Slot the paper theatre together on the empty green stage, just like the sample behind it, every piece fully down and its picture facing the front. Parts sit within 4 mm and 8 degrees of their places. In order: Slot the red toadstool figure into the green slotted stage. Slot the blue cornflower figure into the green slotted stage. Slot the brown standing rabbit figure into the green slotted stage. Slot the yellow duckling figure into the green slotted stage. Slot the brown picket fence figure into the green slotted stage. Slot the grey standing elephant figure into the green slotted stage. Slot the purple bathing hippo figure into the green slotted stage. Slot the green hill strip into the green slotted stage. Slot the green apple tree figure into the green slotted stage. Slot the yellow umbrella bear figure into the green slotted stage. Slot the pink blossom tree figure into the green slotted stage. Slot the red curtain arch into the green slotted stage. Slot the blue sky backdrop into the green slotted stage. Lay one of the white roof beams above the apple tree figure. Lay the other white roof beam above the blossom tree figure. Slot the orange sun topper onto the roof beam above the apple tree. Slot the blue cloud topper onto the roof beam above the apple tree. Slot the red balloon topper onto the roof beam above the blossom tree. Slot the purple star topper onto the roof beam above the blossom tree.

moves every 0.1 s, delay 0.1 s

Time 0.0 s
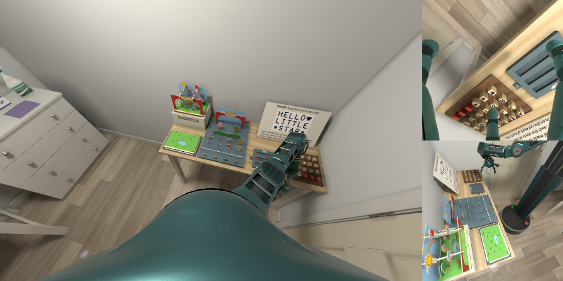C556 R591687318500600500499500600148t500416653i573542653m427542653e545618290

hold
R500497500
R500490500e500491500
R500482500e500482500
R500477500e500478500
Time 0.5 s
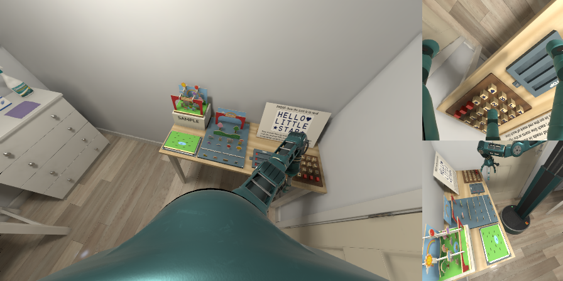C556 R591686318500600500499500600148t500416653i573542653m427542653e545619289

R499476500e499480499
R499477500e499480500
R500483500e500478501
R500492500e501484501
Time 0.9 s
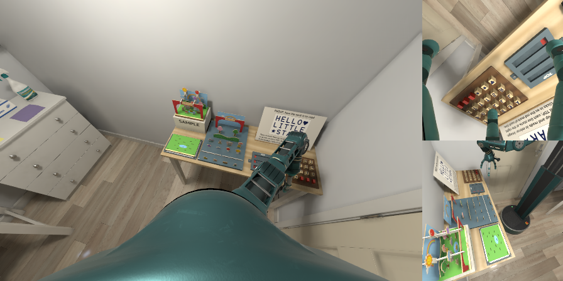C556 R591686319500600500499500600148t500416653i573542653m427542653e545620290

hold
hold
hold
hold
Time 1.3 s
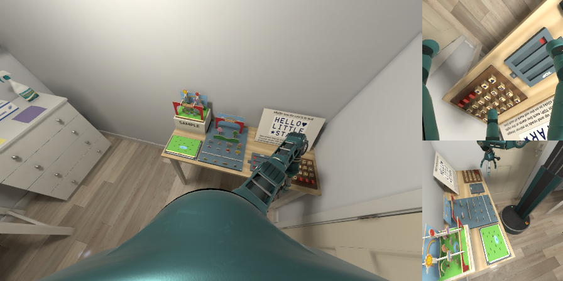C556 R591687318500600500499500600148t500416653i573542653m427542653e545618290

R499500500500497500500t500502500i499499500m501499500
R497502500500494500500t500507500i494497500m506497500
R494504500500491500500t500512500i490494500m510494500
R491506499500488500500t500511500i490494500m510494500
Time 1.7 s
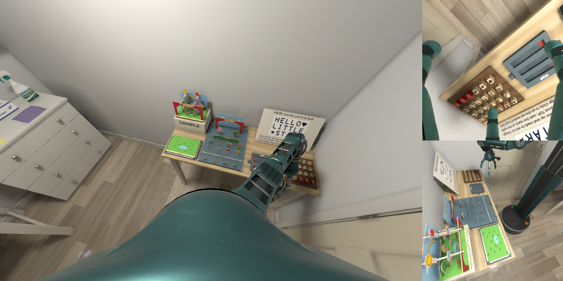C556 R590688319500600500493500600143t500420653i569540653m431540653e544619289

R488508499500485500500t500509500i491495500m509495500
R485509499500483500500t500506500i491495500m509495500
R482509499500482500500t500504500i491495500m509495500
R480509499500482500500t500505500i491495500m509495500
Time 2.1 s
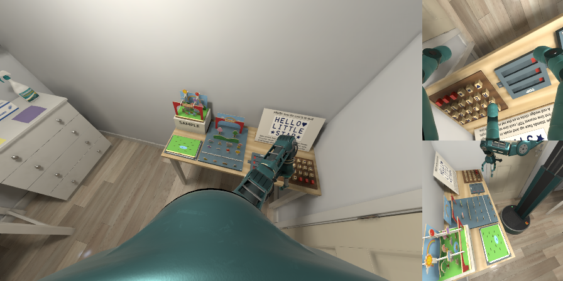C556 R585691318500600500470500595117t500432653i557533653m443533653e537627286

R478509499500482500500t500506500i491495500m509495500
R477509497500482500500t500508500i490495500m510494500
R476509497500483500500t500508500i490494500m510494500
R475508497500483500500t500508500i490494500m510494500
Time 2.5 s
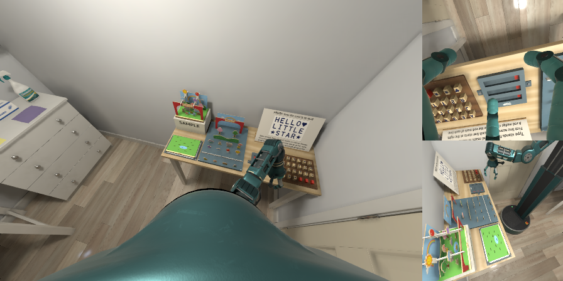C556 R575695317500600500445500584095t500439653i547527653m454527653e527636280

R474507496500482500500t500508500i490494500m510494500
R473507495500482501500t500508500i490494500m510494500
R473507495500482501500t500508500i489494500m511494500
R474506495499482500500t500511500i489494500m511494500
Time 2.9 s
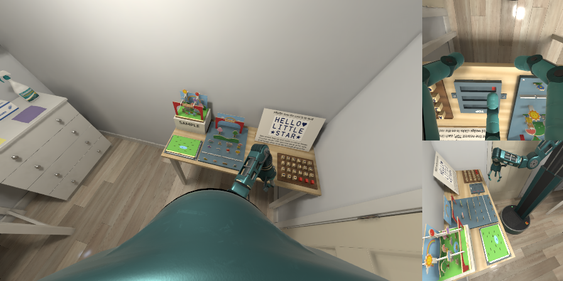C556 R564698315499600500425500566071t500449653i535520653m465520653e517643272

R474505495499483500500t500512500i489493500m511493500
R474504495500483501500t500512500i489493500m511493500
R474504494500482501500t500513499i488493499m512493499
R475503494500482500500t500513499i494497499m506497499
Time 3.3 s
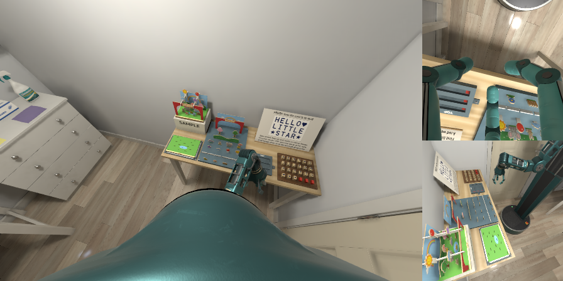C556 R552700313499600498410500543042t500463653i522513653m478513653e509647264

R475503493500482500500t500513500i495497500m505497500
R476503493500483501500t500512500i497498500m503498500
R476502494500483501500t500506500i499499500m501499500
R477502494500482501500t500506497i490494495m510494495
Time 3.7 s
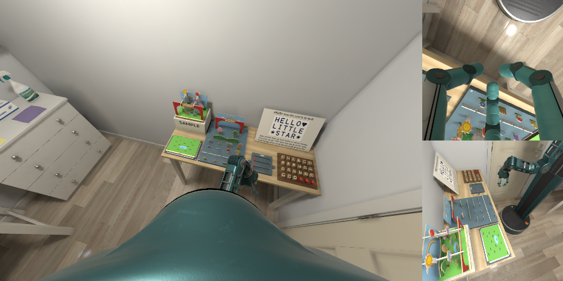C556 R542702310499600498402500518022t500478653i516509653m484509653e503650254

R477502494499482501500t500502500i499499500m501499500
R478501493499482501500t500503499i497498498m503498498
R479500493500482501500t500508498i492495496m508495496
R479500494500483501500t500500501i502501501m498501501
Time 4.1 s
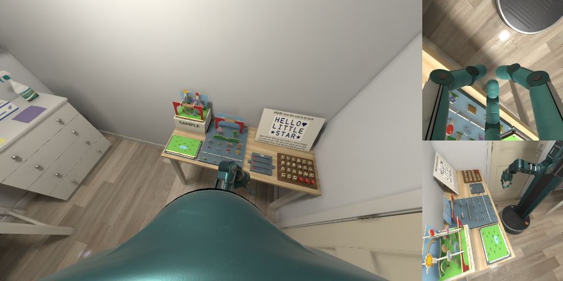C556 R532702307499600496400499490014t500482651i512507651m488507651e499651245

R479500494500483501500t500500501i499500500m501500500
R480500494500483501500t500497502i506504503m493504503
R483501495500484500500i504502502m496502502
R486501496500487500500
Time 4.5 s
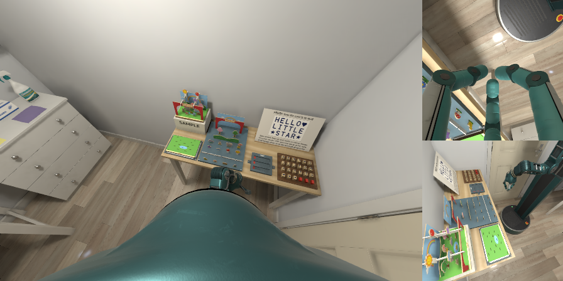C556 R523702305500600496406498465013t500483652i512507651m488507651e497651236

R490500497500491501500
R493500498500494501500
R497500499500497500500
R499500499500499500500
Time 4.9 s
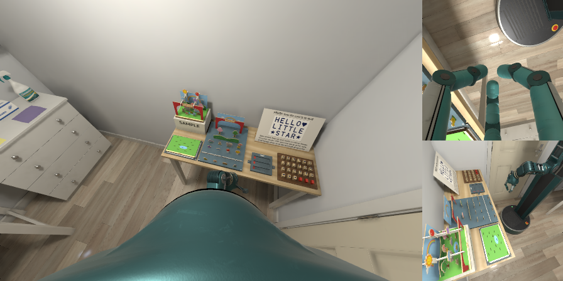C556 R519702303500600496412498453016t500483652i514508652m486508652e497650232

hold
R500500500
hold
B503500505
B507500514
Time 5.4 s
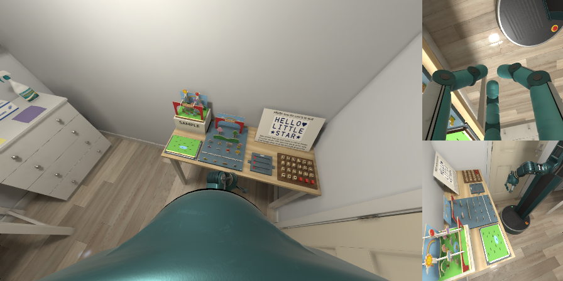C556 R519702303500600496412498453016t500483652i514508652m486508652e497650232

B512500525
B517501534
B522501544
R499500502 B526501551
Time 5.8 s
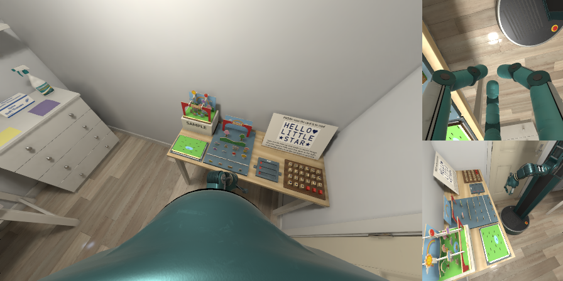C556 R518702304500600496412498453016t500483652i514508652m486508652e497650231

B529502558
B533502566
B536502570
B538503574
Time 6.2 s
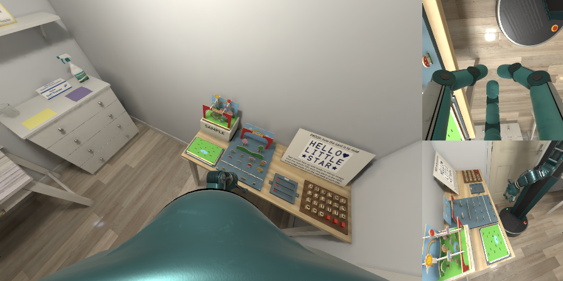C556 R518702304500600496412498453016t500483652i514508652m486508652e497650230

R499501501 B539503578
R499501501500499500500 B540503579
R499500500 B541503579
B540503579
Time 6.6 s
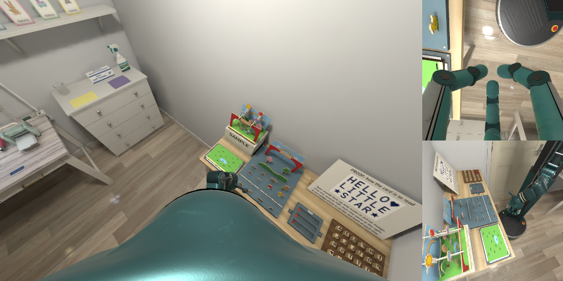C556 R518702303500600496412498452016t500483652i514508652m486508652e497650229

B539503577
B537503574
B535503568
B532502563
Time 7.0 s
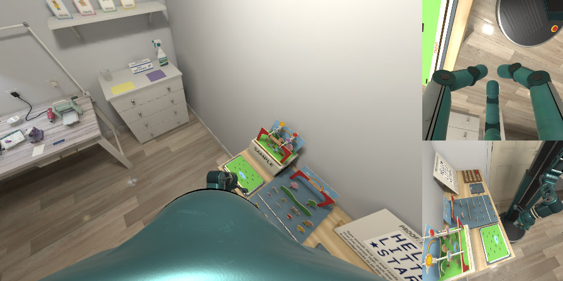C556 R518702303500600496412498452016t500483652i514508652m486508652e497650229

B529502556
B525502549
B521501540
B516501530
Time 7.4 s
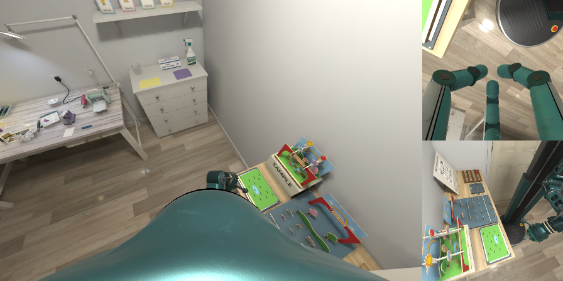C556 R518702303500600496412498452016t500483652i514508652m486508652e497650230

R501499498 B511501522
R501499498500501500500 B506501513
B502501503
B500501494
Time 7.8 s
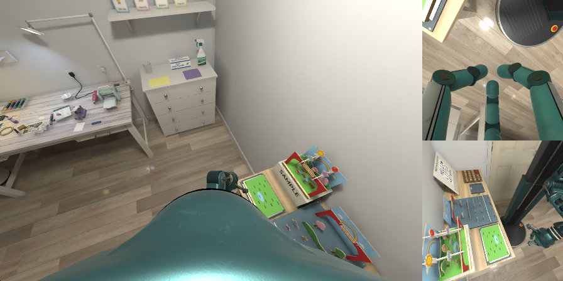C556 R519702303500600496412498453016t500483652i514508652m486508652e497650231

B499501486
B499501477
R501500500 B500501468
B500501460
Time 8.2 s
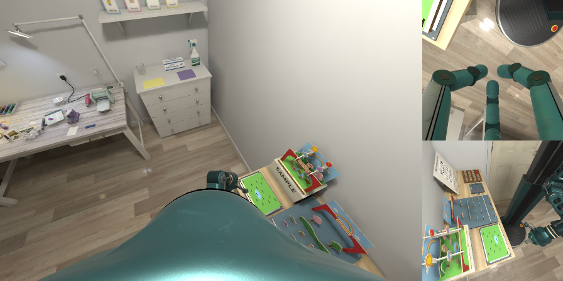C556 R519702303500600496412498453016t500483652i514508652m486508652e497650232

B500501452
B500501446
B500501440
B500501434
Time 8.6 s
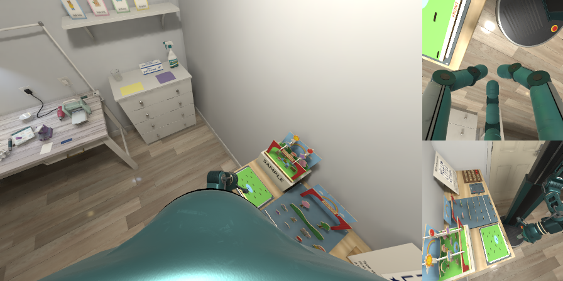C556 R519702303500600496412498453016t500483652i514508652m486508652e497650232

R501500500 B501501429
B501501425
B501501422
B500501420
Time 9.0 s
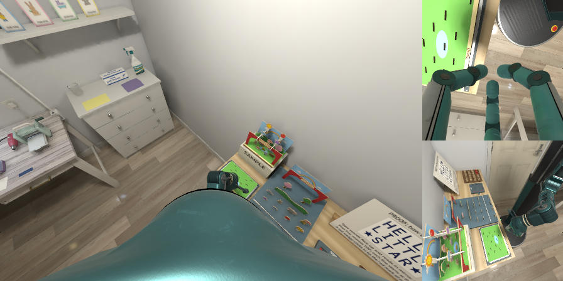C556 R519702303500600496412498453016t500483652i514508652m486508652e497650232

B500501418
B501501418
B501501418
B501501418
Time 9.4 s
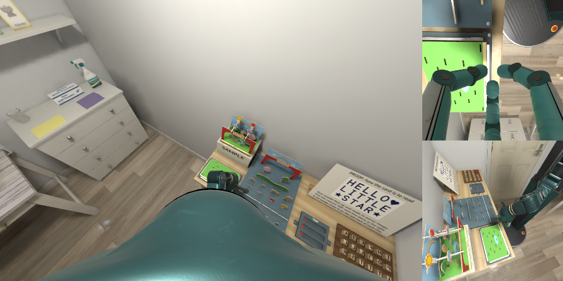C556 R519702303500600496412498453016t500483652i514508652m486508652e496650232

B501501421
B501501425
B501501428
B501501433
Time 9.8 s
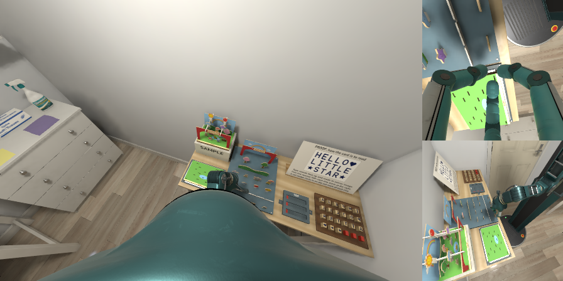C556 R519702303500600496412498453016t500483652i514508652m486508652e497650232

B501501439
B501501446
R499500500 B501502452
B501502459
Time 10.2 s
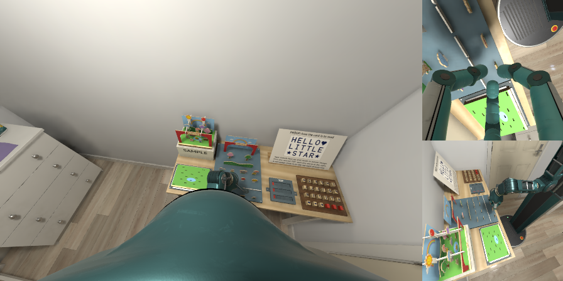C556 R519702303500600496412498453016t500483652i514508652m486508652e497650232

B501502467
B501502475
B501502483
R499500501 B501502492
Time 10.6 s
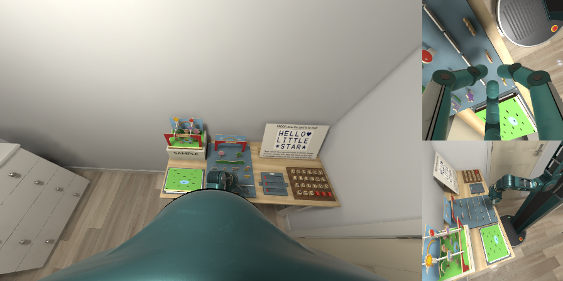C556 R519702303500600496412498453016t500483652i514508652m486508652e497650232

hold
hold
hold
R499512502 B500500500
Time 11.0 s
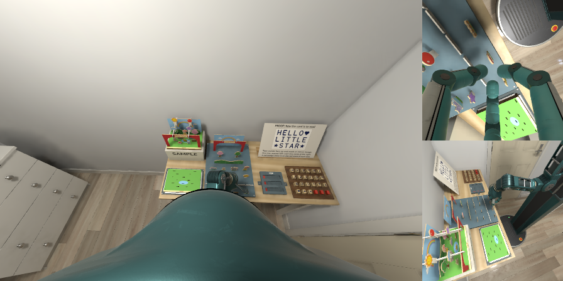C556 R519702303500600496412498453016t500483652i514508652m486508652e497650232

R498525505
R497530506
R497529505
R498527503
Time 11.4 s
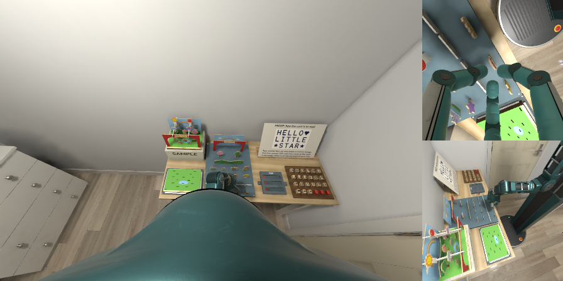C556 R518712305500600495412498453016t500483652i514508652m486508652e497651234

R499523501
R500517500
R500512500
R500507500
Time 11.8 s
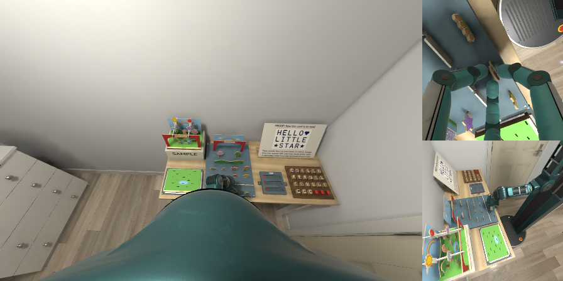C556 R517722306500600496412498453016t500483652i514508652m486508652e497651235

R500502500500499500500
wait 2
Rt500502500i498499500m502499500
Rt500505500i496498500m504498500
hold
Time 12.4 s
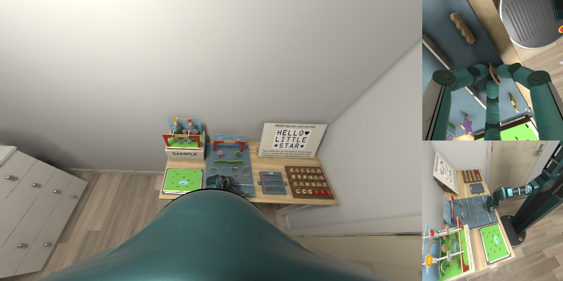C556 R517723306500600496412498452016t500483652i514508652m486508652e497651235

Rt500505500i496498500m504498500
Rt500505500i496498500m504498500
Rt500505500i496497500m504497500
Rt500499500i500500499m505497500
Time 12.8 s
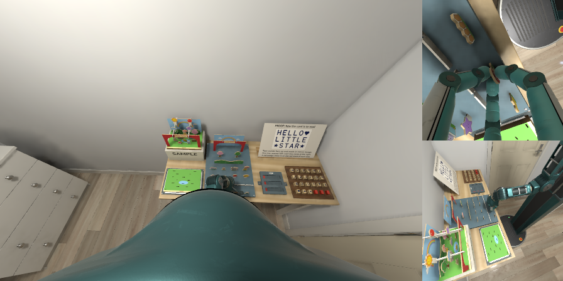C556 R517723306500600496412498452006t500489653i511506653m490506653e497651235

Ri500500499m505497499
Rt500506497i491495495m507496496
Rt500516492i479488488m517490487
Rt500523487i471484479m525486479
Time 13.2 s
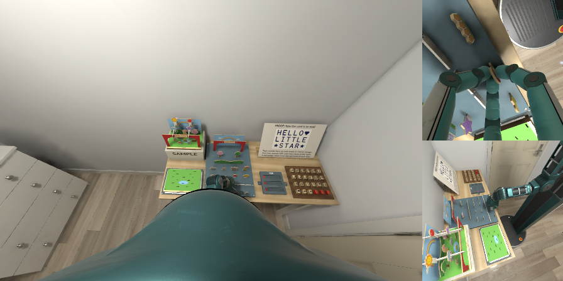C556 R517723306500600496412498452004t500490652i511506653m493504653e497651235

hold
R500498500
R500491500i472484479m524486480
R498482500t500520487i472484478m525486479
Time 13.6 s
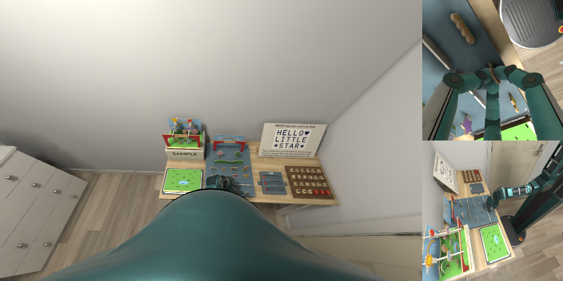C556 R517722306500600496412498452000t500494651i509505652m494503652e497651235

R488477501
R476477502i471483477m526485478
R464481503500500501500t500522486i470483476m527485477
R454486505
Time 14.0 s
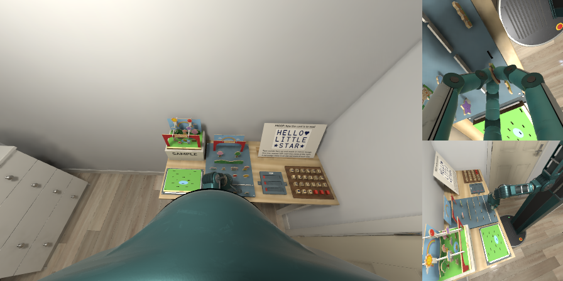C556 R512713306500600496412498452000t500494651i509505652m494503652e498651234

R449492506
R447496507
R448501507500501501500
R448504507
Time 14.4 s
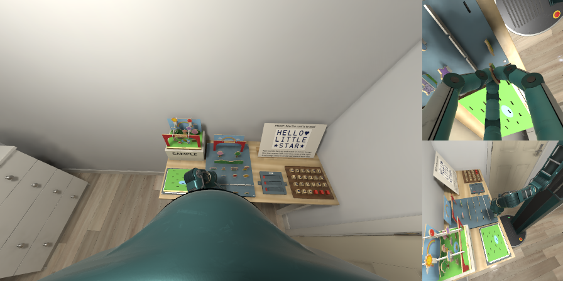C556 R491709308500600496412498452000t500494651i509505652m494503652e498651240

R448506507
R448507507
R448507508
R449507508
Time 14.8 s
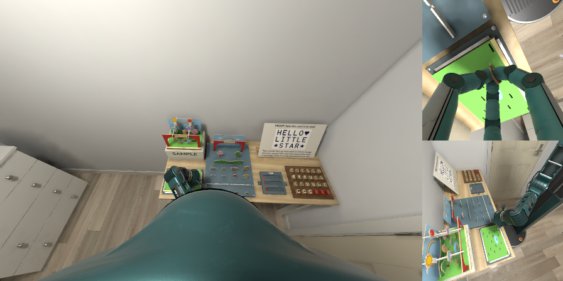C556 R469711311500600497412498453000t500494651i509505652m494503652e491650251

R453507507
R460508506
R474510504
R488510502
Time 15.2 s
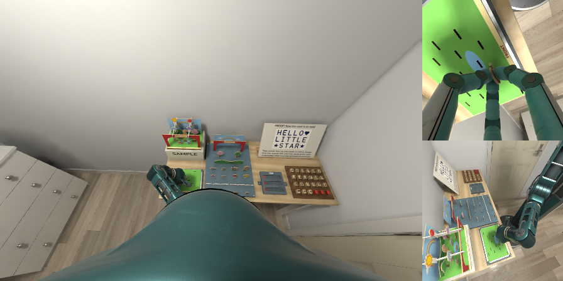C556 R448715314500600497412498453000t500494651i509505652m494503652e479646261

R496506501
R500502500501500501500
hold
R500500500
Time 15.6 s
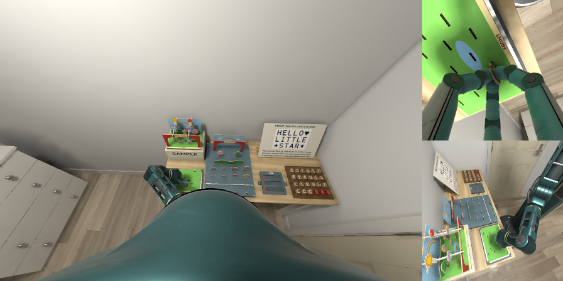C556 R445718314499600497412498453000t500494651i509505652m494503652e476645263

hold
R499501501498501499500
R500502501497501499500
R500503501
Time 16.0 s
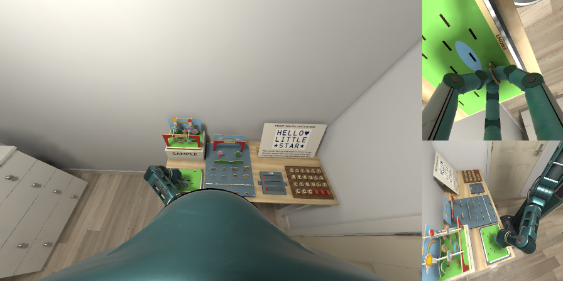C556 R445718315499600496412498453000t500494651i509505652m494503652e476645264

R500505500499500500500
R500507499
R500507500
R500506500
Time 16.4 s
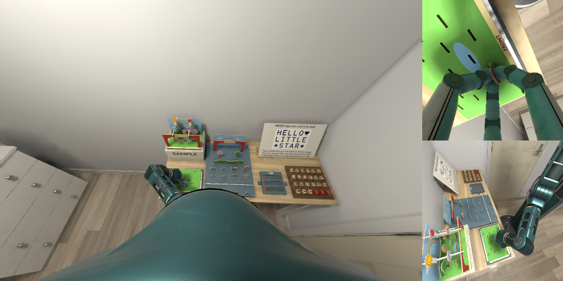C556 R445720315500600494411497454000t500494651i509505652m494503652e474644265

R500505500
Rt500521486
R500502500
hold
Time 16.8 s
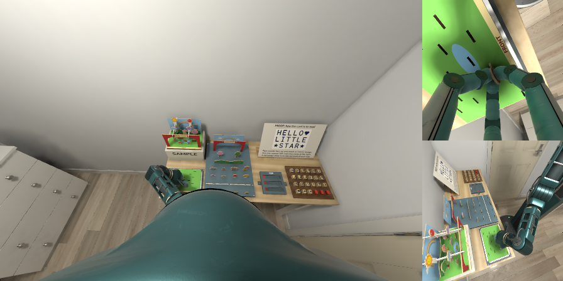C556 R445722315500600494411497454000t500494651i509505652m494503651e474644266

hold
Rt500519488i473484479m524486480
Rt500508494i485491489m512493490
Rt500494500i500500498m497502499
Rt500490501i505503500m491505501
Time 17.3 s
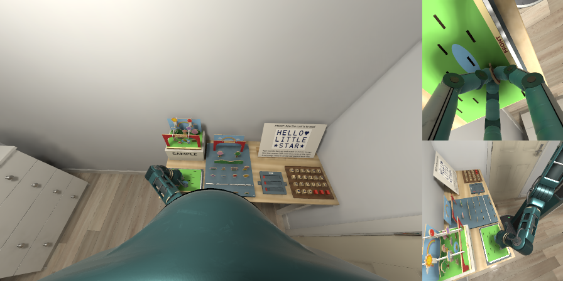C556 R445722315500600494411497454000t500493651i509505652m494503651e474644266

Rt500489502i506503501m491505502
Rt500491502i505503501m491505502
Rt500497501i503501501m496502501
Rt500501500m499500500
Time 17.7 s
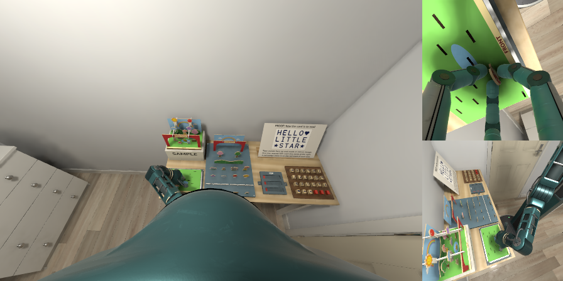C556 R445722315500600494411497454018t500482653i515509653m485509652e474644265

R500495500i499500500
R500486500
R505480500
R513480499
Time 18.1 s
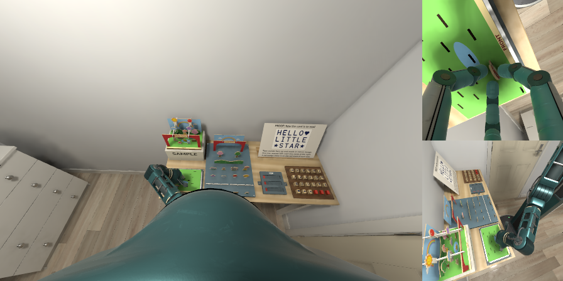C556 R445718315499600494411497454018t500483653i515509653m485509652e475644265

R526485498
R541492497
R550497496
R553499496
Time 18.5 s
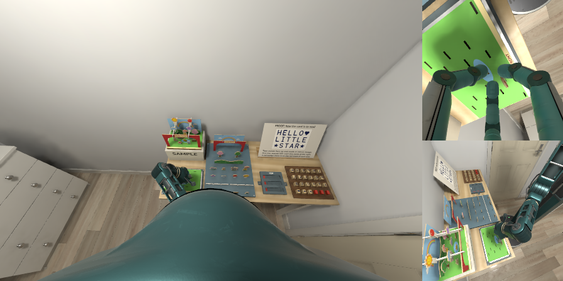C556 R459713314499600494411497454017t500483652i515508653m485509652e483648259

R553501496
R553502495501499499500
R552502494
R552502494
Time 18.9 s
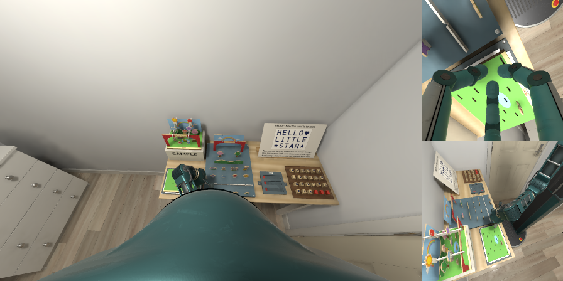C556 R482713312499600495412497453017t500483652i515508653m485509652e494650249

R553502494
R553503494
R552503494
R552502495
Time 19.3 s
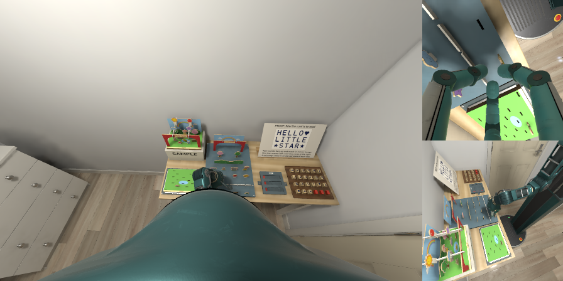C556 R505714309499600495412497453017t500483652i515508653m485509652e498651240

R552501495
R552501495501499499500
R553501495
R553500495
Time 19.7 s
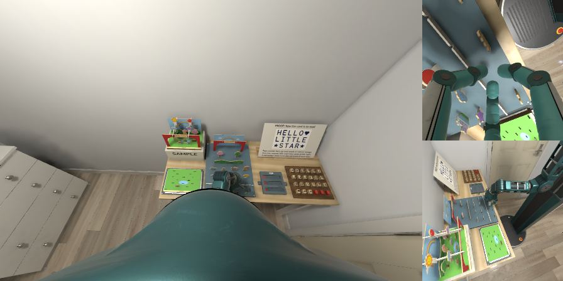C556 R527714307499600495412497452017t500483652i515508653m485509652e497651237

R551500496
R547501497
R536506497
R520512498
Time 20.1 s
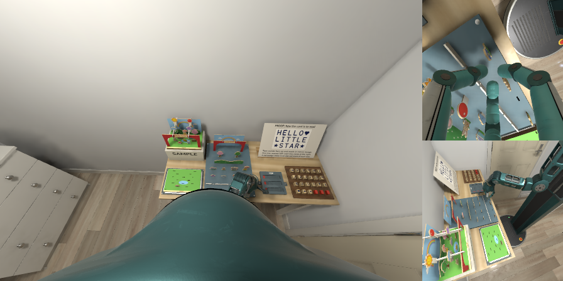C556 R549715305499600496412497452017t500483652i515508653m485509652e498651243

R509515500
R502516500
R500512500
hold
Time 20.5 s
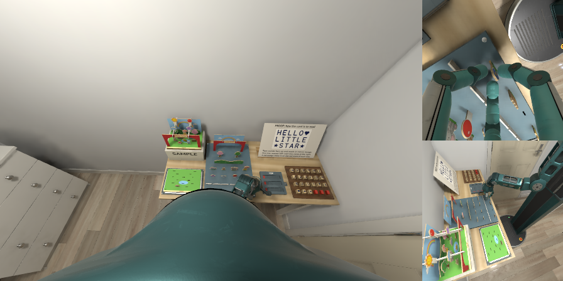C556 R552721305500600495412497452017t500483652i515508653m485509652e500651245

hold
hold
hold
Rt500505500i495497500m504498500
hold
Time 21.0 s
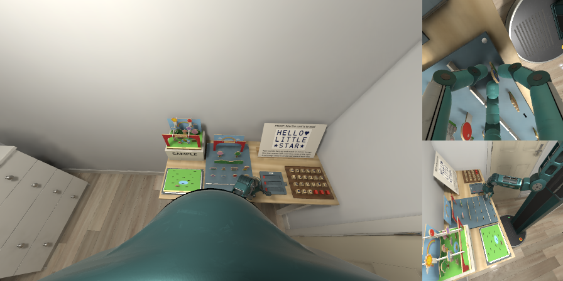C556 R552722305500600496412498452017t500483652i515508653m485509652e500651245

Rt500505500m504497500
Rt500505500i495497500m505497500
Rt500505500i495497500
Rt500501500i499499499m505497500
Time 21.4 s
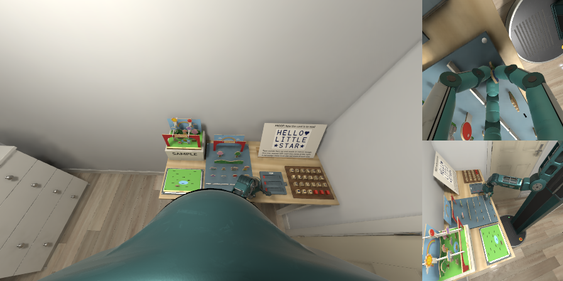C556 R552722305500600496412498452006t500489653i510506654m490506653e500651245

Rt500505497i492495495m507496496
Rt500514491i480488485m517490487
Rt500522486i471483477m526485478
Rt500522486i469482475m526485478
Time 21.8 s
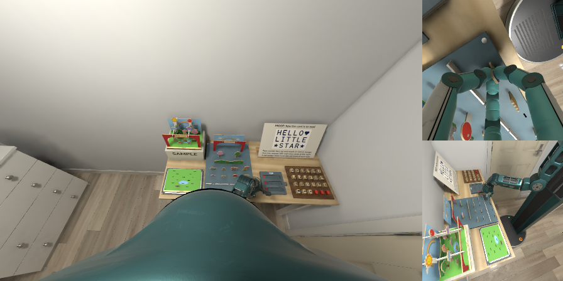C556 R552722305500600495412498452000t500492651i509505653m494504651e500651245

R500495500i470483476
R500486500
R494479501
R483476501
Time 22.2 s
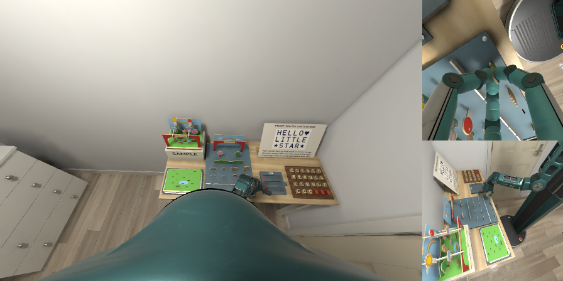C556 R552718305500600496412498452000t500494651i509505652m494503651e500651245

R470478501500500501500
R459482501
R453487501
R451492502500500501500
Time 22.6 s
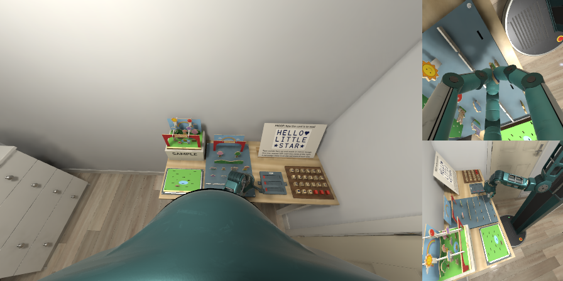C556 R538709305500600496412498452000t500494651i509505652m494503651e497651240

R450496504
R450499505
R450502506
R449504507500501502500
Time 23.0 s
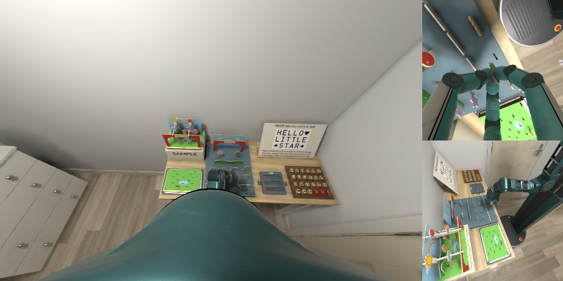C556 R516707307500600496412498452000t500494651i509505652m494503651e497651235

R449505507
R450506508
R450507508500500501500
R449507508
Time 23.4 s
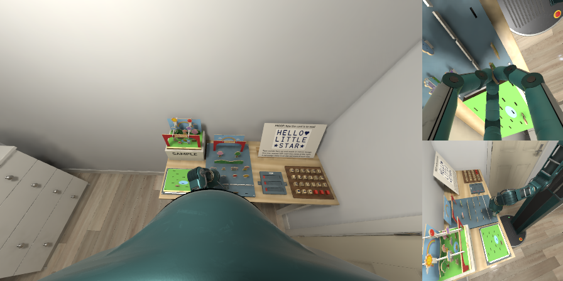C556 R494709310499600497412498453000t500494651i509505652m494503651e499651239

R449506507
R450506507
R452507507500500500500
R455508506
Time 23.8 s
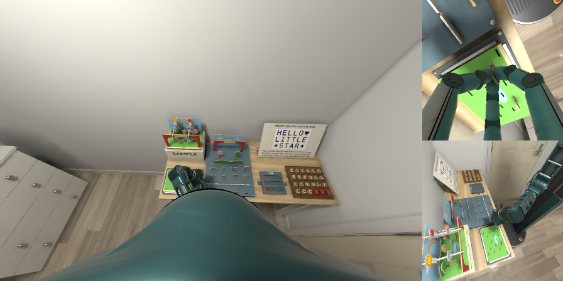C556 R472712312499600497412498453000t500494651i509505652m494503651e494650249

R465509505
R480511503
R492509501
hold
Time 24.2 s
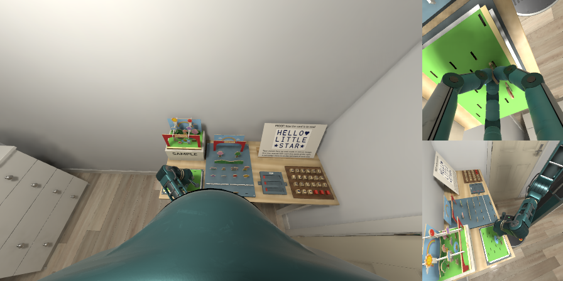C556 R460716314500600497412498453000t500494651i509505652m494503651e486649256

R500500500
hold
hold
R500501500
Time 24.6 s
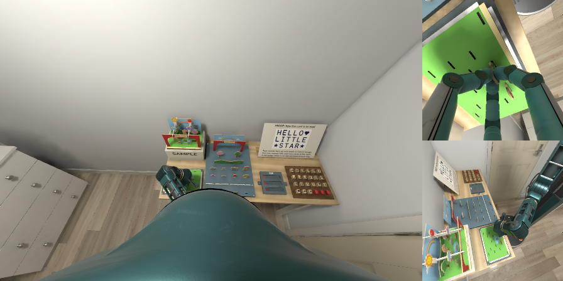C556 R459717314499600497412498453000t500494651i509505652m494503651e485649257

R500502500
R500504500
R500506500
R500507500
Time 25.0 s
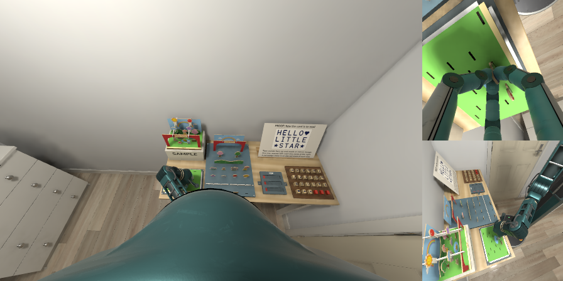C556 R459718314499600497412498453000t500494651i509505652m494503651e485649257

R500506500
R500505500
R500505500
hold
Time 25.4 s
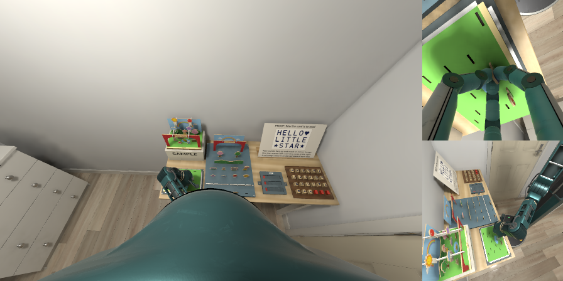C556 R460721314499600497412498453000t500494651i509505652m494503651e485648257

hold
Rt500519487m524486479
Rt500513491i478487483m518490486
Rt500500498i493496494m503498496
Rt500491502i504502500m493504502
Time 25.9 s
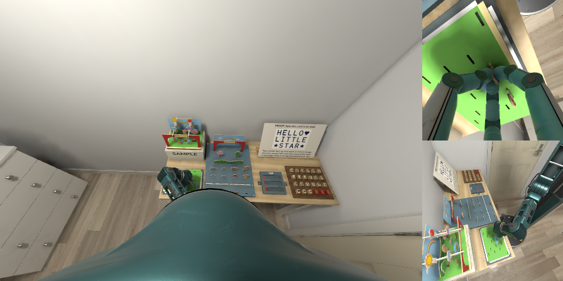C556 R459721314499600497412498453000t500493650i509505652m494503650e485648258

Rt500490502i506503500m491505502
Ri506503501m490506503
Rm493504502
Ri501501500m498501500
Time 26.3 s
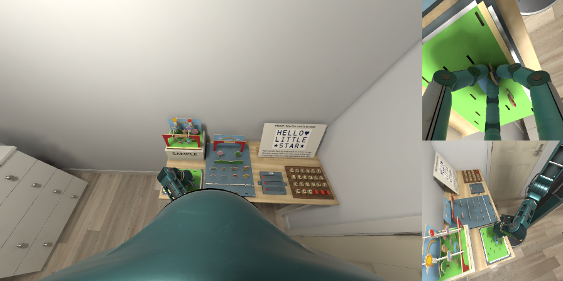C556 R459721314499600497412498453017t500483652i514508652m486508652e485648257

R500498500
R500491500
R501483500m501499500
R506478503
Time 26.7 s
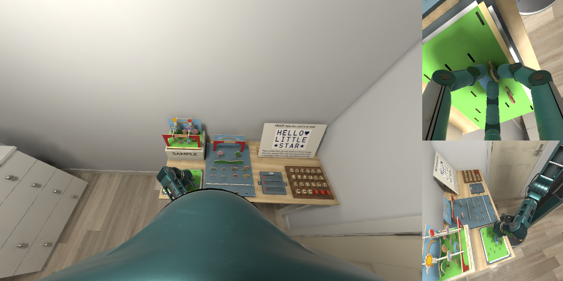C556 R459718314499600497412498453018t500483652i515509652m485509652e485649257

R513478507
R525486514
R536494520
R542498522
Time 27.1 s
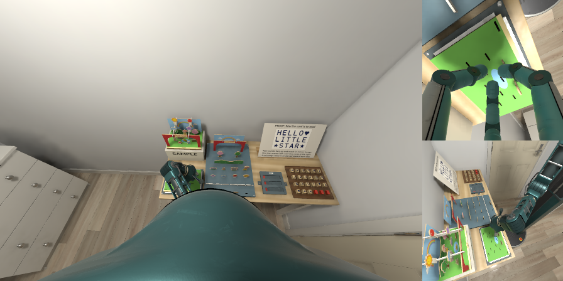C556 R468711319499600497412497453017t500483652i515509652m485508652e488649257

R544499522500500499500
R545499522
R545499521
R544499521
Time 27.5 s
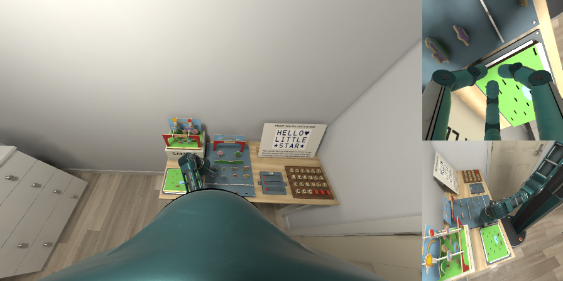C556 R487710328499600496412497453017t500483652i515509652m486508652e492649259

R544499521
R545499521
R544500521500499499500
R540505519
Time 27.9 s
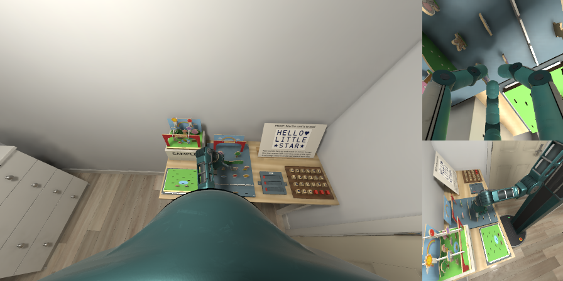C556 R506710337499600496412497453017t500483652i515509652m486508652e496648265

R533510516
R520516510
R508520505
R501519500
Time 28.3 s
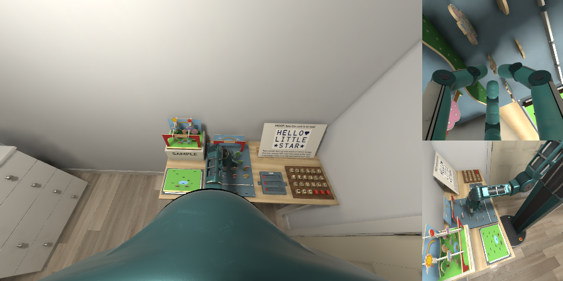C556 R518716343499600495412497452017t500483652i515509652m486508652e499645272

R499514500
R499507500
R500502500
hold
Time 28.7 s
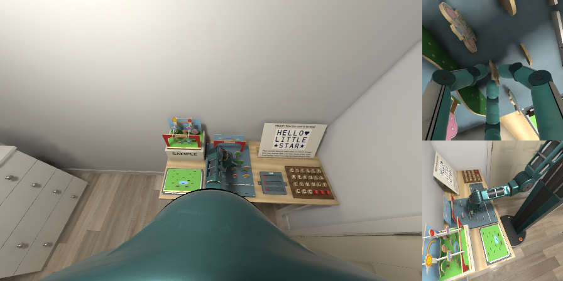C556 R518721343500600496412498452017t500483652i515509652m486508652e500645274

hold
Rt500503500i498499500m502499500
Rt500505500i497498500m504498500
hold
Rt500505500i496498500m504498500
Rt500505500i496498500m504498500
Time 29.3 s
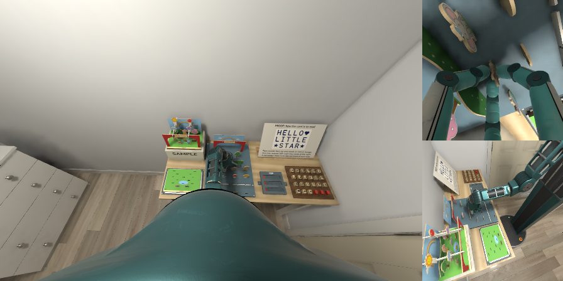C556 R518721343500600496412498452011t500487652i513507652m488507652e500645274

Rt500505500i496498500m504498500
Rt500505500i498499500m504497500
Rt500501499m501499499
Rt500509495i487493492m512493492
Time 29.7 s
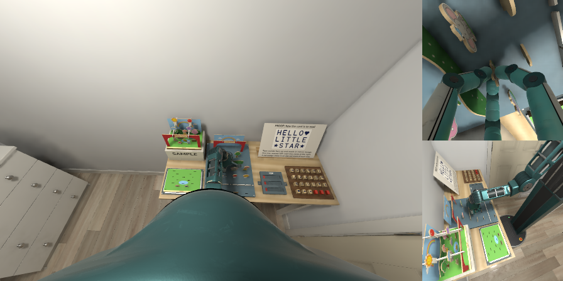C556 R518721343500600496412498452004t500491653i511506653m491505653e500645274

Rt500517489i476486483m522487483
R500499500t500523484i470483475m528484476
R500491500t500521486i471483477
R499483499t500521486m526485478
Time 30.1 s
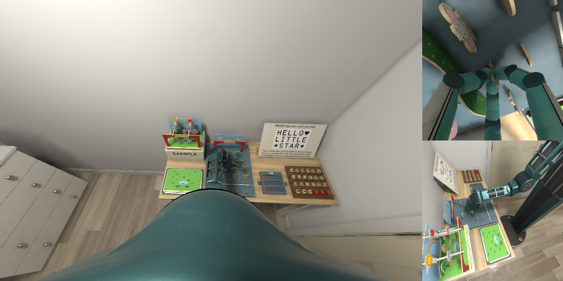C556 R518720343500600496412498452000t500494651i509505652m494503651e500645274

R491481497
R480484493
R466488488
R456492485
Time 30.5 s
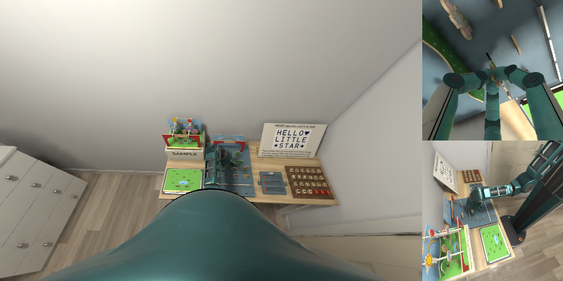C556 R514713342500600496412498452000t500494651i509505652m494503651e498646270

R451495484501500500500
R450496484
R450497485500501501500
R450498486
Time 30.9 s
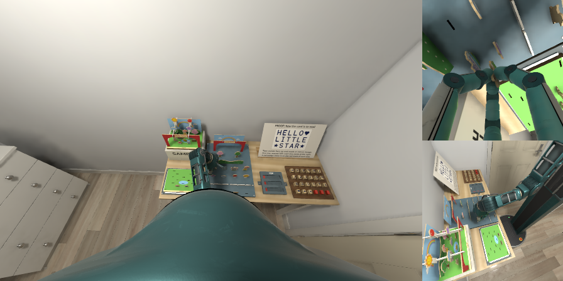C556 R494710335500600498412499452000t500494651i509505652m494503651e493648263

R449500487
R450501487
R449501488
R449501488
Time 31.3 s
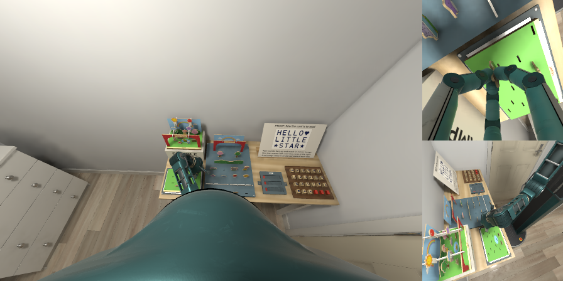C556 R472710329500600498412499453000t500494651i509505652m494503651e487647263

R449503488
R450504488
R453506489499500501500
R459507490
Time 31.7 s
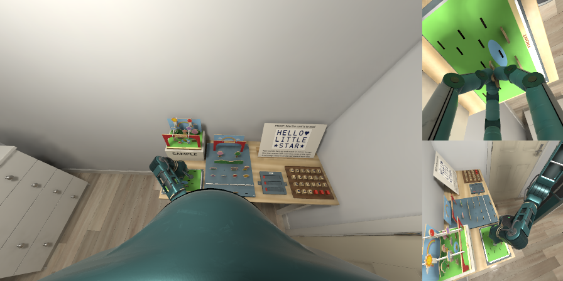C556 R450711323500600498412499453000t500494651i509505652m494503651e477644266

R472509494
R486510497
R496506499
R499502500500500501500
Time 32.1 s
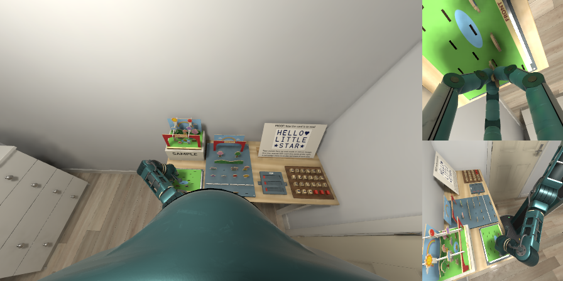C556 R437715320500600497412498453000t500494651i509505652m494503651e468640270

hold
R501500500
hold
hold
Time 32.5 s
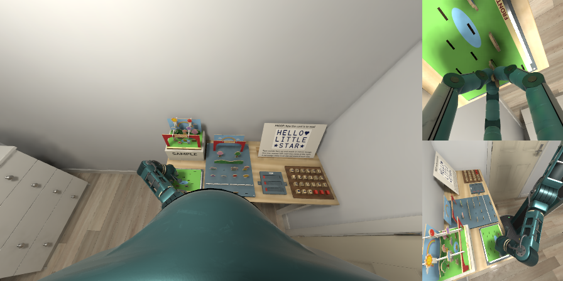C556 R436716320499600497412498453000t500494651i509505652m494503651e468640270

R501502500
R501504500
R500505500
R500506500
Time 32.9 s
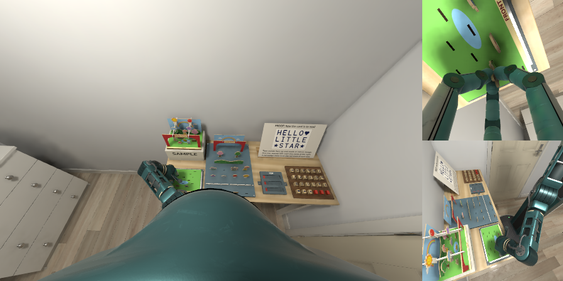C556 R437717320499600497412498453000t500494651i509505652m494503651e468640270

R500507500
R500506500
R500504500
R500502500
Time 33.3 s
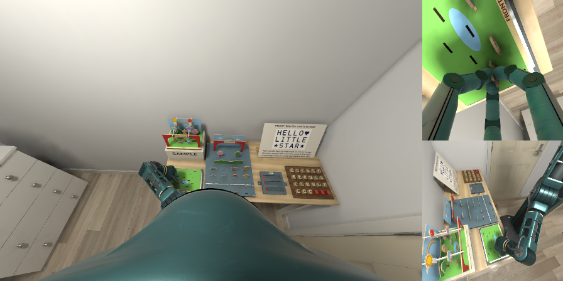C556 R437719320499600497412498453000t500494651i509505652m494503651e467640271

hold
hold
Rt500509494i484491490m512493491
R500501500t500498501i499499500m498501501
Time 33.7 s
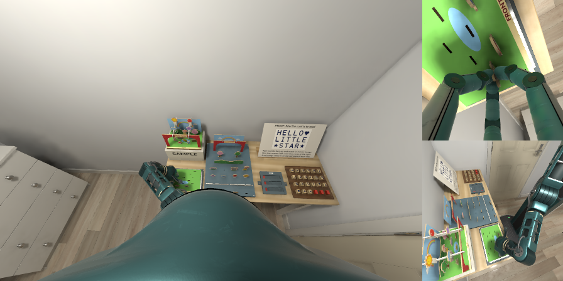C556 R437720320499600497412498453000t500496650i510506652m497502649e467640271

Rt500497501i500500499m497502502
Rt500496501i500500499m496502501
Rt500497500i500500499m497502500
Rt500497500i501501500m497502500
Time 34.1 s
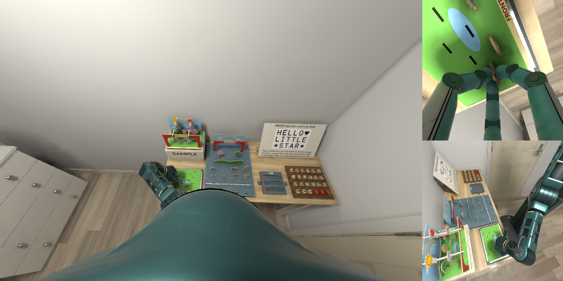C556 R437720320499600497412498453002t500492651i512507652m494504651e467640271

Rt500494501i504502500m494503501
Rt500493501i505503500m493504502
Ri503502500m495503501
Ri500500501
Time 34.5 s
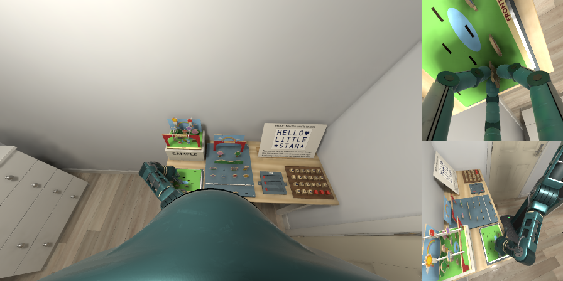C556 R437720320499600497412498453012t500487652i514508652m489507651e467640271

R500495500
R500486500
R503478499m500500501
R509473497
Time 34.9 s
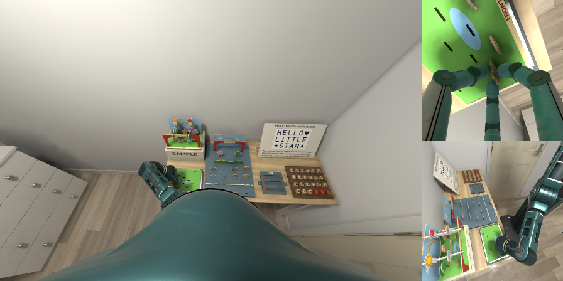C556 R437717320499600497412498453016t500484652i515509653m486508652e468640270

R519476495
R533487492
R543498489
R548504487
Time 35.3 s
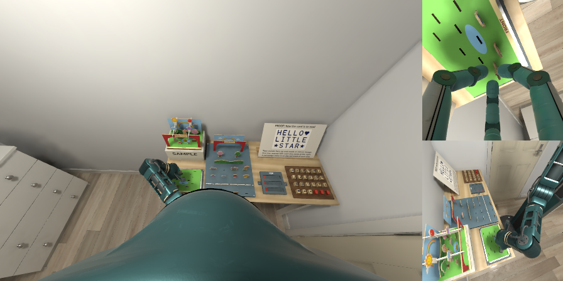C556 R445708318499600497412498453016t500484652i515508653m486508653e476645264

R549505486
R549506486499500499500
R549507487
R548507488500499499500
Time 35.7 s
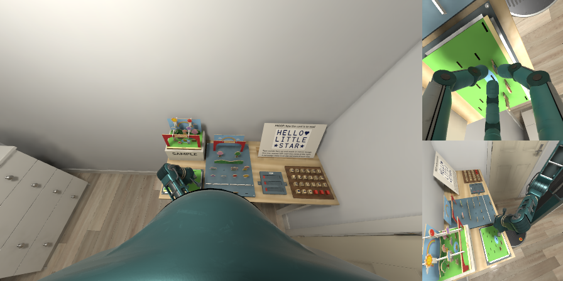C556 R466710312499600496412497453016t500484652i515508653m486508653e490650253

R549507489
R550507491
R546508493
R539510495
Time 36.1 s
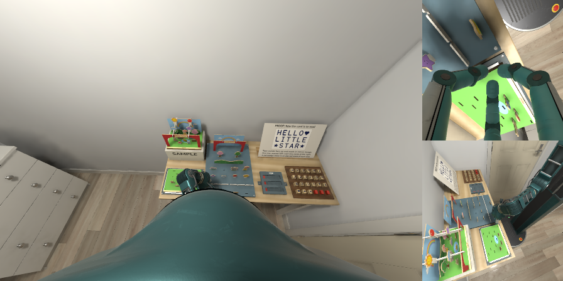C556 R487713308499600496412497452016t500484652i515508653m486508653e498651241

R528513497500500499500
R514517499
R504518501
R500516501
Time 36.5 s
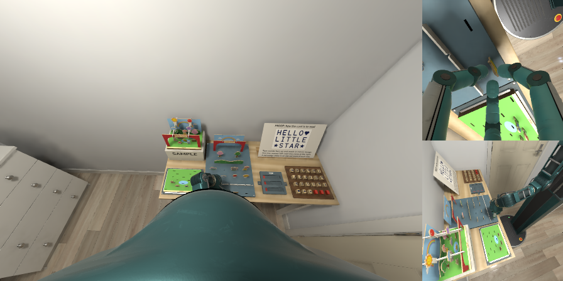C556 R500718306499600496412497452016t500484652i515508653m486508653e499651237

R500511500
R500505500
hold
hold
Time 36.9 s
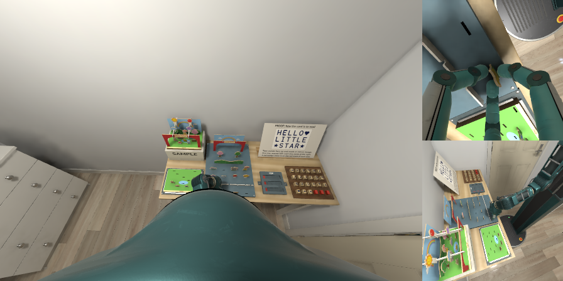C556 R500723306500600496412498452016t500484652i515508653m486508653e499651237

Rt500502501i497498500m503498500
Rt500504501i495497500m505497500
Rt500504500
Rt500506499i494497499m505497499
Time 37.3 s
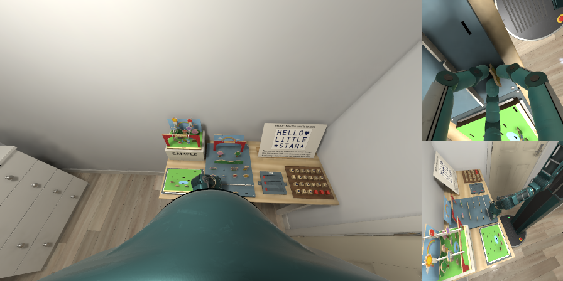C556 R500723306500600496412498452010t500486653i512507653m489506653e499651237

Rt500506499i494497499m505497499
Rt500505500i499499499m501499499
Rt500505500
Rt500501499i496498498m502499499
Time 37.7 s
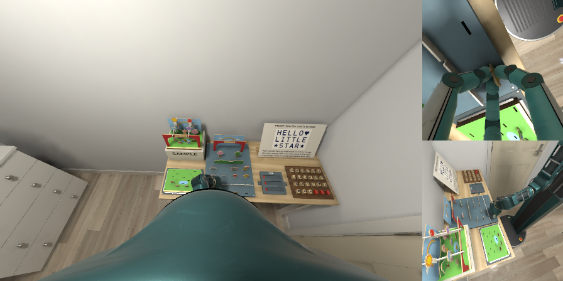C556 R500723306500600496412498452004t500491653i511506654m491505653e499651237

Rt500509494i484491491m514492492
Rt500517488i473485481m524486483
R500499500t500523485i468481474m529483476
R500491500
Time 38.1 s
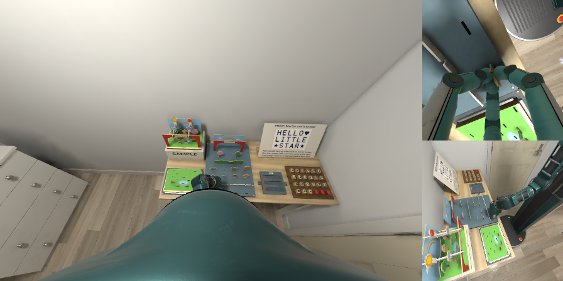C556 R500723306500600496412498452000t500493651i509505653m494503651e499651237

R498484501
R488484504
R476486508
R464489514
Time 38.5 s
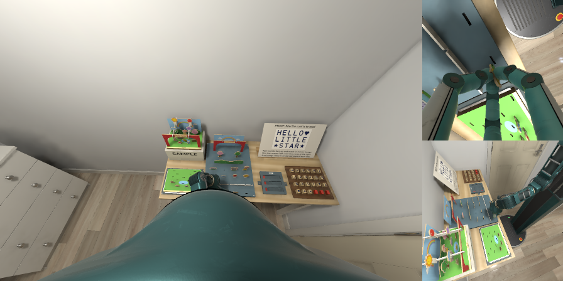C556 R498718307500600496412498452000t500494651i509505653m494503651e499651238

R456491518500500500500
R451493519
R451494518
R450495515500501501500
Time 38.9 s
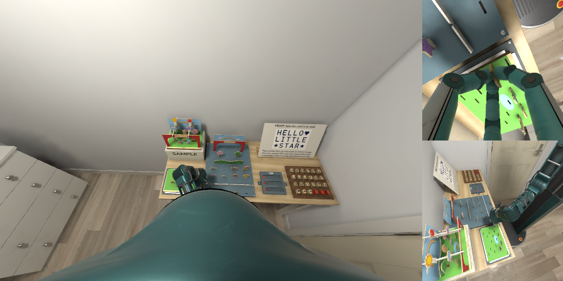C556 R477714315501600497412499452000t500494651i509505653m494503651e494651249

R451498512
R455503508
R463508505500500502500
R478512503
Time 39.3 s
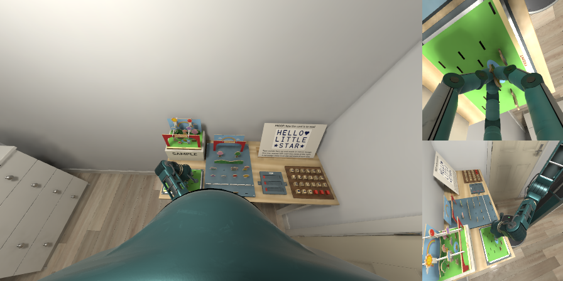C556 R459713319500600497412499453000t500494651i509505653m494503651e483647261

R491514501
R498509500
hold
R501500500
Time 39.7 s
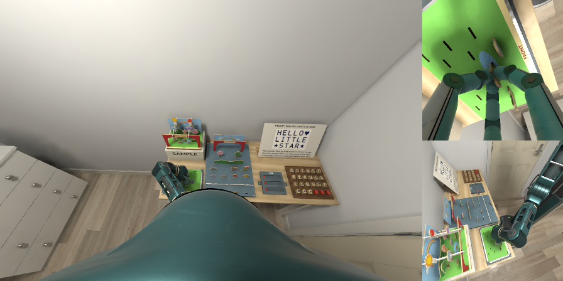C556 R453718320499600497412497453000t500494651i509505653m494503651e479646264

hold
hold
R500501499
R500502499
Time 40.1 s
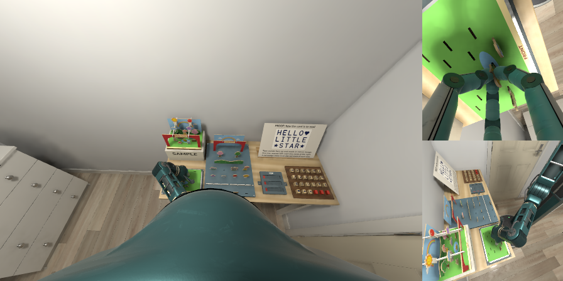C556 R453718320499600497412497453000t500494651i509505653m494503651e479646264

R500503499
R500505500
R500506501
R500507500
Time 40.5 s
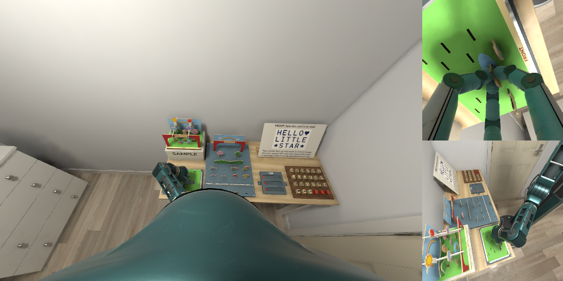C556 R453720319499600497412497453000t500494651i509505653m494503651e479646264

R500506500
R500505500
hold
hold
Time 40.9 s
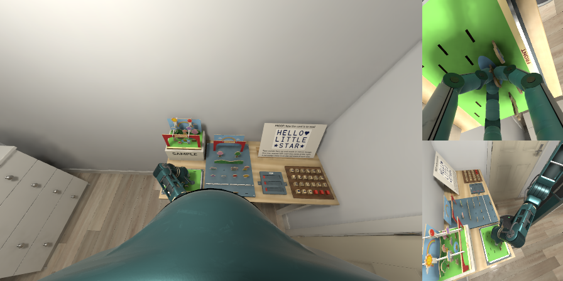C556 R453722320499600497412497453000t500494651i509505653m494503651e479646265

Rt500520486i470482475
Rt500514491i477487483m519489485
Rt500500498i492496494m504498496
Rt500491501i504502499m493504501
Rt500490502i506503500m491505502
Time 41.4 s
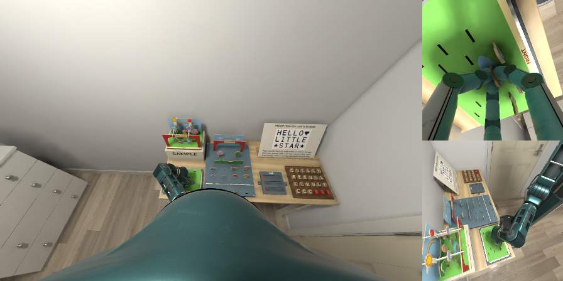C556 R453722320499600497412497453000t500493651i509505653m494503651e479646265

Rt500490502i506503500m490506502
hold
Ri501501500m498501500
R500499500t500499501
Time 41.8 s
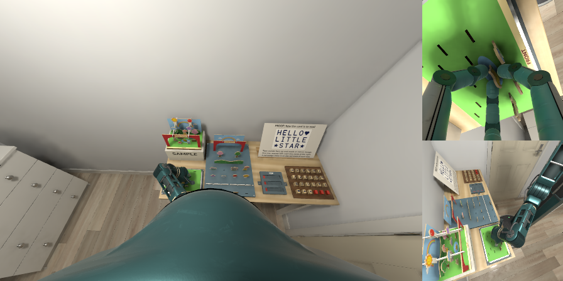C556 R453723319499600497412497453018t500483652i515509652m485509652e479645265

R500490500t500502499i497498499m504498498
R501481500t500506498i493496497m508496497
R508476498t500509496i490494495m510494495
R517476497t500500501i501500500m499500500
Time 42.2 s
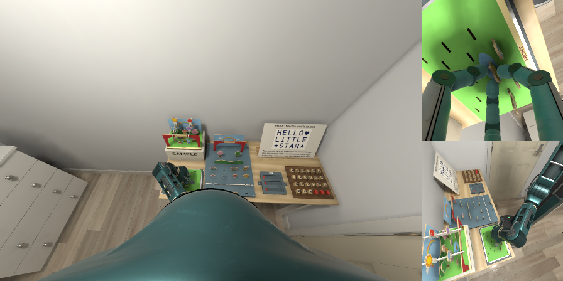C556 R453718319499600497412497453014t500484652i513507651m487507651e480646263

R532485495t500496502i505503503m495503503
R545494493
R551499491500500499500
R552502491
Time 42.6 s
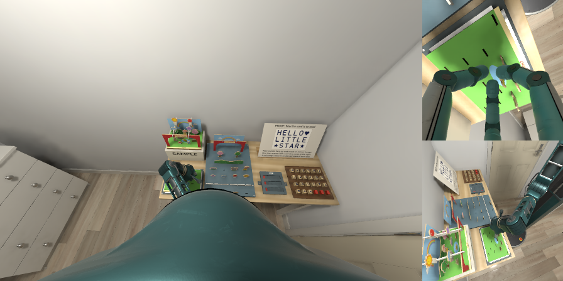C556 R466711317498600497412497453015t500484652i513508652m487508652e488649256

R552503491
R552503491
R552503490
R551503490500499499500
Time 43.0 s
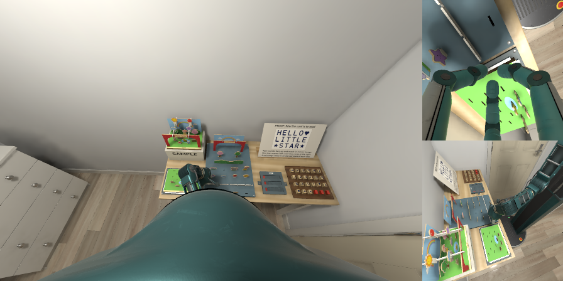C556 R489712314499600497412497453017t500483653i514508653m486508653e496651245

R552503490
R552502491500500499500
R552502491
R551502491
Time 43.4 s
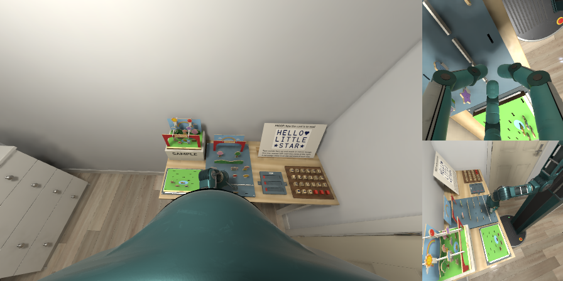C556 R511713309499600496412497452017t500483653i514508653m486508653e498651237

R547504492
R541507493
R527513496
R512519499
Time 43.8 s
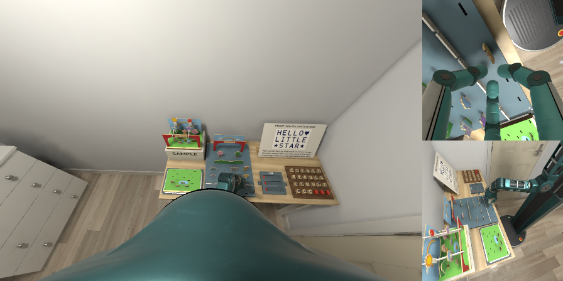C556 R532715306499600496412497453017t500483653i514508653m486508653e496651237

R503519500
R500515500500500499500
R500508500
hold
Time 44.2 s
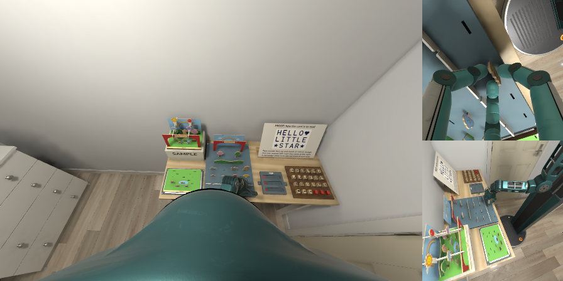C556 R535723305499600496412498452017t500483653i514508653m486508653e497651239

hold
hold
Rt500505500i495497500m505497500
hold
Rt500505500
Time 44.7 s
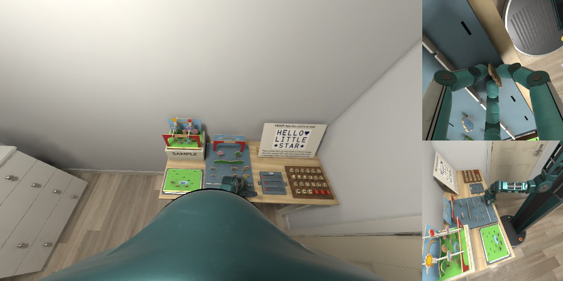C556 R535723305500600496412498452013t500485653i513507653m487507653e497651239

Rt500505500i495497500m505497500
Rt500505500i499499500m505497500
Rt500506499m501499499
Rt500503499i497498498m503498498
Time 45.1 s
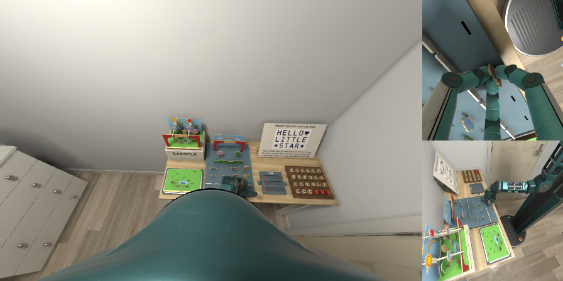C556 R535723305500600496412498452004t500490653i511506654m492505654e497651239

Rt500509494i485491491m513492491
Rt500517489i474485482m524486483
Rt500523484i468482474m530483475
R500496500
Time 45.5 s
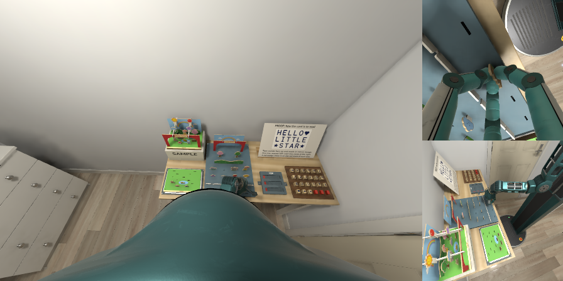C556 R535723305500600496412498452000t500493651i509505653m494503652e497651239

R500488501
R495484502t500521486
R485486503
R473491505
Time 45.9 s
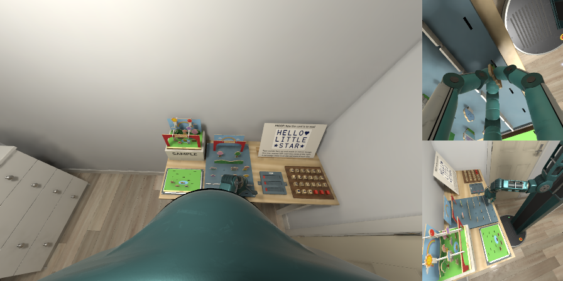C556 R533718306500600496412498452000t500494651i509505653m494503651e496651238

R462495508
R455497510
R452498510
R452499510
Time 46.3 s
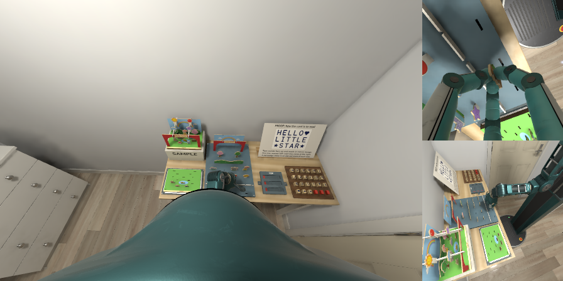C556 R516716309501600496412499452000t500494651i509505653m494503651e497651237

R452499511
R452499512
R451499511500500502500
R451499511
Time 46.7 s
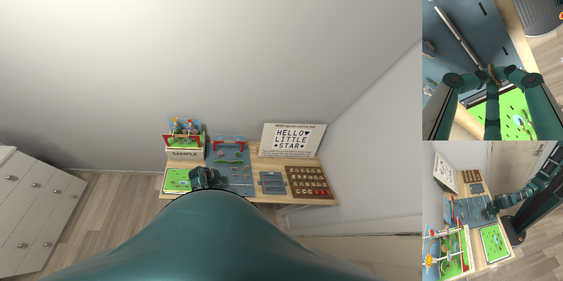C556 R495716314501600497412499452000t500494651i509505653m494503651e497651243

R451500511500501501500
R454501510
R459501508
R469504506
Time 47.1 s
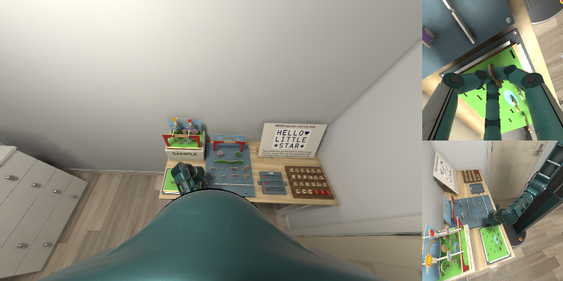C556 R475716318500600497412499453000t500494651i509505653m494503651e492650253

R482508504
R493508501
R498503500
hold
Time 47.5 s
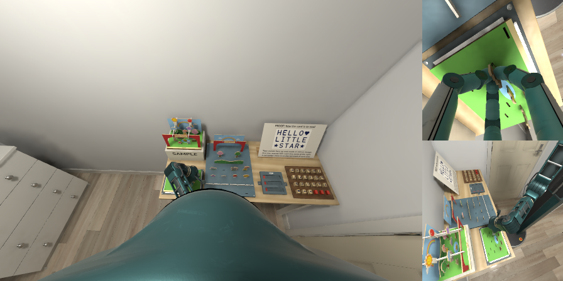C556 R468718319500600497412498453000t500494651i509505653m494503651e488649258

hold
hold
R501501500500500501500
R501501501499500502500
R501501501499500503500
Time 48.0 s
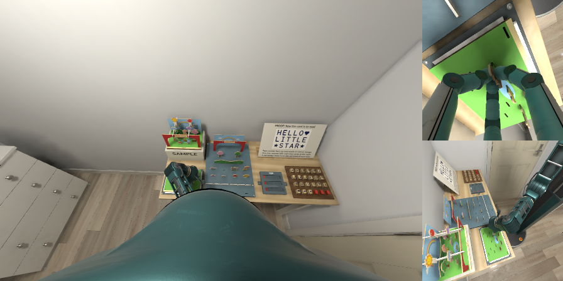C556 R468718319499600497412497453000t500494651i509505653m494503651e488649258

R501501500499500503500
R501503499
R500505500
R499506500
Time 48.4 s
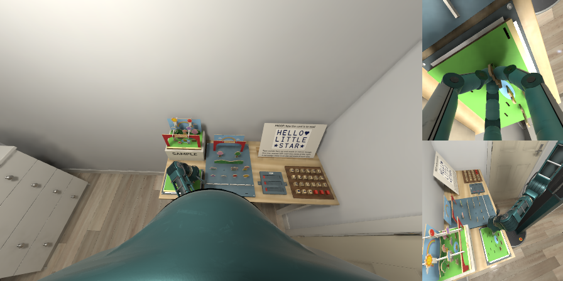C556 R468719319495600495412494453000t500494651i509505653m494503651e488649258

R499507500
R500506500
R500505500
hold
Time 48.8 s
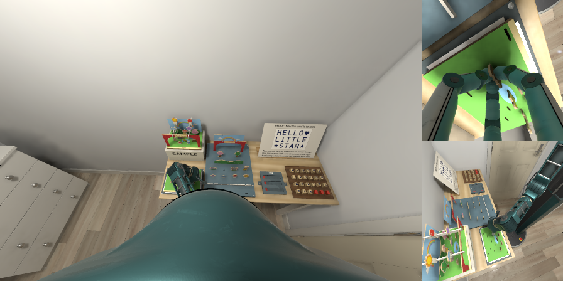C556 R468722319496600495412494453000t500494651i509505653m494503651e488649258

hold
Ri470483476m527484477
Rt500514491i477487483m520489484
Rt500501497i493496494m504498495
Rt500491501i504502499m493504500
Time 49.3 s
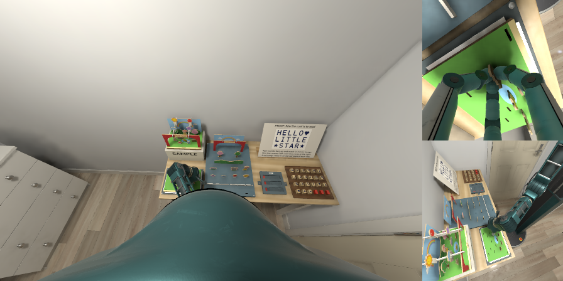C556 R468722319495600495412494453000t500494651i509505652m494503651e488649259

Rt500490501i506503500m491505501
Rt500490503i506503501m490506503
Rm493504502
Ri501501501m498501501
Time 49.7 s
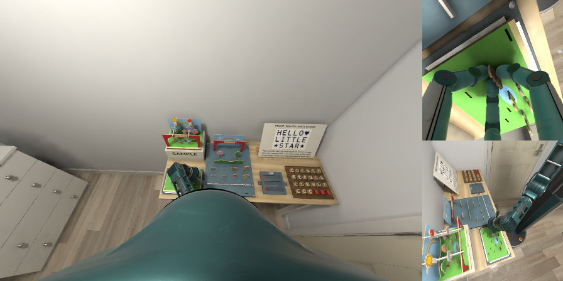C556 R468723319495600495412494453014t500485651i514508652m487507652e488649258

R501499500
R501491500
R502482501
R508477503t500501500
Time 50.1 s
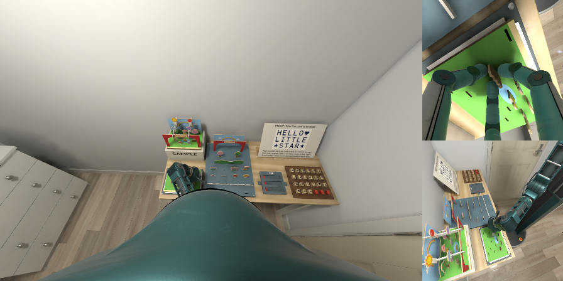C556 R468721319495600495412494453019t500482653i515509653m485509653e488649258

R517476507500500499500
R530483513
R542491517
R549495519500499499500
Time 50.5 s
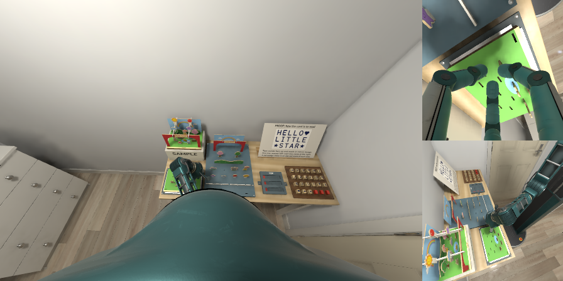C556 R476712323496600495412494453018t500483653i515509653m485509653e491649258

R550496519
R549496518
R549495517501500498500
R550495517
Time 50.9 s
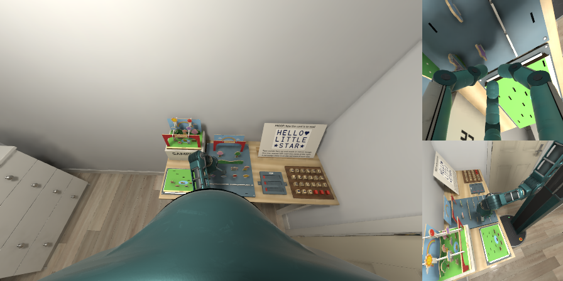C556 R497710330496600495412494452018t500483653i515509653m485509653e495649260

R550496516
R550497516500500498500
R549498515
R546502514
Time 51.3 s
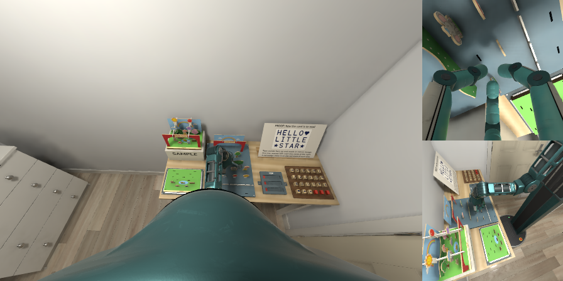C556 R519708338498600495412496453018t500483653i515509653m485509653e500647266

R539508512501500499500
R525515508
R511520503
R502519500
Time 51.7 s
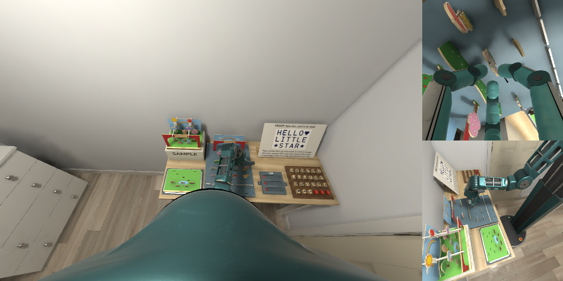C556 R535711343499600495412497452018t500483653i515509653m485509653e505644273

R499514500
R499508500
hold
hold
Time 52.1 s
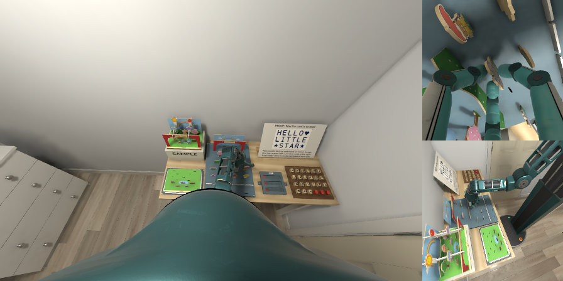C556 R536718343499600496412497452018t500483653i515509653m485509653e506644275

hold
Rt500506500i495497500m505497500
hold
Rt500506500i494497500m505497500
Rt500506499i494497499m505497499
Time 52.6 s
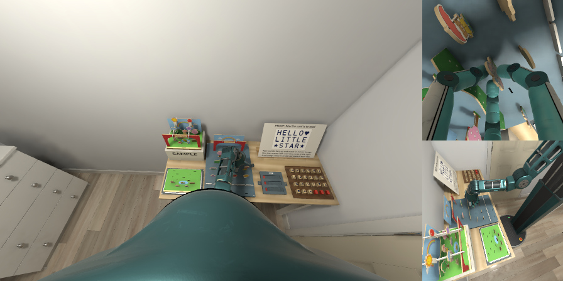C556 R536718343499600496412498452011t500487653i512507653m488507653e506644274

Rt500506499i496498499m505497499
Rt500501500i499499499m505497500
Rm505497500
Rt500505497i491495495m506497496
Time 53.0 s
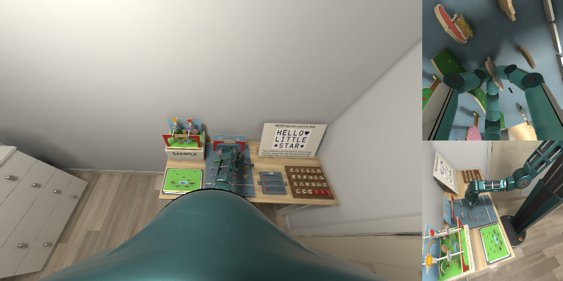C556 R536718343499600496412498452004t500491653i511506654m492505653e506644274

Rt500516491i479488487m516491488
Rt500523485i470483477m526485477
R500495501t500524484i468482474m528484475
R500487501m527484477
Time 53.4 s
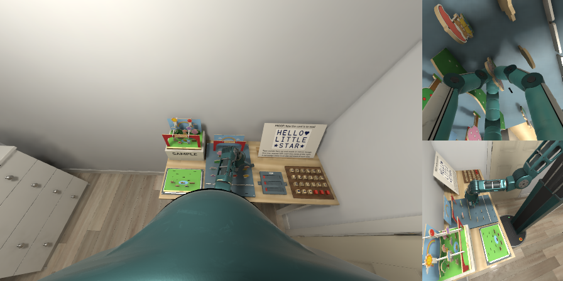C556 R536718343499600496412498452000t500494652i509505653m494503652e506644274

R494484499i469482475
R484487497t500522486
R471492495
R459495493
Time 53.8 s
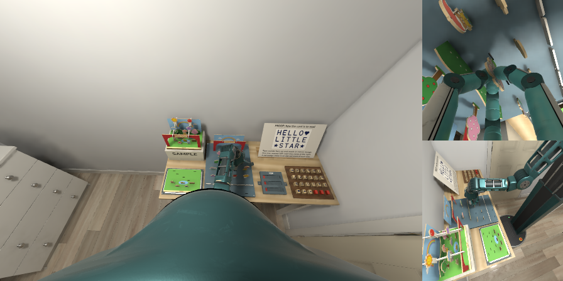C556 R533712342500600496412498452000t500494651i509505653m494503651e504645272

R452497492
R450498492500500500500
R450499491
R450499492
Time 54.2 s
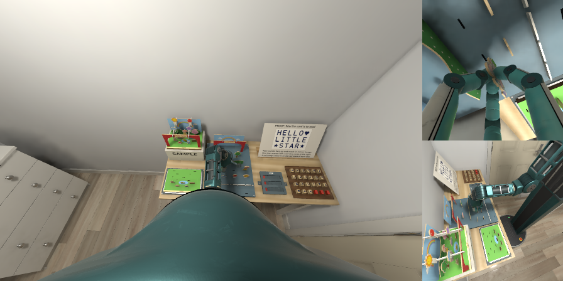C556 R513711339500600496412498452000t500494651i509505653m494503651e498647267

R450499492
R450499492
R450499492500500501500
R450499492
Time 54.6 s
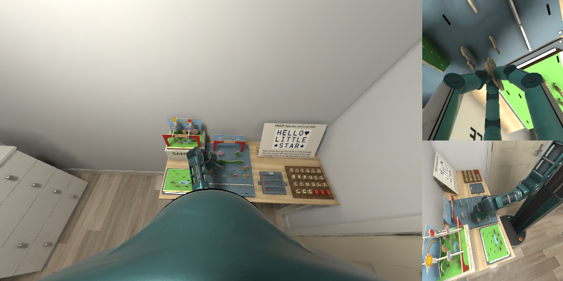C556 R491710335500600497412499452000t500494651i509505653m494503651e492647265

R450499491
R450500490
R450500490
R451500489
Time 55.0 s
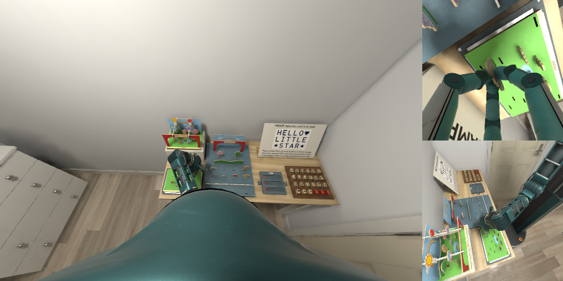C556 R469710331500600497412499452000t500494651i509505653m494503651e485646266

R453500490500501501500
R457502490
R467505492
R482508495
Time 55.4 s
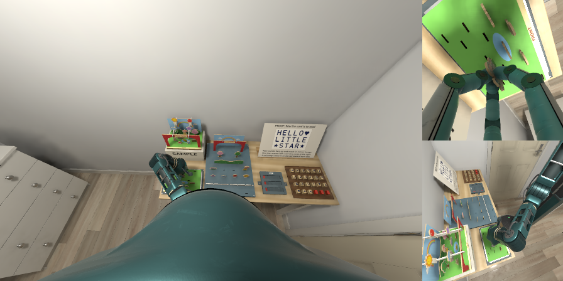C556 R449710326500600497412499453000t500494651i509505653m494503651e475643269

R493508498
hold
hold
hold
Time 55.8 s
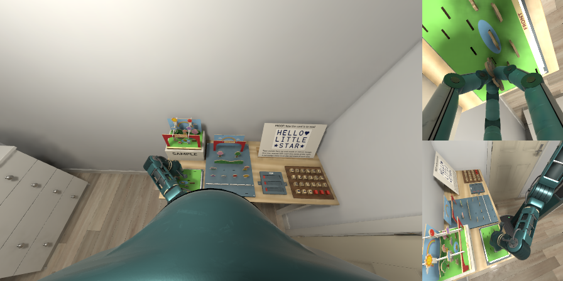C556 R444713325499600497412498453000t500494651i509505653m494503651e472642270

R500501500
hold
R500503500
R500505500
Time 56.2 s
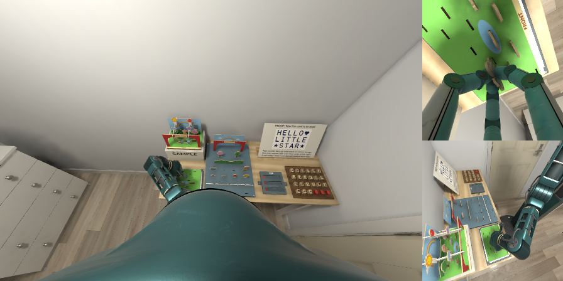C556 R444713325499600497412498453000t500494651i509505653m494503651e472642271

R500507500
R500507500
R500506500
R500504500
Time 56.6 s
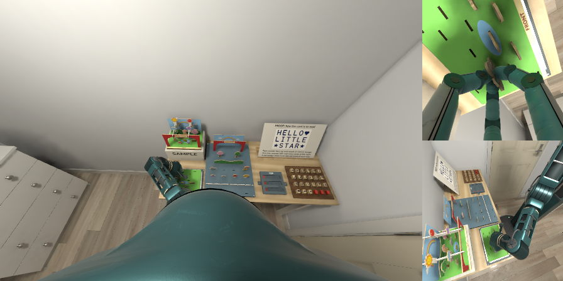C556 R444716325499600497412498453000t500494651i509505653m494503651e471641271

R500502500
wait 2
Rt500519487i472484478m524486480
Rt500508494i484491489m512493491
Rt500494500i500500498m497502499
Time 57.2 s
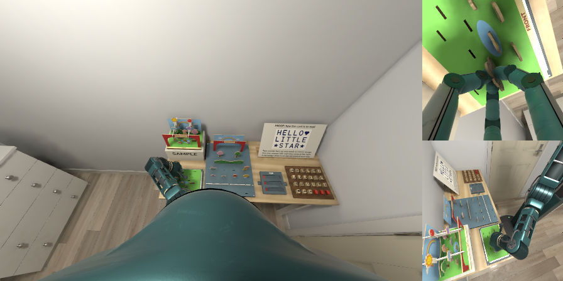C556 R444717325499600497412498453000t500494651i509505653m494503651e471641271

Rt500490501i505503500m491505501
Ri506503500
Rt500493502i505503500m492504502
Ri503502500m497502501
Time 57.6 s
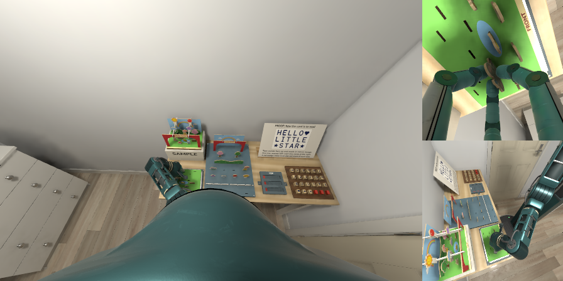C556 R444717325499600497412498453014t500485652i514508652m487507652e471641271

Rt500499500i501500500
R500495500
R500487500
R503481501
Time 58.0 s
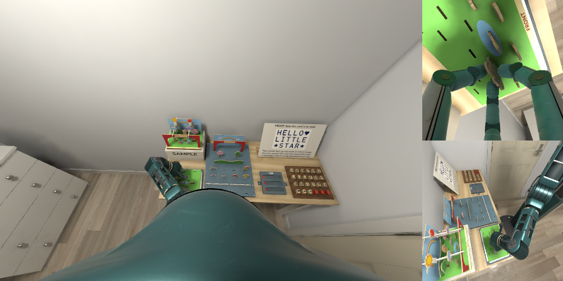C556 R444715325499600497412498453018t500483652i515509652m485509652e471641271

R507480502
R517484505i499500500
R531493508
R542499512
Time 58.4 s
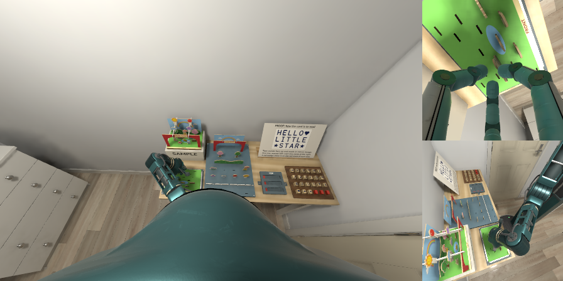C556 R449708327499600497412498453017t500483652i515509652m485509652e475643269

R546501515500499500500
R547502517
R547501518
R546500519500500499500
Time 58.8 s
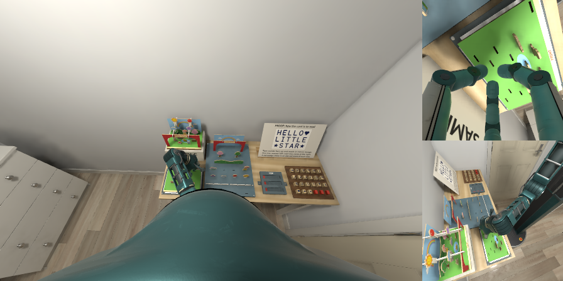C556 R469709333499600497412497452017t500483652i515508652m485509652e483645268

R546500518
R546501516
R545503514
R537511511
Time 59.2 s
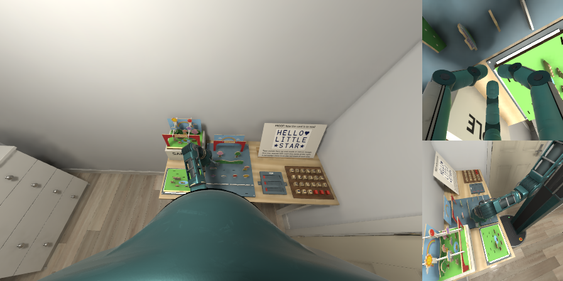C556 R489709341499600496412497452017t500483652i515508652m485509652e490645271

R526521508500500499500
R514524504
R505521502
R501514500
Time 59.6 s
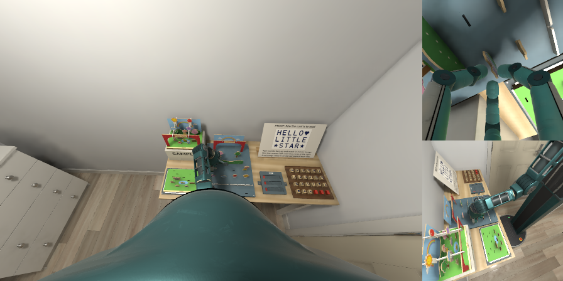C556 R499717344500600495412497452017t500483652i514508652m485509652e493644274

R500506500
hold
hold
Rt500502500i498499500m502499500
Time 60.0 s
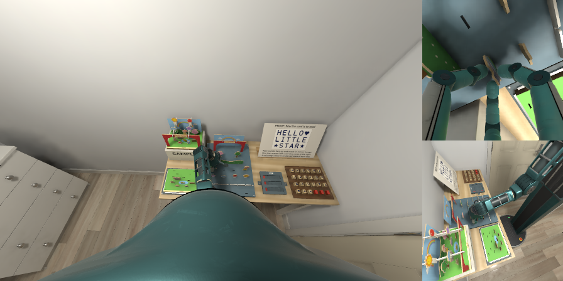C556 R499720344500600496412498452017t500483652i514508652m485509652e493644275

Rt500504500i496498500m504497500
Rt500504500
Rt500505500i496498500m505497500
Rt500504500i496498500m505497500
Rt500504500i496498500m505497500
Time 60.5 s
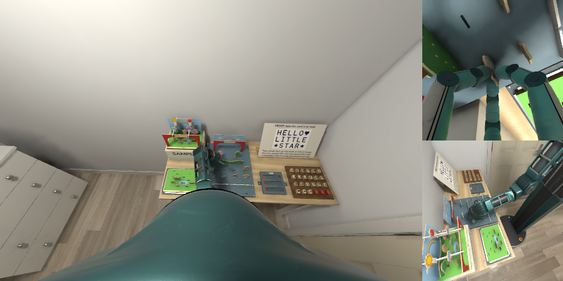C556 R499720344500600496412498452009t500487652i511506652m489506653e493644275

Rt500505500i500500499m503498500
Rt500505500i500500499m500500499
Rt500505500
Rt500508495i486492493m513492492
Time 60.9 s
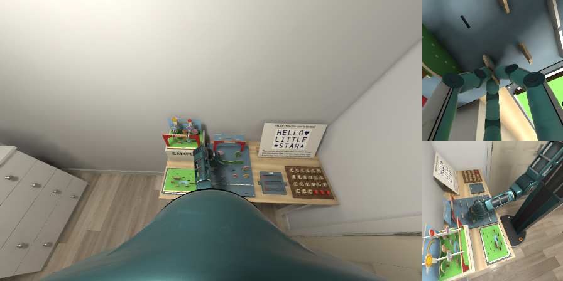C556 R499720344500600496412498452004t500492653i512507653m492505653e493644275

Rt500515489i475486483m524486483
Rt500521484i468482475m531482475
R500499500i470483476
R500492500
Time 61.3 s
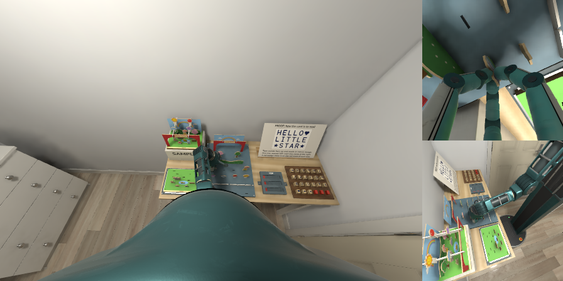C556 R499720344500600496412498452000t500494651i509505652m494503651e493644275

R499484499i471483477
R492483496
R482487491
R471493485
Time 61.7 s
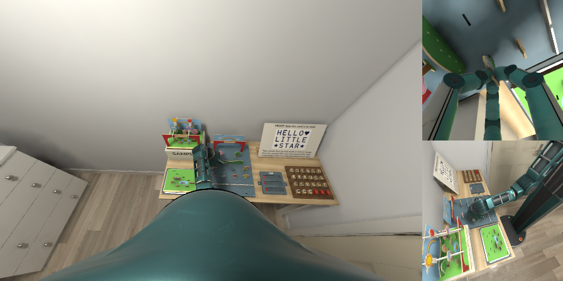C556 R498715343500600496412498452000t500494651i509505652m495503651e493645273

R462497481
R458499480500500501500
R457498481
R457498480
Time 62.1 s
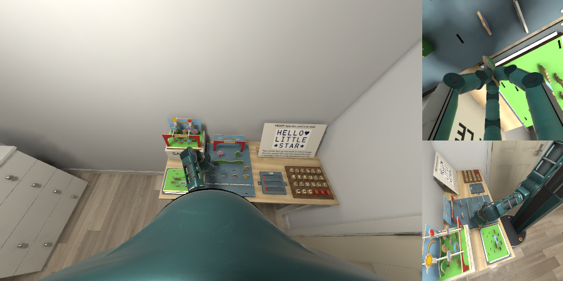C556 R483713336500600497412498452000t500494651i509505652m495503651e489646267

R458498480
R463499482500501501500
R469502486
R481507491
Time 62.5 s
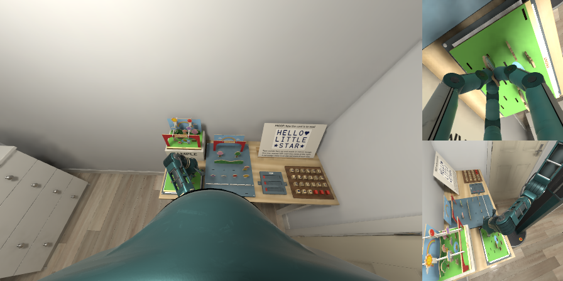C556 R465712327499600497412498453000t500494651i509505652m495503651e484647265

R492510496
R498507499
hold
hold
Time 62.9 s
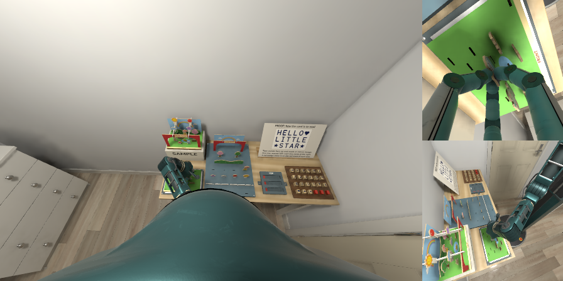C556 R460715325499600497412498453000t500494651i509505652m495503651e482646265

R500501500500499502500
R500502500500498503500
R501503500
R501505500
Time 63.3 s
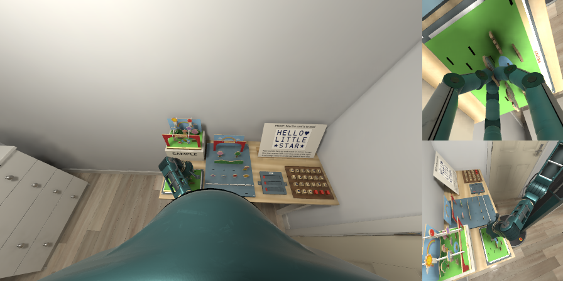C556 R460715325497600497413495452000t500494651i509505652m495503651e483647264

R501506500
R500506500
R500506500
R500505500
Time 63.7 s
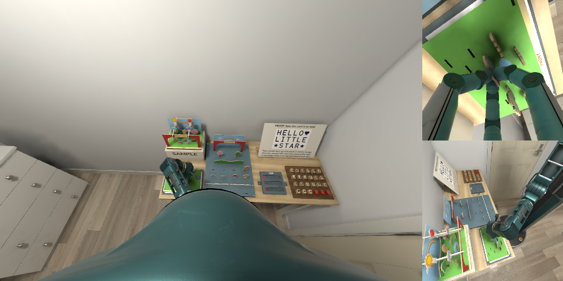C556 R460718325496600497413495452000t500494651i509505652m495503651e483646264

hold
R500501500
hold
hold
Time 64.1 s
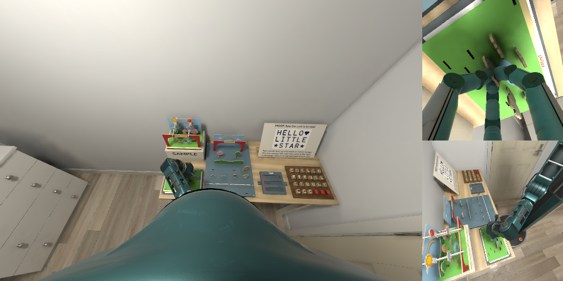C556 R460719325496600497413495452000t500494651i509505652m495503651e482646265

Rt500511494i484491490m515491490
Rt500501500i499500500m501500500
Rt500499500i501500500m499500500
Rt500499500i501501500m499501500
Rt500498499i501501499m499501499
Rt500498499i501501499m498501499
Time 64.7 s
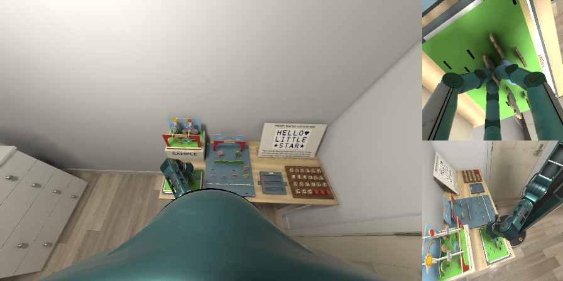C556 R460719325496600497413495452003t500492652i511507653m493504652e482646265

Rt500494500i504502499m495503500
Rt500493501i505503500m494504501
Ri503502500
Ri500500501
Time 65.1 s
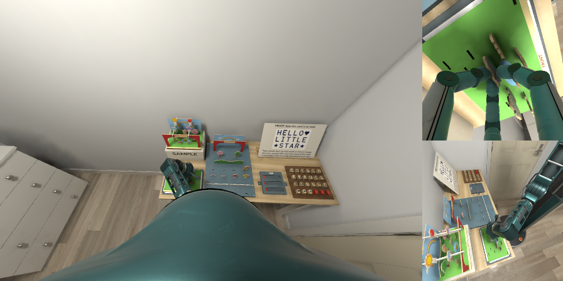C556 R460719325496600497413495452012t500487652i514508652m489507652e483646265

R500495500
R500486500
R502481501
R506481502
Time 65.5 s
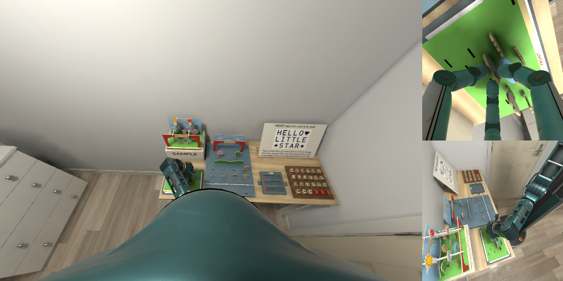C556 R460716325496600497413495452016t500484652i515509653m486508652e483647264

R515485507
R528490515500500499500
R538495520
R544498523
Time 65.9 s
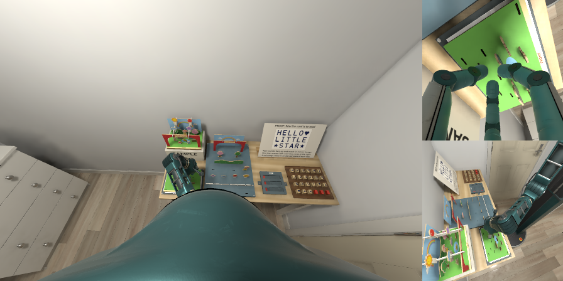C556 R465710327496600497413495452016t500484652i515508653m486508652e485647264

R546499523500500499500
R546499522
R547499521
R547499520500500499500
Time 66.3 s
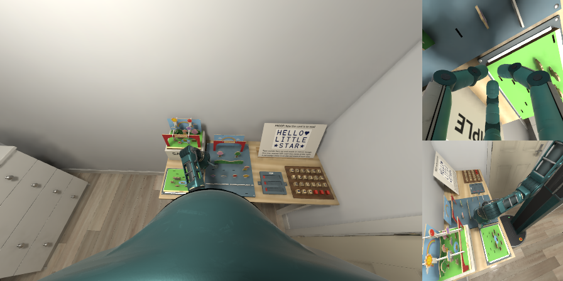C556 R486709338497600496413496452016t500484652i514508653m486508652e490646268

R547498520500500498500
R547498520
R547498520
R547499520
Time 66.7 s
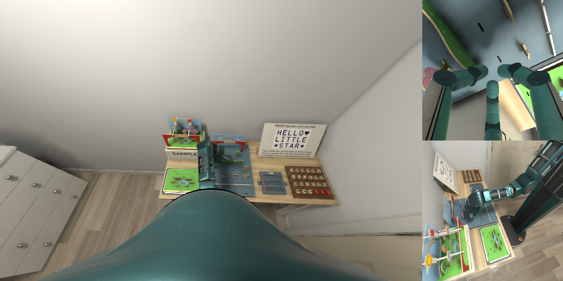C556 R507709347498600496413497452016t500484652i514508653m486508652e496644275

R542502517
R533509514500500498500
R522517509
R510523504
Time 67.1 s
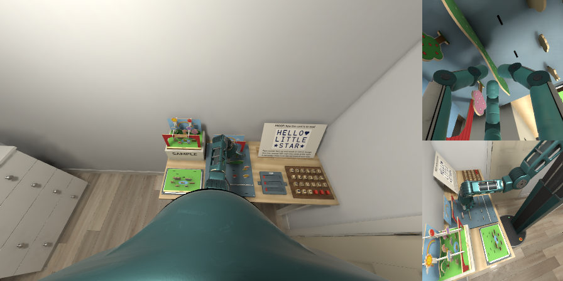C556 R525710355499600495413497452016t500484652i514508653m486508652e502639284

R502523501
R499518500501501500500
R499511500
hold
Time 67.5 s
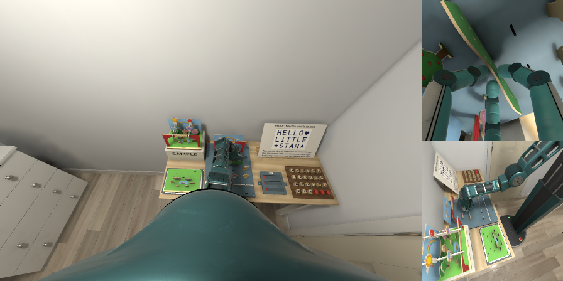C556 R528719356500600495412498452016t500484652i514508653m486508652e504636289

R500501500
hold
hold
Rt500505500i495497500m504498500
hold
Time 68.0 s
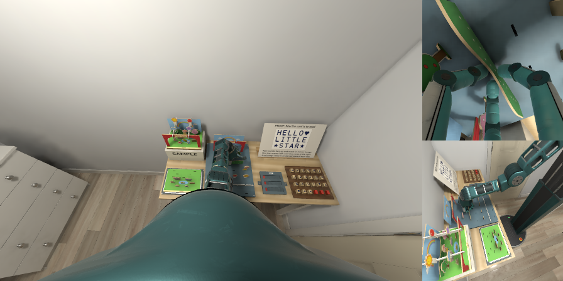C556 R527721356500600496412498452016t500484652i514508653m486508652e504636290

Rm504497500
Rt500505500i495497500m505497500
Rt500505500i499499500m505497500
Rt500499500m505497500
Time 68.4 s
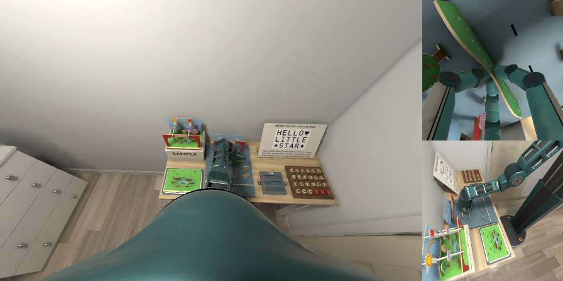C556 R527721356500600496412498452007t500489653i510506653m490506653e504636290

Rt500501499i497498498m504498499
Rt500509495i484491491m511493492
Rt500519489i475485482m522487482
Rt500524485i468481474m529483475
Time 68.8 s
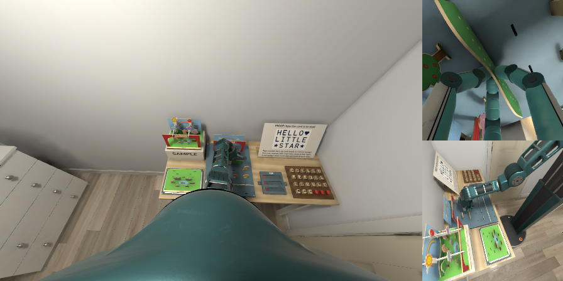C556 R527721356500600496412498452003t500491652i510506653m493504653e504636290

R500495500m527484476
R500486500
R493481498
R481483495
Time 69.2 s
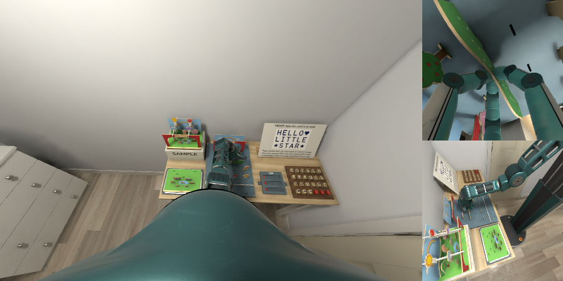C556 R527718356500600496412498452000t500494651i509505653m494503651e504637288

R467490490
R456496487
R449499485
R447500485
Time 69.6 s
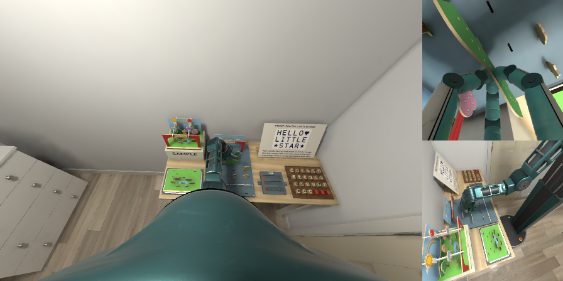C556 R514713352500600496412498452000t500494651i509505653m494503651e498641281

R448500486
R448500486500500501500
R448499487
R448500486
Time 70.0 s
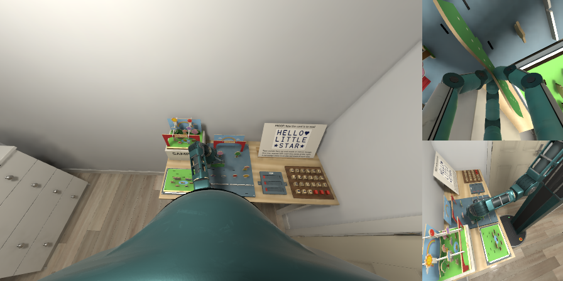C556 R491713345500600497412499452000t500494651i509505653m494503651e490644275

R448499487500500501500
R448499487
R450500487
R453501488
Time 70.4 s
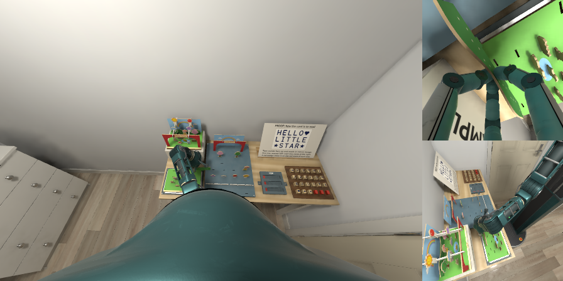C556 R469712339500600497412498452000t500494651i509505653m494503651e482643274

R464504491
R479508495
R491508498500500501500
R498504500
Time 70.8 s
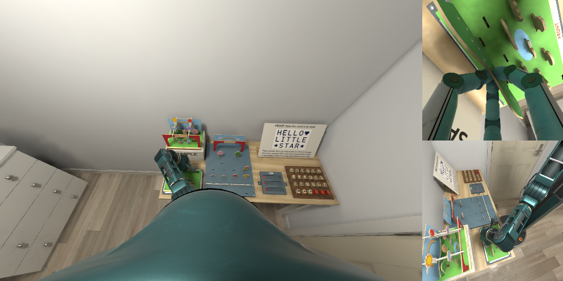C556 R454714335500600497412498452000t500494651i509505653m494503651e475640276

R500501500
hold
hold
R500501500499500500500
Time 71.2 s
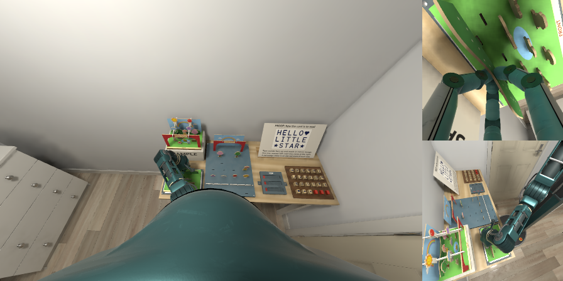C556 R452715335499600497412498452000t500494651i509505653m494503651e474640276

R500502500498500500500
R500503500498500500500
R500505501
R500507500
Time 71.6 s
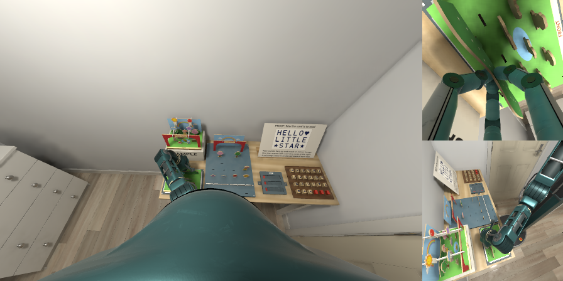C556 R452717335499600495412497452000t500494651i509505653m494503651e473639277

R500507500
R500506500
R500504500
R500502500
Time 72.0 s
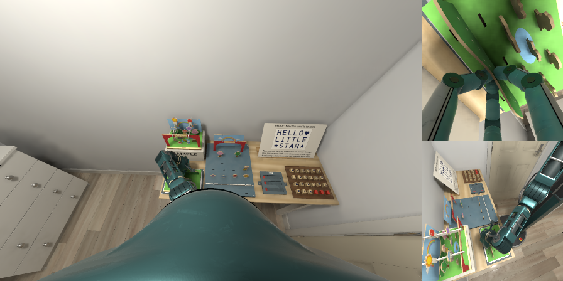C556 R452719335499600495412497453000t500494651i509505653m494503651e473638278

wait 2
Rt500518488i472484478m524486480
Rt500507495i484491489m512493491
Rt500494500i500500498m497502499
Rt500490502i505503500m491505501
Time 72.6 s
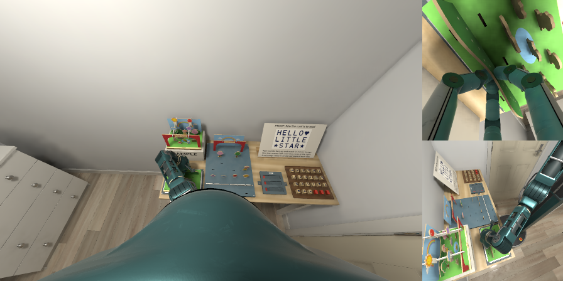C556 R452719335499600495412497453000t500493651i509505653m494503651e472638279

Rt500489502i506503500m490506501
Rt500491502i505503500m490506502
Rt500497500m496502501
Rt500501500i501500500m500500501
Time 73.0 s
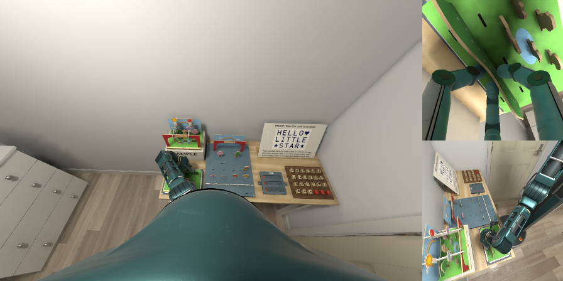C556 R452720335499600495412497453019t500482653i515508652m484509652e473638279

R501494500m502499500
R501483500
R508475501500500501500
R520470503500499502500
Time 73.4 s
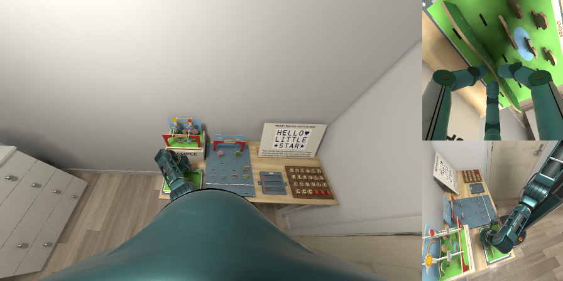C556 R453715335499600495412497452018t500483652i515509652m485509653e474639277

R534474505500499502500
R546483508500499502500
R554490509500499503500
R555492510500499503500
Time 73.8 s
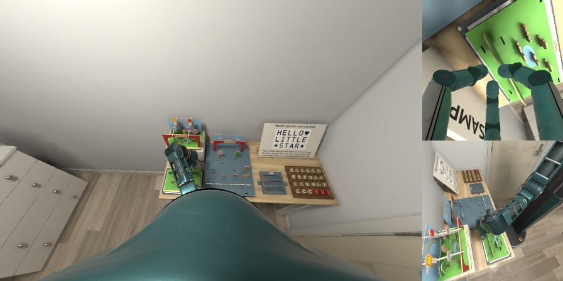C556 R466706338496600495413494451017t500483652i515509652m485508652e482644273

R554492509500498503500
R553491509500498502500
R553490509501499502500
R553489509501499502500
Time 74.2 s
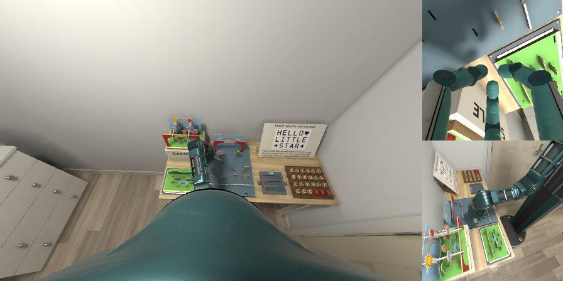C556 R489702342491599495415489449017t500483652i515509652m485508652e492646271

R554489508500499503500
R553490509500499503500
R553491509500499502500
R552491509501499502500
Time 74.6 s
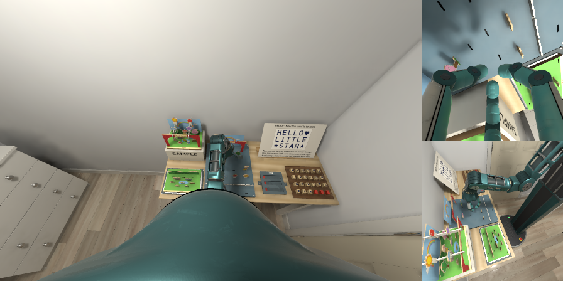C556 R515697346486599495416485448017t500483652i515509652m485508652e500645274

R545493508501499502500
R534497506500499501500
R520500503
R507500501
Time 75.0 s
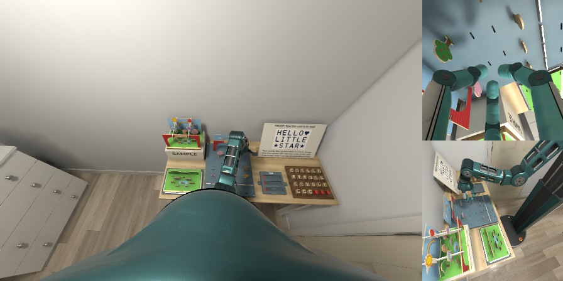C556 R533695349483598495417483446017t500483652i515509652m485508652e509641279

R501500500
hold
hold
B504500498
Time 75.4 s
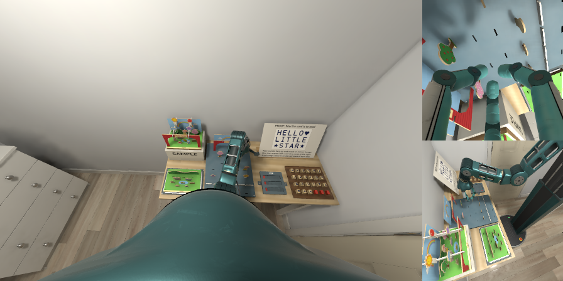C556 R534695349483598495417483446017t500483652i515509652m485508652e510641280

B517500492
B532500484
B542499479
B543499479
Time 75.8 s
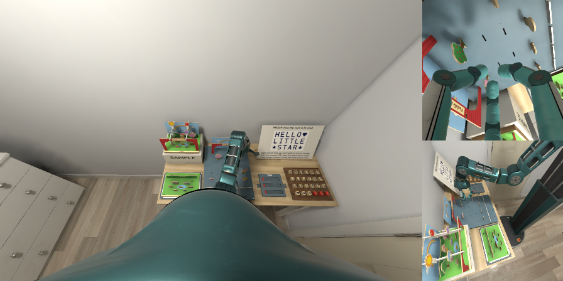C556 R534694351483599496417484446017t500483652i515509652m485508652e509641280

B535499484
B519500492
hold
hold
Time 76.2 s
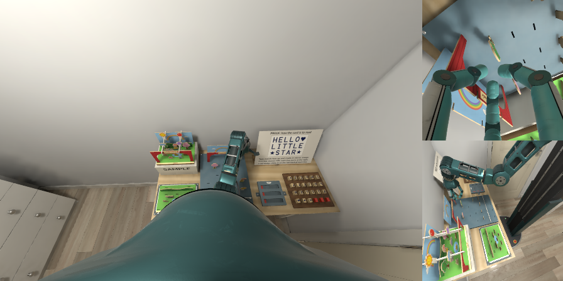C557 R534696348483598494417483447017t500483652i515509652m485508652e509641276

hold
hold
hold
hold
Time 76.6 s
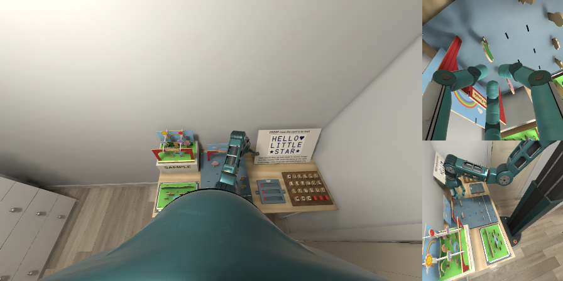C556 R534695350483598495417483446017t500483652i515509652m485508652e510641281

hold
hold
R500505496501500501500
R500513498500500502500
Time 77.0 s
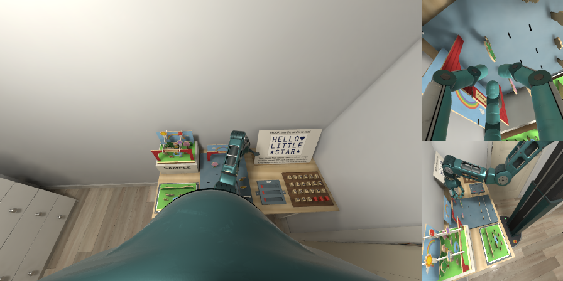C556 R534695350483598495417483446017t500483652i515509652m485508652e509641280

R500517499500500503500
R500517500
R500520498500500501500
R500520498
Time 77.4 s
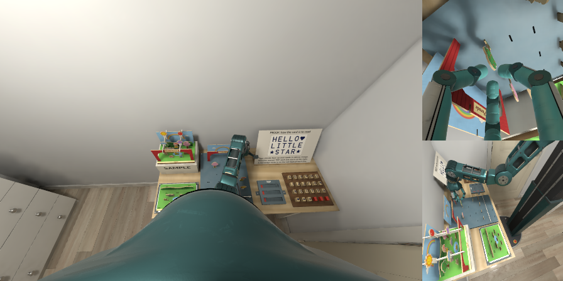C556 R534703348480598495418480446017t500483652i515509652m485508652e510641278

R500517499
R500512500
R500507500
hold
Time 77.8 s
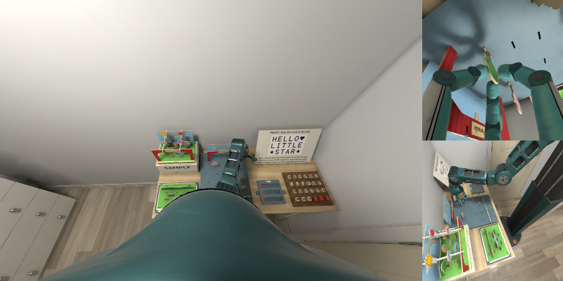C556 R534709349480598495418480446017t500483652i515509652m485508652e510641280

hold
hold
R500500501
R500501503
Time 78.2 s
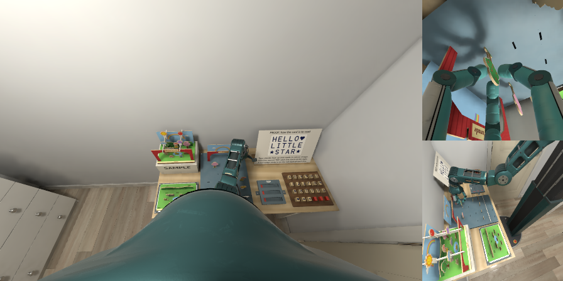C556 R534710348480598495418480446017t500483652i515509652m485508652e510641279

hold
hold
hold
hold
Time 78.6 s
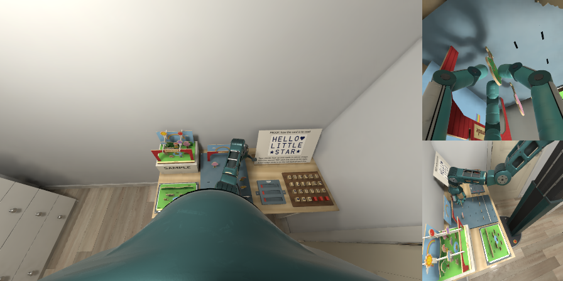C556 R534710349480598495418480446017t500483652i515509652m485508652e511641280

hold
hold
R500500502
hold
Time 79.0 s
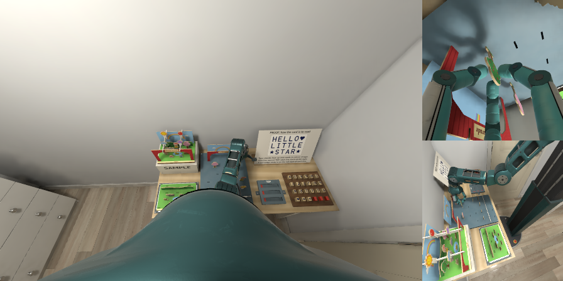C556 R534710349480598495418480446017t500483652i515509652m485508652e511641280

R500500502
hold
hold
hold
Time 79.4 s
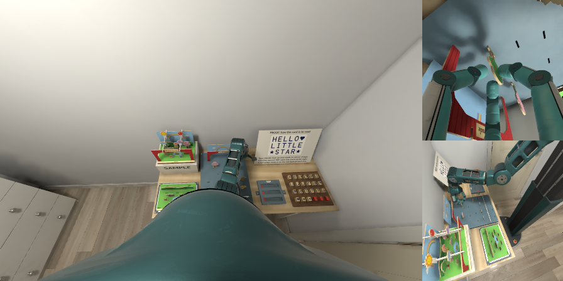C556 R534710350480598495418480446017t500483652i515509652m485508652e511640281

hold
Rt500505500i496498500m504498500
hold
Rt500505500i496498500m504497500
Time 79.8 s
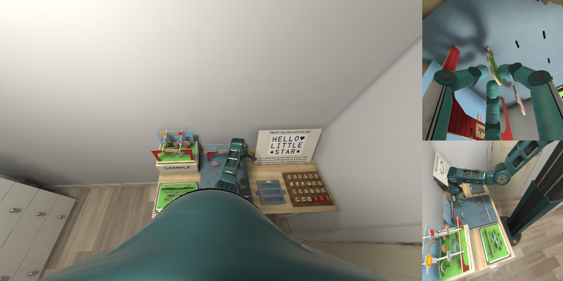C556 R534710350480598495418480446014t500485653i514508652m487508653e511640281

Rt500505500i496498500m505497500
Rt500505500i496498500
Rt500505500i496498500m505497500
Rt500500499i500500499m505497500
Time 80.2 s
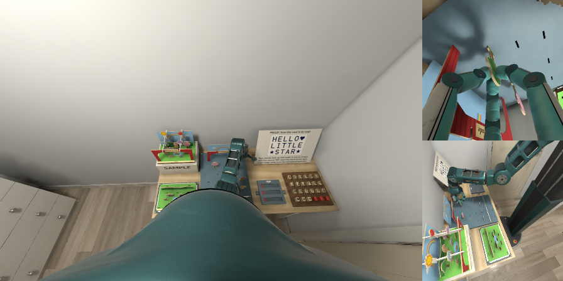C556 R534710350480598495418480446005t500491653i511506653m491505653e511640281

Rt500505497i492495496m507496496
Rt500514491i481489487m518490487
Rt500523486i471484478m526485477
R500500499t500523485i470483476m528484475
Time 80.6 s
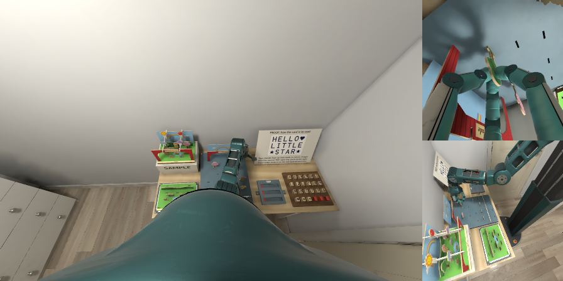C556 R534710350480598495418480446000t500493652i510506652m494503652e511640281

R500499498
R500493498m526485477
R500485499
R494479497
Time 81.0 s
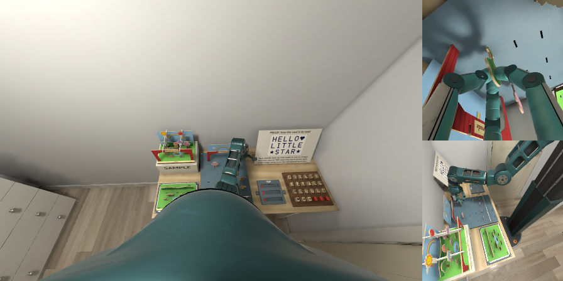C556 R534708349480598495418481446000t500494651i509505652m495503651e510641280

R483477491
R471480485
R462485480
R457489477
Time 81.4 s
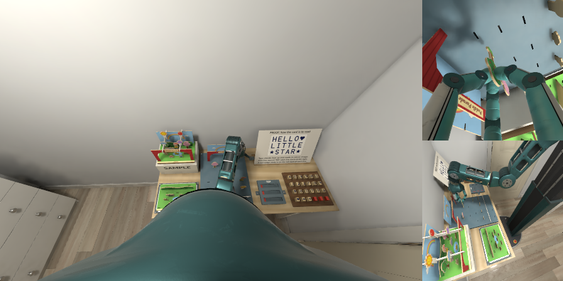C556 R525699344480598496418481446000t500494651i509505652m495503651e507644275

R455492476
R455493476
R455493476
R456493476
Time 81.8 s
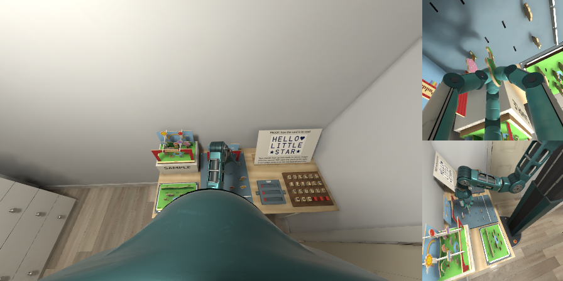C556 R506695334480598496418481446000t500494651i509505652m495503651e500648264

R457492475500500502500
R457491475
R456491475
R456493476
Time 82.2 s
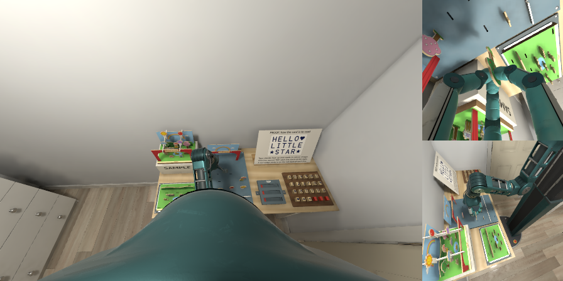C556 R487691323479598497418481446000t500494651i509505652m495503651e496650254

R456495476
R454497478
R453499481
R452503484
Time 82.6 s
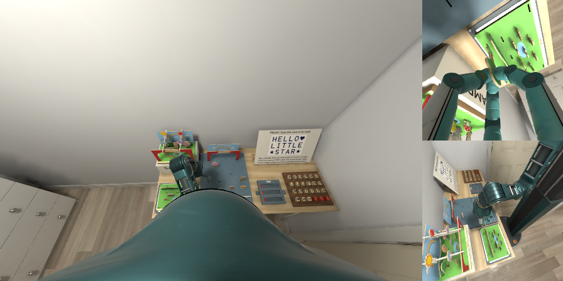C556 R470689314479598497418481446000t500494651i509505652m495503651e494650250

R451507486
R451512489
R452515492
R454518494
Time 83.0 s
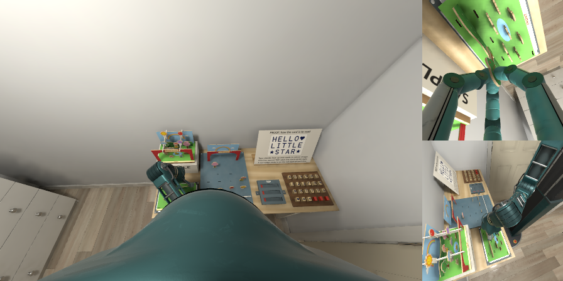C556 R446693307479598496418481446000t500494651i509505652m495503651e488650252

R458522494500501501500
R469523495
R484520498
R495513499
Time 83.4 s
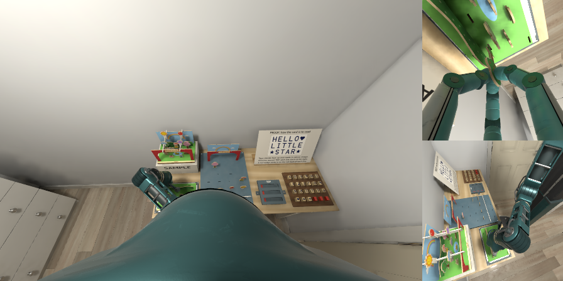C556 R431702304479598496417480447000t500494651i509505652m495503651e480648256

R499505500
hold
hold
R501501501
R501502501
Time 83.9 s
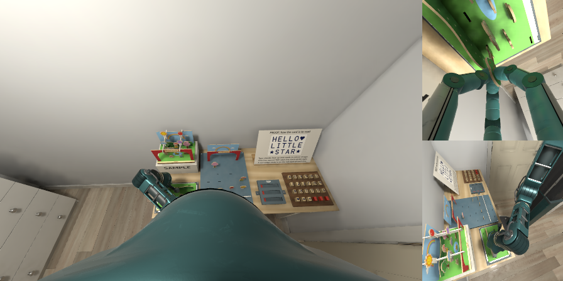C556 R430705304478598496418480447000t500494651i509505652m495503651e479648256

R501504500
R501506500
R501507500
R500506500
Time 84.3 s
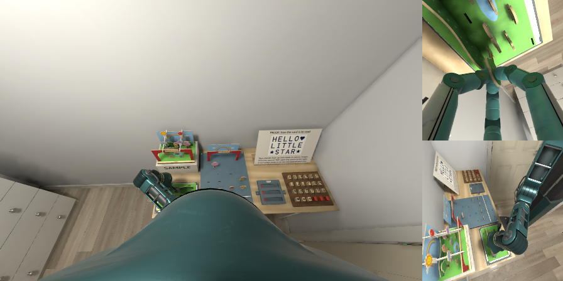C556 R430706304479598496418480447000t500494651i509505652m495503651e480648256

R500505500
R500505500
hold
hold
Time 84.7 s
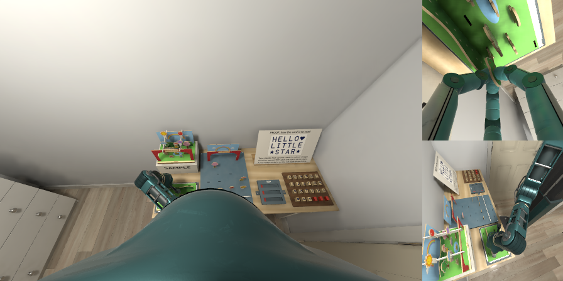C556 R430709304478598496418480447000t500494651i509505652m495503651e480648256

hold
Rt500519488i474485480m524486480
Rt500508494i486492490m512493490
Rt500495500i500500499m497502499
Rt500490501i505503500m491505501
Rt500490502i506503501
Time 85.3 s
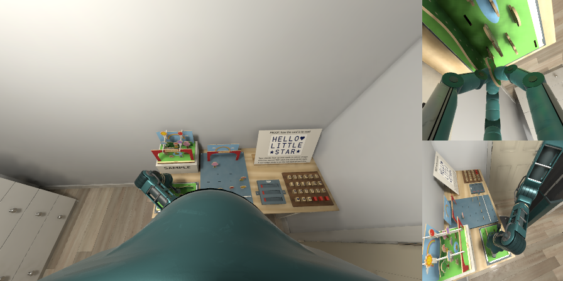C556 R430709305478598496418480447000t500493651i509505652m494503651e480648256

Rt500491502i505503501m492505502
Rt500497501i503501501m497502501
hold
R500495500t500501500i499500500
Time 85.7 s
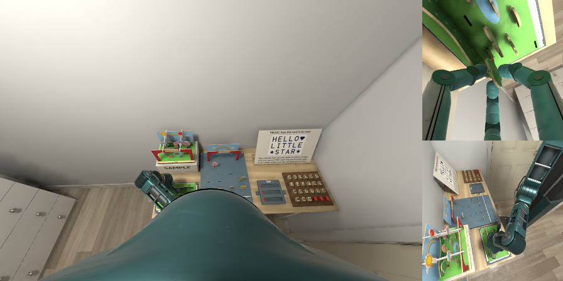C556 R430709304479598496418480447019t500482653i515509652m485509653e480648256

R500485500
R503480500
R510480502
R523484504500500499500
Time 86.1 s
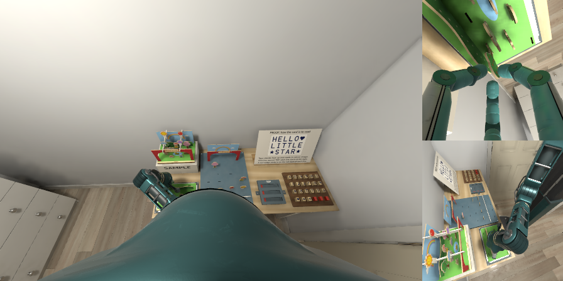C556 R431704304478598497418480447018t500483653i515508652m485509653e480648256

R537489507
R547493509499499498500
R552497509
R552499509500500498500
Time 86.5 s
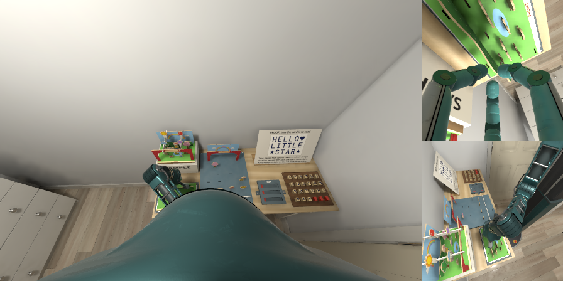C556 R445698307480598496418481447018t500483653i515508652m485509653e487649253

R552500509500500497500
R551500509501500497500
R551501509501500497500
R552502509
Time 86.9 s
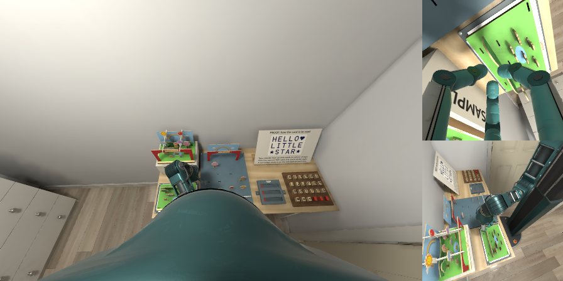C556 R468698311482598496417483447017t500483653i515508652m485509653e495651248

R552502509500500498500
R552502509500500497500
R552502509500500497500
R552503509500500497500
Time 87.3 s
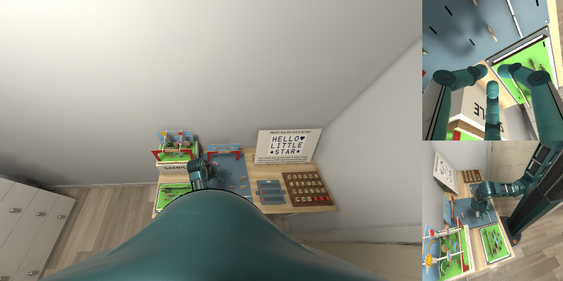C556 R491699315485599495417485446017t500483653i515508652m485509653e497651245

R552504509501500497500
R552504509501500497500
R552504510500500497500
R552504510500500497500
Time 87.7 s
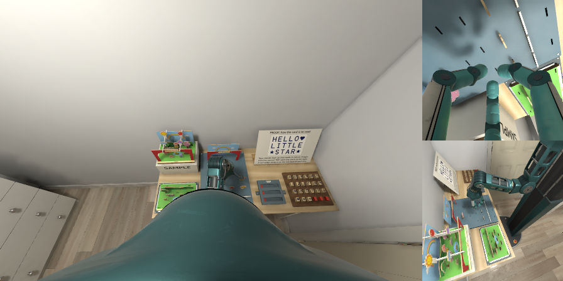C556 R514700319488599496417487446017t500483653i515508652m485509653e499651247

R552505509
R550506508501500497500
R546507508
R536510506500500498500
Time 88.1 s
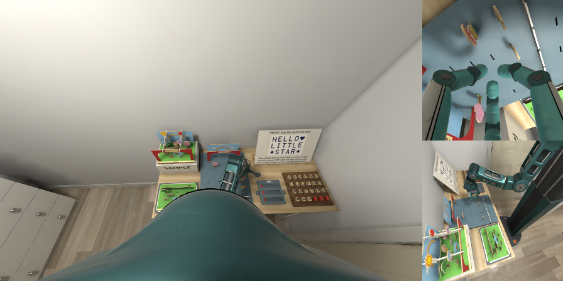C556 R536703323491599495416490446017t500483653i515508652m485509653e503650255

R521514504500500498500
R509517502
R502516501
R500511500
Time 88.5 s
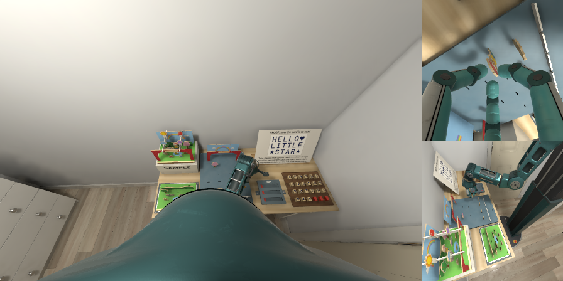C556 R547708325492600495416491446017t500483653i515508652m485509653e506649259

R499505500
hold
hold
hold
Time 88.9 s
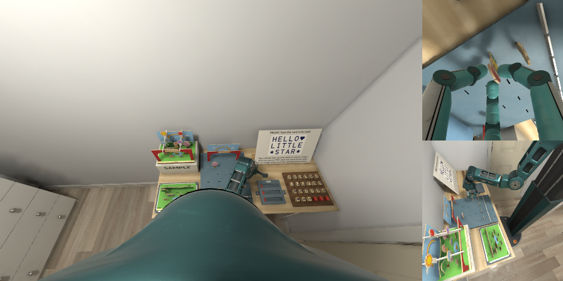C556 R547711325493600496416492446017t500483653i515508652m485509653e507649259

Rt500506500i496498500m505497500
hold
Rt500506500i496497500
Rt500506500i495497500m505497500
Rt500506500m505497500
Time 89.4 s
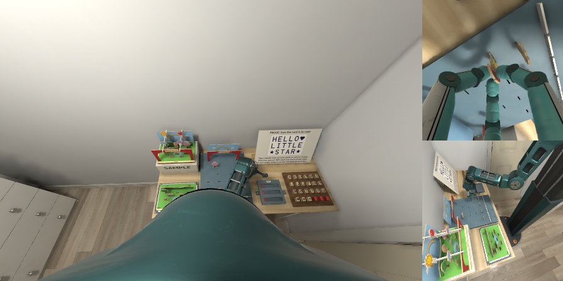C556 R547711325493600496416492446008t500488653i511507653m489506653e507649259

Rt500502500i499500500m505497500
Rt500505497i493496496m506496496
Rt500514492i481489488m517490488
Rt500522486i471483478m526485479
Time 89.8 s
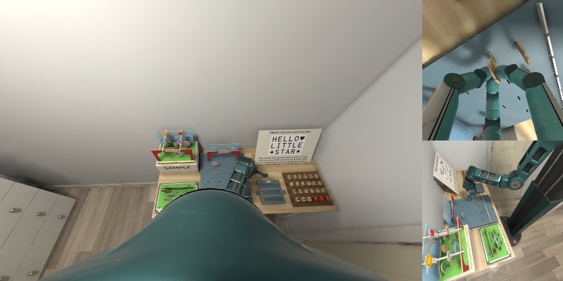C556 R547711325493600496416492446004t500491654i511506654m492505654e507649259

Rt500524484i469482475m528484475
R500495500m528484476
R500487500
R495482499
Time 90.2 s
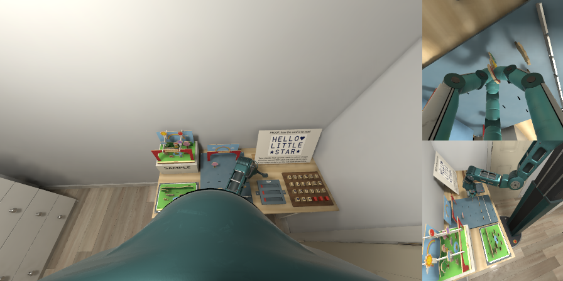C556 R547711325493600496416492446000t500494652i509505652m494503652e507649259

R485481496
R472484493
R460488491
R453491490
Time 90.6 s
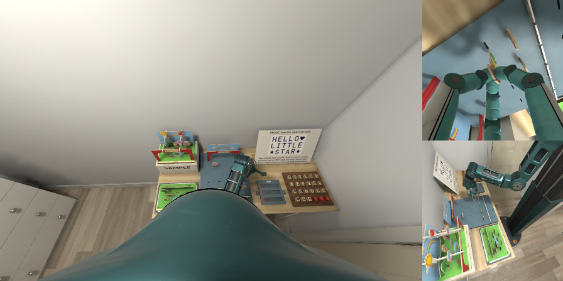C556 R541703323493600496416492446000t500494652i509505652m494503652e504650255

R451492489
R451493488
R452494488
R452494489
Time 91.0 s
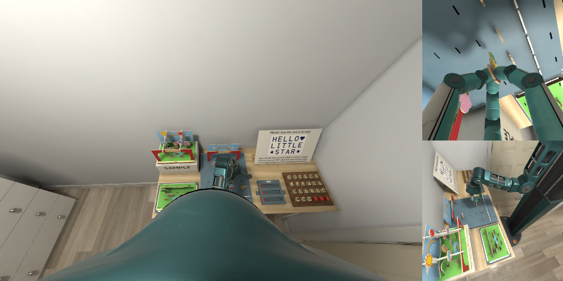C556 R520699318494600496416493446000t500494652i509505652m494503652e499651247

R451493489
R451493489500500502500
R451494488
R451496489
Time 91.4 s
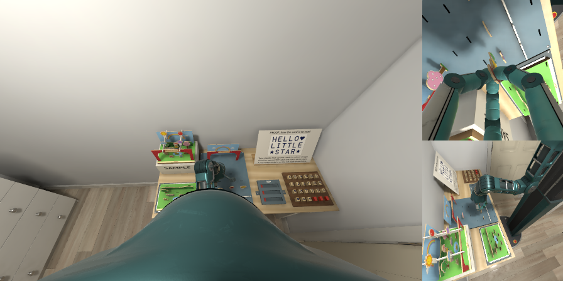C556 R499696313493600497416492446000t500494652i509505652m494503652e498651242

R450497490
R450500491
R450503493
R449506495
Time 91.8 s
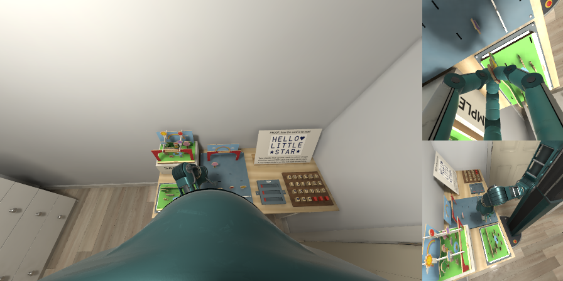C556 R477695308493600497416492446000t500494652i509505652m494503652e497651244

R450509496
R452513496
R456517497500501501500
R467519498
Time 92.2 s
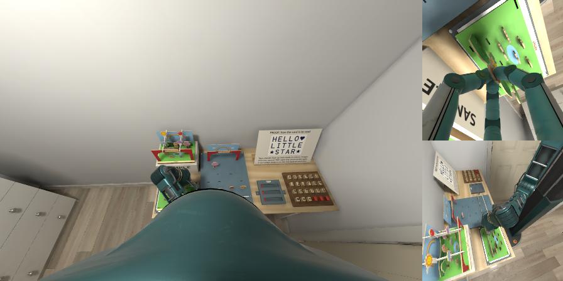C556 R456699306493600496416492446000t500494652i509505652m494503652e490650250

R482518499
R493513500
hold
hold
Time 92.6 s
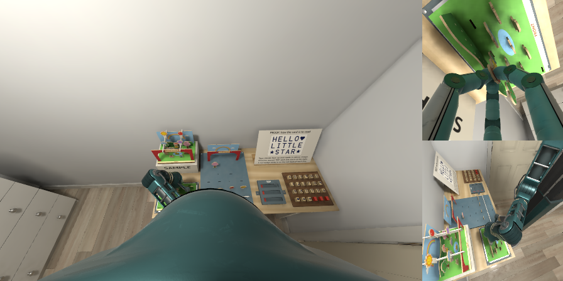C556 R447706305493600497416492447000t500494652i509505652m494503652e485649253

hold
hold
R501501500
R501502499
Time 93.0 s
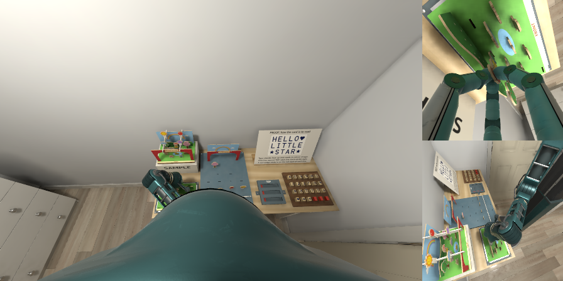C556 R446706305492600497416491447000t500494652i509505652m494503652e485649253

R501504499
R501505499
R500506500
R500507500
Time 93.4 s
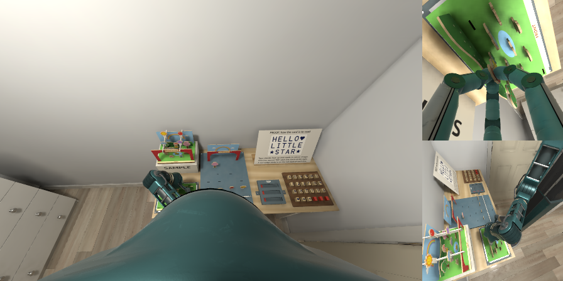C556 R447708305492600497416491447000t500494652i509505652m494503652e485649253

R500506500
R500505500
hold
hold
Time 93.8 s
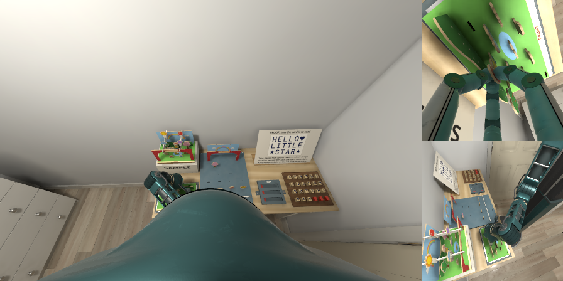C556 R447710305492600497416491447000t500494652i509505652m494503652e485649253

Rt500517489i476486483m521488483
Rt500506497i491495495m508495495
Rt500499500i501500500m499500500
Rt500499500
Rt500498500i501501500m499501500
Rt500498499i501501499m498501499
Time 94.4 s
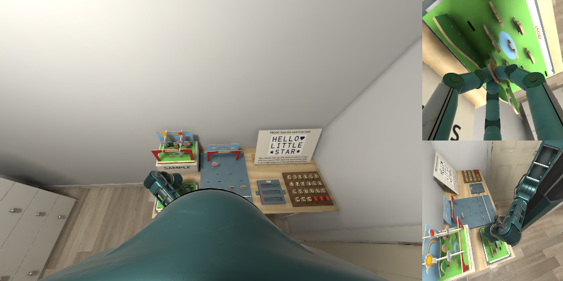C556 R447710305492600497416491447003t500492652i511506653m493504652e485649253

Rt500494500i504502499m495503500
Rt500492500i505503499m494504500
hold
Ri501500500
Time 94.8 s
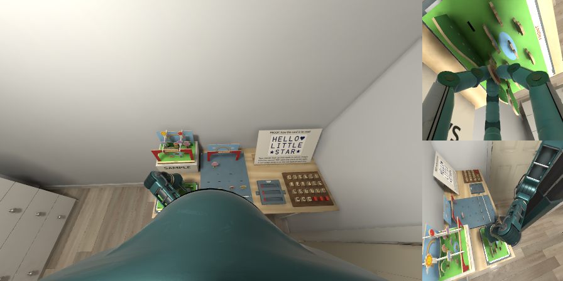C556 R447711305492600497416491447011t500487652i514508652m489506652e485649253

R500498500
R500491500
R502483501
R510481505
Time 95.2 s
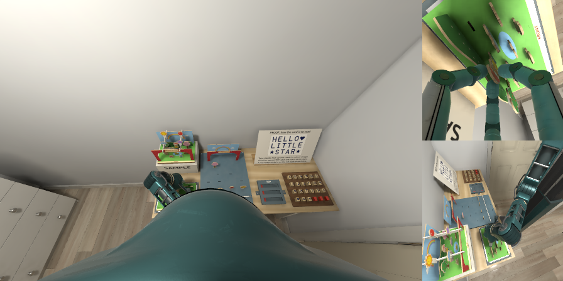C556 R447709305492600497416491447017t500483652i515509652m486508652e485649253

R520483510500500499500
R532488517
R541493522499499498500
R546496525
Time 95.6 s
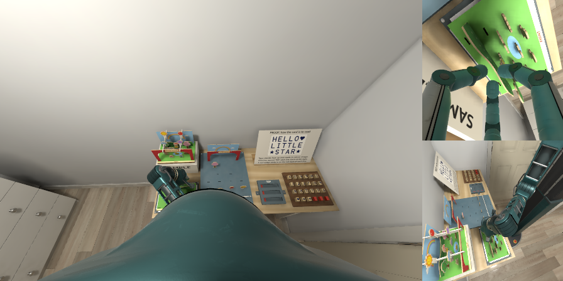C556 R455702309493600497416492447017t500483652i515509652m486508652e488650253

R546498525500500498500
R546499524501500498500
R546500525501500498500
R544499527501500498500
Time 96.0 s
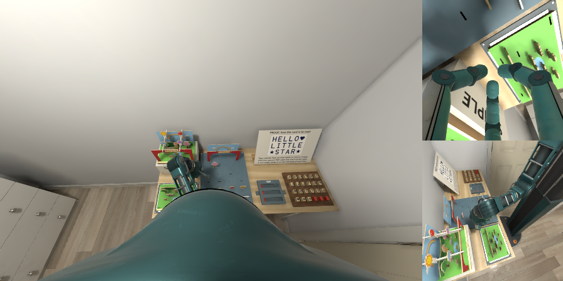C556 R475701320495600496416493446017t500483652i515509652m486508652e492650254

R542498530500500497500
R538496535
R533495539501500498500
R527500538501500498500
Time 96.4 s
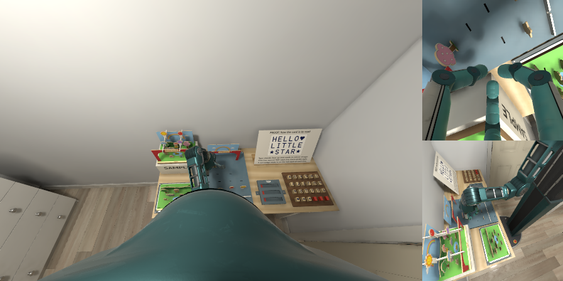C556 R493700333497600495416495447017t500483652i515509652m486508652e493648262

R522507533
R514516522501499498500
R506523511
R501522504
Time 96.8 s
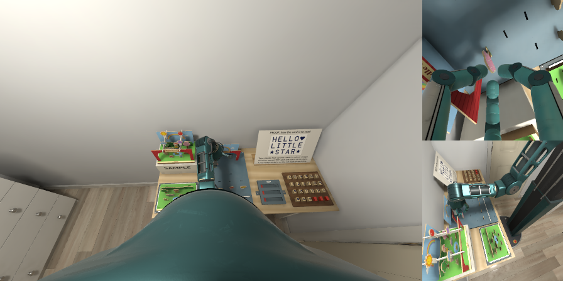C556 R503703347499600495416497446017t500483652i515509652m486508652e495644274

R500516501
R500508500
hold
hold
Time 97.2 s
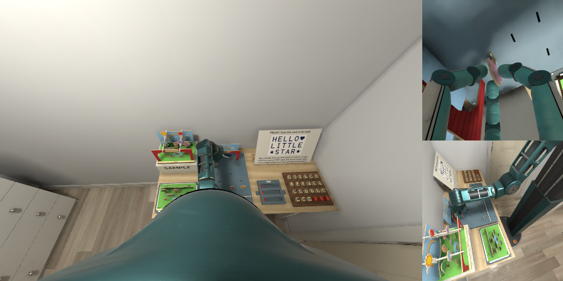C556 R504710348500600496416498446017t500483652i515509652m486508652e495644276

R499501499t500502500i498499500m501499500
Rt500504500i496498500m503498500
R500500500
Rt500504500i496498500m504498500
Rt500504500i496498500m504498500
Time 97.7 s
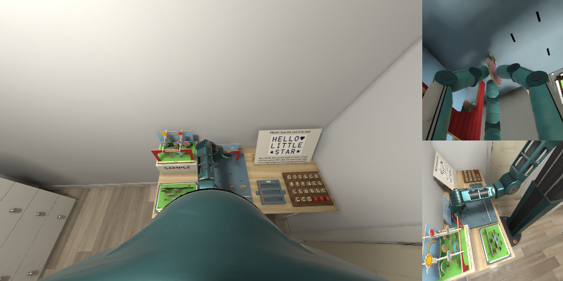C556 R504710348500600496416498446011t500486652i512507652m488507652e495644275

Ri496498500m504498500
Rt500504500i500500501m504498500
Rt500504500i501500500m499500500
Rt500505500
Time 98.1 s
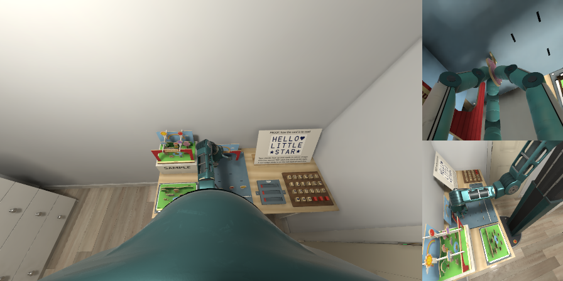C556 R504710348500600496416498446005t500489652i510506653m491505653e495644275

Rt500503500
Rt500507495i486492492m512493493
Rt500515490i475486483m523486484
R500499500t500521485i468482475m530483476
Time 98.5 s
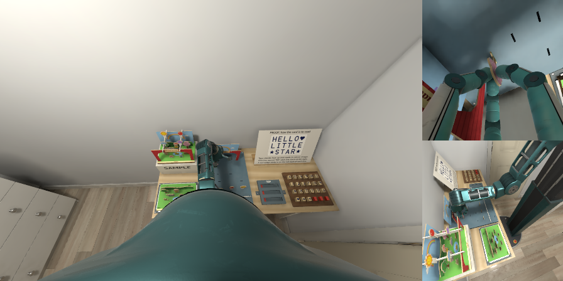C556 R504710348500600496416498446003t500493652i511506653m491505652e495644275

R500491500i470483476
R499482498i471483477m527485478
R494480489
R487484477
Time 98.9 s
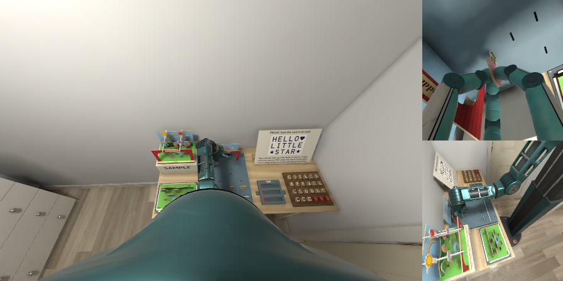C556 R503706348500600496416498446000t500494651i509505652m494503651e495644274

R481492465500501500500
R478497456501501500500
R477500453
R478502452
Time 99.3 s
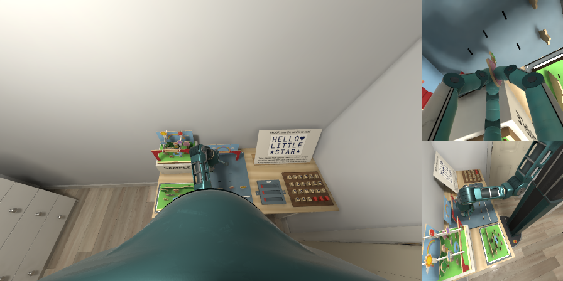C556 R496702334500600498415499447000t500494651i509505652m494503651e494649261

R476502454
R472502457
R464501466
R456501476
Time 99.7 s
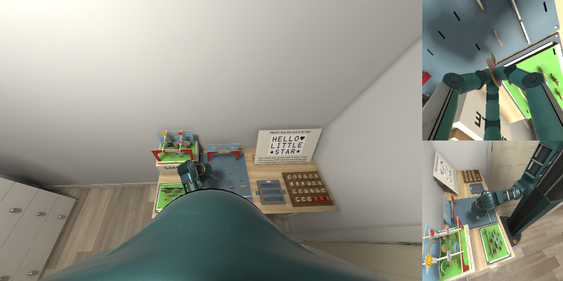C556 R485702314500600498416499446000t500494651i509505652m494503651e496651245

R453501486498501501500
R457502494
R470506498
R484509499
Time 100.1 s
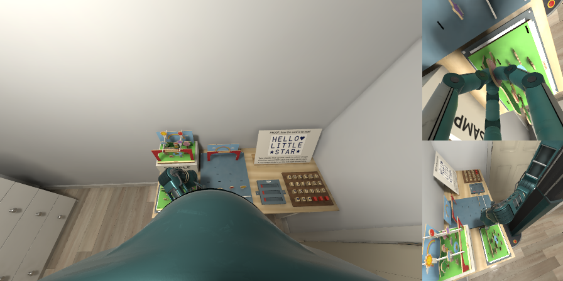C556 R467702306500600497415499447000t500494651i509505652m494503651e493651247

R494506500
hold
R500500500500500501500
hold
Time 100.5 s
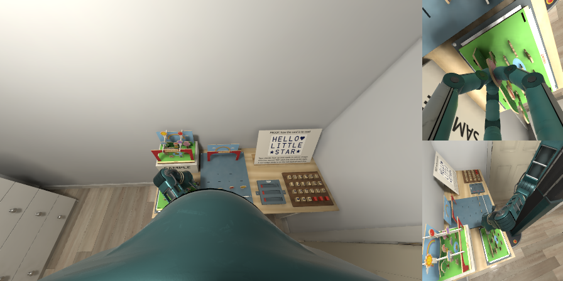C556 R463705306500600497415498447000t500494651i509505652m494503651e491650249

hold
R500501501499498500500
R500501501499497501500
hold
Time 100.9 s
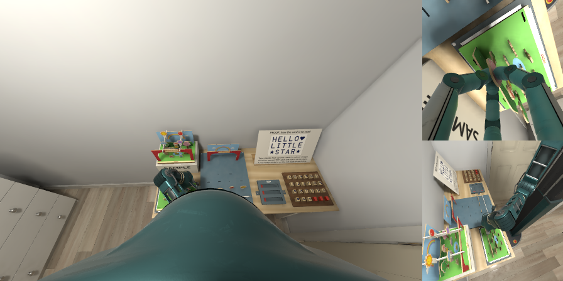C556 R463705306499600496416497446000t500494651i509505652m494503651e492650249

hold
hold
R501501499
R501503499
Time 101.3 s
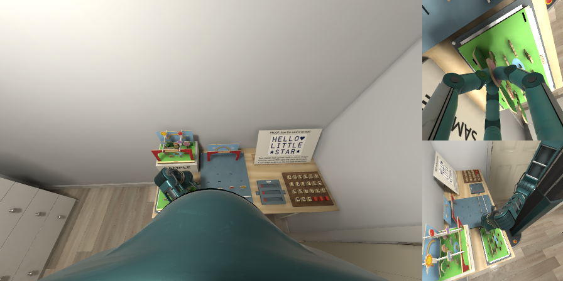C556 R462705306498600496417496445000t500494651i509505652m494503651e492650249

R500505500
R500507500
R500507500
R500506500
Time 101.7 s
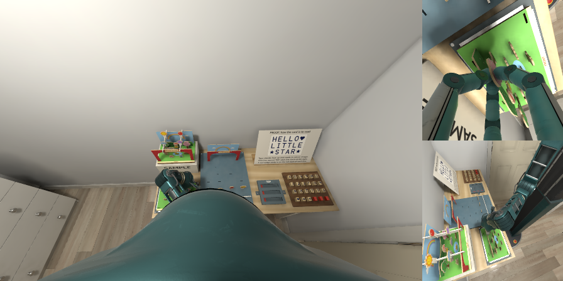C556 R463708306498600496417496445000t500494651i509505652m494503651e492650249

R500504500
R500502500
hold
hold
Rt500511494i484491491m514492491
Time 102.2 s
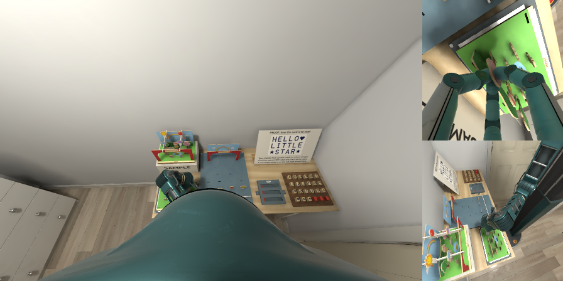C556 R463709306498600496416496445000t500494651i509505652m494504651e492650249

Rt500499500i499500500m501500500
Ri501500500m499500500
Rt500499500i501501500m499501500
Rt500498499i501501499m499501499
Rt500498499i501501499m498501499
Rt500494500i504502499m495503500
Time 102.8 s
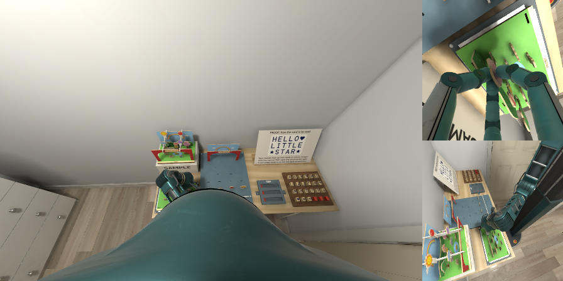C556 R463709306498600496416496445005t500491651i512507653m492505651e492650249

Rt500493501m494503501
Rm495503502
Rt500497501i500500501
R500494500
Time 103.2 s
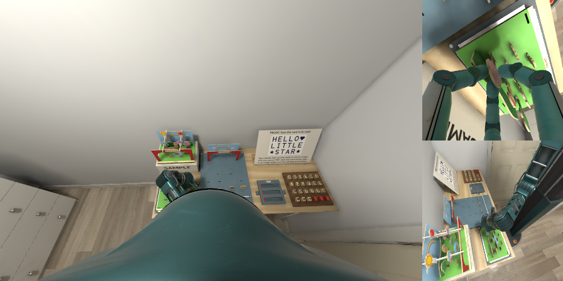C556 R463709306498600496416496445016t500484652i515509652m487508652e492650249

R500484500
R503477502
R507477506500500501500
R516480515500500503500
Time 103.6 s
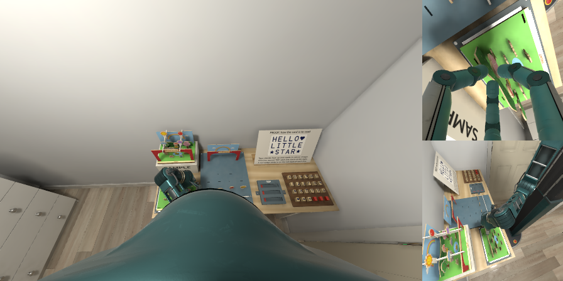C556 R464702306498600496417496445016t500484652i514508653m486508652e492650249

R528485526499500505500
R537488533499500506500
R539491536500500507500
R540492537501501507500
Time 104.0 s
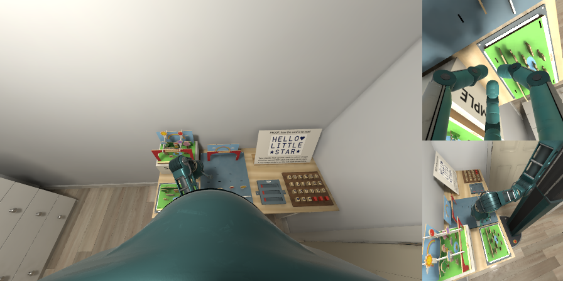C556 R476696318490599495417489445016t500484652i514508653m486508652e493650252

R540493537501501506500
R539493538500500506500
R538492538500500506500
R538492539500500506500
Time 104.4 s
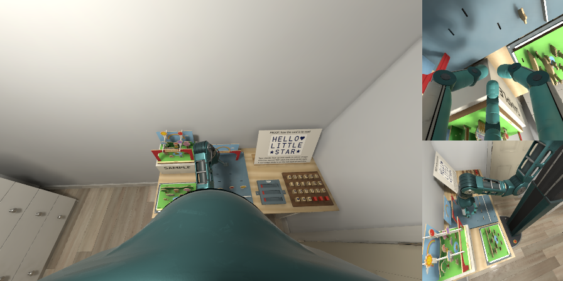C556 R493693335479598494419479446016t500484652i514508653m486508652e495648262

R538492539500500506500
R538491539500501507500
R537491538501501507500
R533495535501500506500
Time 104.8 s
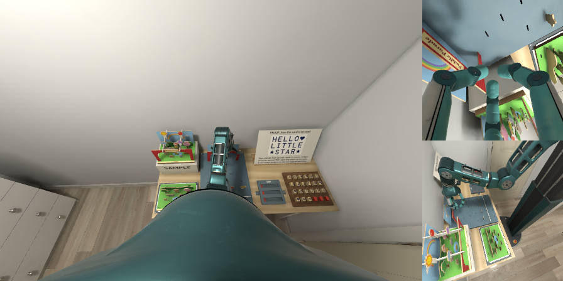C556 R509689352469595494421470446016t500484652i514508653m486508652e502642279

R526502528500500504500
R516511517500501502500
R506520507501501501500
R501523501
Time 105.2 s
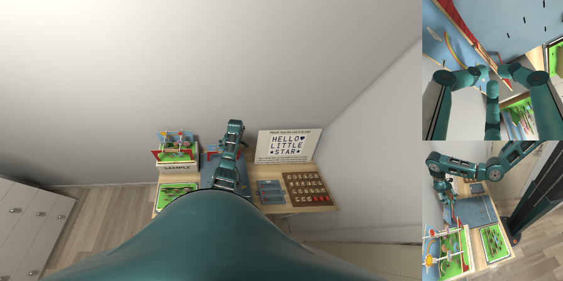C556 R518691362463593493423465447016t500484652i514508653m486508652e510633292

R499518499
R499512499
hold
hold
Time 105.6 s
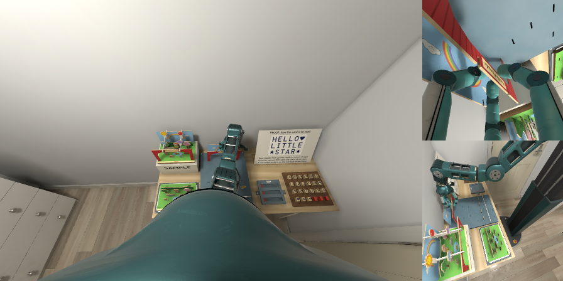C556 R518698362463593494423466447016t500484652i514508653m486508652e511633292

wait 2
Rt500504500i495497500m504498500
hold
Rt500504500i495497500m504498500
Rt500504500i495497499m505497500
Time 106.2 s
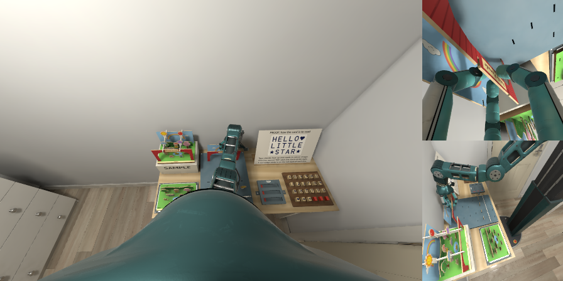C556 R518698362463593494423466447010t500486652i511507653m488507653e510634292

Rt500504500i499499499
Rt500499500m505497499
Rt500499500m506497499
Rt500509496i486492493m512493493
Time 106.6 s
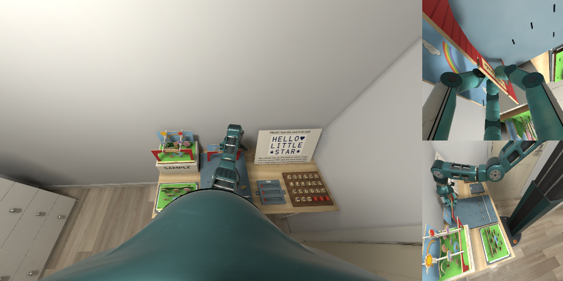C556 R518698362463593494423466447005t500489653i511506653m491505653e510633292

Rt500518490i476486484m522487484
Rt500524485i468482475m528484475
Rt500520486m528484475
R500499498t500520487m527484476
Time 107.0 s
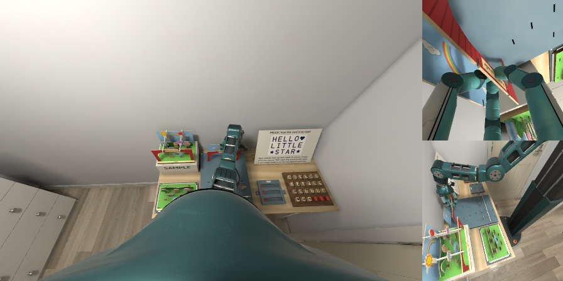C556 R518698362463593494423466447000t500493651i509505653m494503652e510633292

R500493498
R500484498m527485477
R499476496
R496470489
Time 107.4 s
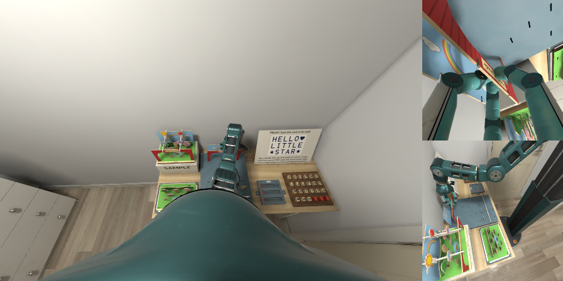C556 R518695361463593495423466447000t500494650i509505652m495503652e510634291

R492470478
R487475465499500501500
R483482455
R481487451
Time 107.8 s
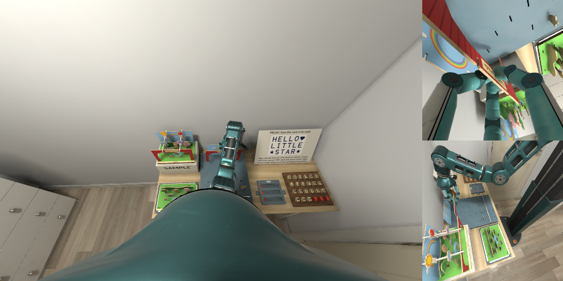C556 R515683352463593495422466447000t500494650i509505652m495503652e508639283

R481492450499499501500
R481495450
R480497450
R480498451499500501500
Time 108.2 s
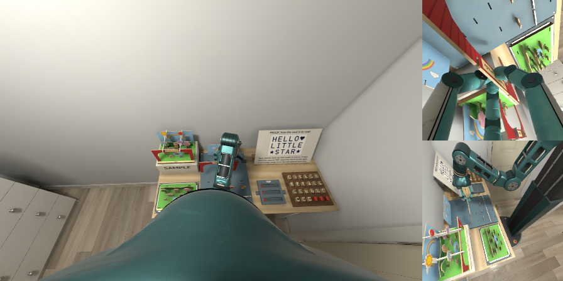C556 R507678331463593495423466446000t500494650i509505652m495503652e503647266

R480500450
R479501450
R477502452
R473503455
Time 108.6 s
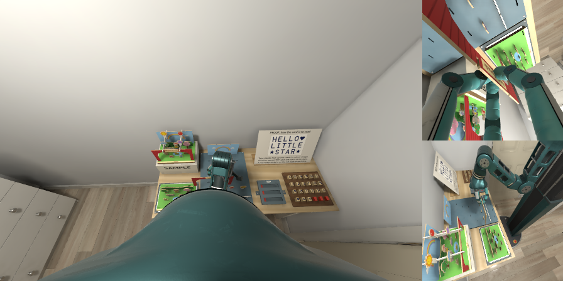C556 R499678309462592495423465447000t500494650i509505652m495503652e498651246

R467504461
R461505467
R456507474
R452508482
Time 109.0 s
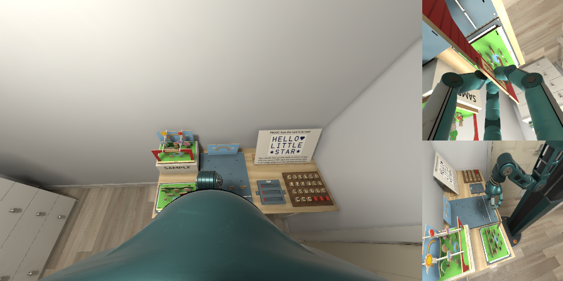C556 R485680292462593495423466447000t500494650i509505652m495503652e500650227

R449508490500500501500
R448510495500500500500
R449513498
R452518499
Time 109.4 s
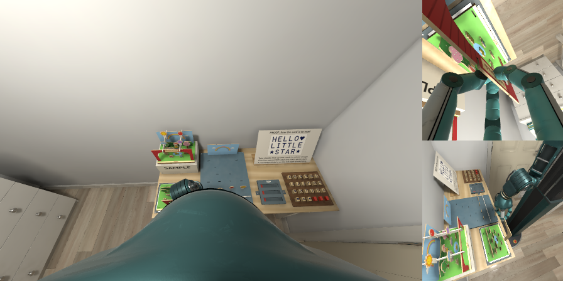C556 R463683286463593495423466446000t500494650i509505652m495503652e506650230

R464520499500500501500
R480520499
R492515500
R498507500
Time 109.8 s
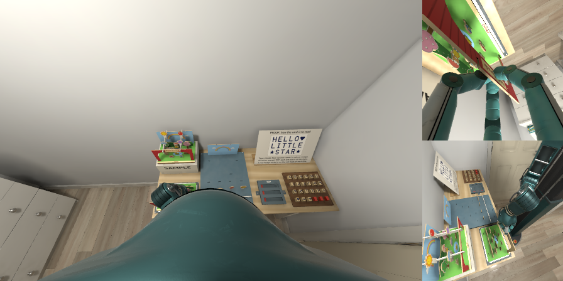C556 R448692285463593495422467446000t500494650i509505652m495503652e504651236

hold
hold
hold
hold
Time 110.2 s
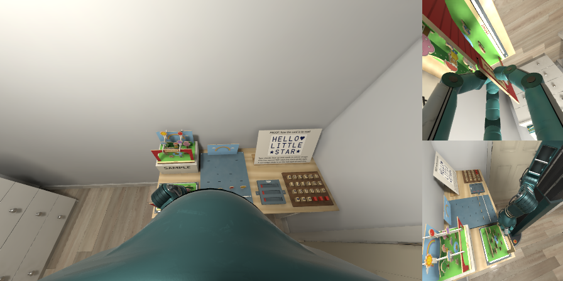C556 R447693285463593495423466446000t500494650i509505652m495503652e504651236

R499500500499501500500
R499500501498501500500
hold
hold
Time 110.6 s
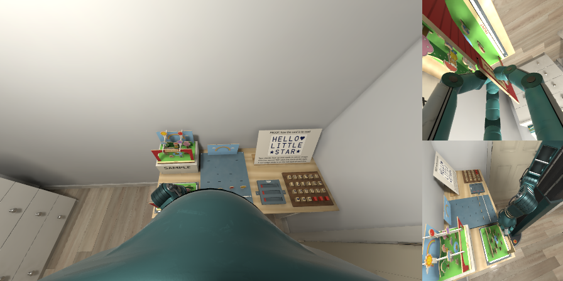C556 R447693285462593494422465448000t500494650i509505652m495503652e503651237

hold
R500501499
hold
R500503499
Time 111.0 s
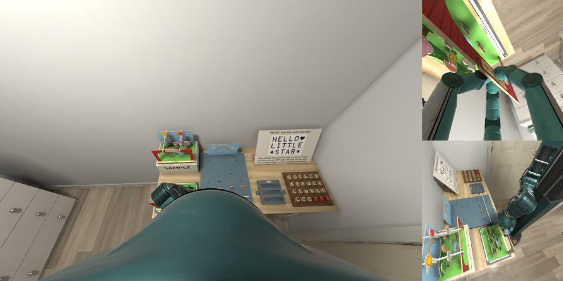C556 R447694285463593494422465448000t500494650i509505652m495503652e503651237

R500505500
R500506500
R500507500
R500506500
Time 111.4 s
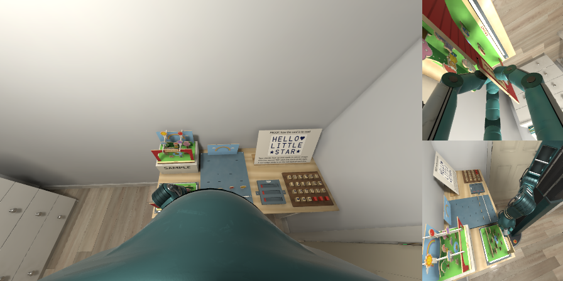C556 R447696285463593494422465448000t500494650i509505652m495503652e503651237

R500504500
R500502500
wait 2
Rt500517489i472484478m524486479
Rt500507495i484491489m512493490
Rt500494501i500500498m497502499
Rt500490502i505503500m491505501
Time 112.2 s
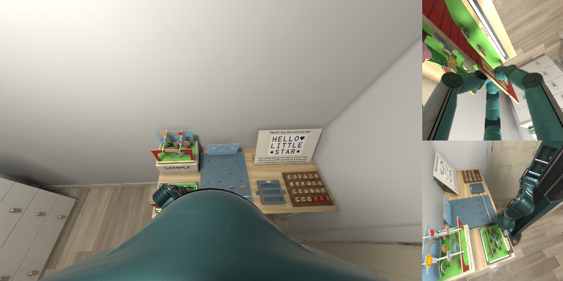C556 R447697285462592494422465448000t500493650i509505652m494503652e504651237

R500501500t500489502i506503500m490506501
Rt500491503i505503501m491505502
Rt500498501m496502501
Ri501500500m500500501
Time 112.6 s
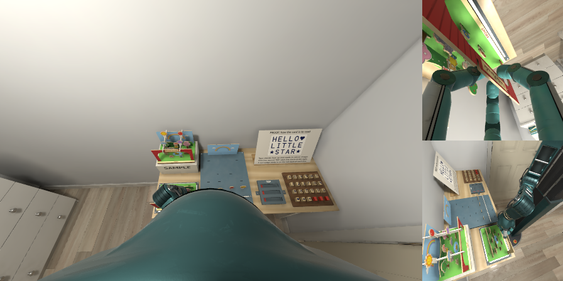C556 R447698285463593494422465448017t500482652i514508652m485508652e504651236

R500494500m501499500
R500485500
R502479502
R507478506500500499500
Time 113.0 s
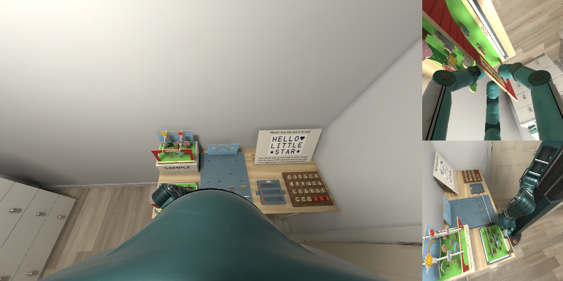C556 R447695285463593494422465448018t500483653i515509652m485509653e503651237

R516483515
R528491526500500498500
R536499533500500497500
R539504535500500497500
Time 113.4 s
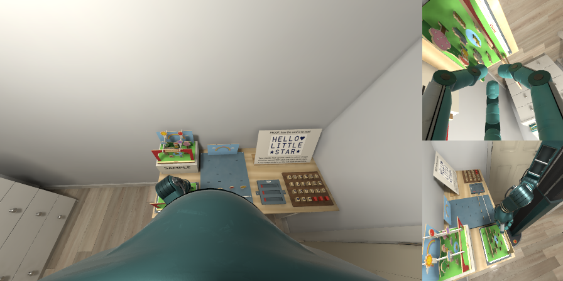C556 R454687291464593494422466448018t500483653i515509652m485509653e501651238

R540505537500500497500
R538504538501500496500
R537503539501500496500
R536502541501500496500
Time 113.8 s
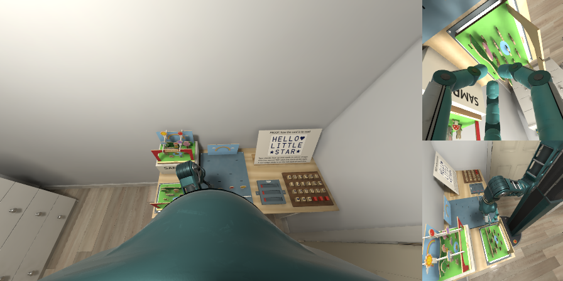C556 R471689307468594493421469448018t500483653i515509652m485509653e497651243

R535501542501500496500
R534499543501500496500
R532499543501500496500
R531498544501500496500
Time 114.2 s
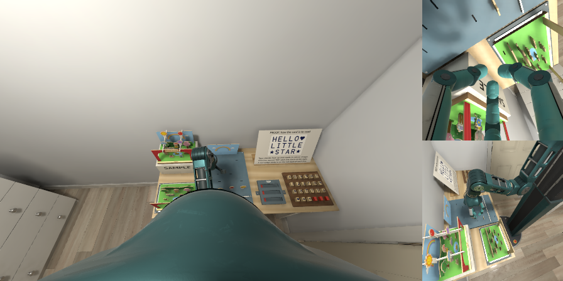C556 R486689325472596494419473447018t500483653i515509652m485509653e496649257

R531498544501500495500
R530498545501500495500
R529498545501500496500
R528497546501500496500
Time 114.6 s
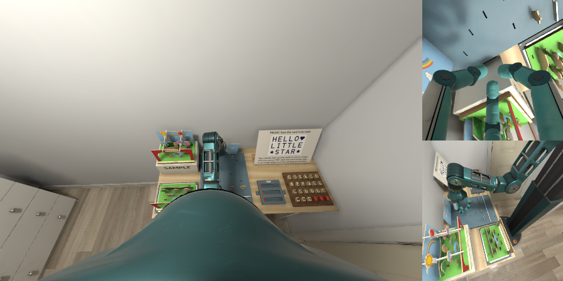C556 R500689344478597494418478447018t500483653i515509652m485509653e498644274

R527497547501500496500
R526498547501500495500
R522499542502500496500
R517502533502500497500
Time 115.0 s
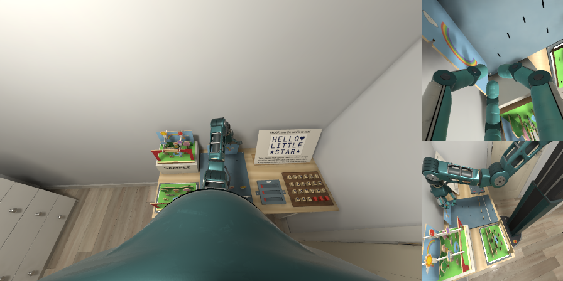C556 R512688364483598494417482447018t500483653i515509652m485509653e502634293

R511510522501500498500
R504521510
R500524502501500499500
R499521500
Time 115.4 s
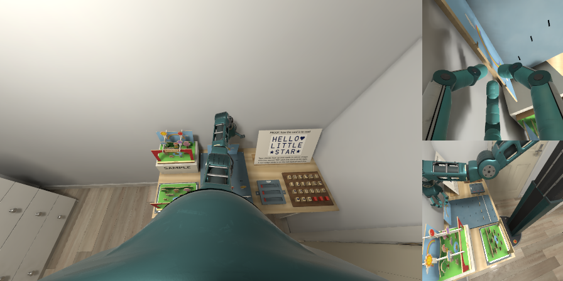C556 R518692374486599494417485447018t500483653i515509652m485509653e504625303

R499513501
hold
R500501500
hold
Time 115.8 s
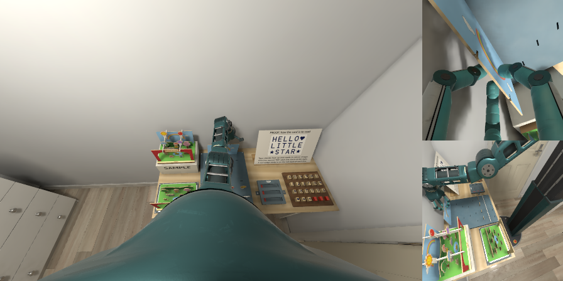C556 R518698375486599495417486446018t500483653i515509652m485509653e504624304

hold
Rt500506500i496498500m505497500
hold
Rt500506500i496498500
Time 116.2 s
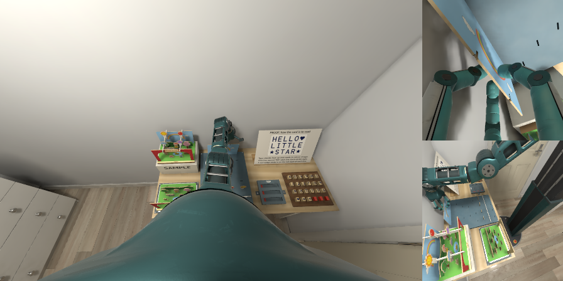C556 R517698374486599495417486446014t500485653i514508652m487508653e504624304

Rt500506500i496498500m505497500
Rt500506500i496498500m505497500
Rt500506500i499500500m505497500
Rt500502499i498499499m502499499
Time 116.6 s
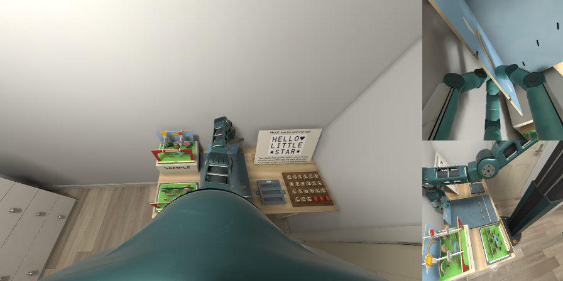C556 R518698375486599495417486446004t500492654i511506653m492505653e504624304

Rt500510493i486492491m513493491
Rt500519487i475486482m523487482
Rt500524483i470483476m529483475
R500499499m528484476
R500499497
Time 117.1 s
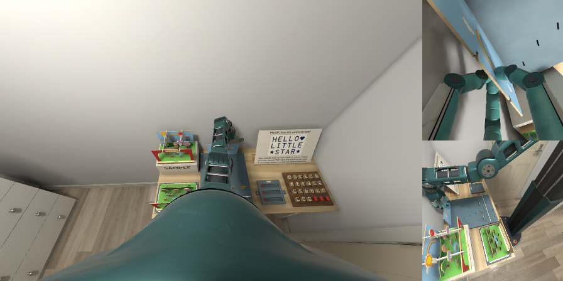C556 R517698374486599495417486446000t500494652i509505652m494503652e504624304

R500494497i472484478
R500486499
R499484495
R497486486
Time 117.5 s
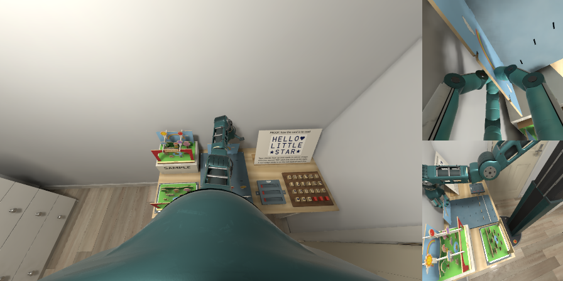C556 R518694374487599495417486446000t500494652i509505652m494503651e504626302

R495491474
R493495462
R491498453
R489500450
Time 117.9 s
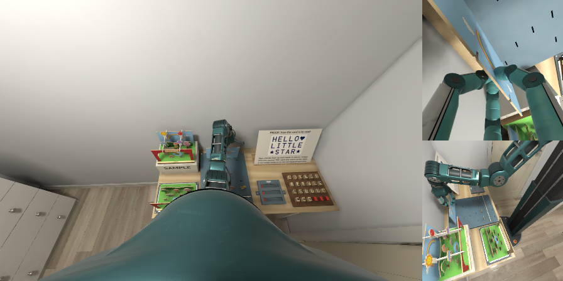C556 R516691363487599496417486446000t500494652i509505652m494503651e502635290

R484501452
R477501456
R471501460
R464501466
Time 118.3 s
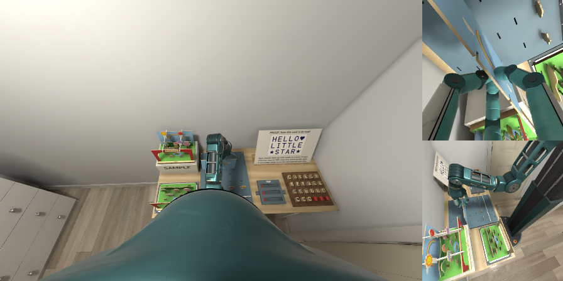C556 R507691341487599496417487446000t500494652i509505652m494503651e499646271

R459501472500500500500
R455500476
R454499480
R453499483
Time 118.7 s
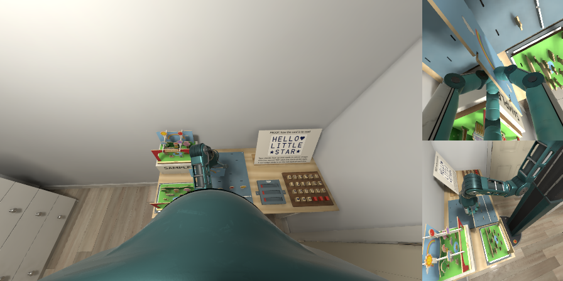C556 R489691328487599497417487446000t500494652i509505652m494503651e495649259

R452500484
R452500485
R451499486
R451499488
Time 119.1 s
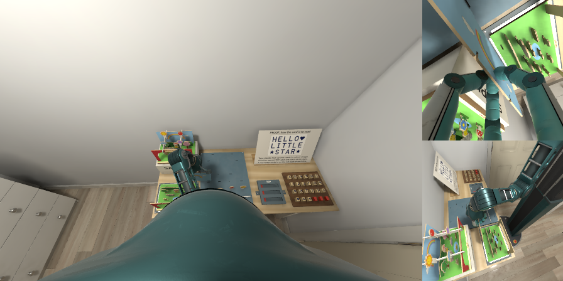C556 R468691321487599496417487446000t500494652i509505652m494503651e491649257

R453499490
R457501491
R467503493
R482507496
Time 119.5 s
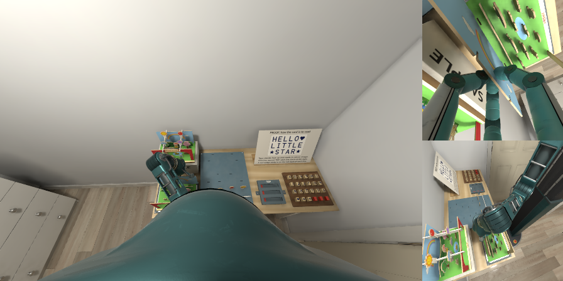C556 R449691316487599496417487446000t500494652i509505652m494503651e484648260

R492507498500500501500
hold
hold
hold
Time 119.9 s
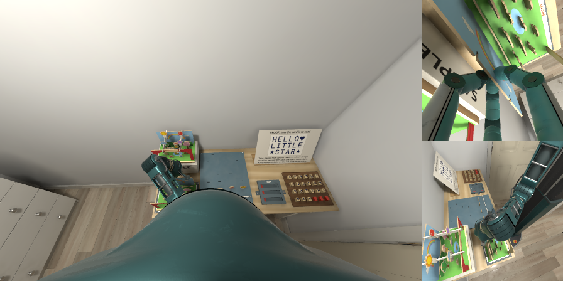C556 R446693316487599496417487446000t500494652i509505652m494503651e481647260

hold
R500501500
R500502500501499501500
hold
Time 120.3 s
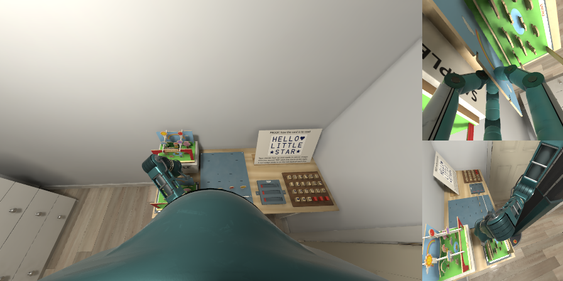C556 R446694316486599496417487446000t500494652i509505652m494503651e482647260

hold
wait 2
R500500500
R500502500
R501505500
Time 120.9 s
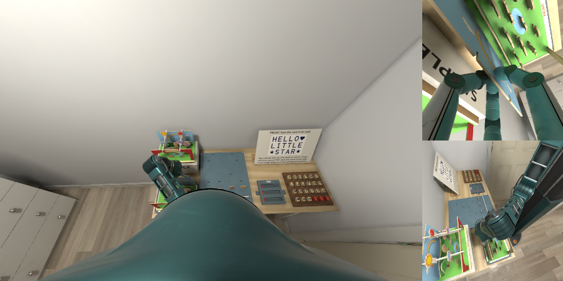C556 R446694316486599497417486446000t500494652i509505652m494503651e482648259

R501506500
R500506500
R500506500
R500505500
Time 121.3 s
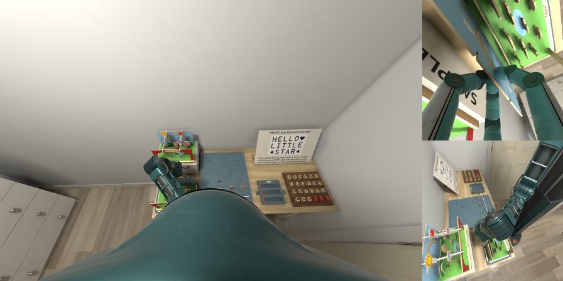C556 R446696316486599497417486446000t500494652i509505652m494503651e482648259

hold
Rt500522485
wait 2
Rt500512493i485491490m515491490
Rt500501500i499500500m501500500
R500501500t500499500i501500500m499500500
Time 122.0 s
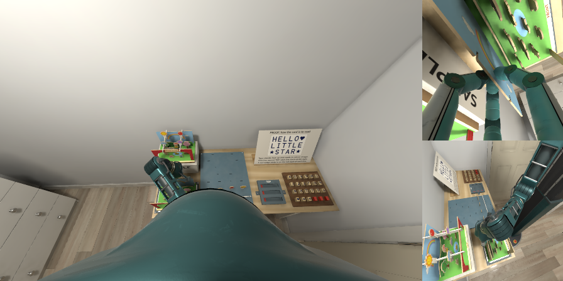C556 R446697316486599497417486446000t500494652i509505652m494503652e483648259

Rt500498500i501501500m499501500
Rt500498499i501501499m499501499
Rt500498499i501501499m498501499
Rt500493500i505503500m494503500
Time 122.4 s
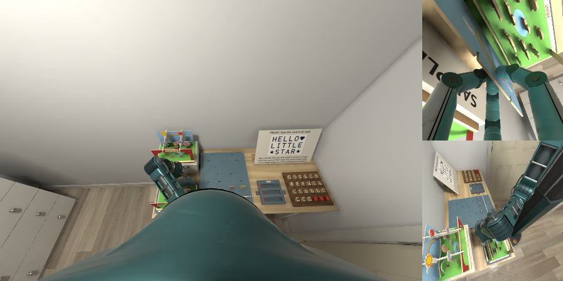C556 R446698316486599497417486446005t500491652i512507652m492505652e483648259

Ri506503501m493504501
Ri504502501
Rt500497501i500500501m497502501
R500495500i498499500
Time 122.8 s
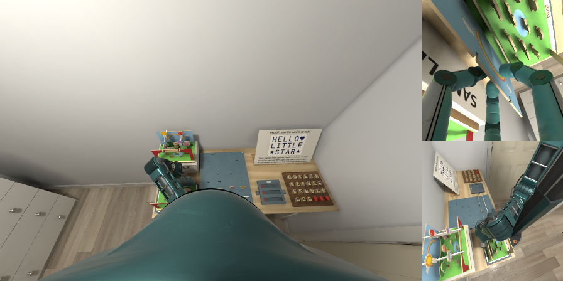C556 R446698316486599497417486446017t500484652i517510653m486508652e483648259

R500486500
R502478502501503501500
R507473506502508502500
R515477512503513503500
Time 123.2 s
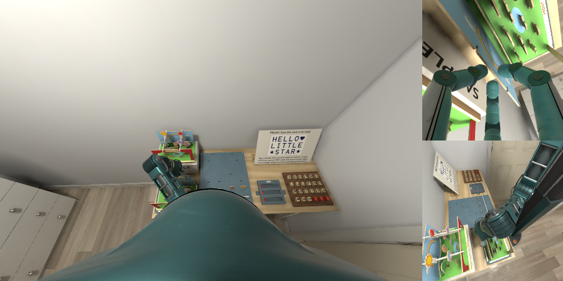C556 R446691316485599499416486448017t500483653i515509653m485508653e482648259

R525487520504515504500
R533496521503516504500
R539503517502517503500
R541507509502517503500
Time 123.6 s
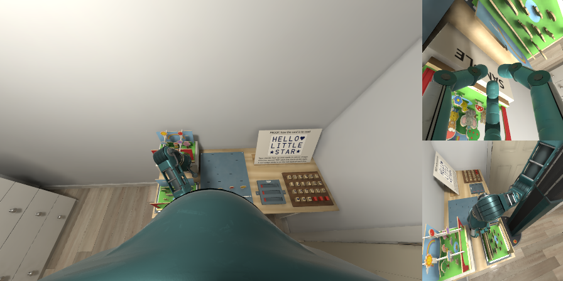C556 R458686324479598507407483468017t500483653i515509653m485508653e485648261

R541510500501517502500
R541511493499517501500
R540512489498517500500
R540513490498517498500
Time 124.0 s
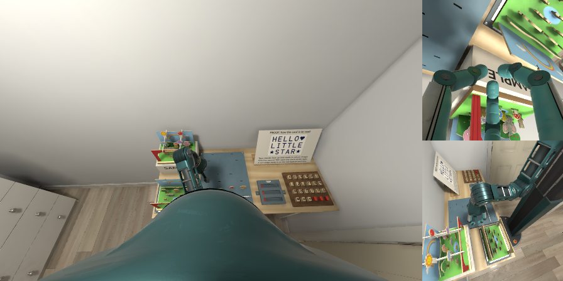C556 R476690324479597513402480493017t500483653i515509653m485508653e492649257

R541514495497518497500
R539514503495517496500
R536514513494517495500
R533515521494517494500
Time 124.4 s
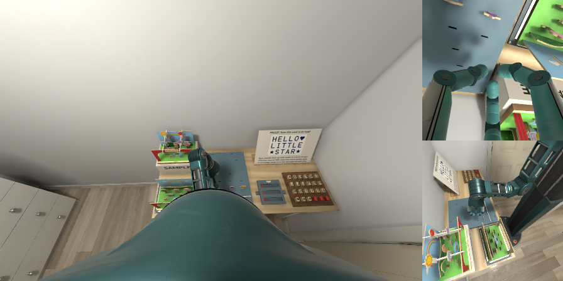C556 R493696324486598512403484519017t500483653i515509653m485508653e495650256

R530516525494517493500
R523517522495515493500
R513518514496511494500
R506514506498507496500
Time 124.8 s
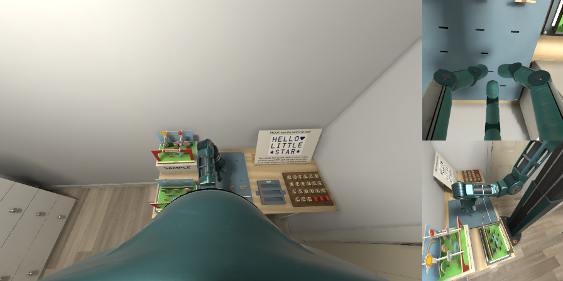C556 R505704332497600505410495543017t500483653i515509653m485508653e496646270

R502507502
hold
hold
hold
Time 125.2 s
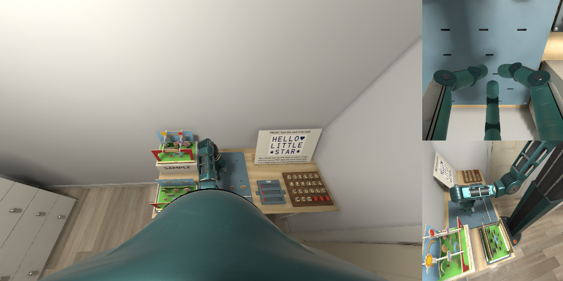C556 R506707334500600504411498546017t500483653i515509653m485508653e496645274

B496500500
B485500500
B470500500
B457500502
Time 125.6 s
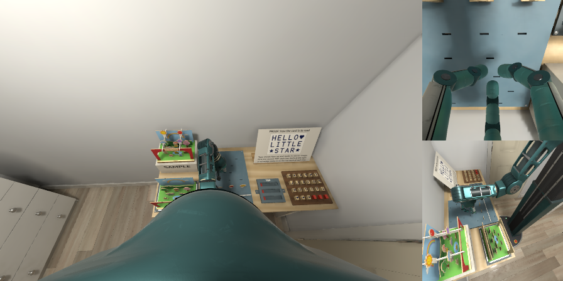C556 R506707332500600504411498546017t500483653i515509653m485508653e495644273

B448500502
B445500502
B447500501
B456500500
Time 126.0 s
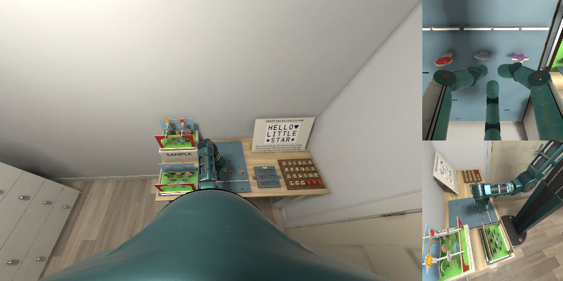C556 R506706334500600505411498546017t500483653i515509653m485508653e495645278

B469500500
B485500500
hold
hold
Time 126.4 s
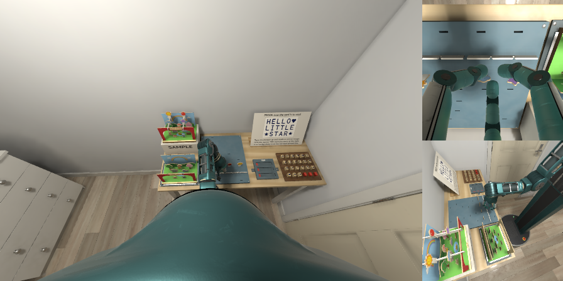C556 R506706335500600505411497546017t500483653i515509653m485508653e495645275

hold
hold
hold
hold
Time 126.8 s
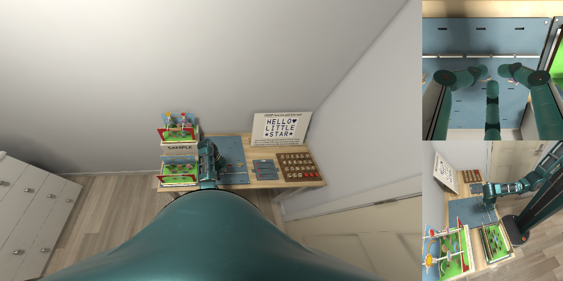C556 R506707334500600504411498546017t500483653i515509653m485508653e495645273

hold
hold
R495510501
R490520500
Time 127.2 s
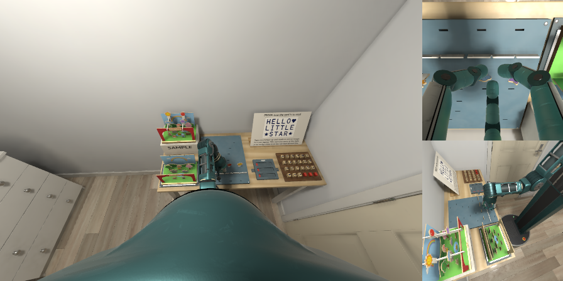C556 R506707334500600504411498546017t500483653i515509653m485508653e495645273

R487523499
R488522499
R493522500
R498522500
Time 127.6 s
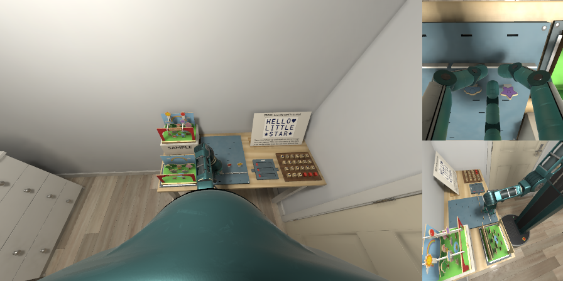C556 R501717334500600504411498546017t500483653i515509653m485508653e494644276

R500518500
R500512500
R500506500
hold
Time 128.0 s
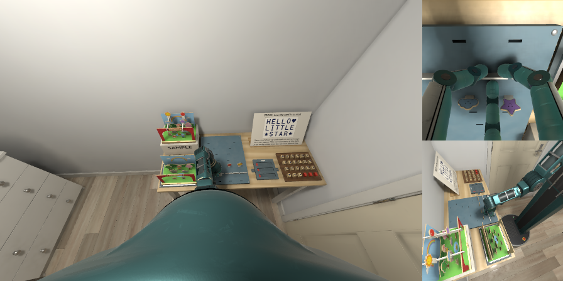C556 R501724333500600504411498546017t500483653i515509653m485508653e493643278

hold
Rt500503500i498499500m503498500
Rt500505500i496498500m505497500
Rt500505500
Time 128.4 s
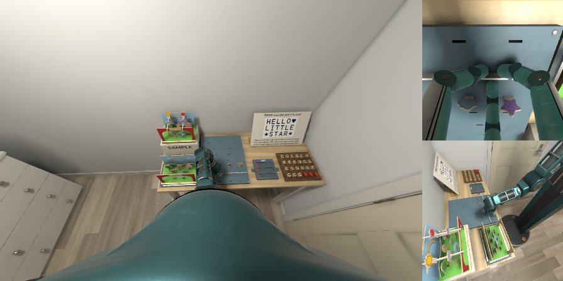C556 R501724334500600504411498546015t500485653i514508652m486508653e493643278

Rt500505500i496497500m505497500
Rt500505500i496497500m505497500
Rt500500499i496497500m501499500
Rt500499500i495497500
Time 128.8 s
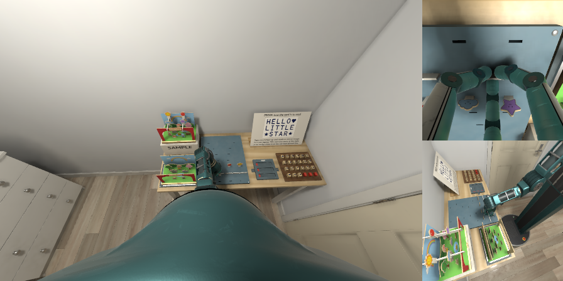C556 R501724334500600504411498546006t500490653i510506653m490506654e493643278

Ri494497499
Rt500505498i494497497m508495496
Rt500514492i484491488m520488487
Rt500522486i474485478m530483477
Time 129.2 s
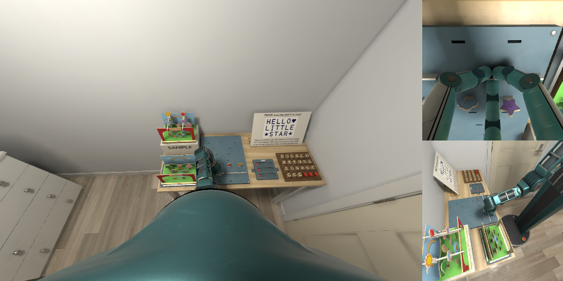C556 R501724334500600504411498546003t500490652i507504653m490506654e493643278

Rt500522486i472484476m532482474
R500498499t500520487
R500489499t500519488
R500481499500498500500
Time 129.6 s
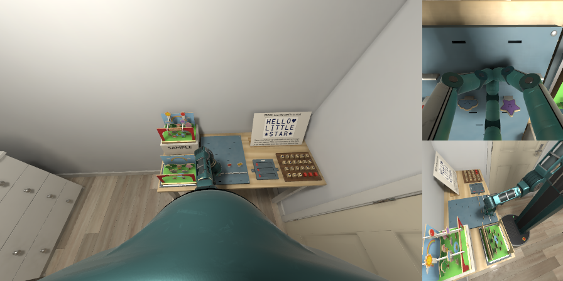C556 R501723333500600504411498546000t500494650i506503651m491505653e493643277

R500476500501492499500
R500474500502487498500
R499474500502484498500
R498474499502482498500
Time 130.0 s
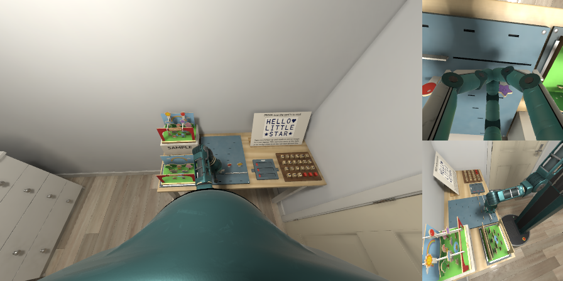C556 R501713333501600506406498534000t500494650i506503651m491505653e493645272

R498474500502481498500
R497475501501481498500
R496475501501482498500
R495475500501482498500
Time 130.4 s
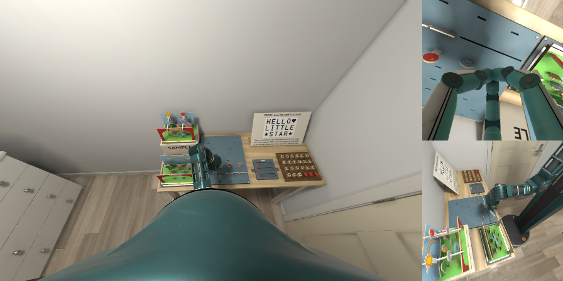C556 R499701334501600509400501506000t500494650i506503651m491505653e493647265

R492475501501481498500
R490477502500482498500
R487479503500482498500
R483481503500482499500
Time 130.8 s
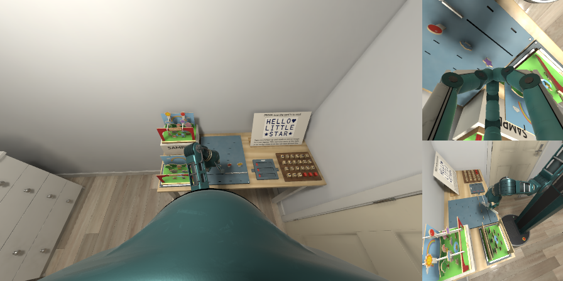C556 R497692334502599510402504482000t500494650i506503651m491505653e493648262

R480486503499482499500
R477491504499481499500
R475494504498481500500
R475496504498482500500
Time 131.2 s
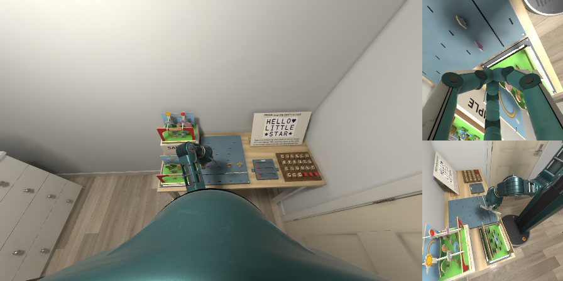C556 R487685335501600509413505452000t500494650i506503651m491505653e491648262

R474498503498482500500
R474499502498482500500
R474500502497482501500
R474501502497482501500
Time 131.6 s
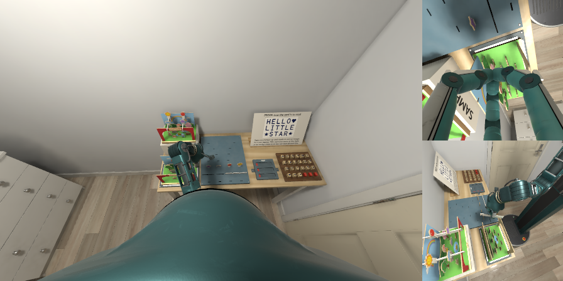C556 R475684336499600506429503430000t500494650i506503651m491505653e489648263

R474502502497482502500
R474503501497482502500
R473503501498487501500
R471502500500492501500
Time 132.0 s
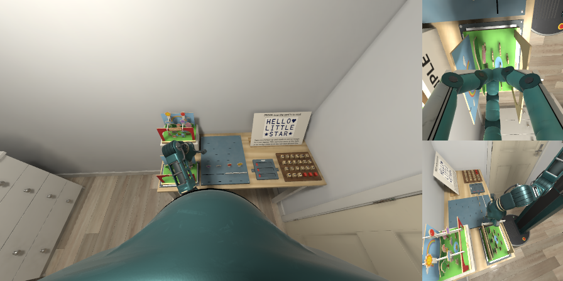C556 R464685337497600500450498413000t500494650i506503651m491505653e486647265

R462500500500496501500
R453499500
R451498499
R456498499
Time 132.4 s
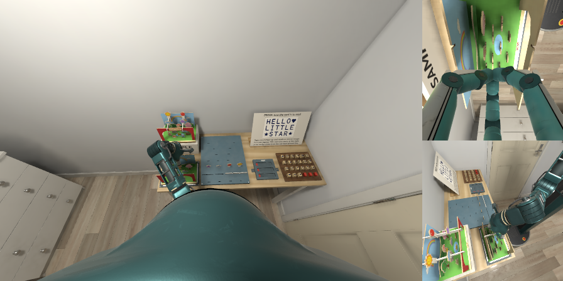C556 R446685337496600500454498411000t500494650i506503651m491505653e479644269

R471503499
R487508499
R497506499
R500501500
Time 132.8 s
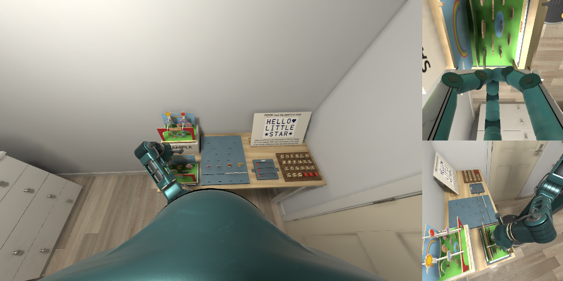C556 R435687336496600500454498411000t500494650i506503651m491505653e472641272

hold
hold
R500501500499500501500
R500501500498499503500
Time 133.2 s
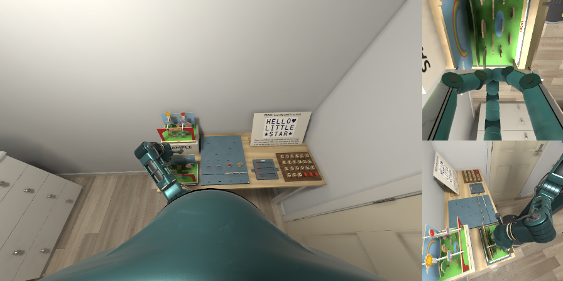C556 R435687336496600500454498411000t500494650i506503651m491505653e472641272

R501503500
R501505500
R500507500
R499508500
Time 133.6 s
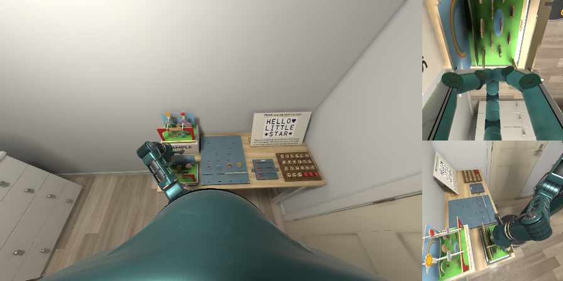C556 R435689336493600498455495411000t500494650i506503651m491505653e473641272

R500510499
R500511500
R500509500
R500505500
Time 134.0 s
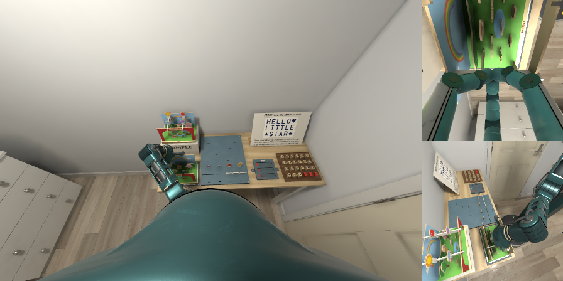C556 R435693336494600498455495411000t500494650i506503651m491505653e473642271

R500503500
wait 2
Rt500517489i476486480m528484478
Rt500507496i488493491m516491489
Rt500494501i503502499m500500498
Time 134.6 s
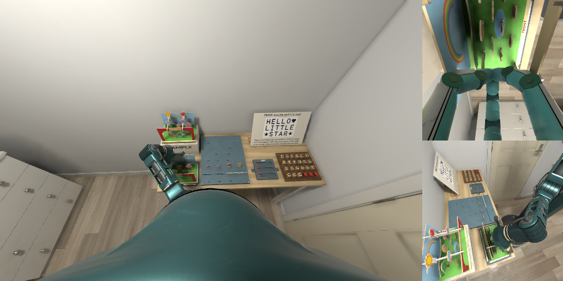C556 R435694336493600498455495411000t500494650i506503651m491505653e473642271

Rt500490502i509505501m495503500
Rt500489503i509505502m494503500
Rt500490502i509505502m495503500
Rt500497501i504502501
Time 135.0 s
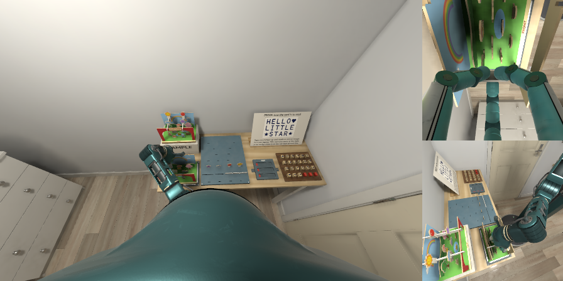C556 R435694336493600498455495411012t500485652i512507652m487507652e473642271

Rt500501500i501500500m499500500
R501493500500502500500
R502482500500505500500i499499500
R510476500500509500500
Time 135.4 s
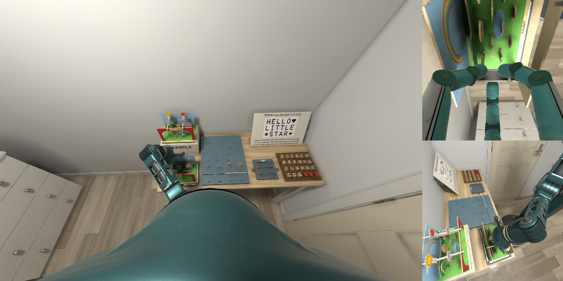C556 R435694336493600498455495411019t500482653i516509653m485509652e473642271

R522478499499512499500
R534487498499515499500
R542499499500517500500
R546508499500518500500
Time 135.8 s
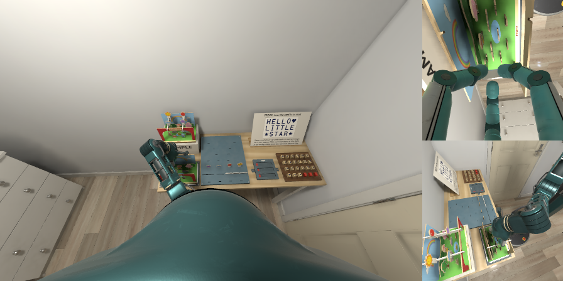C556 R444685336494600499439495421017t500483653i515508653m485509652e476642271

R546512498499518499500
R545513497499518499500
R544514498500518499500
R544514498500518499500
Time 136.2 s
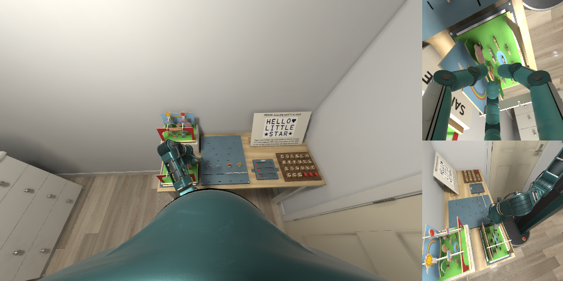C556 R464689335493600500420495440017t500483653i515508653m485509652e484646268

R545514498500518499500
R545515498500519499500
R544515498500518499500
R544515498500518499500
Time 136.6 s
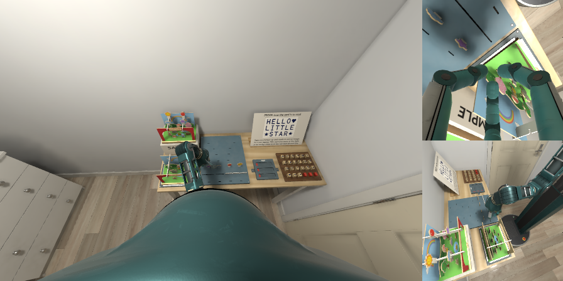C556 R483696335494600502407495464017t500483653i515508653m485509652e490647265

R544515498500518498500
R544516499500518498500
R544517499500518499500
R543518500500518499500
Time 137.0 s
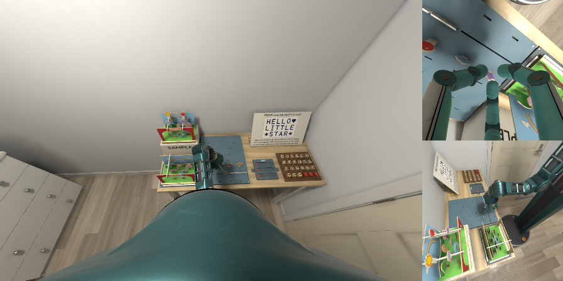C556 R503702334496600503400496491017t500483653i515508653m485509652e495648265

R543519501500518499500
R542519501500518499500
R541520502500518499500
R540522502500518499500
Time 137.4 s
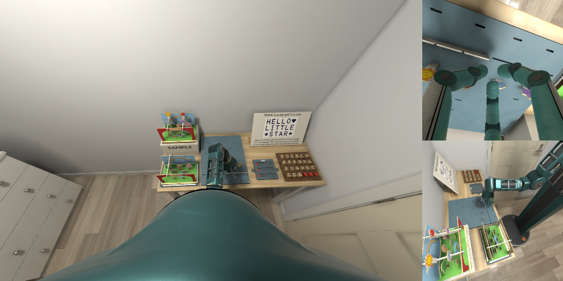C556 R522711334497600504402497519017t500483653i515508653m485509652e500646270

R538524502500518499500
R529522501500514499500
R515519501500508499500
R505513500500504499500
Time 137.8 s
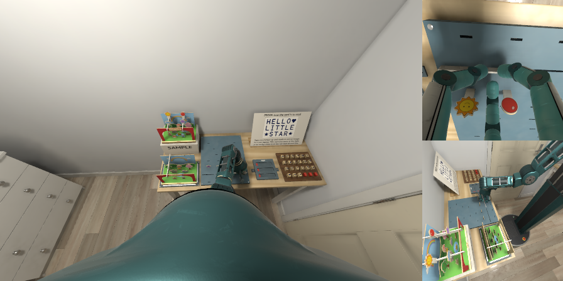C556 R538721335499600504409497542017t500483653i515508653m485509652e507641280

hold
hold
hold
R500501500
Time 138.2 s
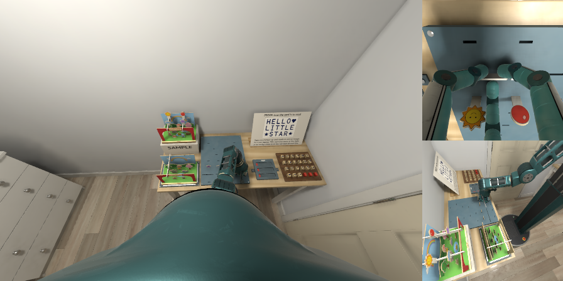C556 R539724335500600504411498546017t500484653i514508653m485509652e509640282

hold
Rt500499500
Rt500505500i496497500m504498500
hold
Rm504498500
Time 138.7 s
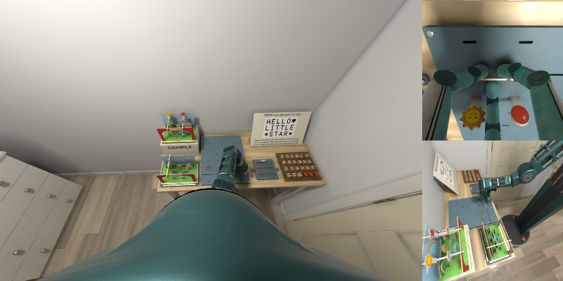C556 R539724335500600504411498546016t500484652i514508652m485508652e508640282

Rt500505500i495497500m504498500
Rt500505500m504498500
Rt500505500i496497500m502499500
R500501500t500501499i499499499
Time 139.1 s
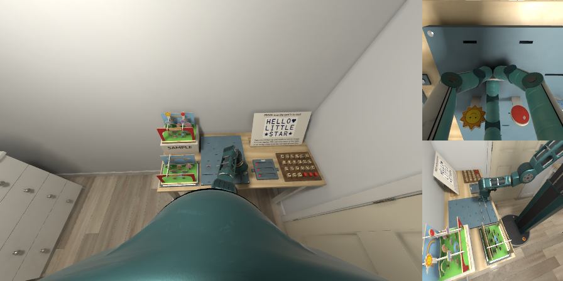C556 R539724335500600504411498546005t500491653i509505653m489506653e508640283

Rt500509495i488493493m513493493
Rt500517489i478487483m523486483
Rt500523484i471484475m530483475
R500495500i473484477m529483476
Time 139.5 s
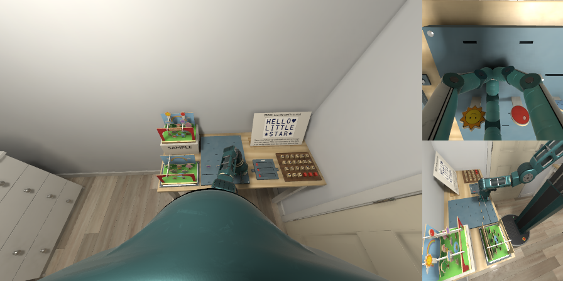C556 R539724335500600504411498546001t500493652i506504652m490506653e508640282

R500484500
R497475500500495500500t500521486
R491470500500488500500
R482470499500483500500
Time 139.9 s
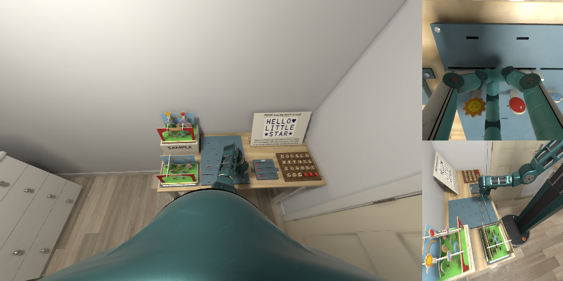C556 R539718335500600504410498543000t500494651i506503651m491505652e507642279

R474474499500481500500
R469479499500481500500
R466483500500482500500
R465485500500482500500
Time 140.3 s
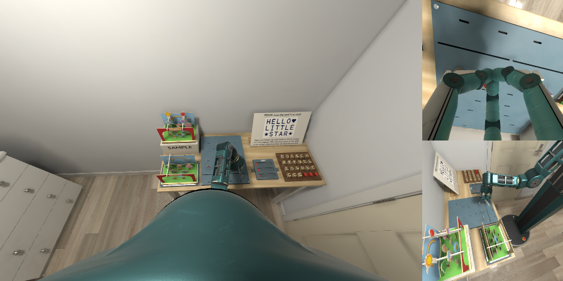C556 R529707335499600504402498518000t500494651i506503651m491505652e502646271

R466486501500481500500
R466485501500481501500
R465484501500482501500
R466484501500482501500
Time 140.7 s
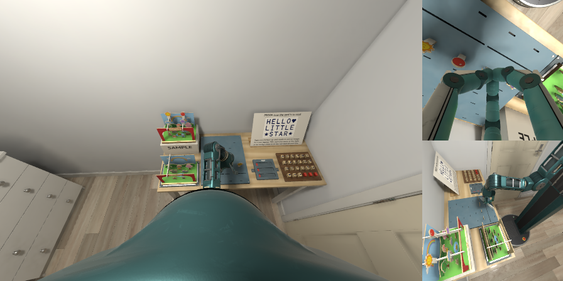C556 R515701335498600504400499493000t500494651i506503651m491505652e498648265

R466484502500482500500
R466484502500482500500
R466485502500482501500
R466485502499482501500
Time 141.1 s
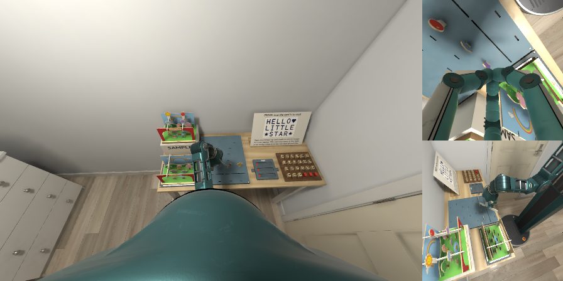C556 R498693335498600503407499463000t500494651i506503651m491505652e494648263

R465486502500482501500
R464488502500482501500
R464489502500481500500
R463491502500481500500
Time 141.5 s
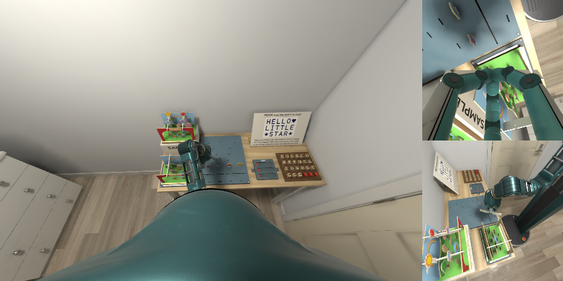C556 R483687336496600502420498439000t500494651i506503651m491505652e491648264

R463494502500482501500
R463498502500482501500
R463500502500482501500
R471504501500486500500
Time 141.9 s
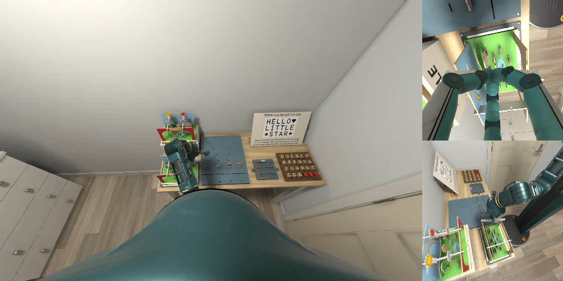C556 R467684337496600501441498420000t500494651i506503651m491505652e486647266

R482509501500491500500
R492509500500495501500
hold
R501501500
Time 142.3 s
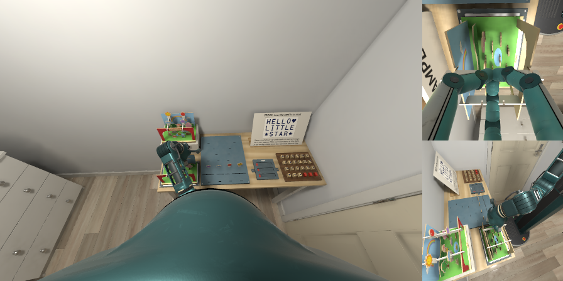C556 R458687337496600500454498411000t500494651i506503651m491505652e484646266

hold
R500500500
hold
R500501501499500500500
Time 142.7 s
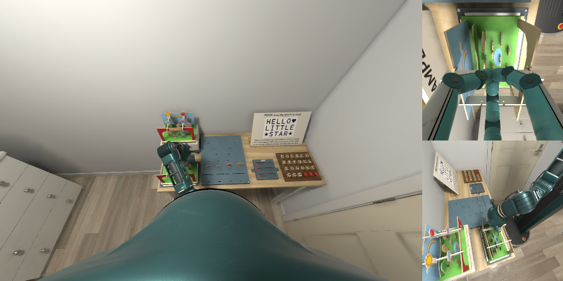C556 R458687337495600500454498411000t500494651i506503651m491505652e484646266

R500502501
R500504500499500500500
R500506500
R500508500
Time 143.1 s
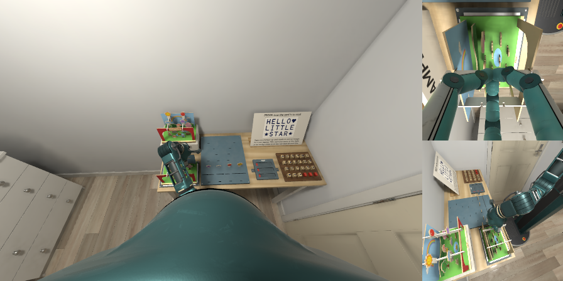C556 R458689337495600498454496411000t500494651i506503651m491505652e484646267

R500509500
R500511500
R500510500
R500507500
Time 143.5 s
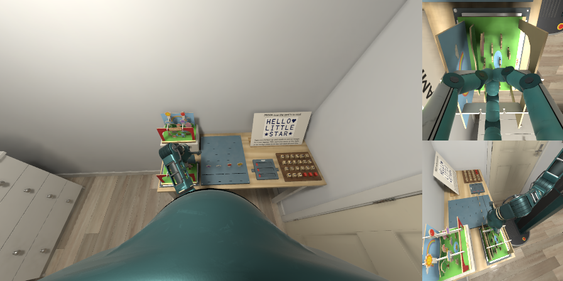C556 R458693337496600498454496411000t500494651i506503651m491505652e484646266

R500504500
hold
hold
Rt500518488i476486481m526485480
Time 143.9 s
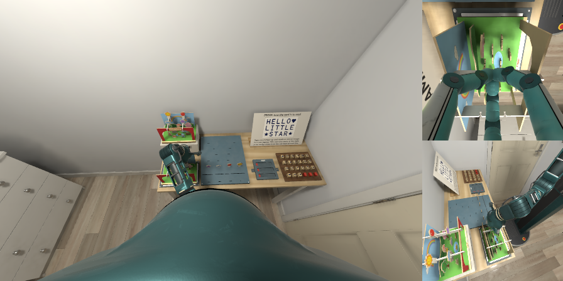C556 R458694338495600499454497411000t500494651i506503651m491505652e484646266

Rt500507495i488493491m514492490
Rt500494500i503502499m500500498
Rt500490501i509505501m495503500
Rt500489502i510506502m494503501
Rt500491502i510506503m495503502
Rt500498501i504502501m497501501
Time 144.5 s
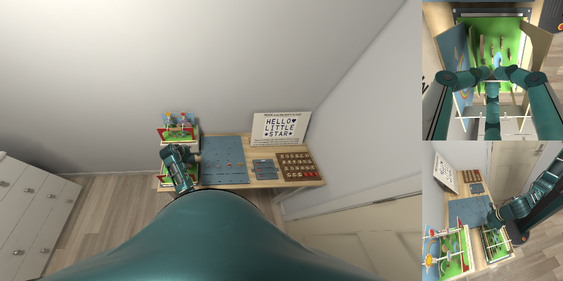C556 R458694337496600498454496411012t500485652i512507651m487507652e484646266

Ri500500501
R500495500t500502500i498499500m501500500
R500486500
R505483501500501500500
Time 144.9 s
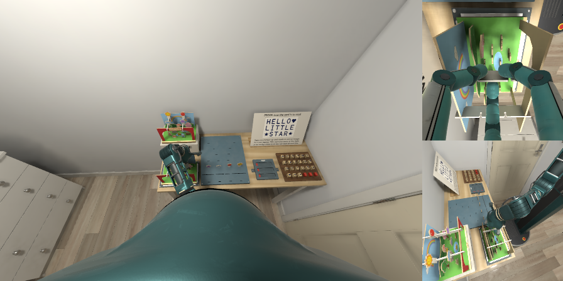C556 R458694337496600498454496411018t500483653i515509653m485509653e484646266

R514486502500503499500
R527494504499505499500
R539504506499507499500
R547510507499508499500
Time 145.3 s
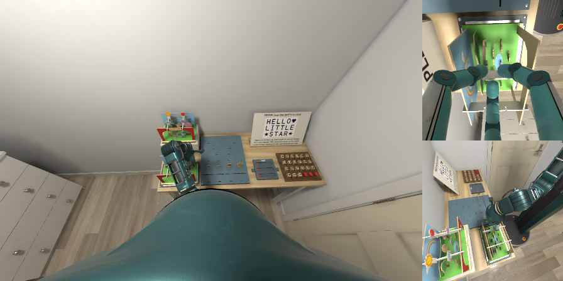C556 R464688338496600498450497413017t500483653i515508653m485508653e486646267

R550512508500508499500
R550513508500508499500
R549513507500508499500
R549512507500508498500
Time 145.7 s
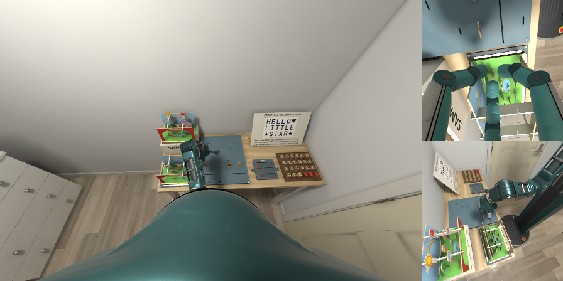C556 R485693342497600498440496420017t500483653i515508653m485508653e492647266

R550512506500508498500
R550512507500509498500
R550512507500509499500
R550511507500508499500
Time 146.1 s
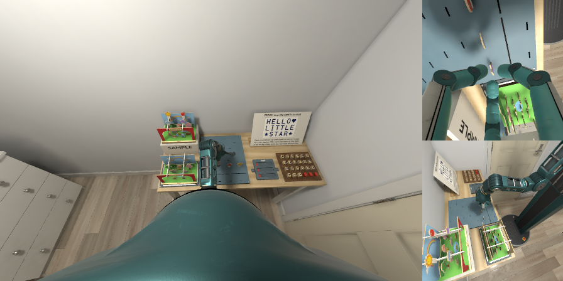C556 R507699345498600497430497428017t500483653i515508653m485508653e497647268

R550511506499508498500
R550512507499508498500
R550513507500508498500
R545512506500508498500
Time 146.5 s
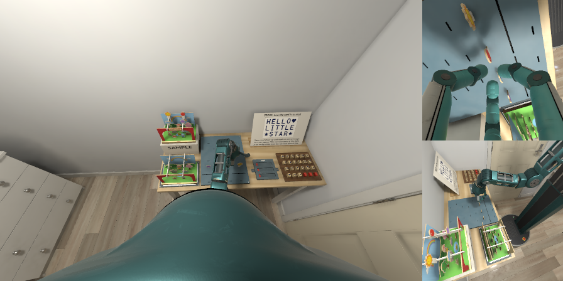C556 R529704348499600496422496437017t500483653i515508653m485508653e504644274

R537512505500507498500
R524515503500505499500
R511519501
R502519501
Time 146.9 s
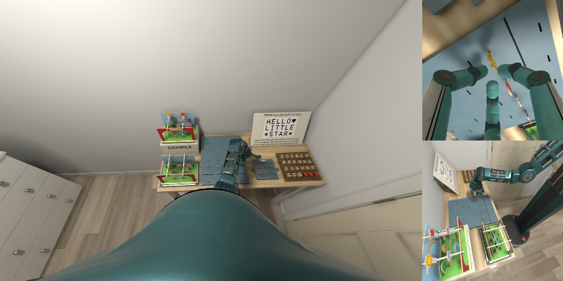C556 R545710350500600495416497446017t500483653i515508653m485508653e510640281

R500517500
R500510500
R500504500
hold
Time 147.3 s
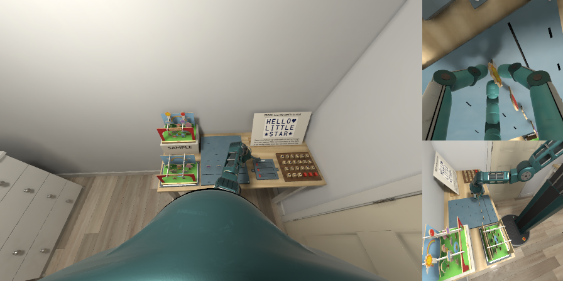C556 R546717350500600495416497446017t500483653i515508653m485508653e512639283

hold
Rt500503500i497498500m503498500
Rt500505500i495497500m505497500
Rt500505500
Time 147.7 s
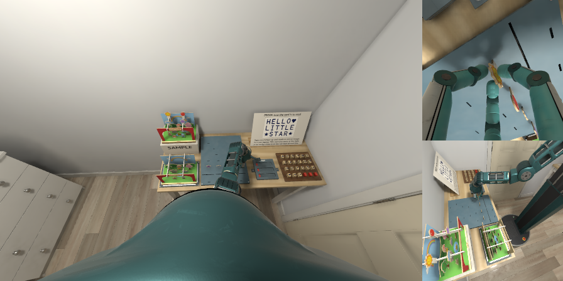C556 R546717350500600496416498446014t500485653i514508653m487508653e511639283

Rt500505500i495497500m505497500
Rt500505500i495497500m505497500
Ri499499499m505497499
Rt500502499i497498498m502499499
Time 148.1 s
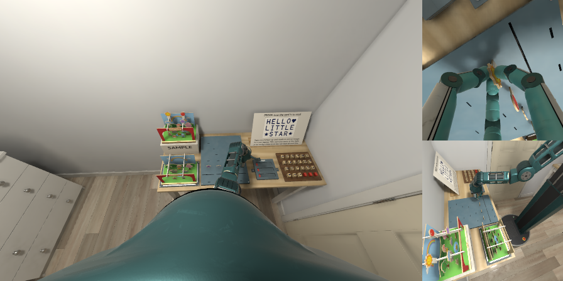C556 R546717350500600496416498446005t500490653i510506654m491505654e511639283

Rt500509494i485491490m513493491
Rt500518489i474485482m522487483
Rt500523484i468482474m529483475
R500499500t500522486m527484477
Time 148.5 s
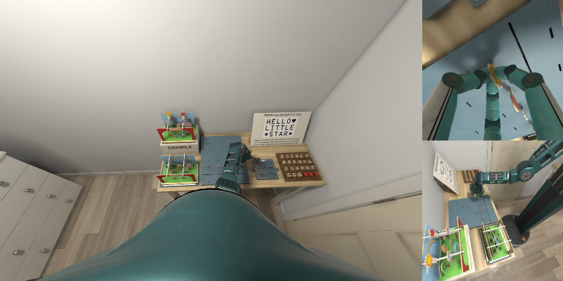C556 R546717350500600496416498446000t500493651i509505653m494503651e511639283

R499490500
R497479500
R490468499
R480462498500500500500
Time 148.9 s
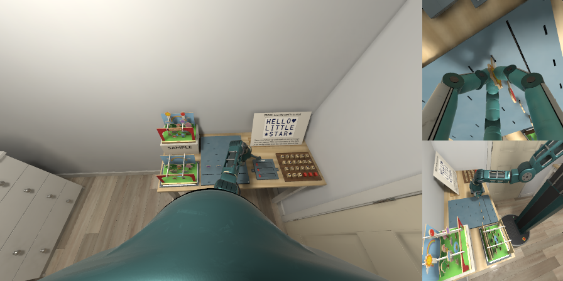C556 R545711350500600496416498446000t500494651i509505653m494503651e510640282

R467466497
R457474496
R451480496
R449484496
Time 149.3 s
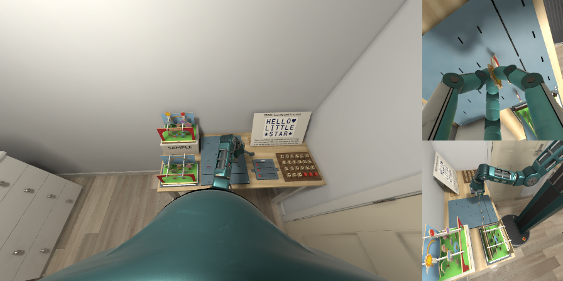C556 R529697349501600497416499446000t500494651i509505653m494503651e505643277

R448486496
R449486497
R449486497500500501500
R449485498
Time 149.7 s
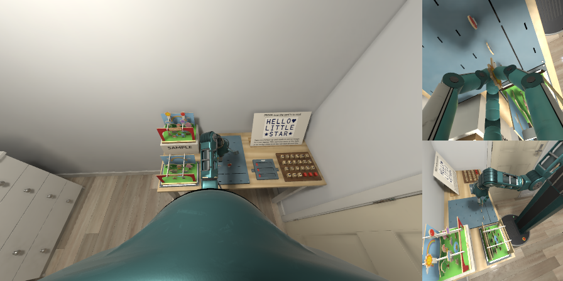C556 R507691347501600496416499446000t500494651i509505653m494503651e497644274

R449485498
R449486498
R449487498
R449486498
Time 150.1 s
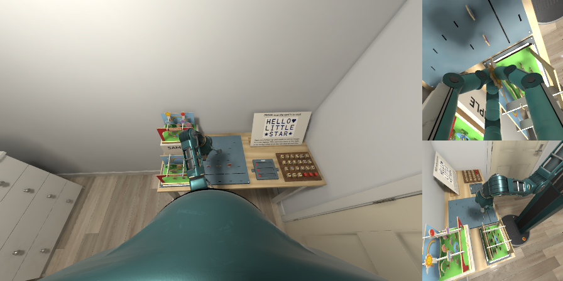C556 R485684346500600497416499446000t500494651i509505653m494503651e489643276

R449486498500501501500
R448487498
R449489498
R449490498
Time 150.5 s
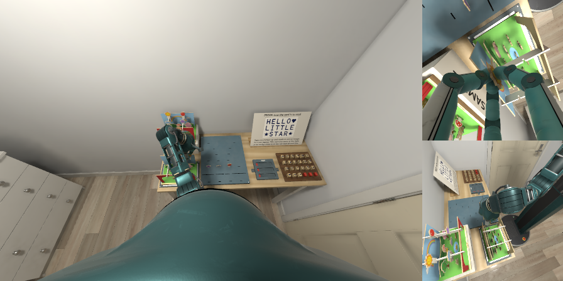C556 R462679345500600497415498447000t500494651i509505653m494503651e479639280

R448491498
R449493498
R458499498
R469505498
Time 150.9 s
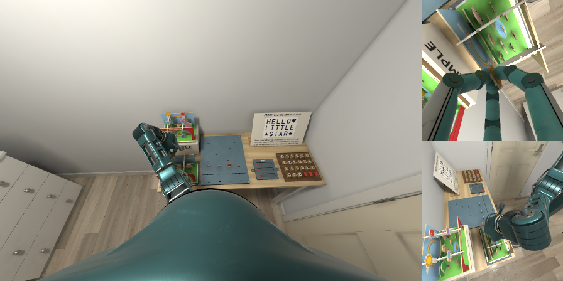C556 R440675343500600497415498447000t500494651i509505653m494503651e466632284

R483510499
R495512500
R501508500
R501503500
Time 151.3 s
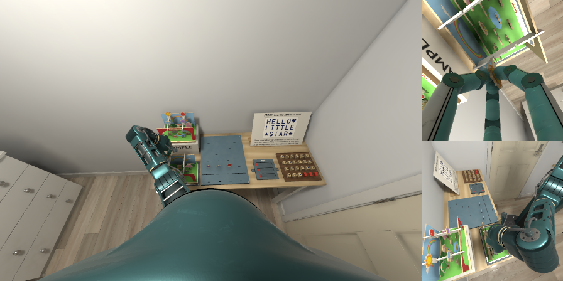C556 R434680343500600497415498447000t500494651i509505653m494503651e461629285

hold
R500500500
hold
R501501500499500501500
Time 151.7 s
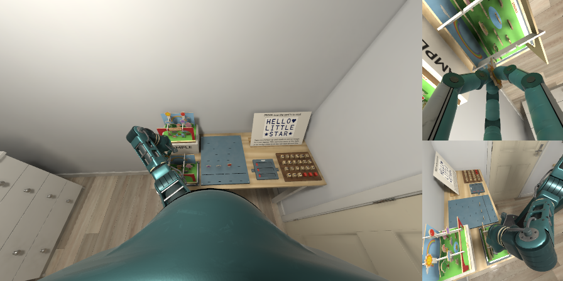C556 R434680343499600497415498447000t500494651i509505653m494503651e462629285

R501501500498500501500
R500503500
R500506500
R500508500
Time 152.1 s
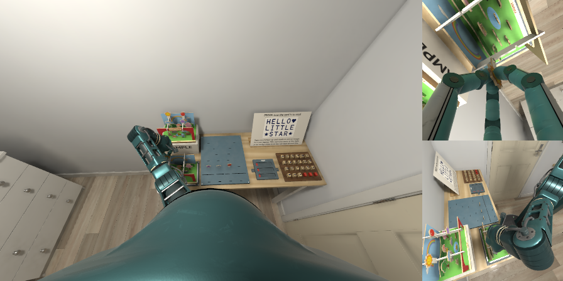C556 R434681343498600495415496447000t500494651i509505653m494503651e461629286

R500508500
R500508500
R500507500
R500505500
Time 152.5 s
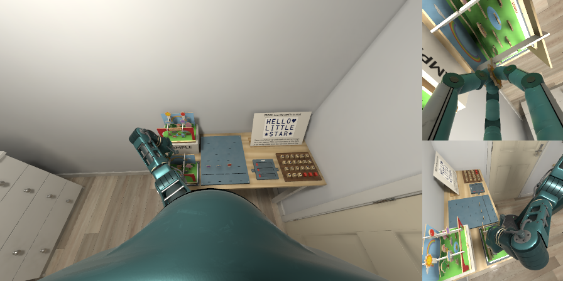C556 R434685343499600495415496447000t500494651i509505653m494503651e462629286

R500504500
hold
R501500500
hold
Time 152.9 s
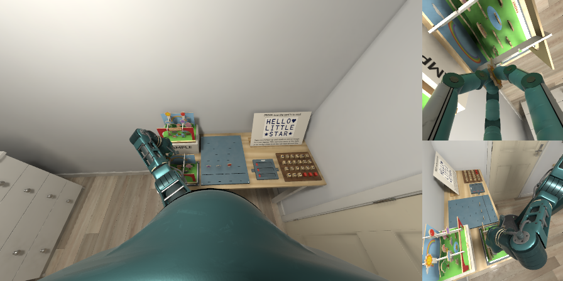C556 R434686343498600495415496447000t500494651i509505653m494503651e462629286

R500500500
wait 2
Rt500520487i470483476m526485478
Rt500513491i477487483m519489485
Rt500500498i492496494m504498496
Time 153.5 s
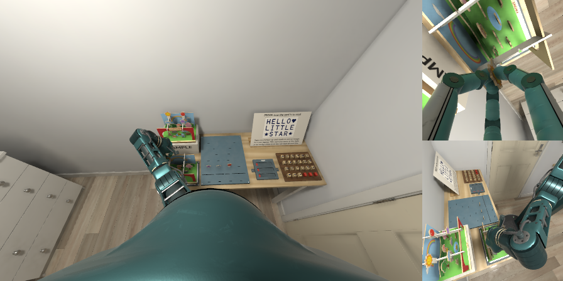C556 R434686343499600495415496447000t500494651i509505653m494503651e462629286

Rt500491501i504502499m493504501
Rt500490502i506503500m491505502
Ri506503500m491505502
hold
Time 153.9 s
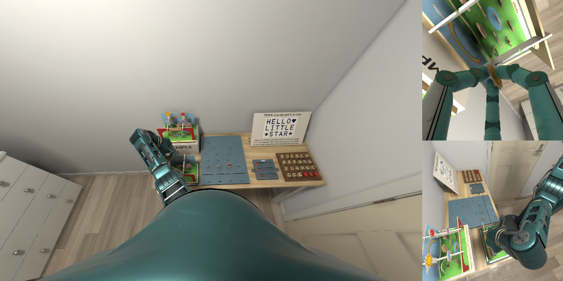C556 R434686343499600495415496447012t500485652i513507652m489507652e462629286

Ri501501500m498501500
R500498500
R500491500
R501482500
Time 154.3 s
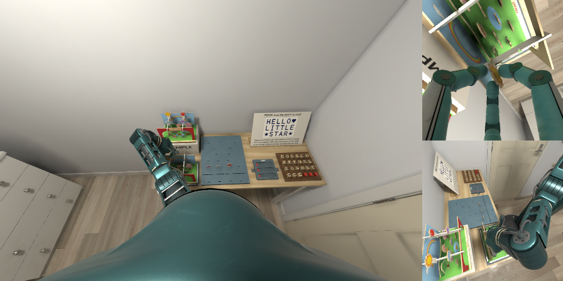C556 R434685343499600495415496447018t500483653i515509652m485509652e462629286

R506478500
R513480501
R526490502
R539501503
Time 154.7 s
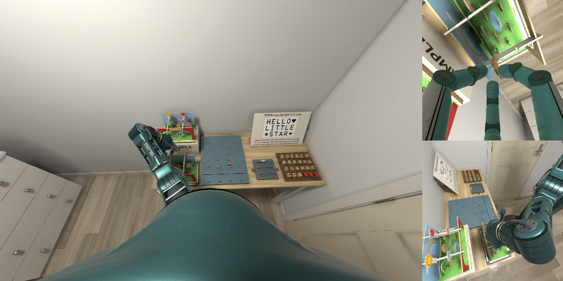C556 R438677344498600495415496447018t500483653i515509652m485509652e463630286

R547509503
R549513503500499499500
R549515503
R549517502
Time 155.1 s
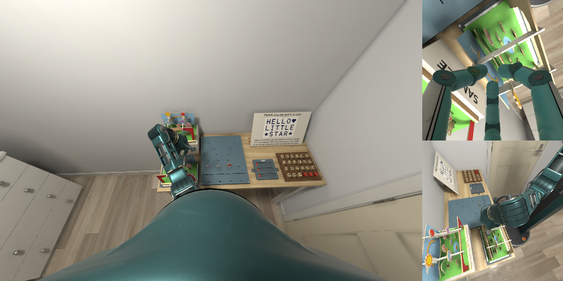C556 R458681345499600495416496446018t500483653i515509652m485509652e474636283

R548517503
R549517503
R549517503501500499500
R548517503
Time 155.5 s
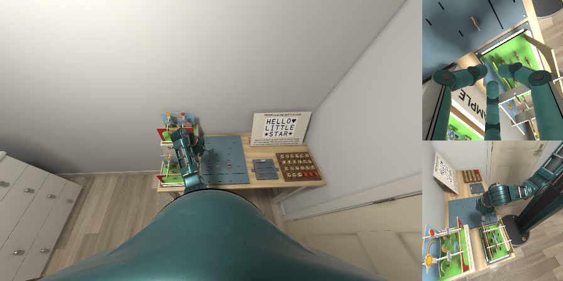C556 R480688346499600495416496446018t500483653i515509652m485509652e485641279

R548517503
R548517503
R545519503
R541522502501500499500
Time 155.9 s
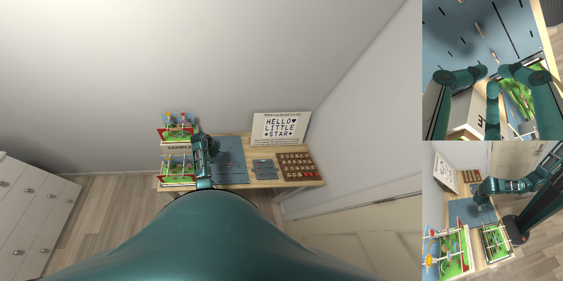C556 R500696348499600495416497446018t500483653i515509652m485509652e493644276

R527525501
R512529501
R503536501
R500541500
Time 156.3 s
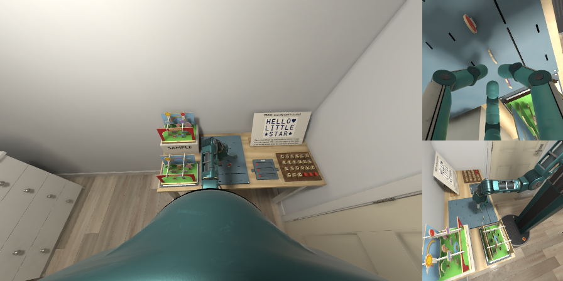C556 R510708349500600496416497446018t500483653i515509652m485509652e497644276

R500536500
R500526500
R500513500
hold
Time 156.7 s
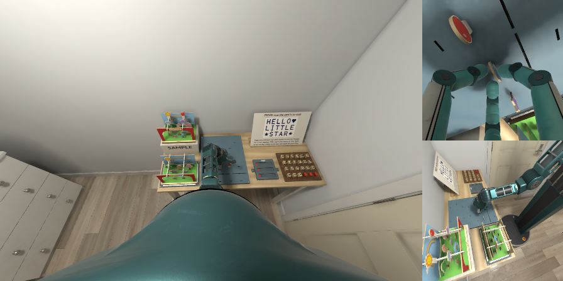C556 R511722348500600496416498446018t500483653i515509652m485509652e497642278

hold
Rt500503500i498499500m502499500
Rt500505500i496498500m504498500
Rt500505500
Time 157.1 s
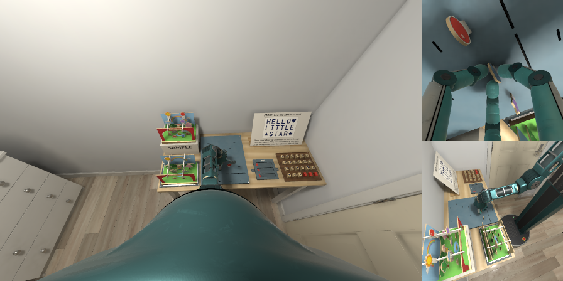C556 R510722348500600496416498446016t500484653i514508652m486508652e497643279

Rt500505500i496498500m504498500
Rt500505500i496498500m504497500
Rt500505500i496498500m504497500
Rt500501500i501500500m505497500
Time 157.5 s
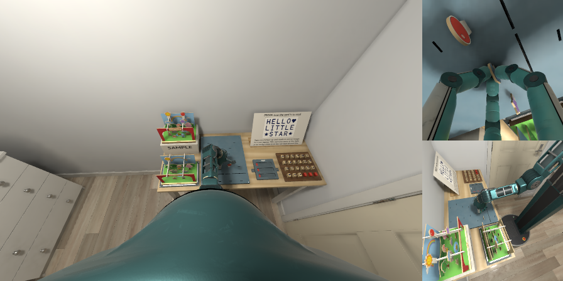C556 R510722348500600496416498446006t500490653i511506653m490506653e497643279

Rm505497500
R500501500t500505498i493496497m505497497
Rt500515492i481489489m516491488
Rt500523486i472484480m525486479
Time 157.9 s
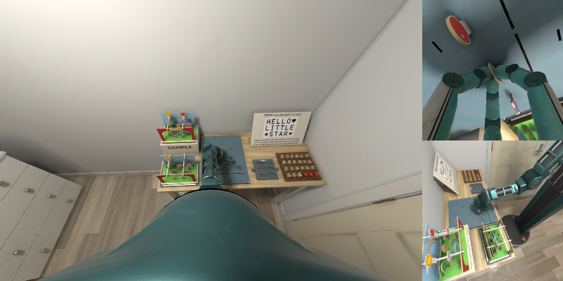C556 R510722348500600496416498446002t500492653i511506653m493504653e497642279

Rt500524484i470483476m528484476
R500498500
R500489500
R498479500
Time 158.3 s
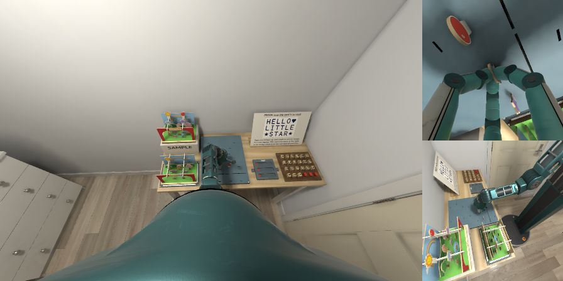C556 R510722348500600496416498446000t500494652i509505652m494503651e497643279

R491469498
R482462496
R470465493
R460470491
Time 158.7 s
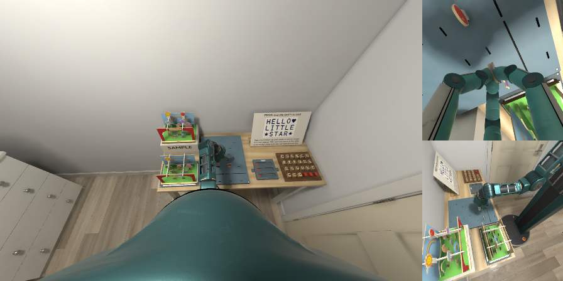C556 R505707347500600497416499446000t500494652i509505652m494503651e496644274

R454475489
R453477489
R454476490
R454475491
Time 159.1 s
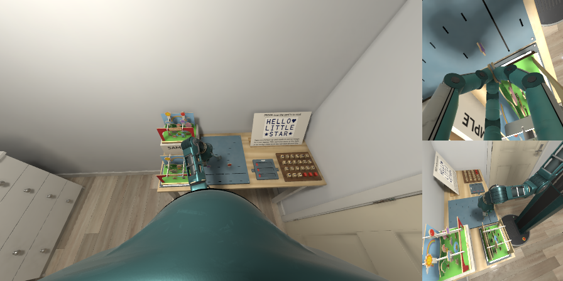C556 R486696342501600497416499446000t500494652i509505652m494503651e490645272

R453475491500501501500
R454475490
R453477490
R452481490
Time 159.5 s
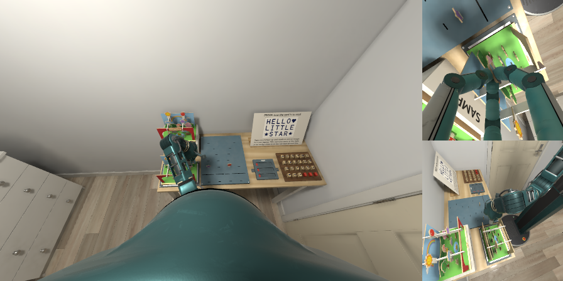C556 R466685338500600497415499447000t500494652i509505652m494503651e482643273

R450487490
R450494489
R453500490
R459505491
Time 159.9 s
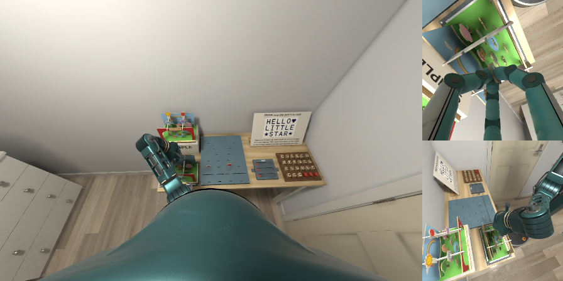C556 R444681333500600497415499447000t500494652i509505652m494503651e471639276

R474510494500500501500
R488512497
R496507500
R500502500
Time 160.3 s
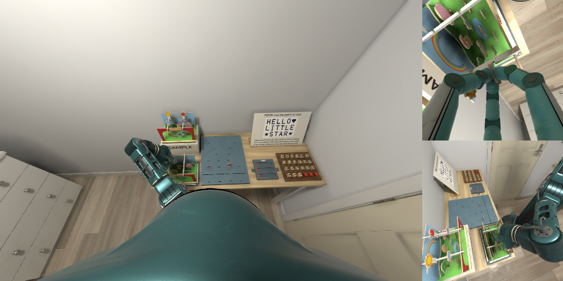C556 R434685331500600497415498447000t500494652i509505652m494503651e465636276

hold
hold
hold
R501502500
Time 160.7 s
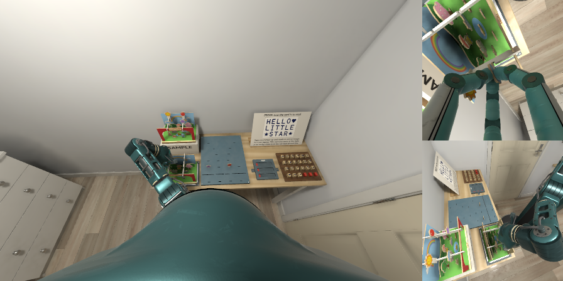C556 R434685331499600497415498447000t500494652i509505652m494503651e465636276

R501504500
R501506500
R500507500
R500508500
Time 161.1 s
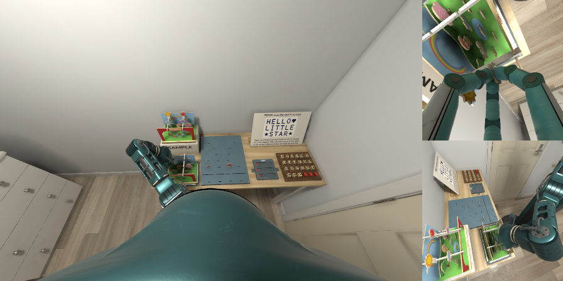C556 R435687331499600497415498447000t500494652i509505652m494503651e465637276

R500508500
R500507500
R500506500
R500504499
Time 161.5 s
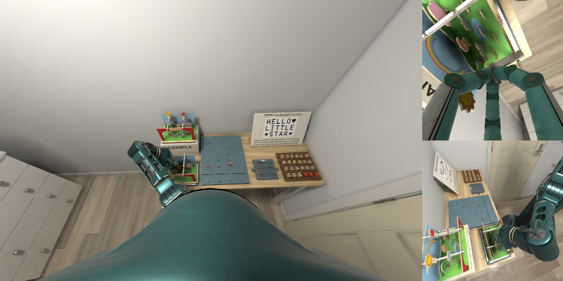C556 R435690331499600497415498447000t500494652i509505652m494503651e465637276

R500502500
hold
hold
Rm526485477
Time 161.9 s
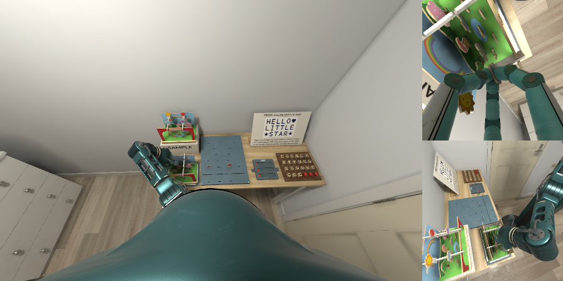C556 R434691331499600497415498447000t500494652i509505652m494503651e465637276

Rt500515490i478488484m519489485
Rt500501497i493496495m504498495
Rt500491501i504502500m493504501
Rt500490501i506503500m491505501
Rt500489502i506503501m490506502
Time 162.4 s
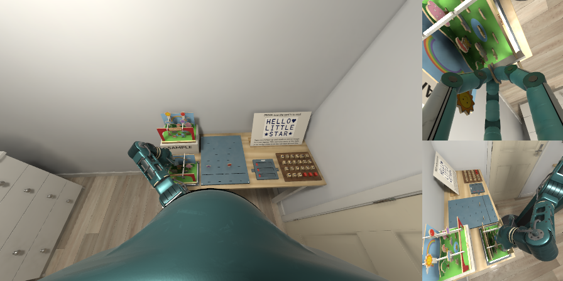C556 R434691331499600497415498447002t500491651i510506652m493504650e465637276

Rt500494501
Rt500499500i502501501m498501501
R500499500
R500490500t500502500
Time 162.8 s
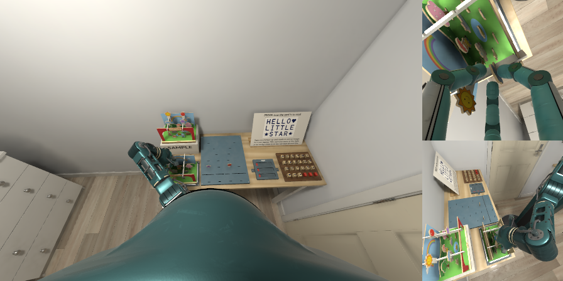C556 R435691331499600497415498447019t500481653i515508652m484509652e465637276

R502481500m501499500
R511478501
R523482503i499500500
R536494505
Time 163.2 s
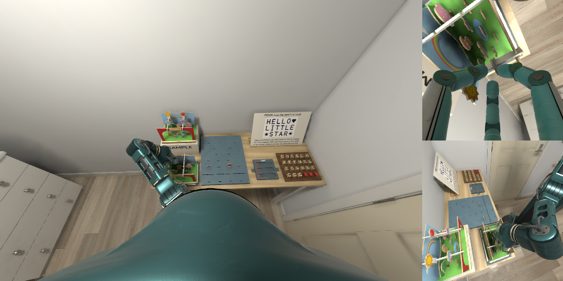C556 R436684331499600497415498447018t500483653i515509652m485509653e467637276

R546507507
R550515507
R551517507
R550517507
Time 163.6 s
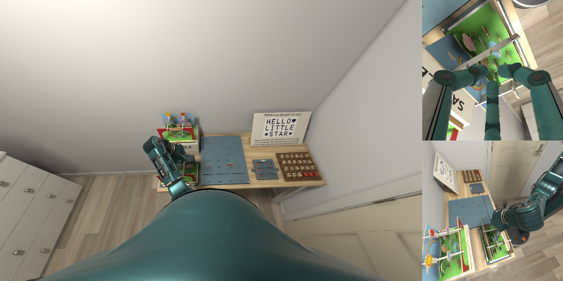C556 R455686334499600497415497447017t500483653i515508652m485508653e476642273

R550517507500500499500
R550518507
R550518507500499499500
R551517507
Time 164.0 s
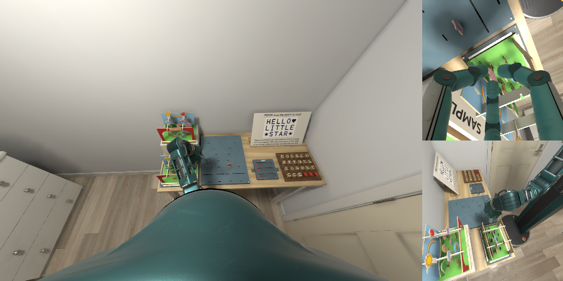C556 R477693337499600496415497447017t500483653i514508652m485508653e487645270

R550516508
R550516509
R550516511
R549515512
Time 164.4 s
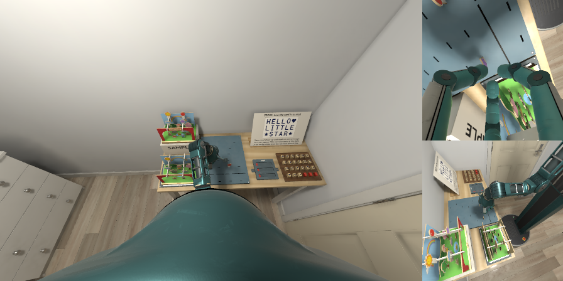C556 R499700341499600496416497446017t500483653i514508652m485508653e494646269

R549514514
R547515514
R542517513500500499500
R527519509
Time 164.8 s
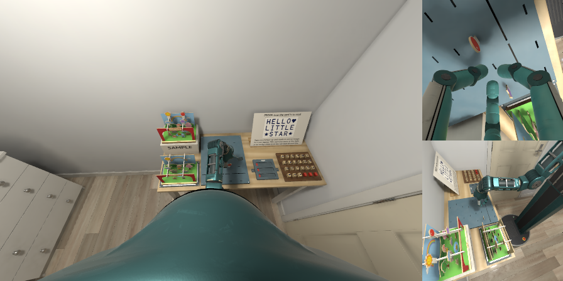C556 R520707347499600496416497446017t500483653i514508652m485508653e500645274

R513520505
R504518502
R500514501
R499508500
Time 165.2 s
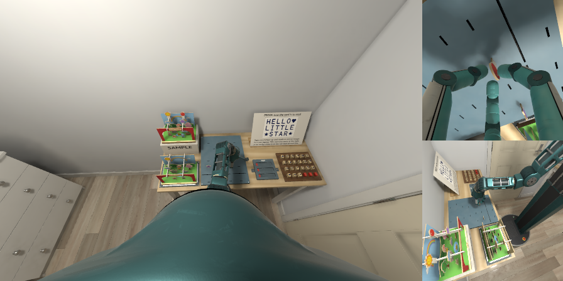C556 R528716349500600495416497446017t500483653i514508652m485508653e503642279

hold
hold
hold
Rt500506500i496498500m505497500
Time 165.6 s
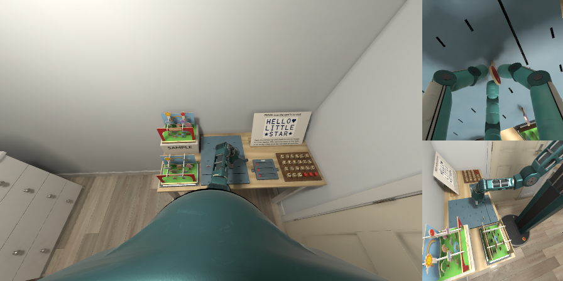C556 R528718349500600496416498446017t500483653i514508652m485508653e503642279

hold
Rt500506500i496497500m505497500
Rt500506500i495497500m505497500
Rt500506500m505497500
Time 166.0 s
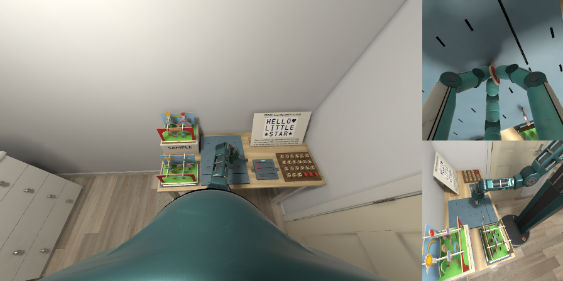C556 R528718349500600496416498446007t500489653i511506653m490506653e503642279

Rt500501499i500500499m506497499
Rt500505496i492495495m507496495
Rt500514491i480489487m518490487
Rt500523486i471483479m526485478
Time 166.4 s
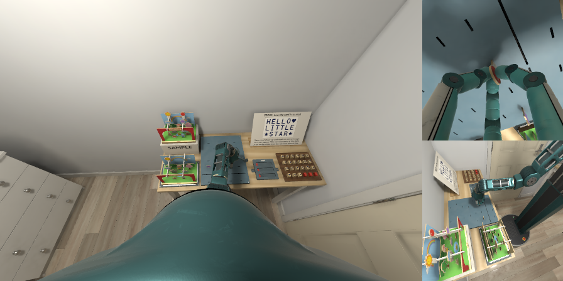C556 R528718349500600496416498446002t500492652i510506653m493504653e503642279

Rt500524485i470483476m528484476
R500495500
R500488500t500522486
R495483499
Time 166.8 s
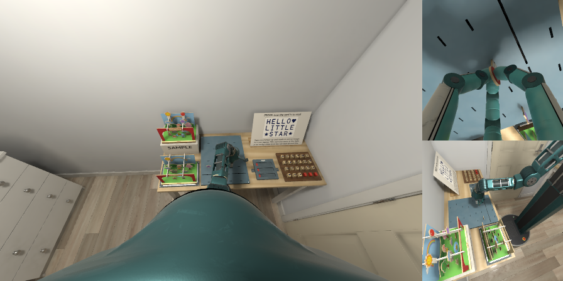C556 R528716349500600496416498446000t500494651i509505652m494503652e503642279

R485481499
R473480498
R463479498
R457479497
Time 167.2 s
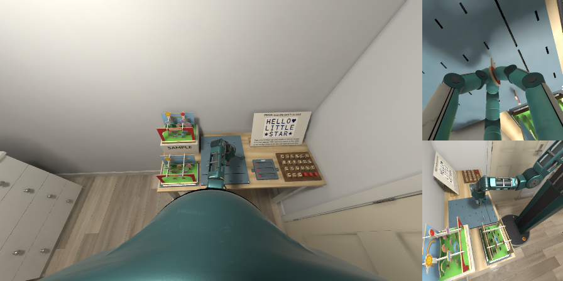C556 R519708349500600496416498446000t500494651i509505652m494503652e501644276

R455479497
R455479497500500501500
R456478497
R456478497
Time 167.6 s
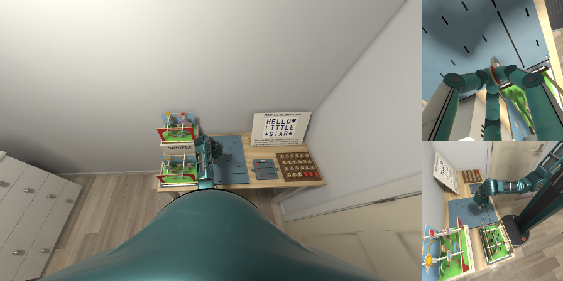C556 R502700347500600497416499446000t500494651i509505652m494503652e494644274

R456478497
R456478497
R456478497
R455478497500501501500
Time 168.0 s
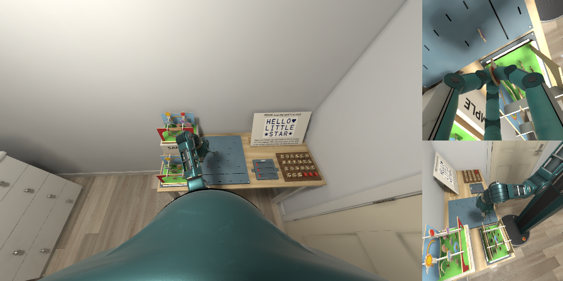C556 R481689346500600497416498446000t500494651i509505652m494503652e487643276

R456478497
R459480498
R463485498
R473494499
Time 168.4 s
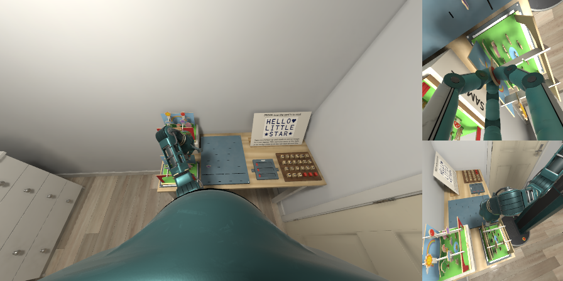C556 R462680344500600497415498447000t500494651i509505652m494503652e478639280

R485504500
R495507500
hold
hold
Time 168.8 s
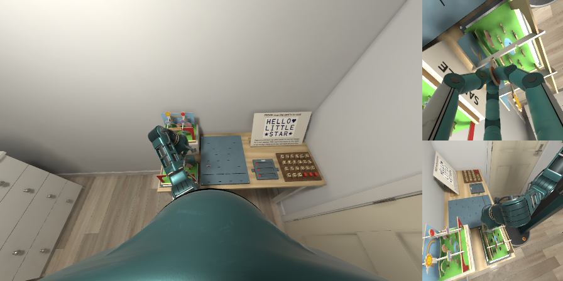C556 R456681344500600497415498447000t500494651i509505652m494503652e475637281

R500500500
hold
hold
R500501500499499500500
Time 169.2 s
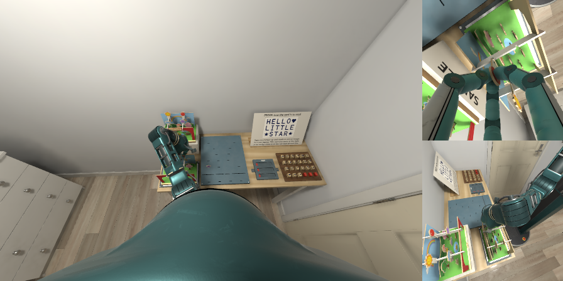C556 R456681344499600497415498447000t500494651i509505652m494503652e474638281

R501503500
R501505500500499499500
R500507500
R500508500
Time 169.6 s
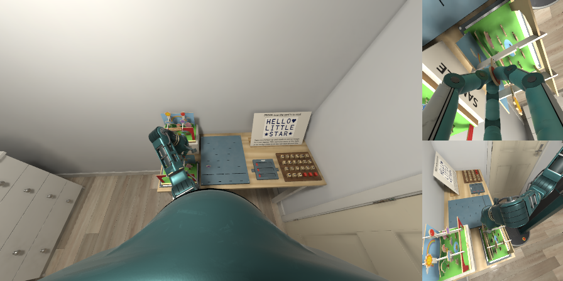C556 R456682344500600496416498446000t500494651i509505652m494503652e474638281

R500508500
R500507500
R500506500
R500505500
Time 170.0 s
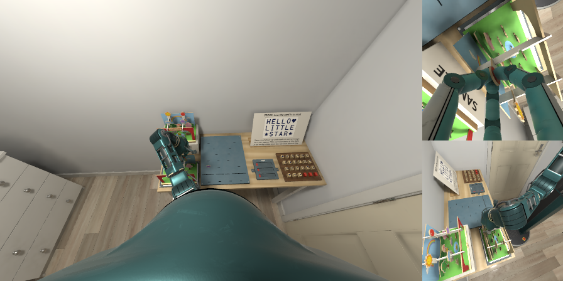C556 R456686344500600496416498446000t500494651i509505652m494503652e475638281

R500503500
hold
R500500500
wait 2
Rt500512493i484491490m515491490
Rt500499500i499500500m501500500
Ri501500500m499500500
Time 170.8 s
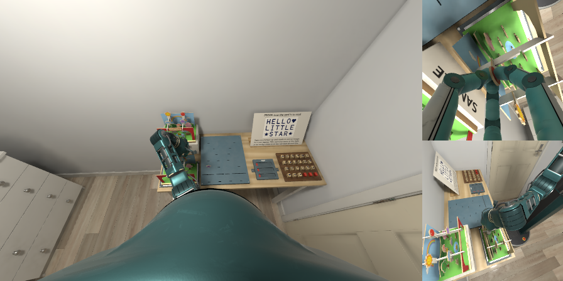C556 R456686344500600496416498445000t500494652i509505652m494503652e475638280

Rt500499500i501501500m499501500
Rt500499499i501500499m498501499
Rt500498499i501501499m498501499
Rt500493500i505503499m494503500
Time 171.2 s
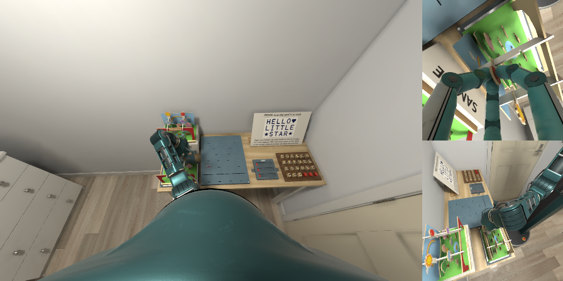C556 R456686344500600496416498445004t500491652i512507653m492505652e475638280

Rt500492501i505503500m494503501
Ri504502500
Ri500500501
R500494500
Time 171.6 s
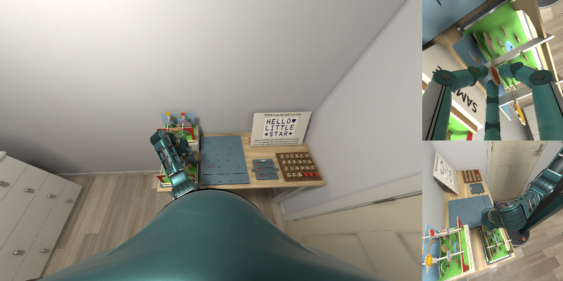C556 R456687344500600496416498445017t500484652i516509652m487508652e475638280

R500484500
R503478501
R510479503
R520491505
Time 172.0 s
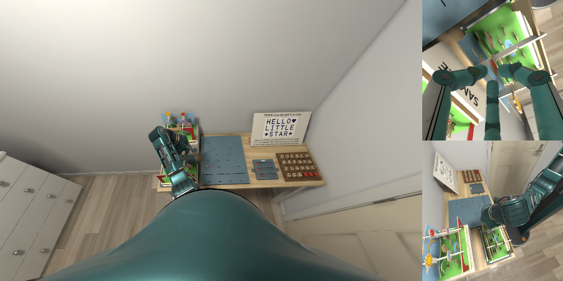C556 R457680344500600497416498445017t500483652i515509653m486508652e475638281

R531507507
R540519507
R546524506
R548526504
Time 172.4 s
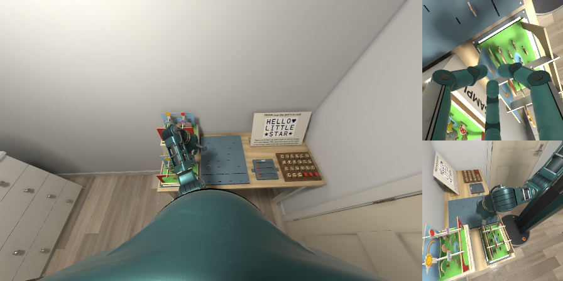C556 R472683347500600496416498445017t500483652i515509653m486508652e480639281

R547528501
R539534499
R528541498
R516547499
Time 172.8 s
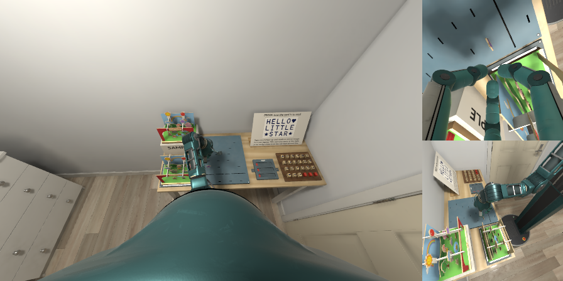C556 R490697348500600496416498445017t500483652i515509653m486508652e489643277

R506551500
R501546500
R499535500
R499521500
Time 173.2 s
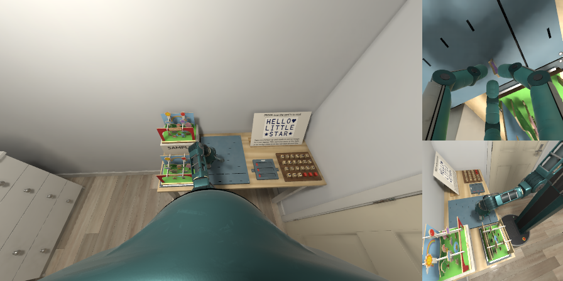C556 R493718348500600496416498446017t500483652i515509653m486508652e491643277

hold
R500501500
hold
hold
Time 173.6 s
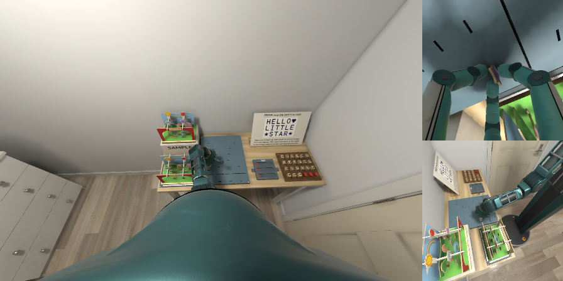C556 R493721348500600496416498446017t500483652i515509653m486508652e490642279

Rt500505500i495497500m504497500
hold
Ri495497500m505497500
Rt500505500i495497499m505497499
Rt500505500i495497499m505497499
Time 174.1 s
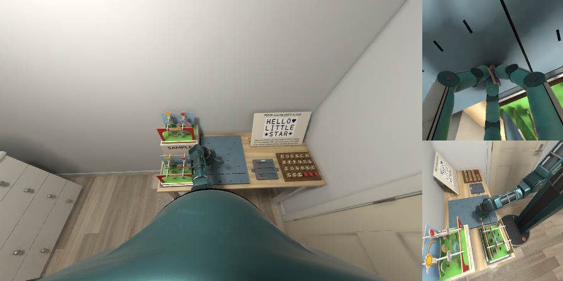C556 R493721348500600496416498446008t500488652i511506653m490506653e490642279

Rt500505500i499499499m501500500
Rt500506500
Rt500505497i491495495m507496496
Rt500513492i479488487m519489487
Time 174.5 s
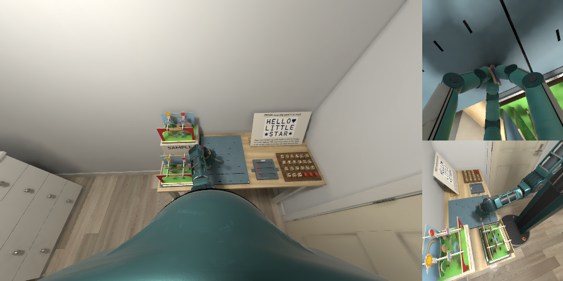C556 R493721348500600496416498446004t500492653i511506653m491505653e490642279

Rt500520486i469483477m528484478
R500494500t500522485i469482475m528484477
R500485500m527484477
R495475498
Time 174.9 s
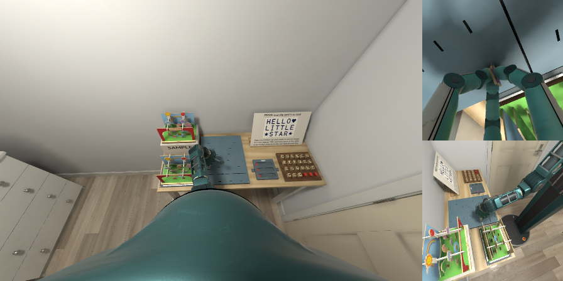C556 R493720348500600496416498445000t500494651i509505652m494503651e490642278

R486467493500501500500
R478462489
R472461486
R469461484
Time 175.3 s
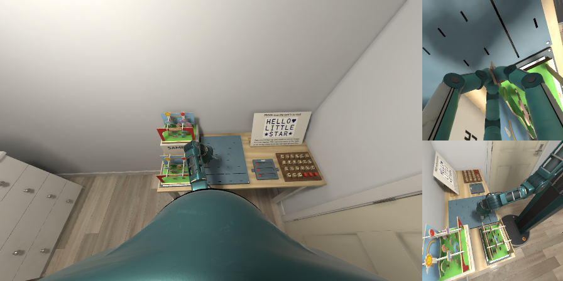C556 R488707345500600497416499446000t500494651i509505652m494503651e489644273

R468463481499500501500
R466465481
R463467482
R461473485
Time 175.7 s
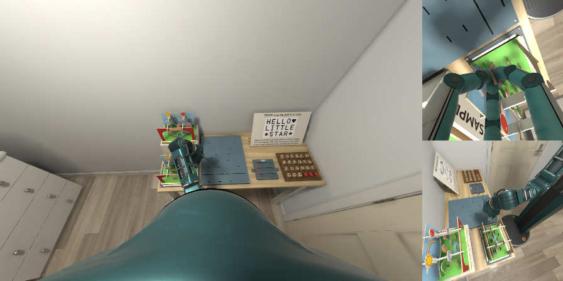C556 R474691337500600497416498446000t500494651i509505652m494503651e485645270

R462481490
R470492495
R483503497
R494507499500501501500
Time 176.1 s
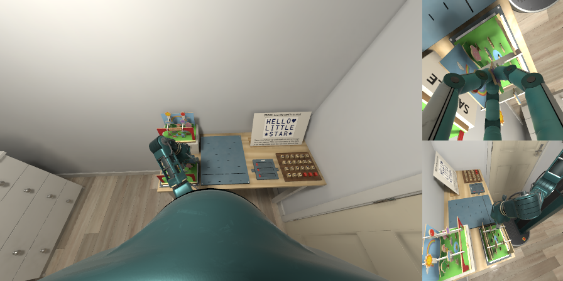C556 R460682333500600497416498446000t500494651i509505652m494503651e478643272

R499504500
hold
hold
hold
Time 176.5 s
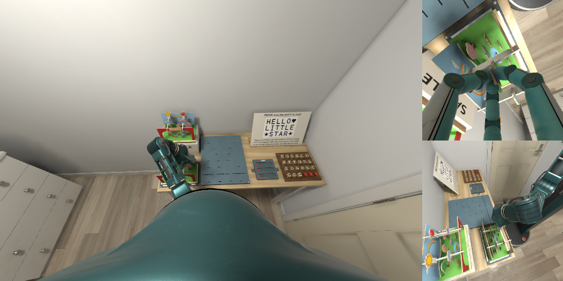C556 R457684332499600497415497447000t500494651i509505652m494503651e478643271

R500501501499499500500
R500502501499498500500
R500504500
R500506500
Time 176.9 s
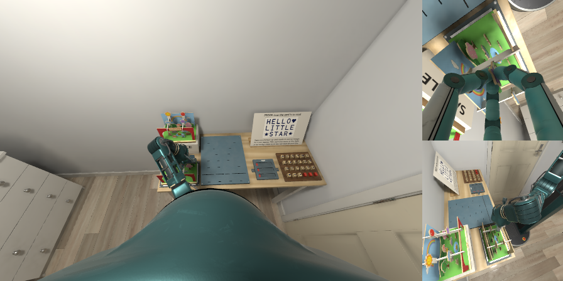C556 R457684332499600496416497446000t500494651i509505652m494503651e478643272

R500508500
R500509500
R500508500
R500507500
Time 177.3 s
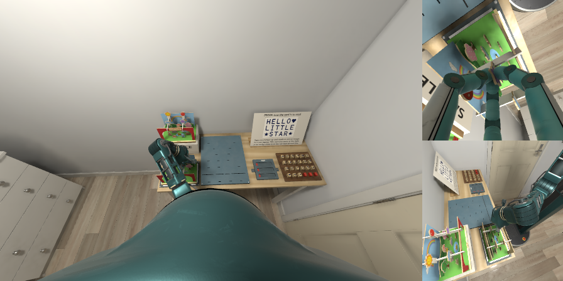C556 R457688332499600496416497446000t500494651i509505652m494503651e478643271

R500505500
R500504500
R500503500
Ri470483476
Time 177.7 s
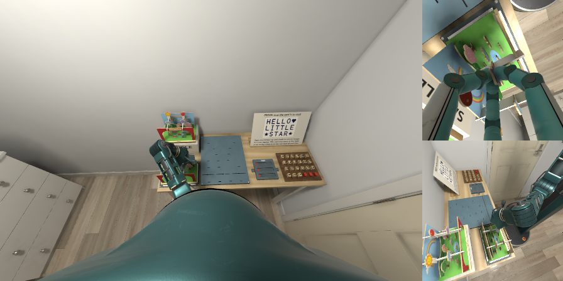C556 R457690332499600496416497446000t500494651i509505652m494503651e478643271

hold
hold
hold
hold
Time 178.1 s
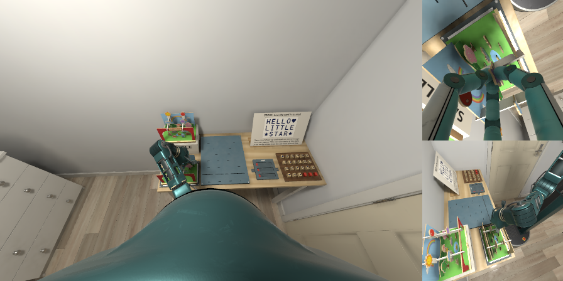C556 R457690333499600496416497446000t500494651i509505652m494503651e478643271

hold
hold
hold
hold
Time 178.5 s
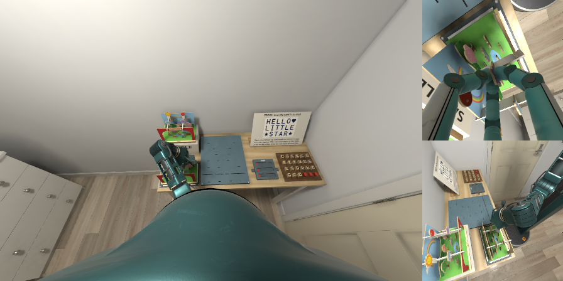C556 R457690333499600496416497446000t500494651i509505652m494503651e478643271

hold
hold
Rt500515491i478487485m520489486
Rt500505498i493496497m506496497
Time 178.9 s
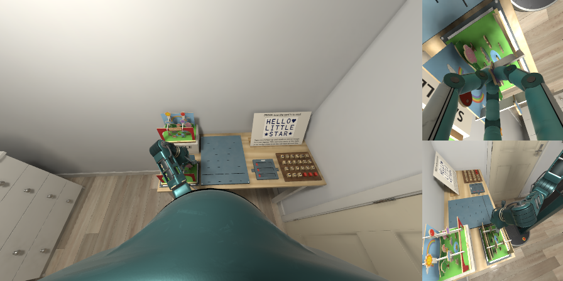C556 R457690333499600496416497446000t500494651i509505652m494503651e478643271

Rt500499500i501500500m499500500
R500502499499500499500t500499500
Rt500498499i501501499m499501499
Rt500498499i501501499m498501499
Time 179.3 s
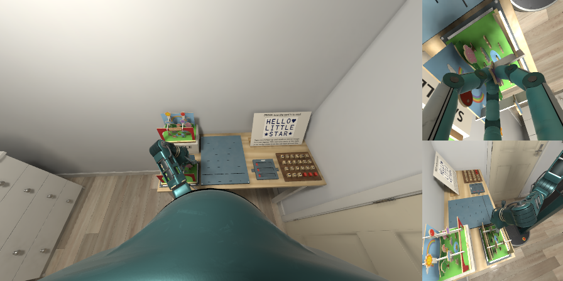C556 R457690333499600496416497446002t500492652i511506653m493504652e478643271

Rt500494500i504502499m495503500
Rt500494501i504503500m494503501
Rt500494501i503502500
Ri501500500m497502501
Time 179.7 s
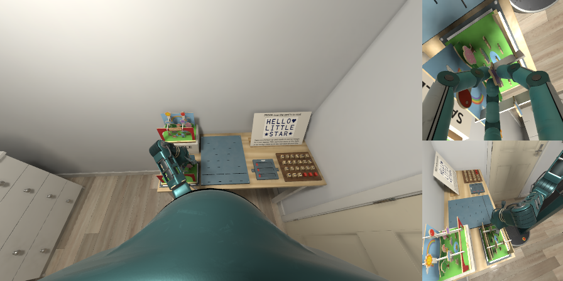C556 R457691332500600495416497446011t500487652i514508652m489506651e478643271

R500498500
R500490500
R501482500
R505477500
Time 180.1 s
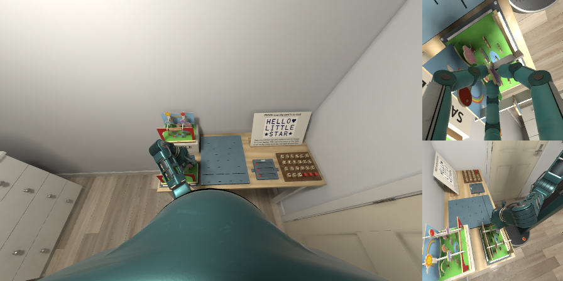C556 R457689332500600495416497446016t500484652i515509652m486508652e478643271

R513478500501500501500
R525487499
R536498498501500500500
R544503496
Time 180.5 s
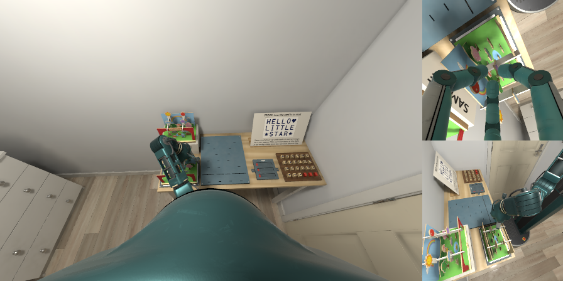C556 R463680332499600497416497446016t500484652i515509652m486508652e481644271

R547504494501500500500
R548504493502500499500
R544503494
R534502496501500499500
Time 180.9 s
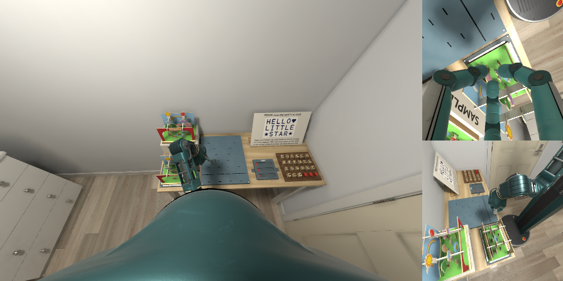C556 R482682330499600498416498446016t500484652i515509652m486508652e490648263

R523502497501501499500
R511502499
hold
hold
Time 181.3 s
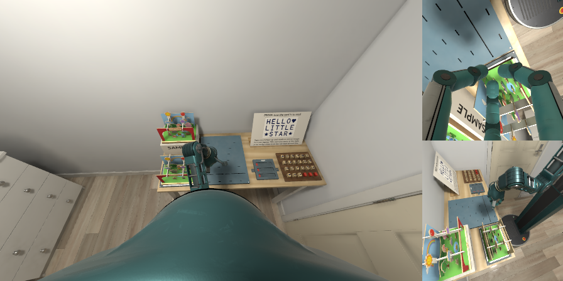C556 R493683329499600500416499446016t500484652i515509652m486508652e493649260

hold
hold
hold
hold
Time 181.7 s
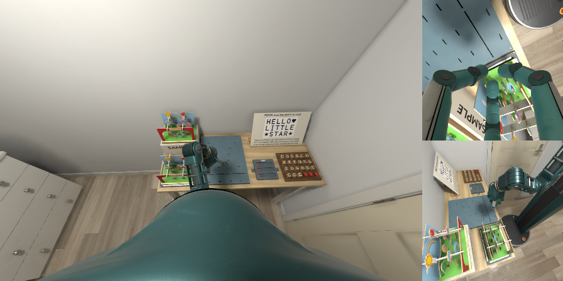C556 R493683329500600500416500446016t500484652i515509652m486508652e493649260

hold
hold
hold
hold
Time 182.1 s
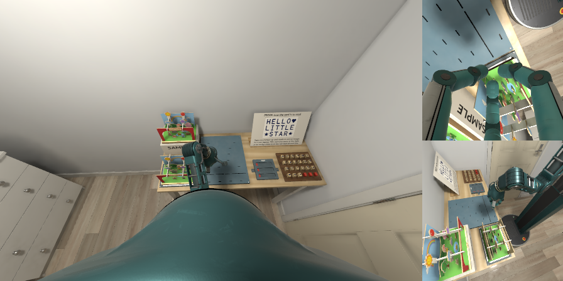C556 R493683329500600500416500446016t500484652i515509652m486508652e493649260

hold
hold
hold
hold
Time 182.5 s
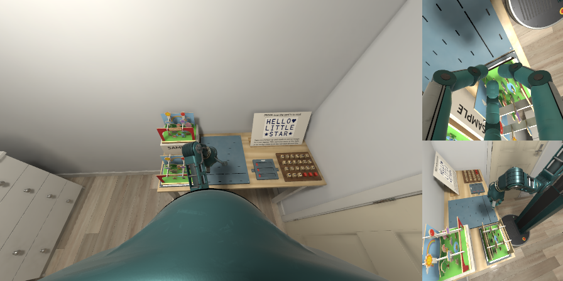C556 R493683329500600500416500446016t500484652i515509652m486508652e493649260

done
